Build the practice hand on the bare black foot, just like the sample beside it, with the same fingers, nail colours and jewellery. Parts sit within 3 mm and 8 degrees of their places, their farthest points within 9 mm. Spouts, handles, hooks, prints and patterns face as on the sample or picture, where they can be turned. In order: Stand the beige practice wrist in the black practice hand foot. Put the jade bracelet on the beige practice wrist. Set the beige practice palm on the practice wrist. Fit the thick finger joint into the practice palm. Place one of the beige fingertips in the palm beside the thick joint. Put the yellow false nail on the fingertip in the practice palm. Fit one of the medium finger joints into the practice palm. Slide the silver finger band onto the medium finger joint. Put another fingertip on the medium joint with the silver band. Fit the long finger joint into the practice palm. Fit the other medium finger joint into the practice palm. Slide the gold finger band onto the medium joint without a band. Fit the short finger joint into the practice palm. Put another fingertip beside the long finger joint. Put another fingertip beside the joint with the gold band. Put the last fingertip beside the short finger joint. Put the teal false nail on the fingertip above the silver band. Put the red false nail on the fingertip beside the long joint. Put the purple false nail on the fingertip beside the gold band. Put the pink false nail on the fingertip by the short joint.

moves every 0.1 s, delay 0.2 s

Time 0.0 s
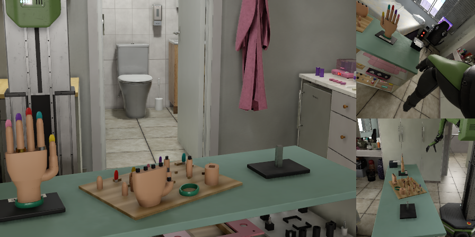C514 R323576595500600500523500403096t515488623i521606624m504606625r487607622e273469628

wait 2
Ri501500500r500489501
Ri502500500m501500500r500458494
Ri502500500m502500500r502437467
Rm502500500r503451448
Rr502480459
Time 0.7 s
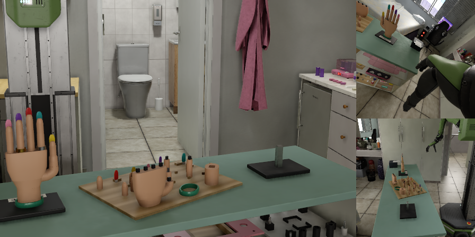C514 R323576595500600500523500403096t515488623i523605624m505606625r488561612e273469628

Rr501497480
Rr500499493
Rr500500495
R500498500
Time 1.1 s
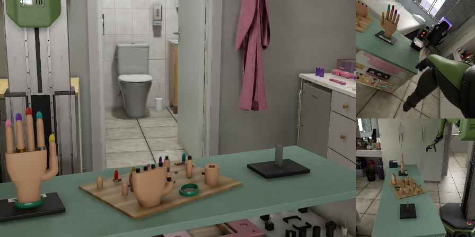C514 R323576595500600500523500403096t515488623i523606624m506606625r490540570e273469628

R500494500e500494500
R500492500e500492500
R500494500e500495500
hold
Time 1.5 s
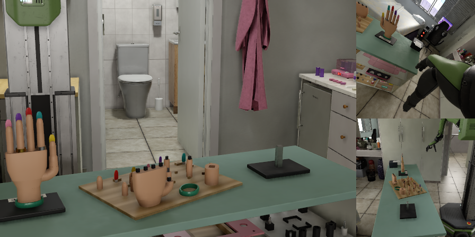C514 R323574595500600500523500403096t515488623i523606624m506606625r490540566e273467628

hold
hold
B500500503
B500500508
B500500516
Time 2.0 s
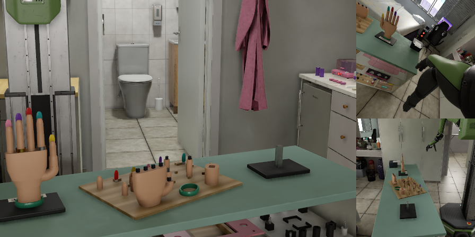C514 R323573595500600500523500403096t515488623i523606624m506606625r490540566e273467628

R501500500 B500500523
B500500530
B500500537
R501500500 B500500543
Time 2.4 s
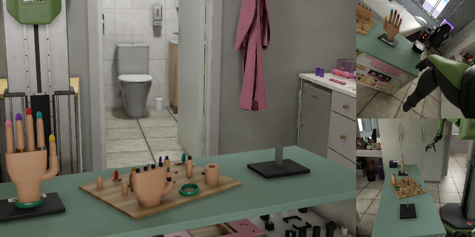C514 R330573592500600500528500404096t515488623i523606624m506606625r490540566e279467621

B500500548
B500500554
R501500500 B500500559
B500500564
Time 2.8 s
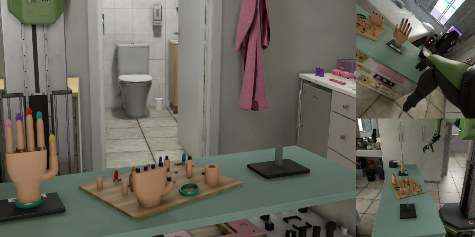C514 R346573587500600500541500409096t515488623i523606624m506606625r490540566e293466608

B500500568
B500500572
B500500575
B500500578
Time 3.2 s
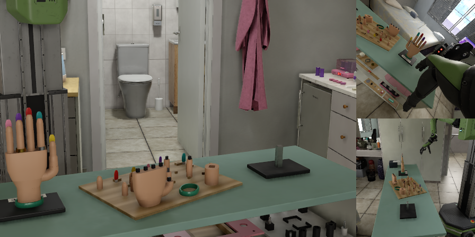C514 R371573584500600500559500419096t515488623i523606624m506606625r490540566e316466593

B500500580
B500500582
R501499501 B500500583
B500500583
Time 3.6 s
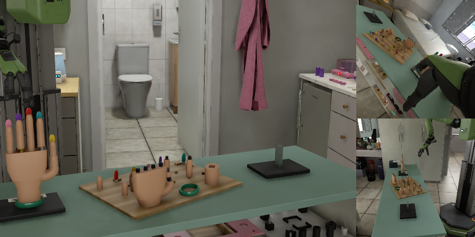C514 R401573587500600500577500436096t515488623i523606624m506606625r490540566e345466582

B500500582
B500500582
R500500500 B500500581
B500500578
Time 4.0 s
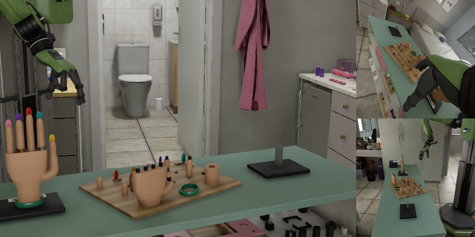C514 R431573598500600500590500457096t515488623i523606624m506606625r490540566e378466579

B500500575
B500500572
B500500568
B500500563
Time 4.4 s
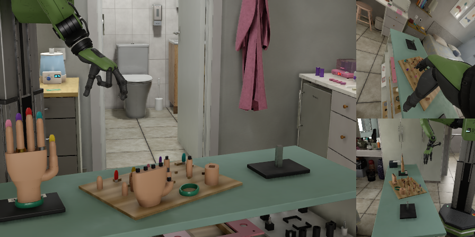C514 R455573614500600500598500480096t515488623i523606624m506606625r490540566e408466584

B500500558
B500500553
B500500548
B500500542
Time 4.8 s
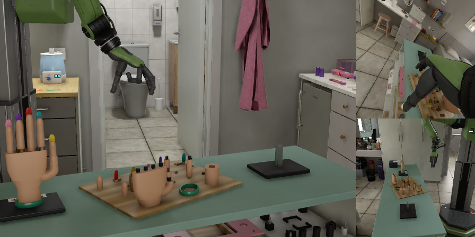C514 R472573631500600500600500499096t515488623i523606624m506606625r490540566e430466592

R499500500 B500500536
B500500529
B500500522
B500500515
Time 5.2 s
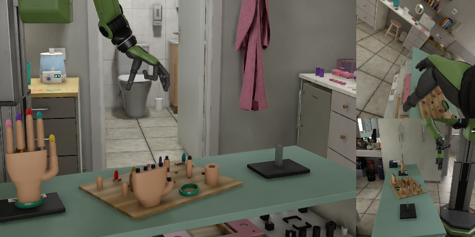C514 R480573644500600500599500511096t515488623i523606624m506606625r490540566e443466599

R500500499 B500500509
B501500503
B506500500
B514500499
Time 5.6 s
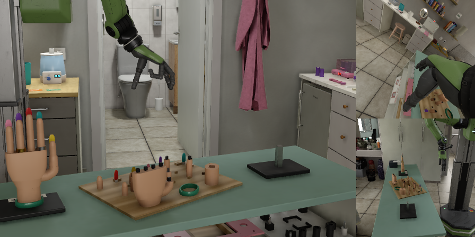C514 R483573648500600500599500515096t515488623i523606624m506606625r490540566e446467601

B522500499
B529500499
B537500500
R501501501 B543500500
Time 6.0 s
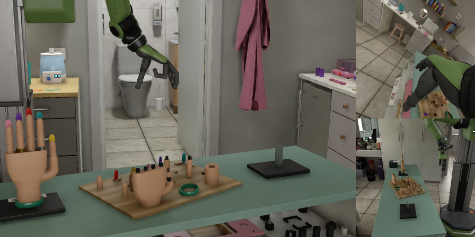C514 R489573649500600500599500515096t515488623i523606624m506606625r490540566e454467602

B548500500
B553500500
B559500500
B563500500
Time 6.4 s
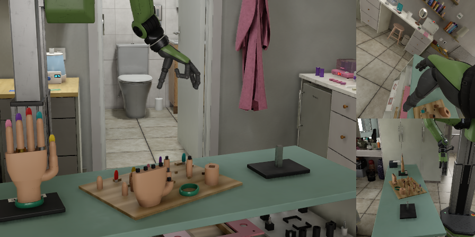C514 R509573652500600500599500515096t515488623i523606624m506606625r490540566e475467605

B566500500
B568500500
B569500500
B570500500
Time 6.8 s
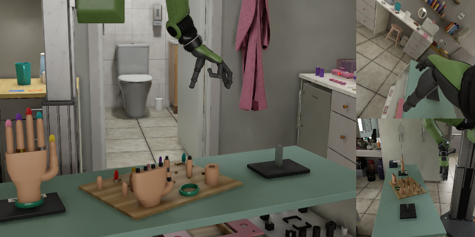C514 R537573656500600500599500515096t515488623i523606624m506606625r490540566e504467610

B570500500
B569500500
B567500500
B564500499
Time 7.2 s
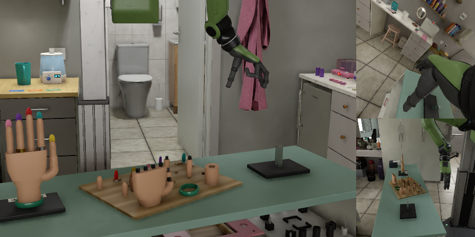C514 R568573661500600500599500515096t515488623i523606624m506606625r490540566e535467614

B560500499
B556500500
B551500500
B546500500
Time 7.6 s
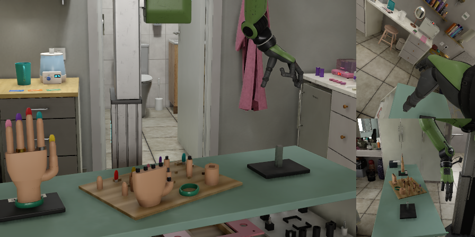C514 R596573665500600500599500515096t515488623i523606624m506606625r490540566e561467618

B540500500
B533500500
B525500500
B518500500
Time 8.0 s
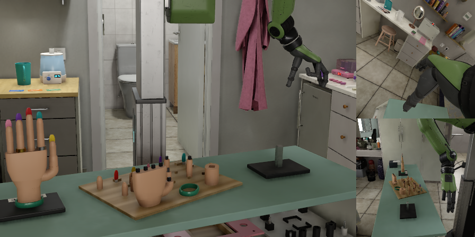C514 R615574668500600500599501515096t515488623i523606624m506606625r490540566e579466621

B511500500
B504500499
B500500492
B499500480
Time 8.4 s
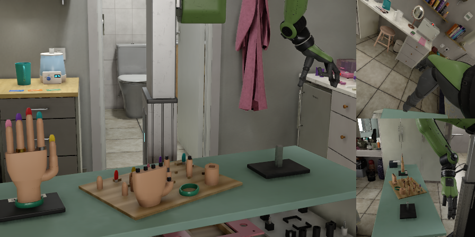C514 R622573669500600500599500515096t515488623i523606624m506606625r490540566e585466622

B500500467
R499500499 B500500456
B500500446
B500500438
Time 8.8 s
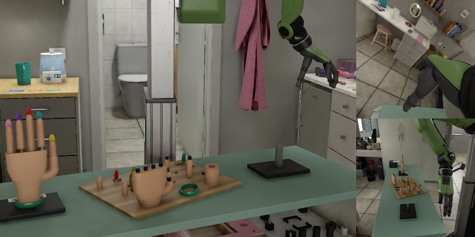C514 R617573661500600500600500508096t515488623i523606624m506606625r490540566e574467615

R499500500 B500500431
B500500427
B500500425
R500500500 B500500425
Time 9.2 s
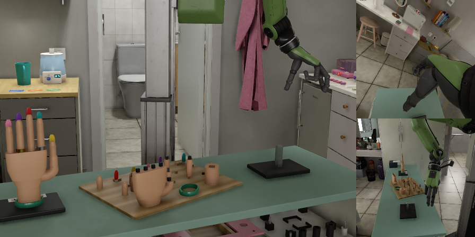C514 R601573642500600500599500488096t515488623i523606624m506606625r490540566e549467605

B500500426
B500500430
B500500436
B500500444
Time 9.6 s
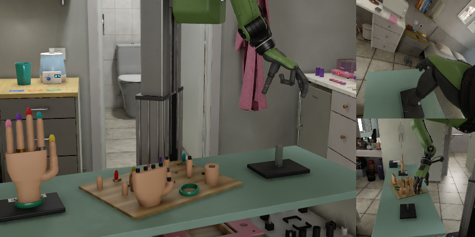C514 R579574624500600500594500466096t515488623i523606624m506606625r490540566e520467600

B500500453
B500500464
B500500476
B500500488
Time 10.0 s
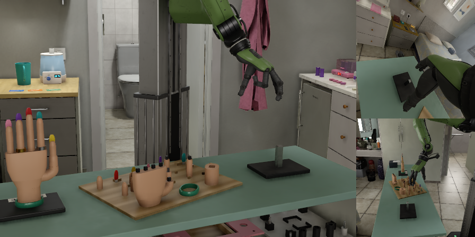C514 R561573615500600500587500451096t515488623i523606624m506606625r490540566e501467600

R502499501
hold
hold
hold
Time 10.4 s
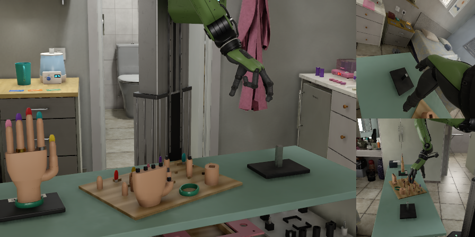C514 R557573613500600500585500448096t515488623i523606624m506606625r490540566e499467601

hold
R501498493498502499500t500505501i500492501m500495500
R503496484497505497500t500512501i500485501m500488500
R504493474495508495500t500512501i500486500m500488500
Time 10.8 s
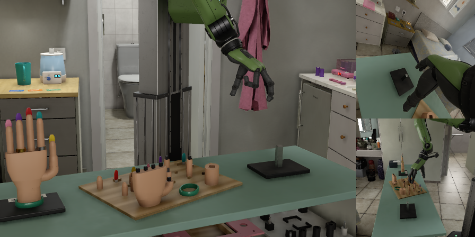C514 R558573613500600500585500448096t515488623i523605624m506606625r490540566e499467601

R504491466493510494500t500513500i501489500m500488500
R503489461493512494500t500512500i501488500m500488500
R502488458492514493500t500512500i500494500m500488500
R499487458492515493500t500505500i500495500m500495500
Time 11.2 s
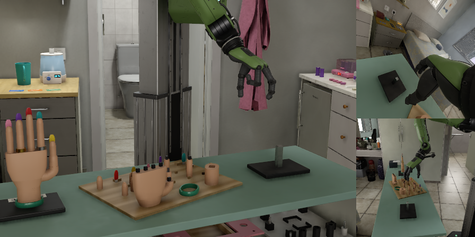C514 R560570600507599491577489438070t515504624i524587625m506591625r490540566e493468601

R496487459492515493500t500504500m500495500
R493487461493514493500i500498500m500498500r500500499
R492487463493514493500t500510499i499494499m500494499r500500497
R490488465493515493500t500502500i500498500m500498500r500500499
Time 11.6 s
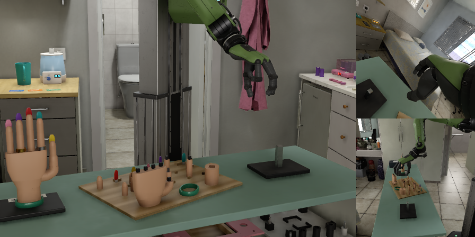C514 R559564581514596478560474424053t515512624i524580625m506581625r490540566e488470602

R489488466493515493500t500499500i500501500m501500500r500500501
R487488467493515493500m500502500
R484489469493515493500m500501500
R482490471494515493500
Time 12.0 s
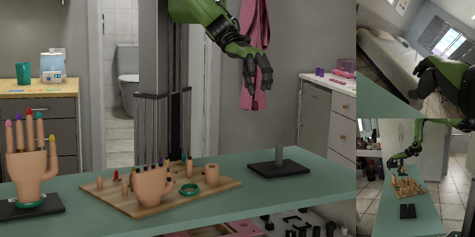C514 R554559565517592465538461416048t515515624i524578625m506579625r490540566e485472602

R480490472494515493500
R479491473494515492500
R477491475494515492500
R475493476495515492500
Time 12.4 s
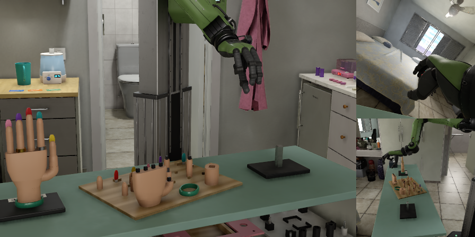C514 R546554551518586452513450414050t515514624i524579625m506580625r490540566e482474603

R472494477496514492500
R470494480497514492500
R469495484498515493500
R474498489500514495500
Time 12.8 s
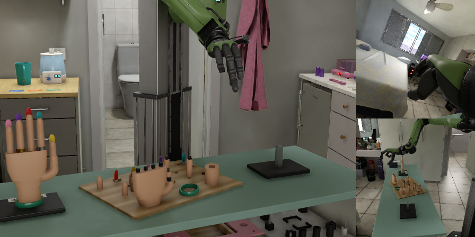C514 R535551540517580443488444418050t515514624i524579625m506580625r490540566e473482605

R482503494502513497500
R486505496503513497500
R486506497502514497500
R483505497501515496500
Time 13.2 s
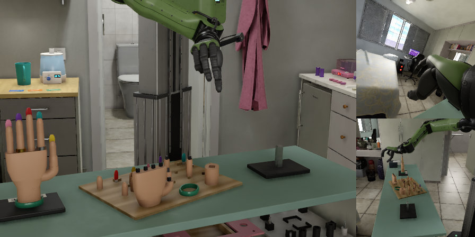C514 R524552536510580441467447422050t515514624i524579625m506580625r490540566e463504612

R480504498500516495500
R480505499501517495500
R482507502502517496500
R484509505503517496500
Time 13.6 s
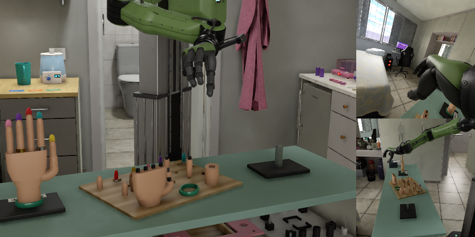C514 R516554535502581441446451431050t515514624i524579625m506580625r490540566e465514615

R487510507503517496500
R490512509504516496500
R493513512506516496500
R496515515507516496500
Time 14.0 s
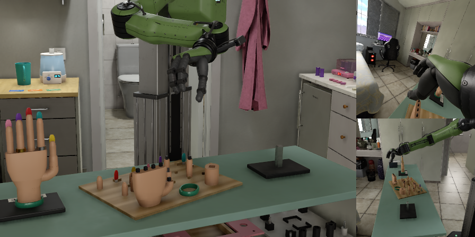C514 R509559537493584446427459446050t515514624i524579625m506580625r490540566e469523616

R501517518508515496500
R505519520509514496500
R510521523509512495500
R516525527507508494500
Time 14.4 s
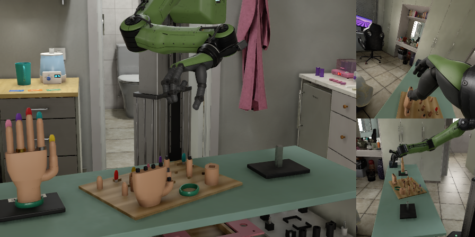C514 R508566544487590459413470461050t515514624i524579625m506580625r490540566e478533618

R519529530505504493500
R522531530504502492500
R523533528505502492500
R523535525508503493500
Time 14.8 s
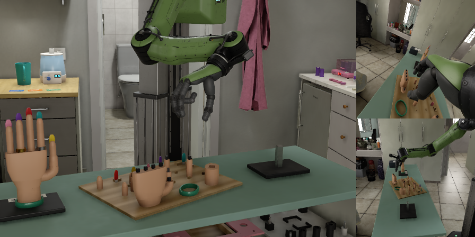C514 R516578557492595469407482468050t515514624i524579625m506580625r490540566e484542624

R521537521511505495500
R516535515512507498500
R511531510512507500500
R506523506510506501500
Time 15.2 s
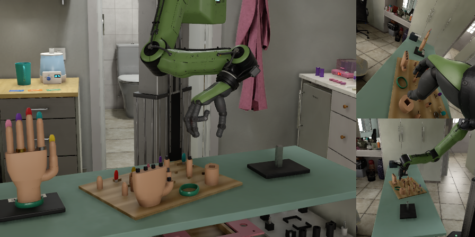C514 R525594568499598482404494473050t515514624i524579625m506580625r490540566e494550630

R502516503507506501500
R500510502505505501500
R500506501503503501500
hold
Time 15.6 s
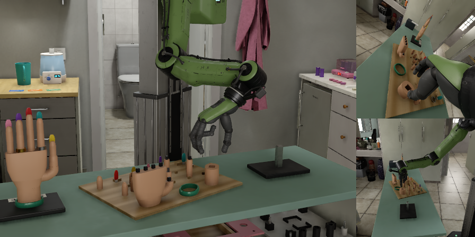C514 R527604571497600496402496482050t515514624i524579625m506580625r490540566e502551630

hold
R500500500500500500500
hold
hold
hold
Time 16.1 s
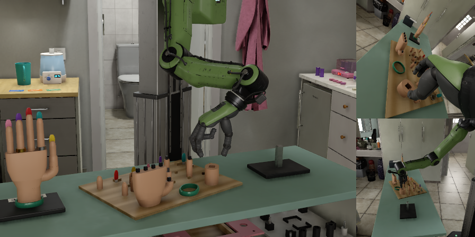C514 R527605571496600498401496483050t515514624i524579625m506580625r490540566e503551630

hold
R500497501
R500491501e500491500
R500484500e500483500
R500482500e501481500
R500486501e500486500
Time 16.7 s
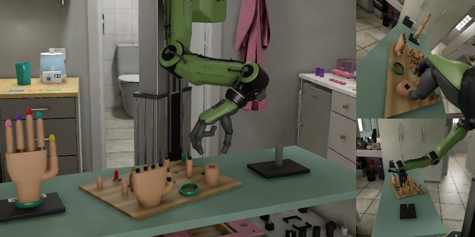C514 R527601571496600498401496483050t515514624i524579625m506580625r490540566e503548630

Re500493500
R500499500
hold
hold
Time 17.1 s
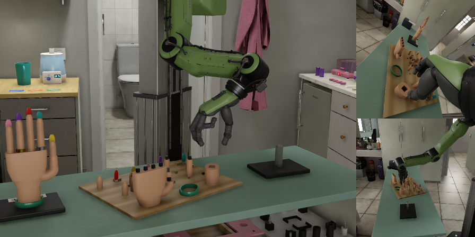C514 R527597571496600498401496483050t515514624i524579625m506580625r490540566e503544630

hold
B500500499
B500500494
B500500485
B500500474
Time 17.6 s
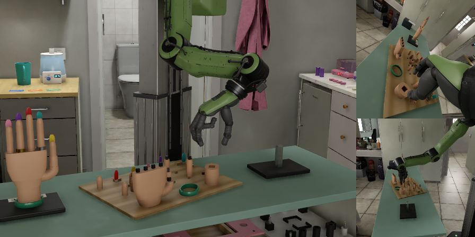C514 R526597571496600498401496484050t515514624i524579625m506580625r490540566e502544630

R499500500 B500500464
B500500455
R499500500 B500500447
B500500440
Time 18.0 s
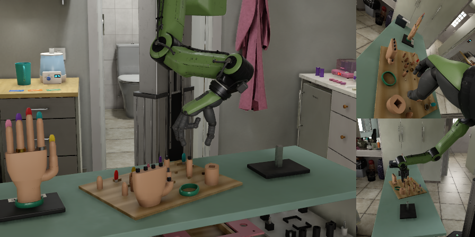C514 R509597570496600498400496494050t515514624i524579625m506580625r490540566e492544631

B500500433
B500500428
R499500501 B500500424
B500500422
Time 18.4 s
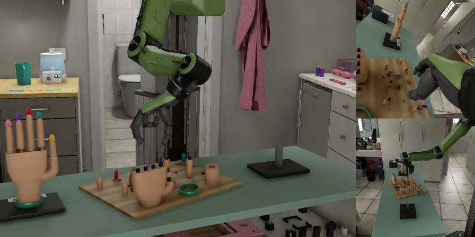C514 R477597574496600499401496514050t515514624i524579625m506580625r490540566e473544637

B500500422
B500500423
B500500424
B500500428
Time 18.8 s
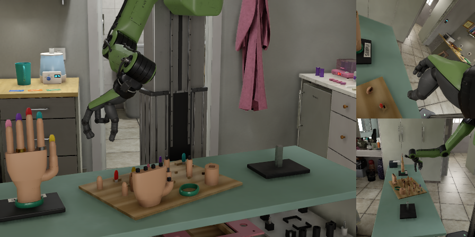C514 R441597587496600500407496538050t515514624i524579625m506580625r490540566e452544650

B500500433
B500500439
B500500446
R501499500 B500500455
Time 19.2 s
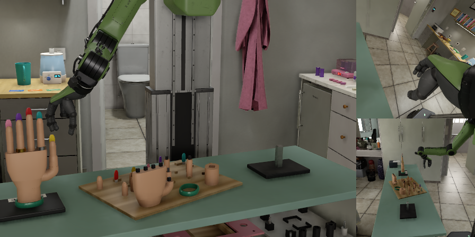C514 R414597605496600501417496556050t515514624i524579625m506580625r490540566e437544664

B500500465
B500500474
B500500484
R501500499 B501500494
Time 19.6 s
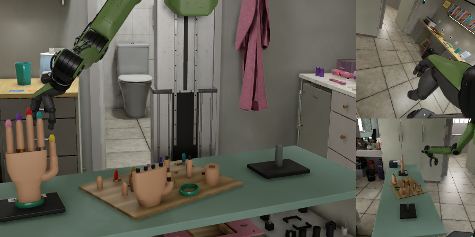C514 R400597618496600502424496565050t515514624i524579625m506580625r490540566e430544673

B507500500
B513500501
B512500501
B505500503
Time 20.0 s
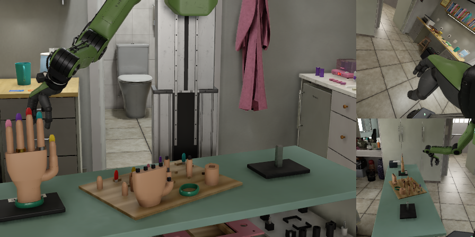C514 R399597616496600501425496566050t515514624i524579625m506580625r490540566e430544671

B500500509
B499500519
B500500530
R502500498 B500500540
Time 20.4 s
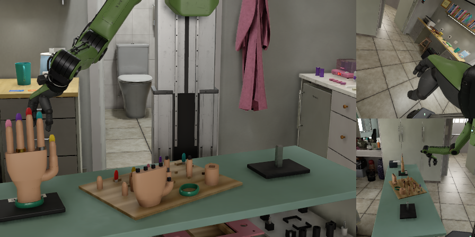C514 R402597612496600501423496564050t515514624i524579625m506580625r490540566e432544668

B500500549
B500500556
B500500563
R501499501 B500500569
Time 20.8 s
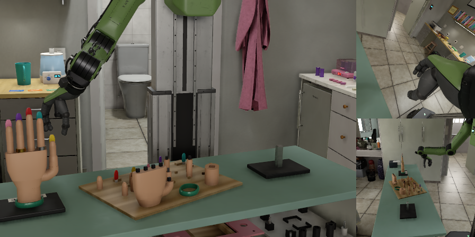C514 R420597596496600501415496552050t515514624i524579625m506580625r490540566e441544656

B500500574
B500500577
B500500578
B500500579
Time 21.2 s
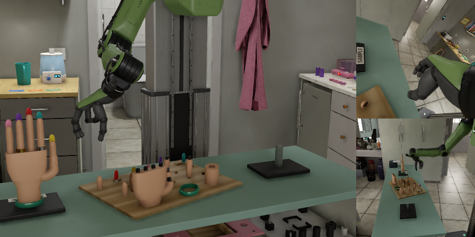C514 R451597579496600500405496532050t515514624i524579625m506580625r490540566e458544642

B500500577
B500500575
B500500571
B500500565
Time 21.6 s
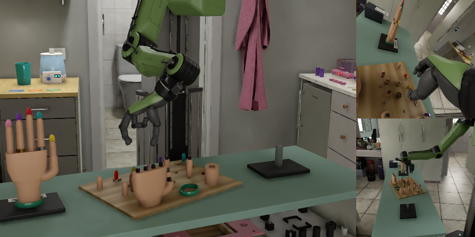C514 R488597569496600499400496509050t515514624i524579625m506580625r490540566e479544631

B500500558
B500500551
B500500543
R500500500 B500500533
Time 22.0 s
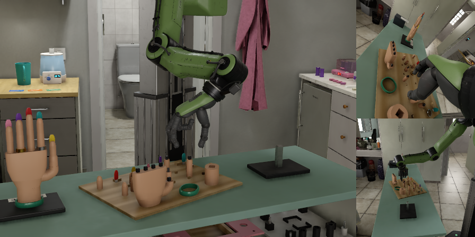C514 R517597566496600498401496490050t515514624i524579625m506580625r490540566e497544627

R499500500 B500500523
B500500512
R499500500
hold
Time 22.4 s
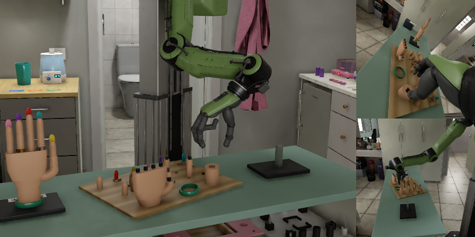C514 R529597567496600498402496483050t515514624i524579625m506580625r490540566e504544626

hold
hold
hold
R499505503500502500500
R498511506500503500500
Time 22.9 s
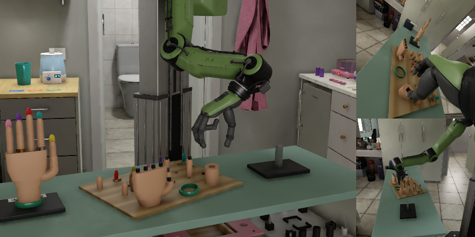C514 R528597567496600498402496483050t515514624i524579625m506580625r490540566e504544626

R497517508500505500500
R497521508500506500500
R498521505501504499500
R499518502
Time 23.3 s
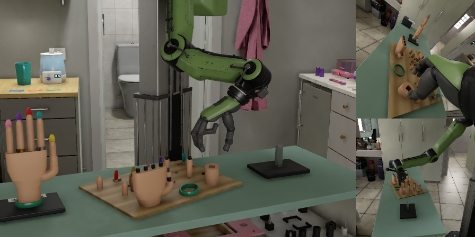C514 R527603570496600498401496489050t515514624i524579625m506580625r490540566e505546628

R500513501500501499500
R500508500
R500504500
hold
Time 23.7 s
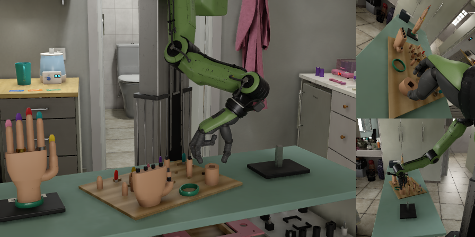C514 R527610571497600499400497492050t515514624i524579625m506580625r490540566e507546628

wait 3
R500500500500500500500
hold
hold
R501502500500501500500
R501506501500502500500
R501510501500502499500
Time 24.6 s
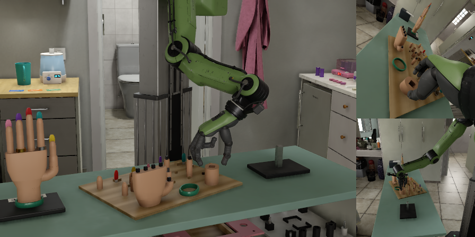C514 R527611570498600499400497492050t515514624i524579625m506580625r490540566e508546628

R500512500
R500509500500500499500
R500506500
R500503500
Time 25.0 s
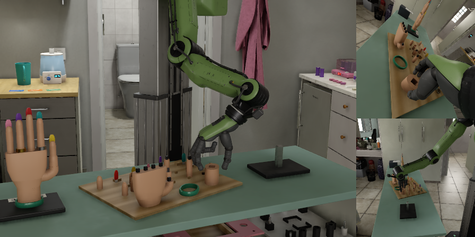C514 R527615571499600500400499494050t515514624i524579625m506580625r490540566e510546629

R500501500
R500500500500500500500
hold
hold
Rt500505500i500495500m500495500
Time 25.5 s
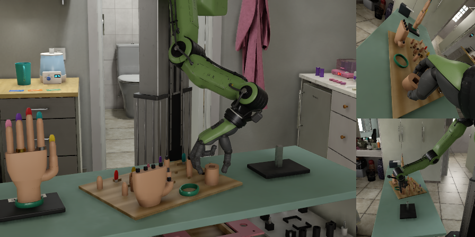C514 R527617571499600500400499494050t515514624i524579625m506580625r490540566e510546629

hold
Rt500505500i500495500m500495500
Rt500504500i500496500m500495500
Rt500504500i500496500m500495500
Rt500504500i500496500m500495500
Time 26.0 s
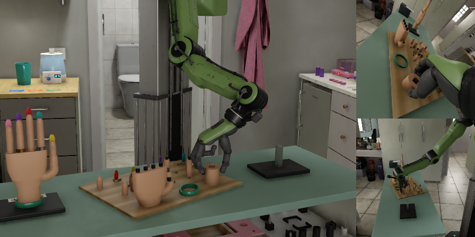C514 R527617571499600500400499494038t515520624i524573625m506573625r490540566e510546629

Rt500499500i500501500m500495500
Rt500502500i500499500m500499500
Rt500507499i500497500m500499499r500500498
Rt501510499m500499499r500500497
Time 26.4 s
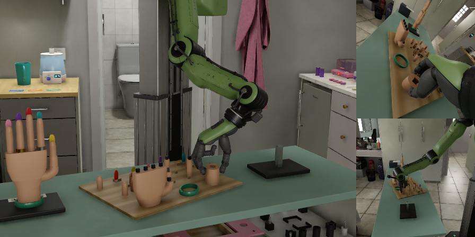C514 R527617571499600500400499494036t515519625i524572625m506569626r490540566e510546629

Rt500507499r500500497
Ri499496499m500496499r500500497
Ri499495499r500500497
Rt501507499r500500497
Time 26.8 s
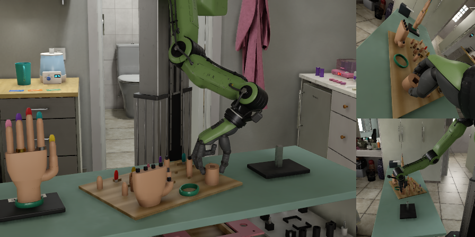C514 R527617571499600500400499494034t515522625i524572626m506570625r490540563e510546629

Rr500501497
R501497500t501512498i499494499m500495499
R501491500500500501500t501513497m500494498r500501498
R503484502500498501500r500501498
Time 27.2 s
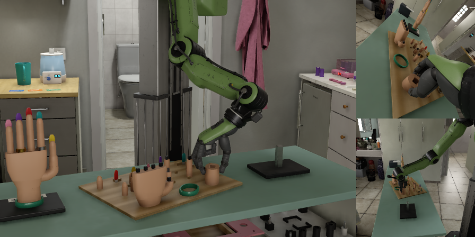C514 R527616571499600500400499494034t515522625i524571626m506570625r490541559e510546629

R508479504501494500500t501513497i500493498
R513480507502490499500m500494498r500501498
R517486509503486497500r500501499
R518492510504484496500t501514497i499493499m499493498
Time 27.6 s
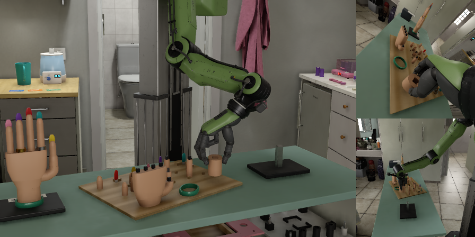C514 R530608572499600501401499485033t515522624i524571625m507569625r490542557e507547629

R518495509504483496500
R517496508504483496500t502514497
R516496508503483496500t502515497m500493498
R515496507503482496500
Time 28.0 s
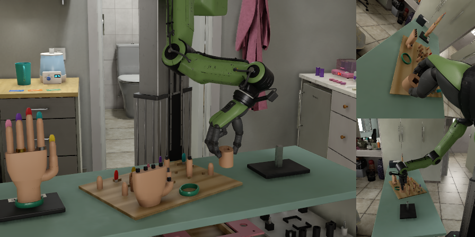C514 R538605576504600507408507461033t515522624i524571625m506569625r490543556e504549632

R515497507503482497500i499492498
R515497507502483497500
R514496507502483497500
R513496508501482497500
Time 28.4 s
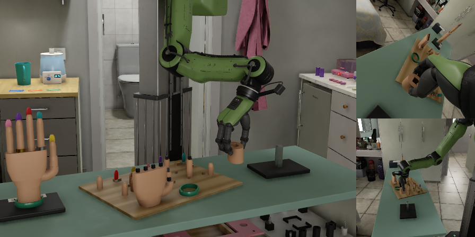C514 R545604580506599513423513438033t515522624i524571625m506569625r490543556e502550635

R513496507501482497500
R513497507501483498500
R513497507501483498500
R514496507500482498500
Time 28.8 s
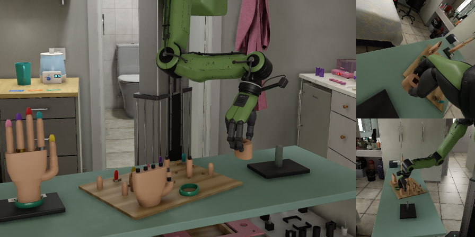C514 R550602583506599516442516420033t515522624i524571625m506569625r490543556e500552637

R513496508500482498500
R513496509499482498500
R513496508499482498500
R513496508498482499500
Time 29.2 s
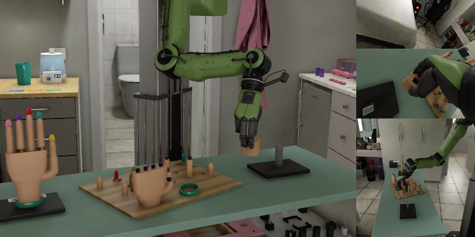C514 R556600586504599517467517407033t515522624i524571625m506569625r490543556e498553640

R513496508498482499500
R513496509498483499500
R513495509497483498500
R514495509497482498500
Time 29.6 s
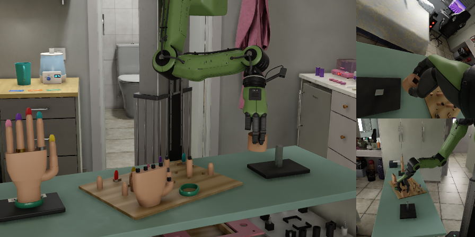C514 R561598589501599515494515401033t515522624i524571625m506569625r490543556e497554643

R514495510497482499500
R515495510496483499500
R515495510496483498500
R515494511496483499500
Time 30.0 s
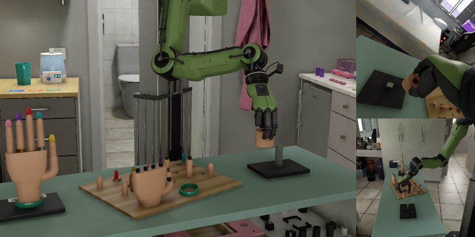C514 R567596593499600509521509403033t515522624i524571625m506569625r490543556e496556646

R516494512496484499500
R515494511496486498500
R514495510496488498500
R512496508498491499500
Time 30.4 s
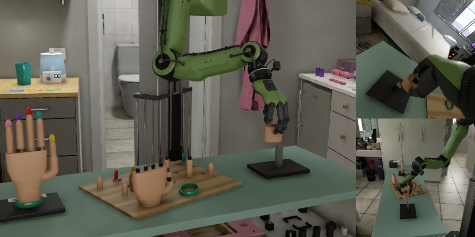C514 R574593598500600502544502410033t515522624i524571625m506569625r490543556e497557650

R509497506499494500500
R507498504499496499500
hold
R500500501
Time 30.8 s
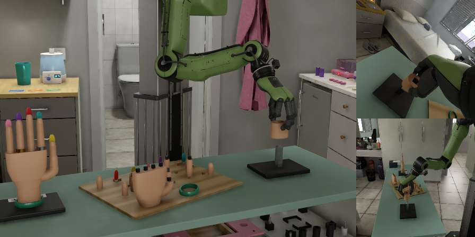C514 R578592600501600499553499415033t515522624i524571625m506569625r490543556e498558652

hold
hold
R500502500
R500507500e501508500
R500512500e501514500
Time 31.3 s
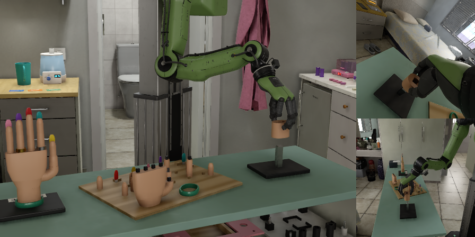C514 R578592600501600499554499416033t515522624i524571625m506569625r490543556e498558652

R500512500e501514500
R500507500e501508500
hold
hold
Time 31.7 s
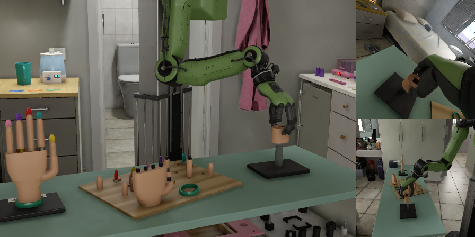C514 R578597600501600499553499415033t515522624i524571625m506569625r490543556e498563652

R501500502500499501500
R501502503500498502500
R500503502
R500504501500499500500
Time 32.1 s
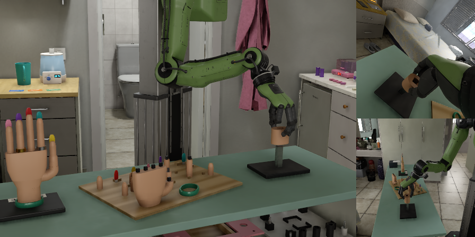C514 R578597601500600499554499416033t515522624i524571625m506569625r490543556e499563653

R500505501
R500505501
R500505500
R500505500
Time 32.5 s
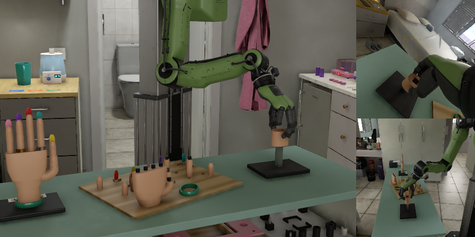C514 R578599601500600499556500417033t515522624i524571625m506569625r490543556e499564653

hold
hold
hold
hold
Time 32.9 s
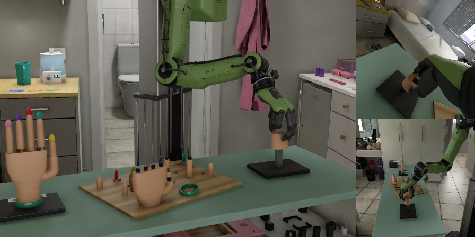C514 R578601601500600500556500417033t515522624i524571625m506569625r490543556e498564653

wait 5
R501500501
hold
R500500501500500500500
hold
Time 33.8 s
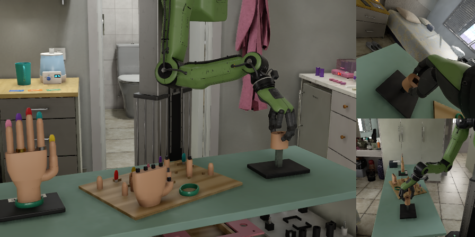C514 R578601601500600500556500417033t515522624i524571625m506569625r490543556e499564653

Rt500515497
hold
R500502501501501500500
R500505500501502499500
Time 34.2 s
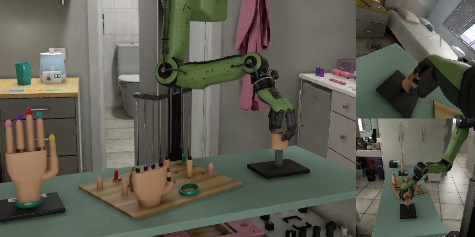C514 R578601601500600500556500417033t515522624i524571625m506569625r490543556e498564654

R500508500
R500510501
R500513501500499500500
R500516500500499500500
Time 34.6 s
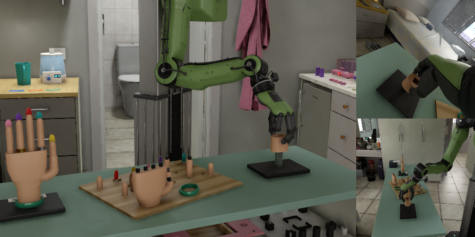C514 R578604601501600501554500416033t515522624i524571625m506569625r490543556e498564654

R500516500501499500500
R500514501500499500500
R500511501500499500500
R500508501
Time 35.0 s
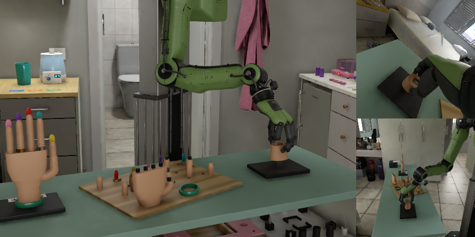C514 R578611601501600501556501417033t514522624i524571625m506569625r490543556e498564655

R500505501
R500504501
R500504501500499500500t502515497
R500505501
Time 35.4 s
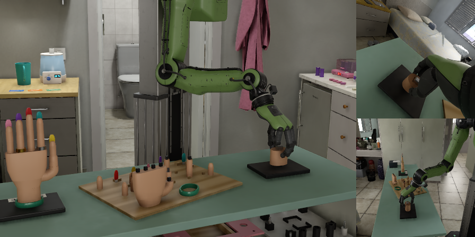C514 R578613601501600502556501417033t514522624i524571625m506569625r490543556e499564656

R500504501
R500503501
hold
hold
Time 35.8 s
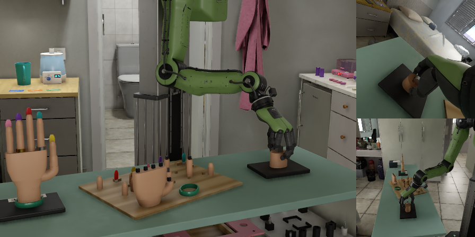C514 R578615601501600502557501418033t515522624i524571625m506569625r490543556e499565656

hold
Rt501507499i499496500m500496499
Rt500499500i500499500m500499500
Rt500499500i500501500m500501500
Rt500498500i500503500m500503500
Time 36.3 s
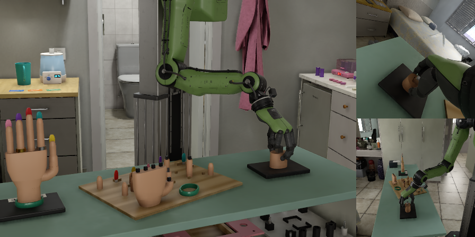C514 R578615601501600502557501418035t515521625i524572626m506570626r490543556e499565656

Rt500497500i500504500m500504500
R500500500t500494500i500506500m500507500r500499502
Rt500496500i500504500r500499505
Rr500499505
Rr500499506
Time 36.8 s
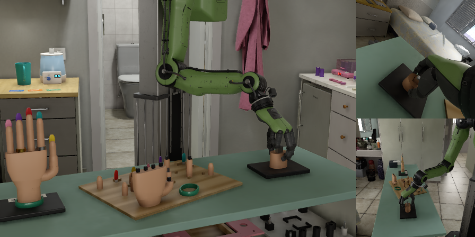C514 R578615601501600502557501418045t515516625i524577626m506576626r490542557e499565656

Rr500499505
Rr500499504
hold
hold
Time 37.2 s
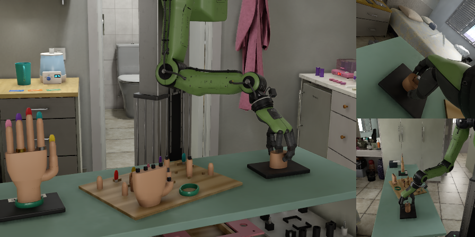C514 R578615601501600502557501418048t515515625i524578626m506578625r490541565e499565656

R500494500t500492500i500508500m500508500
R499487500500501500500
R494482496500503501500
R489480491500507502500
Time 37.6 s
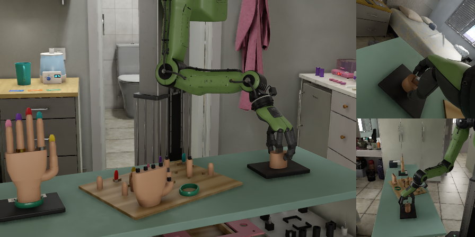C514 R578612601501600501556501417059t515510625i524584626m506584626r490540566e498564656

R482488486502511502500
R478497482503515503500
R477502481504517503500
R479502482503517503500
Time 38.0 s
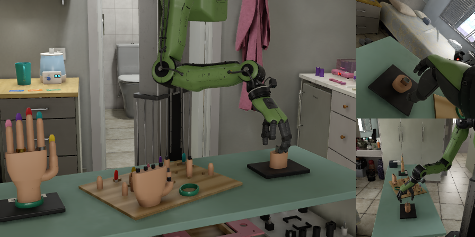C514 R571607595498600504542504409063t515508625i524586626m506586625r490540566e495562650

R480502484503517502500
R482502485503517502500
R483501485503517502500
R483501485502518502500
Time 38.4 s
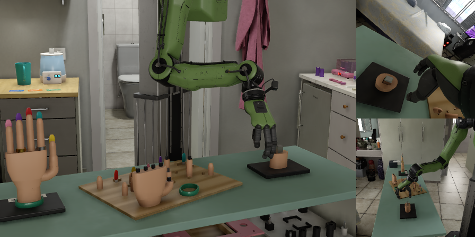C514 R562608588497600509517510402063t515508625i524586626m506586625r490540566e494560645

R483502486502518502500
R483502487502517502500
R484501488501517502500
R484500488501517502500
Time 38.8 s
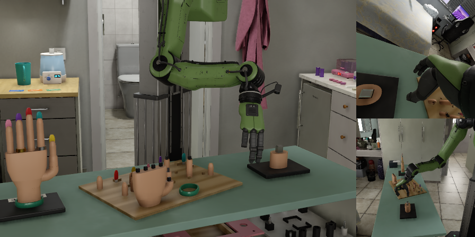C514 R555609583497599513489513401063t515508625i524586626m506586625r490540566e495558640

R484501488500517502500
R485501488500517502500
R485501489500518502500
R484500489499518502500
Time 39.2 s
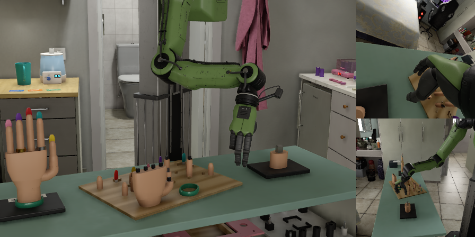C514 R548610578498599515464513408063t515508625i524586626m506586625r490540566e497556636

R484500490499517502500
R485500490499517502500
R484500490498517502500
R484501490498517502500
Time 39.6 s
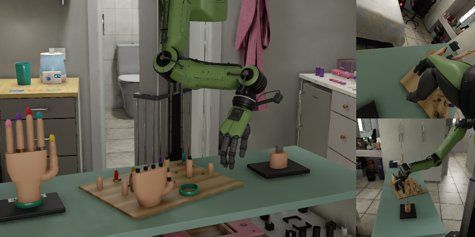C514 R541610573499599514440511421063t515508625i524586626m506586625r490540566e499554633

R484500490498517502500
R484500490498518503500
R484500490498517503500
R484500490497517503500
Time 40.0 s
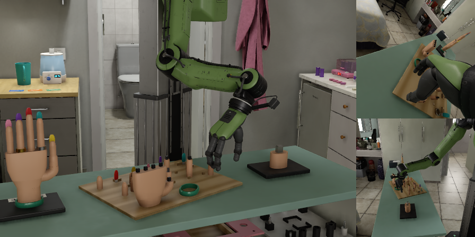C514 R534611568499599511420506440063t515508625i524586626m506586625r490540566e501552629

R483500490497517503500
R482500490497517503500
R481500490497517503500
R481500490497517503500
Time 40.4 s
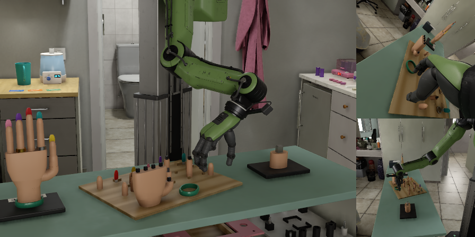C514 R527611563497600507407500463063t515508625i524586626m506586625r490540566e505549625

R480501489497517503500
R479501488496516503500
R479502488497515502500
R480505488498513501500
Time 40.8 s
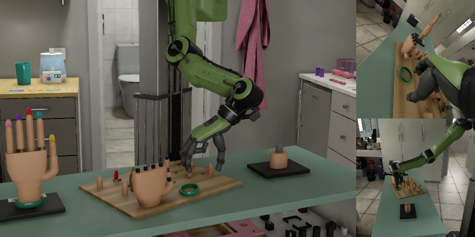C514 R518612558494600503401494488063t515508625i524586626m506586625r490540566e509545621

R486509492498509500500
R492511496498504499500
R496511499499501498500
R498509500
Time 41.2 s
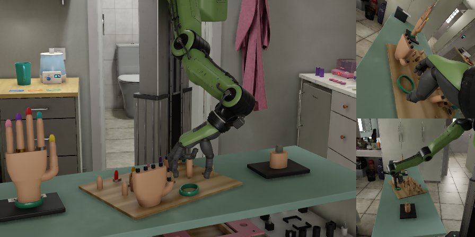C514 R512615554495600501400495502063t515508625i524586626m506586625r490540566e513540617

R500505500500500499500
hold
hold
hold
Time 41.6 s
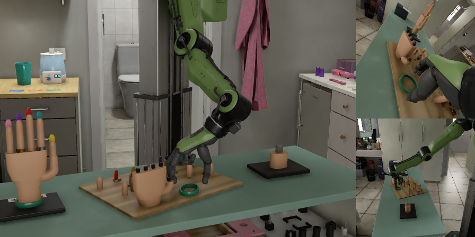C514 R511618554496600501400496503063t515508625i524586626m506586625r490540566e515539616

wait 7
R500502500499498500500
R500504500499497499500
R500508500
R500510500500499498500
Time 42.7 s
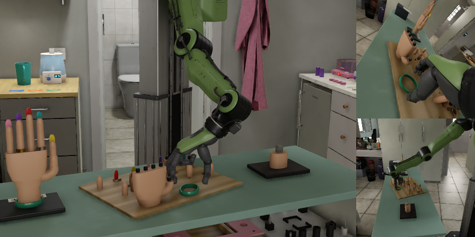C514 R511619554496600501400496501063t515508625i524586626m506586625r490540566e514540617

R500508500
R500505500499500499500
hold
hold
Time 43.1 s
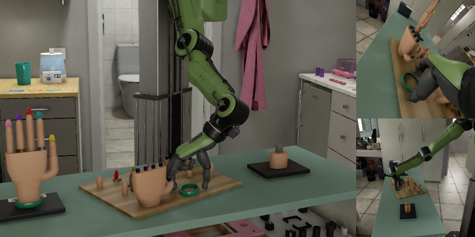C514 R511622554499600500400499499063t515508625i524586626m506586625r490540566e515540617

R500500500
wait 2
Rt500505500i500497500m500496500
Ri500496500m500495500
Rt500505500i500496500m500495500
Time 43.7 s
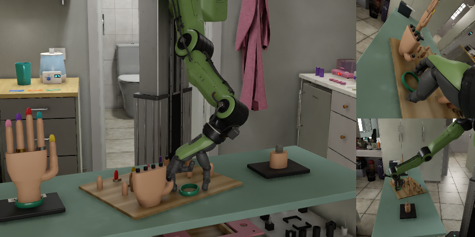C514 R511623554499600500400499499063t515508625i524586626m506586625r490540566e515540617

Rt500504500i500495500m500495500
Rt500504500i500495500m500495500
Rt500504500i500495500m500495500
Rt500499500i500499500m500495500
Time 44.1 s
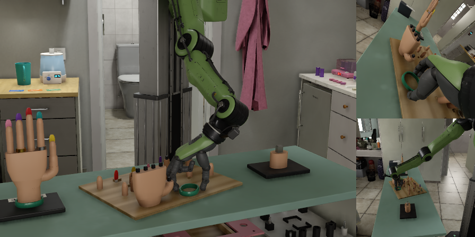C514 R511623554499600500400499499051t515514625i524580626m506579626r490540566e515540617

Rm500495500
Rm500495500
Rt500501500i500499500m500499500
Rt500507499i499497499m500499499r500500499
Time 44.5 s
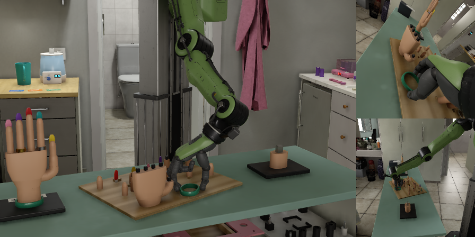C514 R511623554499600500400499499048t515513625i524579626m506573626r490540566e515540617

Rt501512499i499495500m500497499r500500497
Rt501510499i500496500
Ri500494499m500495498r500500497
Rr500500497
Rt500509499m500495499
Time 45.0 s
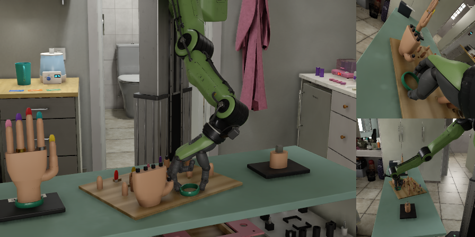C514 R511623554499600500400499500045t515515624i524578626m506573626r490540563e515540617

Rr500500497
R500499500
R500496500501500501500r500501497
R500491500
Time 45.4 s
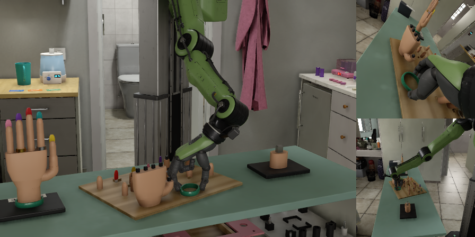C514 R511623554499600500400499500045t514515624i524577625m506573625r490541559e515540617

R501485500500501503500
R501477500500501504500t501510499r500501499
R501468500500500505500
R500461500500499506500
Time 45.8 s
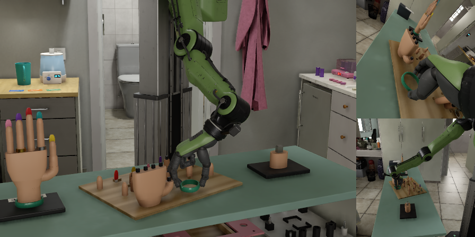C514 R511618554496600500400496500045t514515624i524577625m506573625r490541557e512541617

R500459501501499506500
R501462501501499505500
R500472500500497503500
R500483500499495502500
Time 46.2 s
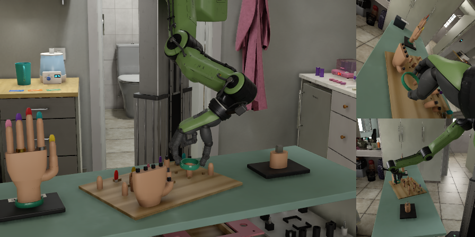C514 R511601554488599501401488499045t514515624i524577625m506573625r490542557e505540616

R499490501499494501500
R500494501499495501500
R500497501
hold
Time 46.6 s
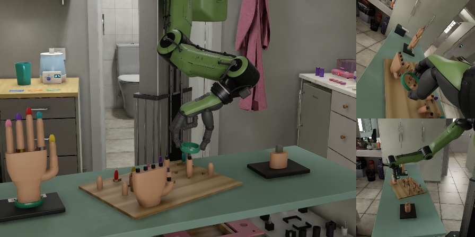C514 R511594554485599498402485492045t514515624i524577625m506573625r490542557e501541617

hold
B500500499
B500500490
B500500472
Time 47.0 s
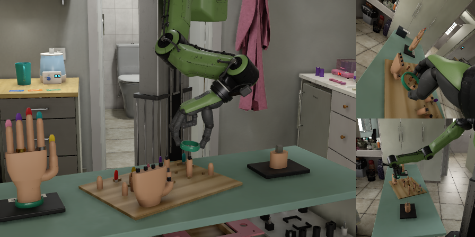C514 R511593554485599498402484491045t514515624i524577625m506573625r490542557e500541617

B500500455
R498500500 B500500446
B500500447
R500500500 B500500456
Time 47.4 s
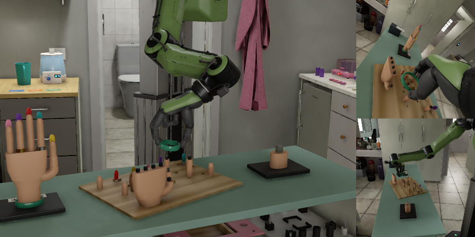C514 R491593556484599499401484503045t514515624i524577625m506573625r490542557e488541620

B500500473
hold
R503500501
Rt502510499r500501499
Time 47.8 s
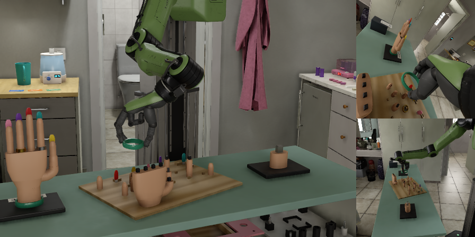C514 R475593558485599501402485512045t514515624i524577625m506573625r490542557e478541622

hold
R499499500
hold
hold
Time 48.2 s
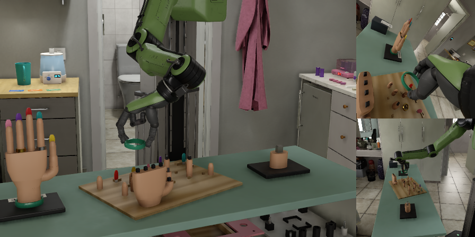C514 R476593558485599501402485511045t515514624i524577625m506572625r490543556e479541622

R504500502500497500500
R508500504500494499500
R514501506500491498500
R520501508500488497500
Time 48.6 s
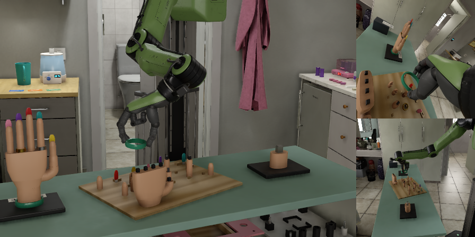C514 R478593559485599500401485507045t515514624i524577625m506572625r490543556e478542623

R526502510502485496500
R528502510505484495500
R529502509507485495500
R528503509508485495500
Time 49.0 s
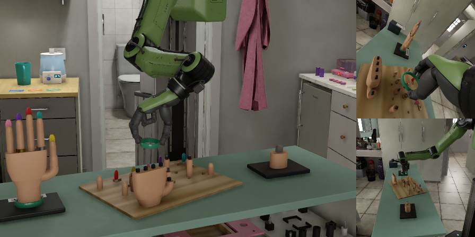C514 R488594563491600501402491485045t515514624i524577625m506572625r490543556e477546628

R527502509508485496500
R526502509508485496500
R525502508508485496500
R524502508507485496500
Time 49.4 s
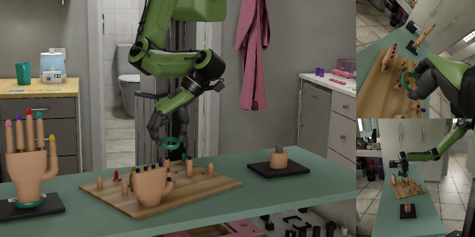C514 R500595567495599512407500462045t515514624i524577625m506572625r490543556e480549630

R523502508505485496500
R522502508504484496500
R521501508504483496500t500510499i499496500
R522501508504483496500
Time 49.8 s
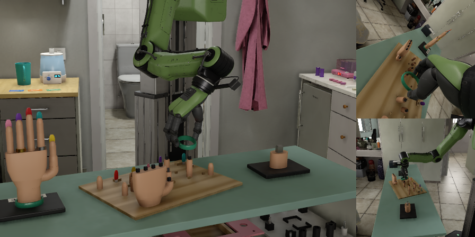C514 R510596571497598519419509442045t515514624i524577625m506572625r490543556e483551633

R521502508503484496500
R521502508503483496500
R521501509503483497500
R521501508502483497500
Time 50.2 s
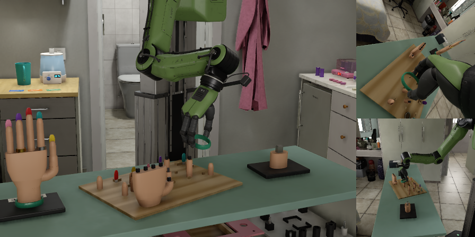C514 R519596575496597524438516424045t515515624i524577625m506572625r490543556e485554636

R521501509501483496500
R522501509501483496500
R522501509501483497500
R521501509500483497500
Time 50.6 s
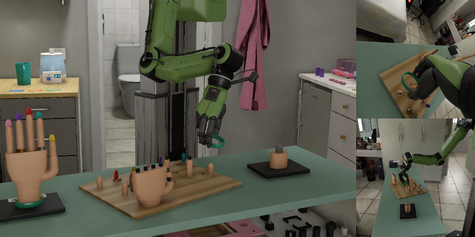C514 R529597579494597524461520410045t515515624i524577625m506572625r490543556e487556639

R521500509499483497500
R522500510499483496500
R522501510499483497500
R523501511499483497500
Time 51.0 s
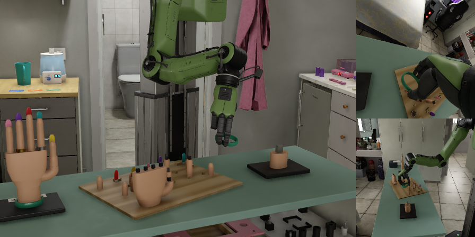C514 R538597582493597522486521403045t515515624i524577625m506572625r490543556e489559644

R523500511498484496500
R524500511498484496500
R524500511497483496500
R525500512497483496500
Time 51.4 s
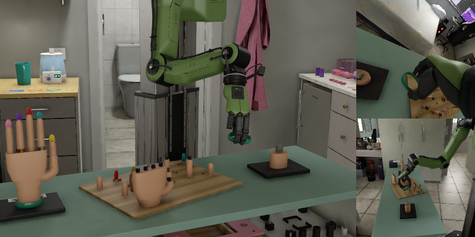C514 R548597587492598517512518402045t515515624i524577625m506572625r490543556e492561649

R526500513496483496500
R527500513496484496500
R529501514496484496500
R531501514496484495500
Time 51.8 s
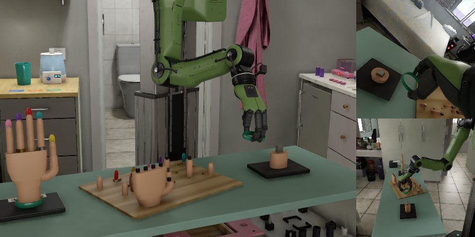C514 R559597592494599510538511408045t515515624i524577625m506572625r490543556e497564655

R531501515496486495500
R529502514496487495500t499509499
R524507511497490496500
R517513508498494497500
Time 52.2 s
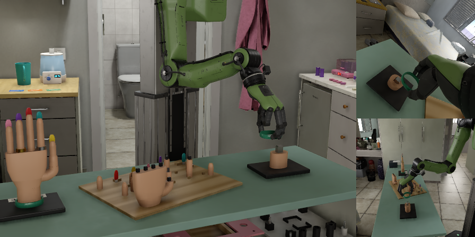C514 R572598597499600502558502419045t515515624i524577625m506573625r490543556e503566662

R509514505499497498500
R503511502
R501506501500500500500
hold
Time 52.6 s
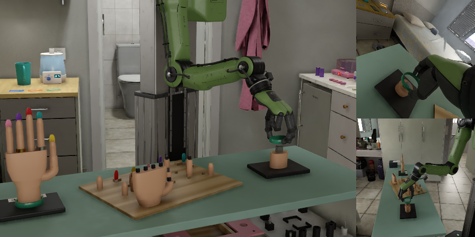C514 R577603599502600500563499422045t514515624i524577625m506573625r490543556e505566665

R500500500
hold
Rt501509499
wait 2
R499503500
R498506500
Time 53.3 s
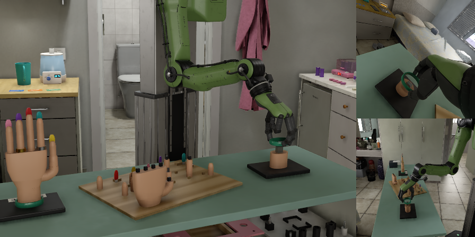C514 R577604599502600501563499422045t514515624i524577625m506573625r490543556e505566665

R499508500
R500508500
R500507501
R500506501
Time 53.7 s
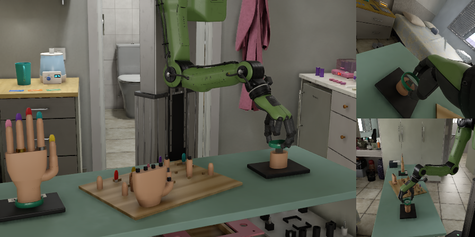C514 R577606599502600501563499422045t514515624i524577625m506573625r490543556e505566665

R500505500
R500505500
R500505500t502509499
R500505500
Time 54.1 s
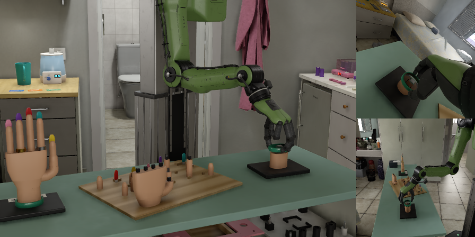C514 R577609599502600501563499422045t514515624i524577625m506573625r490543556e505566666

R500505500
R500505501
hold
hold
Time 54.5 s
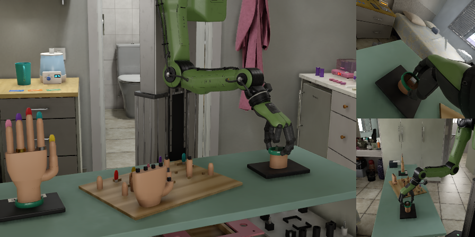C514 R577611599502600501563499422045t515515624i524577626m506573625r490543556e504566666

hold
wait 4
R500503499500499501500
R501506499
R501507500
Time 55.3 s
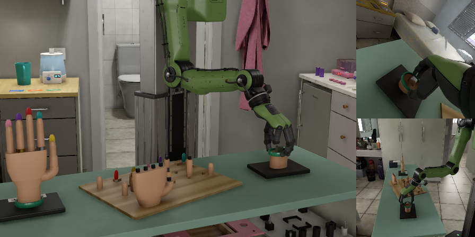C514 R576612599501600501563500423045t515515624i524577626m506573625r490543556e505566666

R500508500
R500510500
R500511500t499509499i500495499
R500509500
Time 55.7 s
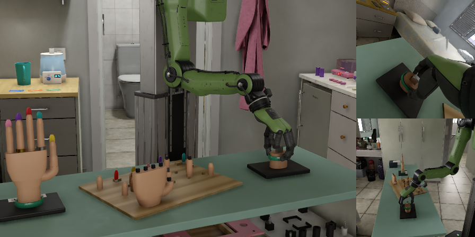C514 R577616599501600501564500423045t515515624i524577626m506573625r490543556e505566666

R500505500
R500504500
R500504500
R500504500
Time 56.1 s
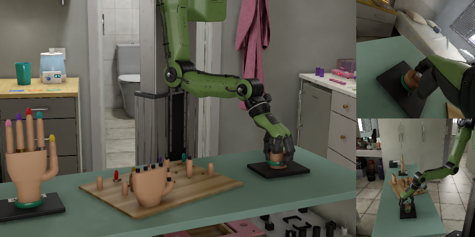C514 R577619599501600501564500423045t514515624i524577625m506573625r490543556e505566666

R500504501t502509499
R500503501
R500502500
hold
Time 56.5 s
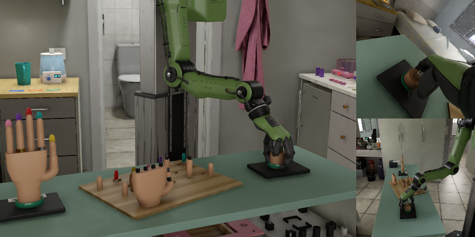C514 R576621599501600501564500423045t515515624i524577625m506572625r490543556e505566666

hold
hold
Rt500505500i500498500m500498499
Rt499500500i500499500m500499500
Rt500499500i500502500m500502500
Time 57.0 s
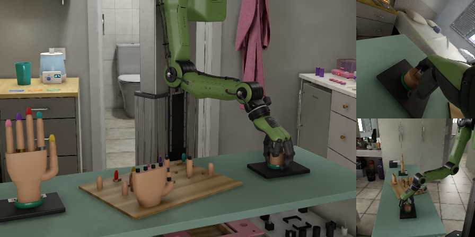C514 R577621599501600501564500423045t515514624i524577625m506573625r490543556e505566666

Rt500498500i500503500m500503500
Rt501497500i500504500m500504500
Rt500494500i500506500m500510500r500499502
Rt500497500i500504500r500499505
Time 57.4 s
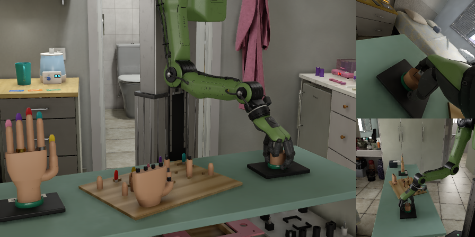C514 R576621599501600501564500423051t515512624i524580625m506576625r490543556e505566666

Rr500499505
Rr500499505
Rr500499505
Rr500499504
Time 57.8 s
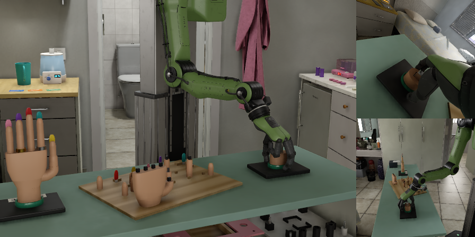C514 R576621599501600501564500423060t515509624i524584625m506584625r490542561e505566666

Ri499500500r500499503
hold
hold
R500494500
R500488500
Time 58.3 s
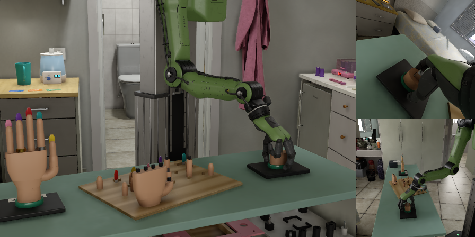C514 R576621599501600501564500423060t515509624i523584625m506584625r490540566e505566666

R500482501
R500478501
R500480500
R500486500
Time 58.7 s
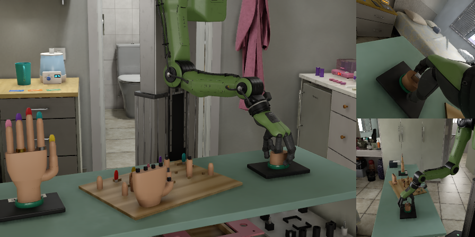C514 R577615599501600501564500423060t515509624i523584625m506584625r490540566e505566666

R501493500
hold
hold
R500500500
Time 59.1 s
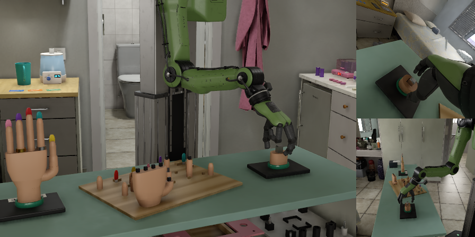C514 R577610599501600501563500423060t515509624i523584625m506584625r490540566e505566665

Ri500501500
Rt500498501i499504501m500495498
Rt500492501i497511501m499481489
Rt500485500i494514500m499463469
Rt501483498i494515498m500467461
Rt501488497i495510497m501482464
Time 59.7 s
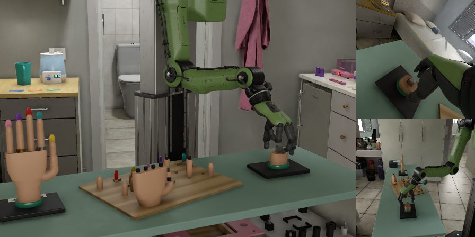C514 R577610599501600501563500423063t515500626i520596626m505561611r490540566e505566665

Rt500494498
hold
Rm500500497
hold
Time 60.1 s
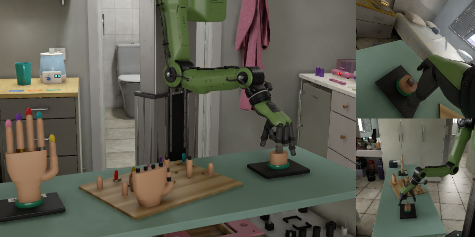C514 R577610599501600501563500423069t515488623i515602625m506543575r490540566e505566665

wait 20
R500495500e499495500
R500487500e499487500
R500479500e500481500
R500476500e500479500
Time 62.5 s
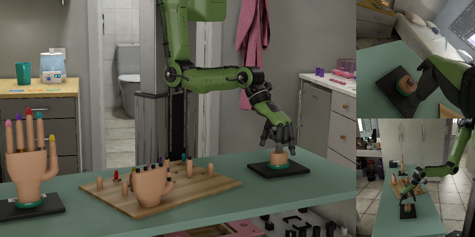C514 R577608599501600501563500423069t515488623i515601625m506543574r490540566e505564665

R500475500e500479500
R500479500e500480500
R500486500e499480501
R500494500e499487501
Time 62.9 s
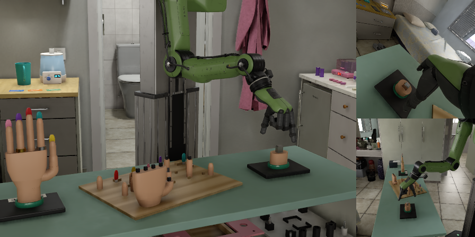C514 R577598599501600501563500423069t515488623i515602625m506543574r490540566e505554665

hold
hold
hold
hold
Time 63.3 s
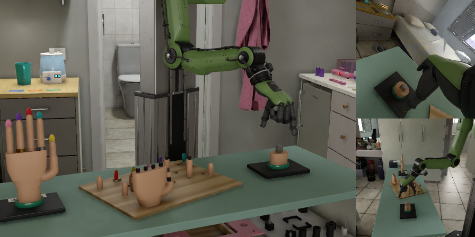C514 R577595599501600501563500423069t515488623i515602625m506543574r490540566e505551665

hold
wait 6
R497493502t500504501i500499500
R494484503499499501500t500516502i500490501
R490475506498498501500t500517501i500490500
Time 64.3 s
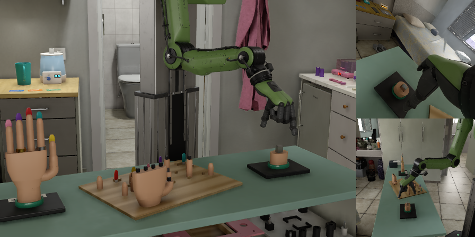C514 R576595600501600501563500423069t515488623i515602625m506543574r490540566e504551666

R486467508498498502500t500513501
R484459510497497503500t500511500i500498498
R483456511496496504500t500513500i500493499
R481456512496496504500t500511500i500489500
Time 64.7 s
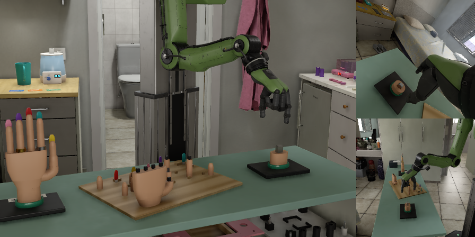C514 R571582602499600497565499424046t515506625i515590626m506543574r490540566e500552667

R481456512496496504500t500503500i500489500
R482459512497496504500t500502500i499495500
R483462512497497504500i500495500
R485468510498498503500t500503500
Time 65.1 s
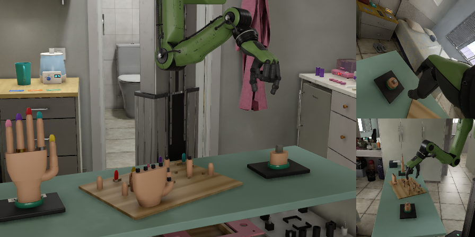C514 R563563607494599491570498429029t515516625i515578626m506543574r490540566e497551665

R489474508498499502500t501503499i501494499m500500499
R492481505499499502500t501501500i500499500m500501500
R494487503
R497494502500500501500t500499500m500500501
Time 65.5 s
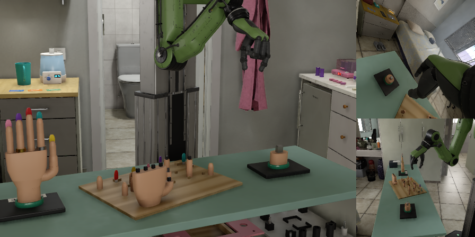C514 R557550611491599487572497431024t515519624i516573625m506543574r490540566e498551662

hold
R500500500
hold
B500500501
B500500508
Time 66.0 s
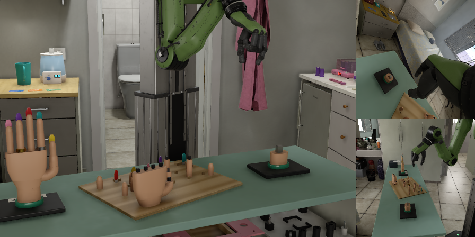C514 R556547612489598486572498431025t515519624i515575626m506543574r490540566e498550661

B500500520
R501500500 B500500535
B500500548
B500500559
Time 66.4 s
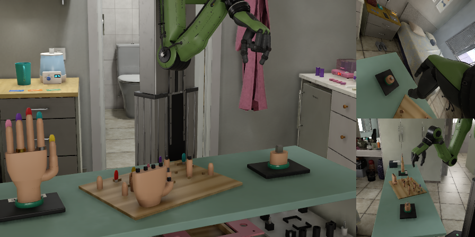C514 R562547614490599486576498435025t515518624i515575626m506543574r490540566e502550660

R501500501 B500500565
R501500501 B500500570
B500500571
B500500570
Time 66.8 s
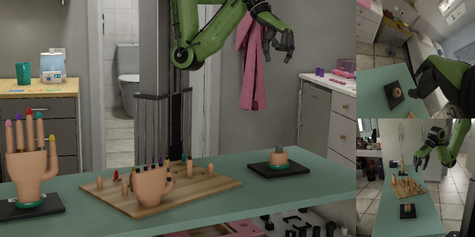C514 R583547626493599484587499451025t515518624i515575626m506543574r490540566e515550659

B500500565
B500500558
B500500548
B500500536
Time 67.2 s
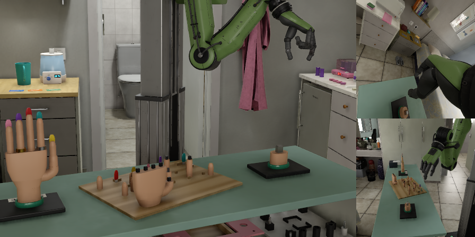C514 R601547642496599483595499470025t515518624i515575626m506543574r490540566e528550661

B500500522
R499500499
hold
hold
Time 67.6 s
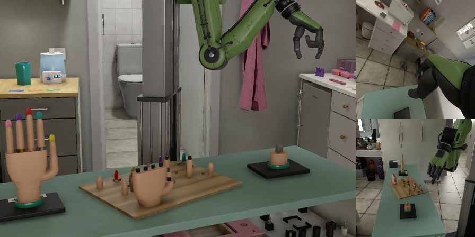C514 R607547649497598483597499477025t515518624i515575626m506543574r490540566e533550662

hold
hold
R500501500
R500506495500502501500
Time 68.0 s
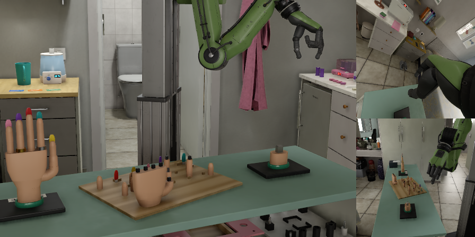C514 R607547648497598483597498477025t515518624i515575626m506543574r490540566e533550662

R501512489500504502500
R499519481499506502500
R497526474498508503500
R492531469498509504500
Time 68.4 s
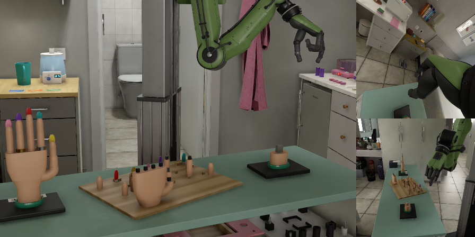C514 R607552644494598482596501471025t515518624i515575626m506543574r490540566e529550658

R487532467497510504500
R483532467497509503500
R479530467496508502500
R476528467496508502500
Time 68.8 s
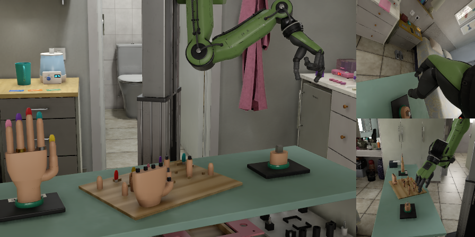C514 R601566630486597480591505458025t515518624i515575626m506543574r490540566e519547649

R474526468496508502500
R471524469496507501500
R469522469496506501500
R467521469496505501500
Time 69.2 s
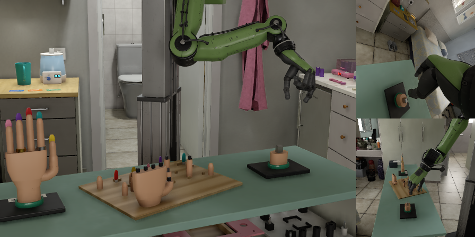C514 R590578615481595477585504447025t515518624i515575626m506543574r490540566e505540638

R466519469496504500500
R465517470497504500500
R464516470498503500500
R463514471498503499500
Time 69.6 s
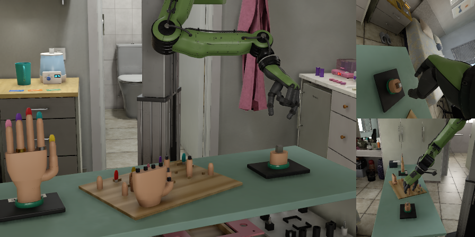C514 R574587602478594473581502441025t515518624i515575626m506543574r490540566e492529628

R462512471
R462511470500502500500
R462510470501503501500
R461509471502503501500
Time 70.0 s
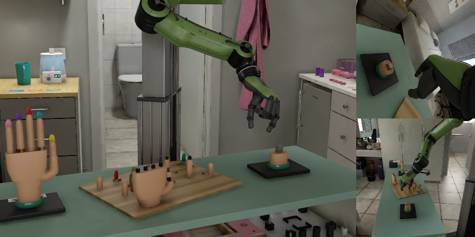C514 R558593588478594473579501439025t515518624i515575626m506543574r490540566e484511616

R461508471502503502500
R461506471502503503500
R461504471502503504500
R461503471501504504500
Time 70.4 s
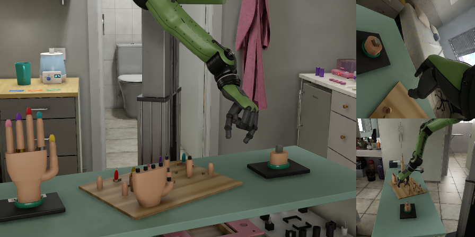C514 R540597575474594477576505435025t515518624i515575626m506543574r490540566e484495608

R460503471501504505500
R460501471500504505500
R461499471500504504500
R461498471500504504500
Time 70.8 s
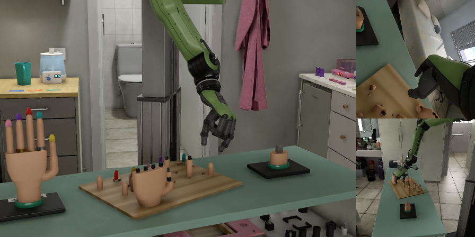C514 R523598562467592480572511431025t515518624i515575626m506543574r490540566e487486604

R461497470500503504500
R462495470499503503500
R462494470499503502500
R464493471500501500500
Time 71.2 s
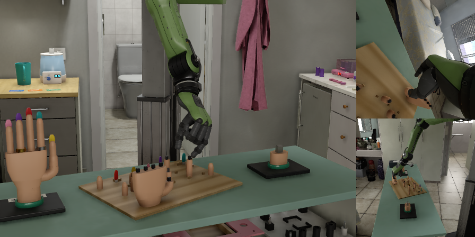C514 R505596549462590482568514428025t515518624i515575626m506543574r490540566e487484603

R467492472501500499500
R471494475500499497500
R476498479498498496500
R484505488496498497500
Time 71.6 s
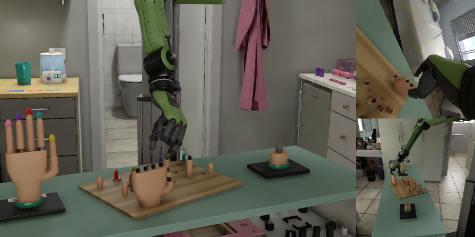C514 R491593537463591482568513428025t515518624i515575626m506543574r490540566e483488606

R493510495496499498500
R499511499497499499500
R501508501498500499500
R501504501
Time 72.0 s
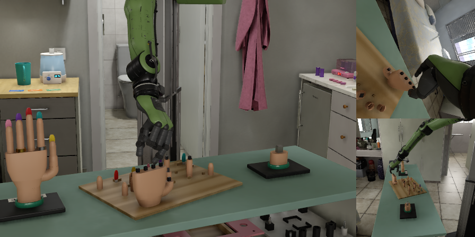C514 R486597533467592477570507429025t515518624i515575626m506543574r490540566e481498611

hold
hold
R500500500
hold
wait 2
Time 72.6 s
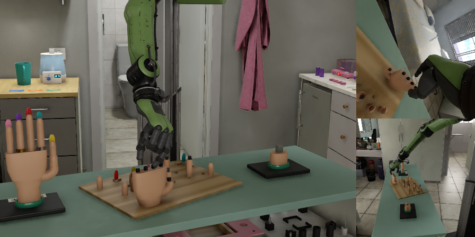C514 R486598533468592477569506428025t515518624i515575626m506543574r490540566e481499611

R501501500499502500500
R502503499498504499500
R503507499497504498500
R503511499497504498500
R501513500497502499500
R500513501498500499500
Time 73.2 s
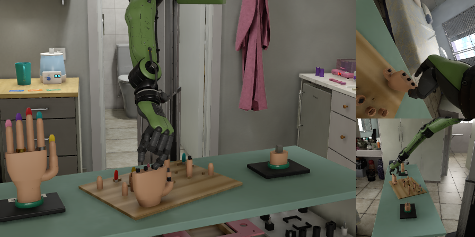C514 R487600533468592476566503425025t515518624i515575626m506543574r490540566e482504613

R500510501
R501506500499500500500
R501503500
R500501500
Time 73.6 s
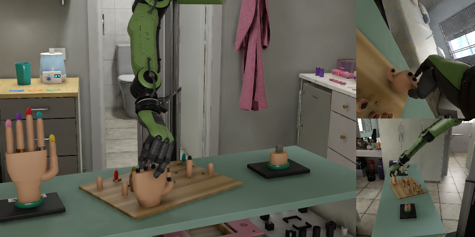C514 R487605533469591474565500424025t515518624i515575626m506543574r490540566e484510615

hold
hold
hold
Rt500505500i500494500
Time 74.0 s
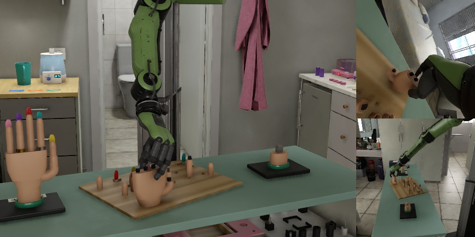C514 R487605533469591473565500424025t515518624i515575626m506543574r490540566e485511616

hold
Rt500505500i500494500
Rt500504500i500494500
Rt500504500i500494500
Rt500504500i500494500
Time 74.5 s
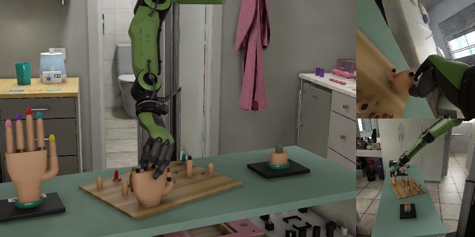C514 R487605533469591473565500424017t515524624i516569626m506543574r490540566e485511616

Rt500504500i500498499
Rt500502500i500495499
Rt500506498i501491497m500500498r500500499
Rt501510497i502487496m500500497r500500497
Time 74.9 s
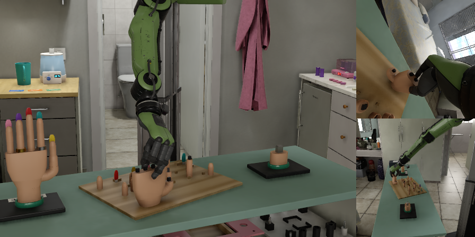C514 R487605533469591473565500424013t515526625i515565626m506543575r490540566e485511616

Rt501511497i502487496m500500497
Rt500512497i501489497m500500497r500500497
Rm500500497r500500497
Rm500500497
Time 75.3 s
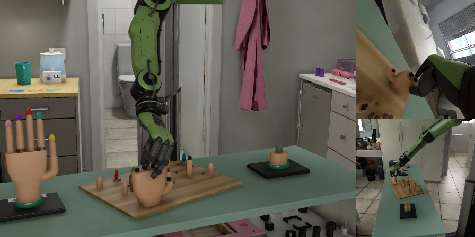C514 R487605533469591473565500424012t515526624i515563625m506544571r490540563e485511616

Rm500500497r500500497
hold
R500499500i502488497m500500497r500501497
R500498500
R500497500m500500497r500501498
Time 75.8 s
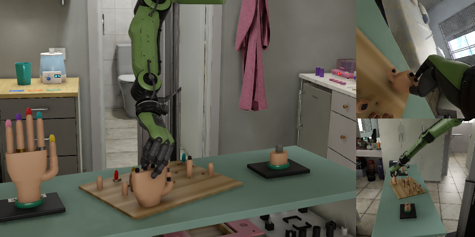C514 R487605533469591473565500424012t515527624i515563625m506544567r490541558e485511616

R500497501
R500496501
R501495500501499500500t501511497m500501499r500502499
R500495501
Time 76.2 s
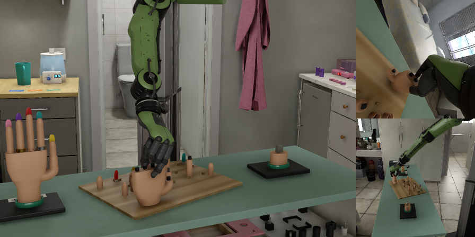C514 R487605533469591474565500424012t515527624i515563626m506544564r490542556e484509615

R500494501
R500493501501500501500
R500493501
R500493500501500501500
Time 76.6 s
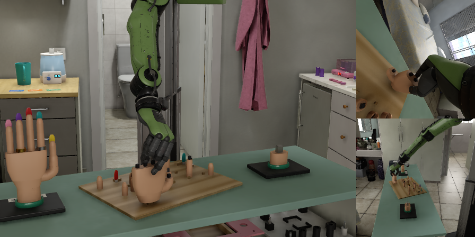C514 R487602533468591475565502424012t516526624i515563626m506545563r490543556e483506614

R500494500
hold
hold
hold
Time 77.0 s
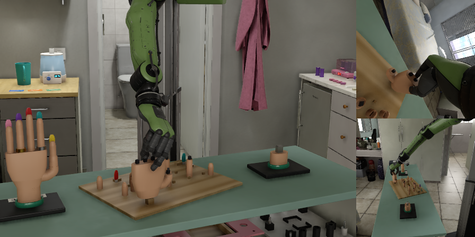C514 R487600533468591475565503424012t516526624i515563626m506545563r490543556e482503613

R500497501501499500500t501517495i503483494
R500494500t501522493i503478492
R500493500t501522493i503478491
R501494501501500501500t501523493i504477491
hold
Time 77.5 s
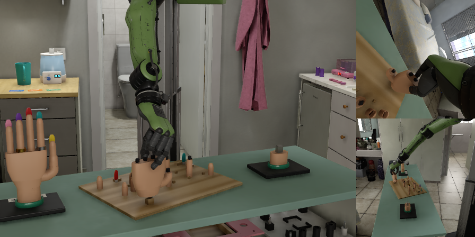C514 R487599533468592476566504425012t516527624i515563625m506545563r490543556e481501612

hold
hold
B500500501
B500500511
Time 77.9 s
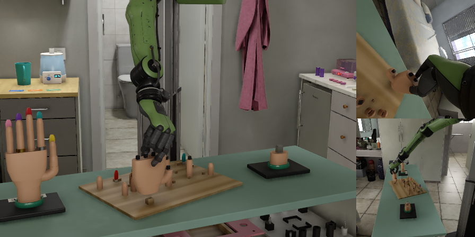C514 R488598533467592477566505425012t515527624i515563625m506545563r490543556e481499611

B500500529
R502499500 B500500546
R504499500 B500500553
B500500551
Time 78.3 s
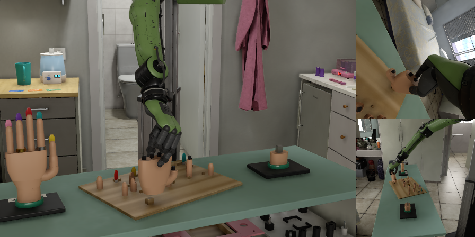C514 R498598532469592475570505429012t515527624i515563625m506545563r490543556e490499609

B500500540
R498499501 B500500522
R496499500
hold
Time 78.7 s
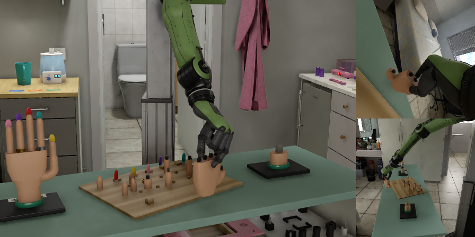C514 R526598532472591471579505439012t515527624i515563625m506545563r490543556e505499607

hold
hold
hold
R503498504500501501500
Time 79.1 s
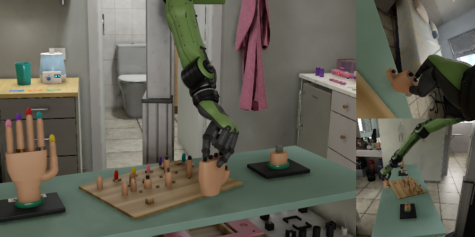C514 R525598532472592471579505439012t515527624i515563625m506545563r490543556e504499607

R506497509501502501500
R512496515501503501500
R517495520500505502500
R521494525499507502500
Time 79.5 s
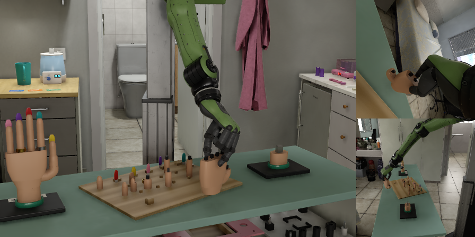C514 R527597534471591472578506438012t515527624i515563625m506545563r490543556e505495605

R523494529498507501500
R525494531496507499500
R525493532495508498500
R526491534495507496500
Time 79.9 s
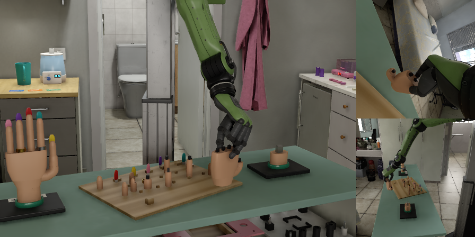C514 R537595545466590473571506430012t515527624i515563625m506545563r490543556e510486601

R527490536496507494500
R527490537495507493500
R526491536494507495500
R524492533494507497500
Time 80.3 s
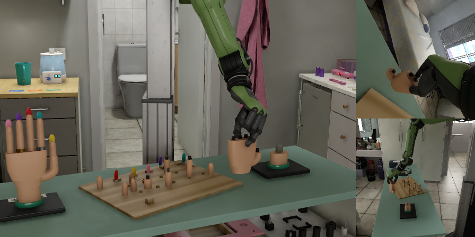C514 R549591560470591470563495423012t515527624i515563625m506545563r490543556e514483600

R523491530495508499500
R524490531496510500500
R526490533498511502500
R528489535501510503500
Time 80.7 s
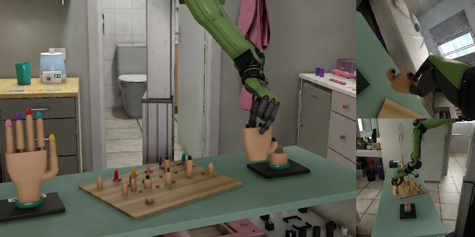C514 R560587575470589465553485417012t515527624i515563625m506545563r490543556e507499606

R528488537503510502500
R525489535505508501500
R522492531506506501500
R517500524506504500500
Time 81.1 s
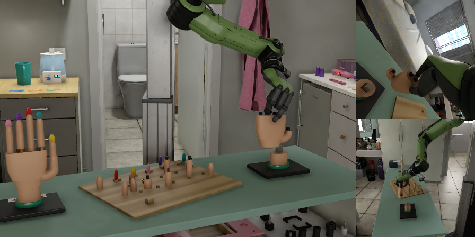C514 R572583591462589473540489409012t515527624i515563625m506545563r490543556e511519616

R512508516506503499500
R506511508504501499500
R502510503503500499500
R500506500
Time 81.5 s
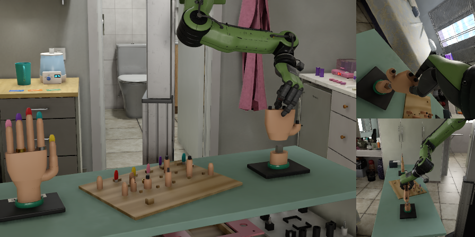C514 R579584600461591483534497406012t515527624i515563625m506545563r490543556e516527622

R500502500
hold
hold
hold
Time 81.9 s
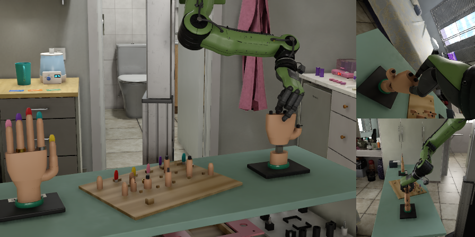C514 R579586600462591484535499406012t515527624i515563625m506545563r490543556e516528623

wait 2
R500500501500499499500
R500500502500498497500
R500502501
R500504500501499499500
R500505500
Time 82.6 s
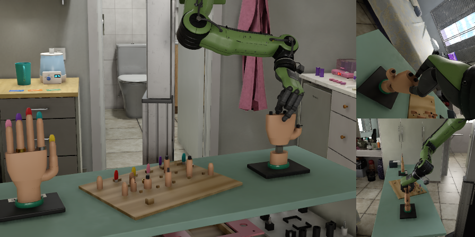C514 R579586601464592484536498407012t515527624i515563625m506545563r490543556e514527622

R500505500t502524492i504478492
R500505500501499500500
R500504500
R500504500
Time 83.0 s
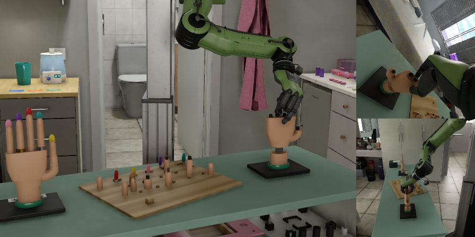C514 R579589600465592485537499407011t515527624i516563625m506545563r490543556e514527623

R500505500501500500500
hold
Rt503522493
R499504499
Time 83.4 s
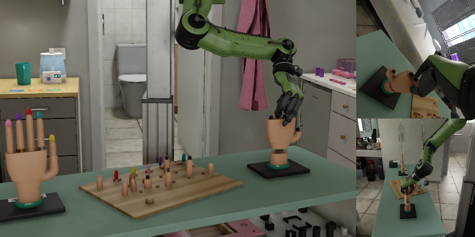C514 R579590601465592485538499407011t514528624i516563626m506545563r490543556e514528623

hold
hold
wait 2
R499506499501500500500t505531488i505469486
R498508499501501500500t506533486i506467484
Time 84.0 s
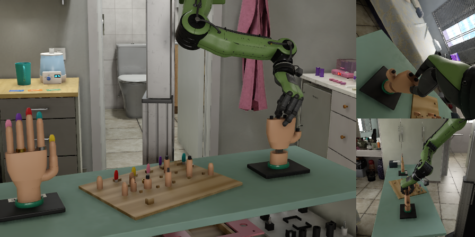C514 R579590601465592485538499407011t514528624i516563626m506545563r490543556e514528623

R498509499501502500500t506534486
R498510499501502500500
R498510499502501500500
R498510499
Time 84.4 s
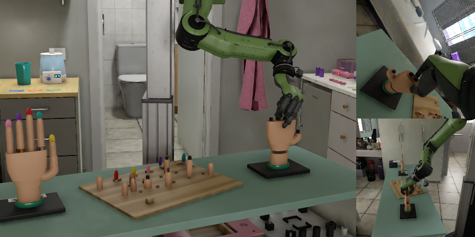C514 R579592601465593487536500407011t515528624i515563625m506545563r490543556e514529624

R498510499
R498509499
R498508499501501500500
Rt504533486i507466483
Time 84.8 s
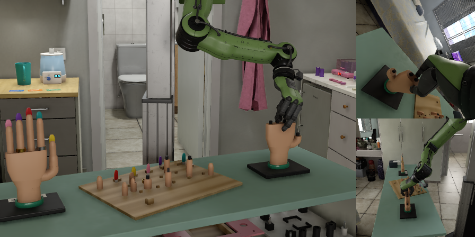C514 R579593601465593487536501407011t514528624i515563625m506545563r490543556e514529625

R498504499
R498500499500500501500
R498500499
hold
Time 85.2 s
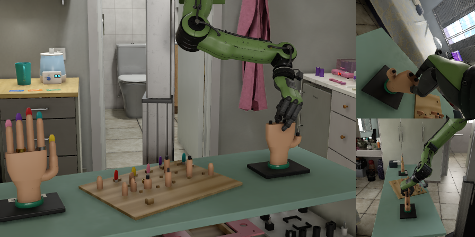C514 R579593600465593487535501406011t515528624i515563625m506545563r490543556e514529625

hold
hold
hold
Rt501518495i503482494
Rt500501500i500500501
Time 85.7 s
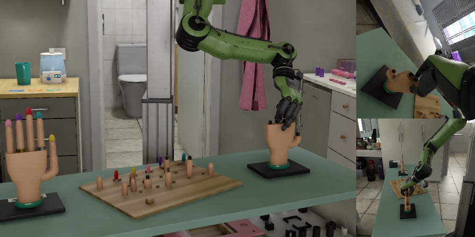C514 R579593600465593487535501406011t515528624i515563625m506545563r490543556e514529625

Rt500499500i500501500
Rt500498500i500502500
Rt500497499i500503499
Rt500493500i500508500m500500502r500499502
Ri500508499m500499505r500499505
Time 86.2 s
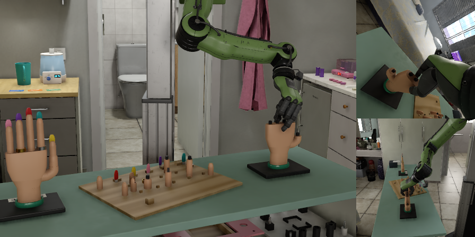C514 R578593600465593487535501406016t515525624i515566626m506545563r490543556e514529625

Rt500497501i500505500m500500506r500499505
Rm500500506r500499505
Rm500500506r500499505
Rr500499504
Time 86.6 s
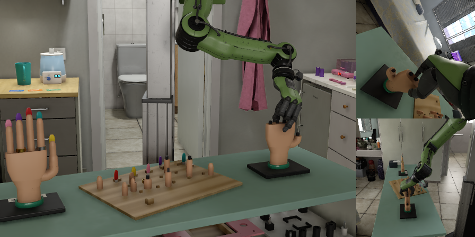C514 R578593600465593488535501406024t515519625i515574625m506544570r490542561e514529625

Rr500499503
hold
Rm500500501
hold
R500497500
R500492500499500500500
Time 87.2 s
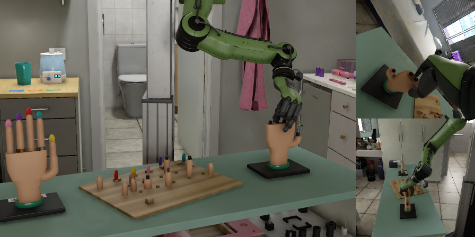C514 R578593600465593488535501406024t515520625i515574626m506544574r490540566e514529625

R500486500497501500500
R500480501496503500500
R500479501496503500500
R500482500497502501500
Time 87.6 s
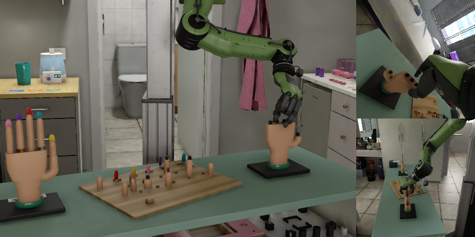C514 R578588600465592485533497406024t515520625i515574626m506544574r490540566e514527623

R500489500498501501500
hold
hold
hold
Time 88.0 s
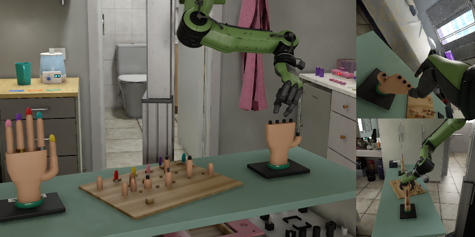C514 R578582600464592483532494405024t515520625i515574626m506544574r490540566e515526621

B500500497
B500500486
B500500470
R498500500 B500500455
B500500444
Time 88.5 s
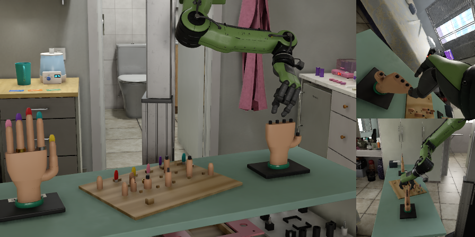C514 R573582598463591484528495404024t515520625i515574626m506544574r490540566e511526621

B500500436
B500500431
R500500500 B500500430
B500500433
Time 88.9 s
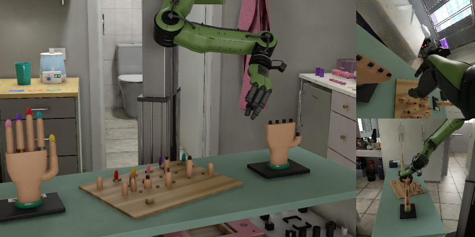C514 R547582589461592491509494401024t515520625i515574626m506544574r490540566e491526624

B500500439
B500500449
B500500462
B500500477
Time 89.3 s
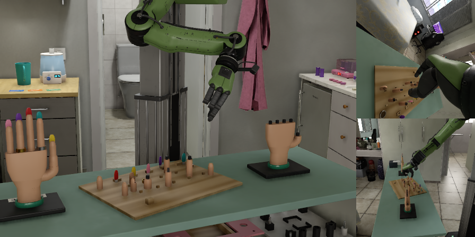C514 R521583585460592499490494401024t515520625i515574626m506544574r490540566e472526630

R502499500
hold
hold
hold
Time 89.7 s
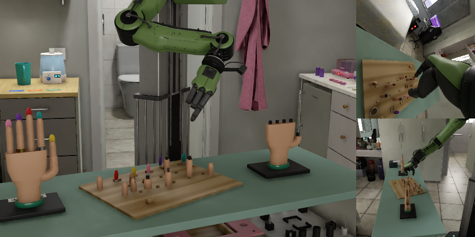C514 R516582584460592501486495401024t515520625i515574626m506544574r490540566e469526631

hold
R499500500t500502500i500499500
R496503496t500504499i500497499
R492507492499502501500t501510498i501491498m500500498r500500499
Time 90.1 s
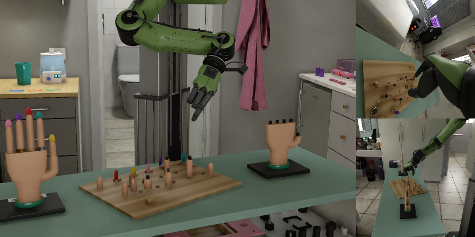C514 R516582584460592500486494401024t515520625i515574626m506544574r490540566e469526631

R486512486499504501500t500503500i500498500m499500500r500499500
R481517481498505501500t500506499i500495499m500500499r500500499
R476520477498507502500t500499501i500501501m500500501r500500501
R472522474498509502500t500496501i500502501
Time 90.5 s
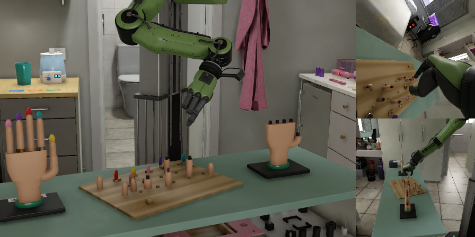C514 R510588579458591501481492402014t515527624i516569625m506544573r490540565e468525631

R471523474498510502500t500495501
R470523475498510502500i499501500
R471522476499509501500
R472521478499508501500
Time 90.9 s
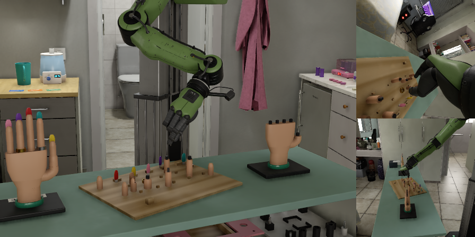C514 R497598567456590505467489406019t515523625i515571626m506544574r490540566e472526630

R476519482500506500500
R481517486501504499500
R488516492501503499500
R494515497501501498500
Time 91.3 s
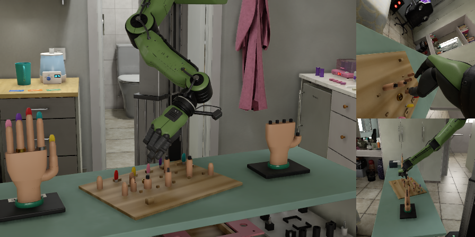C514 R487607559456589510458490410019t515523625i515570625m506544574r490540566e478529628

R498511499501500498500
R499507500
R501504500500500499500
hold
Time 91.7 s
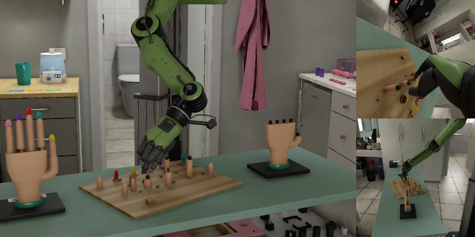C514 R485613558459590512457493410019t515523625i515570625m506544574r490540566e482530628

hold
hold
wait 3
R499501500501498500500
R498502500501496500500
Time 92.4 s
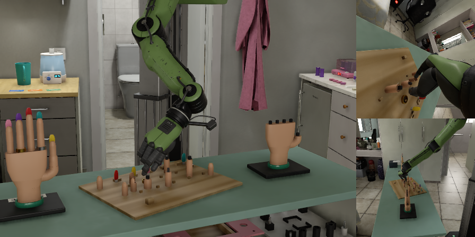C514 R485613558459590512457493410019t515523625i515570625m506544574r490540566e482530628

R498503500501494500500
R499505500502494500500
R499511500503496499500
R499516500502498498500
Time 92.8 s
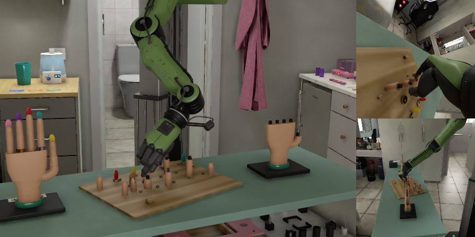C514 R485615558458590511464495407019t515523625i515570625m506544574r490540566e481530629

R500514500502499497500
R500511500
R500508500501500499500
R500505501501500499500
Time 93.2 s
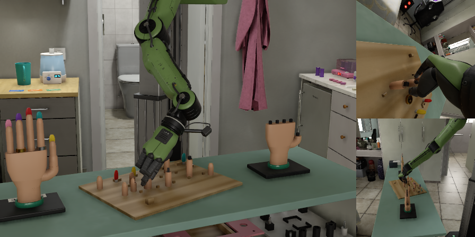C514 R484621558461591513466499406019t515523625i515570625m506544574r490540566e485532629

hold
R500500500
hold
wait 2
Rt500506500i500495500
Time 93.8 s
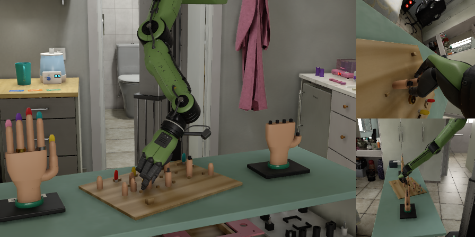C514 R484622558462591514466500406019t515523625i515570625m506544574r490540566e486533629

hold
Rt500506500i500495500
Rt500505500i500495500
Rt500505500i501495500
Rt500505500i501495500
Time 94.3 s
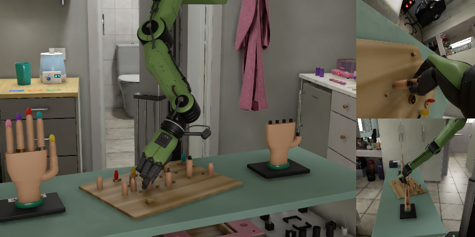C514 R484622558462591514466500406009t515530625i515565626m506544574r490540566e486533629

Rt500504499i500496499r500500499
Rt501508497i501492497m500500498r500500497
Rt501511496i501489496m500500497
Rm500500497r500500497
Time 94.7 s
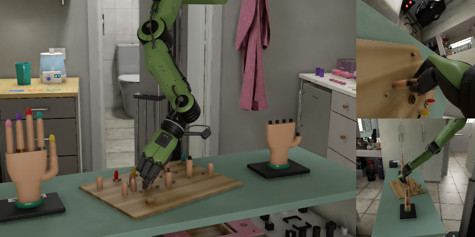C514 R484622558462591514466500406007t515531625i515563626m506544574r490540565e486533629

Rt501512497m500500497r500500497
Rm500500497r500500497
Rm500500497r500500497
hold
Ri502489497m500500497r500501497
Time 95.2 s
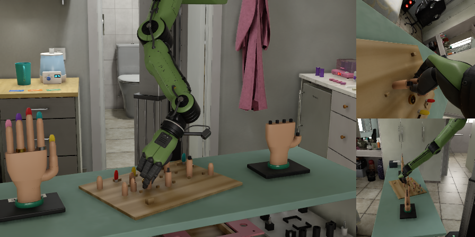C514 R484622558462591514466500406006t515532624i515563625m506544569r490540560e486533629

R500497500
R500494500499501501500m500500497r500501498
R500487500498502502500
R501479501497502503500m500501497r500501499
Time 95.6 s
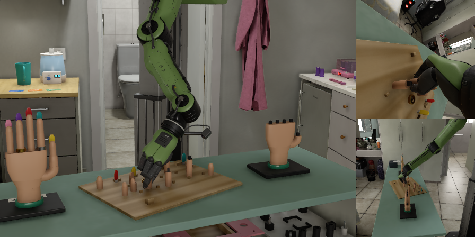C514 R484621558461591514465499406006t515532624i516563625m507544566r490541557e485532629

R500474501496503504500
R500473501496503504500
R501476501496503504500
R501482500497502503500
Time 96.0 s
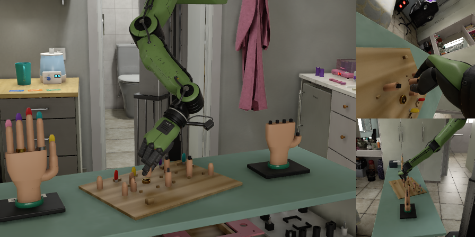C514 R484610558457590510462492408007t515532624i516563625m507545563r490542556e478529628

R500489500499501502500
hold
R500499500500501500500
hold
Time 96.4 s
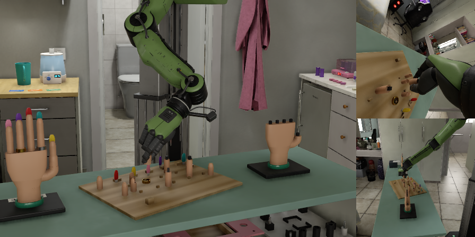C514 R484605558454588508460488409007t515532624i516563625m507545563r490542556e476527627

R500500501500500500500
hold
hold
B500500503
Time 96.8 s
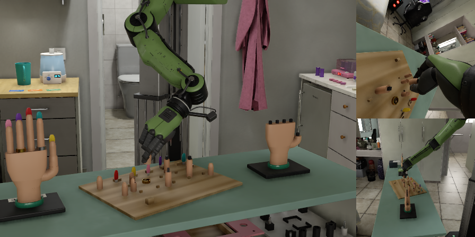C514 R484605558454588508460488409007t515532624i516563625m507545563r490542556e476527628

B500500512
B500500526
R502499500 B500500540
B500500551
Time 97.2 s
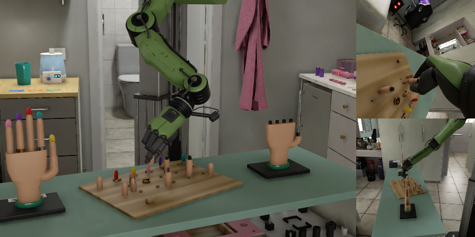C514 R490605557454588507463488408007t515532624i516563625m507545563r490542556e480527626

R502499500 B500500560
R501500500 B500500567
R501500500 B500500572
Rt502511497i501489497r500501499 B500500574
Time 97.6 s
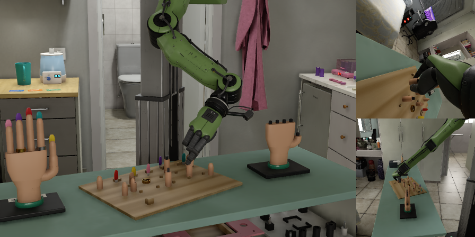C514 R521605556453588499480488403007t515532624i516563625m507545563r490542556e498527622

B500500573
B500500570
B500500564
B500500556
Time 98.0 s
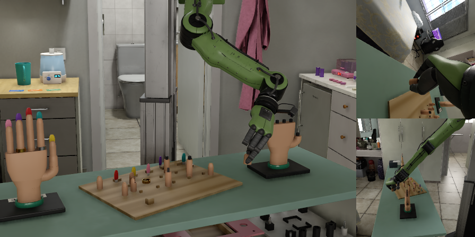C514 R559605562455588488502488401007t516532625i515563625m507545563r490543555e522527621

B500500545
R499500500 B500500533
B500500520
R498500500
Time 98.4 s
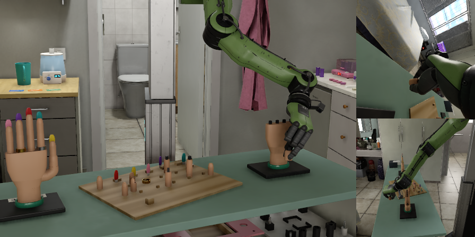C514 R582605570457588482516488402007t516532625i515563625m507545563r490543555e536527623

R498500499
hold
hold
hold
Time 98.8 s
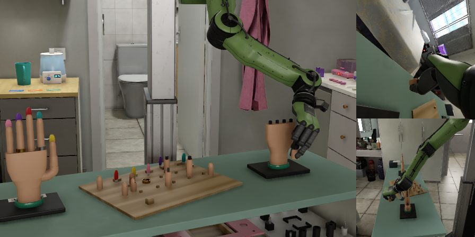C514 R583605571457588481518488402007t516532625i515563625m507545563r490543555e538527623

R500498501
R500492501498500500500
R500485501497500501500
R501475505495500502500
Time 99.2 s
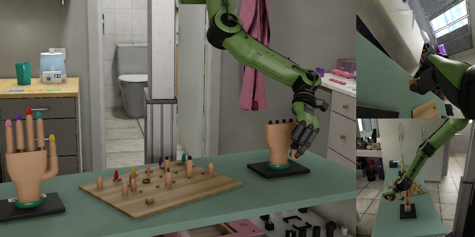C514 R583603571457588480518486403007t516532625i515563625m507545563r490543555e537526623

R503467511494499502500
R505464521495498502500
R508466530497498502500
R511472537500497502500
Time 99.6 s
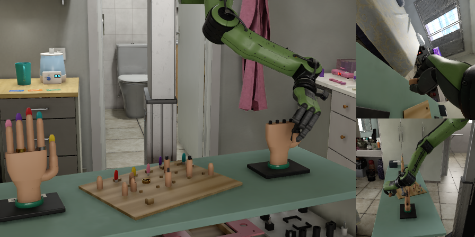C514 R584590576456585473520480404007t516532625i515563625m507545563r490543555e533522618

R512480542504496501500
R512490545507496500500
R511498544509496499500
R509510536510497498500
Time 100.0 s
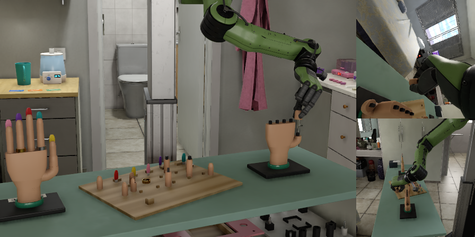C514 R589581593456586474526484405007t516532625i515563625m507545563r490543555e533523619

R507522527510499498500
R505526516508500498500
R502524506505500499500
R501518502503500499500
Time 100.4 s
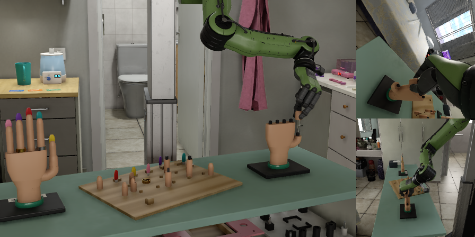C514 R592589606459590484528496404007t516532625i515563625m507545563r490543555e533530626

R500512501502500499500
R500506500
hold
hold
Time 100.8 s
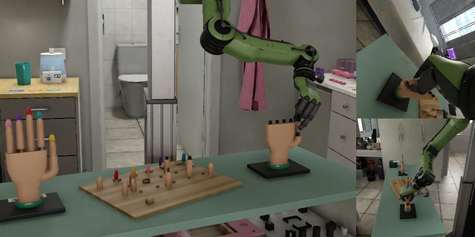C514 R593594606460591487528499404007t516532625i515563625m507545563r490543555e533532628

hold
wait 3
R500500501500498501500
R500501501501497501500t500511497
R500503501
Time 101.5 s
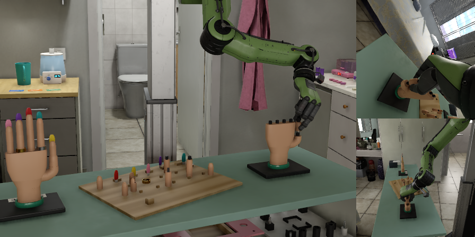C514 R593594606460591487529499404007t516532625i515563625m507545563r490543555e533532628

R499504501501499500500
R500505500501499500500
R500505500501499500500
R500504500
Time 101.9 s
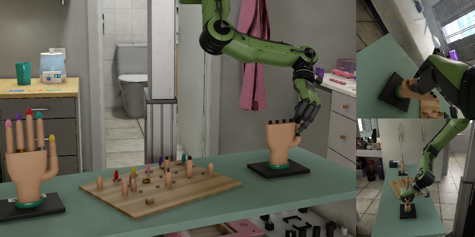C514 R592596606460591487531501405007t515532624i515563625m507545563r490543555e532532629

R500504500
hold
hold
hold
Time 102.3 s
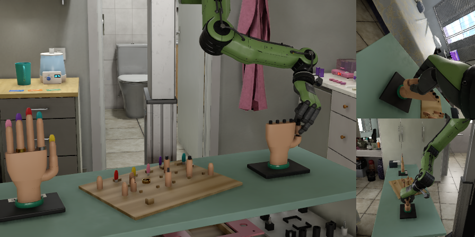C514 R593597607460591488532501405007t515532624i515563625m507545563r490543555e533532629

hold
hold
hold
hold
R499504500501501500500t503516495i502484495r500500501
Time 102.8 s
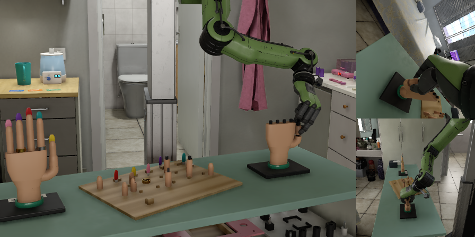C514 R593597607460591488532501405007t514532624i515563625m507545563r490543555e532532629

R499506500501502500500t504517494i503483494
R499507500501503500500
R499507500501503500500
R499506500
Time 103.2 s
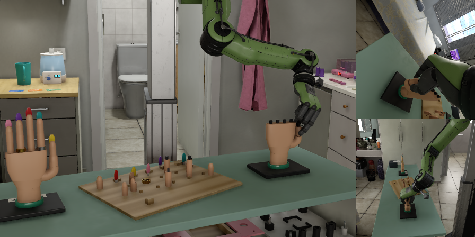C514 R593599607460591490529502404006t515532624i515562625m507545563r490543556e533533630

hold
R498501500500500500500
R498499500
R499499499
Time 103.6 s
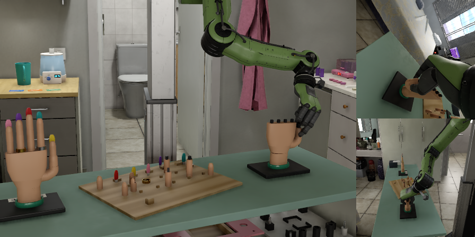C514 R593599607460591490528502404006t515532624i515562625m507545563r490543556e534533630

hold
hold
hold
R499500500500500500500
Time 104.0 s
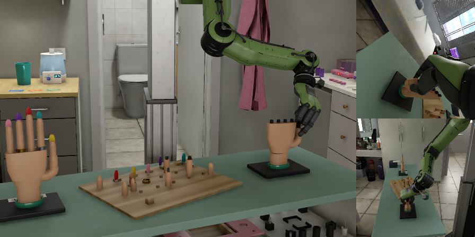C514 R593599607460591490528502404006t516532624i516562625m507545563r490543556e533533630

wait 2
Rt501509498i501491498
Rt499500500i500499500
Rt500499500i500501500
Rt500497500i500503500
Rt500497500i500504500
Rt500495500i500505500m500500502r500499502
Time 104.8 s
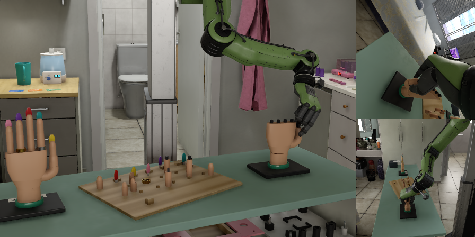C514 R593599607460591490528502404010t516530624i516564626m507545563r490543556e533533630

Ri500503500m500499507r500498506
Rt500497500m500498507r500497507
Rt499499500m500499507r500498506
Rm500500505r500499504
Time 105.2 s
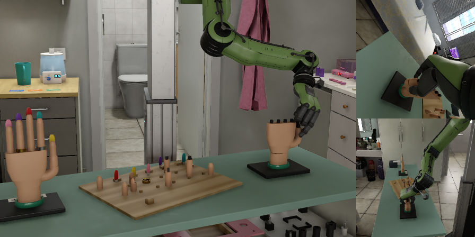C514 R592599607460591490528502404016t516525624i516569626m507544568r490541562e533533630

Rm500500502
Rm500500502
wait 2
R500496500499500500500
R500491501498501500500
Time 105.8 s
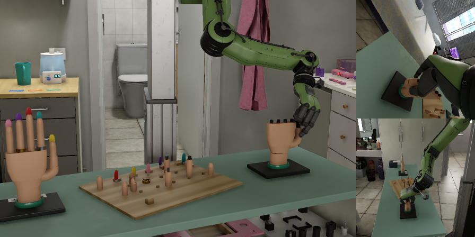C514 R593599607460591490528502404016t515525624i516569626m507543574r490540566e533533630

R500484501497502500500
R500478500496502501500
R500473500495502501500
R500471501495503501500
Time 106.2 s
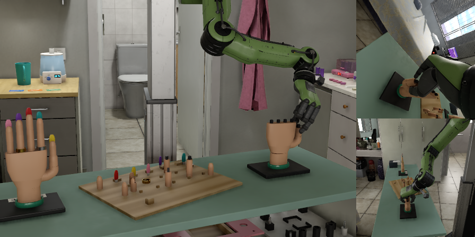C514 R593594607460591488526499404016t515525624i516569626m507543574r490540566e533531628

R500474501496503501500
R500478500496502501500
R500484500
R500489500498501501500
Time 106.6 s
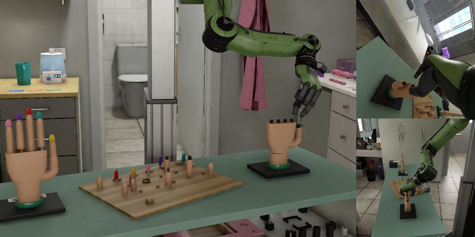C514 R593582607458589483523492403016t515525624i516569626m507543574r490540566e535529625

R500494500
hold
hold
hold
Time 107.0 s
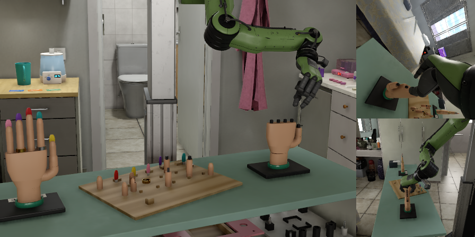C514 R593578607457588482522490403016t515525624i516569626m507543574r490540566e536528624

B500500495
B500500485
B500500473
B500500462
B500500453
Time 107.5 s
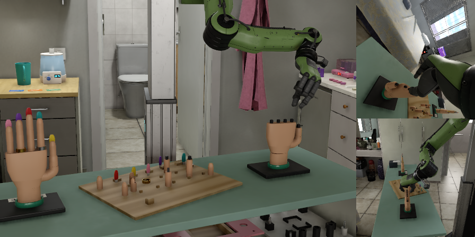C514 R589578605456588483519490402016t515525624i516569626m507543574r490540566e531528623

R499500500 B500500445
R499500500 B500500439
R499500500 B500500432
B500500427
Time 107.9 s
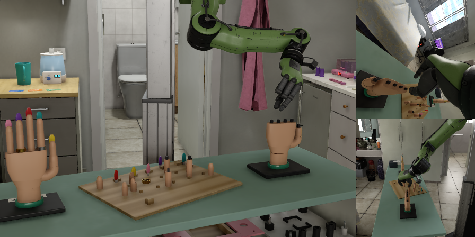C514 R570578594454588490504490401016t515525624i516569626m507543574r490540566e515528622

B500500424
B500500423
B500500423
B500500424
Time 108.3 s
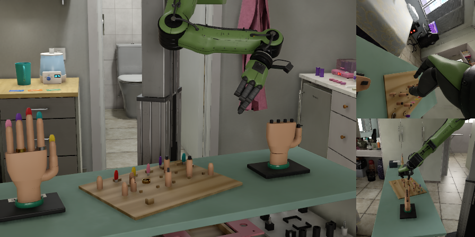C514 R539578585453588500481490402016t515525624i516569626m507543574r490540566e491528624

B500500426
B500500431
B500500437
B500500445
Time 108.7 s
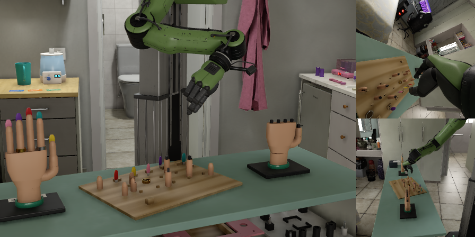C514 R506578583454588511459490409016t515525624i516569626m507543574r490540566e469528632

B500500453
B500500462
B500500472
R501500500 B500500483
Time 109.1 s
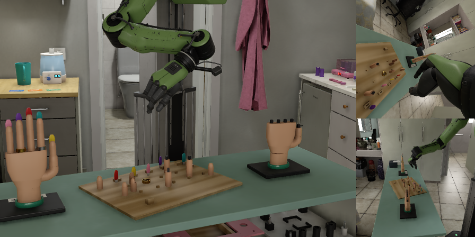C514 R483578586457588518445490417016t515525624i516569626m507543574r490540566e455528640

R502499500
hold
hold
R500500500
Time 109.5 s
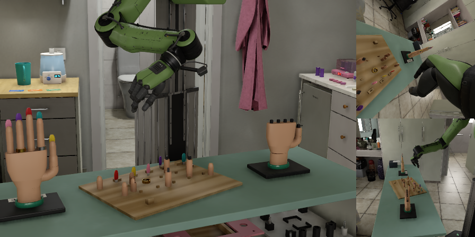C514 R477578587458588520442490419016t515525624i516569626m507543574r490540566e453528641

hold
hold
R499503494499501499500t500501500i499499500
R499507487497503498500
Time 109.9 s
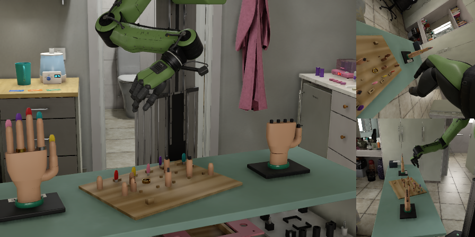C514 R478578587458588520442490419016t515525624i516569626m507543574r490540566e453528641

R497511479495507497500
R496514474494510496500
R496514472492511495500
R495514472491512494500
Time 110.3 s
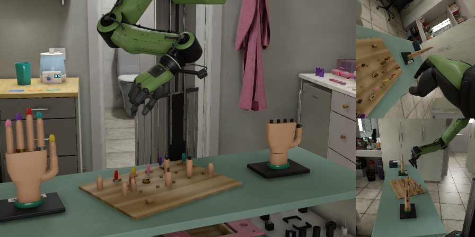C514 R477582580462591518435488425015t515525624i515568626m507543574r490540566e457529639

R494513473491513494500
R495513475491513494500
R495513476491513494500
R494513475492514494500
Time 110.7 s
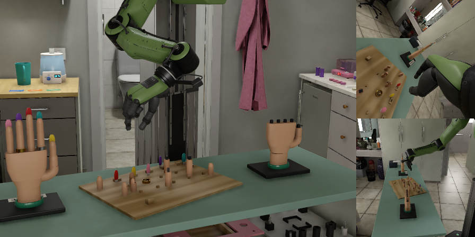C514 R475588568473596513421486440015t515526624i515568626m507543574r490540566e464530634

R494513475493514494500
R495514475493513493500
R495513477494511494500
R495511480496508494500
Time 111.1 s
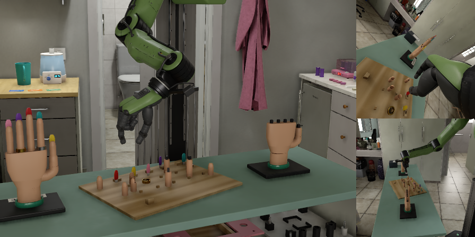C514 R473595556485599506409489460015t515526624i515568626m507543574r490540566e474529628

R496508485497506495500
R497506489498504496500
R497504492498502497500
R498502495
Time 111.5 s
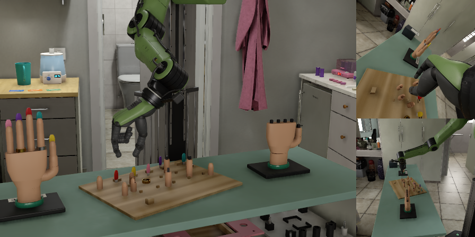C514 R472600548494600502404495472015t515526624i515568626m507543574r490540566e482526622

R499501498
hold
hold
hold
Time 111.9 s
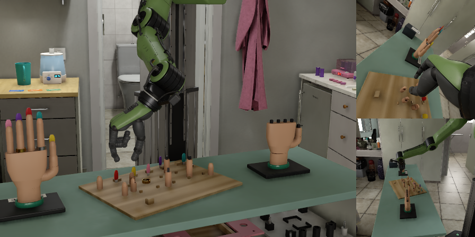C514 R471601546496600501404497473015t515526624i515568626m507543574r490540566e483526621

R500505500e500505500
R500513500e500513500
R500520500e501519500
R500523500e501521499
R501522500e501521499
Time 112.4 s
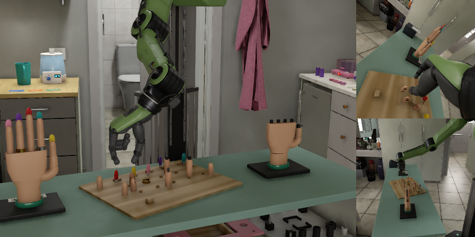C514 R471605546496600501404496473015t515526624i515568626m507543574r490540566e483531621

R501516500e500518500
R500507500e500509500
hold
hold
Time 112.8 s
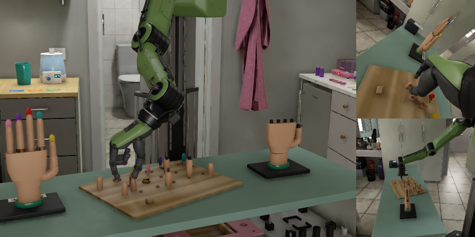C514 R471613546496600501404496473015t515526624i515568626m507543574r490540566e483538621

hold
hold
R500502500500499500500
R499503500500497500500
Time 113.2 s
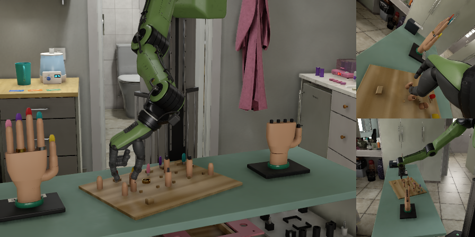C514 R471613546496600501404496473015t515526624i515568626m507543574r490540566e483538621

R499506501500494500500
R498509501499493500500
R499512500499496498500
R500514500500498497500
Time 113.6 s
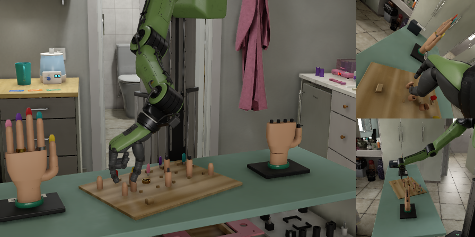C514 R470616546496600500406496466015t515526624i515568626m507543574r490540566e481539622

R500513500500499497500
R500510500
R500507500500500498500
R500505500
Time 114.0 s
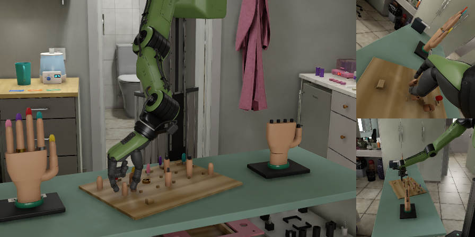C514 R470621546500600500407500464015t515526624i515568626m507543574r490540566e484539621

hold
hold
hold
hold
hold
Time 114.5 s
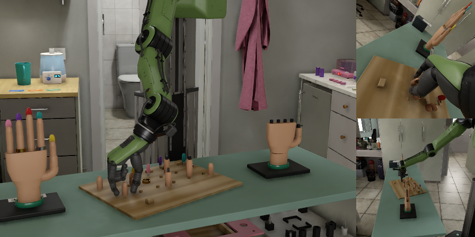C514 R470622546501600500407501464015t515526624i515568626m507543574r490540566e485539621

hold
Rt500504500i501495500
Rt500505500i501494500
Rt500505500i501494500
Rt500504500i500494500
Rt500504500i500494500
Rt500504500i501494500
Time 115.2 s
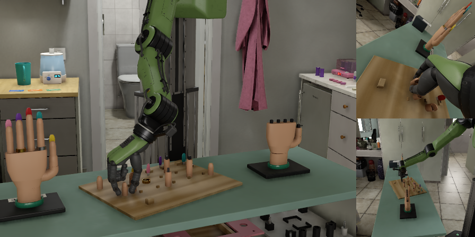C514 R470622546501600500407501464007t515531624i516562626m507543574r490540566e485539621

Rt500503499i501496499
Rt500507498i501493497m500500498r500501498
Rt501509497i501491496m500500497r500500497
Rt501511497i501490497m500500497r500500497
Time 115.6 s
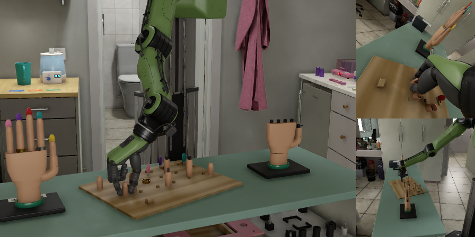C514 R470622546501600500407501464004t515532625i516559626m507543574r490540565e485539621

Rm500500497r500500497
Rm500500497r500500497
Rt501509498m500500497r500500497
hold
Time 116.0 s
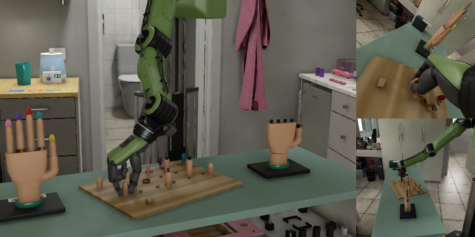C514 R470622546501600500407501464003t515533624i516559626m507543570r490540561e485539621

R500496500m500500497r500501497
R501492501500501502500
R500487501500502503500t501510497m500500497
R500484500500502503500m500500497r500501499
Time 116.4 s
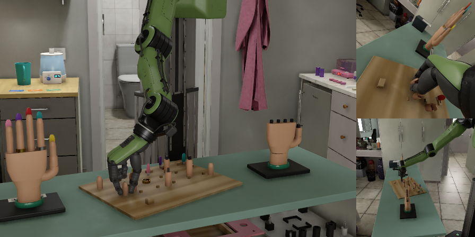C514 R470621546500600500407500464004t515532625i516558626m507544566r490541558e484539621

R501485500500502503500
R501488500500502502500m500501498r500501499
R500493500
hold
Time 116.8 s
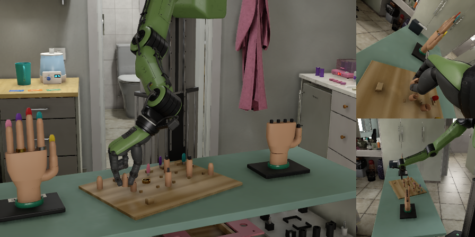C514 R470615546496600500406496467004t515532624i516558626m507544563r490542556e481539622

hold
hold
B500500507
B500500518
B500500532
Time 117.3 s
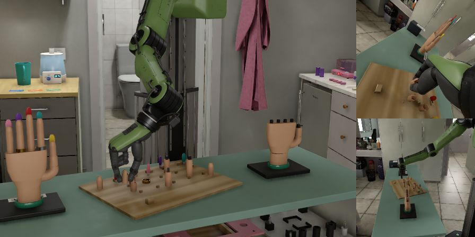C514 R470614546495600500405496468004t515532624i516558626m507545562r490543556e482539622

R502500500 B500500545
B500500555
R502499501 B500500563
R501499501 B500500568
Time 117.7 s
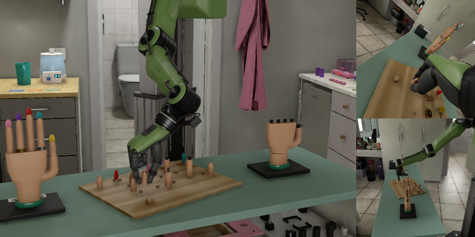C514 R490614542496600500410496457004t515532624i516558626m507545562r490543556e495539619

B500500572
B500500574
B500500574
B500500570
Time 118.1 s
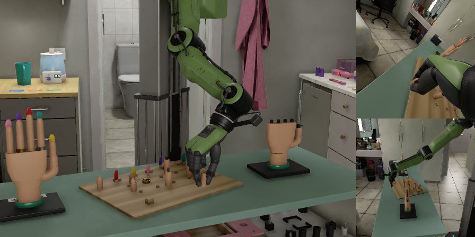C514 R530614542496600499421496439004t515532624i516558626m507545562r490543556e519539617

B500500564
B500500556
B500500547
B500500535
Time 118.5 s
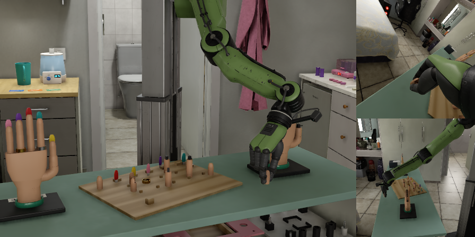C514 R567614549496600498435496424004t515532624i516558626m507545562r490543556e540539620

R499500499 B500500522
B500500509
R498500499
hold
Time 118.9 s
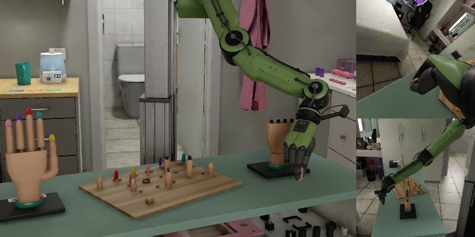C514 R584614555496600497443496418004t515532624i516558626m507545562r490543556e548539623

hold
R501500501
hold
hold
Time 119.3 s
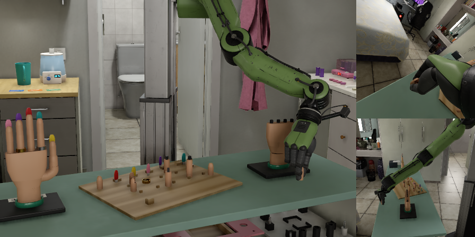C514 R583614555496600497442495418004t515532624i516558626m507545562r490543556e547539623

hold
R500495501499500501500
R501490503
R502485508498499502500
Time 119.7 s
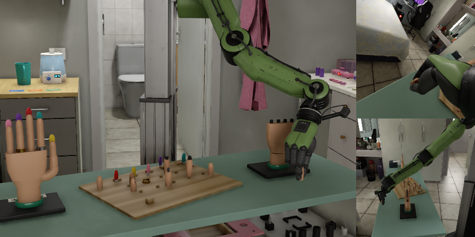C514 R583613555496600497442495418004t515532624i516558626m507545562r490543556e547539623

R503482513498498503500
R504481519498497502500
R506480524498495501500
R507480529498493501500
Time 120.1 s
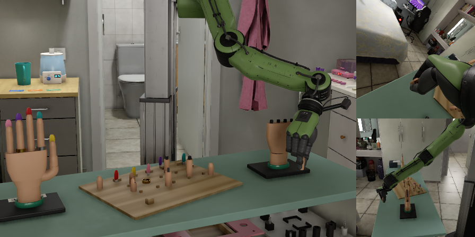C514 R585606560493600493445490417004t515532624i516558626m507545562r490543556e540541622

R508480531499491501500
R508479534500490501500
R508478536500489500500
R508477539501488500500
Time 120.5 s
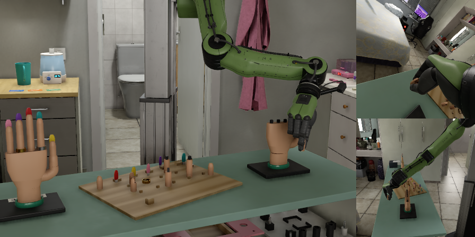C514 R588597574493599490457488411004t515532624i516558626m507545562r490543556e531542623

R507476540502488500500
R506477540502489499500
R506480540503490499500
R505486537504491499500
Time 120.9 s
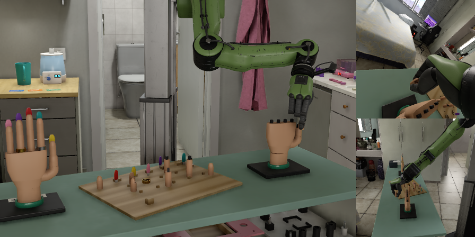C514 R590586591495599490473489404004t515532624i516558626m507545562r490543556e525543623

R504494533505493499500
R503506523505495499500
R503514513504497499500
R502515505503499499500
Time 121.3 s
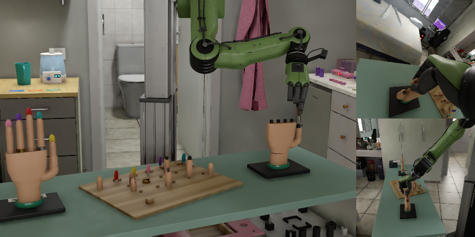C514 R592583605498600496484496401004t515532624i516558626m507545562r490543556e523546627

R501511501502500499500
hold
hold
hold
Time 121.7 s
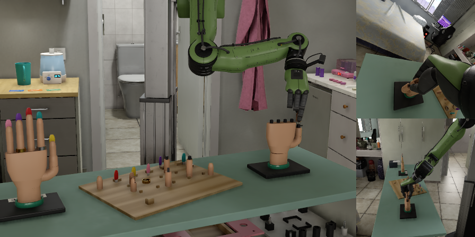C514 R592588606499600499484499401004t515532624i516558626m507545562r490543556e522548629

R500500500
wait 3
R500501501500499500500
R501502501500497500500
R501503501
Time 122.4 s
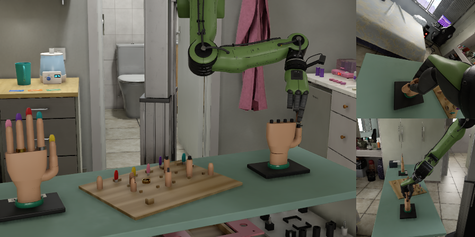C514 R592588606499600499485499401004t515532624i516558626m507545562r490543556e522548629

R500504500
R500505500500500500500
R500505500500499499500
R501505501
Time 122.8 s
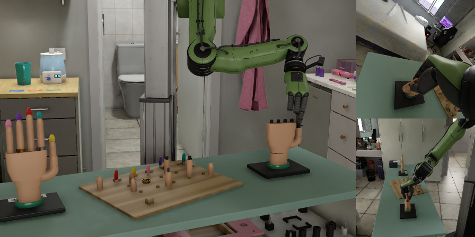C514 R592590606499600500487500401004t515532624i516558626m507545562r490543556e522548630

R500504500501500500500
R500503500
R500502500
hold
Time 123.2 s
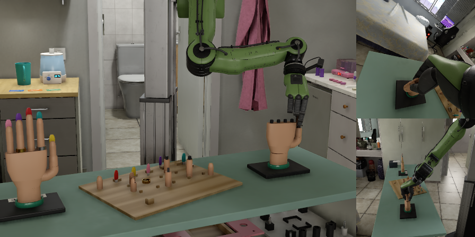C514 R593591606500600500488500401004t515533624i516559626m507545562r490543556e521549630

hold
hold
hold
hold
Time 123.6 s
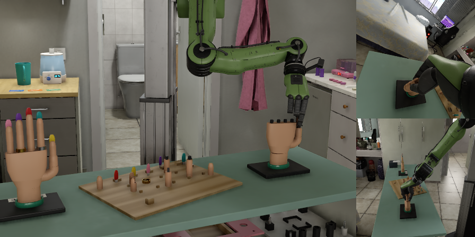C514 R593592606500600500488500401004t515533624i516559626m507545562r490543556e521549630

R500503500t501513496i502487495
R500505500t502515495i503485494r500501500
R500507500
R500507500501499500500
hold
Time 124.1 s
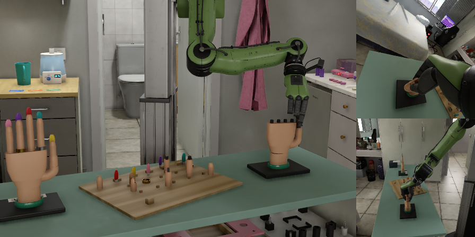C514 R593592606500600501488501401003t515533624i516558625m507545562r490543556e521549631

hold
R500501500
R500500500
R500500500500500500500
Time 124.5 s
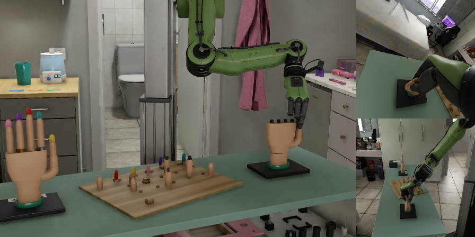C514 R593593607500600501489501401003t515533624i517558625m507545562r490543556e521549631

hold
R500500500
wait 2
Rt501508498i501493498
Rt500501500i500499500
Rt500498500i500501500
Rt500497500i500502500
Rt500496500i500503500
Rt500495500i499507500m500500502r500499502
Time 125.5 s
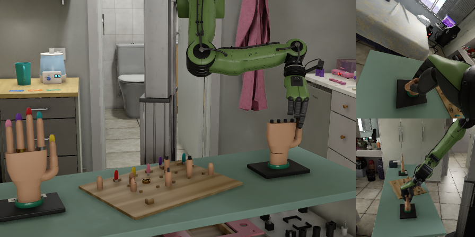C514 R593593606500600501489501401006t515531624i517560626m507545562r490543556e521549631

Rt500497500m500499507r500499505
Rt500499500m500498508r500499505
Rm499499507r500499505
Rm499500505r500499505
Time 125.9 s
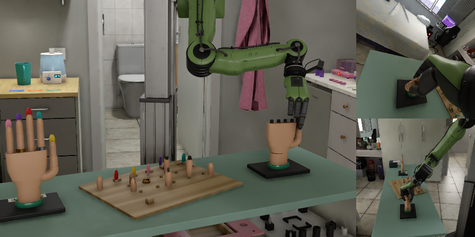C514 R593593606500600501489501401014t515526624i516567626m507544567r490542559e521549631

Rm500500502r500498504
Ri499499500m500501502
hold
hold
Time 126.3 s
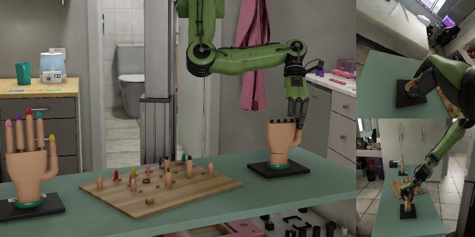C514 R593593606500600501489501401014t515527624i515567626m506543573r490540566e521549631

hold
R500498500
R500491500e500491500
R500482500e500482500
R500477500e500478500
R499475500e500478499
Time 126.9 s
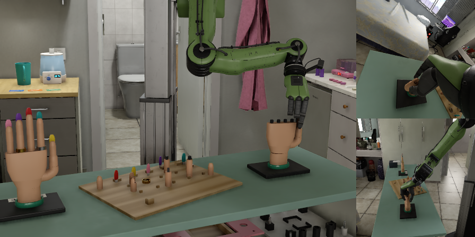C514 R593590606500600501489501401014t515527624i515567626m506544574r490540566e521545631

R499476500e500478499
R500481499e500479501
R500490499e500486501
R500497500
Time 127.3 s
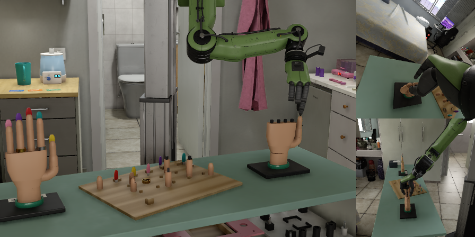C514 R593580607500600501489501401014t515527624i515567626m506544574r490540566e521535630

hold
hold
hold
B500500499
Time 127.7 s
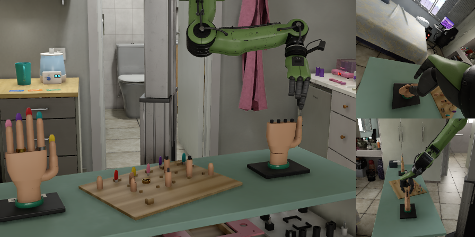C514 R593578606500600501489501401014t515527624i515567626m506544574r490540566e521534631

B500500492
B500500480
R499500500 B500500465
R498500500500501500500 B500500452
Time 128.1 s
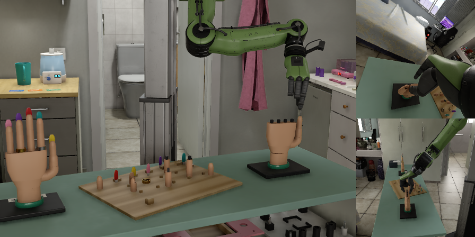C514 R590578604500600501486501401014t515527624i515567626m506544574r490540566e519534630

B500500441
R499500500 B500500434
B500500430
B500500428
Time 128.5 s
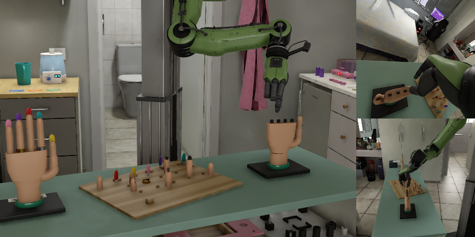C514 R568578593500600501468501405014t515527624i515567626m506544574r490540566e502534631

B500500429
B500500434
B500500443
B500500452
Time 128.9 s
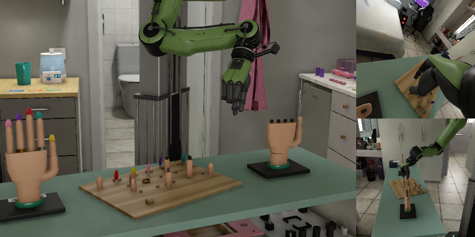C514 R538578584501600501449501414014t515527624i515567626m506544574r490540566e482534636

B500500464
R501499500 B500500478
hold
R502499500
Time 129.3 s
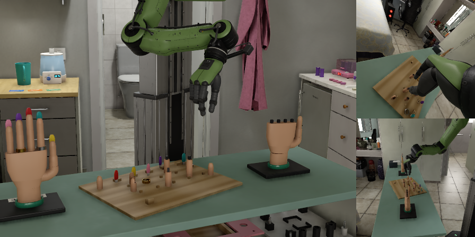C514 R522578583501600501439501421014t515527624i515567626m506544574r490540566e472534640

hold
R500500500
hold
hold
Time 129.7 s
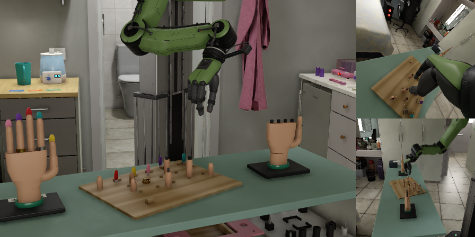C514 R522578583501600501439501421014t515527624i515567626m506544574r490540566e473534640

hold
hold
R495504499499498501500t500505500i500496500
R487508498499495502500t500505499i501493498
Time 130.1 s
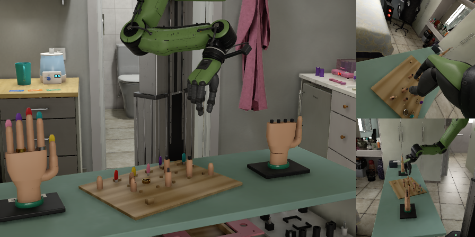C514 R522578583501600501439501420014t515527624i515567626m506544574r490540566e473534640

R480512496498491503500t500503500i500496500
R476515495498488504500t500503499i500495499
R475516495498486505500t500507498i501492498m500500498r500501498
R475516495498484504500t500500501i500501500m500500501r500500501
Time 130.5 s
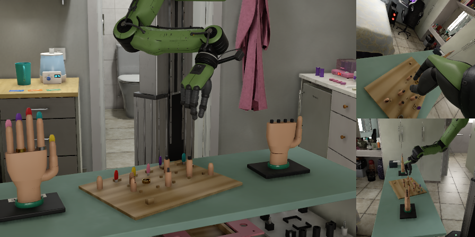C514 R514583581496600498450496414006t515531624i515561625m506544574r490540566e464530641

R476515495499483504500t500498501m500500501r500500501
R477514496499483504500
R478513496500483504500
R478513497500483504500
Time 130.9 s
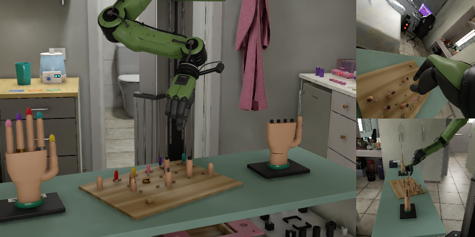C514 R503590578490599495474492404006t515532624i516561625m506544574r490540566e452522641

R478512497501483504500
R478512497501483503500
R478512497502484503500
R477512498502484504500
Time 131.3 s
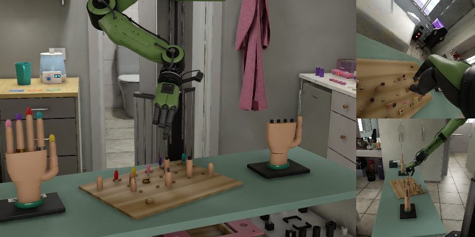C514 R493596577486599493500493400006t515532624i516561625m506544574r490540566e444512639

R476513498503483504500
R474514497503483503500
R474515497503485503500
R476517498502488502500
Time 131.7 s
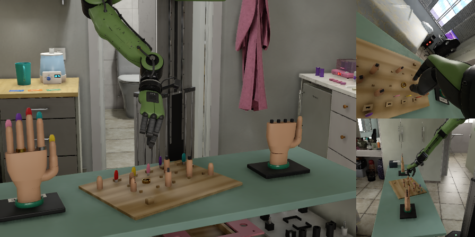C514 R482601576482598493526498403006t515532624i516561625m506544574r490540566e440506638

R482518499501492501500
R488519499500495501500
R495516500
R500511500500499500500
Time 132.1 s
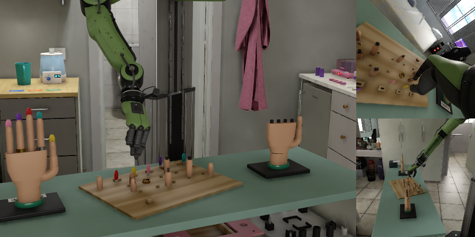C514 R473609575481598492539500408006t515532624i516561625m506544574r490540566e441509641

R501505500
R500502500500500500500
hold
hold
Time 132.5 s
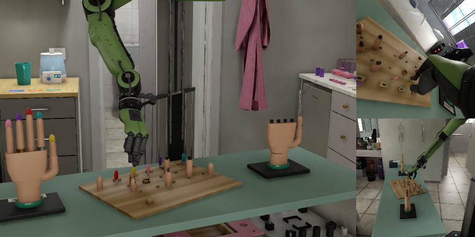C514 R473613575481598492540500408006t515532624i516561625m506544574r490540566e442512643

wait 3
R501500500500502500500
R501502500500504500500
R501507500
R501511501500502500500
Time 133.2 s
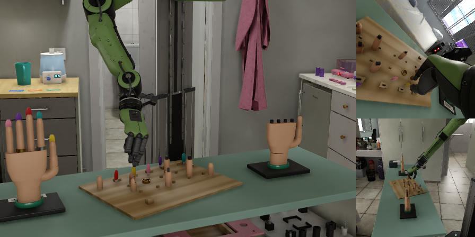C514 R473613575481598492537500407006t515532624i516561625m506544574r490540566e443513643

R500510501
R501507500
R500504500
hold
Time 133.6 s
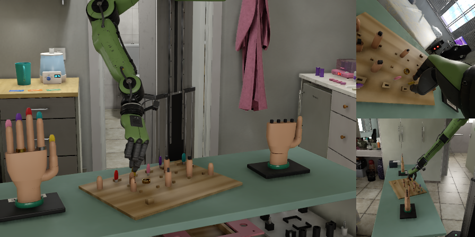C514 R473617575481598493535500406006t515532624i516561625m506544574r490540566e445518645

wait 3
Rt500505500i500496500
hold
Rt500505500i501495500
Rt500504500i501495500
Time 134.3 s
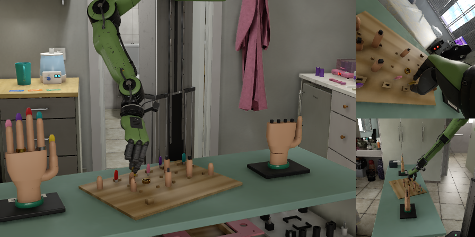C514 R473618575481598493535500406003t515534624i516560626m506544574r490540566e446518645

Rt500504500i501495500
Rt500504500i501495500
Ri500498500
Rt500504498i500495498m500500499
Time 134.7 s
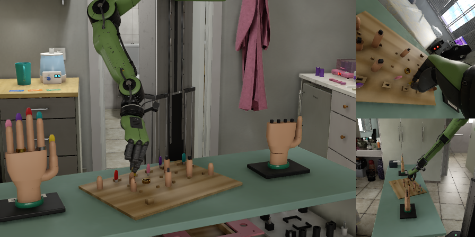C514 R473617575481598493535500406000t515539625i517554626m506544574r490540566e445518645

Rt501508497i501491496m500500497r500500497
hold
Rt501509497m500500497r500500497
R500497500m500500497r500500497
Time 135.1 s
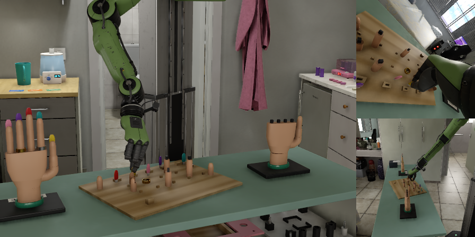C514 R473617575481598493535500407000t515539624i516553625m506544572r490540564e445518645

R500492500m500500497r500500497
R500483500m500500497r500500497
R500474499
R500471500501500501500m500500497r500501497
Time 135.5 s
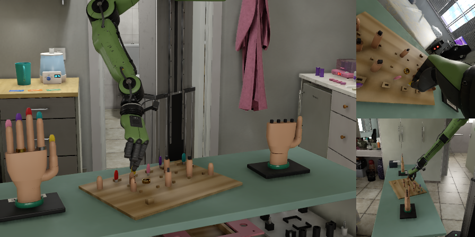C514 R473615575481598493535500406000t515540624i516553625m506544569r490540560e443514643

R500474501
R500480501m500500497r500501498
R501486501501500500500
R500492501m500501498r500501499
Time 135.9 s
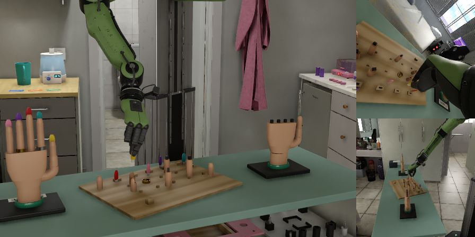C514 R473603575480598493536501407000t515540624i516553625m506544566r490541557e439500636

R500496501
hold
R500500500
hold
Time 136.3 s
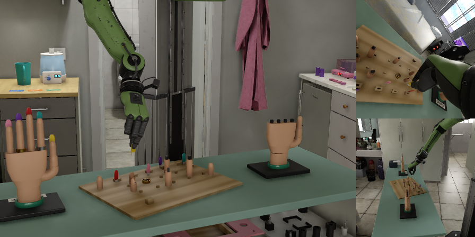C514 R473600575480598494535502406000t515540624i516553625m506545563r490542556e438497634

B500500503
B500500512
B500500526
B500500540
R502499500 B500500552
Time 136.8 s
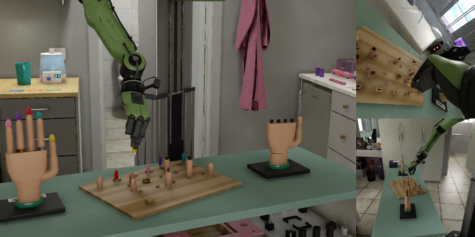C514 R477601574480598494538502407000t515540624i516553625m506545563r490542556e442497631

B500500560
B500500566
R501500501 B500500571
R501500501500499500500 B500500574
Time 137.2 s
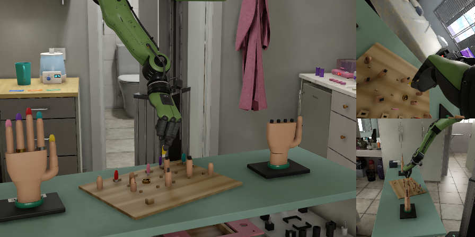C514 R502600570481598491552502415000t515540624i516553625m506545563r490542556e460497620

B500500573
B500500570
B500500564
B500500556
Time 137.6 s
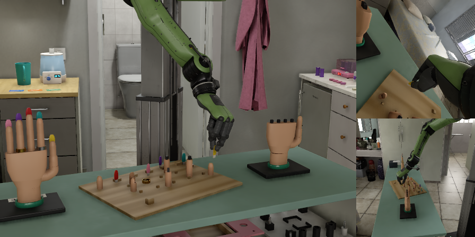C514 R537600572484598486571502429000t515540624i516553625m506545563r490542556e485497610

B500500546
R499500500 B500500535
B500500522
R499500499 B500500509
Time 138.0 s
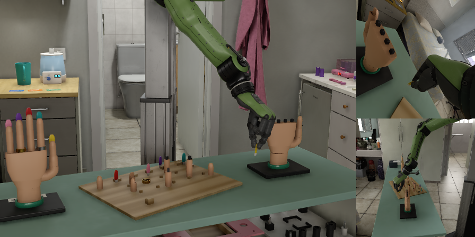C514 R562600578486598484581502442000t515540624i516553625m506545563r490542556e502497607

R498500499500501500500
hold
hold
hold
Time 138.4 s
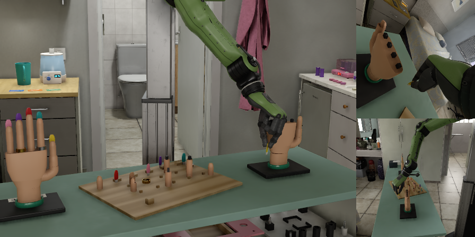C514 R565600579487598484582502443000t515540624i516553625m506545563r490542556e504497607

hold
R500495500
R501489501500501501500
R504482503500503501500
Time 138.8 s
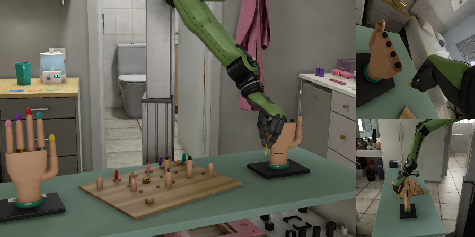C514 R565600579487598484582502443000t515540624i516553625m506545563r490542556e504496606

R507477506499505501500
R513474512497508500500
R516473517495511497500
R517475518493513494500
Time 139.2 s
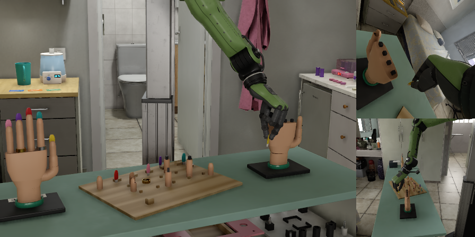C514 R568592581485597483579502438000t515540624i516553625m506545563r490542556e513484600

R517478518493513493500
R515483517493514494500
R515486515494515497500
R517487516496516499500
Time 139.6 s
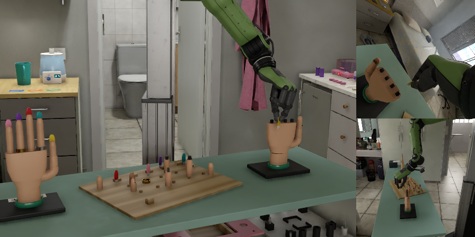C514 R576581588489597476565489425000t515540624i516553625m506545563r490542556e511490602

R519486517498517500500
R520486519501517501500
R519486520503517502500
R519488521505515501500
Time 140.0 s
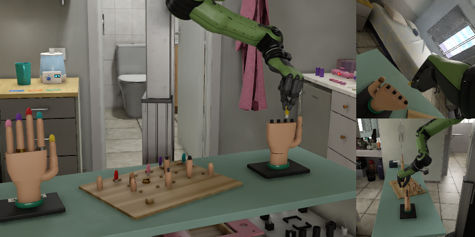C514 R583576595485596475544484412000t515540624i516553625m506545563r490542556e511513614

R519493521507513501500
R515504517507509501500
R510513511506504500500
R505515505504501499500
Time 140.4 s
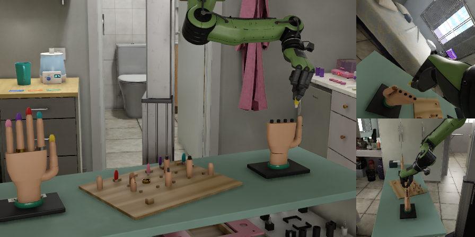C514 R591572605479597487524493403000t515540624i516553625m506545563r490542556e523528624

R501512501502500499500
R499507500
hold
R500500500
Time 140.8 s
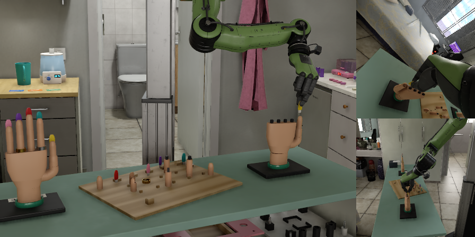C514 R593578607479598493522498402000t515540624i516553625m506545563r490542556e523530627

hold
hold
hold
hold
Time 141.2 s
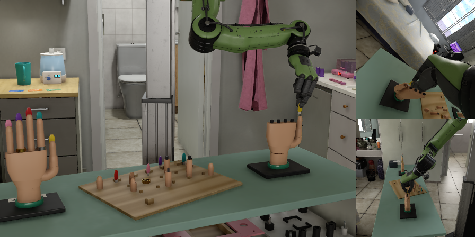C514 R593578607479598493522498402000t515540624i516553625m506545563r490542556e523530627

R500501500500498500500
R501502500500495500500
R501502500500494500500
R500503500500494499500
R500504500
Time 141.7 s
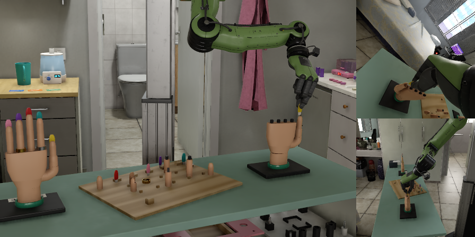C514 R593579607479598492528498404000t515540624i516553625m506545563r490542556e522529626

R500505500501498500500
R500506501
R500505501
R500505500
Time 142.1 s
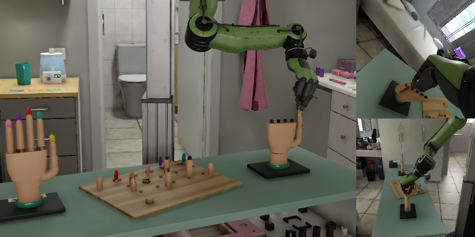C514 R593581607480598491532498405000t515540624i516553625m506545563r490542556e520529627

R500505500501499500500
R500505500
R500504500
hold
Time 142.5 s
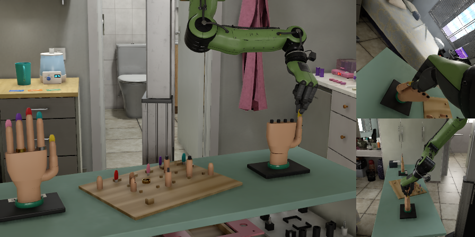C514 R593583607480598492532499405000t515540624i516553625m506545563r490542556e520530627

hold
hold
hold
hold
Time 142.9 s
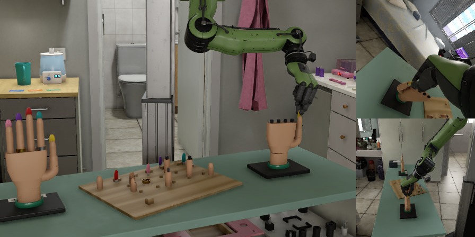C514 R593583607480598492532499405000t515540624i516553625m506545563r490542556e520530627

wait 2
R499502500501504500500t501512496i502487495r500501500
R499503501501508500500t501513495i502486494
R500504501501510500500
R500504500501509500500m500500499
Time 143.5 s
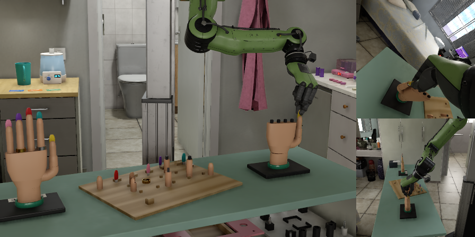C514 R593584607480598494529500404000t515540624i516553625m506545563r490543556e521531628

R499503500501506500500
hold
R499500500
R499499499
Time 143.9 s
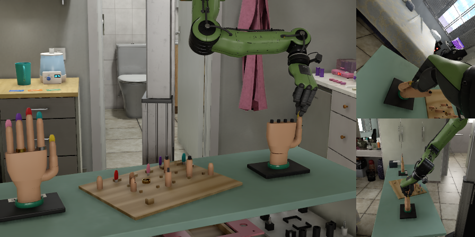C514 R593585608480598497518501402000t514541624i516553625m506545563r490543556e524532630

R500499499500500500500
R500500500
hold
hold
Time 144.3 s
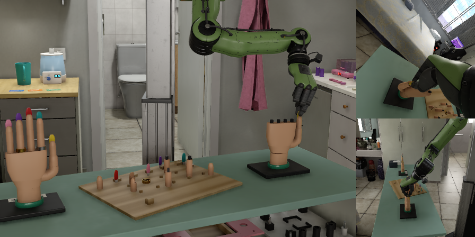C514 R593584607480598497518501402000t514540624i516553625m506545563r490543556e523532629

hold
Rt501507498i501493498
R500500500t500501500i500500501
Rt500498500i500501500
Rt500497500i500502499
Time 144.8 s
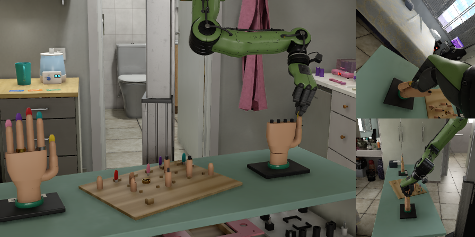C514 R593584607480598497518501402000t514540624i516553626m506545563r490543556e524532629

Rt500496500i499503499
Rt501495500i499511500m500499503r500499502
Ri499507500m500498504r500498506
Rt501497500m500499507r500497507
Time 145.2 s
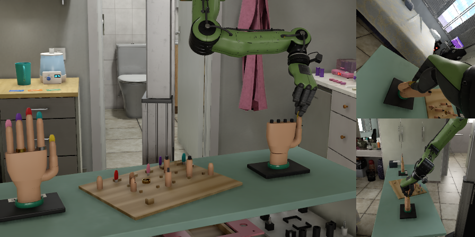C514 R593584607480598497518501402000t514536624i516556625m506545563r490543556e523532629

Rr500498506
Rm500500503r500499504
R500499500m500500502
R500495500499500500500m500500502
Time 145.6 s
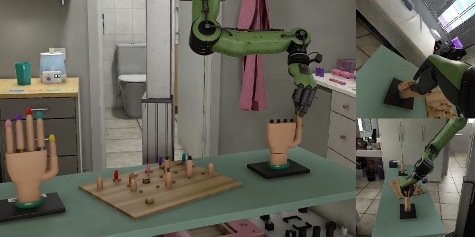C514 R593584607480598497518501402005t515533624i515562625m507544570r490540564e523532629

R500490500m500500502
R500489500498501501500m500500502
R500489500m500500502
R500493500499501500500m500500502
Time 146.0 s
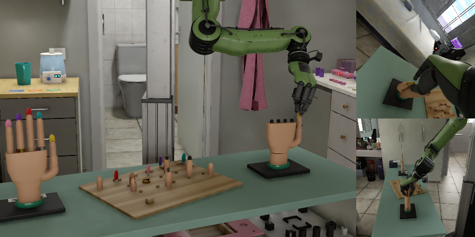C514 R593582607480598496518499402005t515533624i515562625m507543572r490540565e524531628

Rr500500501
hold
R500500501
hold
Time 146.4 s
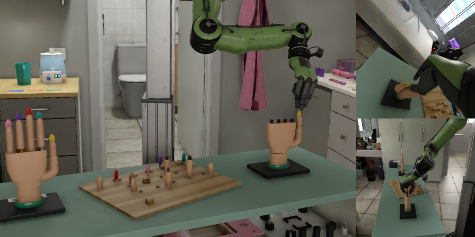C514 R593579607479598495516498401005t515533624i515562625m507543574r490540566e524531628

B500500493
B500500480
B500500466
R499500499 B500500454
R498500499 B500500443
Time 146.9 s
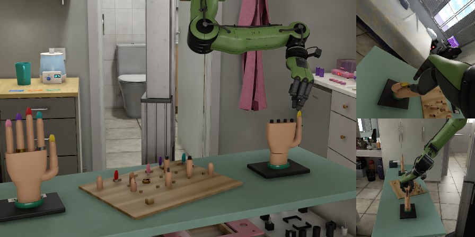C514 R587579603479598496511498401005t515533624i515562625m507543574r490540566e519531627

B500500435
B500500430
B500500428
B500500427
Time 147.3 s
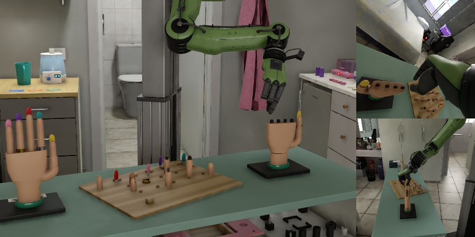C514 R562579591479598500492498400005t515533624i515562625m507543574r490540566e500531628

B500500430
B500500436
B500500445
B500500455
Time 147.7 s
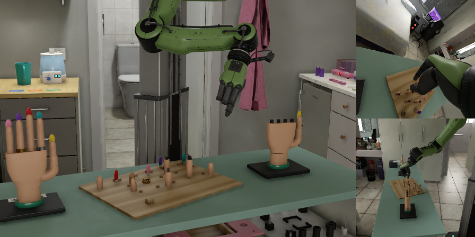C514 R532579584479598505471498404005t515533624i515562625m507543574r490540566e480531633

B500500468
R501500500 B500500481
hold
R502499500
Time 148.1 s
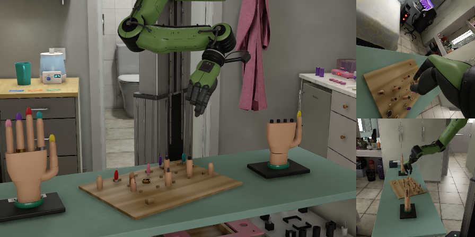C514 R517580583480598507461498408005t515533624i515562625m507543574r490540566e470531637

R501499500
hold
hold
R497504496499502500500t500493500i500506500
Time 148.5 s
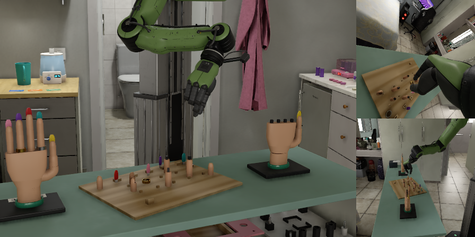C514 R517579583480598507461498408005t515533624i515562625m507543574r490540566e470531637

R494508492498505499500i500507500
R491512489498509499500t500494500
R489514487497512498500
R488515486496515497500
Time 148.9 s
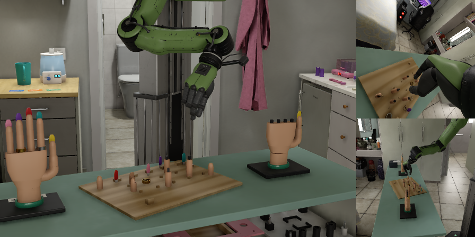C514 R515583580482598506454497411014t515526624i515568625m507543574r490540566e471531637

R487515487496516497500
R487514487496516498500
R487513488496517498500
R488513488495517498500
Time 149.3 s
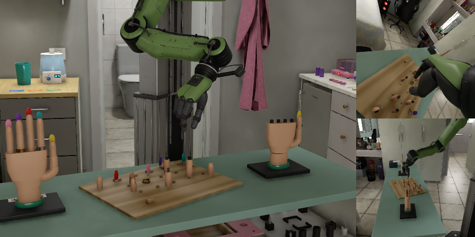C514 R510590574487599504434495425016t515525624i515568625m507543574r490540566e474532636

R487514488495516498500
R487515488495516498500
R486515489495516498500
R486517488496514498500
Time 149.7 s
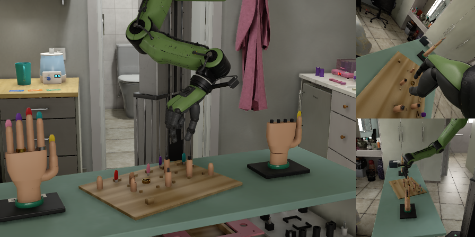C514 R504596568491600500417493445016t515525624i515568625m507543574r490540566e479532634

R486519489497512498500
R490519492498508498500
R494518495500505498500
R497514498
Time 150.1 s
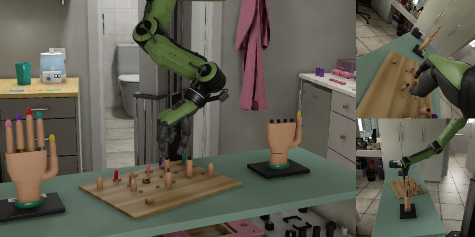C514 R499605564494600497408493461016t515525624i515568625m507543574r490540566e484533632

R499510500500500499500
R500505500
R500501500500500500500
hold
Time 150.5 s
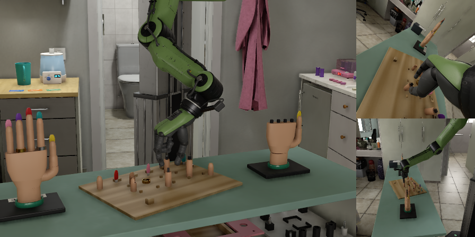C514 R498609563496600498407495463016t515525624i515568625m507543574r490540566e487533631

hold
hold
hold
R500500501
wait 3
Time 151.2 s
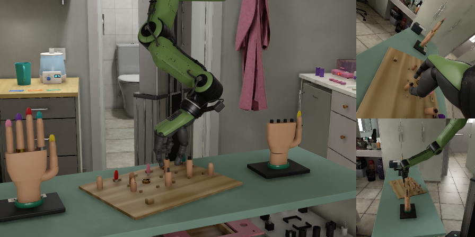C514 R498609563496600498407495463016t515525624i515568625m507543574r490540566e487533631

R499504500500501500500
R498508500500502499500
R498512500500502498500
R498515500501501498500
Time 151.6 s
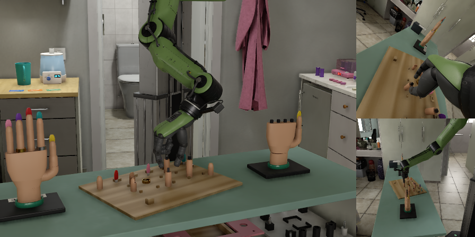C514 R498611563496600498407496464016t515525624i515568625m507543574r490540566e488533631

R499514500501500498500
R500511500501500498500
R500508501
R501505500500500499500
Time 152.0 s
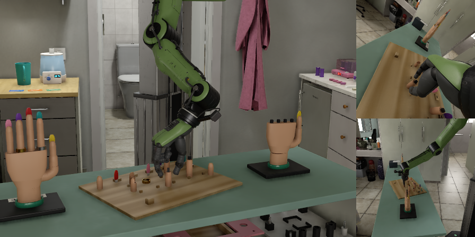C514 R497617563499600500406499465016t515525624i515568625m507543574r490540566e492534631

R500502500
hold
hold
hold
hold
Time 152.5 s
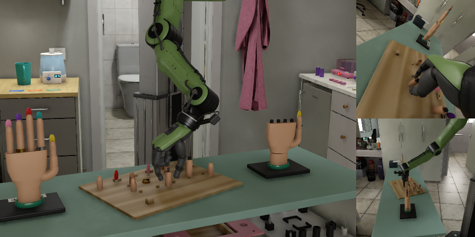C514 R497619563500600500406500465016t515525624i515568625m507543574r490540566e493534631

hold
Rt500504500i500496500
Rt500505500i500495500
Ri500495500
Rt500504500i500495500
Ri500495500
Rt500503500i500495500
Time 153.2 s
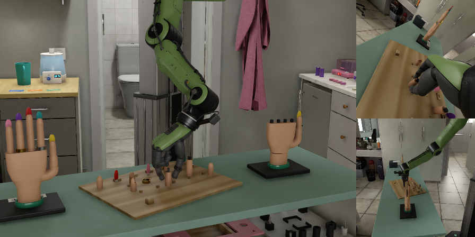C514 R497618563500600500406500465009t515530624i516563626m507543574r490540566e492534631

Rt500499500i500498499
Rt500504499i501495498m500500499r500500499
Rt501509497i502491497m500500497r500500497
Rt501512497i501491497
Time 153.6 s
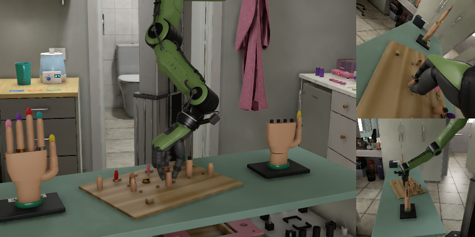C514 R497618563500600500406500465006t515530624i516560625m507543574r490540566e492534631

Ri501491497m500500497r500500497
Rt501510497m500500497r500500497
Rm500500497r500500497
Rm500500497r500500497
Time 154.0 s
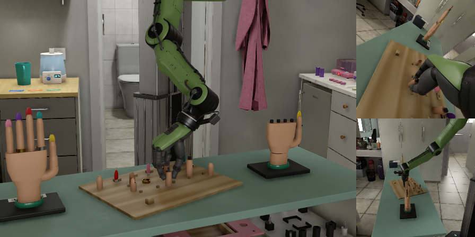C514 R497618563500600500406500465004t515532624i516559625m507544571r490540563e492534631

hold
R500499500m500500497r500501497
R500495501500500501500
R501490501499500502500m500500497r500501498
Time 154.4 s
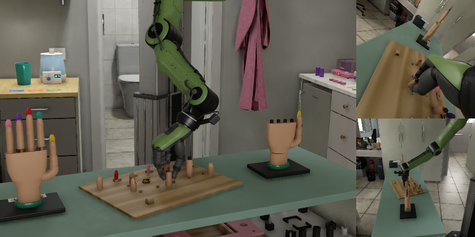C514 R497618563500600500406500465004t515532624i516559625m507544567r490540559e492534631

R502482501499499503500
R504474503499498504500m500501498r500501499
R509470510499496504500
R515470517500493503500
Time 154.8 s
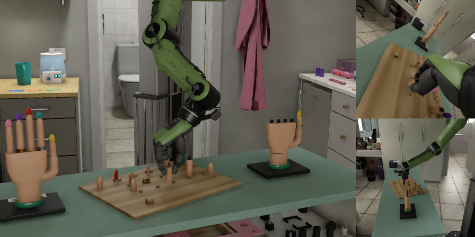C514 R498612564497600499407497464004t515532624i516559625m507544564r490541557e487534632

R521473523503489501500r500501499
R526476527505486500500
R527482527505484499500
R526487525506483498500
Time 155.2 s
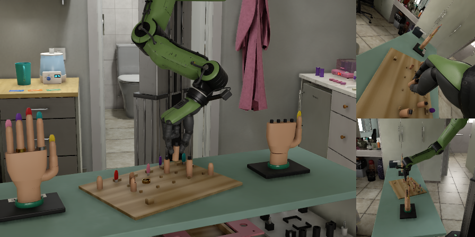C514 R505600571494600500413494452005t515532624i516559625m507545563r490543556e479534636

R525490522506483498500
R524492520506483498500
R523493519506483498500
R523494518505483497500
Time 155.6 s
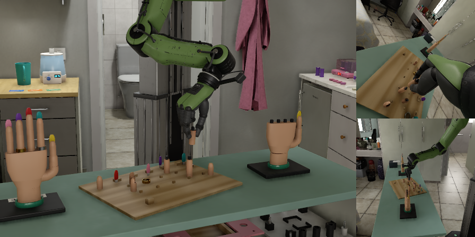C514 R516594582496600507428501431005t515532624i516559625m507545563r490543555e477536641

R523494517504483497500
R523494516504483498500
R523495514504483498500
R523495513503483498500
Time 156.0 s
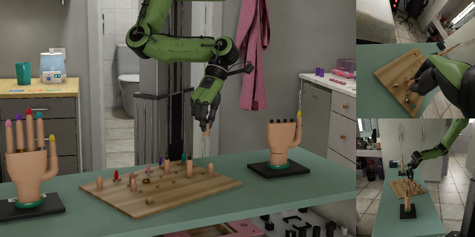C514 R526590590496599513449509415005t515532624i516559625m507545563r490543555e477538645

R523494513503483498500
R523494512502483498500
R523494511502482498500
R524494511501482498500
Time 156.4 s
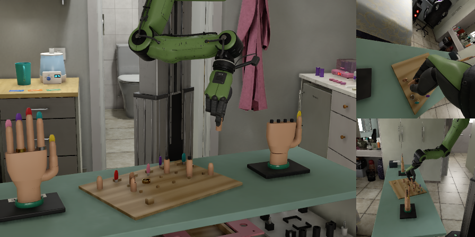C514 R535588596495598517473515405005t515532624i516559625m507545563r490543555e479540648

R524493510501482498500
R525493509500483498500
R525493508500483498500
R526493508499482498500
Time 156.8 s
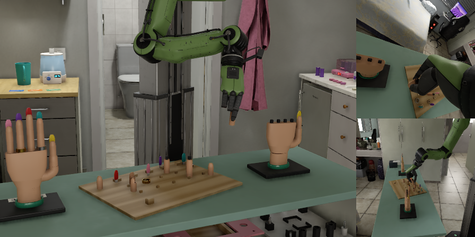C514 R546585600493598517500517401005t515532624i516559625m507545563r490543555e483543651

R527493507498482498500
R528492506498483498500
R530491505497483497500
R531492505497482498500
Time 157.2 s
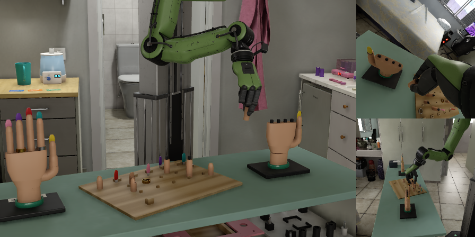C514 R557582603492599513528515405005t515532624i516559625m507545563r490543555e490545654

R533491504496483498500
R535490503496483497500
R536491502496484497500
R536492502496486497500
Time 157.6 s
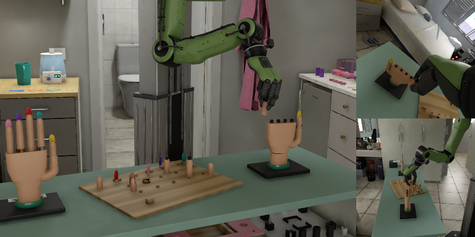C514 R571578604492600506552509415005t515532624i516559625m507545563r490543555e500547656

R531499501497489498500
R523507501499493498500
R512510501500497499500
R503510500500499499500
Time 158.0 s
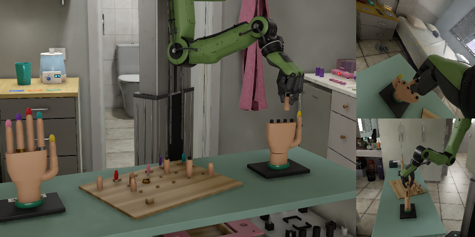C514 R585576604495600500568503427005t515532624i516559625m507545563r490543555e511547658

R500507500
hold
hold
hold
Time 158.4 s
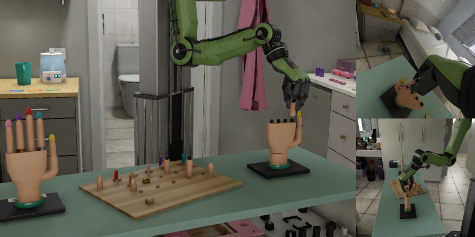C514 R587580604496600500569502428005t515532624i516559625m507545563r490543555e511547659

hold
hold
hold
hold
R499500501
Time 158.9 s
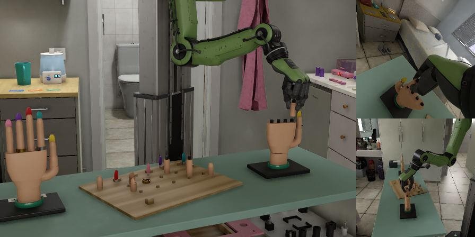C514 R587580604496600500569502428005t515532624i516559625m507545563r490543555e511547659

R499501501
R499503501
R500505500
R500505500
R500505500500500499500
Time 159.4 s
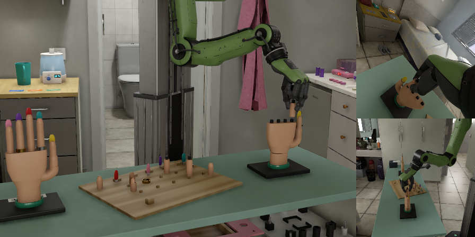C514 R587581605496600500569502428005t515532624i516559625m507545563r490543555e510548659

R500505500
R500505500
hold
R500503500
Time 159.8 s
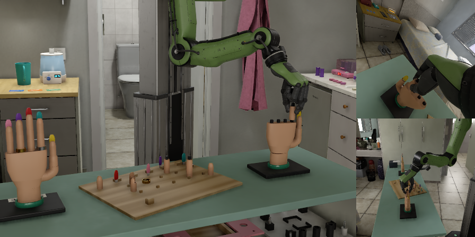C514 R587583604497600499569502428005t515532624i516559625m507545563r490543555e510548660

hold
hold
hold
hold
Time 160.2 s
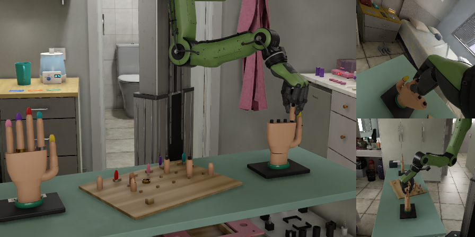C514 R587583605497600499569501428005t515532624i516559625m507545563r490543555e510548660

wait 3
R499504500502503500500t502515496i502487496
R499506500503505499500t502516495i502486495
R499507499503506498500i502485495
R499508499503505499500i503484494
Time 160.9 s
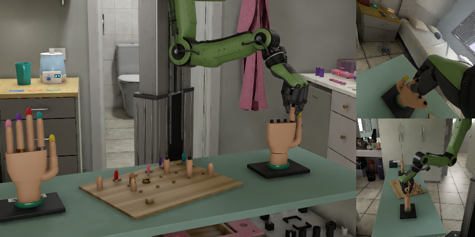C514 R587583605498600502567502425004t515533624i516560625m507545563r490543555e510548659

R499509500502503500500
R499509500
hold
hold
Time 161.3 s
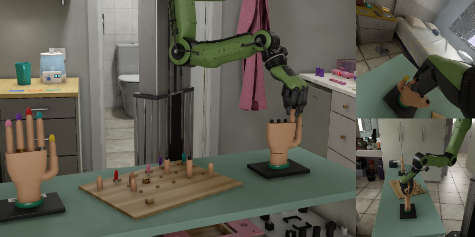C514 R587585604501600504563503422004t515533623i516559625m507545563r490543555e510548659

R499503500
R499500500
hold
hold
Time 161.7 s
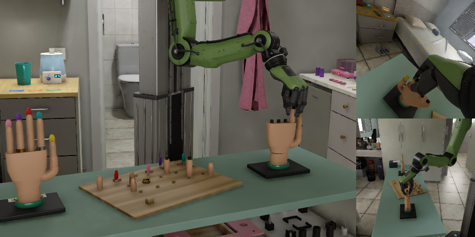C514 R587584604500600504563503422004t515533624i516559625m507545563r490543555e510548659

hold
hold
hold
Rt501508498i501492498
Rt500501500i500500501
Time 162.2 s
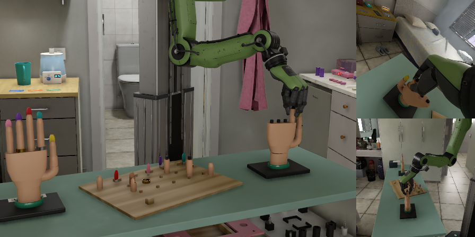C514 R587584604500600504563503422006t515532624i516561626m507545563r490543555e510548659

Rt500499500i500501500
Rt500497500i500502499
Rt500496500i500503499
Rt500496500i500503500
Rt500498500i500504500m500500501r500500501
Rt500499500i499503500m500499505r500499505
Rt500499500m500498507r500497506
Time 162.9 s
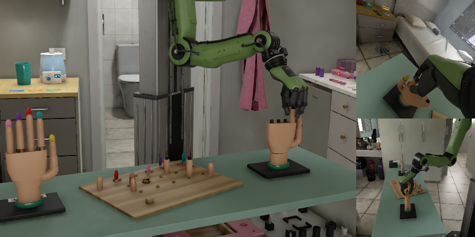C514 R587585604500600504563504422011t515528624i516564625m507545563r490543555e510548659

Ri499501500m499499507r500498507
Rm499500505r500499505
Rr500500504
Rm500500502
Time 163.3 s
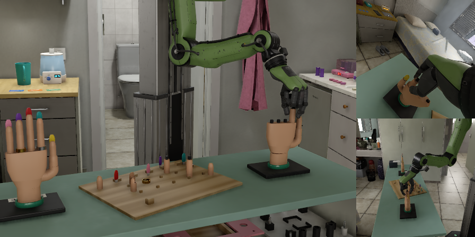C514 R587585604500600504563504422013t515527624i515567625m506543571r490540563e510548659

R500497500m500500502
R500494500
R500490500500501500500
R500486500
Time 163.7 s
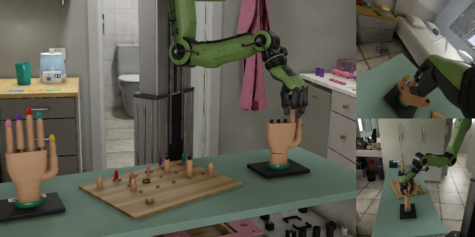C514 R587584604500600504563503422013t515527624i515567625m506543573r490540566e510548659

R500485500
R500489500
R500493500
hold
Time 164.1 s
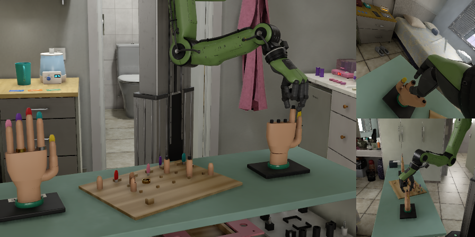C514 R587578604500600504562503422013t515527624i515567625m506543574r490540566e510547658

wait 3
Ri500501500
Rt500495501i499506501
Rt500484502i499518502
Rt500473502i500528501
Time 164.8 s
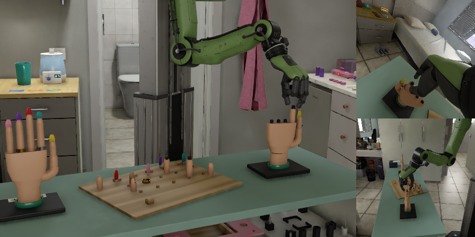C514 R587577604500600504562503422014t515527624i515568625m506543574r490540566e511547658

Rt500470499i500527498
Rt500477496i501519496
hold
Rt500494498
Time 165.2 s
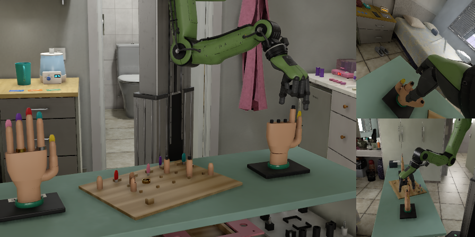C514 R587577604500600504562503422059t515496625i515598626m506543574r490540566e511547658

hold
hold
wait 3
B500500503
B500500511
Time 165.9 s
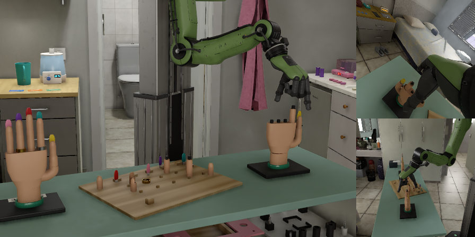C514 R587577604500600504562503422070t515487623i515601625m506543574r490540566e511547658

B500500521
B500500531
R501500501 B500500540
B500500548
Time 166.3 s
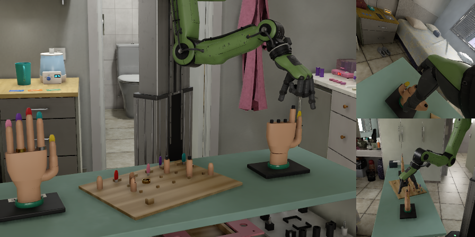C514 R594577609500600504566503425070t515487623i515601625m506543574r490540566e514547658

B500500555
R501500500 B500500561
B500500566
B500500571
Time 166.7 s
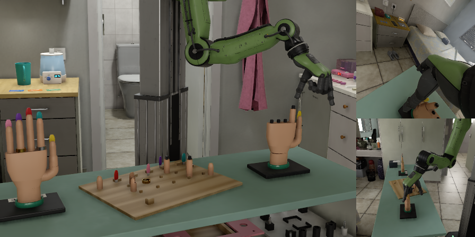C514 R612577624499600504578503437070t515487623i515601625m506543574r490540566e526547659

R500500501 B500500575
B500500578
B500500579
B500500580
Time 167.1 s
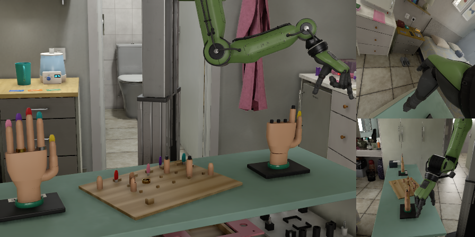C514 R632577649498600504590504457070t515487623i515601625m506543574r490540566e540547664

B500500579
B500500577
B500500574
B500500571
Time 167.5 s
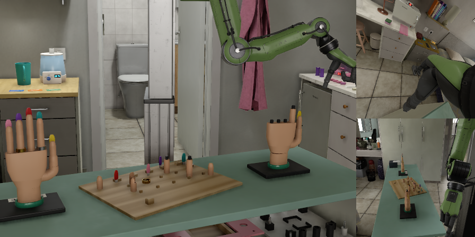C514 R647577680497600503598504480070t515487623i515601625m506543574r490540566e554547672

B500500565
B500500558
B500500551
B500500544
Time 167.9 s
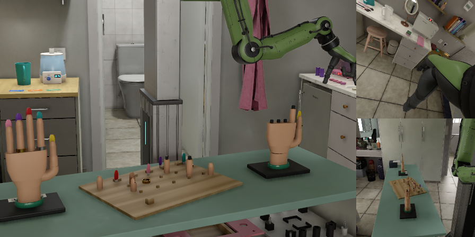C514 R653577708496600502600504500070t515487623i515601625m506543574r490540566e564547681

B500500536
R500500499 B500500527
B500500517
B500500508
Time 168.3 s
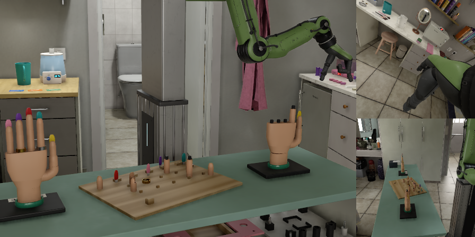C514 R654577724496600502599504511070t515487623i515601625m506543574r490540566e569547687

B497500502
B492500499
R499499499 B484500499
B476500499
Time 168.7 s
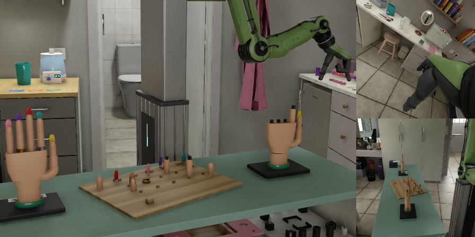C514 R654578725496600502599504513070t515487623i515601625m506543574r490540566e568547687

R497498499 B468500500
B461500500
B455500500
B450500500
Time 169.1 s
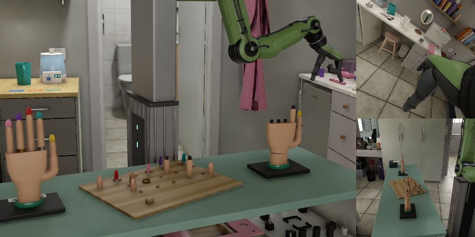C514 R641577720496600502599504513070t515487623i515601625m506543574r490540566e556547682

B444500500
B440500499
B436500499
B434500500
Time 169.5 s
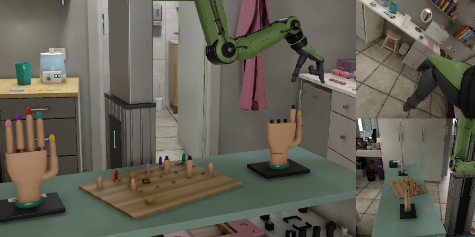C514 R619577709496600502599504513070t515487623i515601625m506543574r490540566e534547671

B431500500
B430500500
B430500499
B431500499
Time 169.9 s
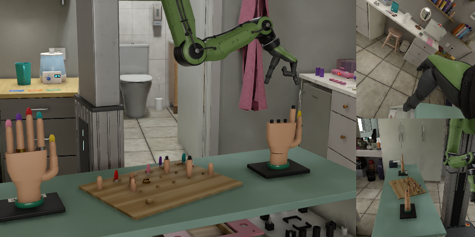C514 R591577697496600502599503512070t515487623i515601625m506543574r490540566e506547659

B432500500
B435500500
B438500500
B442500499
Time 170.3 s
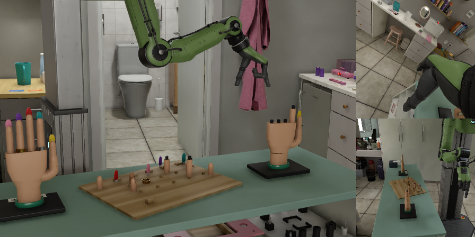C514 R564577684496600502599503512070t515487623i515601625m506543574r490540566e478547646

B447500500
B452500500
B458500500
B465500500
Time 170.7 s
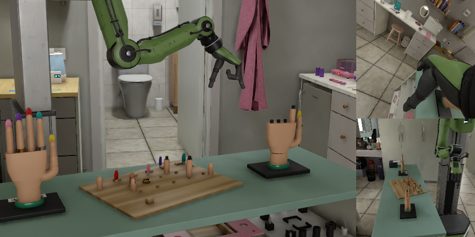C514 R542577674497600502599503512070t515487623i515601625m506543574r490540566e457547636

B472500500
B480500500
B487500500
hold
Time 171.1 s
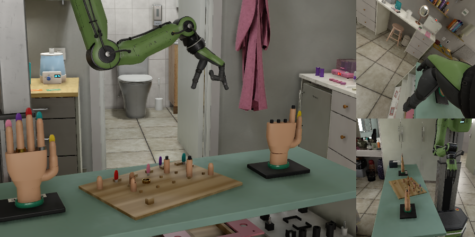C514 R530577668497600502599503512070t515487623i515601625m506543574r490540566e445547631

B499500506
B500500517
B500500532
B500500544
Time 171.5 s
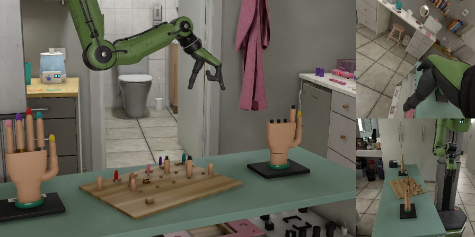C514 R529577671496600502599503514070t515487623i515601625m506543574r490540566e444547632

R499499501 B500500554
R500500502 B500500563
B500500569
B500500573
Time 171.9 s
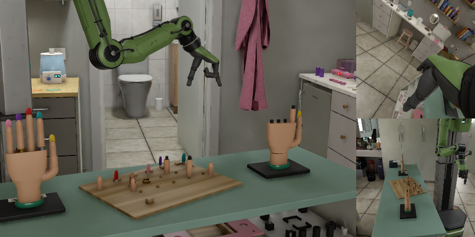C514 R526577694496600501595503530070t515487623i515601625m506543574r490540566e449547641

B500500574
B500500572
B500500568
B500500562
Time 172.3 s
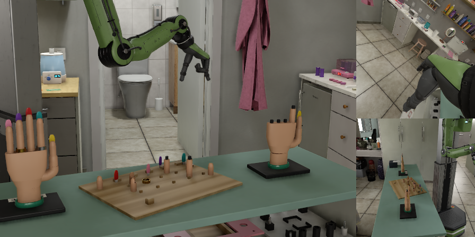C514 R517577724496600500586504551070t515487623i515601625m506543574r490540566e454547656

B500500553
B500500542
R500500499 B500500531
B500500517
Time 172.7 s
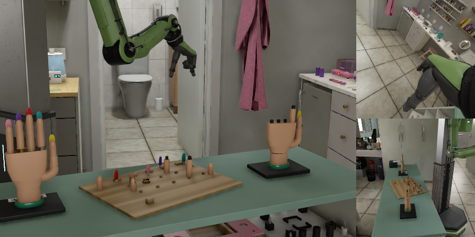C514 R506577745496600500577504564070t515487623i515601625m506543574r490540566e455547667

R500500498
hold
hold
hold
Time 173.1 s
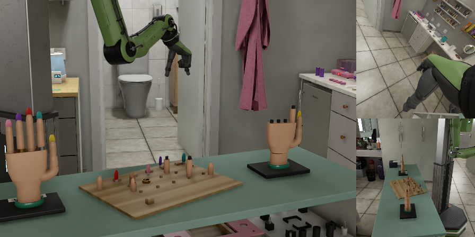C514 R503577748496600499575503566070t515487623i515601625m506543574r490540566e455547669

hold
R500500500500500500500
R500500500
hold
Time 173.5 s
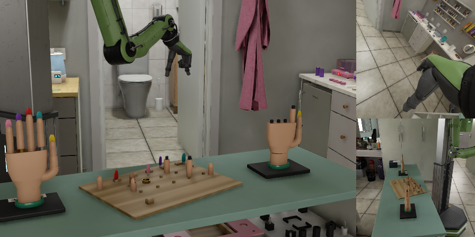C514 R504577748496600499575503566070t515487623i515601625m506543574r490540566e455547668

hold
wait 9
R502504494500501499500t500512502i500495500
R504510486500503499500t500517501i499489500
R507515476501505498500t500516497i500491500
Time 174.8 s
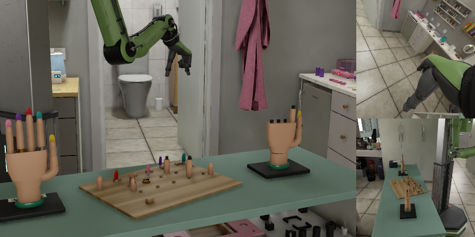C514 R504577748496600500575503566069t515488623i515601625m506543574r490540566e455547667

R509520467502506497500t500512491i500495498
R509522460502506497500t501512484i500493488
R509523456502506497500t501510487i501490483
R509522455502505497500t501511491i501491484
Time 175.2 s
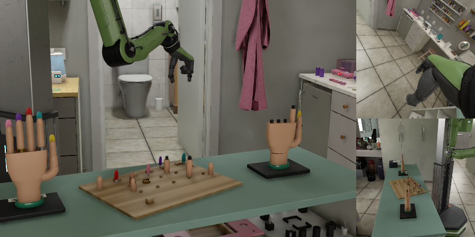C514 R507585736499600501580500560042t515509618i515588625m506543574r490540566e455547652

R508521454502504498500t500509497i501491493
R506519453502504498500t500504498i499501501
R505518452503503499500t500506499i500498500m500500499r500500499
R505517451503503500500t501500500i501495499m500501500r500500501
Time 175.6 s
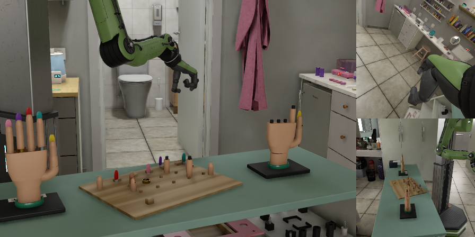C514 R511595716504600504584495554022t516522607i516575608m506543574r490540566e457541630

R504516450503502501500t501500500i501498498r500500501
R503514451503501502500i500496499m500500501
R502513451502501503500t500501500i501496499m500500499r500500499
R502512451501500504500t499500500i500498500m500499500r500500499
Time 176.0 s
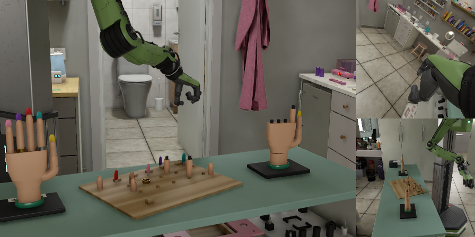C514 R512602694503600509586493551020t517523606i517573608m506544574r490540566e462528611

R501511450500500505500t500502499i501497499m500500499
R500510450500500506500t500499500i500501500m500500501
R500509450500500507500r500500501
R500508449499500507500t500499501
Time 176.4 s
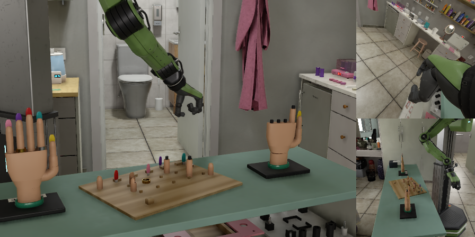C514 R513607672496599511586498551016t517525606i517569607m506544573r490540566e468514600

R500507450499500507500
R499506449500500507500
R498504449500499507500
R499502451502498507500
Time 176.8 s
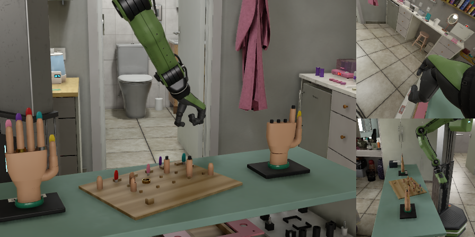C514 R512610650485598511586507551018t517524607i517570607m506544574r490540566e473503595

R499501453504498506500
R499501456505499504500
R499500458506499503500
R499501459507500500500
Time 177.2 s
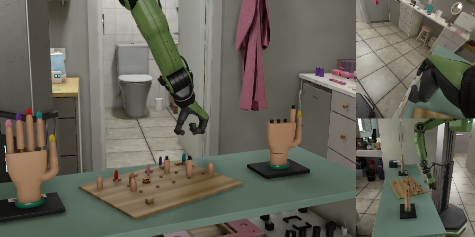C514 R512611628475596514583514554018t517524607i517570607m506544574r490540566e473499593

R498504460506501498500
R497508465504502495500
R498512472502503494500
R498516482500504494500
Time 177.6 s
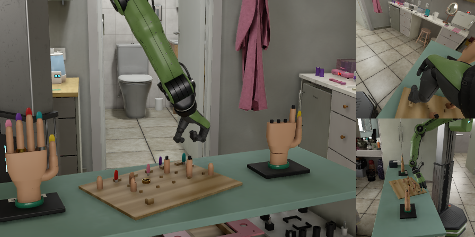C514 R511612611476594523584508554018t517524607i517570607m506544574r490540566e467506594

R499518492499504494500
R500516498499503495500
R500512500499502496500
R500507500499501498500
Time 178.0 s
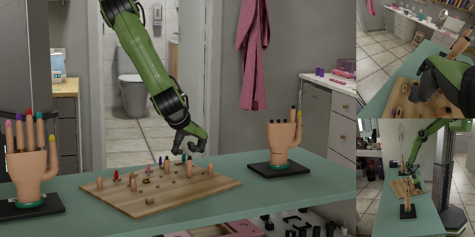C514 R511619604486596525587499549018t517524607i517570607m506544574r490540566e463516599

hold
hold
hold
hold
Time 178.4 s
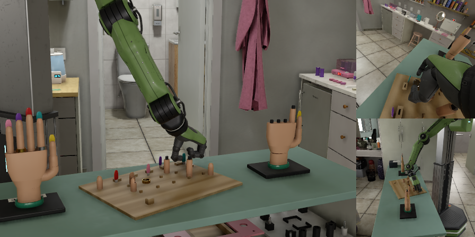C514 R511622604489596524588498548018t517524607i517570607m506544574r490540566e462518601

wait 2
R501500500500502501500
R503501499500504502500
R504502499499506503500
R505503499499508503500
R504507499499507501500
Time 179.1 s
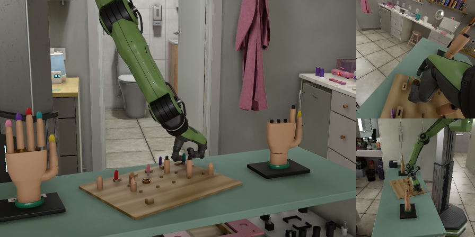C514 R512622604488596524590500544018t517524607i517570607m506544574r490540566e462518600

R501511500498504498500
R500510500498502498500
R500507500499501498500
R500504501500501499500
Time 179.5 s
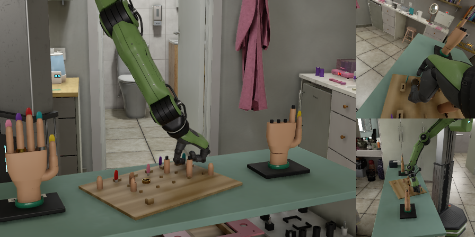C514 R513626603490597523593501537018t517524607i517570607m506544574r490540566e462521603

hold
hold
hold
hold
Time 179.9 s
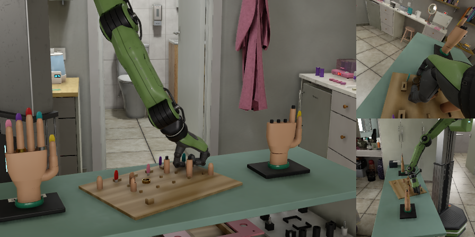C514 R513627603491597523593500536018t517524607i517570607m506544574r490540566e462523605

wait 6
R499500500t500505500i500496501
hold
Ri500495500
Ri501495500
Ri501495500
Rt501502500i501495500
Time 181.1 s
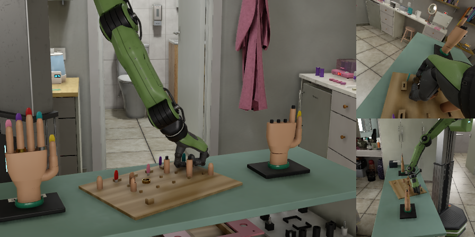C514 R513627603491597523593500536011t517528607i517566608m506544574r490540566e462523605

Rt500500499i500499499m500500499r500500499
Rt500501498i500498498m500500497r500500497
hold
Rt500504499i500496499m500500497r500500497
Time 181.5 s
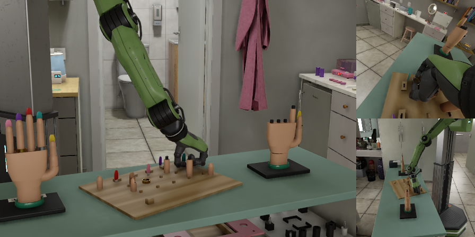C514 R513627603491597523593500536010t517528607i518563608m506544574r490540566e462523605

Rm500500497r500500497
Rm500500497r500500497
Rm500500497
R500497500m500500497r500501498
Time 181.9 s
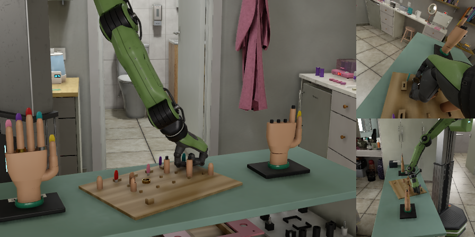C514 R513627603491597523593500536009t517529606i518563608m506544570r490540562e462523605

R501494500501499501500
R502488500501498503500
R503480501501497505500
R510475508501498506500
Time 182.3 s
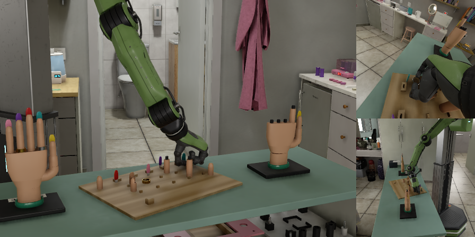C514 R513625603490597524593501537009t517530607i518563608m506544566r490541559e462519602

R520475519499501507500
R527479528496503505500
R530485531495506502500
R531489532494508499500
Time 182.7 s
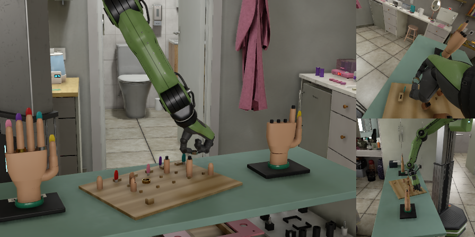C514 R519615609481595523592510537009t517530607i518563608m506544566r490541559e470506596

R530492531494510496500
R530492532495511494500
R531491534496511492500
R533490535497511491500
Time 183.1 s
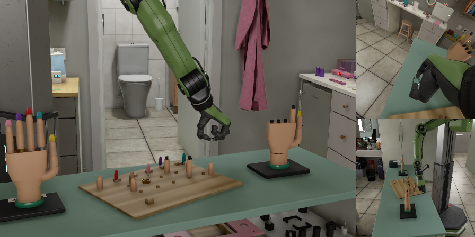C514 R533611622486598517597510524009t517530607i518563608m506544566r490541559e478501598

R533490535499511491500
R532489535500510491500
R532488535501510491500
R532487535501510492500
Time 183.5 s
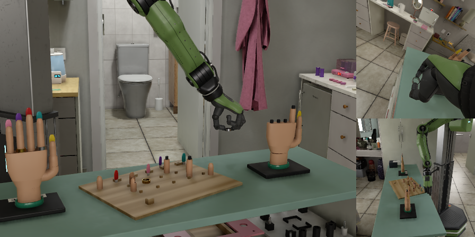C514 R547606638501599514600498507009t517530606i518563608m506544566r490541559e482505603

R532486536501510492500
R531485537501511493500
R531484536501511494500
R531483536501511495500
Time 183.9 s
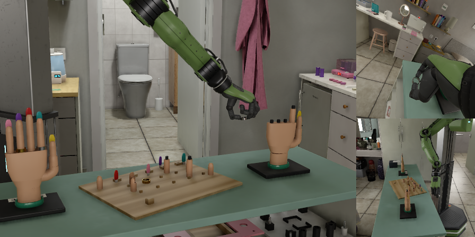C514 R562600653515598515599486491009t517530606i518563608m506544566r490541559e484514613

R530481536500512497500
R530479536500513499500
R529477537501513501500
R528476536501512503500
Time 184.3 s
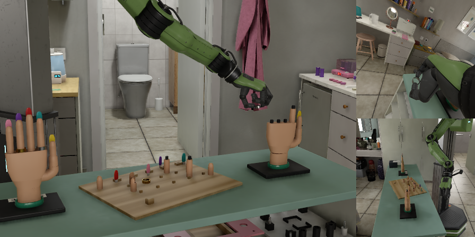C514 R575593669523597512594481473009t517530606i518563608m506544566r490541559e488523630

R527475535502511504500
R525475533504510505500
R522476530505509506500
R517478525505508506500
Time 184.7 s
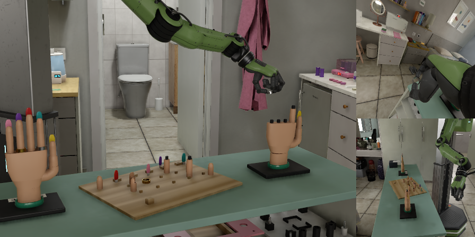C514 R587583685520597511589487456009t517530606i518563608m506544566r490541559e496522653

R513481520505506505500
R510486515504504503500
R507490510503502502500
R504494506502501501500
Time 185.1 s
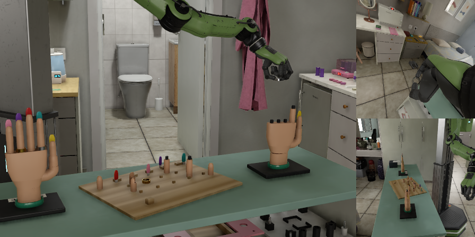C514 R594575696513598516584497446009t517530606i518563608m506544566r490541559e502515668

hold
R500499500t500501499i501495497
hold
hold
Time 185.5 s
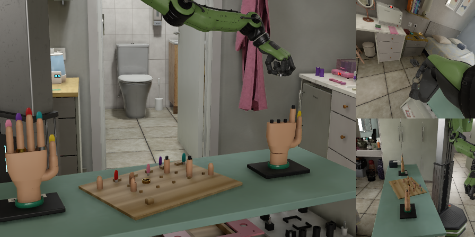C514 R596573698512598518583500445009t517530607i518563608m506544566r490541559e503513670

B500500497
B500500486
B500500470
R500500498 B500500455
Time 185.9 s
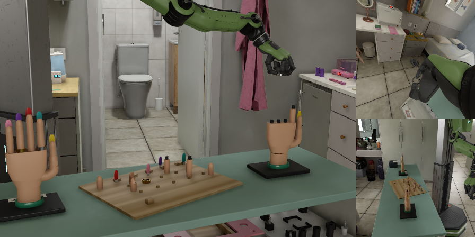C514 R596572697512598518583500444009t518529607i518563608m506544566r490541559e503513668

R500500497500501501500 B500500443
R500500497 B500500435
R500500499500500500500 B500500431
B500500431
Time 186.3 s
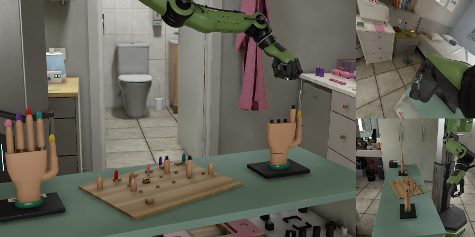C514 R598573665514598515573500432009t518529607i518563608m506544566r490541559e502513649

B500500434
B500500440
R500499501 B500500450
B500500462
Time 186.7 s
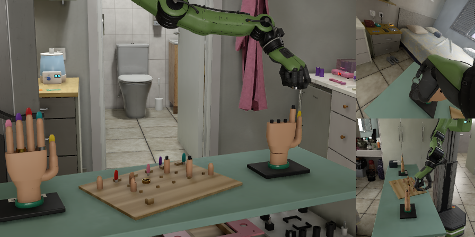C514 R593573621517598512558500418009t518529607i518563608m506544566r490541559e496513627

R500499502 B500500476
hold
R500499503
hold
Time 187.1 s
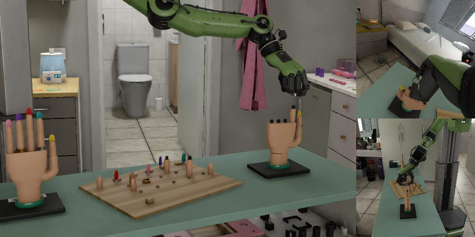C514 R587573601518598511549500413009t518529607i518563608m506544566r490541559e492513618

hold
hold
hold
R500501500
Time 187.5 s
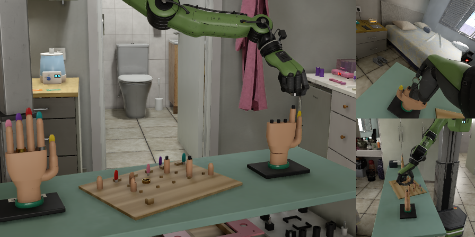C514 R587572602518598511550500413009t518529607i518563608m506544566r490541559e492513619

R500505501e500506500
R500512501e500513500
R500516500500500500500e500516500
R501513500e500513500
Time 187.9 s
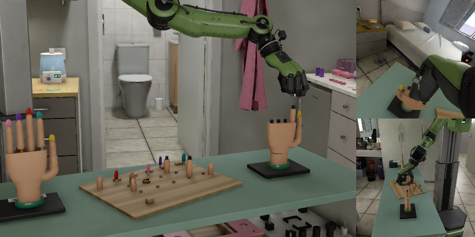C514 R587574602518598511550500413009t518529607i518563608m506544566r490541559e492516619

hold
hold
R499499500
hold
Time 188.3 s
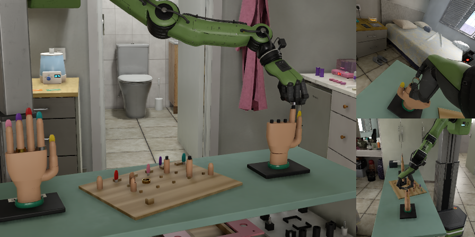C514 R588579602518598511550500413009t518529607i518563608m506544566r490541559e492519619

hold
R500501502501501501500
R500502505502501502500
R501501506502501502500
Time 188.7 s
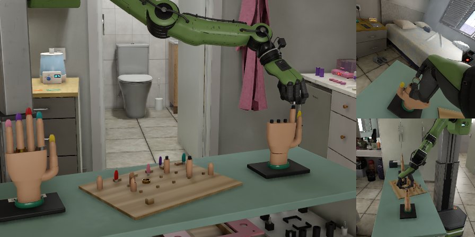C514 R587579602518598511549500413009t518529607i518563608m506544566r490541559e492519619

R500501506502501502500
R500503504502501502500
R500504501501500501500
R499505500
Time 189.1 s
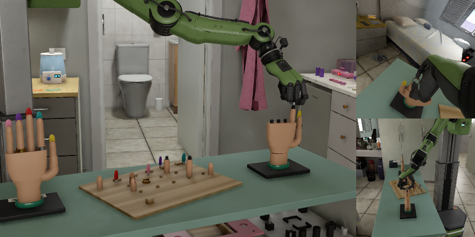C514 R587579604515598514548505412009t518529607i518563608m506544566r490541559e495517622

R499505500500499499500
hold
hold
R500500500
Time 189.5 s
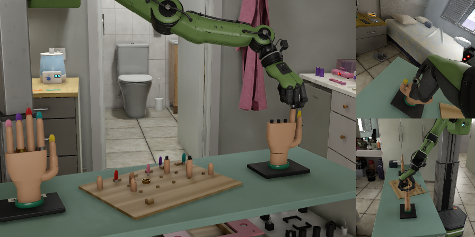C514 R587582604515598514548505413009t518529607i518563608m506544566r490541559e495517622

hold
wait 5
R501499500500499501500
R501500500
R501502500
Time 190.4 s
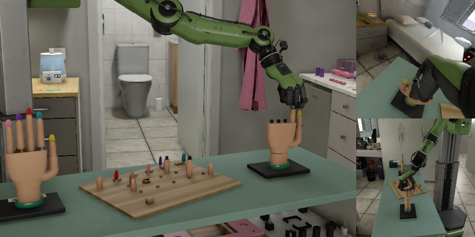C514 R587582604515598514549505413009t518529607i518563608m506544566r490541559e495516622

R499504500500499500500
R499505500
R499505500500499500500
R500503500
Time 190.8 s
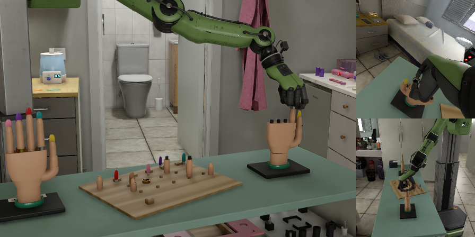C514 R587583604514598515550506414009t518529607i518563608m506544566r490541559e496516623

hold
hold
hold
hold
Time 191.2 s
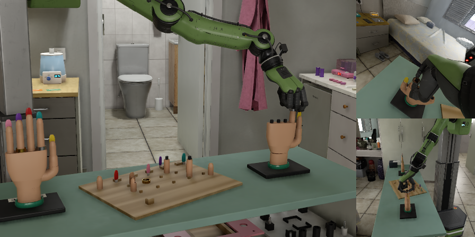C514 R587584604514598515551506414009t518529607i518563608m506544566r490541559e496516623

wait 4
R500503500500499499500
R500506500
R500508501500498499500
R500508501500498499500
R499509500500498499500
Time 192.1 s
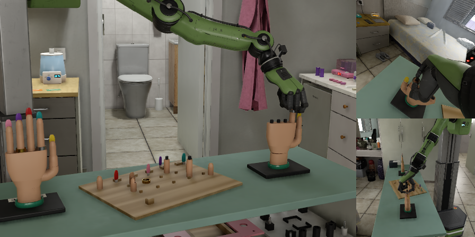C514 R587586604515598515552506415009t518529607i518563608m506544566r490541559e496516624

R500508500500497499500
R500507501500497498500
R500505501500498498500
R499505500500498499500
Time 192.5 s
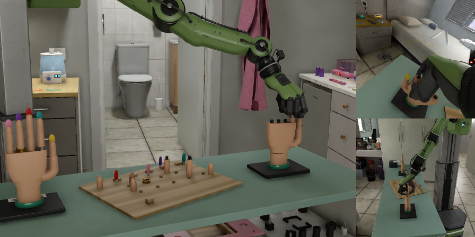C514 R587589604516597516555505417009t518529607i518563608m506544566r490541559e496515625

R500504500499498499500
R500504500499498498500
R499504500499498498500
hold
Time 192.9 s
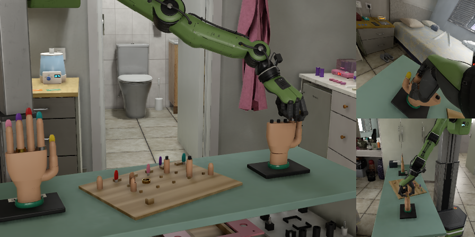C514 R587592604518597516558503419009t518529607i518563608m506544566r490541559e496517624

R500501500
hold
R500500501
hold
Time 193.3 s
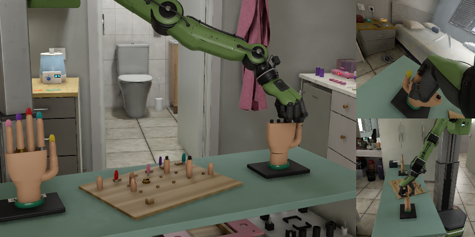C514 R587593604519597516559502419009t518529607i518563608m506544566r490541559e495517624

hold
Rt499501499i501497499
Ri500499500
Rt500499500i500501500
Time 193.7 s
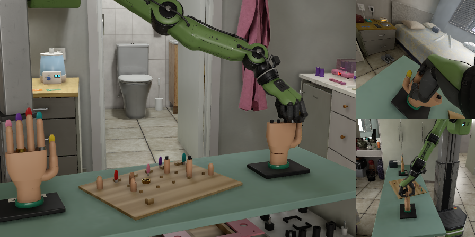C514 R587593604519597516559502419009t518529607i518563608m506544566r490541559e495517624

Rt500497500i499502499
Rt500496500i500503499
Rt500495501i500504500
Rt500498500i500504500m500500503r500499502
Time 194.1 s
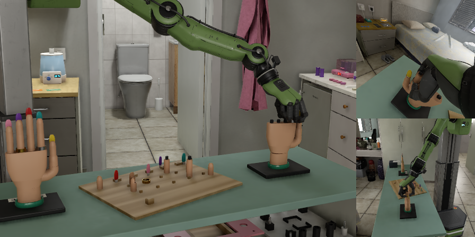C514 R587593604519597516559502419012t517527606i518565608m506544566r490541559e495517624

Rm500500505r500499504
Rm500500506r500499505
Rr500500504
Rm500500503
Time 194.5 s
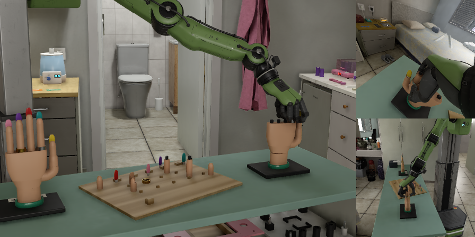C514 R587593604519597516559502419017t517524607i517569607m506544570r490540562e495517624

hold
Rr500500501
hold
R500498500
R500495500500501500500
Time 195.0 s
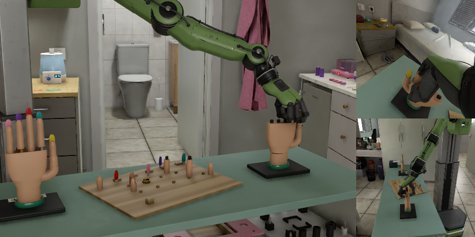C514 R587593604519597516559502419017t517525606i517569607m506543574r490540566e495517624

R500491500499502500500
R500487500499503501500
R500484500499504501500
R500481500499504501500
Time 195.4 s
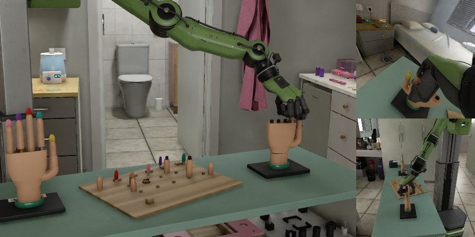C514 R587589604519597514557501418017t517525606i517569607m506544574r490540566e493519622

R499480501499504501500
R500480501499504500500
R499485500
R499490500500502501500
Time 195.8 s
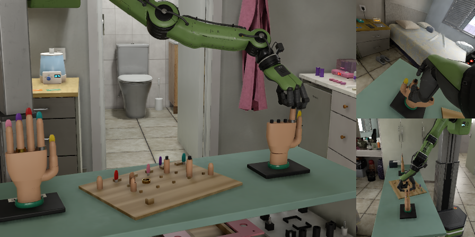C514 R587580604519598512552500414017t517525606i517569607m506544574r490540566e492520619

R500495501500501501500
R501498501
hold
hold
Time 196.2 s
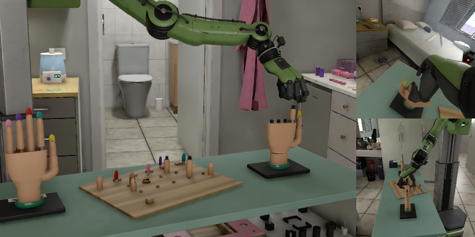C514 R587578604518598511550500414017t517525606i517569607m506544574r490540566e492520619

Ri499500501
Rt500498504i499504506
Rt500489514i497515515
Rt502477517i498528515
Rt501470511i500529508
Rt498476503i501518501
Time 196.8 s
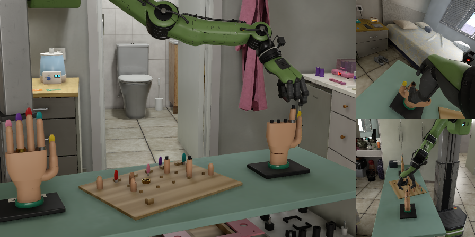C514 R587578604518598511550500414037t518513620i514587623m506544574r490540566e492520619

Ri501507499
Rt497494499
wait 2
B500500494
B500500483
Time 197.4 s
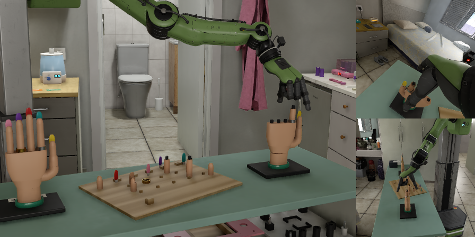C514 R587578604518598511550500414072t515488623i515605624m506544574r490540566e492520619

B500500470
R499500498 B500500459
R499500497 B500500449
B500500440
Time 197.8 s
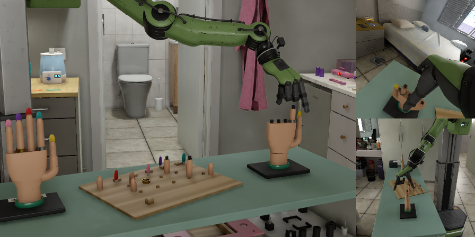C514 R583578592519598510545500411072t515487623i515605624m506544574r490540566e487520610

B500500434
B500500429
R499500500 B500500425
B500500424
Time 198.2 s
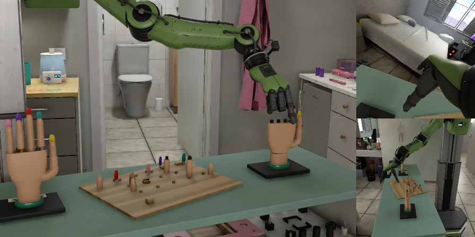C514 R565578556520598506527500404072t515488623i515605624m506544574r490540566e474520592

B500500425
R500499500 B500500428
B500500432
B500500439
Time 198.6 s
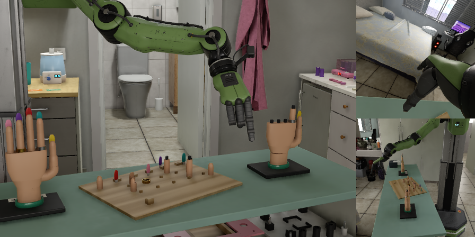C514 R534578518521598501504500400072t515488623i515605624m506544574r490540566e454520574

B500500448
R500499502 B500500457
B500500468
B500500480
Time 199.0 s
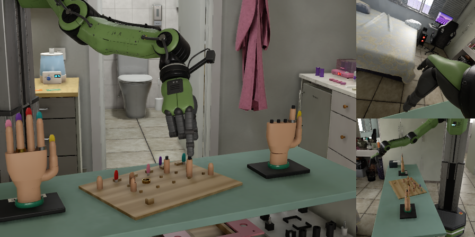C514 R505578494521598497486500401072t515488623i515605624m506544574r490540566e438520564

R501500501 B500500491
R502500502
hold
hold
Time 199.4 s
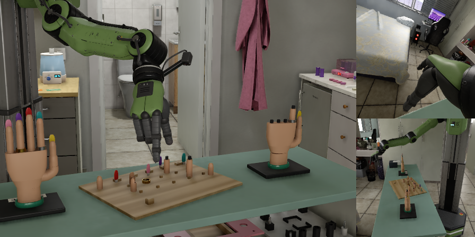C514 R496578488521598496481500402072t515488623i515605624m506544574r490540566e434520563

hold
hold
R498503507501502500500t500509502i500493502
R497506516502505500500t500514502i500489502
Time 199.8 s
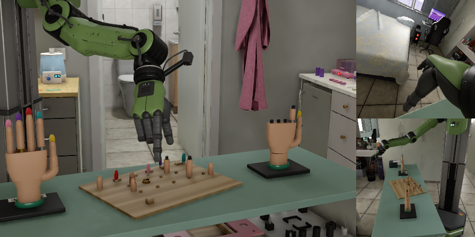C514 R497578489521598496481500402072t515488623i515605624m506544574r490540566e434520563

R495510525503508500500t500514501i500488501
R492513531505512500500i500489500
R491514533506515500500i500490500
R491514533506516500500i500489500
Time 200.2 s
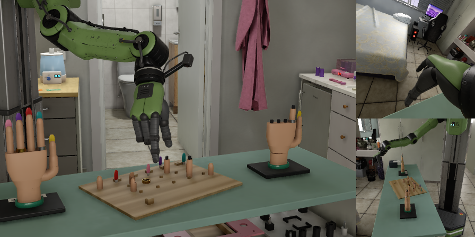C514 R495581497521598498472504404052t515501625i515592626m506544574r490540566e430526565

R492514533506516500500t500502498i500490500
R492513531506517501500t500508499i500490499
R492512530506517501500t500511500i500488500
R493511528505517502500t500511500i500495500
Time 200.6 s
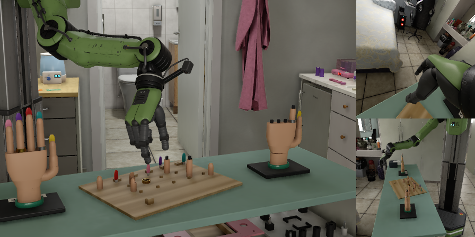C514 R491587512521598502449512415040t515506624i515579626m506544574r490540566e429531570

R492511528505517502500t500511500i500495500
R492511528504517503500t500510500
R492511529504517503500t500500499i500496500
R492511529503517504500t500502499i500492498m500500498r500500498
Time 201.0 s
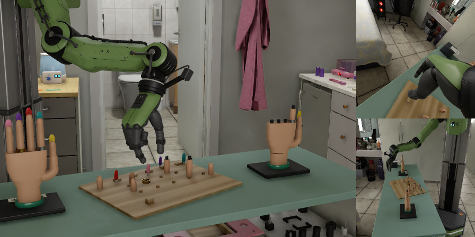C514 R487592524520598503428517432022t515520624i516570626m506544574r490540566e430534575

R491511529503517504500t500501500i499500500m500500501r499500500
R491511530502517505500t500505500i500498499m500500499r500500499
R491511531502516505500t500505500i500498500m500500497r500501498
R491511532501516505500t500499500i500501500m500500501r500500501
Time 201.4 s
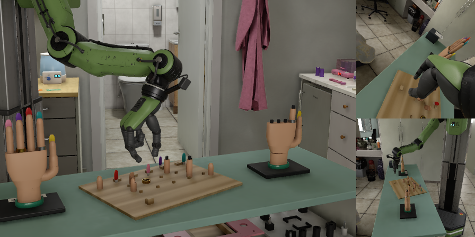C514 R483597537515599503412515454017t515522624i515566625m506543574r490540565e433537581

R489512534498514503500t500503500i500498500m500500501r500500501
R488513535496511500500t500500501i500503501m500500502r500499502
R486516537496510497500m500500501r500500501
R486519536497510497500
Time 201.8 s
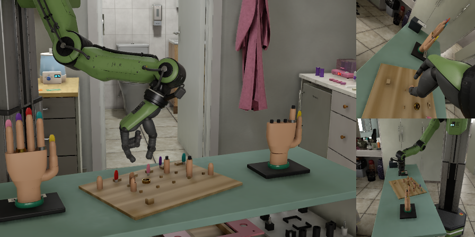C514 R478603552510599499404509475014t515526624i516565625m506543573r490540565e430542588

R492518524500508502500
R499514511504506507500
R503509503505504509500
R503505501504503507500
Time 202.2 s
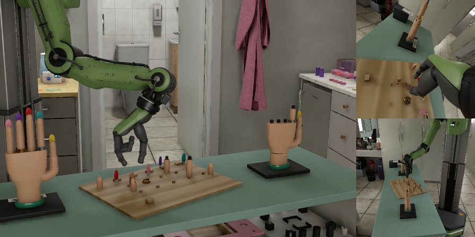C514 R473610564509599495401509488015t515525625i516568626m506543574r490540566e429545594

R501504501502502504500
R499504501
hold
R501501500500500500500
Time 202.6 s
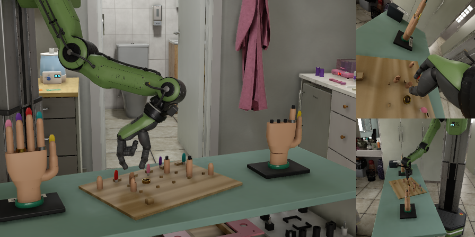C514 R474613565500600500400500492015t515525625i516568626m506543574r490540566e435543594

hold
hold
hold
hold
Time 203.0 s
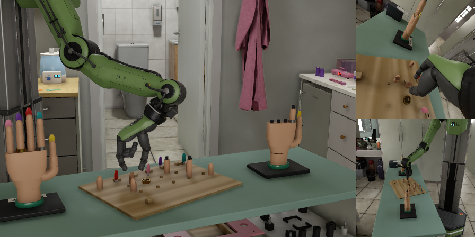C514 R474613565500600500400500493015t515525625i516568626m506543574r490540566e436542594

hold
hold
R499503499500501501500
R498507499500502501500
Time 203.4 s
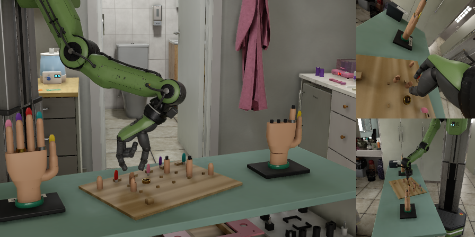C514 R474613565500600500400500493015t515525625i516568626m506543574r490540566e436542594

R499512499500502500500
R499515500
R500514500501501500500
R500512500
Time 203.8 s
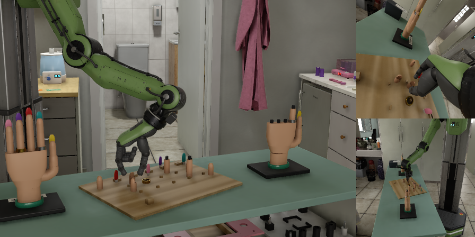C514 R473618564500600500400500495015t515525625i516568626m506543574r490540566e439541594

R501508500500500499500
R500505500500500499500
hold
hold
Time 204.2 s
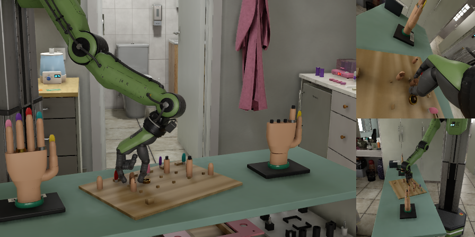C514 R473622564500600501400500496015t515525625i516568626m506543574r490540566e442539594

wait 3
R500500500t500507500i500494500
hold
Rt500507500i500494500
Rt499506500i500494500
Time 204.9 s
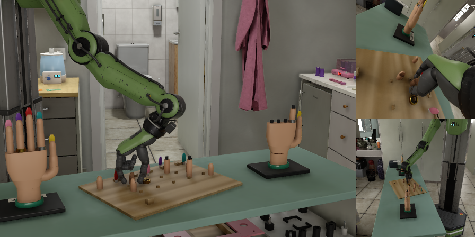C514 R473622564500600501400500496010t515529625i516565626m506543574r490540566e442539594

Rt499506500i500494500
Rt500503499i500496499
Rt501508497i501492497m500500498r500500498
Rt502510496i502490496m500500497r500500497
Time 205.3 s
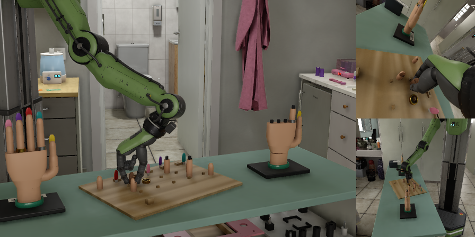C514 R473622564500600501400500496004t514533626i515561627m506543574r490540566e442539594

Ri502491497m500500497r500500497
Rt502511497i502490497m500500497r500500497
Rm500500497r500500497
Rm500500497r500500497
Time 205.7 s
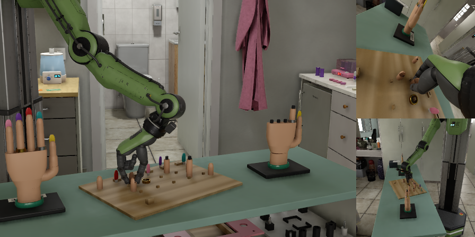C514 R473622564500600501400500496003t515534624i516560626m507543571r490540563e442539594

hold
R500498500m500500497r500501497
R500495500
R500489499499499500500m500500497r500501497
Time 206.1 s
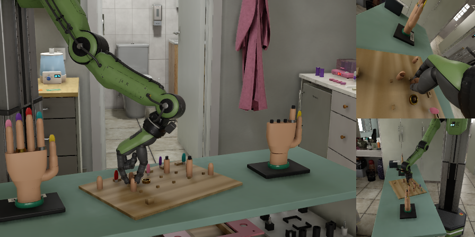C514 R473622564500600501400500496003t515534624i516560626m507544568r490541560e442539594

R501481497499498501500
R504475488501495499500m500501498r500501498
R509473475502489497500
R512476468503485495500
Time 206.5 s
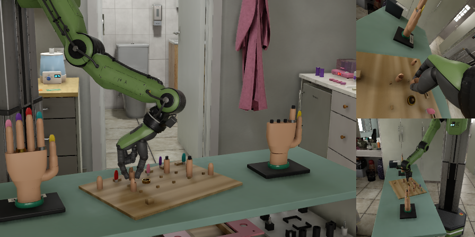C514 R474616563500600500400500493003t515534624i516560626m507544565r490542556e438541592

R513481468504484495500
R512484471504483495500
R510485474503483496500
R510485475502483496500
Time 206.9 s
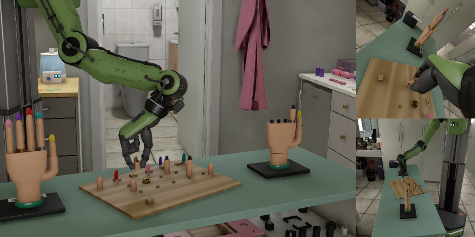C514 R479606550506600506404508471003t515534624i516560626m507545564r490542556e437538585

R510486476501482496500
R509487477501482496500
R509488478501482497500
R509487478500482498500
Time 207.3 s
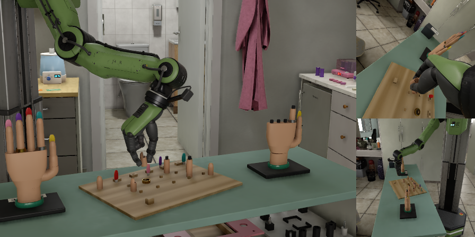C514 R484600539510599512416515447003t515534624i516560626m507545564r490543556e435535580

R508487479500482498500
R508488479499482498500
R508488479499482499500
R508487479499482499500
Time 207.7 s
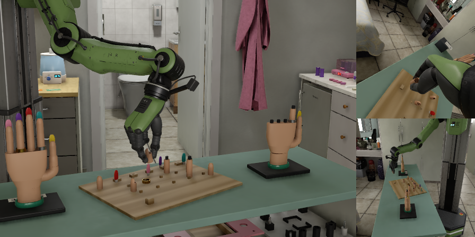C514 R487594529509598515435518426003t515534624i516560626m507545564r490543556e434533575

R508487479498483499500
R508487479497483500500
R508487479497482500500
R508487479497482501500
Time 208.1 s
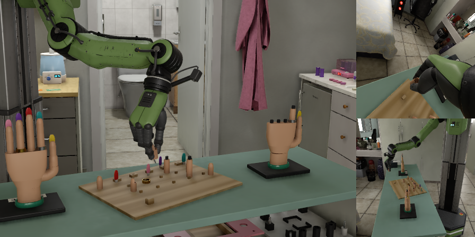C514 R491589520506599515457516411003t515534624i516560626m507545564r490543556e434529571

R507486478496483501500t503510497m500500499r500501500
R508485478495483501500
R508485477495482501500
R508484475495483502500
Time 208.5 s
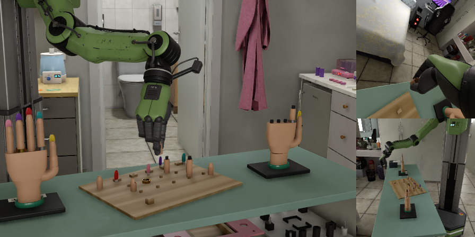C514 R494583510501599511483511402003t516534625i516560626m507545563r490543555e434526568

R509484476495484502500
R509484476495486501500
R508486479496489501500
R506489482497491501500
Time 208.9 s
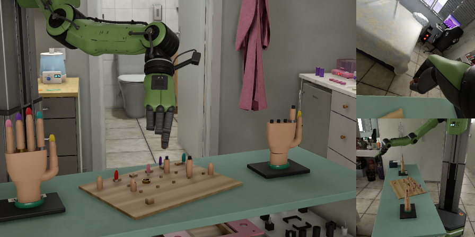C514 R498576499496600504508504400003t517534625i516560626m507545563r490543555e437520564

R504491486498494500500
R503494491499496500500
R501497496499498500500
R500499500
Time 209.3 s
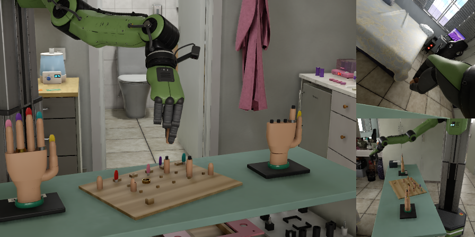C514 R500571491495600499520500402003t517534625i516560626m507545563r490543555e440515562

hold
hold
B500500503
B500500511
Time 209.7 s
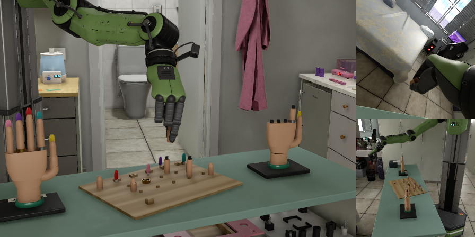C514 R500571491495600499521500402003t517534625i516560626m507545563r490543555e440515562

B500500523
R502499502 B500500536
Rt500510498i501489497 B500500547
B500500556
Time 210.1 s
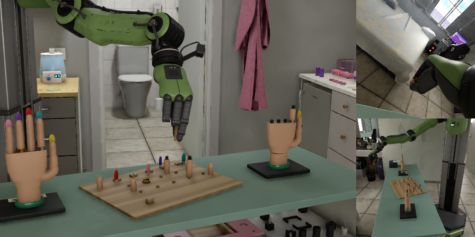C514 R508571496495600499525500403003t517534625i516560626m507545563r490543555e447515566

R500500501 B500500564
R500500501 B500500570
B500500573
B500500575
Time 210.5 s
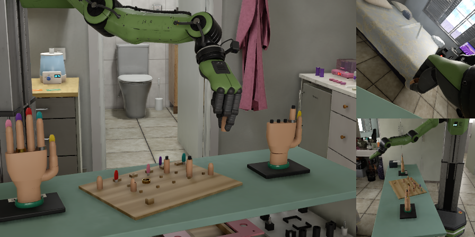C514 R538571521496600498543500410003t516534625i516560626m507545563r490543555e465515579

R500499501500500500500 B500500575
B500500573
B500500569
B500500562
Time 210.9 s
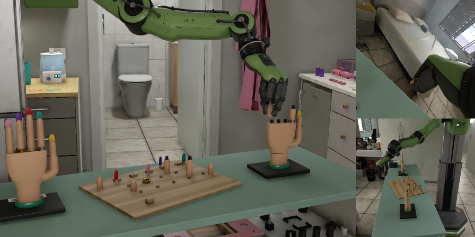C514 R567571559496600497562500422003t516534625i516560626m507545563r490543555e483515599

B500500554
R500500499 B500500544
B500500534
R500500499 B500500522
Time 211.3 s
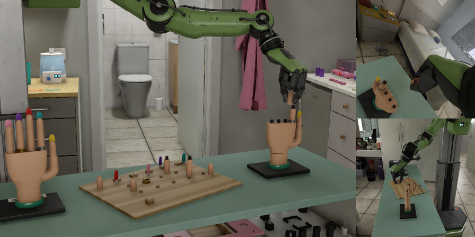C514 R584571594497600496575500434003t516534625i516560626m507545563r490543555e493515616

R500500498 B500500510
hold
hold
hold
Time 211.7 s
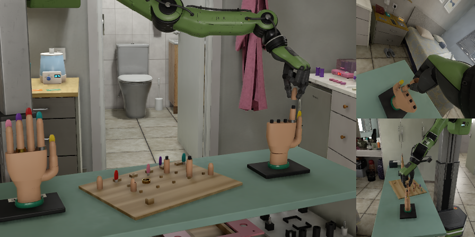C514 R588571605497600496579500439003t516534625i516560626m507545563r490543555e495515621

hold
hold
R499503500
R499506499
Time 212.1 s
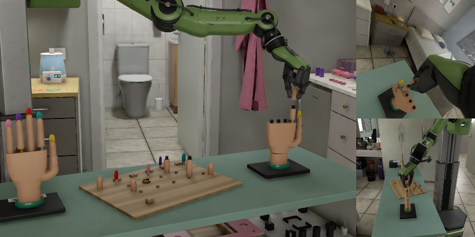C514 R588571604497600496579500439003t516534625i516560626m507545563r490543555e495515621

R499506499
R500504500
hold
hold
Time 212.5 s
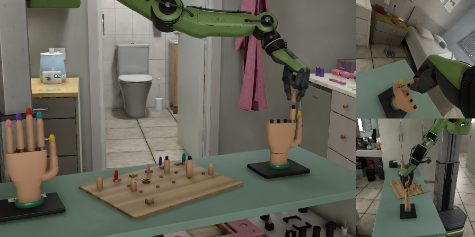C514 R587573604497600496579500439003t516534625i516560626m507545563r490543555e495515621

R500500500
hold
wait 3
R500500500500499501500
R501501501501499502500
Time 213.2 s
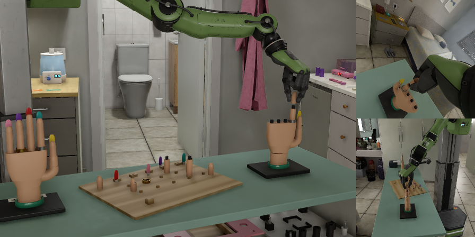C514 R587574604497600496579500439003t516534625i516560626m507545563r490543555e495515621

R501503501
R500504500
R499505500500499500500
R499505500
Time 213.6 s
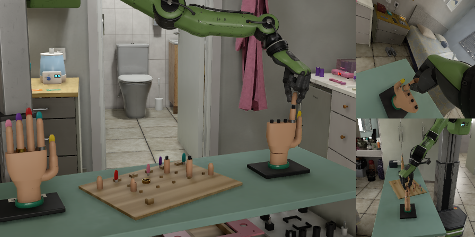C514 R588575604495600497580502439003t516534625i516560626m507545563r490543555e497513622

R499504500
R500504500
hold
hold
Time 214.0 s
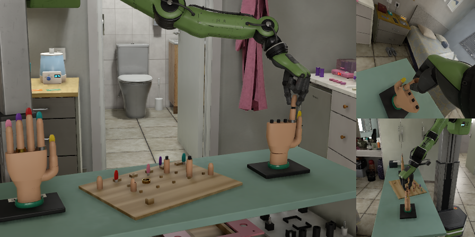C514 R588576604496600498580502440003t515534625i516560626m507545563r490543555e497513623

hold
hold
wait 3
R499504500t501515495i502486495
R499506500500499500500t502516494i503484494
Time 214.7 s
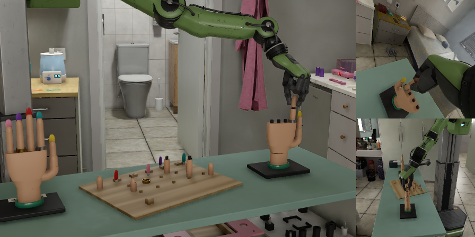C514 R588576604496600498580502440003t515534625i516560626m507545563r490543555e497513623

R499507500t502516494
R499507500
R499507500
R499508500
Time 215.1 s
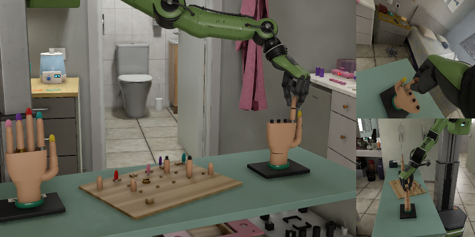C514 R588577604496600498581502441003t515534624i517559626m507545563r490543555e497513623

hold
R499505501
R499502501
R499500500
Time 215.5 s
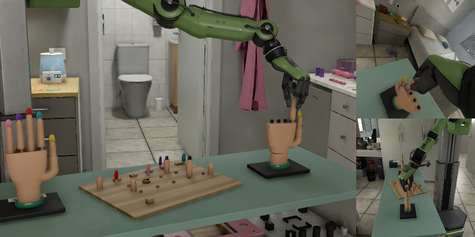C514 R588578604496600498581502441003t515534624i517559626m507545563r490543555e497513623

R499500500
hold
hold
hold
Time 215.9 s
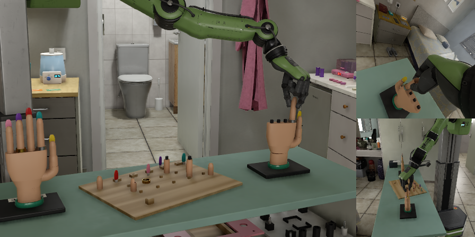C514 R587578604496600497581502441003t515534624i517559626m507545563r490543555e497513623

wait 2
Rt502512497i501488496
Rt501504499i500496499
Rt500499500i500501500
Rt500498500i500502500
Rt500497500i500503500
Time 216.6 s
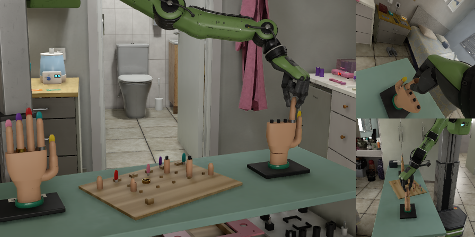C514 R587578604496600497581502441005t515533625i516560626m507545563r490543555e497513623

Rt500496500i500504500
Rt500495500i499506500m500501503r500498504
Rt500497500i499504500m500499506r500497506
Rm500500506r500498507
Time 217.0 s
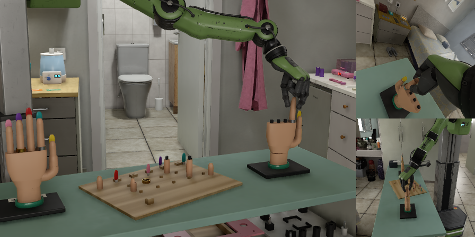C514 R587578604495600497581502441012t515528625i516565626m507545564r490543556e497513623

Rm500497505r500499506
Rm500499504
Rm500499504r500500503
hold
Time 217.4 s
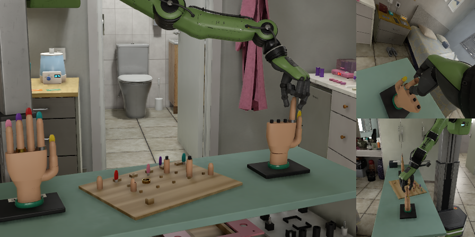C514 R587578604496600497581502441013t515527625i515567626m507542571r490540565e497513623

Rm499501502
hold
R500499500500500500500t501498500i500501500
R500495500
R500489500499501500500
R499481500498501501500
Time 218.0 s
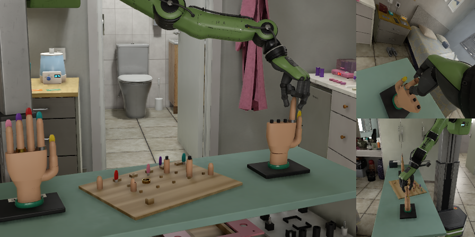C514 R587578604495600497581502441015t515526625i515568626m506543574r490540566e497513623

R497475499497502501500
R490482496496504499500
R481495493496505497500
R472507489495507496500
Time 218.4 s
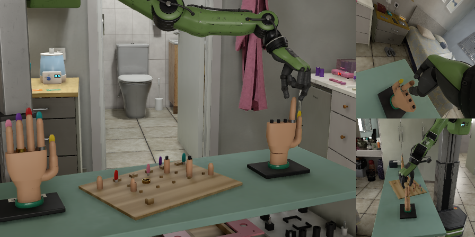C514 R587569604495600494579500439016t515525625i515568626m506543574r490540566e494516619

R467514486496507494500
R464517485497507492500
R462518484498507491500
R462519485499505491500
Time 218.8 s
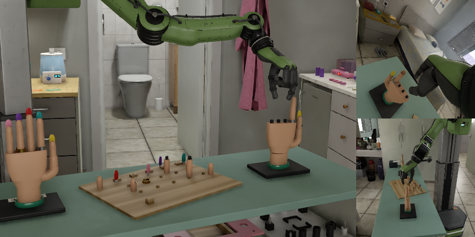C514 R574573598502599487572490432016t515525625i515568626m506543574r490540566e479526605

R462519486500504491500
R461519486502503492500
R461519487503502493500
R459519488504501494500
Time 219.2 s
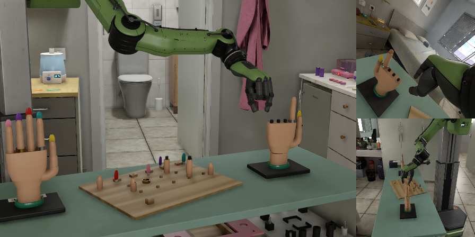C514 R558581592515598486565479427016t515525625i515568626m506543574r490540566e463527588

R458519489506500495500
R457520490507499497500
R457520491508499499500
R456520491509499500500
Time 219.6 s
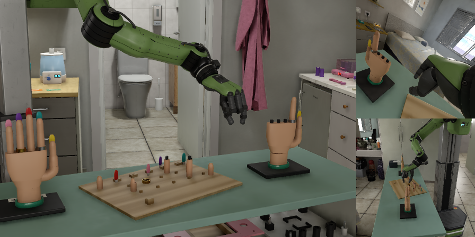C514 R540588586525597493562478425016t515525625i515568626m506543574r490540566e450518574

R456520491510500502500
R461519492509501503500
R466519492507501504500
R476519495504501504500
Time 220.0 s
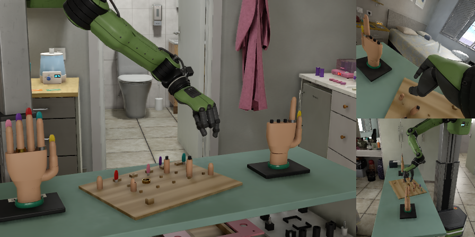C514 R521596583524597506563490423016t515525625i515568626m506543574r490540566e444507566

R485519497502501503500
R493516499501500502500
R498511500
hold
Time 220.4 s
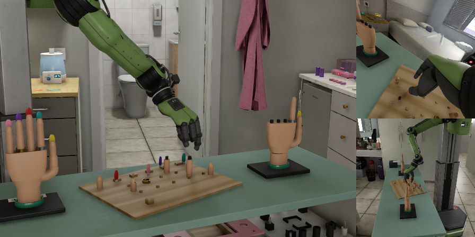C514 R512604581519598512562497422016t515525625i515568626m506543574r490540566e439511566

R500501500500500500500
hold
hold
hold
hold
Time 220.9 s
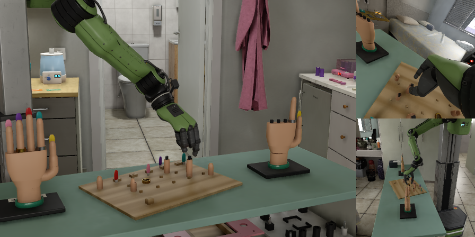C514 R512606581518598512563498422016t515525625i515568626m506543574r490540566e438512567

hold
R500502501500502500500
R500504501500504500500
R500509500500504500500
R500515500501503501500
R500516501
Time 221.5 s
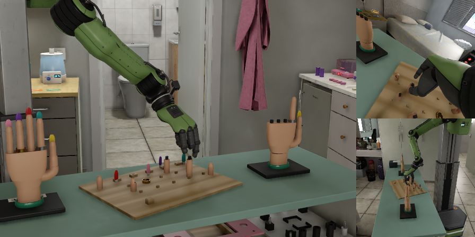C514 R512609581518598511559498419016t515525625i515568626m506543574r490540566e437516569

R500514501500500501500
R500510500500500501500
R500507500
hold
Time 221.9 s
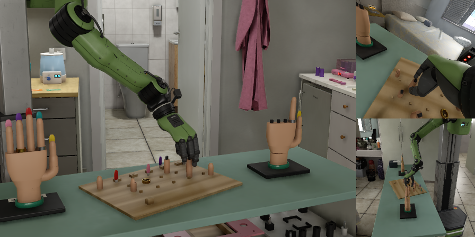C514 R512615581517598512558500419016t515525625i515568626m506543574r490540566e435522573

R500500500500500500500
hold
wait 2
Rt500507500i500493500
hold
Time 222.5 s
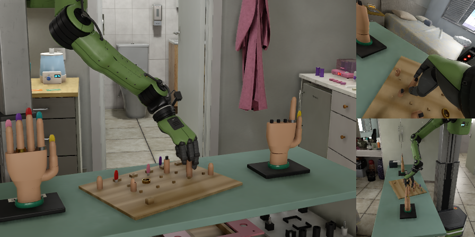C514 R512616581516598512558500418016t515525625i515568626m506543574r490540566e435523573

Ri500492499
Rt500506499i501492499
Rt499503500i500495500
Rt500505498i501495498r500500499
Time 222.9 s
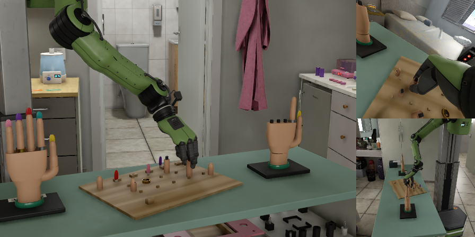C514 R512616581516598512558500418006t516531625i516560626m506543574r490540566e435523573

Rt500509497i501492497m500500497r500500497
Rt501512496i502490496
Rm500500497r500500497
Ri501489497m500500497r500500497
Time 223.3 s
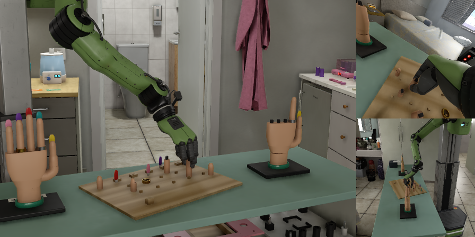C514 R512616581516598512558500418004t515532624i516559626m506544572r490541564e435523573

R500500501m500500497
Rm500500497r500500497
hold
R500497500i502489496m500500497r500501497
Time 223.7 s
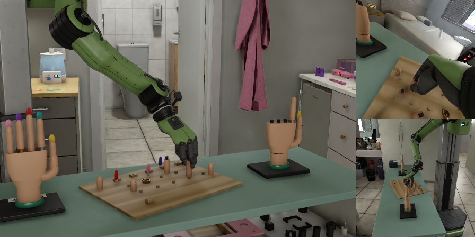C514 R512616581516598512558500418004t515532624i516559626m506544568r490541560e435523574

R500492500500500499500
R502484502499500498500m500500497r500501498
R506477508498500498500
R514475516497500497500m500501497r500501499
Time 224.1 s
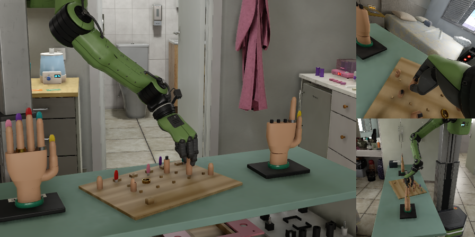C514 R512612581518598512558499418004t515532624i516559626m506544565r490542557e436520571

R524476526497501497500
R531478532497503498500
R534479532497504499500
R536479530497503500500
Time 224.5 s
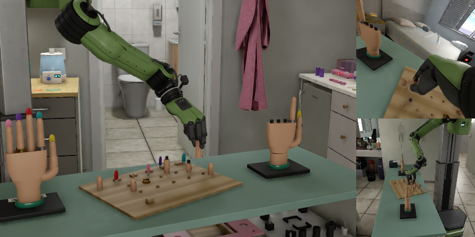C514 R522602591522597507556493417005t515532624i516559626m506545563r490543556e441522574

R538478527498503500500
R539477522499504500500
R541477517500505500500
R543476513500505500500
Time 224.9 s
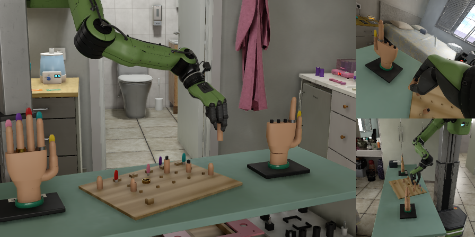C514 R538592603522598503551491415005t515532624i516559626m506545563r490543556e451532587

R544476508500504500500
R544476503500503501500
R544475498501503502500t502511497r500501499
R543476494501503502500
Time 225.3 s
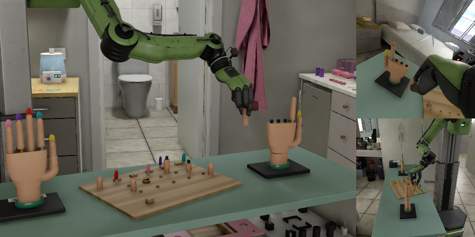C514 R558582607520598502546492412005t515532624i516559626m506545563r490543556e467533600

R540479492502502502500
R534481491502501501500
R526485492502500500500
R519489493501499500500
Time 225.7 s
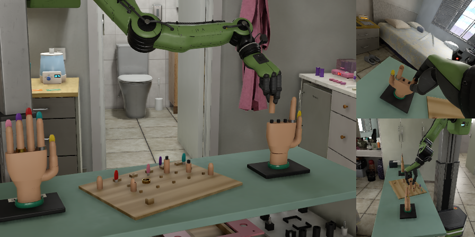C514 R575573604517598504543497410005t516532624i516559626m506545563r490544556e483526610

R512492495501499500500
R507495497501500500500
hold
hold
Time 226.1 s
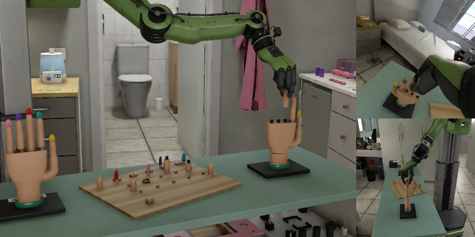C514 R582569602516598507544499410005t516532624i516559626m506545563r490544556e488521613

hold
hold
hold
R500505500e500505500
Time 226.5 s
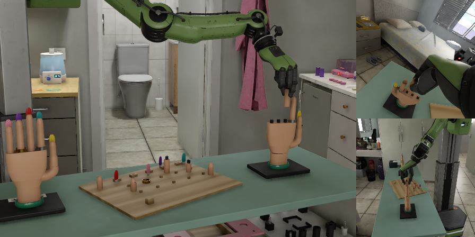C514 R582569602516598507544499410005t516532624i516559626m506545563r490544556e488521613

R500512500e500513500
R500518501e500518500
R500516501e500517500
R500510500e500511500
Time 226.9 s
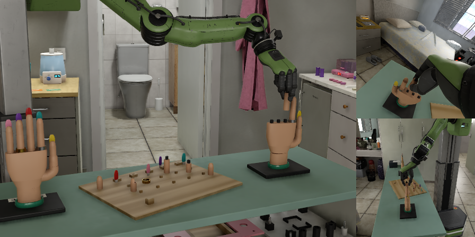C514 R582574602516598507544499410005t516532624i516559626m506545563r490544556e488526613

hold
hold
hold
hold
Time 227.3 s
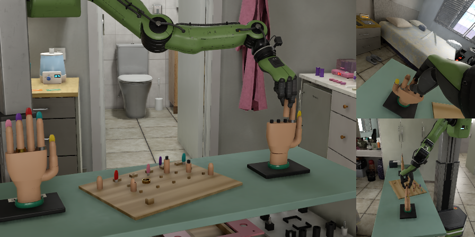C514 R582577602517598507544499410005t516532624i516559626m506545563r490544556e488529613

hold
R499501501500499500500
R499502501
R499503501500499500500
R500504500
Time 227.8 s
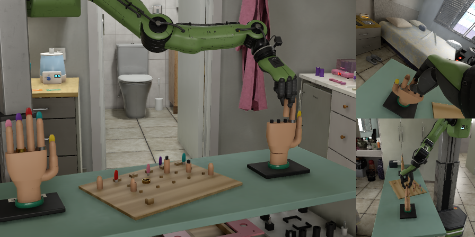C514 R582577602516598506544498410005t516532624i516559626m506545563r490544556e488529613

R500505500500499500500
R500505500
R499505500
R499504500
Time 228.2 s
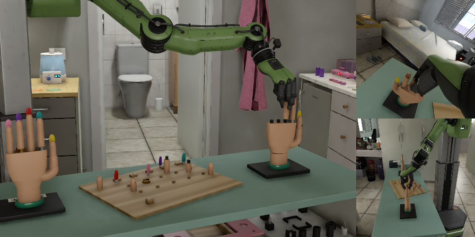C514 R582579602516598507546498411005t516532624i516559626m506545563r490544556e488530614

R499504500
hold
hold
R500503500
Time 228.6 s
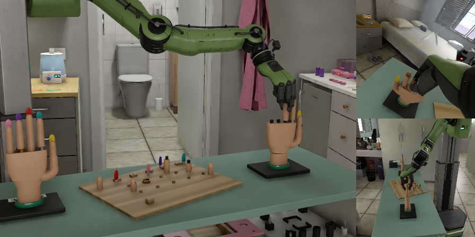C514 R581580602517598507546499411005t516532624i516559626m506545563r490544556e487530614

hold
hold
hold
hold
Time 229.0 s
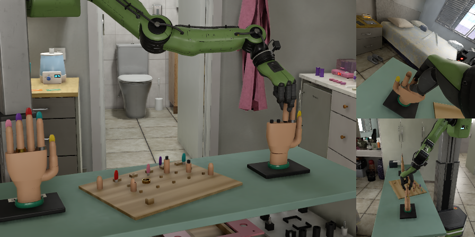C514 R582580602517598507546499411005t516532624i516559625m506545563r490544556e488530614

hold
R500504500500499501500t501516495i502485494
R500506500t501517495i503484494
R500507500
R499508500t501518494
R499508499500500500500t501517495i502484494
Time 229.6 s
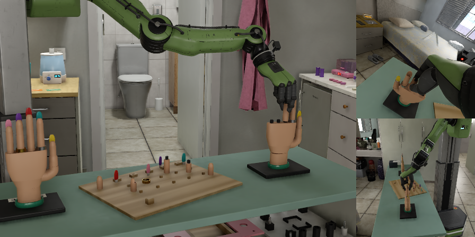C514 R582581602516598507547499412004t516532624i516558625m506545563r490544556e488530614

R499508499
R500507499
R500506499
R500504499
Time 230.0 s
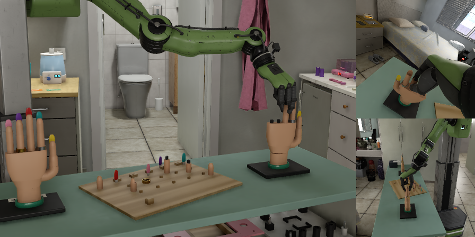C514 R582582602517598508547499412004t516533624i517559625m506545563r490544556e488530614

R500501499
hold
hold
hold
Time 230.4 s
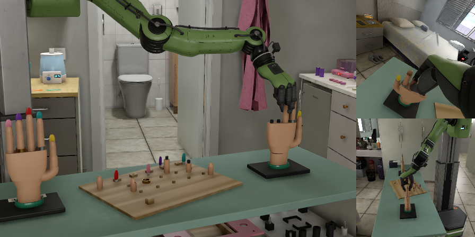C514 R582581602516598507547499412004t516532624i517559625m506545562r490544556e488530614

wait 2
Rt501509497i501491497
Rt500501500i500500501
Rt500499500i500501500
Rt500497500i500502499
Rt500496500i500503499
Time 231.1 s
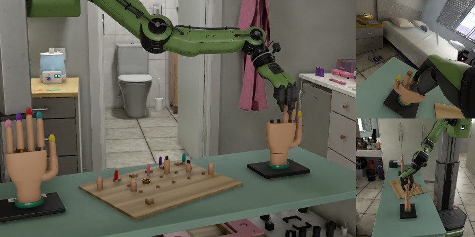C514 R582581602516598507547499412006t516531625i517560626m506545562r490544556e488530614

Rt500494500i499507500m500500502r500499502
R499499500t500497500m500497504r500499505
Rt499499500m500500505r500499505
Ri499501500m500498505r500499505
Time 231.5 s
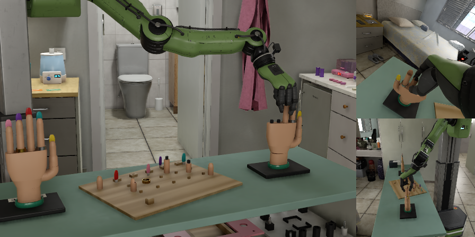C514 R582582602516598507547499412014t516526625i516567626m506544565r490543558e487530614

Rm500500507r500499505
Rr500499504
Rm500501504r500499503
hold
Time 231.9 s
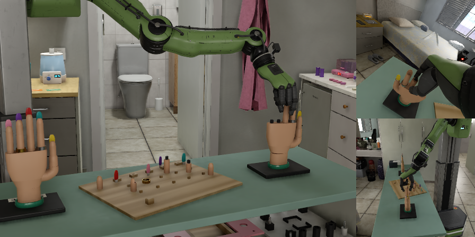C514 R582582602516598507547499412014t515526625i515568626m506543572r490541564e487530614

hold
R500496500
R500492500500501500500
R500486500499502500500
R500482501
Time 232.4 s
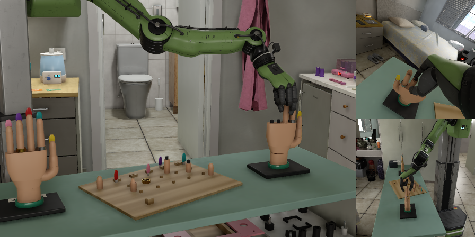C514 R582581602516598507546499411014t515526625i515568626m506543574r490541566e488530614

R500481501499501501500
R499482501499502501500
R500486500
R500491500
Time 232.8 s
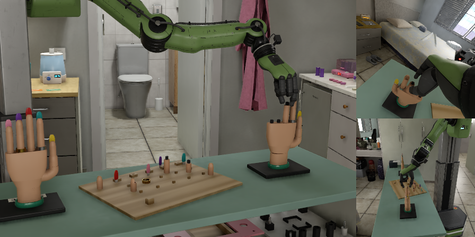C514 R582573602516599505544498410014t515526625i515568626m506543574r490541566e488528613

R500495500
hold
hold
hold
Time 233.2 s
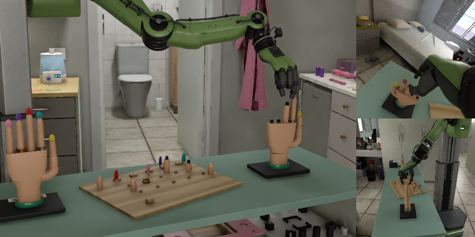C514 R582570602516599505543497410014t515526625i515568626m506543574r490541566e489527612

B500500495
B500500481
R499500499 B500500463
B500500449
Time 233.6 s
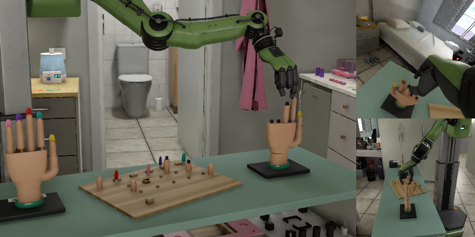C514 R580570598516599504541497409014t515526625i515568626m506543574r490541566e488527610

R499500497 B500500445
B500500450
R500499501500500500500 B500500464
R501499503 B500500483
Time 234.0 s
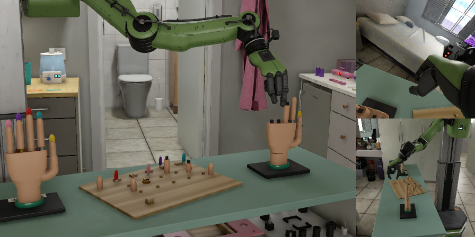C514 R566570567516599502527497404014t515526625i515568626m506543574r490541566e477527595

R501500504
hold
hold
hold
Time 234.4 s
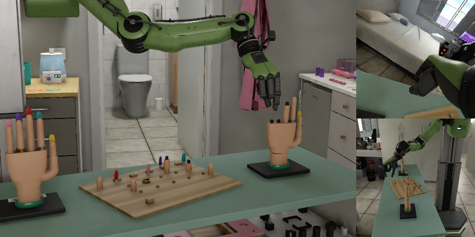C514 R564570563516599501524497403014t515526625i515568626m506543574r490541566e475527593

hold
hold
hold
R495503502499499500500t500499500i500501500
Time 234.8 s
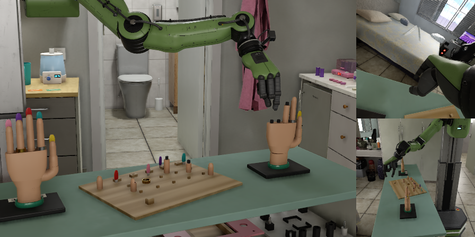C514 R564570563516599501524497403014t515526625i515568626m506543574r490541566e475527593

R489506504497498500500
R480510507495496500500
R473514511494494500500
R466518513493490501500
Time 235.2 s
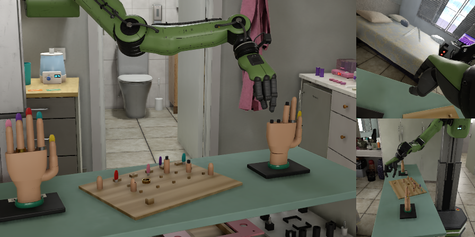C514 R559572564516599497527493404016t515525625i515569626m506543574r490541566e469531590

R463520514492487501500
R464521514493485502500
R465520514494484502500
R467519514495484503500
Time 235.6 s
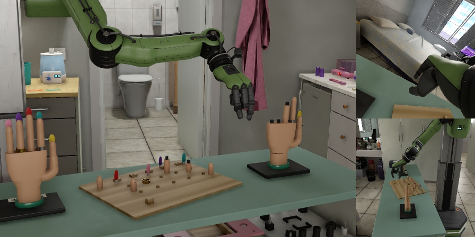C514 R543581570516598489544483412016t515525625i515569626m506543574r490541566e451537581

R468518515496483503500
R467518515498483503500
R466518515499484504500
R465519515499484505500
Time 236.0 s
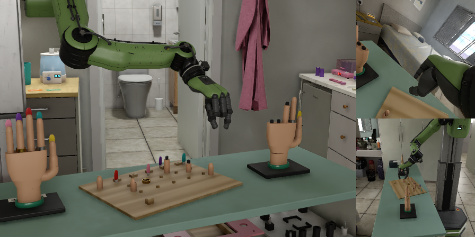C514 R528588576515598487566480428016t515525625i515569626m506543574r490541566e436534571

R463519516501483505500
R461519517503484505500
R460519517504485506500
R462520516504487506500
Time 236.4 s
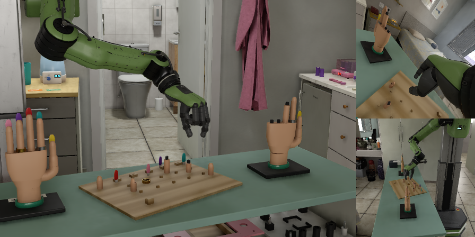C514 R512596582511599491583486446016t515525625i515569626m506543574r490541566e425528564

R466519514504490506500
R475520510503494505500
R484520507502497503500
R492517504502499502500
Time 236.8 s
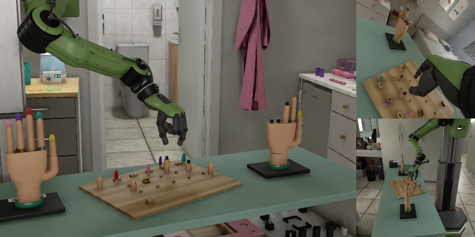C514 R498604588504600497591495460016t515525625i515569626m506543574r490541566e417525562

R498512501
R500506500
hold
hold
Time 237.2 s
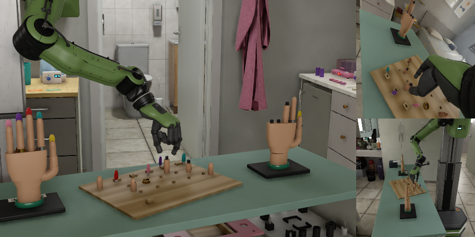C514 R496610589502600499592498460016t515525625i515569626m506543574r490541566e414530565

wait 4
R500506500500499501500
R500513499500498501500
R500516500
R500516500
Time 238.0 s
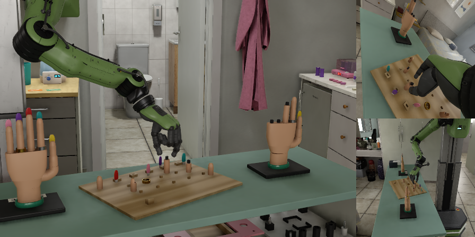C514 R496612589501600499592498462016t515525625i515569626m506543574r490541566e413532567

R500514500500500501500
R500509500
R500504500
hold
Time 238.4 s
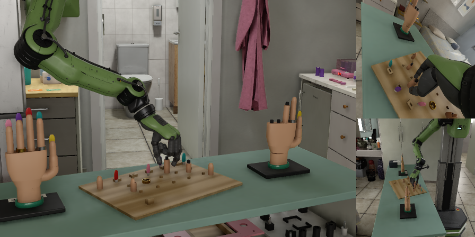C514 R496618589500600500593500462016t515525625i515569626m506543574r490541566e412537571

hold
R500500500
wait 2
Rt500505500i500495500
Rt500506500i500494500
Rt500506500i500494500
Rt500505500i501493500
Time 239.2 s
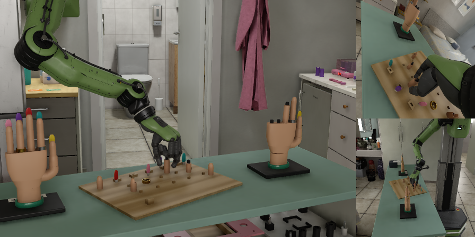C514 R496619589500600500593500462012t515528625i515566626m506543574r490541566e412537571

Rt500505500i501494500
Rt500501499i500497499
Rt500506498i500494498
Rt501510497i501490497m500500497r500500497
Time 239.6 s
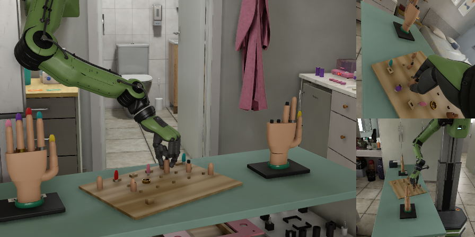C514 R496619589500600500593500462005t515532625i516561626m506543574r490541566e412537571

Rt501512496i502489496
Rt501512496i502489496m500500497r500500497
Rm500500497r500500497
Rt501511497m500500497
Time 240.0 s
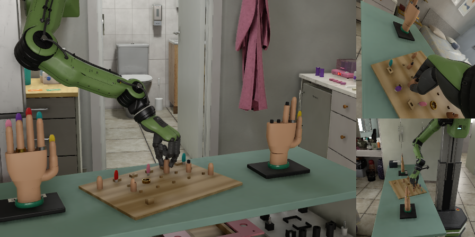C514 R496619589500600500593500462004t515533624i516560626m506544571r490541563e412537571

Rm500500497r500500497
R500499500
R500495500t501512497m500500497r500501497
R500489500
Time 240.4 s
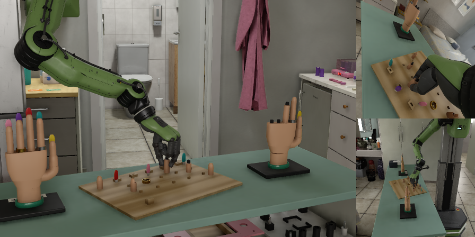C514 R496619589500600500592500462004t515533624i516560625m506544568r490541560e412537571

R500481501500501499500
R499475500499501498500m500500497r500501498
R499473500499500498500
R499475500
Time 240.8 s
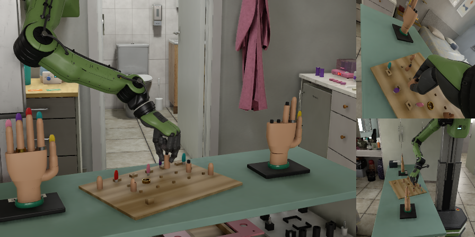C514 R496612589501600499592498461004t515533624i516560625m506544565r490542557e414530566

R499481500500499499500
R500487501500499499500
R500494501
hold
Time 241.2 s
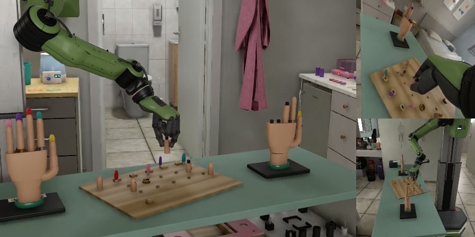C514 R496603589504600498592496462004t515533624i516560625m507544563r490542556e418521559

hold
hold
B500500504
B500500517
B500500535
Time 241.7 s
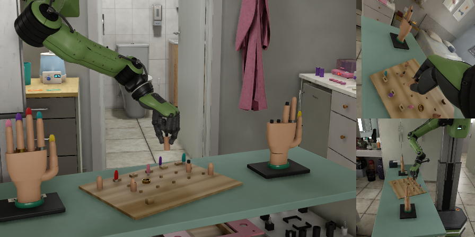C514 R496602589504600498593496462004t515533624i516560625m507544563r490542556e418520559

R501499502 B500500551
B500500560
B500500563
B500500559
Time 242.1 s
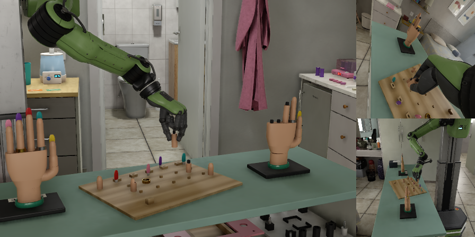C514 R504601602504600499596496473004t515533624i516560625m507544563r490542556e433520565

B500500549
B500500534
R500500499 B500500517
hold
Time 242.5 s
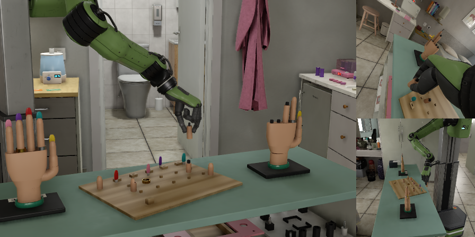C514 R514602623504600499599496490004t515533624i516560625m507544563r490542556e448521573

R499500498
hold
hold
hold
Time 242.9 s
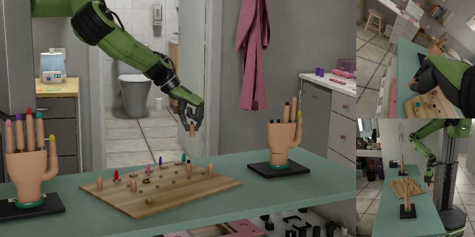C514 R514602625504600500600496491004t515533624i516560625m507544563r490542556e449520573

R507497498499502499500
R515494494498504497500
R524491490497507496500
R531488488496511494500
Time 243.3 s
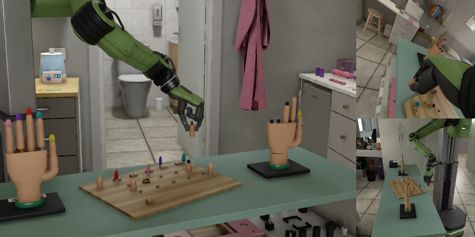C514 R516601624505600499599494489004t515533624i516560625m507544563r490542556e450520573

R535486487495514494500
R536485487496516494500
R534485486497517494500
R532485486497517495500
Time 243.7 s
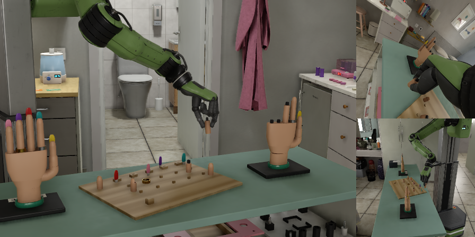C514 R530596618512599491595486473004t515533624i516560625m507544563r490542556e455524578

R530485487498518496500
R528486488499518497500
R527486488499518498500t502511497m500501500r500501500
R526486488500518498500
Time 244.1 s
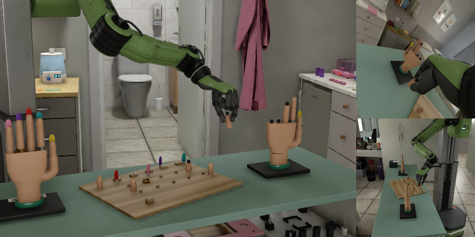C514 R544590612515598484583479449004t515533624i516560625m507544563r490542556e462531586

R525486488501517499500
R525486488501517500500
R525485489502518501500
R526484489503517503500
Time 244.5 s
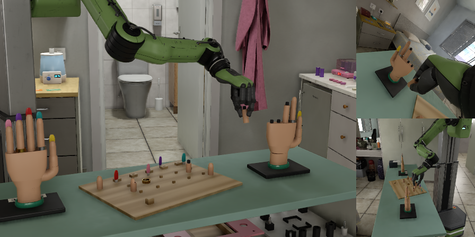C514 R556584607512598481566478428004t516533624i516560625m507545563r490543556e471534597

R528484489504516504500
R528485489506514505500
R525487490506511504500
R520491492506507503500
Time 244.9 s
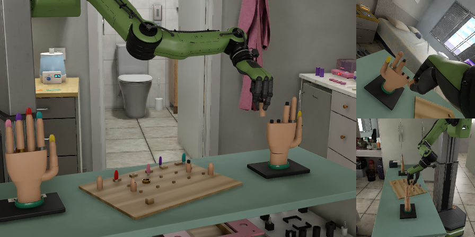C514 R567578602502599486546486412004t516533624i516560625m507545563r490543556e485531610

R515499494505504502500
R509505496504502501500
R504509498502500500500
R502510499501500499500
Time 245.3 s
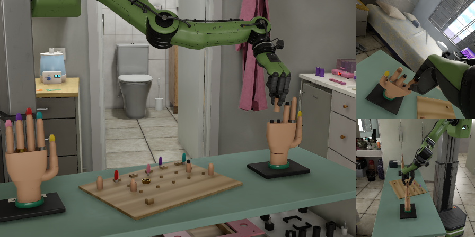C514 R575576600496600495538497407004t516533624i516560625m507545563r490543556e494525617

R500506500
hold
hold
hold
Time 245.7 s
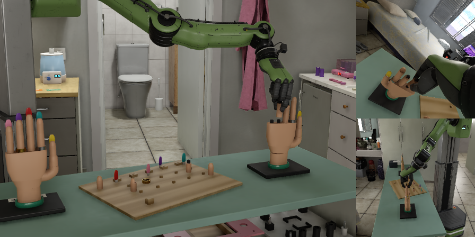C514 R576579599497600497538499407004t516533624i516560625m507545563r490543556e494525618

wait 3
R501500501
R501501501501500501500
R501503501
R500505501
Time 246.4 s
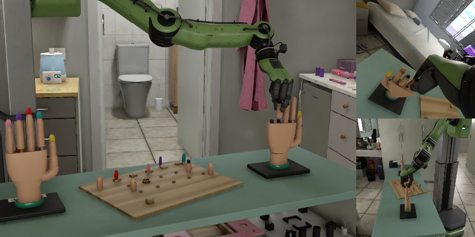C514 R576579599496600498538499407004t516533624i516560625m507545563r490543556e494525618

R499505501500499500500
R499505500
R500505500
R500505500
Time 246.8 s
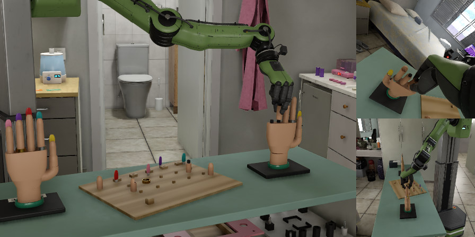C514 R576581600496600498539500408004t516533624i516560625m507545563r490543556e494525619

R500503500500500500500
hold
hold
hold
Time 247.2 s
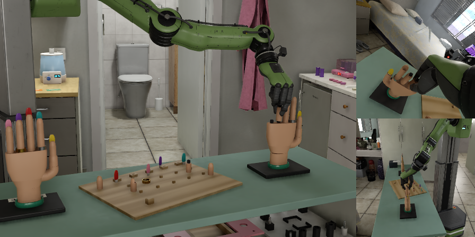C514 R576582600496600498539500408004t516533624i516560625m507545563r490543556e494525619

hold
hold
hold
R499504500500501500500t501517494i502485495
R499506500t502518494i503483495
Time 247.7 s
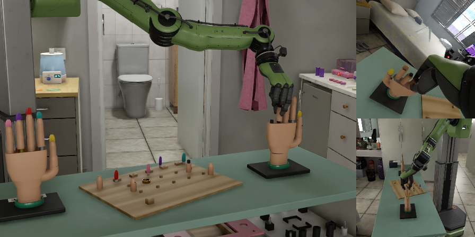C514 R576582600496600499539500408004t516533624i516560625m507545563r490543556e494525619

R499508500501501500500i503483494
R499509500501502500500t502517494
R498509500
R498508500
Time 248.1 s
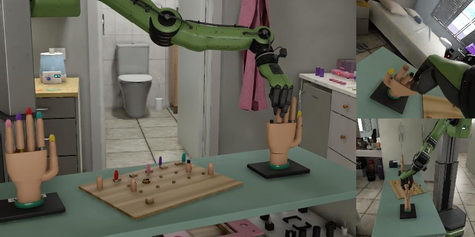C514 R576584599497600500537501407003t516534624i516560626m507545563r490543556e494525620

R498508500
R498507500
R498507500499500501500
R498507500
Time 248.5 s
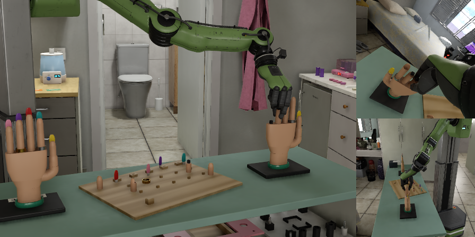C514 R576584599497600499536500407003t515534624i516560626m507545563r490543556e494525620

R498507500
R498506500
R499503500
R499501500
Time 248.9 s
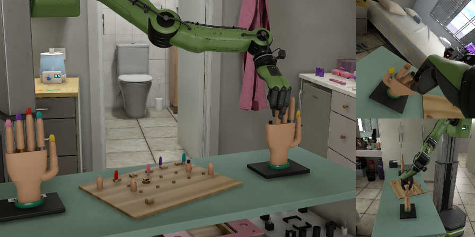C514 R575584599497600499536500407003t515534624i516560626m507545563r490543556e493526619

R499501500500500501500
hold
hold
R500501500
hold
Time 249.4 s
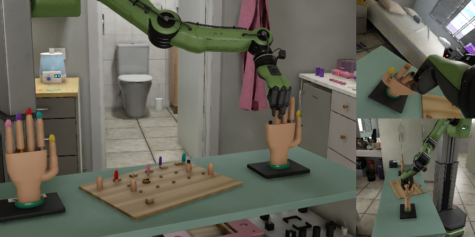C514 R575584599496600498536500407003t516534624i516560626m507545563r490543556e493526619

hold
Rt501509497i501491497
Rt500499500i500499500
Rt500499500i500501500
Rt500498500i500503500
Rt500497500i500504500
Rt500494500i499506500m500500502r500499502
Rt500496500m500500504r500499505
Rt500497500m500499504r500499505
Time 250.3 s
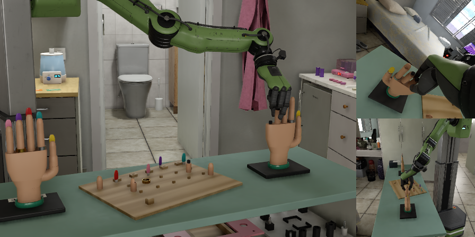C514 R575584599496600499536500407009t515530624i516564626m507545563r490543556e493526619

Ri500500499m500499507r500499505
Rm500500504r500499505
Ri500499500m500501504r500499504
Rm500500502r500499503
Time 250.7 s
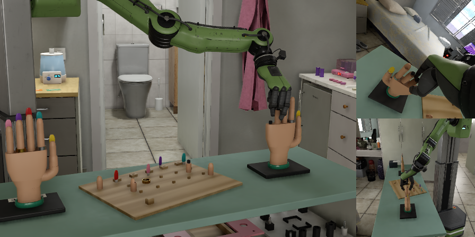C514 R575584599496600499536500407014t515526624i515568625m507544570r490542562e493526619

Rm499500502
Rm499500502
Rm500500502
R499497500
R499494500499501500500
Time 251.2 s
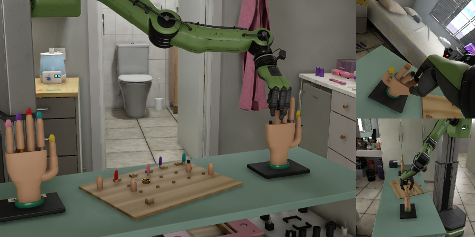C514 R575584599496600499536500407014t515526624i515567626m506544573r490540566e493526619

R500490500
R500486500499502501500
R500485501
R500488501
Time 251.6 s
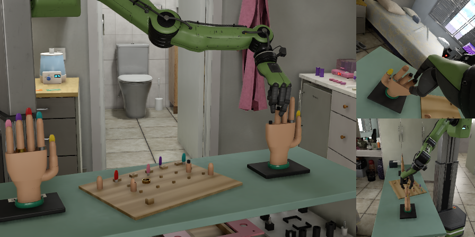C514 R575580599496600498535499406014t515526624i515567626m507544574r490540566e494525618

R500493500500501500500
hold
hold
hold
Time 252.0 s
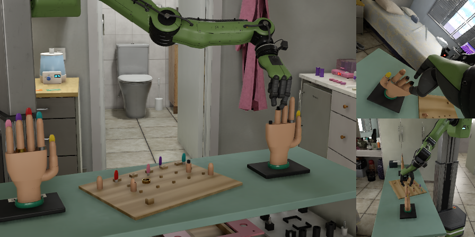C514 R575577599496600497533499406014t515526624i515567626m507544574r490540566e494524618

Rt500499500i500502500
Rt499491502i499511502
Rt499478502i499524501
Rt500471500i500532498
Rt501471497i501525496
Ri501514497
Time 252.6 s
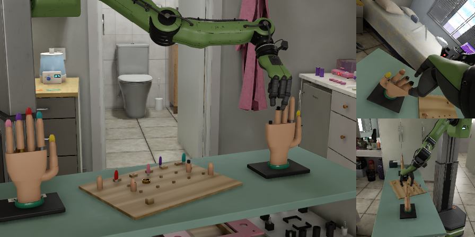C514 R575577599496600497533499406039t514511626i514586627m506544574r490540566e494524618

hold
hold
hold
B500500496
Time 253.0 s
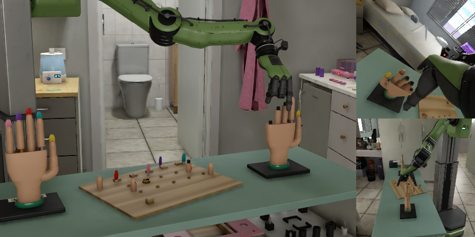C514 R575577599496600497533499406072t515488623i515606624m506544574r490540566e494524618

B500500483
B500500465
R499500497 B500500449
B500500440
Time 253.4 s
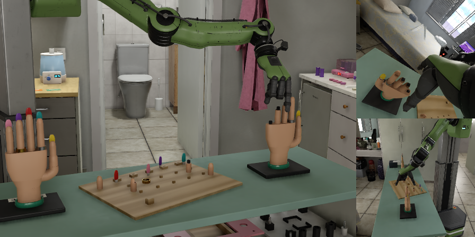C514 R571577590495600497529499404072t515487623i515606624m506544574r490540566e491524612

R499500498500500500500 B500500436
B500500440
R500499501 B500500449
B500500462
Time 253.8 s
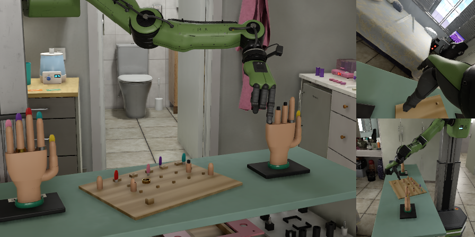C514 R553577556495600498510499401072t515487623i515606624m506544574r490540566e479524594

R500499502 B500500479
hold
R501500503
hold
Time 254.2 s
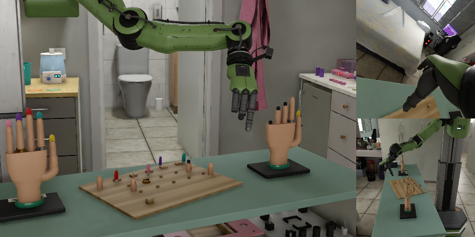C514 R544577544495600499502499400072t515487623i515606624m506544574r490540566e473524587

hold
hold
hold
R494504503499501500500t500513502i500492502
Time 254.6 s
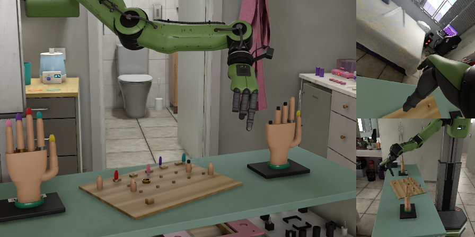C514 R545577545495600499503499400072t515487623i515606624m506544574r490540566e473524587

R487508506497503500500t500516501i500489502
R479514510495505499500t500514498i500488501
R472519513494507498500t500509493i500489494
R466523515494508496500t500511486i500490490
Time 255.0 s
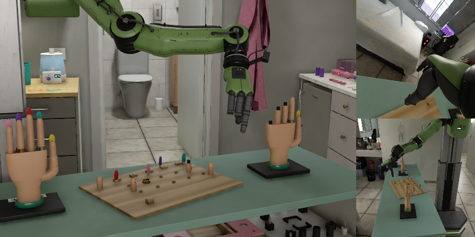C514 R540580547495600494498494400051t515503624i515594626m506544574r490540566e468529586

R463525516494510494500t501510485i501488483
R461526516495511492500t501512489i501489487
R461526516496511491500t501510495i501490493
R461525516498511491500t500502499i500500499
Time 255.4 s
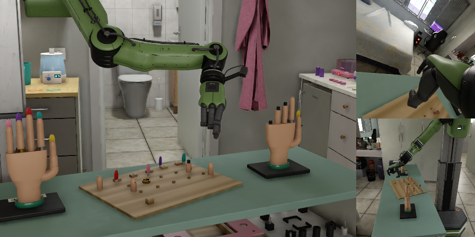C514 R524591553503599486483486402029t516516608i516577609m506544574r490540566e452538582

R461525515499511491500t500504499i501497499m500500498r500500498
R460525515499512491500t500501500i500497500m500499500r500500501
R459524515500512492500t500502500m500500501r500500501
R459524515501512493500t500499500i500498500r500500501
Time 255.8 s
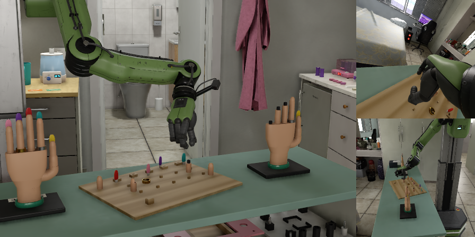C514 R506602560515597481465487407020t517523606i517572607m506544573r490540565e437543580

R460523515501511493500t500504499i501495499m500500498r500500498
R464522513502509494500t500500499i500498500m499500500r500500499
R469522511502507496500t500503499i500496499m500500498r500500498
R479522508503505498500t500499501i499502501m500500501r500500501
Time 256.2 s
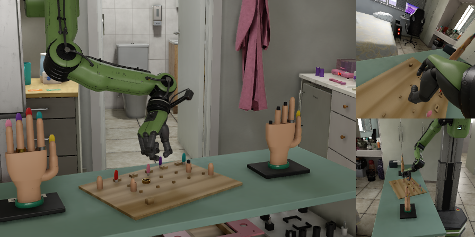C514 R489612566522595480449493414016t517524606i517568607m506544573r490540565e424546581

R488520505503503499500t500499501
R495516503502502500500
R499511501502501501500i500501500
R500506501
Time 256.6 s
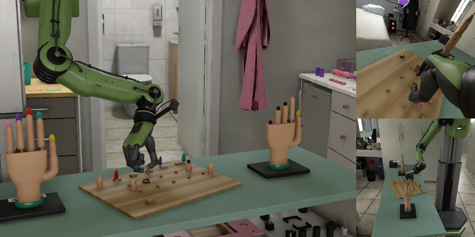C514 R483620568523596482444498417018t516524607i517570608m506544574r490540566e420548583

hold
hold
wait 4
R500501500500502499500
R500503500500503499500
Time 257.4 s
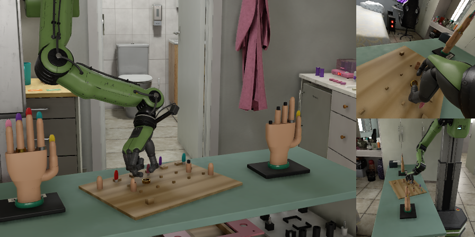C514 R483622568522596483444498417018t516523607i517570608m506544574r490540566e420549584

R500508500501502499500
R500511500501502500500
R500510500501501500500
R500507500501500500500
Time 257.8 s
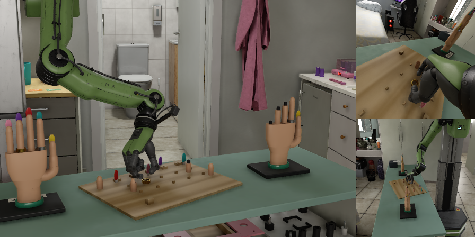C514 R483624568523596483442500419018t516523607i517570608m506544574r490540566e421550586

hold
hold
R500500501
hold
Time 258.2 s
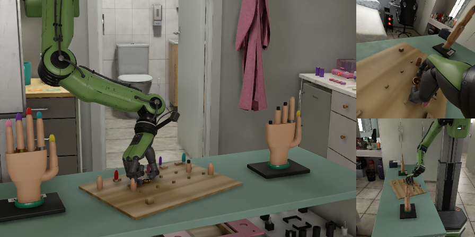C514 R483627568523596484441500419018t516523607i517570608m506544574r490540566e421550587

R500500500
hold
hold
hold
R500500500
R500501500
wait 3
Rt501505500i501495500
hold
Ri501495500
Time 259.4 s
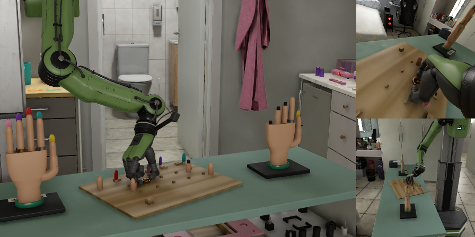C514 R483627568523596484441501419018t516524607i517570608m506544574r490540566e421550587

Rt500502500i500495500
Ri500495500
Rt500498500i500499500
R500501500t500500498i500498498m500500499r500500499
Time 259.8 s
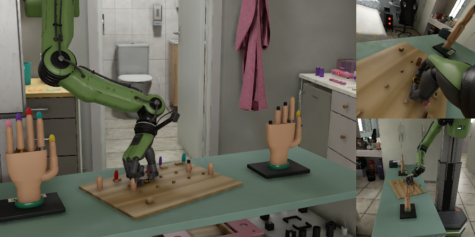C514 R483627568523596484441501419010t517528607i518563608m506544574r490540566e421550587

Rt500502498m500500497r500500497
R500501500t500504499i500497499
R500501500m500500497r500500497
R500502500500500500500m500500497r500500497
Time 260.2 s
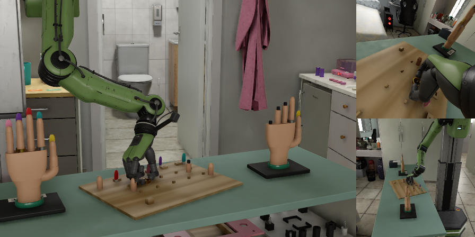C514 R483627568523596484441501419010t517528606i518562607m506544572r490540564e421550587

Rm500500497
Rt500501499i501496499m500500497r500501498
R499501500
hold
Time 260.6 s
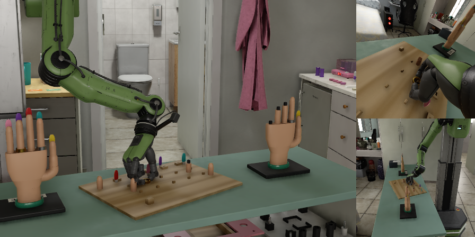C514 R483628568523596484441501419009t518529606i518563608m506544568r490540561e422550587

hold
R500496500499500500500
R501489500
R506481502498499500500
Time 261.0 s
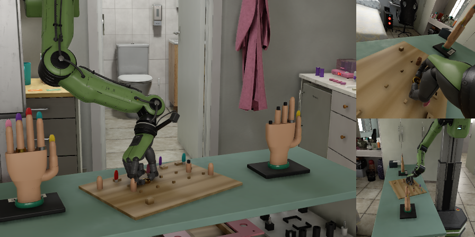C514 R483627568523596484441501419009t518529606i518563608m506544567r490541560e421550587

R512475505498497500500
R525474509500494500500
R537477512502491501500
R542479513503488501500
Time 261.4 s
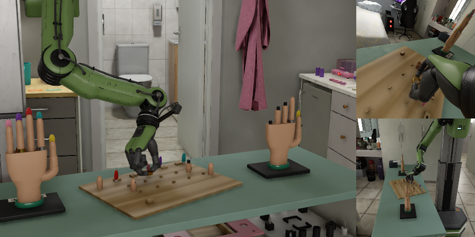C514 R487618570523596483444499417009t518529606i518563608m506544567r490541560e424549585

R543480513504486501500
R543480514504485501500
R542480514503484501500
R541480513503483501500
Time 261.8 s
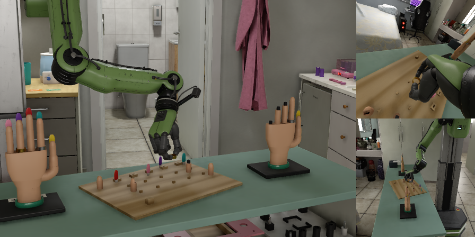C514 R505609576524597492460502408009t518529606i518563608m506544567r490541560e435549587

R539481513502483500500
R538481512502483500500
R538481512501483500500
R537481512501483499500
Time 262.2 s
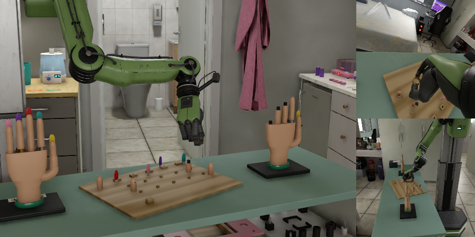C514 R523601582523597502485506401009t518529606i518563608m506544567r490541560e444547590

R536481513500483499500
R537481513500483499500
R537480513499483498500
R538479513499483498500
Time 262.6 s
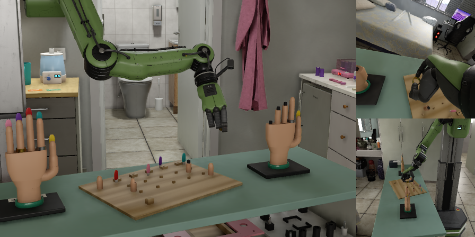C514 R539592588522597509511507401009t518529606i518563608m506544567r490541560e454545594

R539479513499483498500
R540478514498483498500
R540478514498484498500
R538480512499487497500
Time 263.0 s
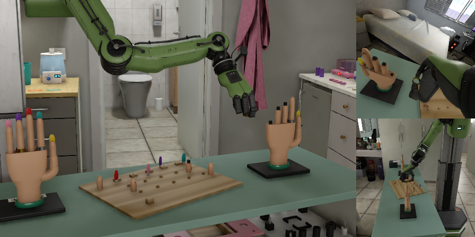C514 R557583593521597514537505407009t518529606i518563608m506544567r490541560e465542600

R533484511500490497500
R525493509500492498500
R517502506500495499500
R508509503501498500500
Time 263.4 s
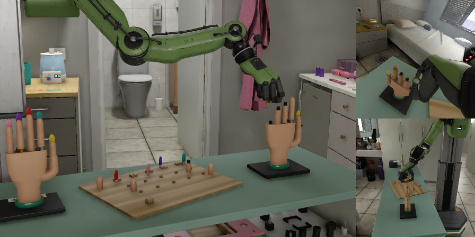C514 R573575599521596517554503416009t518529606i518563608m506544567r490541560e475536607

R502509501
R500506499500500499500
hold
hold
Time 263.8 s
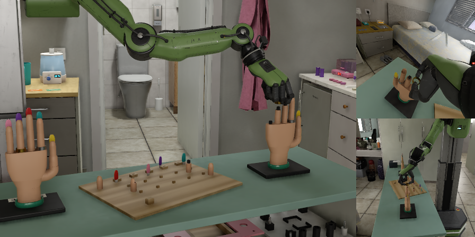C514 R576579600520596518557504418009t518529606i518563608m506544567r490541560e477535609

hold
hold
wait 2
R499501500499498501500
R499502500498496501500
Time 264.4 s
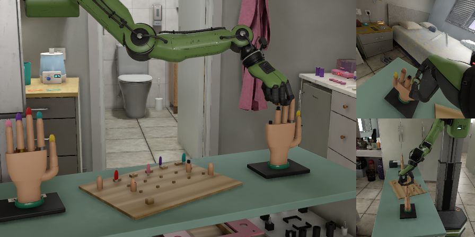C514 R576579600521596518557503418009t518529606i518563608m506544567r490541560e477535608

R500504500
R500505500
R500504500500499500500
R500504500
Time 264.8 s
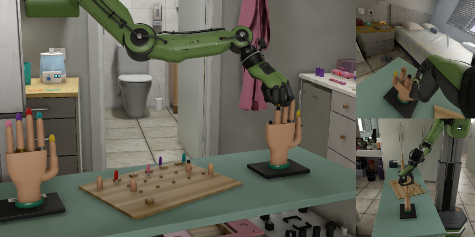C514 R576580599520597517560502420009t518529606i518563608m506544567r490541560e477535608

hold
hold
hold
R500500500
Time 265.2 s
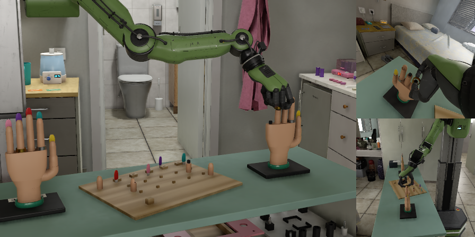C514 R576582599519597517560502420009t518529606i518563608m506544567r490541560e477536609

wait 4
R500500500
R500502500
R500504500
R500505501500499500500
R500505501
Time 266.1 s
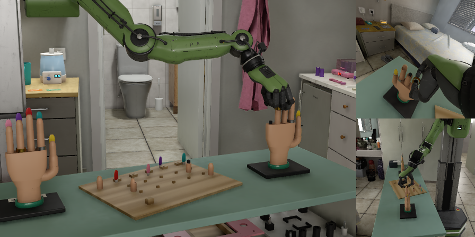C514 R576583599519597517560502420009t518529606i518563608m506544567r490541560e477536609

R499504500
R499502500
R500501500
hold
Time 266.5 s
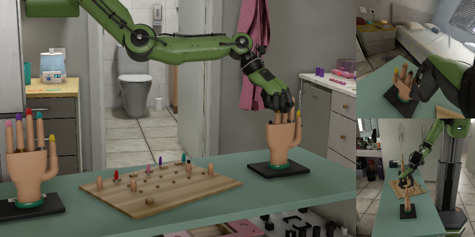C514 R576585599519597517561502421009t518529606i518563608m506544567r490541560e476536609

hold
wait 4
R500502500500499500500
R500506500499498501500
R500508500
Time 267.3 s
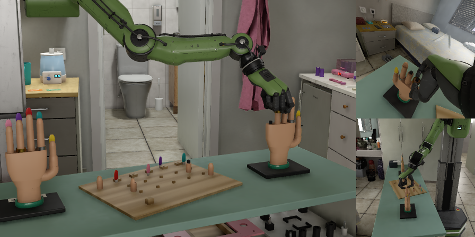C514 R576585599519597517561502421009t518529606i518563608m506544567r490541560e477536609

R500508500500499500500
R500508501
R499509500
R500507500500499500500
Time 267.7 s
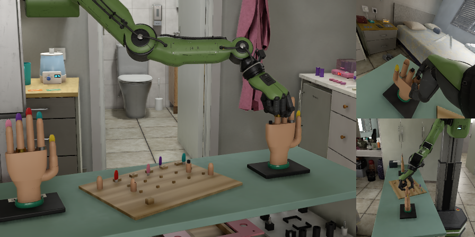C514 R576589599518597517563502422009t518529606i518563608m506544567r490541560e477536610

R500505501
R500504501
R500504500
R500504500
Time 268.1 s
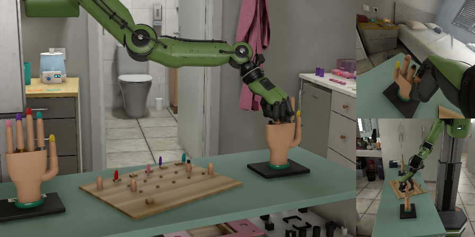C514 R576591599518597518564502423009t518529606i518563608m506544567r490541560e477536610

R500503500500500500500
R500502500
hold
hold
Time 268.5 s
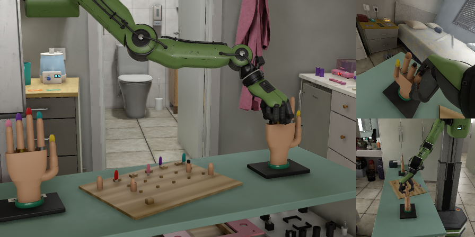C514 R576593599518597518564503423009t518529606i518563608m506544567r490541560e477536611

Rt499500500i500498499
Rt501500500i500499500
Rt500498500i500502500
Rt500497501i500503500
Rt499496500i500504500
Ri499505500m500500501r500500501
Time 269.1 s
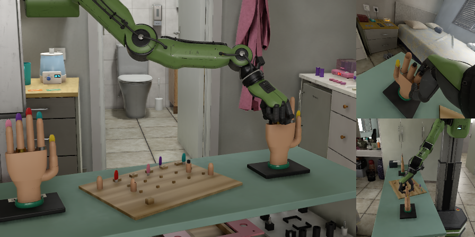C514 R576593599518597518564503423011t518528606i518564608m506544567r490541560e477536611

Rm500500504r500499503
Rm500500505r500499504
Rm500500505r500499504
hold
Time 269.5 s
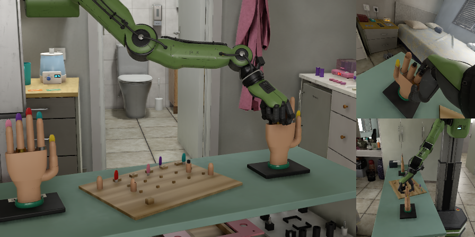C514 R576593599518597518564503423017t517524606i517569608m506543569r490541562e477536611

hold
R500495501
R500489501
R500482500499501500500
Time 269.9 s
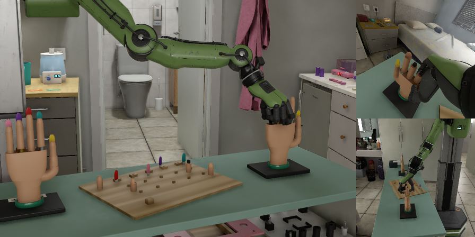C514 R576593599518597518564503423017t517524606i517569608m506543573r490540565e477536611

R500477500499502500500
R499476500500503500500
R499479501m500500501r500500501
R500484500500501501500
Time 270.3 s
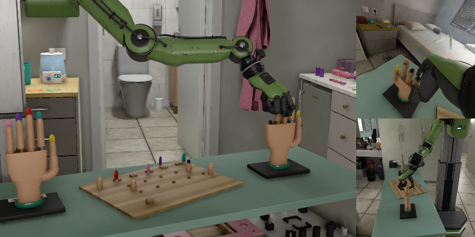C514 R576584599519597517562502422017t517524606i517569608m506544573r490540565e477536609

R500489500500501501500
R500494500
hold
hold
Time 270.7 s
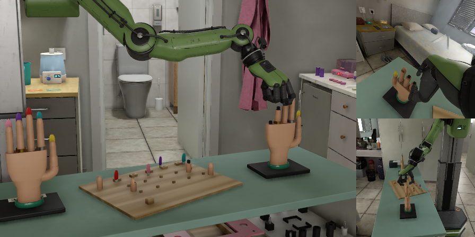C514 R576578599518597516560502420017t517524606i517569608m506543574r490540566e477535608

hold
Rt500500501i500501502
Rt500495509i498508510
Rt502482516i498522516
Rt499470515i499528513
Rt498471507i500522505
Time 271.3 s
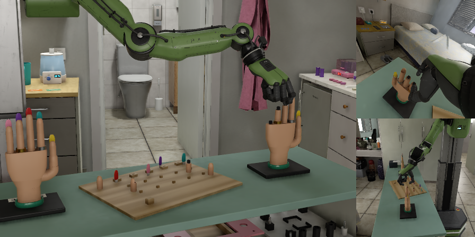C514 R576578599518597516560502420024t517521613i516576616m506543574r490540566e477535608

Ri501511499
Rt498493498i500505498
hold
hold
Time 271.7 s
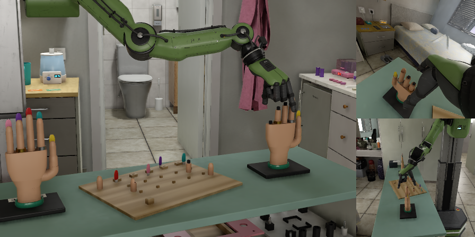C514 R576578599518597516560502420068t516489624i515602625m506543574r490540566e477535608

Rt500499500
hold
R498501500500501500500t500513501i500494500
R492503499501503501500t500517501i500489500
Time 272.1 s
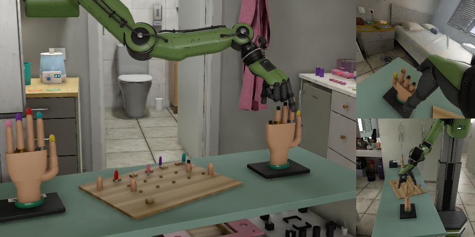C514 R576578599518597516560502420070t515487623i515601625m506543574r490540566e477535608

R484507498501506502500t500514501i500489500
R478510497502510503500t500512500i500489500
R474512497503513504500t500512500i500488500
R474513497504515505500t500511500i500489500
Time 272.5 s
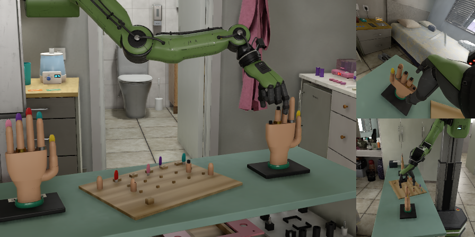C514 R569581598517597517552505415045t515506625i515588626m506543574r490540566e473538606

R474513497504516506500t500510500i500489500
R475512497503516506500t500509500i500488500
R477511498503516505500t500509500i500495500
R478511498503516505500t500499500i500497500
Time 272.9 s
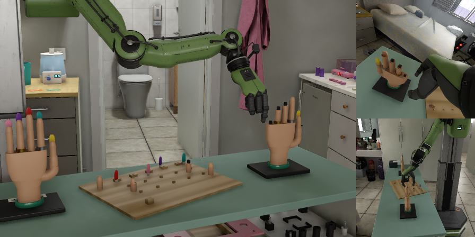C514 R558586597514597518530513406024t515519624i515573626m506543574r490540566e469541605

R478510497502516506500t500502499i500494499m500500499r500500499
R478510497501517506500t500501500i500497500m500500501r500500501
R478510497501517505500i500498500m500500501r500500501
R478510497500517505500t500506499i500495499m500500498r500501498
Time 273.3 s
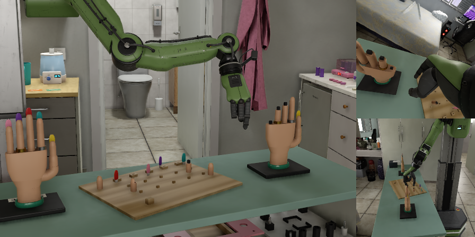C514 R548591596511598518504518402017t515523624i515567625m506543574r490540566e467542605

R478509497500517505500t500501500i500499500m500501500r500501500
R478509497499517504500t500501500i500501500m500500501r500500501
R478509497498516504500r500499501
R477509497498516505500
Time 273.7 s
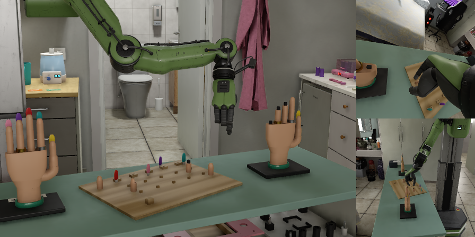C514 R538595595509598515477517404015t515525624i515566625m506544574r490541566e465544605

R476510498497517505500
R476510498496516504500
R473511497495515503500
R467513496493514499500
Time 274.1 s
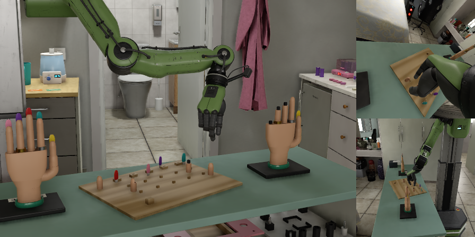C514 R528600593506599509453510412015t515525624i515567625m506543575r490540566e463546606

R465516496493512497500
R470519497495510500500
R480519498497509504500
R492515499499507506500
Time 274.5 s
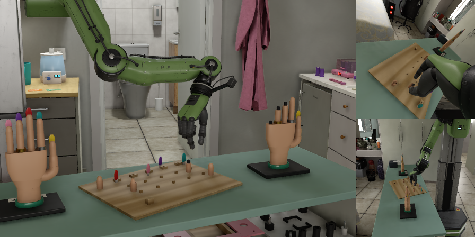C514 R514607591507600498437503422015t515525624i515567625m506543575r490540566e454550604

R500510500501505505500
R501507500501503503500
R500505500501501502500
hold
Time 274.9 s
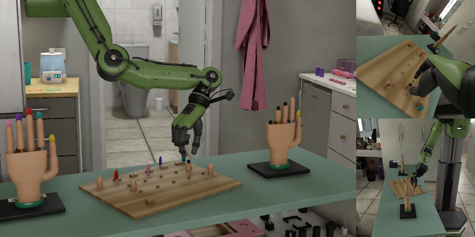C514 R512612591500600498431498428015t515525624i515567625m506543575r490540566e457550607

hold
hold
hold
hold
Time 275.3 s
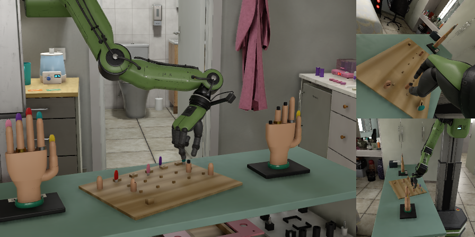C514 R511613591499600498431498428015t515525624i515567625m506543575r490540566e458550607

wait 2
R500502500499502500500
R500505500499504500500
R500510500500503500500
R500515500501502500500
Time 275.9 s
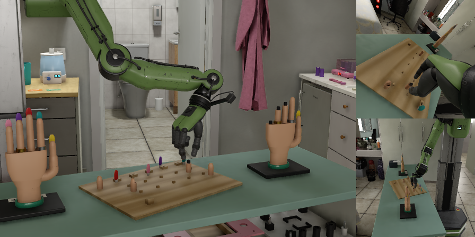C514 R511613591499600498429498429015t515525624i515567625m506543575r490540566e459549608

R499516500501502500500
R500513500
R500509500501500499500
R500506500
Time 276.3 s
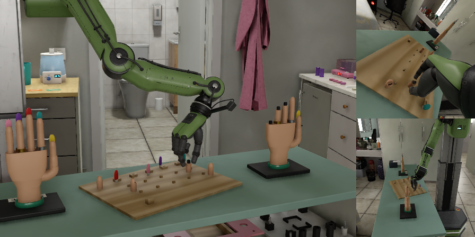C514 R511620591499600499427498432015t515525624i515567625m506543575r490540566e461549610

hold
R500501500
hold
hold
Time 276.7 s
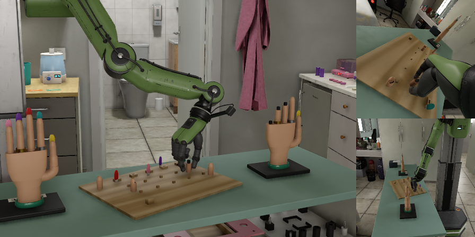C514 R511622591500600499427499432015t515525624i515567625m506543575r490540566e461549611

hold
Rt500505500i500496500
hold
Rt500505500i500496500
Rt500504500i500495500
Rt500504500
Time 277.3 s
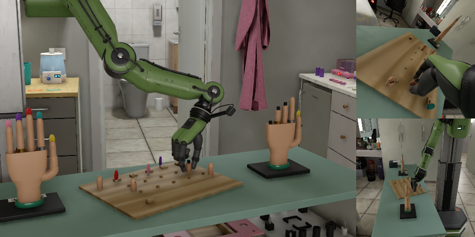C514 R511622591500600499427499432009t515529624i516564625m506543575r490540566e461549611

Rt500504500i500495500
Rt500501500i500499500
Rt500504498i501495498m500500498r500500499
Rt501509497i502491496m500500497r500500497
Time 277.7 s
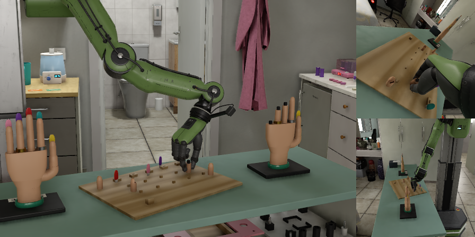C514 R511622591500600499427499432004t515532625i515560626m506543575r490540566e461549611

Rt501510497i502490497m500500497
Rm500500497r500500497
Rm500500497r500500497
Rm500500497
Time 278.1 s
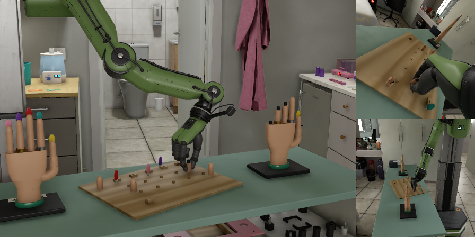C514 R511622591500600499427499432003t515533624i516559625m507544572r490540563e461549611

Rm500500497r500500497
hold
R500498501m500500497r500501497
R500494501
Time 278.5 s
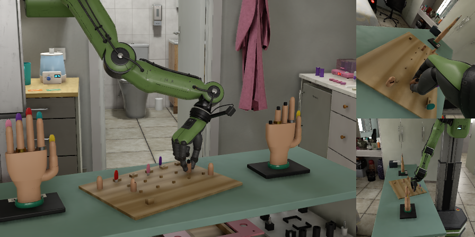C514 R511622591500600499427499432003t515533624i516559625m507544568r490540559e461549611

R500490500499499500500t502510497m500500497
R500485499m500500497r500501499
R500484500499499501500
R500486501m500501499r500501499
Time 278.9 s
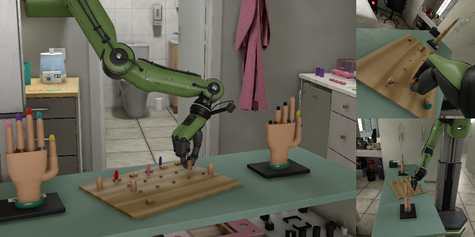C514 R511618591500600498428499431003t515533624i516559625m507544564r490541557e459549609

R500491501499499500500
hold
R499500500500500500500
hold
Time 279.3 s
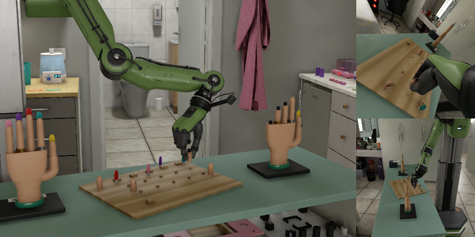C514 R511613591499600497429498430003t516533624i516559625m507545563r490542556e458549608

R500500500
B500500504
B500500515
B500500531
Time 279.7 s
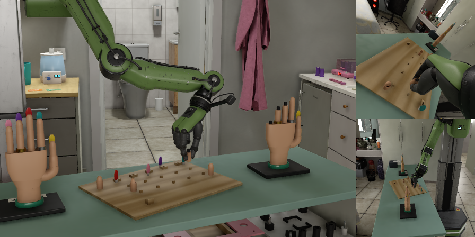C514 R511614591499600497429498430003t516533624i516559625m507545563r490542556e459549608

R501499501 B500500547
R501499502 B500500558
B500500565
B500500568
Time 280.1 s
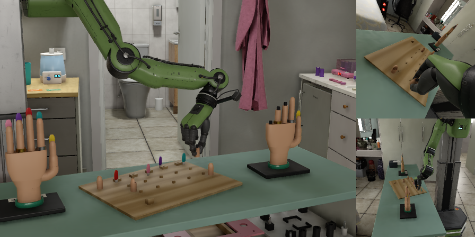C514 R521613608500600497438498421003t516533624i516559625m507545563r490542556e466549618

R499500500 B500500566
B500500560
B500500551
B500500539
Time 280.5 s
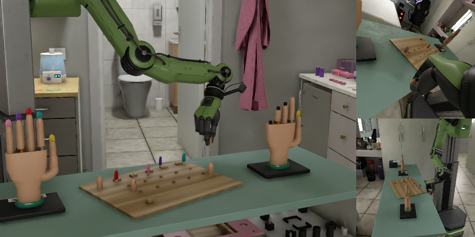C514 R530614636500600497455498411003t516533624i516559625m507545563r490542556e474549635

B500500523
R500500499
R500500498
hold
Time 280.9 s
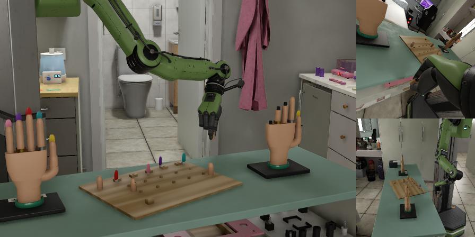C514 R532613647500600497463497407003t516533624i516559625m507545563r490542556e476549642

hold
hold
R504496495499499500500
R509491489
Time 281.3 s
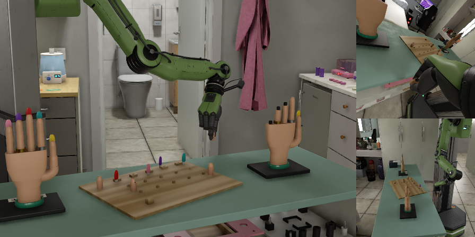C514 R532614647500600497463498407003t516533624i516559625m507545563r490542556e476549641

R517486481498498500500
R522482475498496500500
R526477470498495501500
R528475468498494501500
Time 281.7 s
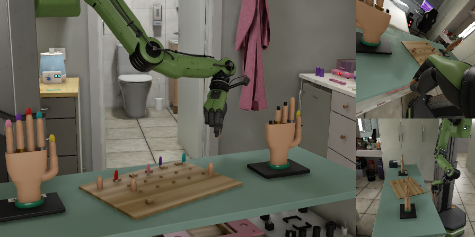C514 R538608639500600495466495406003t516533624i516559625m507545563r490542556e481546638

R528474466498494501500
R527474465498495501500
R527473466499495502500
R526473465499495502500
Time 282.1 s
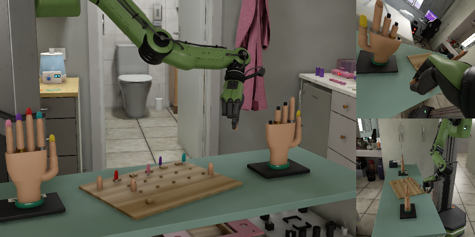C514 R551597624499600491474491404003t516533624i516559625m507545563r490542556e488538632

R526473464500496502500
R525474465501497502500
R523476467502497501500
R520480470503497500500t503509498r500501500
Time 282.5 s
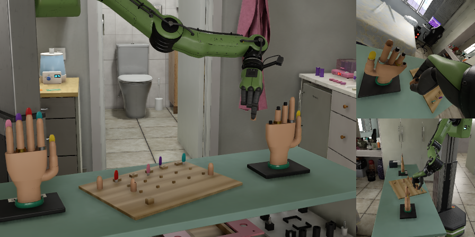C514 R562585608496600492481491402003t516533624i516559625m507545563r490542556e496527628

R515490477503497499500
R510500485503497498500
R505507493
R502509497501500498500
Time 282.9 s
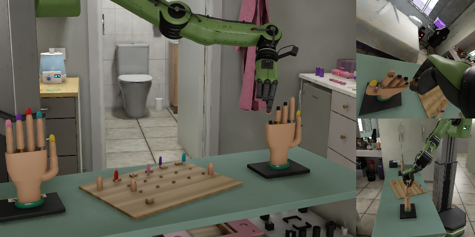C514 R569580598496600497485497401004t517533624i516559625m507545563r490543556e501519627

R500506500t500509497
hold
R500500501
hold
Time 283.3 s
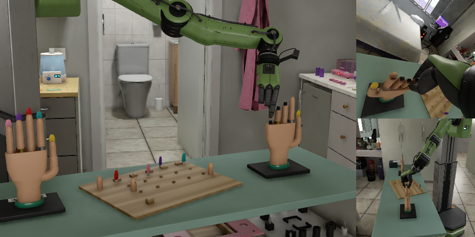C514 R570583597498600498485498401004t517533624i516559625m507545563r490543556e502519627

hold
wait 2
R500500500499496501500
R500501501498493502500
R499503500499495501500
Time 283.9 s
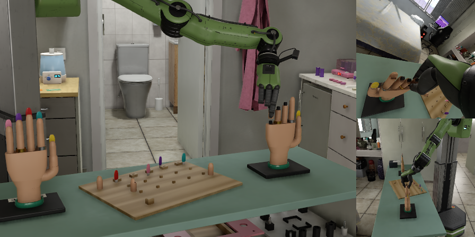C514 R570583597498600497487497401004t517533624i516559625m507545563r490543556e501519627

R500505500500498500500
R500505500
R500505501500499500500
R500505500
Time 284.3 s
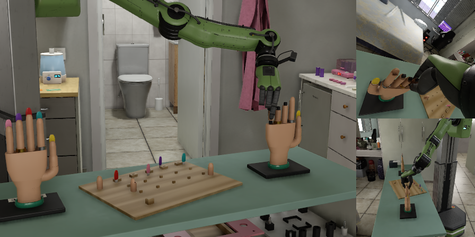C514 R570585597497600496492496400004t517533624i516559625m507545563r490543556e500521627

R499504500500499500500
hold
R500503500500500500500
hold
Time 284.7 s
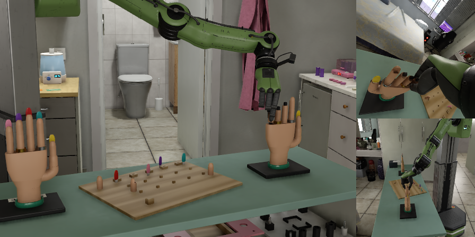C514 R570586597497600496494496400003t517533624i516559625m507545563r490543556e500521627

hold
hold
hold
hold
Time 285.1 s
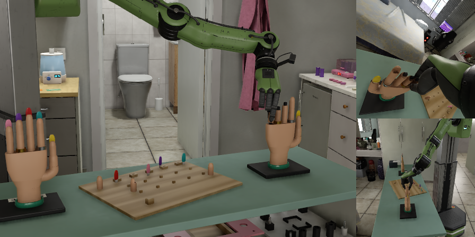C514 R570586597498600497494496400003t516533624i516559625m507545563r490543556e500521627

R499504500t501513496i502486495
R499505500t501515495i502485494
R499506500500499500500t501516495i502484494
R499507500
R499508500
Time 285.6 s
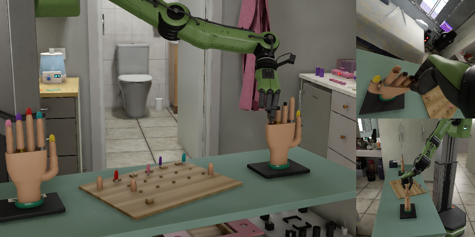C514 R570586597498600497494496400003t516534624i516558625m507545563r490543556e500521627

R499508500
hold
R500505500
R500503500
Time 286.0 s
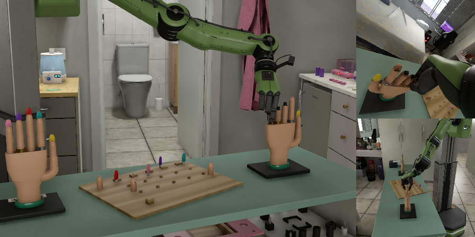C514 R570588597498600497495497400003t516534624i516558625m507545563r490543556e500522627

R500500500
hold
hold
hold
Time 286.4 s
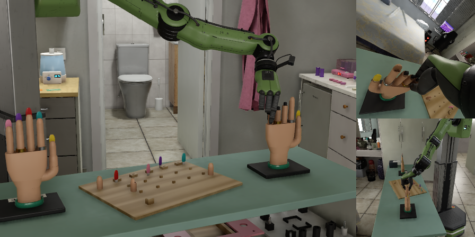C514 R570587597498600497494496400003t516534624i516559625m507545563r490543556e500522627

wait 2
Rt500508498i501492497
Rt501500500i500499500
Rt500499500i500501500
Rt500497500i500503500
Rt500497500i500504500
Rt500495500i500505500m500500502r500499502
Rt499497500i499504500m500499505r500499505
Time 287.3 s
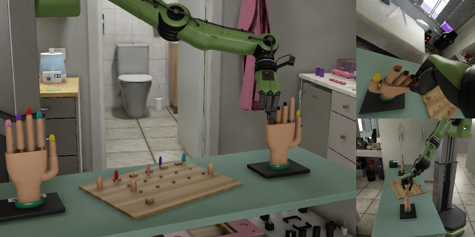C514 R570588597498600497494496400008t516531624i516562625m507545563r490543556e500522627

Rm500499503r500499505
Rm500499506r500499506
Rm499500504r500499505
Rm499501504r500499504
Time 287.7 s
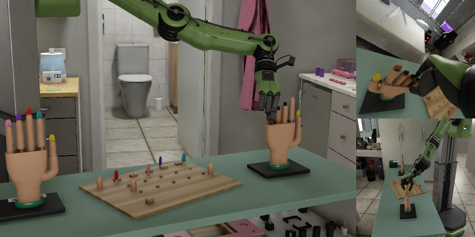C514 R570588597498600497494496400012t515528624i515566625m507543568r490541562e500522627

Rm500500502
Rm500500502
Rm500500502
Rm500500502
R500498500500501500500m500500502
R500494500
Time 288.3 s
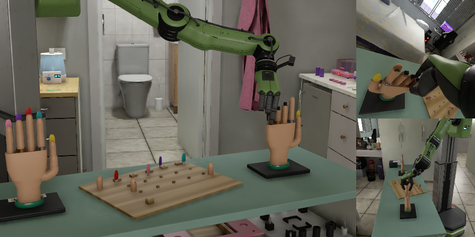C514 R570588597498600497494496400012t515527624i515567625m506543573r490540566e500522627

R500489501499502501500
R499484501499502501500
R500482500499502501500
R500482500499502501500
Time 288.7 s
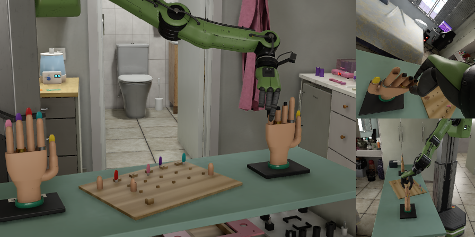C514 R570583597497600496492495400012t515527624i515567625m506543574r490540566e500521626

R499484500499502501500
R499487500
R500492500
hold
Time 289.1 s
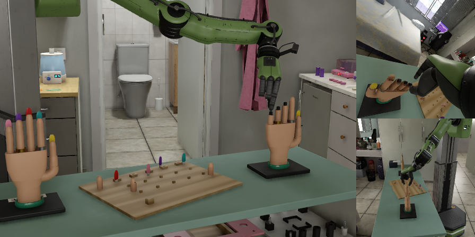C514 R570576597495600494489494401012t515527624i515567625m506543574r490540566e500519625

hold
R499500501
hold
R499500500500500500500
hold
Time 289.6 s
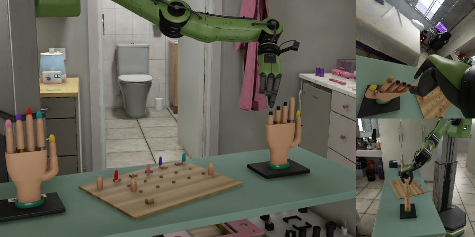C514 R570575597495600494489494401012t515527624i515567625m506543574r490540566e501519625

hold
B500500492
B500500479
B500500463
R499500498 B500500451
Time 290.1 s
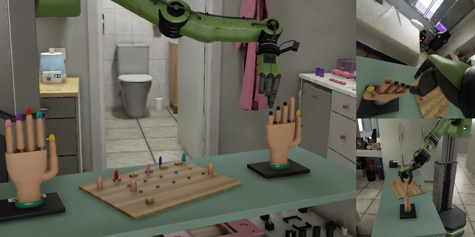C514 R568575593495600494487494401012t515527624i515567625m506543574r490540566e499519622

R499500497 B500500441
B500500434
B500500429
B500500430
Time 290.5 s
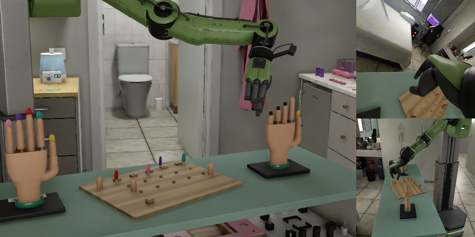C514 R552576562494600495470494405012t515527624i515567625m506543574r490540566e490519603

B500500432
B500500439
B500500447
B500500460
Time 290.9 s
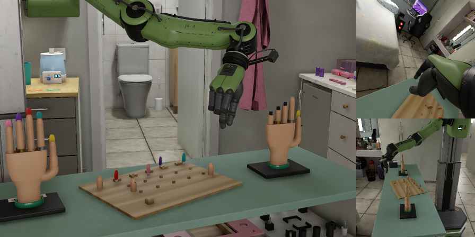C514 R526576530493600497451494413012t515527624i515567625m506543574r490540566e474519583

B500500474
R501499502 B500500488
R502499503
hold
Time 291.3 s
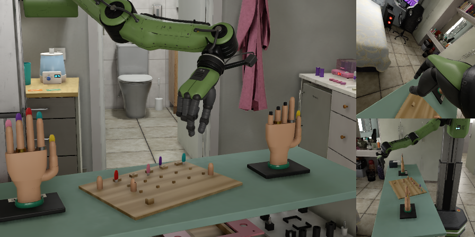C514 R514576518493600498443494418012t515527624i515567625m506543574r490541566e466519576

hold
hold
hold
R496503504498501501500t500498500i500501500
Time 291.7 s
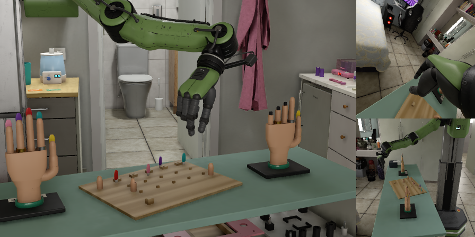C514 R514575519493600497443494418012t515527624i515567625m506543574r490541566e466519576

R492508509496502502500
R488512515493502502500i500501500
R484515518489501500500
R480519520487501497500
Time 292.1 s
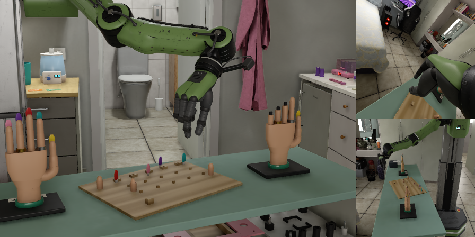C514 R511579522491599491442488420015t515526624i515568625m506543574r490541566e462524576

R477521522487501494500
R474522525488500492500
R472523526489499489500
R470525527492500487500
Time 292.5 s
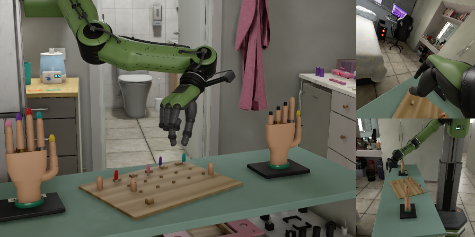C514 R502587531498596472440476424015t515526624i515568625m506543574r490540566e445535574

R467525528495501486500
R466525529498502487500
R466525528500503488500
R468524525502504490500
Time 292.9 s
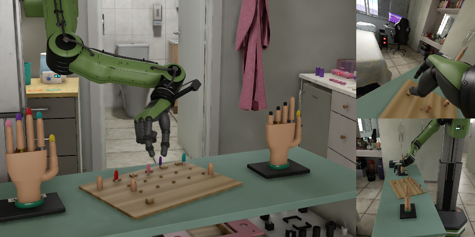C514 R488598543517591463435482426015t515526624i515568625m506543574r490541566e426540573

R473523522504504493500
R482522516504503495500
R489521510504502498500
R495517505503501499500
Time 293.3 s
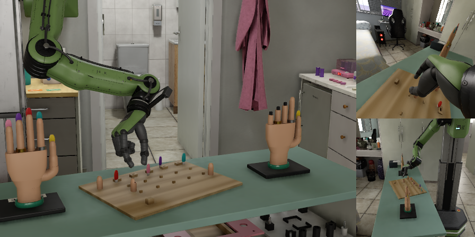C514 R476608552527590465430494429015t515526624i515568625m506543574r490541566e414543575

R499512502502500500500
R500507501
hold
R501500501500500500500
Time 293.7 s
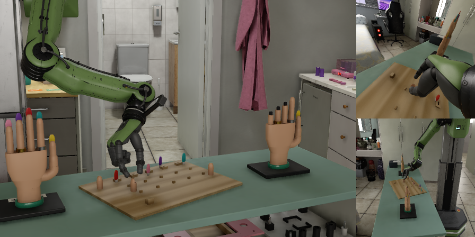C514 R475613554527591468429497430015t515526624i515568625m506543574r490541566e413545577

hold
R500500500
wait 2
R500499500
hold
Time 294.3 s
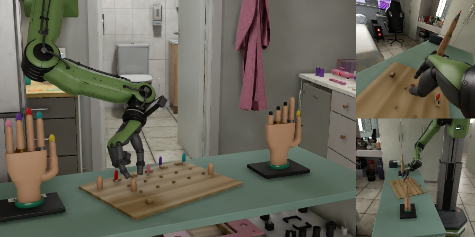C514 R475613554527591469429497430015t515526624i515568625m506543574r490541566e413545577

hold
R500501500500502499500
R499504500500503498500
R499509500501504498500
R499514499501504499500
R500515499502503499500
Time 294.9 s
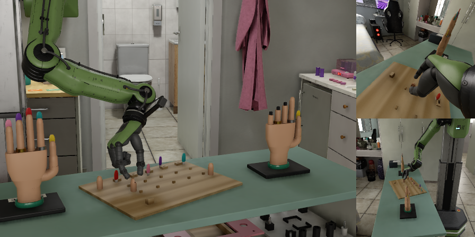C514 R475615554528591468427498432015t515526624i515568625m506543574r490541566e414546578

R500514500502501500500
R500511500502500500500
R500507500
R500504501
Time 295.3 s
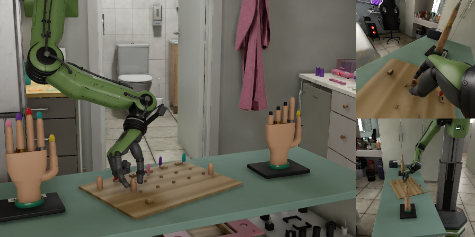C514 R475621553527591469425500434015t515526624i515568625m506543574r490541566e415548581

hold
R500500500500500500500
hold
hold
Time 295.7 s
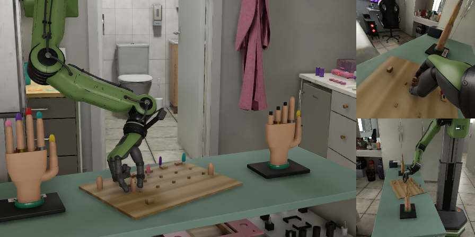C514 R475623553527591470425501434015t515526624i515568625m506543574r490541566e415548581

hold
Rt500505500i500495500
hold
Ri500494500
Rt500504500i500494500
Ri501494500
Rt500504500i501494500
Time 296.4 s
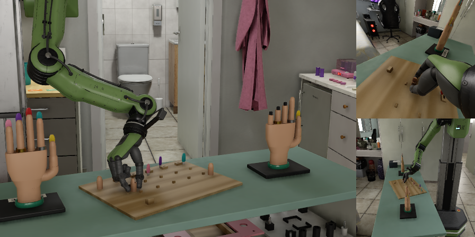C514 R475622553527591470425501434007t515530624i515562626m506543574r490541566e415548581

Rt501502500i501496499
Rt501507498i501493497m500500498r500500498
Rt501509497i501492496m500500497r500500497
Rt500511497i501491497m500500497r500500497
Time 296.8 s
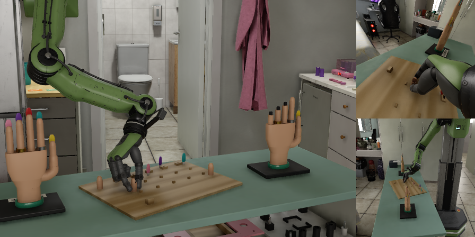C514 R475622553527591470425501434005t515531625i516559626m506543574r490541566e415548581

Rm500500497r500500497
Rt501509498m500500497r500500497
Ri502490497m500500497r500500497
hold
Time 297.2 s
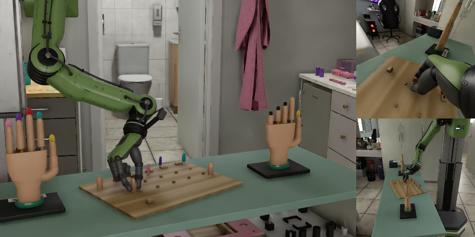C514 R475622553527591470425501434003t515533624i516559626m506544570r490541562e415548581

Rm500500497r500501497
R500497501
R500491501499500500500m500500497r500501498
R503484501498499500500
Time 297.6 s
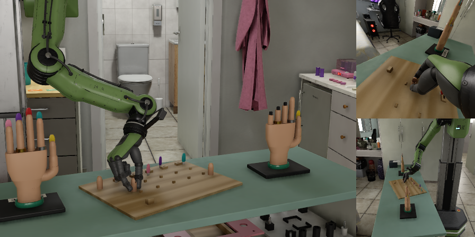C514 R475622553527591470425501434004t515532624i516558626m506544567r490541558e415548581

R509477504498498500500m500500497r500501499
R519475508500495501500
R531477513502492501500
R540479517504490501500m500501499r500501499
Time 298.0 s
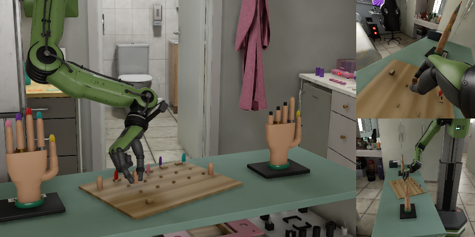C514 R478614555528591468426499432004t515532624i516558626m507544564r490542557e416546579

R542481518505488502500
R542482518506486501500
R541482517505485501500
R541482517505484501500
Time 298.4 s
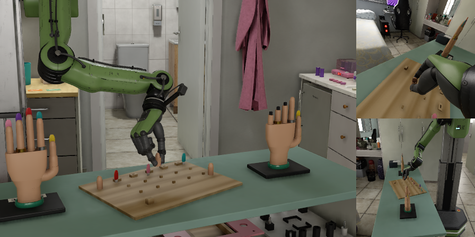C514 R495606562530593479438503421004t515532624i516558626m507545562r490543556e426547581

R540483517504483500500
R538484517504483500500
R536484516503483500500
R536484515502483499500
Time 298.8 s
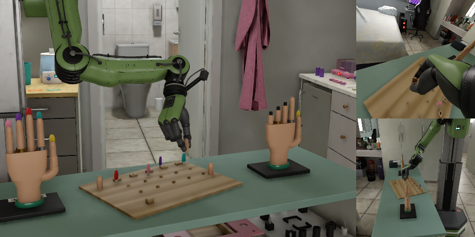C514 R513598570532594494460508409004t515532624i516558626m507545562r490543556e436547585

R535484515502483499500t502510497
R534484515501483499500
R534484515501483498500
R534484515500483498500
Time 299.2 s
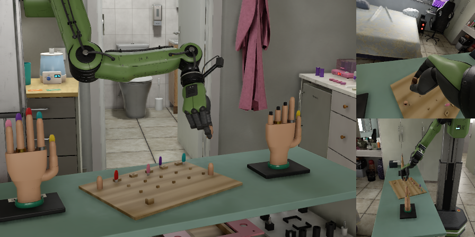C514 R529591577532594506485512402004t515532624i516558626m507545562r490543556e444547588

R534483516499483498500
R534483516499483497500
R534482515498483497500
R535482516498483497500
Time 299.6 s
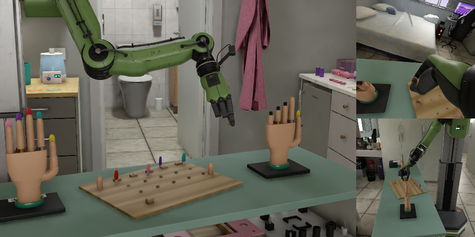C514 R544584584532594514511511401004t516532624i516558626m507545562r490543556e453545593

R537481517498483497500
R538480517497483496500
R539479518497484496500
R537481518497486496500
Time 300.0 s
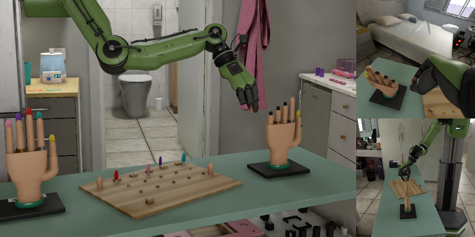C514 R560575591531593520537507407004t516532624i516558626m507545562r490543556e463542599

R535482517498488496500
R529489513499490497500
R522499510499493498500
R513507506500496499500
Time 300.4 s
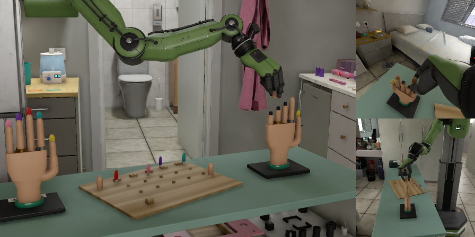C514 R576567599532592523556502417004t516532624i516558626m507545562r490543556e474535607

R505510502
R500508500
hold
hold
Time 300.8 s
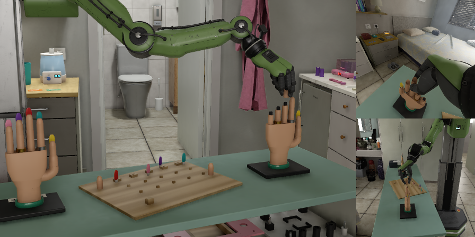C514 R581570601531592525560501420004t516532624i516558626m507545562r490543556e476534609

hold
hold
hold
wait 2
R500501500500500500500
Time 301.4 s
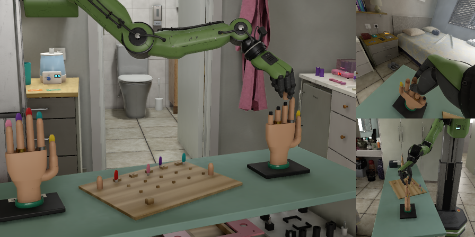C514 R581571601532592525560501420004t516532624i516558626m507545562r490543556e476534609

R500502500
R500503501
R500504501
R500505500
R500505500500499500500
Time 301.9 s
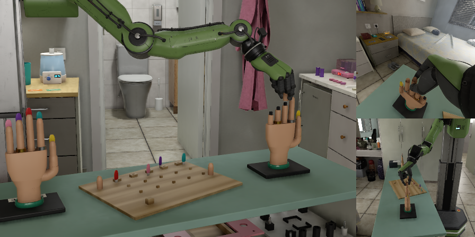C514 R581572601531592525560501420004t516532624i516558626m507545562r490543556e476534609

R500505500
R500505500
hold
R499503500
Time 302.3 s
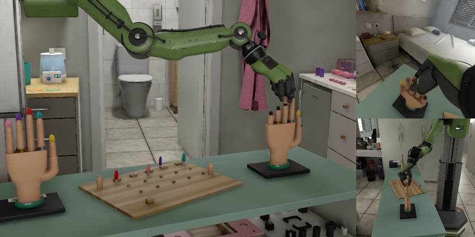C514 R581574601532592525561501420004t516533624i516558626m507545562r490543556e476534609

hold
hold
hold
hold
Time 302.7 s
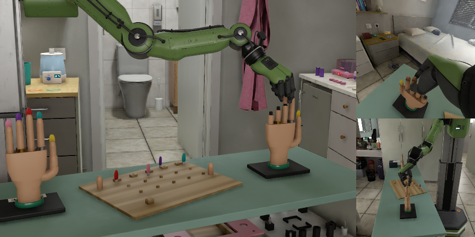C514 R581574601532591525561501421004t516533624i516558626m507545562r490543556e476534609

hold
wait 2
R500504500t501514496i501487496m500500501
R500506500501501501500t501516495i502485495
R499507499502502501500
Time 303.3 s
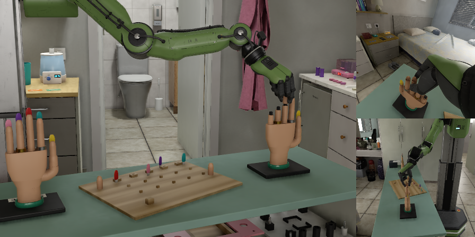C514 R581574601532591525561501421004t516533624i516558626m507545563r490543556e476534609

R499508499
R499509499501501501500i502484494m500500499
R499508499
R499507499
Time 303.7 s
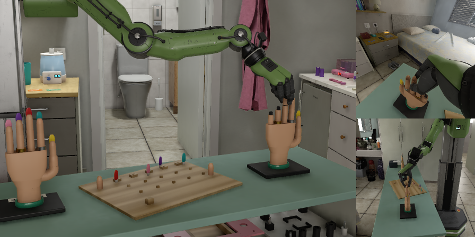C514 R581576601532591526559503419003t516533624i516558626m507545563r490543556e476534610

R499506499
R499503499
R499501499
R499501499
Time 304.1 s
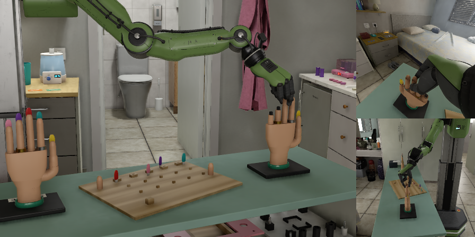C514 R580576601532591526559503419003t516533624i516558626m507545562r490543556e476534609

hold
R499501499500500500500
hold
hold
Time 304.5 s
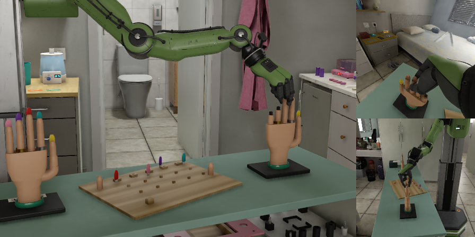C514 R580575601532591526559503419003t516533624i516558626m507545562r490543556e476534609

Rt500511496i502488496
Rt500504499i501496499
Rt500499500i500501500
Rt500498500i499502500
Rt500497500i499503500
Rt500496500i499504500
Rt499495500i499507500m500499505r500498504
Rt499498500i500505500m500499504r500497506
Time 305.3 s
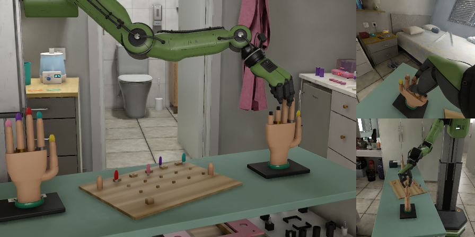C514 R580576601532591526559503419008t516530624i515561626m507545562r490543556e476535609

Rm500499507r500498507
Rm500500504r500499506
hold
Rm500500502r500500502
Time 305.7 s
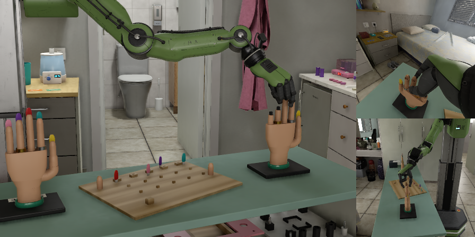C514 R580576601532591526559503419013t515527624i515567626m507543569r490541562e476535609

Rr500500501
Rm499500502r500500501
Rm499500502
Rm500500502
R500495500m500500502e500495500
R500489500e500489500
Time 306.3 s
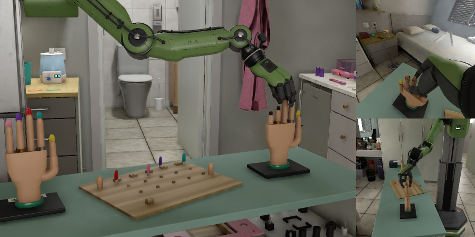C514 R580576601532591526559503419013t515527624i515567626m506543572r490540566e476535609

R500486500e500486500
R499490500e500489500
hold
hold
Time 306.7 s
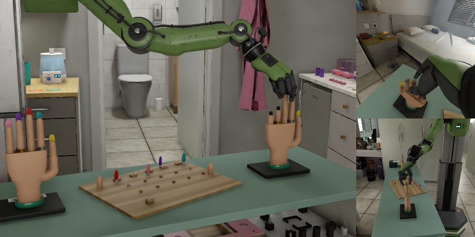C514 R580571601532591526559503419013t515527624i515567626m506543574r490540566e476529609

hold
hold
R500499501
R500496501t500499500i500501499
R499489500
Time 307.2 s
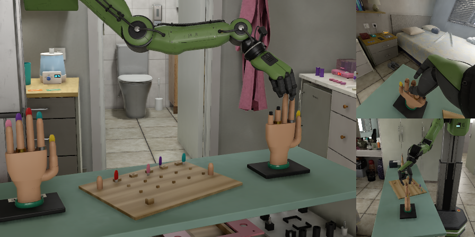C514 R580571601532591526559503419013t515527624i515567626m506543574r490540566e476529609

R494486498499501501500
R482491494498503501500
R471499489498505502500
R462508486498506503500
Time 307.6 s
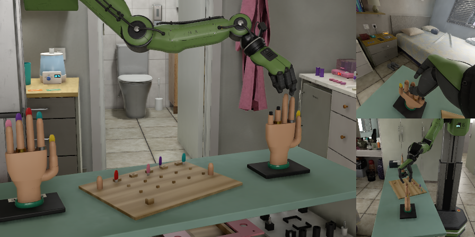C514 R578567600531592525558502418015t515526624i515568625m506543574r490540566e473531607

R458515485498507503500
R456518484498507503500
R457517484498507504500
R457517484498507504500
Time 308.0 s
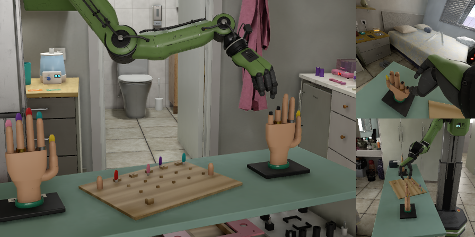C514 R561571593530594519549501413015t515526624i515568625m506543574r490540566e459539597

R457517485498507504500
R456517485497508505500
R456516484497507505500
R457516485497507504500
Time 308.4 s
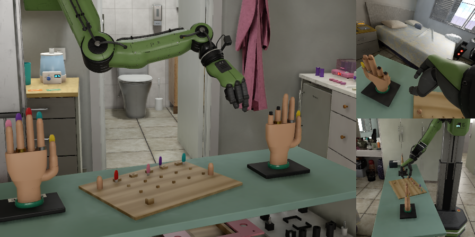C514 R542578586527596512539500408015t515526624i515568625m506543574r490540566e444541588

R457516485497507504500
R456515485497506504500
R456515485497506504500
R456515486497506504500
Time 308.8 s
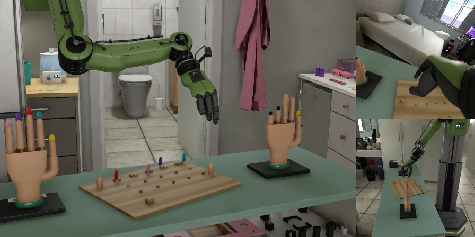C514 R522585579522597505529498404015t515526624i515568625m506543574r490540566e430540579

R456515486497505504500
R455515486497504504500
R455514486497504504500
R455514486497504504500
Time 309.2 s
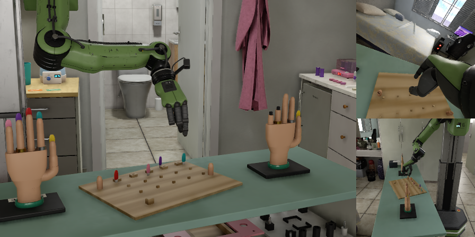C514 R502592572517599498521495402015t515526624i515568625m506543574r490540566e417535571

R455514486498503504500
R455515487499503504500
R455514487499503503500
R455514487500502503500
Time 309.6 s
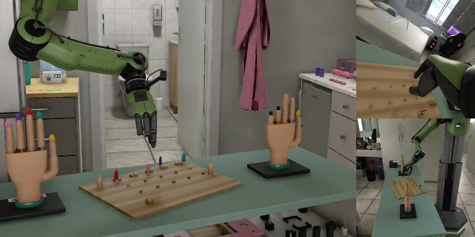C514 R481598565511599494517492402015t515526624i515568625m506543574r490540566e406527565

R457514487500502503500
R460514487501502504500
R467515489501502503500
R477517493502502503500
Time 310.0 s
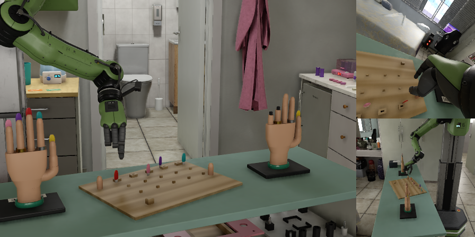C514 R462604559506600494513493401015t515526624i515568625m506543574r490540566e398518560

R486518497502501503500
R494515499502501502500
R499510500
hold
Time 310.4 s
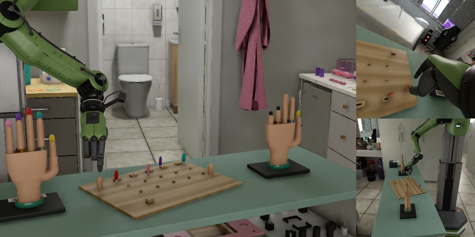C514 R453611556502600497512497401015t515526624i515568625m506543574r490540566e394520562

hold
hold
hold
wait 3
R500501500500501500500
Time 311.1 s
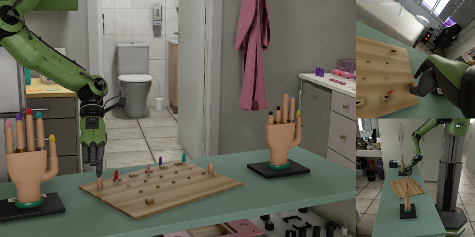C514 R453613557502600498511497401015t515526624i515568625m506543574r490540566e394521563

R500504500500503500500
R500509500500505500500
R500513500500506501500
R501515501501504501500
R501514501502501501500
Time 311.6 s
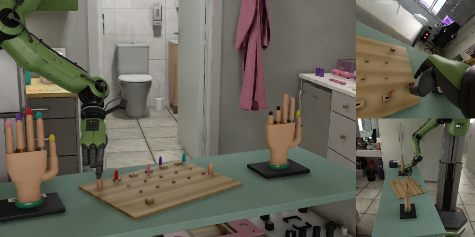C514 R453616556501600498506498400015t515526624i515568625m506543574r490540566e394525566

R500511500
R500508499501500500500
R500504500
hold
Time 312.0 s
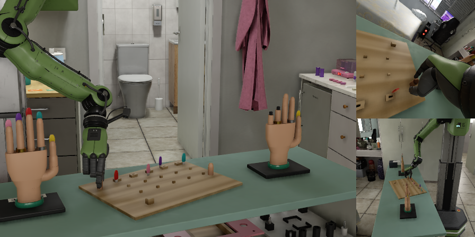C514 R453622557500600500503500400015t515526624i515568625m506543574r490540566e394529569

hold
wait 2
Rt500505500i500497500
hold
Rt500505500i500497500
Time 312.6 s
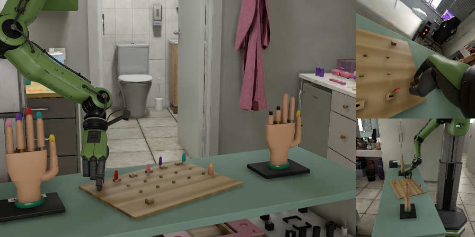C514 R453622557500600500503500400013t515527624i516567625m506543574r490540566e394529569

Rt500504500i500497500
Rt500504500i500497500
Rt500504500i500497500
Rt500504500i500496500
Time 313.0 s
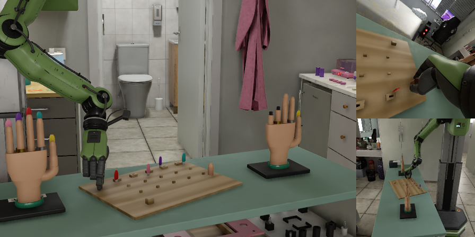C514 R453622557500600500503500400006t516533624i516564625m506543574r490540566e394529569

R500500500t500502500i500498500
Rt500503499i500497499
Rt500507498i501494498m500500497r500500497
Rt500507497
Rt500508497i501493498m500500497r500500497
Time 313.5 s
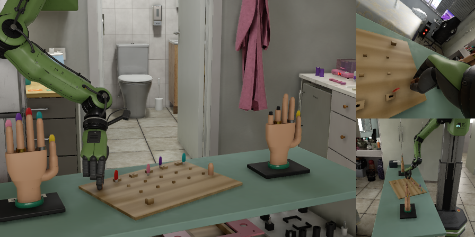C514 R453622557500600500503500400003t515535624i516562625m506543573r490540565e394529569

Rm500500497r500500497
Rt501507498i501492498m500500497
Rm500500497r500500497
R500497500t501508498m500500497r500500497
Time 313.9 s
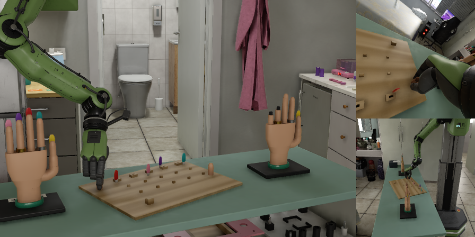C514 R453622557500600500503500400002t515536624i516562625m506544569r490540561e394529569

R500493500499499500500m500500497
R500486500498498499500m500500497r500501498
R499477500497497499500
R499473501497496499500m500501498r500501498
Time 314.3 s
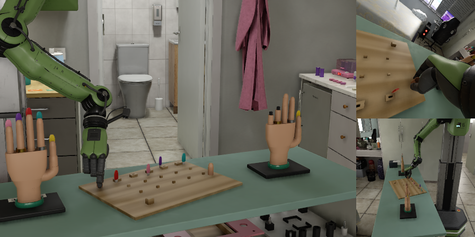C514 R453619556501600499505499400002t515536624i516562625m506544565r490541558e394527567

R499474501497496498500
R500478500498497498500
R500484500498497498500m500501499r500502499
R500490501
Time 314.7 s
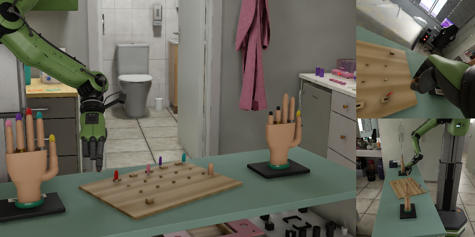C514 R453608556504600495510494401002t515536624i516562625m506545563r490542556e395516560

hold
hold
hold
hold
B500500501
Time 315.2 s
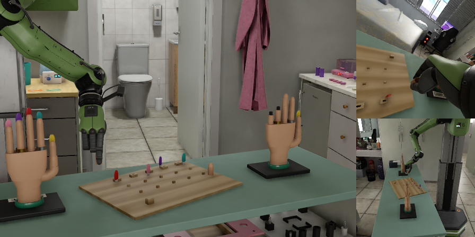C514 R453605557505600494512494401003t515536624i516562625m506545562r490544555e396514558

B500500510
B500500526
R501500501 B500500544
B500500556
B500500562
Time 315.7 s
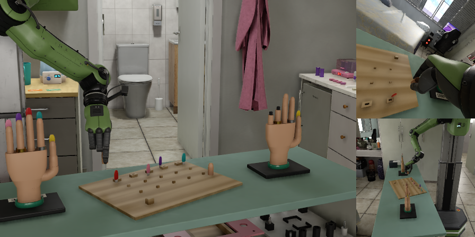C514 R461605561505600495519494402003t515536624i516562625m506545562r490544555e404514559

B500500560
B500500552
B500500537
B500500519
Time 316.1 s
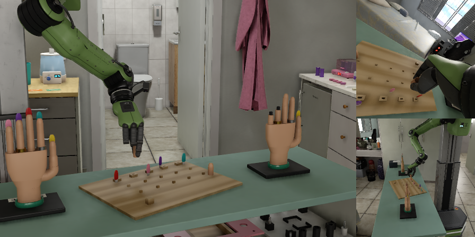C514 R479605577506600495536494407003t515536624i516562625m506545562r490544555e423514564

hold
R499500499t502507498
hold
hold
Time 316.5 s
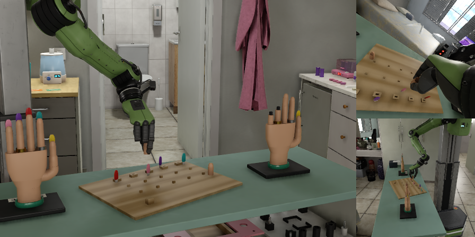C514 R482605580506600496539494408003t515536624i516562625m506545562r490544555e426514565

hold
R507497502499500499500
R515494503498499498500
R525490505497498498500
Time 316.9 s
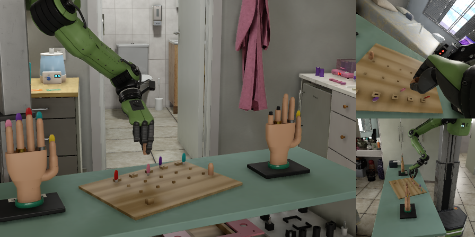C514 R483605580507600495539493408003t516536624i516562625m506545562r490544555e427514565

R534487507496498497500
R541485509496498497500
R545483509495497497500
R546482509496497498500
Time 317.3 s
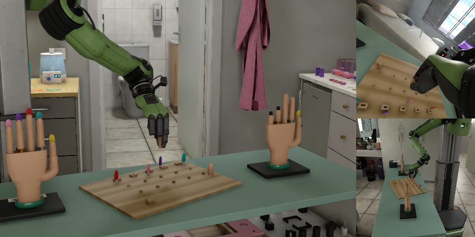C514 R497600582511599490541487410003t516536624i516562625m506545562r490544555e433518568

R546482509496498499500
R546482509496498500500
R546481509497498500500
R546481510498498501500
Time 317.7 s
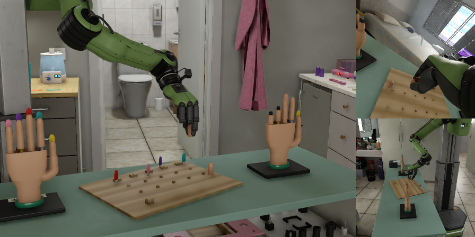C514 R518592586512598484544481413003t516536624i516562625m506545562r490544555e443525575

R546480510499498502500
R545480510500498502500
R545480510501497503500
R545480510502497503500
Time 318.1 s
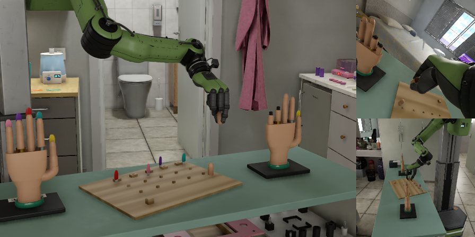C514 R538584591509598483547481414003t516536624i516562625m506545562r490544555e456531585

R545479511503496503500
R544479511504495504500
R544479511504495504500
R541482510505495503500
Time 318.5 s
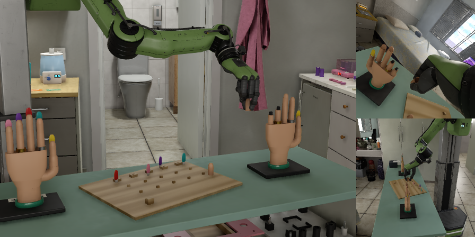C514 R558575596504599488553488416003t516536624i516562625m506545562r490544555e472531598

R536486509505496502500
R526496507505496501500
R516505504503497500500
R507509501502499499500
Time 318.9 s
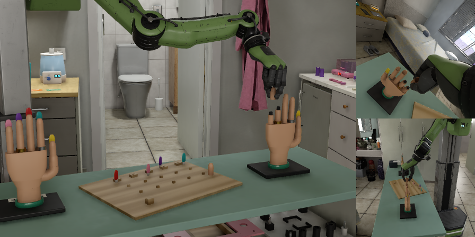C514 R573570600500600496559497419003t516535624i516562625m506545562r490544555e485526610

R502509500
R500505500
R499502500t500507498i501491497
hold
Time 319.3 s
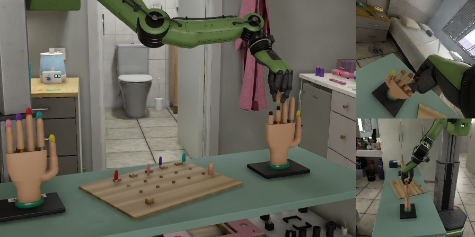C514 R575573600500600498560498420003t516535624i516562625m506545562r490544555e486525612

R500500500500500500500
hold
hold
hold
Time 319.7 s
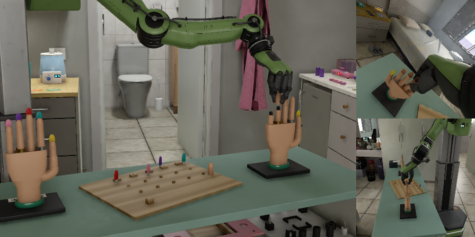C514 R575574600501600498560498420003t516535624i516561625m506545562r490544555e486525612

R500500500500499500500
R501501500499498501500
R501503499
R501504500500499500500
R500505500
R499505500
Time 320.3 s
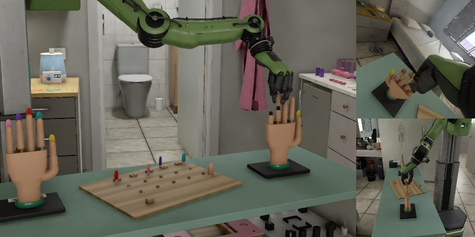C514 R576575600500600497562498421003t516535624i516561625m506545562r490544555e486525612

R499504500
R500503500500499500500
R500503500
R500502500500500500500
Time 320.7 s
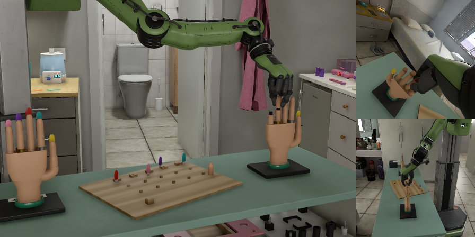C514 R576576600500600498562498422003t516535624i516561625m506545562r490544555e486526612

R500502500
hold
hold
hold
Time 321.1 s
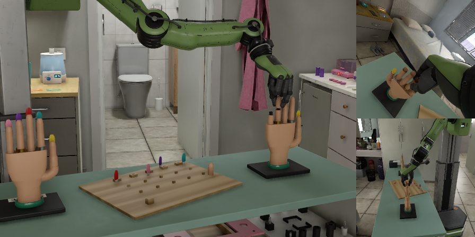C514 R576576600500600498562498422003t516535624i516561625m506545562r490544555e486526612

hold
R500504500t500513496i501489497r500499501
R499505500500499500500t501514495i502487496
R499506500500498500500
R499507500
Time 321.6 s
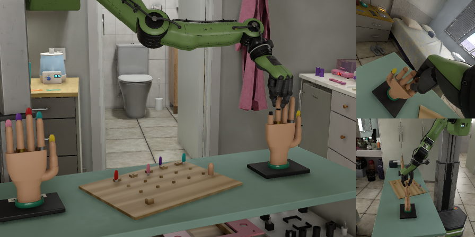C514 R576577600500600498563498422002t515536624i515561625m506545562r490543556e485526612

R500507500500499501500t501513496i502486495
R500507499
hold
hold
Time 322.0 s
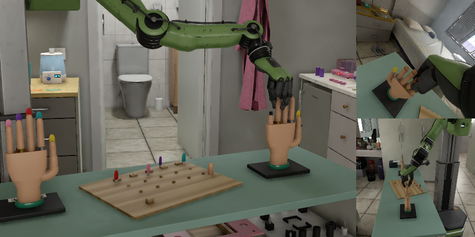C514 R576578600500600497564498423002t515536624i516561625m506545562r490543556e485526612

R499503499
R499500499
R499500499
R499500500500500500500
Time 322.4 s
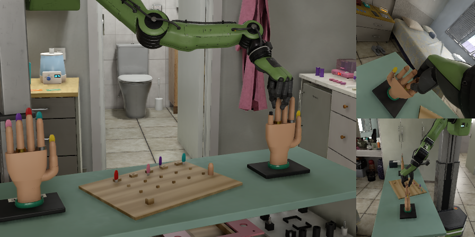C514 R576578600500600497564498423002t515535624i516561625m506545562r490543556e485526612

R499500500
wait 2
Rt501507498i501493498
Rt500501500i500500501
Rt500499500i500501500
Rt500497500i500502500
Rt500496500i500503499
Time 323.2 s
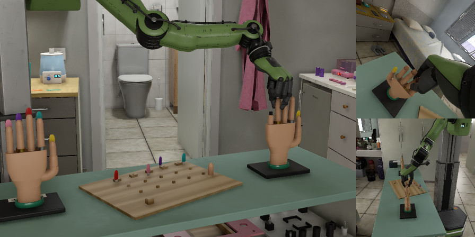C514 R575578600500600497564498423004t515534624i515562626m506545562r490543556e485526612

Rt500496500i500503500
Rt500495500m500500502r500499502
Rm500498507r500499505
Rm500498507r500498506
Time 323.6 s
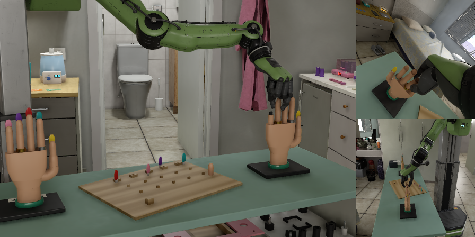C514 R575578600500600497564498423010t515530624i516565625m506545562r490543556e485526612

Ri499501500m500500503r500499506
Rm500500502r500499505
Rm500500502
hold
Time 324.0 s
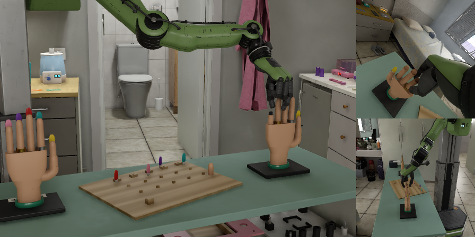C514 R575578600500600497564498423013t515527624i515566625m506544569r490540564e485526612

R500498500m500500502
R500494500m500500502e500495500
R500492500m500500502e500491500
R499494500m500500502
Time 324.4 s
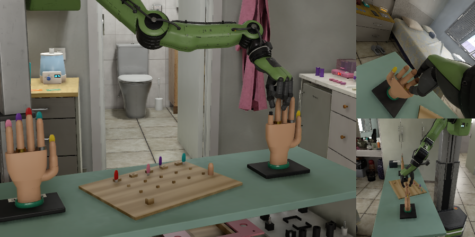C514 R575578600500600497564498423013t515527624i515567625m507543571r490540566e485525612

Rm500500502
R500500500
hold
hold
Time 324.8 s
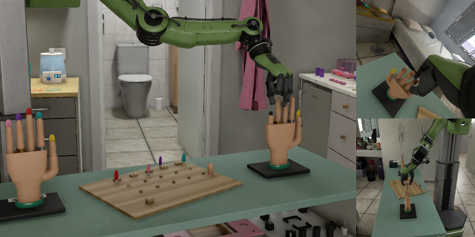C514 R575576600500600497564498423013t515527624i515567625m507543573r490540566e485524612

R500493500499500500500t500498500i500501500
R498485500499501500500
R493479499498503500500
R486480497497504500500
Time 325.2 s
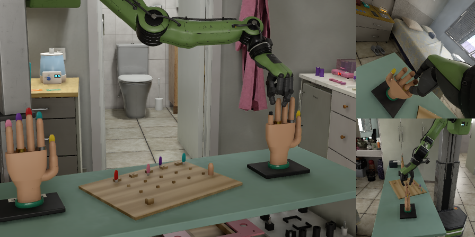C514 R575574600500600496564497423014t515526624i515568625m507543574r490540566e485524611

R476498494497507501500
R467517491498511500500
R464528489499513499500
R465532490500513499500
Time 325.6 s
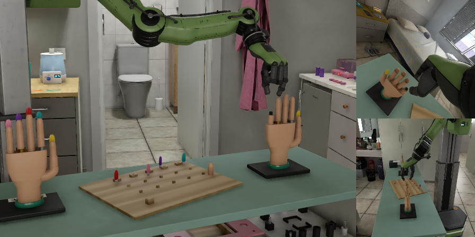C514 R567570598499600492557494418015t515525624i515568625m507543574r490540566e479526605

R466533491500513500500
R467532491500514499500
R467531490500514498500
R466532490500513499500
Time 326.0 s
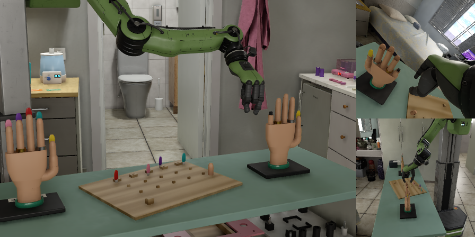C514 R552584593499600492539493408015t515525624i515568625m507543574r490540566e469532600

R466532490500512499500
R467531490500511499500
R470528491500508499500
R476526493501506499500
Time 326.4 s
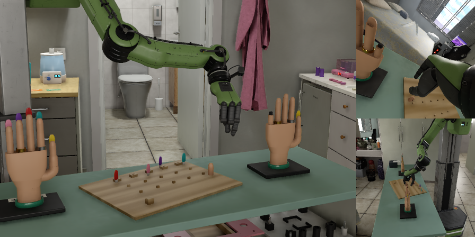C514 R537598588500600492520492402015t515525624i515568625m507543574r490540566e460536598

R484523495502504500500
R491520497502502500500
R496515499502501500500
R499511500
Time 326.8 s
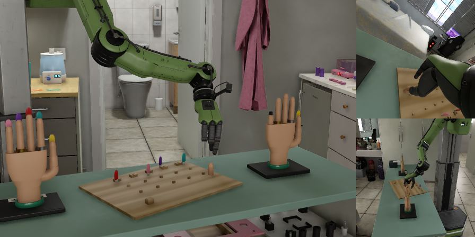C514 R528609585501600493512493401015t515525624i515568625m507543574r490540566e456538598

hold
R500501500
R500500501500499500500
hold
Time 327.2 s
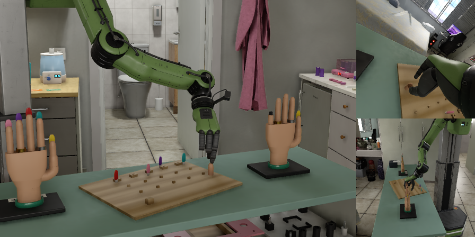C514 R527613585501600495511495401015t515525624i515568625m507543574r490540566e456539599

R500500500500500500500
hold
hold
R501505500501501500500
R501512500502502500500
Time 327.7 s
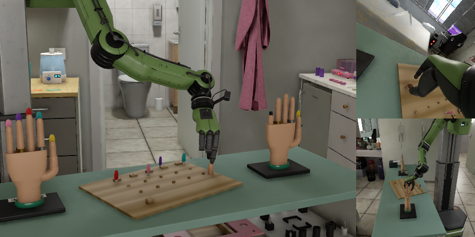C514 R527613585501600495512495401015t515525624i515568625m507543574r490540566e456539599

R500517501503501500500
R500518500503500500500
R500514500502500500500
R500508500501500500500
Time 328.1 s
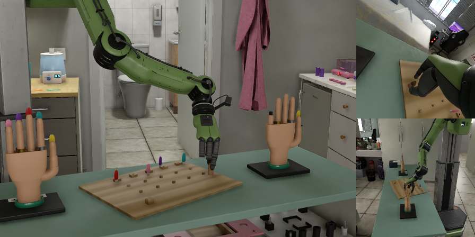C514 R527620585500600499510499401015t515525624i515568625m507543574r490540566e458540602

R500504500501500500500
hold
hold
hold
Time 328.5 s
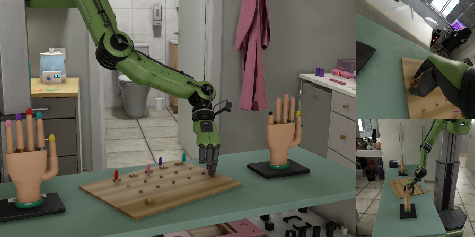C514 R527622586500600500510500400015t515525624i515568625m507543574r490540566e458540604

hold
Rt500505500i500495500
hold
Rt500505500i500495500
Rt500504500i501495500
Rt500504500i501495500
Rt500504500i501495500
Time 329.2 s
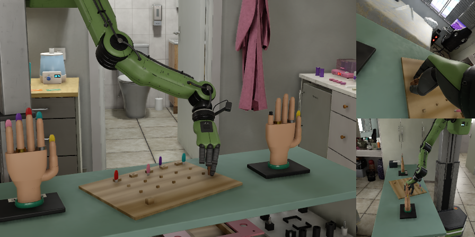C514 R527622585500600500510500400007t515531624i515563625m507543574r490540566e458540604

Rt500501499i500498499
Rt501505498i501494498m500500499r500500499
Rt501509497i501492497m500500497r500500497
hold
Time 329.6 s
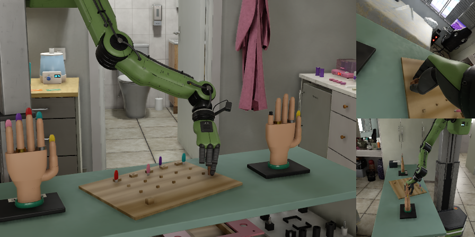C514 R527622585500600500510500400005t515532624i516560625m507543574r490540566e458540604

Rm500500497r500500497
Rm500500497r500500497
Rm500500497
Rm500500497r500500497
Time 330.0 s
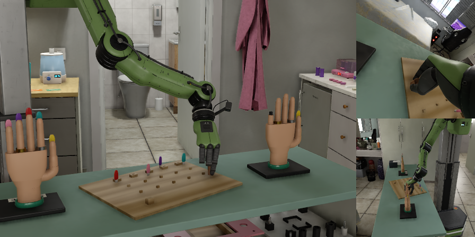C514 R527622585500600500510500400003t515533624i516559625m507543570r490540562e458540604

Rt501506498i501494498m500500497
R500497500t500503499i500497499r500501498
R500492500499500500500m500501499r500502500
R501484501498500500500m500501501
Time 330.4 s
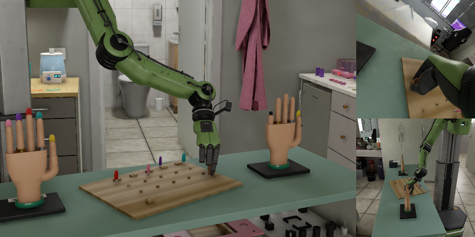C514 R528622586500600500510500400004t515532624i516559625m507543566r490541558e458540603

R505474502497499500500r500500502
R514467504497498500500
R524463507498496500500
R532462510499493501500
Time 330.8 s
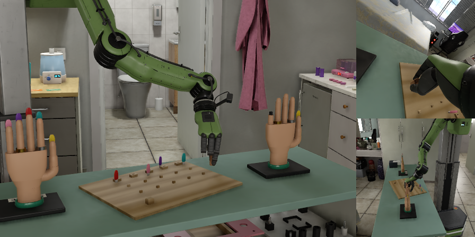C514 R530611586501600496511496401005t515532624i516560625m507544567r490541560e458538600

R534462510499492501500
R534461509499491501500
R532462509500490501500
R532461510500490501500
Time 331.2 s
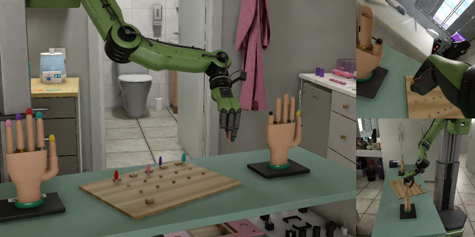C514 R545594590500600494523494403005t515532624i516560625m507544567r490541560e467534601

R532461509500491500500
R531462508501491500500
R529463508501492500500
R525468507501493500500
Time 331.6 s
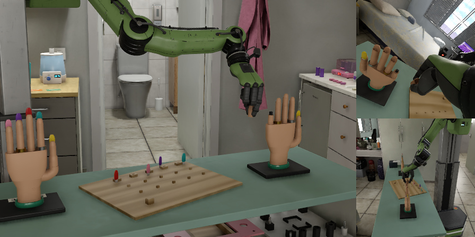C514 R559577594500600495537495407005t515532624i516560625m507544567r490541560e477528604

R521473505501495500500
R516479504501497499500
R511485503501498499500
R507491502
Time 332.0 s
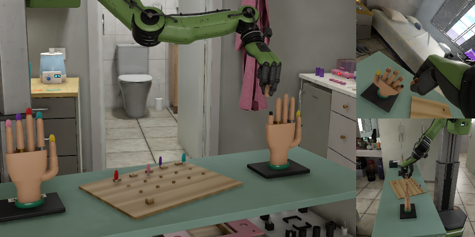C514 R569565597500600496544497410005t515532624i516560625m507544567r490541560e484523607

R503496501500499500500
hold
hold
hold
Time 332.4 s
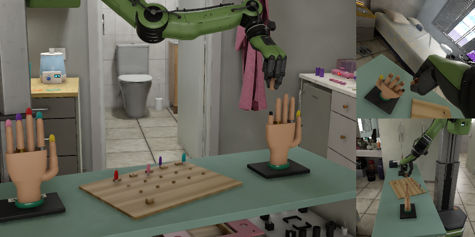C514 R570563597500600497546497411005t515532624i516560625m507544567r490541560e485522608

R500501500
R500505501e500505500
R500513501e500513500
R500521500e500520500
R500524500e500522500
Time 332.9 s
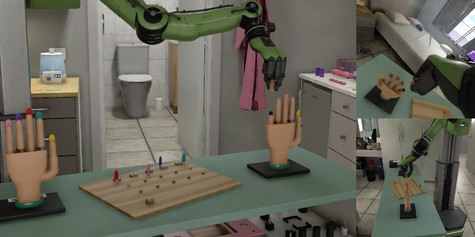C514 R570566597501600497546497411005t515532624i516560625m507544567r490541560e485524608

R500523501e500522501
R500518501e501520500
R500511500e501513500
R500503500
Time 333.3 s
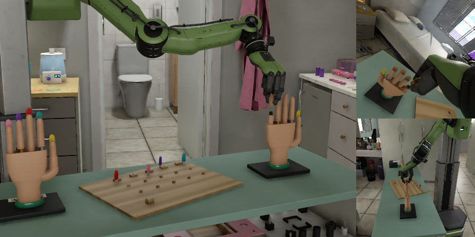C514 R570576597500600497546497411005t515532624i516560625m507544567r490541560e485534608

hold
hold
hold
hold
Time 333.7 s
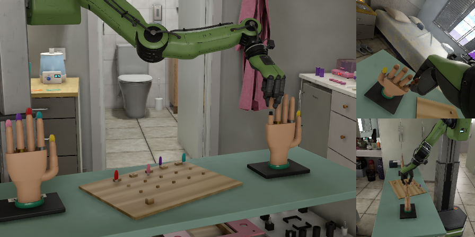C514 R570576597501600497546497411005t515532624i516560625m507544567r490541560e485535608

R500501501500501500500
R499502501
R499503501
R500505500500500499500
R500505500
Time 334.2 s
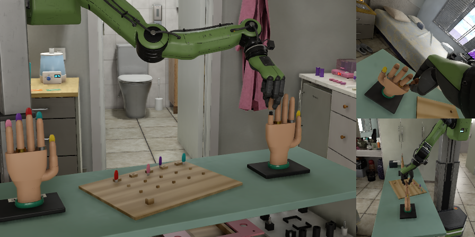C514 R570577597501600497545497411005t515532624i516560625m507544567r490541560e485536608

R500505500500500500500
R500505500
R500504501500499500500
R500504501
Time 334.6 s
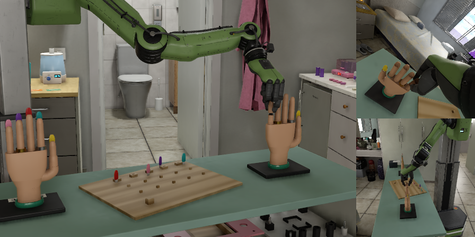C514 R570579597501600498545497411004t515532624i516560625m507544567r490541560e484536608

Rt501504500i501495499
Rt501505499i501494498r500500499
Rt501506499i501493498m499500499
Ri501493498m500500498r500501498
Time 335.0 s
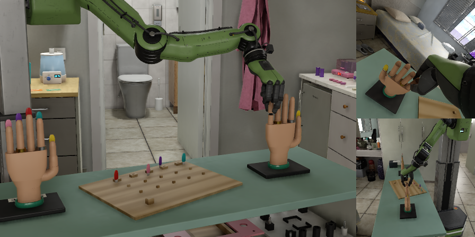C514 R570580597501600498546497411004t515533624i516560625m507544567r490541560e484536608

Rt501507498i501492498m500500497
Rr500501498
Rm500500498r499501498
hold
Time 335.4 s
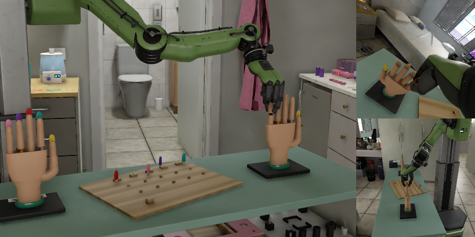C514 R570580597501600498546497411004t515533624i516559625m507545564r490542558e484537608

hold
R500504500t501511497i502488496
R500505500t502514496i503485495
R500506500t502515495
R500507500
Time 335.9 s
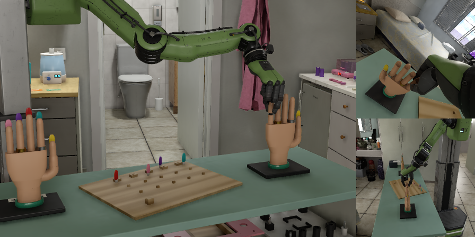C514 R570581597502600498546497411003t515533624i516559625m507545563r489543556e484537609

R500508500500500501500r500500499
R500508500
R500507499
R500505499500500500500
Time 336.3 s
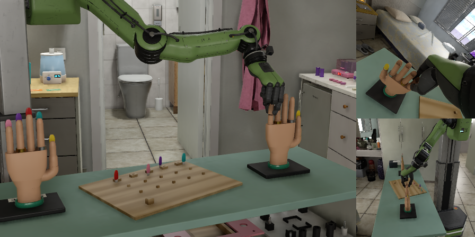C514 R570582597501600498546498411002t515534624i517559625m507545563r489543556e484537609

R500502499
R500499499
R500499499
hold
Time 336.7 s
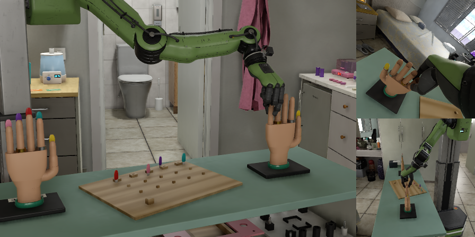C514 R570582597502600498546498411002t515534624i517559625m507545563r489543555e484537609

R499499500500500500500t502512497i501487495m500501499
Rt502508498i500491497
Rt502505499i500494498
R500500500m500499501r500500501
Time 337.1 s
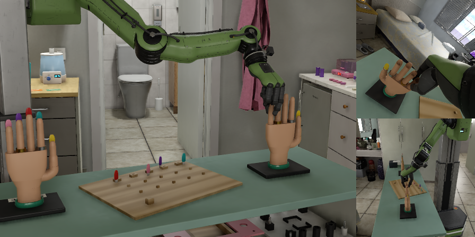C514 R570582597501600498546498411003t515533624i517559625m507545563r489543555e484537609

Rt502507498
hold
Rt501505499i500495499
Rt500502500i500498500
Rt500499500i500501500
Rt500498500i500502500
Rt500497500i500503500
Rt501496500i500504500
Rt500496500i499505500m500498503r500498504
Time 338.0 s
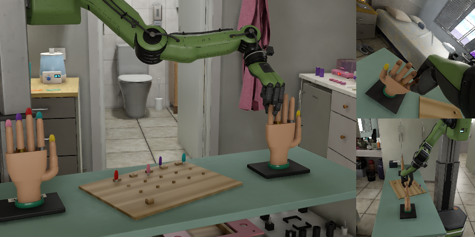C514 R570582597501600498546498411007t515531624i516561626m507544563r489543556e484537609

Rm500499507r501498506
Rm499501505r501498507
Rm499500503r500499505
Rm500500502
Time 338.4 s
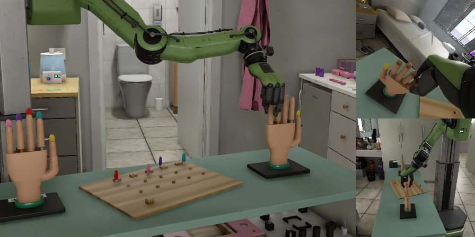C514 R570582597501600498546498411013t515527624i515566626m507543568r490541561e484537609

Rm500500502r500500502
Rm500500502
Rm500500502
Rm500500502
R500499500t500505500i501496500m500501503
R500494500t500504499i501495499m500501502
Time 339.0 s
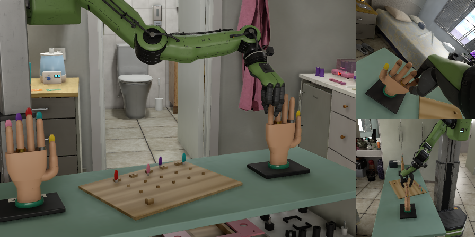C514 R570582597501600498546498411013t515526624i515567626m506543572r490540566e484537609

R500487500499500500500t500509498i501490497m500500499r500500498
R498477500498501500500t500501499i500497499m500500501r500499500
R495472501498501501500t500505499i500495499m500500499r500500499
R481482505496502501500t501510497i502490497m500500497r500500497
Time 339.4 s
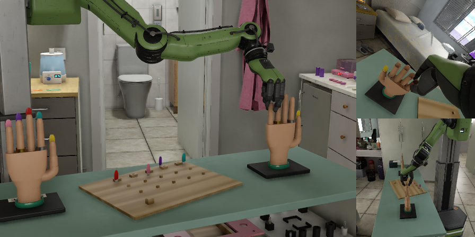C514 R570576597501600497545496411004t515532623i516560624m507543573r490540565e485536608

R465498507494502500500t501512497i502488496
R458515508495501499500t499495502i499507502m500500502r500500502
R457525508496501498500m500500502
R457530508m500500502
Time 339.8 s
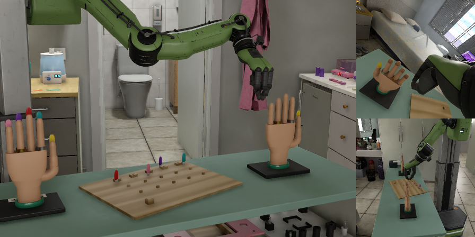C514 R558574600502599489544490411000t516539622i517553623m507543571r490540563e477539601

R458531508499500499500m500500501
R459531508501500499500
R459529508
R458528507503501501500
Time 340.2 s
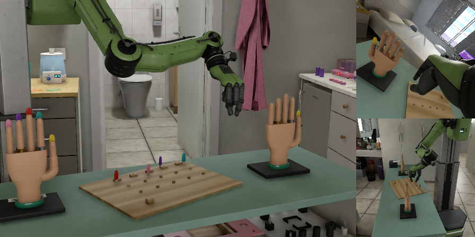C514 R539587603505599488543487411006t515532624i516562625m507544574r490540566e462545593

R458528507503501501500
R460527507504500501500
R464525506504500502500
R470521505504501502500
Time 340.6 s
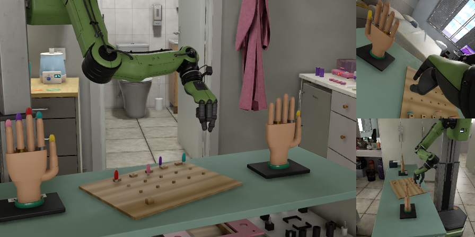C514 R521599605504600492543491410006t515532624i516562625m507544574r490540566e448548588

R475517505503501502500
R482512504503501501500
R488508503502500501500
R493504502
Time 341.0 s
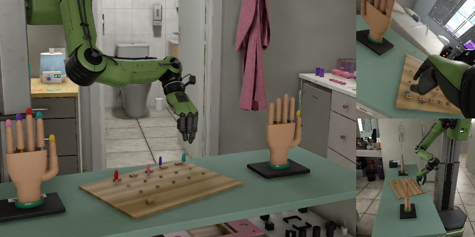C514 R510606607502600497541497409006t515532624i516562625m507544574r490540566e440549586

hold
hold
hold
R500503500
R500508500e500508501
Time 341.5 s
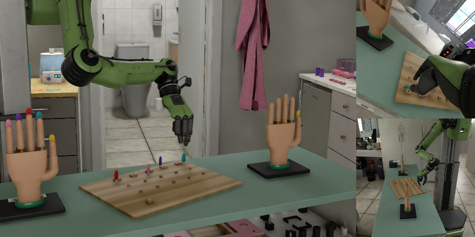C514 R508607608501600498542498409006t515532624i516562625m507544574r490540566e438550586

R500512500e501514500
R500512500e501514500
R500507500e500507500
hold
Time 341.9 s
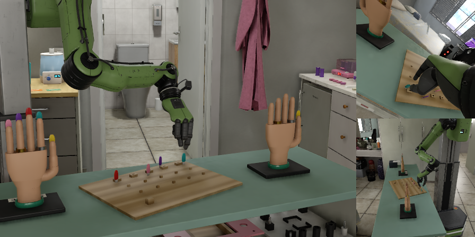C514 R508612608501600498542498409006t515532624i516562625m507544574r490540566e438554586

hold
hold
hold
R500504500
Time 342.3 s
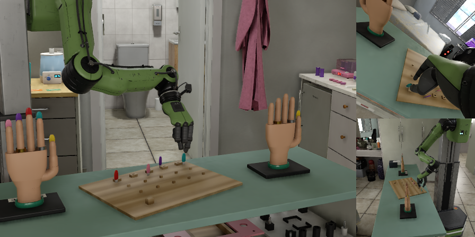C514 R508613608501600498542498409006t515532624i516562625m507544574r490540566e438554586

R500507501501501500500
R500509501501501500500
R500509500501500501500
R500508500
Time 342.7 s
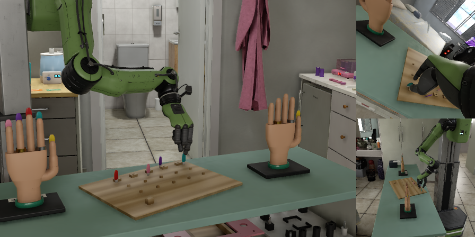C514 R508615608501600499541499409006t515532624i516562625m507544574r490540566e438555587

R501505500501500500500
R500502501
R500501501
R500500500
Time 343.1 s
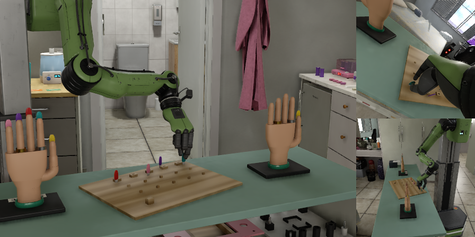C514 R508618608500600501541501409006t515532624i516562625m507544574r490540566e438556588

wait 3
Rt500506500i500496500
hold
Ri500495500
Rt500505500i500495500
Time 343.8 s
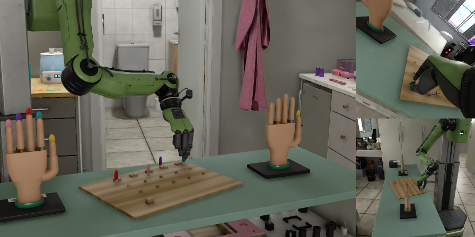C514 R508618608500600501541500409001t515536624i516559625m507544574r490540566e438556588

Rt500504500i500495500
Rt500505500i501495500
Rt500501499i500497499
Rt501505498i501494498m500500499r500500499
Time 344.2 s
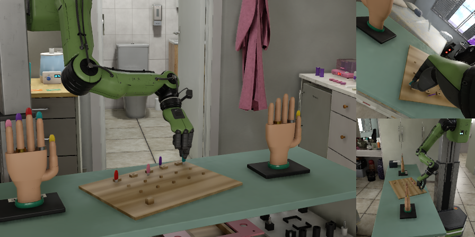C514 R508618608500600500541500409000t515540625i516555626m507544574r490540566e438556588

Rt501509496i501492496m500500497r500500497
Rt501509497i501493497
Rt501509497i501492497m500500497r500500497
R500498500m500500497r500500497
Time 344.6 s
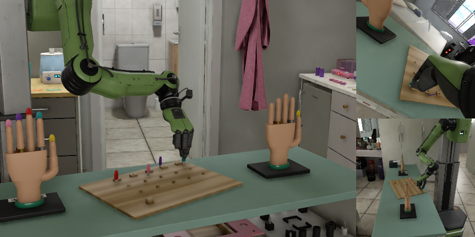C514 R508618608500600500541500409000t515541624i516554625m507544572r490540563e438556588

R500494500499500500500m500500497
R499490500t501508498m500500497r500500497
R499489501499500499500
R500492500499500499500m500500497r500501497
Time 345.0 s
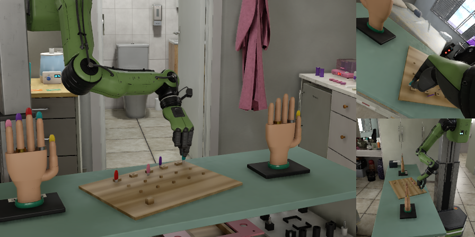C514 R508615608500600499541499409000t515541624i516554625m507544568r490540560e438555587

hold
R500499500m500500497r500501498
hold
hold
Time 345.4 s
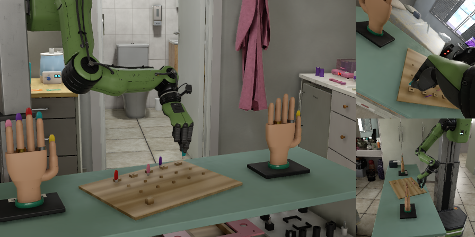C514 R508613608501600498541498409000t515541624i516554625m507544565r490541557e438555587

Rm500501499r500501499 B500500505
B500500519
R500500501 B500500537
R501500502 B500500551
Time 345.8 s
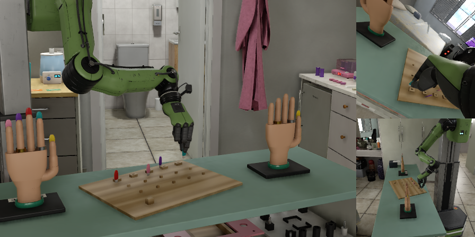C514 R509613610501600499543498410000t515541624i516554625m507545563r490542556e440555588

B500500556
B500500551
B500500538
B500500519
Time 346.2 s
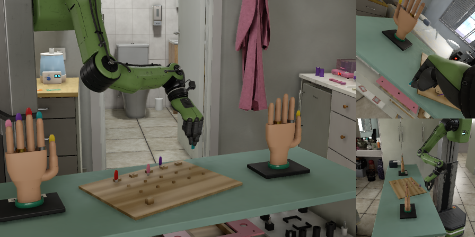C514 R517613631501600499557498418000t515541624i516554625m507545563r490542556e452555597

R499500499
hold
hold
R500500500
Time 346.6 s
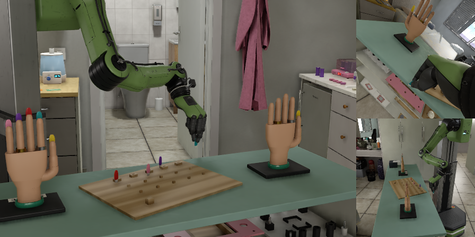C514 R518613635501600499560498420000t515541624i516554625m507545563r490542556e454555599

hold
hold
R505495498499500499500
R512490495497501498500
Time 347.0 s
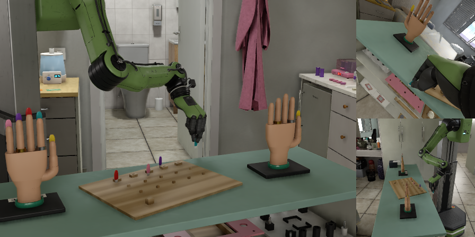C514 R518613635501600499560498420000t515541624i516554625m507545563r490542556e454555599

R521484493496501497500
R529480491494502496500
R534475488493503496500
R537472487493504496500
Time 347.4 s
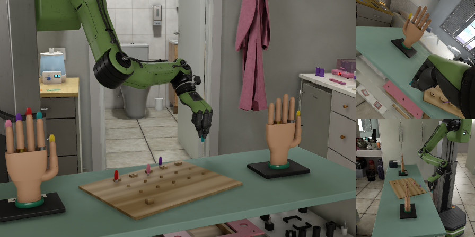C514 R527607631506600493558491419000t515541624i516554625m507545563r490542556e461552600

R538471486494505496500
R538471486494506496500
R537470485495507497500
R537470484496508498500
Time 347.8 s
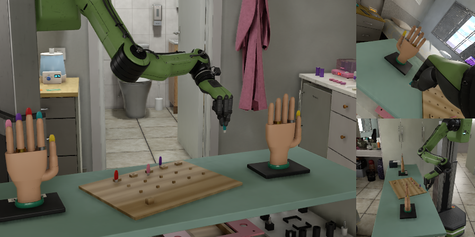C514 R544594625510598483551480416000t515541624i516554625m507545563r490542556e472548603

R537469484497508500500
R536468483499509500500
R535468482501510501500
R534468481502509502500
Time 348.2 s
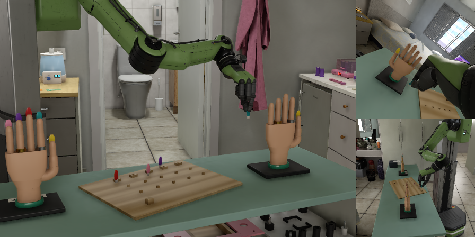C514 R560581618508597477539476411000t515541624i516554625m507545563r490542556e484542609

R535468481505508502500
R534468481507507502500
R530471482508505501500
R527476484508503499500
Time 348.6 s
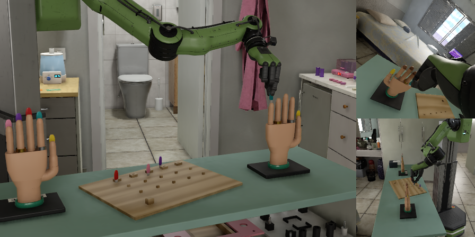C514 R575567610501599484528485405000t515541624i516554625m507545563r490542556e497532618

R521487488507501498500
R514498492505500498500
R508506496
R503509499
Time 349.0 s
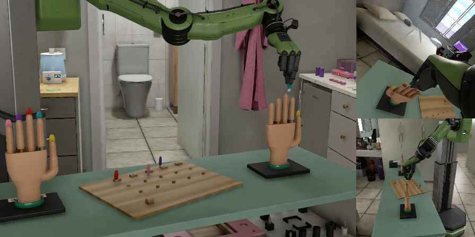C514 R585561604502600495525495403000t515541624i516554625m507545563r490542556e503523622

R500506501
R499502501500500500500
hold
hold
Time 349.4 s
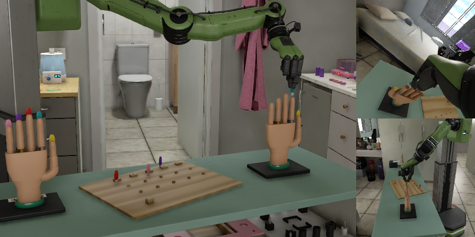C514 R585563604503600496525495403000t515541624i516554625m507545563r490542556e503524623

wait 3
R499502500
R499504501499501499500
R499505501
R500505500
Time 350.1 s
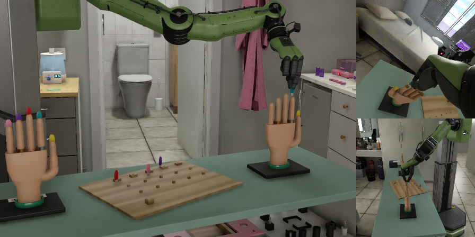C514 R585564604503600495525495403000t515541624i516554625m507545563r490542556e503524623

R500505500
R500505500
R500505500
R500505500500500500500
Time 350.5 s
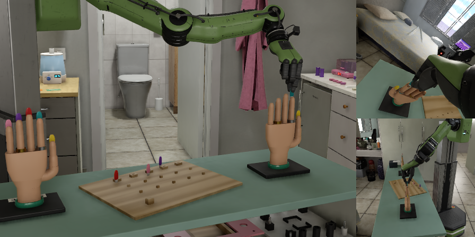C514 R585567604504600495525495403000t515541624i516554625m507545563r490542556e503525623

R500504501
R500503501
hold
R500502500
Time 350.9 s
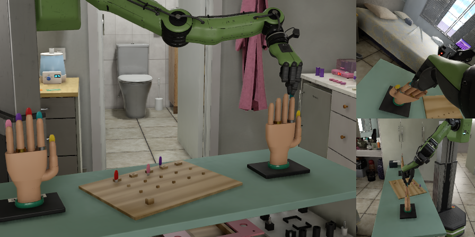C514 R585568604504600496525495403000t515541624i516554625m507545563r490542556e502526623

hold
hold
hold
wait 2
R501502500501503499500t502512495i502488495r500501500
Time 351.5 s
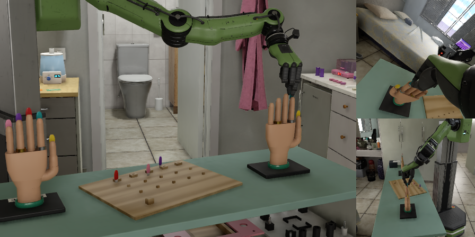C514 R585569604504600495525495403000t515541624i516554625m507545563r490542556e502526623

R501504500503506498500t502513495i503486495
R500505500503507498500t502513495
R500505500503507498500
R500504500502505498500i501486494
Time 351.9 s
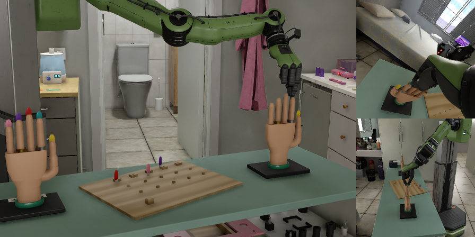C514 R585570604506600498518497402000t515541624i518554626m507545563r490543556e503525624

R500503501
R501502501
R501500500
R500500500
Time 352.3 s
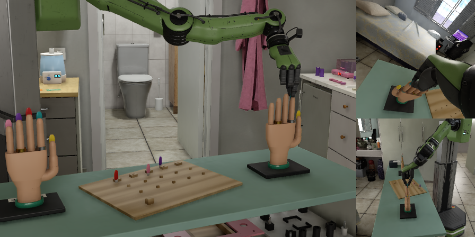C514 R585570604508600500513498401000t515541624i517553625m507545563r490543556e503525625

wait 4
Rt502507498i501493498
R500500500t500499500i500499500
Rt500498500i500501500
Rt500497500i500502500
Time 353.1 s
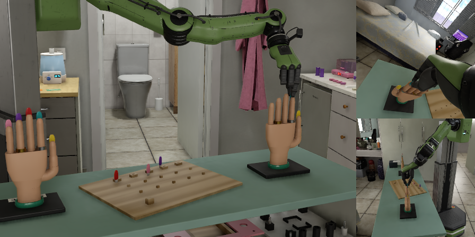C514 R585569604508600499514498401000t515541624i517554626m507545563r490543556e503525625

Rt500497500i499504500
Rt500494500i499506500m500499503r500499502
Rm500501504r500499505
Rm500500505r500499505
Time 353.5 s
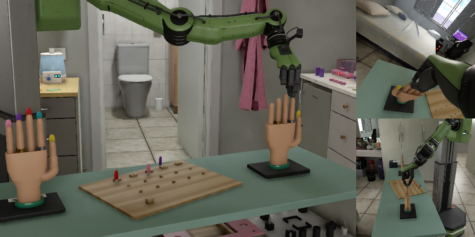C514 R585570604508600499514498401000t515537624i517557626m507545563r490543556e503525625

Ri499502500r500499505
Rm500498505r500499505
Rt500499500r500498504
Rm499499504r500499503
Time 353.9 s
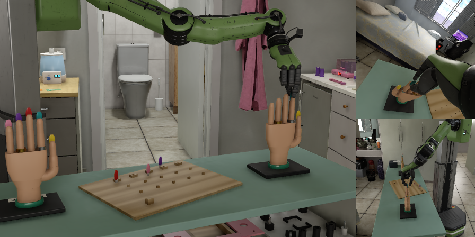C514 R585570604508600499514498401005t515533624i516562626m507544569r490542562e503525625

hold
Rm500501502
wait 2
R500496500
R500491500
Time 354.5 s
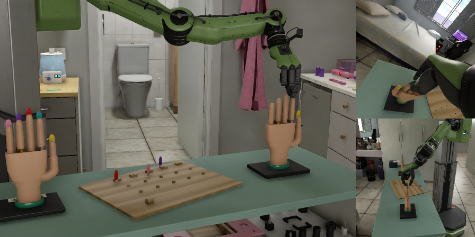C514 R585570604508600500514498401006t515532624i515562626m507544574r490540566e503525625

R499485500
R499482500
R500484500500500500500
R499488500
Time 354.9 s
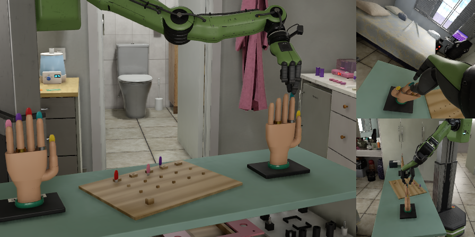C514 R585565604507600499513498401006t515532624i515562626m507544574r490540566e504523624

R499494500
hold
hold
B500500498
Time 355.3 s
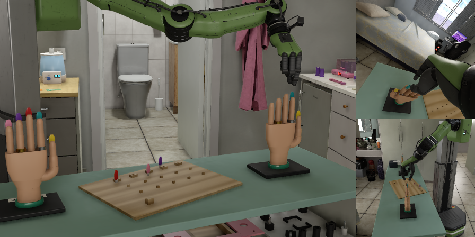C514 R585561604507600499513498401006t515532624i515562626m507544574r490540566e504522623

B500500490
B500500479
B500500467
R500500498 B500500457
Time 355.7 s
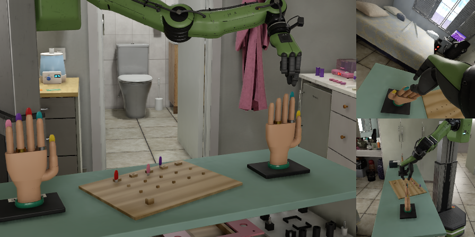C514 R583561599507600499510498401006t515532624i515562626m507544574r490540566e503522620

B500500449
R499499499 B500500441
R499499499 B500500435
B500500429
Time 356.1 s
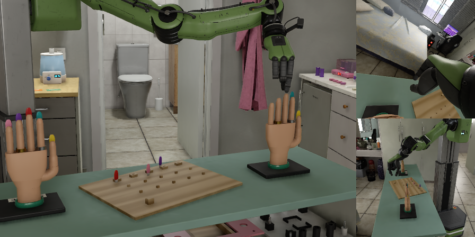C514 R571561569507600498495498400006t515532624i515562626m507544574r490540566e494522603

B500500425
R499500500 B500500423
R499500500500500500500 B500500423
B500500423
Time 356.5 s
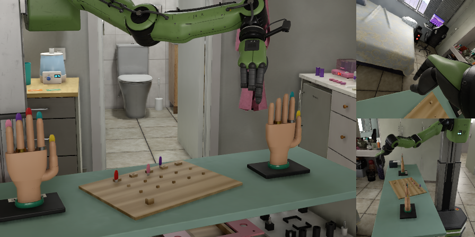C514 R544561530506600496473498404006t515532624i515562626m507544574r490540566e477522581

B500500425
B500500429
B500500435
B500500442
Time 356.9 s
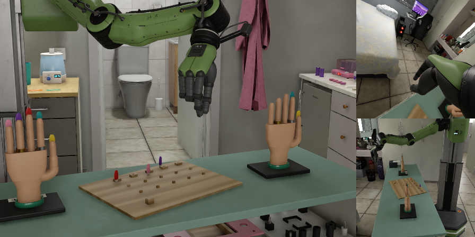C514 R508561498505600495451498413006t515532624i515562626m507544574r490540566e455522562

B500500450
R501500502 B500500459
B500500469
R501500502 B500500479
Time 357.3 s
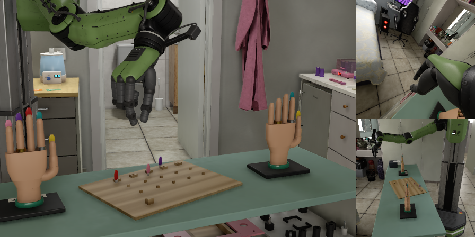C514 R479561481504600494438498421006t515532624i515562626m507544574r490540566e437522553

B500500490
R502499502
hold
hold
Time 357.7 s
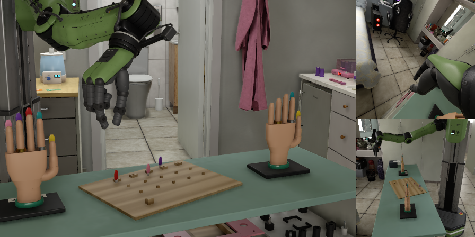C514 R472561478504600494435498424006t515532624i515562626m507544574r490540566e433522551

hold
hold
R500503506499499502500
R500506513498498504500
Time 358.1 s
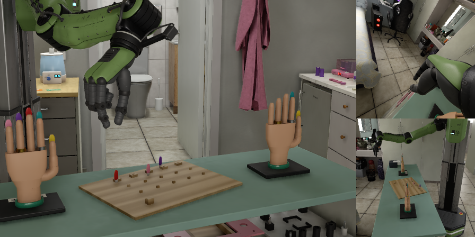C514 R473561478504600494435498424006t515532624i515562626m507544574r490540566e433522551

R500511520497495506500
R500514526495492507500
R499516530494489507500
R498517531494486507500
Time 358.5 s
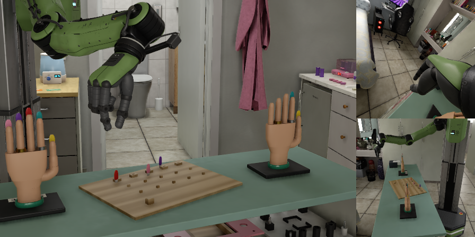C514 R473565486496599489442489420006t515532624i515562626m507544574r490540566e427530553

R499517531495485506500
R500517530496484504500
R500516529497483504500
R500515528498483504500
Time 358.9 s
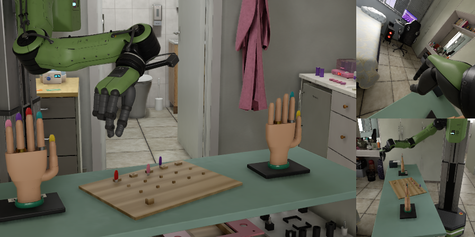C514 R472573499491597478463477410006t515532624i515562626m507544574r490540566e414538555

R500515527499483503500
R500516527500483503500
R499515527500483503500
R498515528501482503500
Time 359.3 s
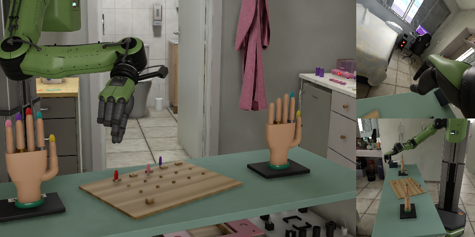C514 R471579511492596474489473404006t515532624i515562626m507544574r490540566e403541556

R498515528501482503500
R498515529502483502500
R497515530503483502500
R496516531503483502500
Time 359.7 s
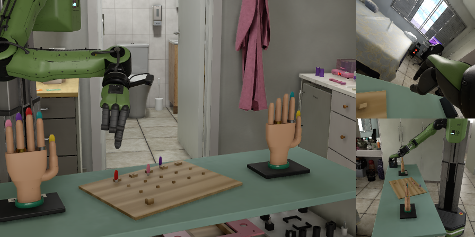C514 R470586523496596474516475405006t515532624i515562626m507544574r490540566e393541556

R496516531504483502500
R495517533505483501500
R494517535506483501500
R493517537506483501500
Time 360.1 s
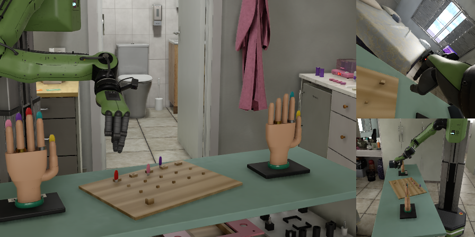C514 R468593537499598478541480411006t515532624i515562626m507544574r490540566e384541557

R492519540507484501500
R491520542508485501500
R492520540508487501500
R493520536507490501500
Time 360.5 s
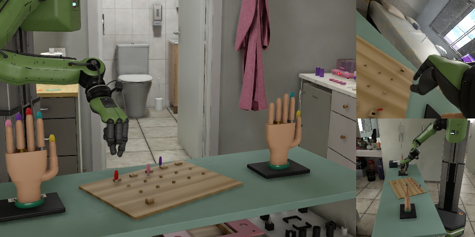C514 R464600555502599489563490423006t515532624i515562626m507544574r490540566e376542562

R495521527506493501500
R497521518505496501500
R498518509503498501500
R499513503
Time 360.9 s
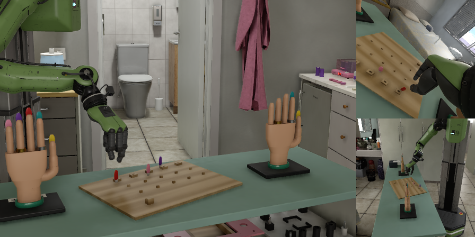C514 R462609567501600498571498430006t515532624i515562626m507544574r490540566e371549571

hold
R500502501500500500500
hold
R500500500
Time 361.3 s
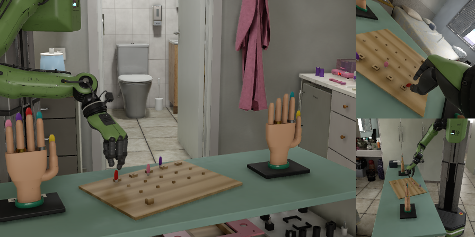C514 R462613568500600499572499431006t515532624i515562626m507544574r490540566e371551573

hold
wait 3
R500502501500499500500
R500504501500497500500
R500508501
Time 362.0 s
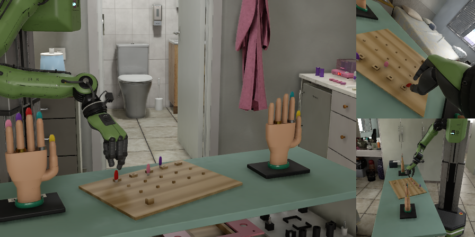C514 R462613568500600499572499431006t515532624i515562626m507544574r490540566e371551573

R500510501501499501500
R500509501
R500507500
hold
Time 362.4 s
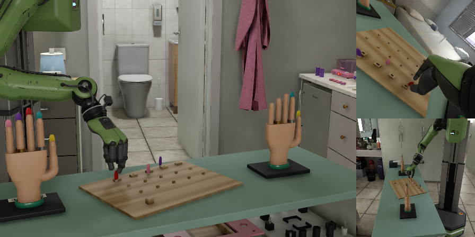C514 R462616568500600500574500433006t515532624i515562626m507544574r490540566e371553575

hold
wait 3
Rt501504500i501494500
hold
Rt500504500i500494499
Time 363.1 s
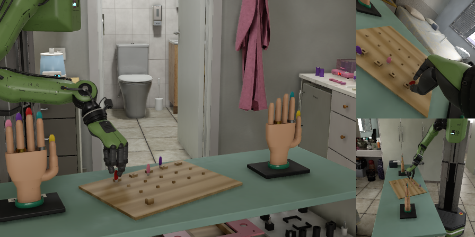C514 R462618568500600500574500433006t515532624i515562626m507544574r490540566e371553576

Rt500504500i501494499
hold
Rt500504500i500496500
Rt500501500i500499500
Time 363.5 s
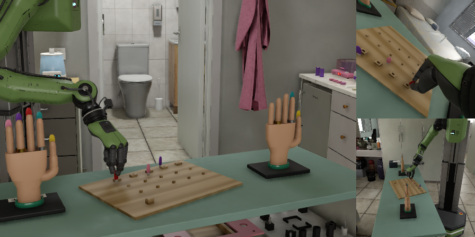C514 R462618568500600500574500433000t515537624i517554625m507544574r490540566e371553576

Rt501505498i501495498m500500499r500500499
Rt501508497i501493497m500500497r500500497
hold
Ri501492497m500500497r500500497
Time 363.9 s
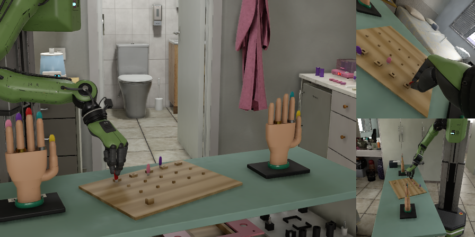C514 R462618568500600500574500433000t515538624i517553625m507544574r490540565e371553576

Rm500500497r500500497
Rm500500497
Rm500500497r500500497
hold
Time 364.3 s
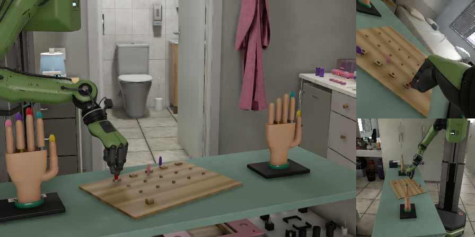C514 R462618568500600500574500433000t515539624i517552625m507544569r490540561e371553576

R500497500m500500497r500501497
R500491500499500499500
R501484498498501499500m500500497r500501498
R503476492497502499500
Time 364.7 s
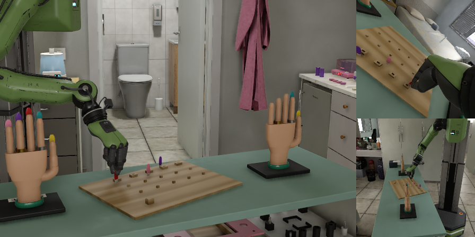C514 R462617568500600500574500433000t515539624i517552625m507544566r490541558e371552575

R507473482495505499500
R512474471493509500500m500501498r500501499
R516475463492512500500
R517475460492514500500
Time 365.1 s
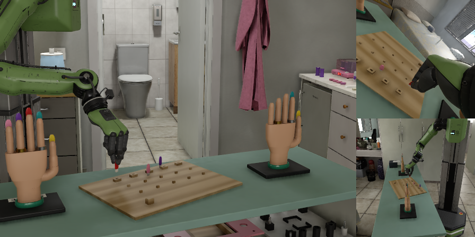C514 R464606562501600494570494429000t515539624i517552625m507544564r490542557e375547567

R516476461492515501500
R515477463494516501500
R513478465495517500500
R512479467496517500500
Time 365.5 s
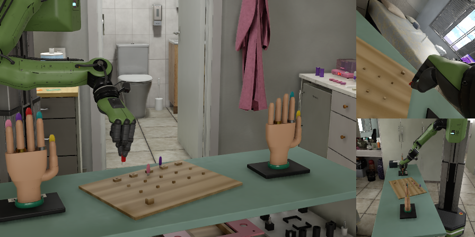C514 R471596545498598482553486416000t515539624i517552625m507545562r490543556e387547562

R511479468497517500500
R510479469498517500500
R509480470499518499500
R508480471500518498500
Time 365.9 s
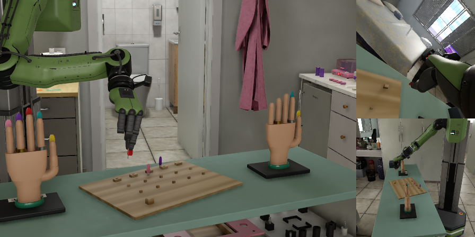C514 R476587530493597479529482406000t515539624i517552625m507545562r490543556e400547561

R507480472501517499500
R506480472501517499500
R506480472502517498500
R506479472503517498500
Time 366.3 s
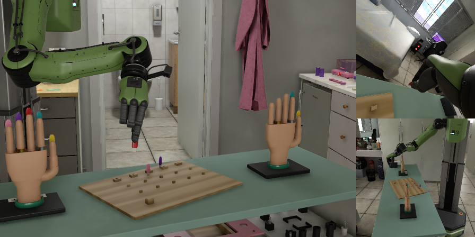C514 R480579518489598483503483402000t515539624i517552625m507545562r490543556e413545560

R507479471505516497500
R507478470506516497500
R506478472507514496500
R505479473507511496500
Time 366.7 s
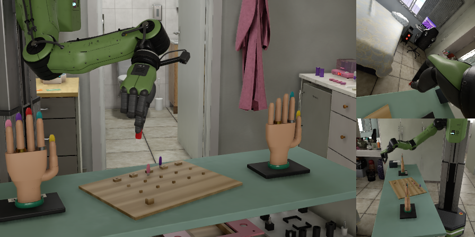C514 R484570505490599492477490403000t515539624i517552625m507545562r490543556e427537558

R504482476506509495500
R504485480505506495500
R503489485504503496500
R502491489502502496500
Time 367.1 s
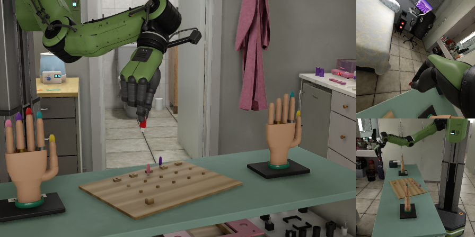C514 R486561494496600505460503408000t515539624i517552625m507545562r490543556e438526556

R502495493
R501498497500501499500
hold
hold
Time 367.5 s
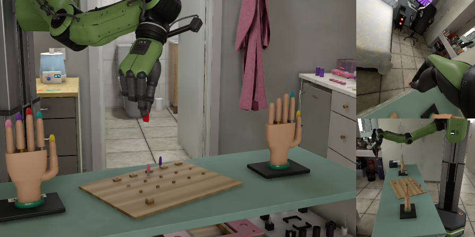C514 R487558490501600508458508409000t515539624i517552625m507545562r490543556e440522555

hold
B500500506
B500500516
B500500529
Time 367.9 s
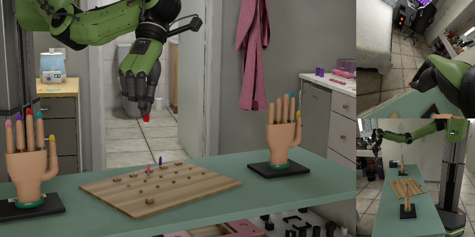C514 R488558490501600508458508409000t515539624i517552625m507545562r490543556e441522555

R502499502 B500500540
B500500551
R501500502500499500500 B500500559
B500500565
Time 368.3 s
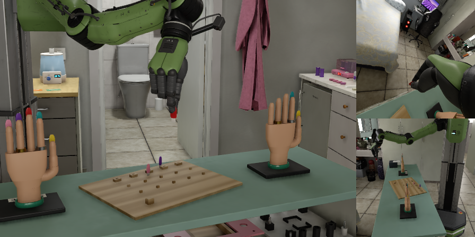C514 R508558503500600508469508405000t515539624i517552625m507545562r490543556e453522562

R500500501 B500500570
B500500574
R500499501 B500500577
B500500576
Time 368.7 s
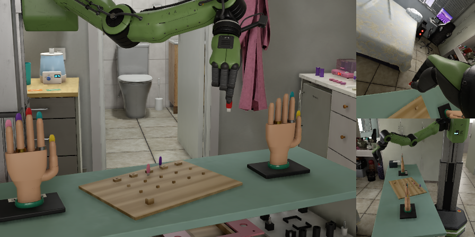C514 R540558533498600508491508401000t515539624i517552625m507545562r490543556e474522579

B500500574
B500500571
B500500564
B500500557
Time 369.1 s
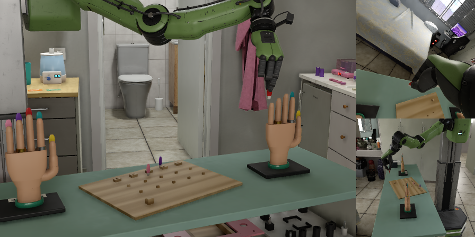C514 R567558571496600507514508401000t515539624i517552625m507545562r490543556e492522601

B500500549
B500500539
R500500499 B500500528
R500500498 B500500516
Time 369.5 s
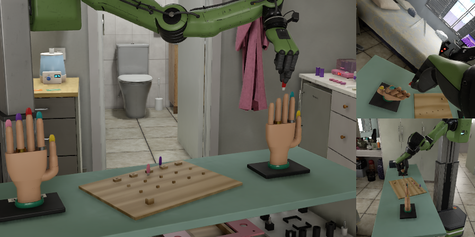C514 R580558600495600507529508404000t515539624i517552625m507545562r490543556e501522618

R499500497500501500500
hold
hold
hold
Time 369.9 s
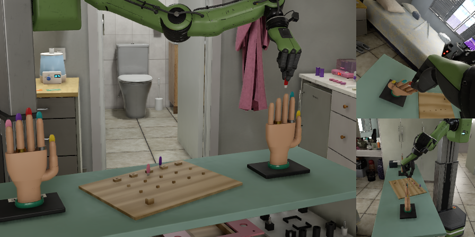C514 R581558605495600506531508405000t515539624i517552625m507545562r490543556e503522621

hold
R499502496500502500500
R497505491500503500500
R497506491499503500500
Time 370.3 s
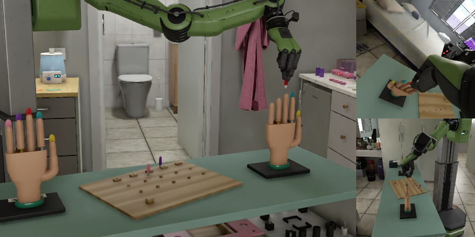C514 R581559604495600507529508405000t515539624i517552625m507545562r490543556e503522621

R498505495
R499503498
hold
hold
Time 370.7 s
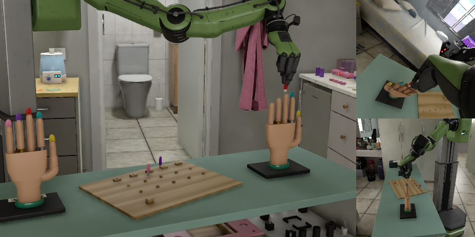C514 R580561601495600506527507404000t515539624i517552625m507545562r490543556e502522620

hold
hold
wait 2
R500500501499500499500
R500501501498500497500
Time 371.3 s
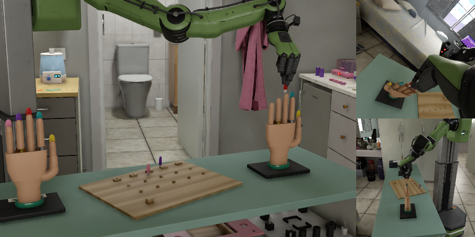C514 R580561601495600506527507404000t515539624i517552625m507545562r490543556e502522620

R499502501497500497500
R499503501497499497500
R500504501
R500504501
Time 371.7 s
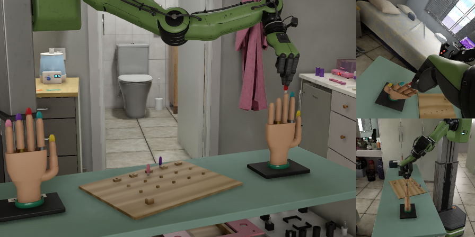C514 R580562602499600502527502404000t515539624i517552625m507545562r490543556e500525618

R500505500
R500505500
R499505500
R499505500
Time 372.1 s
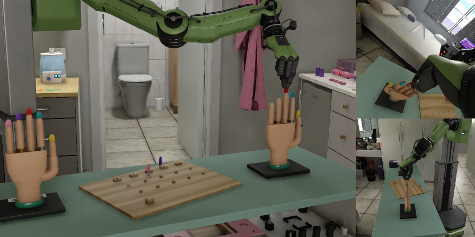C514 R581564602500600501528501404000t515539624i517552625m507545562r490543556e500526618

R500504500
R500503501
hold
hold
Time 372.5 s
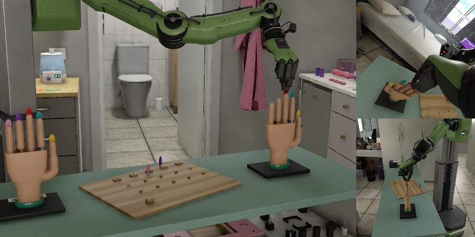C514 R580565602500600501528501404000t515539624i517552625m507545562r490543556e500527618

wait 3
R500501500
hold
hold
R500502500501504499500t501511496i502488495m500500501
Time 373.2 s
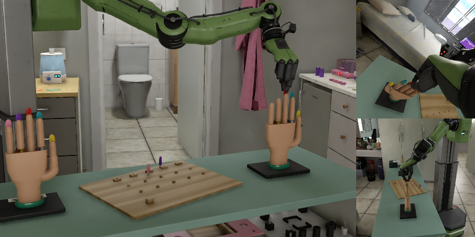C514 R580566602500600501528501404000t515539624i517552625m507545562r490543556e500527618

R500504500502507498500t501512496i502487495
R499505500502508498500
R499505500502507499500
R499504500501504500500t502512496m500500499
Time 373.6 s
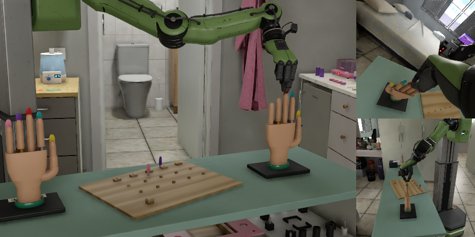C514 R580566602502600504519503402000t515539624i517552625m507545563r490543556e500526619

R499503500
R500501500
R500500500
hold
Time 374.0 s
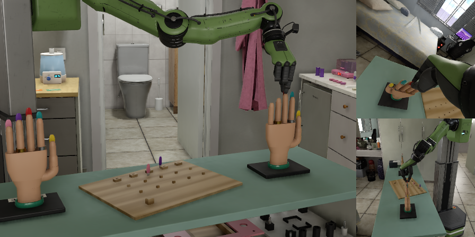C514 R580567602503600505516504401000t515539624i517551625m507545562r490543556e500526619

R500500500500500500500
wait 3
Rt501506498i501493497
Rt500501500i500499500
R500500500t500498500i500502500
Rt500497500i500503500
Rt500496500i499504500
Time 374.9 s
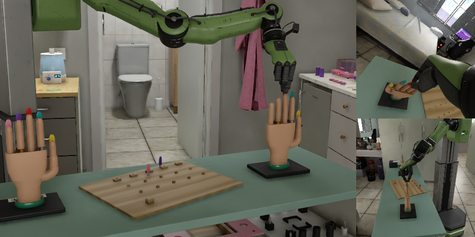C514 R580566602503600505516504401000t515538624i516553625m507545562r490543556e500526619

Rt500495500i499507500m500500502r500499502
Ri499506500m500497504r500499505
Ri499505500m500499505r500497506
Rm500498505r500498506
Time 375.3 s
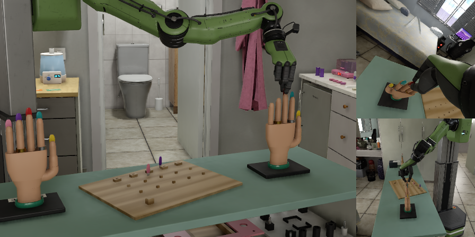C514 R580567601503600505516504401003t514533624i516558625m507545564r490542557e500526619

Rm499500506r500499505
hold
Rm500501504
Rm500500502
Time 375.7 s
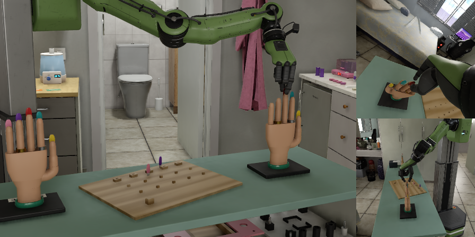C514 R580567601503600505516504401005t514532624i515562625m506543571r490540565e500526619

Rm500500502r500500501
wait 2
R500497500
R500491500e500491500
R500483500e500482500
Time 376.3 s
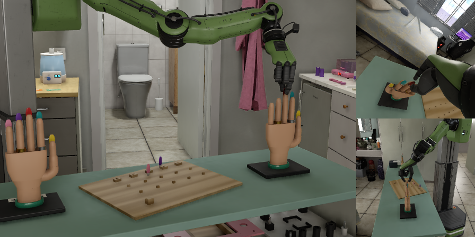C514 R580566602503600505516504401005t515532624i515562625m506543574r490540566e500526619

R499478500e500478500
R499480501e500480500
R500487501e500486500
R500496500
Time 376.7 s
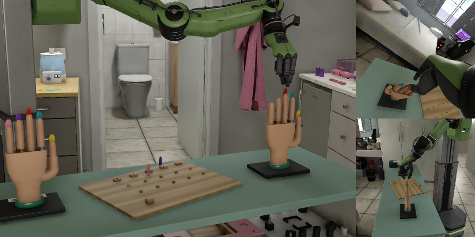C514 R580559601503600505516504401005t515532624i515562625m506543574r490540566e500517619

R500500500
hold
hold
R493503500498500501500
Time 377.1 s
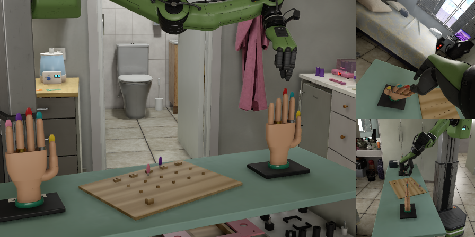C514 R580557602503600505516504401005t515532624i515562625m506543574r490540566e500516619

R486507500495500501500
R478514501492500502500
R471518501490498502500
R464523501488496501500
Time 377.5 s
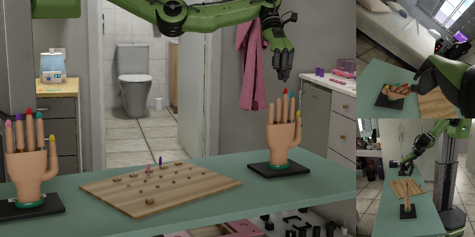C514 R576559601502600499516499401005t515532624i515562625m506543574r490540566e496521616

R460525501488494500500
R458526501489492500500
R457527500491490500500
R457527500493489501500
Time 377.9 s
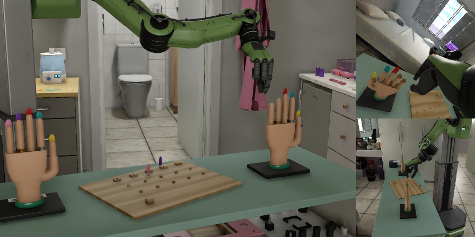C514 R560569601502598481523482405005t515532624i515562625m506543574r490540566e482532604

R456527501494488502500
R456526501496488503500
R456526500498488504500
R457525500499489505500
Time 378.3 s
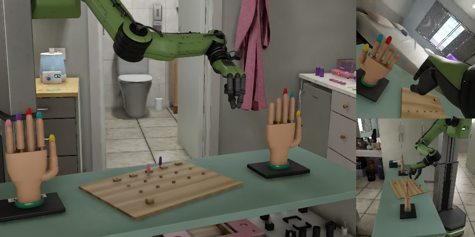C514 R540581601505596471540472413005t515532624i515562625m506543574r490540566e467534591

R456524500501490506500
R456524500502491507500
R456524500503492507500
R455523500504493507500
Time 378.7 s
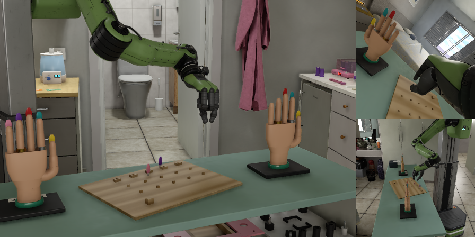C514 R521591600503596471556475421005t515532624i515562625m506543574r490540566e454531581

R455523500505494507500
R460522499505496507500
R465521499505498507500
R475521501504499506500
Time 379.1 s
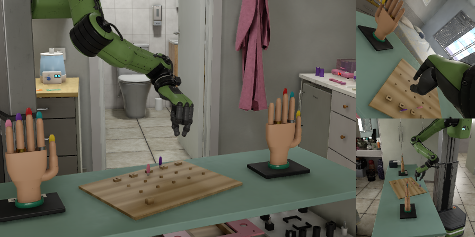C514 R501601600495597477566486426005t515532624i515562625m506543574r490540566e443527575

R485521501504500505500
R493517500
R498512500502501502500
R500507501
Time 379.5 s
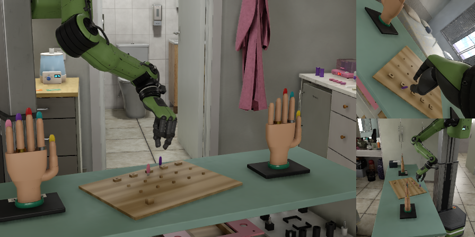C514 R491610600488598483568495426005t515532624i515562625m506543574r490540566e437530576

hold
hold
hold
hold
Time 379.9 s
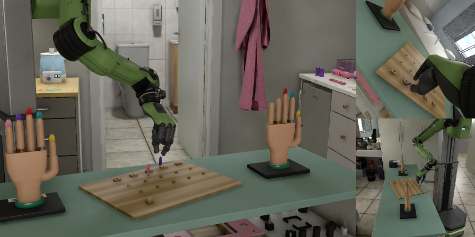C514 R491613600487598484567497426005t515532624i515562625m506543574r490540566e436531577

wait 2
R500503500
R500507499500501501500
R500509500501501501500
R500509500501500501500
R500507500501500501500
R500505500
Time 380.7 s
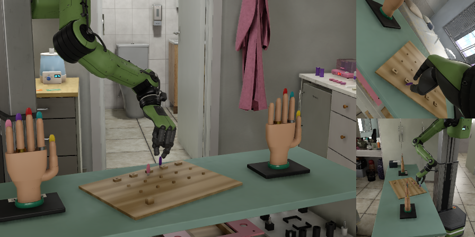C514 R491616600485598485567499425005t515532624i515562625m506543574r490540566e435533579

hold
hold
R500500500
hold
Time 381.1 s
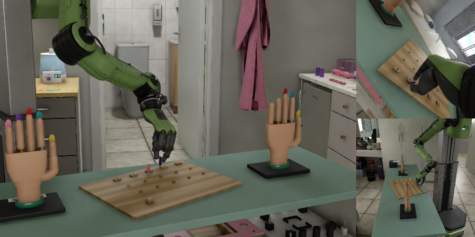C514 R491618600485598486566500425005t515532624i515562625m506543574r490540566e435534579

hold
Rt501504500i501496500
hold
Rt500504500i500495500
Rt500503500i500496500
Rt500503500i500495500
Rt500503500i501495500
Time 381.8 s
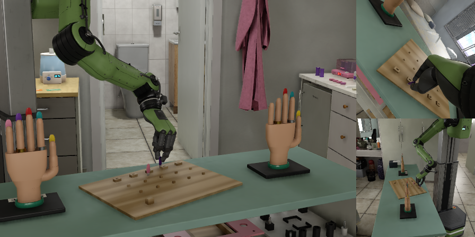C514 R491618600485598486566500425000t515537624i516557626m506543574r490540566e435534579

Rt500503500i501495500
Rt500501500i500499500
Rt500504499i500495498m500500499r500500499
Rt501508497i501491496m500500497r500500497
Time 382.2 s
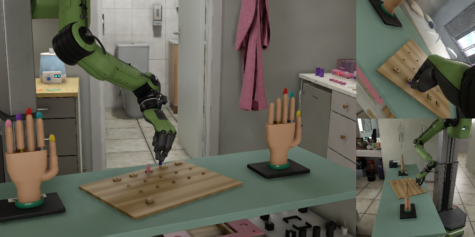C514 R491617600485598486566500425000t515538625i517553626m506543574r490540566e435534579

hold
Rt501509497m500500497r500500497
Rm500500497r500500497
Rm500500497r500500497
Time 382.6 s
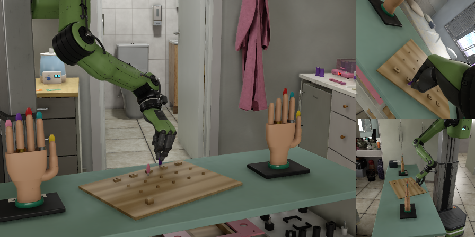C514 R491618600485598486566500425000t515539624i517552625m506543571r490540563e435534579

Rm500500497r500500497
R500498501
R500494501m500500497r500501497
R500489500499499499500
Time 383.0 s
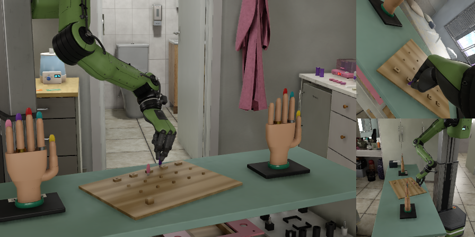C514 R491617600485598486566500425000t515539624i517552625m506543567r490540559e435534579

R500485500498499498500m500500497
R499484500m500501498r500501499
R499487501498499499500
R500492501
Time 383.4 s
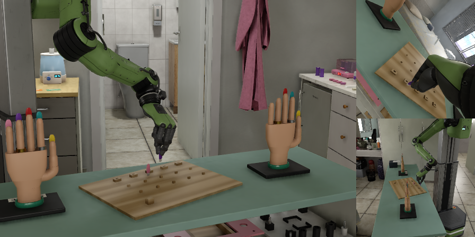C514 R491611600487598483567496426000t515539624i517552625m506544564r490541557e437530576

R500497500m500501499r500501499
hold
hold
B500500502
B500500511
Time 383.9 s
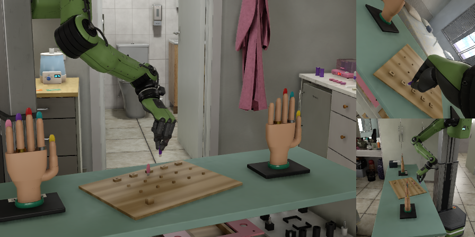C514 R491609600488598482568495427000t515539624i517552625m506545563r490543556e438529576

B500500528
R501499501 B500500543
B500500546
R501500501500500500500 B500500537
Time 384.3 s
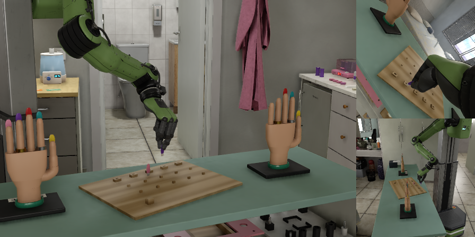C514 R495609605489598482572495430000t515539624i517552625m506545563r490543556e444529580

R499500500 B500500519
hold
hold
hold
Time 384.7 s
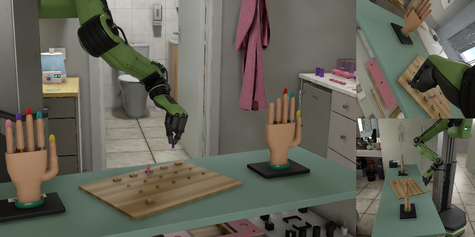C514 R500609616491598480578495437000t515539624i517552625m506545563r490543556e451529584

R500500500
hold
hold
R505496499499500499500
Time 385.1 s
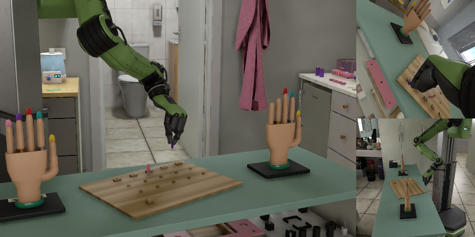C514 R500609615491598481578495437000t515539624i517552625m506545563r490543556e450529584

R513492498498500497500
R522487497496501495500
R529483496494502494500
R535479496493503493500
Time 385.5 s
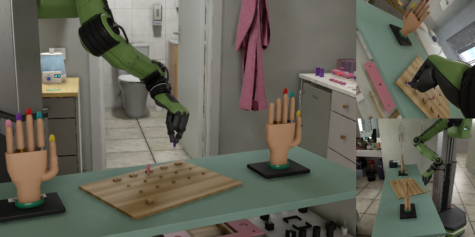C514 R504607614493597478577491437000t515539624i517552625m506545563r490543556e454528584

R538477495492505493500
R540475494492506493500
R540474494492508494500
R540474494493510495500
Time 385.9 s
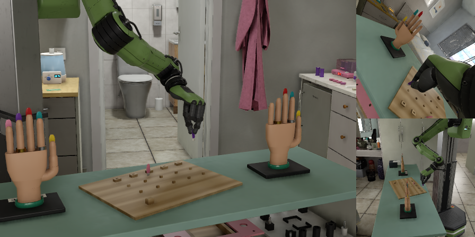C514 R520598612501595468572477434000t515539624i517552625m506545563r490543556e464528588

R540474493494511495500
R540473492495512497500
R539472492496514499500
R539471492498515500500
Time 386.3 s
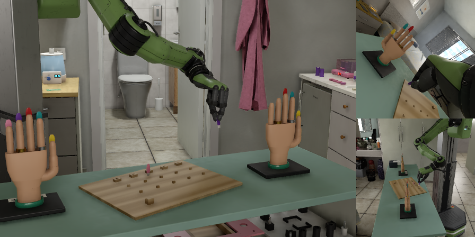C514 R537586609502591458559465427000t515539624i517552625m506545563r490543556e474530597

R537471491500515501500
R536472490503515503500
R534472490506514504500
R532473491508511503500
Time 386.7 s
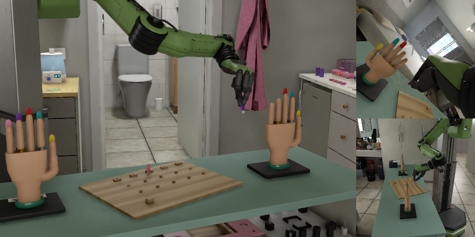C514 R554574605491590458541465416000t515539624i517552625m506545563r490543556e487528610

R530475492510508502500
R527479493511506501500
R524483493511503500500
R518493495508501499500
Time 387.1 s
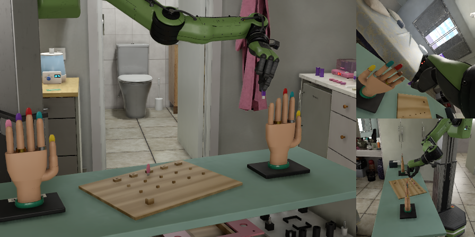C514 R568563602480594474528480406000t515539624i517552625m506545563r490543556e499520620

R512503497506500498500
R507508499
R502508500
R500505500500500499500
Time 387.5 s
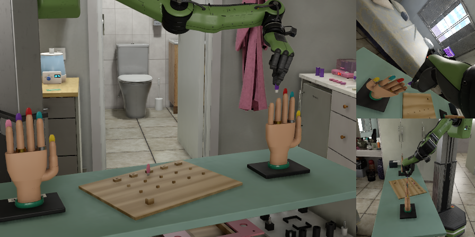C514 R575561600480597486525491404000t515539624i517552625m506545563r490543556e503515624

R500502500
hold
hold
hold
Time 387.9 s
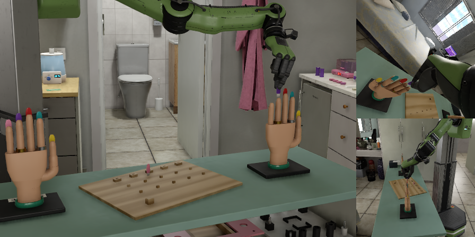C514 R575563600481597486525491404000t515539624i517552625m506545563r490543556e503516625

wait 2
R499502500500501499500
R499504500
R499505500
R500505500
R500505500
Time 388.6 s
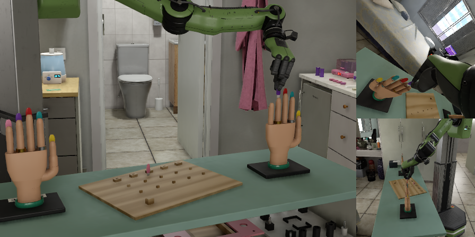C514 R575565600482597486524491403000t515539624i517552625m506545563r490543556e503517625

R500504500
R500504500
R500505500
R500504500
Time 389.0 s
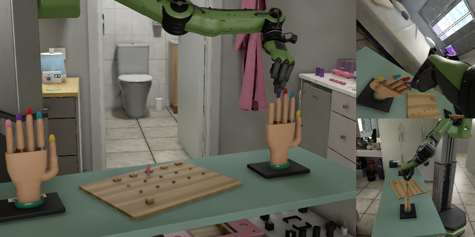C514 R575567600482597486525491404000t515539624i517552625m506545563r490543556e503517625

R500503500500499500500t502509497i501493498r500501500
R500503500
hold
hold
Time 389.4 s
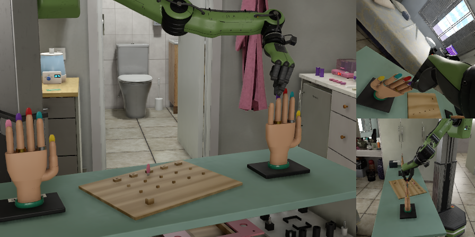C514 R575568600482597486526491404000t515540624i516553626m506545563r490543556e503517625

hold
hold
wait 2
R499502501500502499500t502511496i502487495
R499504501501504498500t502513495i502486494
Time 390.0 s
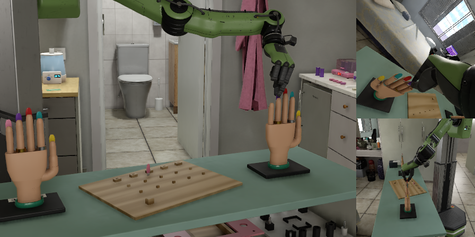C514 R575568600482597486526491404000t515540624i516553626m506545563r490543556e503518625

R500505500502505498500
R500505500502505498500
R500503500501503499500
Rt503513495i502487495
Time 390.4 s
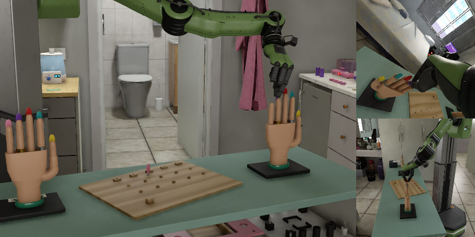C514 R575569600484598489520492402000t515540624i516552625m506545563r490543556e503517626

R500501500
R500500500
R500500500
hold
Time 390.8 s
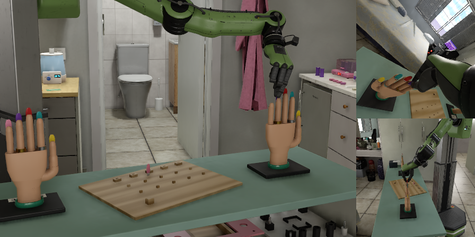C514 R575569600484598489518492402000t515541623i516553625m506545563r490543556e503517627

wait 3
Rt501506498i501493498
R500500500t500501500i500499500
Rt500499500i500501500
Rt500497500i500503500
Rt500496500i499504500
Rt500494500i499507499m500500502r500499502
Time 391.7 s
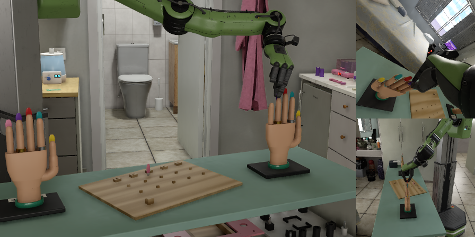C514 R575569600484598489518492402000t515538624i516554626m506545563r490543556e503517626

Rm500498506r500499505
Rm500499504r500499505
Rm500498505r500499505
Ri500501501m500498504r500499505
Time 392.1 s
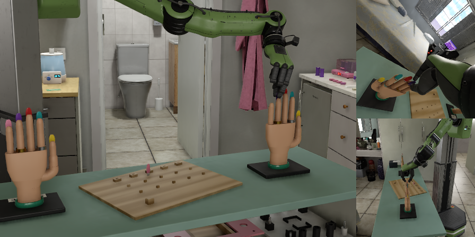C514 R575569600484598489518492402004t515533624i516561625m506544568r490542560e503517627

Rm500499504r500498504
Rr500499503
Rm500501502
hold
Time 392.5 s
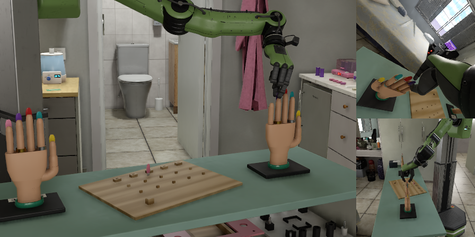C514 R575569600484598489518492402005t515532624i516562626m507543573r490540566e503517627

Rm500501502
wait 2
R500496500
R500491500500501500500
R499485500
R499482500499501501500e501494496
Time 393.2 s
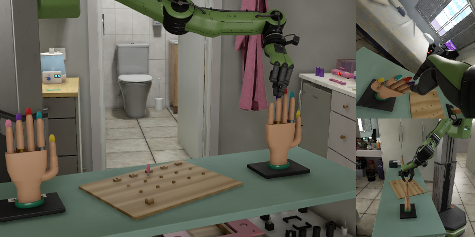C514 R575568600484598489517492402005t515532624i516562626m507543574r490540566e503516626

R499484500e501500496
R500489500
R501493500
hold
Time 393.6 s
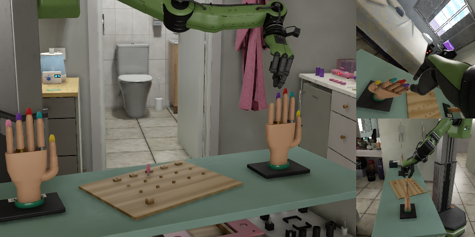C514 R575561600483598489517492402005t515532624i516562626m507543574r490540566e504514625

hold
hold
B500500499
B500500490
B500500474
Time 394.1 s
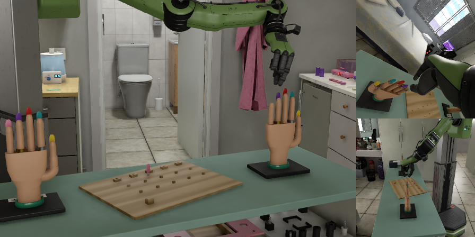C514 R575561600483598489517492402005t515532624i516562626m507543574r490540566e504514625

R499500498500501500500 B500500457
B500500444
R499499497 B500500438
B500500437
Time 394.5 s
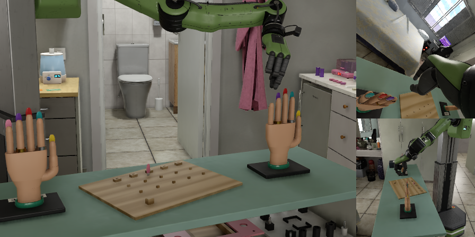C514 R565561578482598491504491400005t515532624i516562626m507543574r490540566e498514612

B500500443
B500500454
B500500469
R501500502 B500500486
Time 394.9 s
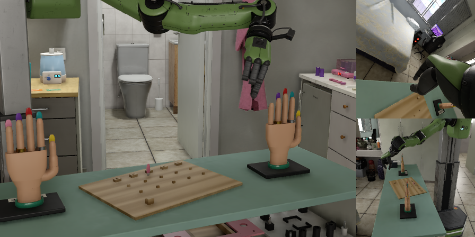C514 R547561548481598494487492401005t515532624i516562626m507543574r490540566e487514593

R502500503
R501500503
hold
hold
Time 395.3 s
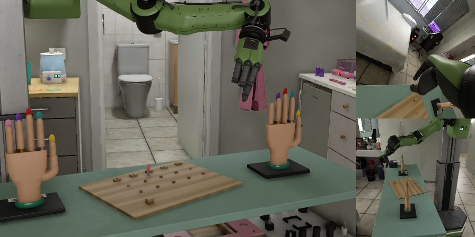C514 R544561545481598495484492402005t515532624i516562626m507543574r490540566e485514591

hold
R495504503498500502500t500499501
R491508507496499503500
R486513511493497504500
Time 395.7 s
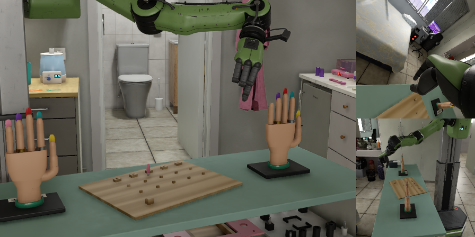C514 R544561545480598494485490402005t515532624i516562626m507543574r490540566e484515591

R482516514490495504500
R478519516489493503500
R476520516489490501500
R476521517490487500500
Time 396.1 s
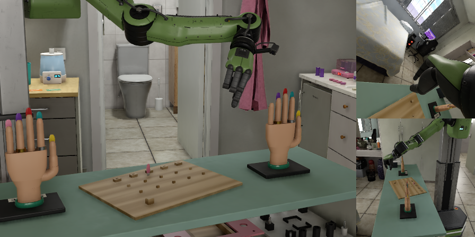C514 R536568551476595478493476403006t515531625i516562626m507543574r490540566e475524587

R475521517492486499500
R474522518495485499500
R474522518497484500500
R473523518500483501500
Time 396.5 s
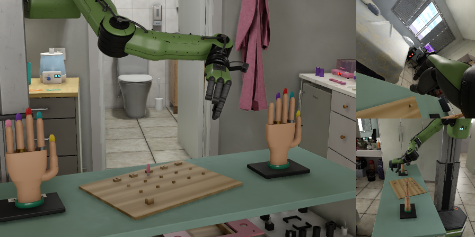C514 R525577557484591462513464408006t515531625i516562626m507543574r490540566e459530579

R471523518502483502500
R469523519503484502500
R468523520505485503500
R466524521507485504500
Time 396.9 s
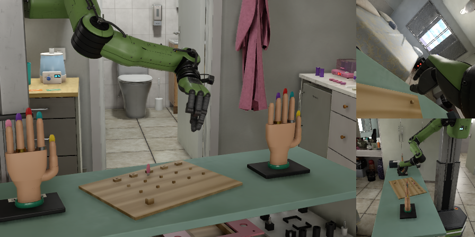C514 R512587565492591460537465414006t515531625i516562626m507543574r490540566e445528571

R464525521509486505500
R463525521510489505500
R464524520510492505500
R467523519509494505500
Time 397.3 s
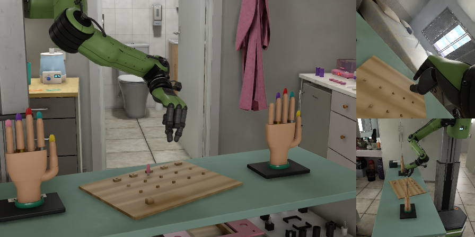C514 R497597574494595470556478420006t515531625i516562626m507543574r490540566e434524566

R472522516509496505500
R481521512507498505500
R488521507505499504500
R495517504503500503500
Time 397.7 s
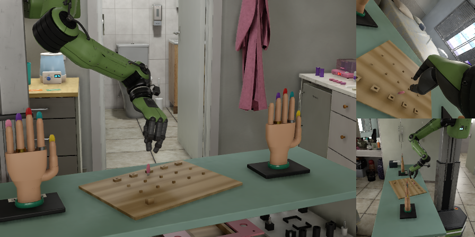C514 R485607581488598481563493422006t515531625i516562626m507543574r490540566e425526566

R499512501502500502500
R500506501
hold
hold
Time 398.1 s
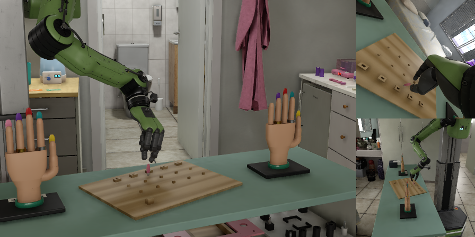C514 R483612582485598485563497422006t515531625i516562626m507543574r490540566e423530569

hold
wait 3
R500504499
R500507499501501500500
R500509499501501500500
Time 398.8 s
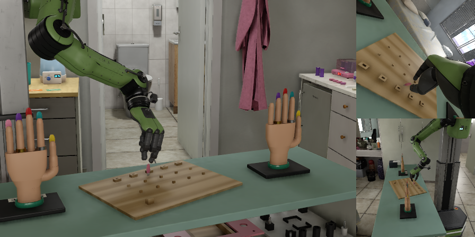C514 R483613582485598485563498422006t515531625i516562626m507543574r490540566e423530569

R501509500501500501500
R500507500501500501500
R500505500
hold
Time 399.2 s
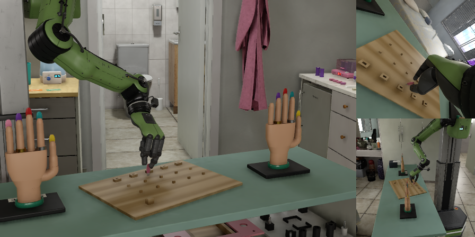C514 R483617582484598487562500422006t515531625i516562626m507543574r490540566e422532571

R500501500
hold
hold
hold
Rt500506500i500494500
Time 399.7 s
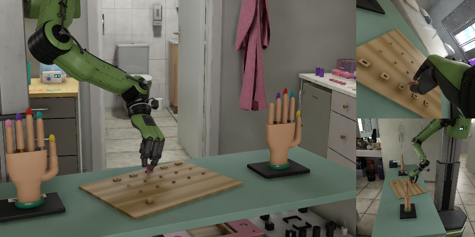C514 R483618582484598487562500422006t515531625i516562626m507543574r490540566e422533571

hold
Rt500507500i501493500
Rt500506499i501493499
Rt500506499
Ri501494498
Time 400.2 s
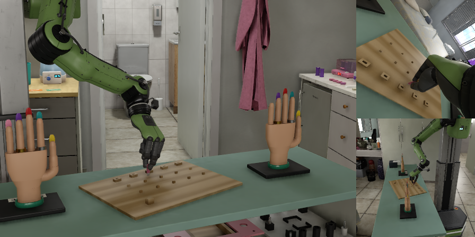C514 R483618582484598487562500422000t515539625i516554626m507543574r490540566e422533571

Rt501509497i502491497m500500497r500500497
Ri501490497
Rt501510497i501490497m500500497r500500497
R500498501m500500497r500500497
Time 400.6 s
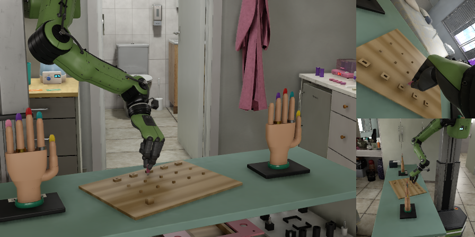C514 R483618582484598487562500422000t515540624i517553626m507544572r490541564e422533571

R500494501m500500497
R500489500499500499500m500500497r500500497
R500484500498499498500
R499484501498499498500m500500497r500501497
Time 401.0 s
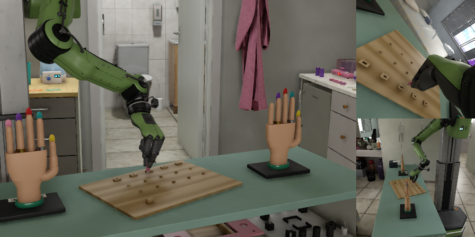C514 R483615582485598486562499422000t515540625i516553626m507544568r490541560e422531570

R499488501498500499500
R500492500m500500497r500501498
hold
R500499500500500500500m500501498r500501499
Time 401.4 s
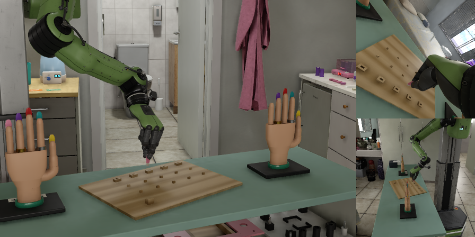C514 R483610582487598483563495422000t515540625i516553626m507544565r490542557e424527567

hold
hold
B500500505
B500500519
R500500501 B500500537
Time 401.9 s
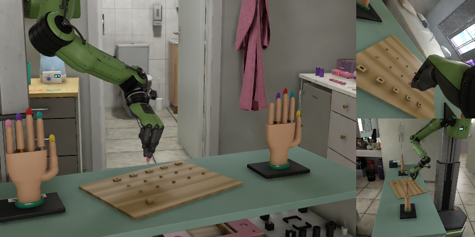C514 R484609582487598483563495423000t515540625i516553626m507545563r490543556e424527567

R501500502 B500500551
B500500557
B500500554
B500500542
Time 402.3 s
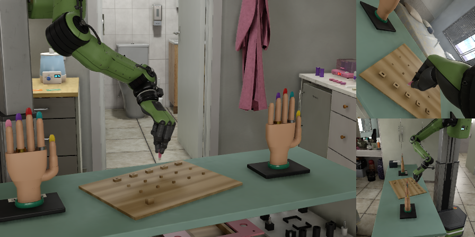C514 R495609597489598482573495432000t515540625i516553626m507545563r490543556e438527573

B500500524
hold
R499500498
hold
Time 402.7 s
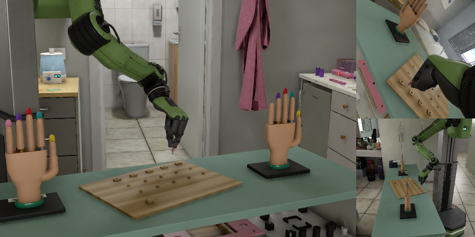C514 R500609606491598481579495439000t515540625i516553626m507545563r490543556e446527578

hold
hold
R506496500499500499500
R513492499498501497500
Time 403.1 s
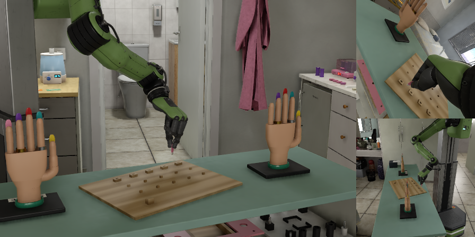C514 R500609605491598481579495438000t515540625i516553626m507545563r490543556e445527578

R521487499496502496500
R529482498495503495500
R535478498494505494500
R539475497493507493500
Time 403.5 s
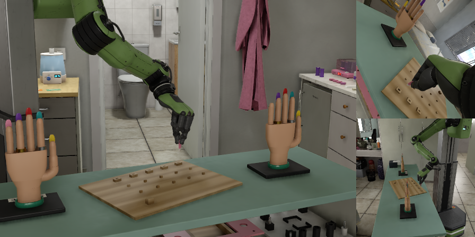C514 R509604605496597476576487437000t515540625i516553626m507545563r490543556e451527579

R541474497493509494500
R540474496494510495500
R540473496495512495500
R540472495496513496500
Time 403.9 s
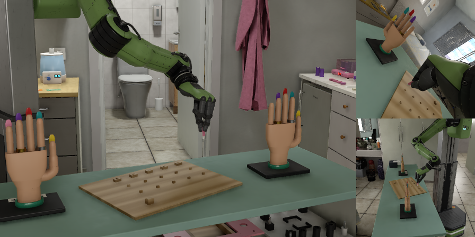C514 R527593603501594467566474429000t515540625i516553626m507545563r490543556e461530586

R540471495497514498500
R539470495499515500500
R538470496501515501500
R537471495504514502500
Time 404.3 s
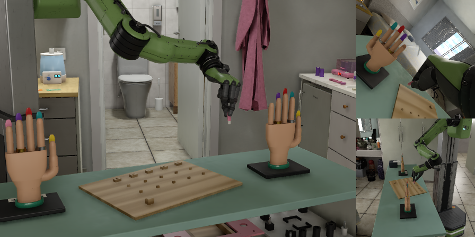C514 R544581601495593463548470418000t515540625i516553626m507545563r490543556e474532597

R536471495506513503500t502510497r500501499
R534472495508511503500
R530475495509507502500
R526480496509505500500
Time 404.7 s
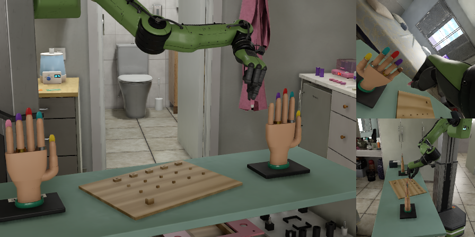C514 R560568599484595475531480407000t515540625i516553626m507545563r490543556e489527610

R520491497507503499500
R514502498505501499500
R507508499503500499500
R502508500
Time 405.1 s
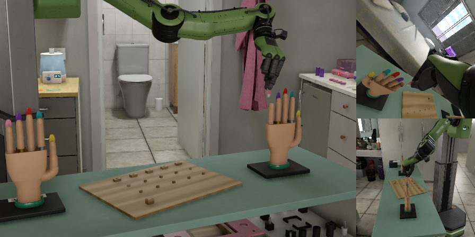C514 R569564598483598487527492404000t515540625i516553626m507545563r490544555e497521617

R500505500
hold
hold
hold
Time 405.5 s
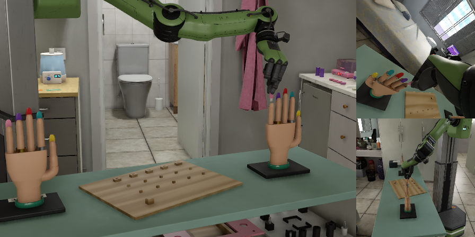C514 R570566598484598488527492404000t515540625i516553626m507545563r490544555e497522617

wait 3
R499502500499499499500
R499504500498498499500
R499505500
R500505500
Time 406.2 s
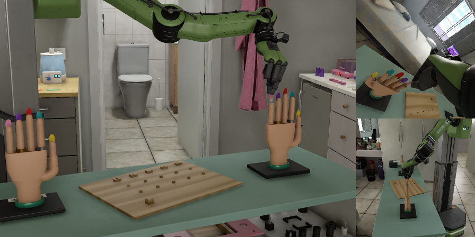C514 R570567598485598486528491404000t515540625i516553626m507545563r490544555e496523617

R500505500500500500500
R500505500
R500505500
R500505500500500500500
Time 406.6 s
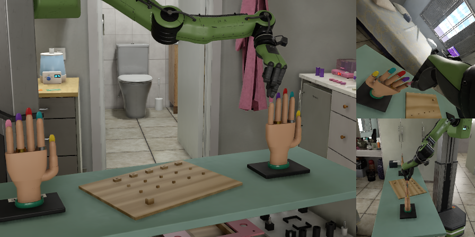C514 R570570598485598486529491405000t515540625i516553626m507545563r490544555e496523617

R500504500
R500503501500499500500
R500503501
R500502500500500500500
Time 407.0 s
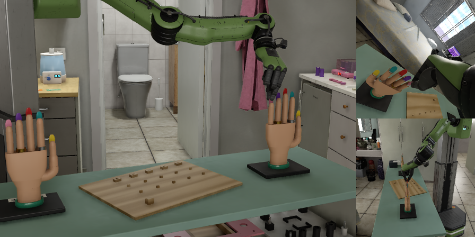C514 R570571598485598486529491405000t515540625i516553626m507545563r490544555e495524617

R500501500
hold
hold
hold
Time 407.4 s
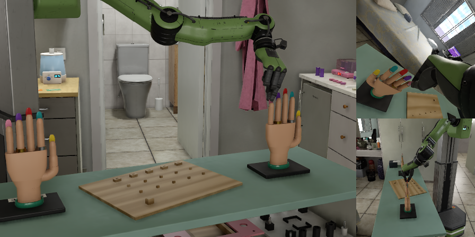C514 R569572598485598486529491405000t515540625i516553626m507545563r490544555e495524617

hold
R500502500501503499500t503514495i502487495
R500504500502506499500t503515494i503486494
R500505500502507499500t503516494
R500505500502507498500t503515494
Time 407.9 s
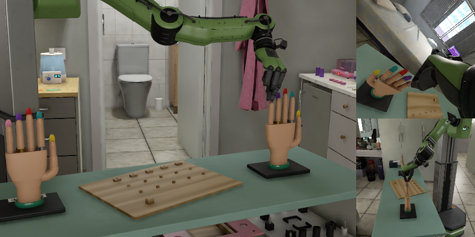C514 R570572598486598488526492404000t515540625i516552626m507545563r490544555e496523618

R500503500501505499500t502514495i501485494
hold
R500501500
R500500500
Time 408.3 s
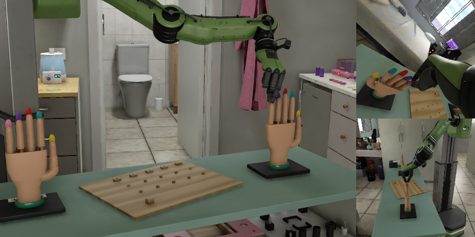C514 R569573598487599491518494402000t515542624i517553626m507545563r490544555e497523619

hold
R500500500
hold
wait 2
Rt502507498i501492498
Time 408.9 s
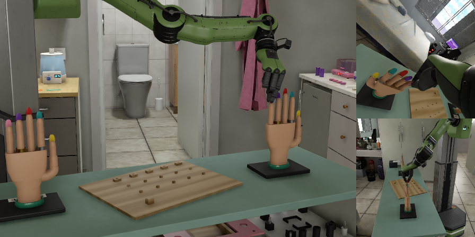C514 R569573598486599491518494402000t515541624i516553626m507545563r490544555e497523619

R500500499t500501500i500500501
Rt500499500i500501500
R500500500t500498500i500503500
Rt500497500i499507501
Rt501493499i499510499m500499503r500499502
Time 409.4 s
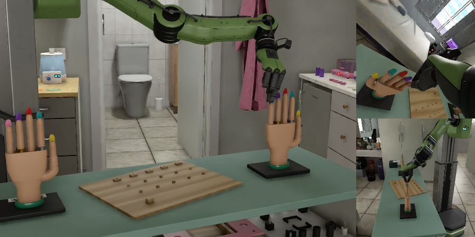C514 R569572598486599491518494402000t514538625i517553626m507545563r490544555e497522619

Rt501493499i499511499m500500506r500499505
Rt500496499i499506498m500499507r500499505
Rt500499500i499502500m500500503r500499505
Ri500499500m500500502r500499505
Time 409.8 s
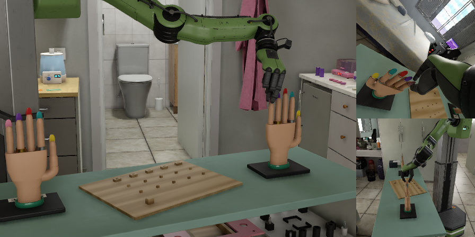C514 R570572598486599491518494402007t515532624i516563625m507544569r490542560e497523619

Rm500500502r500499504
Ri500499500r500499503
Rm500500502
Rm499500502
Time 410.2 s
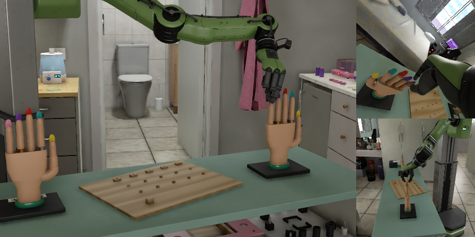C514 R570572598486599491518494402006t515532624i515562625m507544572r490541566e497523619

hold
Rm500500502
Rm500500501
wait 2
R500494500t500491500i500509500
R500487500t500483500i500517500
R500478500499500501500t500484500
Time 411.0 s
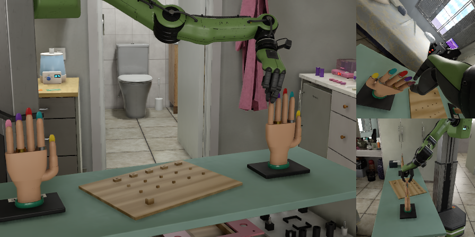C514 R570572598486599491518493402008t515530624i515564625m506543574r490541566e497522619

R498470501498500501500
R494467502496499499500
R491470503493498498500
R488478503491496497500
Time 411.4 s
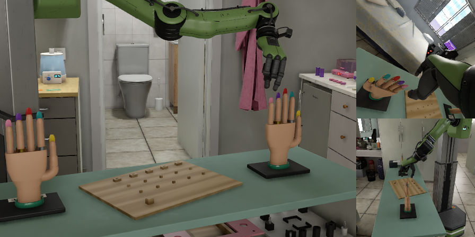C514 R569560598486598487519490402031t515515624i515579626m506543574r490541566e497520616

R487486503490494496500
R487493504490492495500
R487497505491491495500
R487499506492490496500
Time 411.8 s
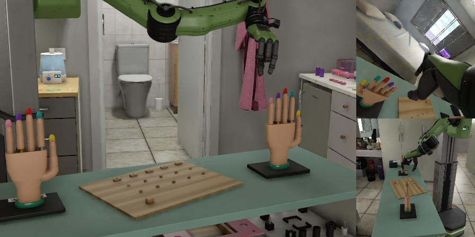C514 R564553599495596472526475407032t515514624i515579626m506543574r490541566e491522607

R487500506492489497500
R486501507493489498500
R487501507494490499500
R488501506495491499500
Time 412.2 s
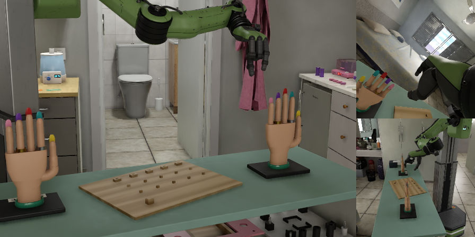C514 R558552601505592461539462416032t515514624i515579626m506543574r490541566e485522598

R490500505496493500500
R491500504497496500500
R494501503498497500500
R497501502
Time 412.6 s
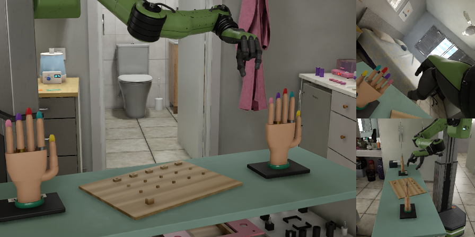C514 R554552603511589456548456424032t515514624i515579626m506543574r490541566e482520593

hold
hold
hold
hold
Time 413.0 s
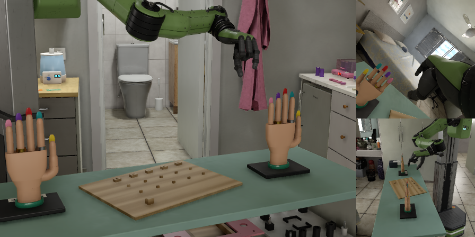C514 R553553604511589455549456425032t515514624i515579626m506543574r490541566e481520593

hold
hold
hold
hold
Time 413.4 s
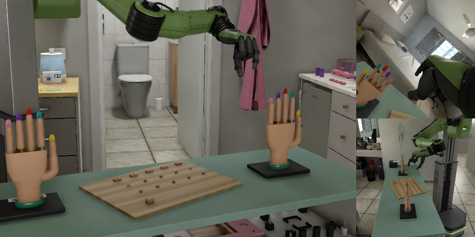C514 R553553604511589455549456425032t515514624i515579626m506543574r490541566e481520593

hold
hold
hold
hold
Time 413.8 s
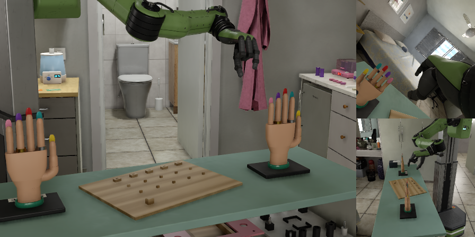C514 R553553604511589455549456425032t515514624i515579626m506543574r490541566e481520593

done
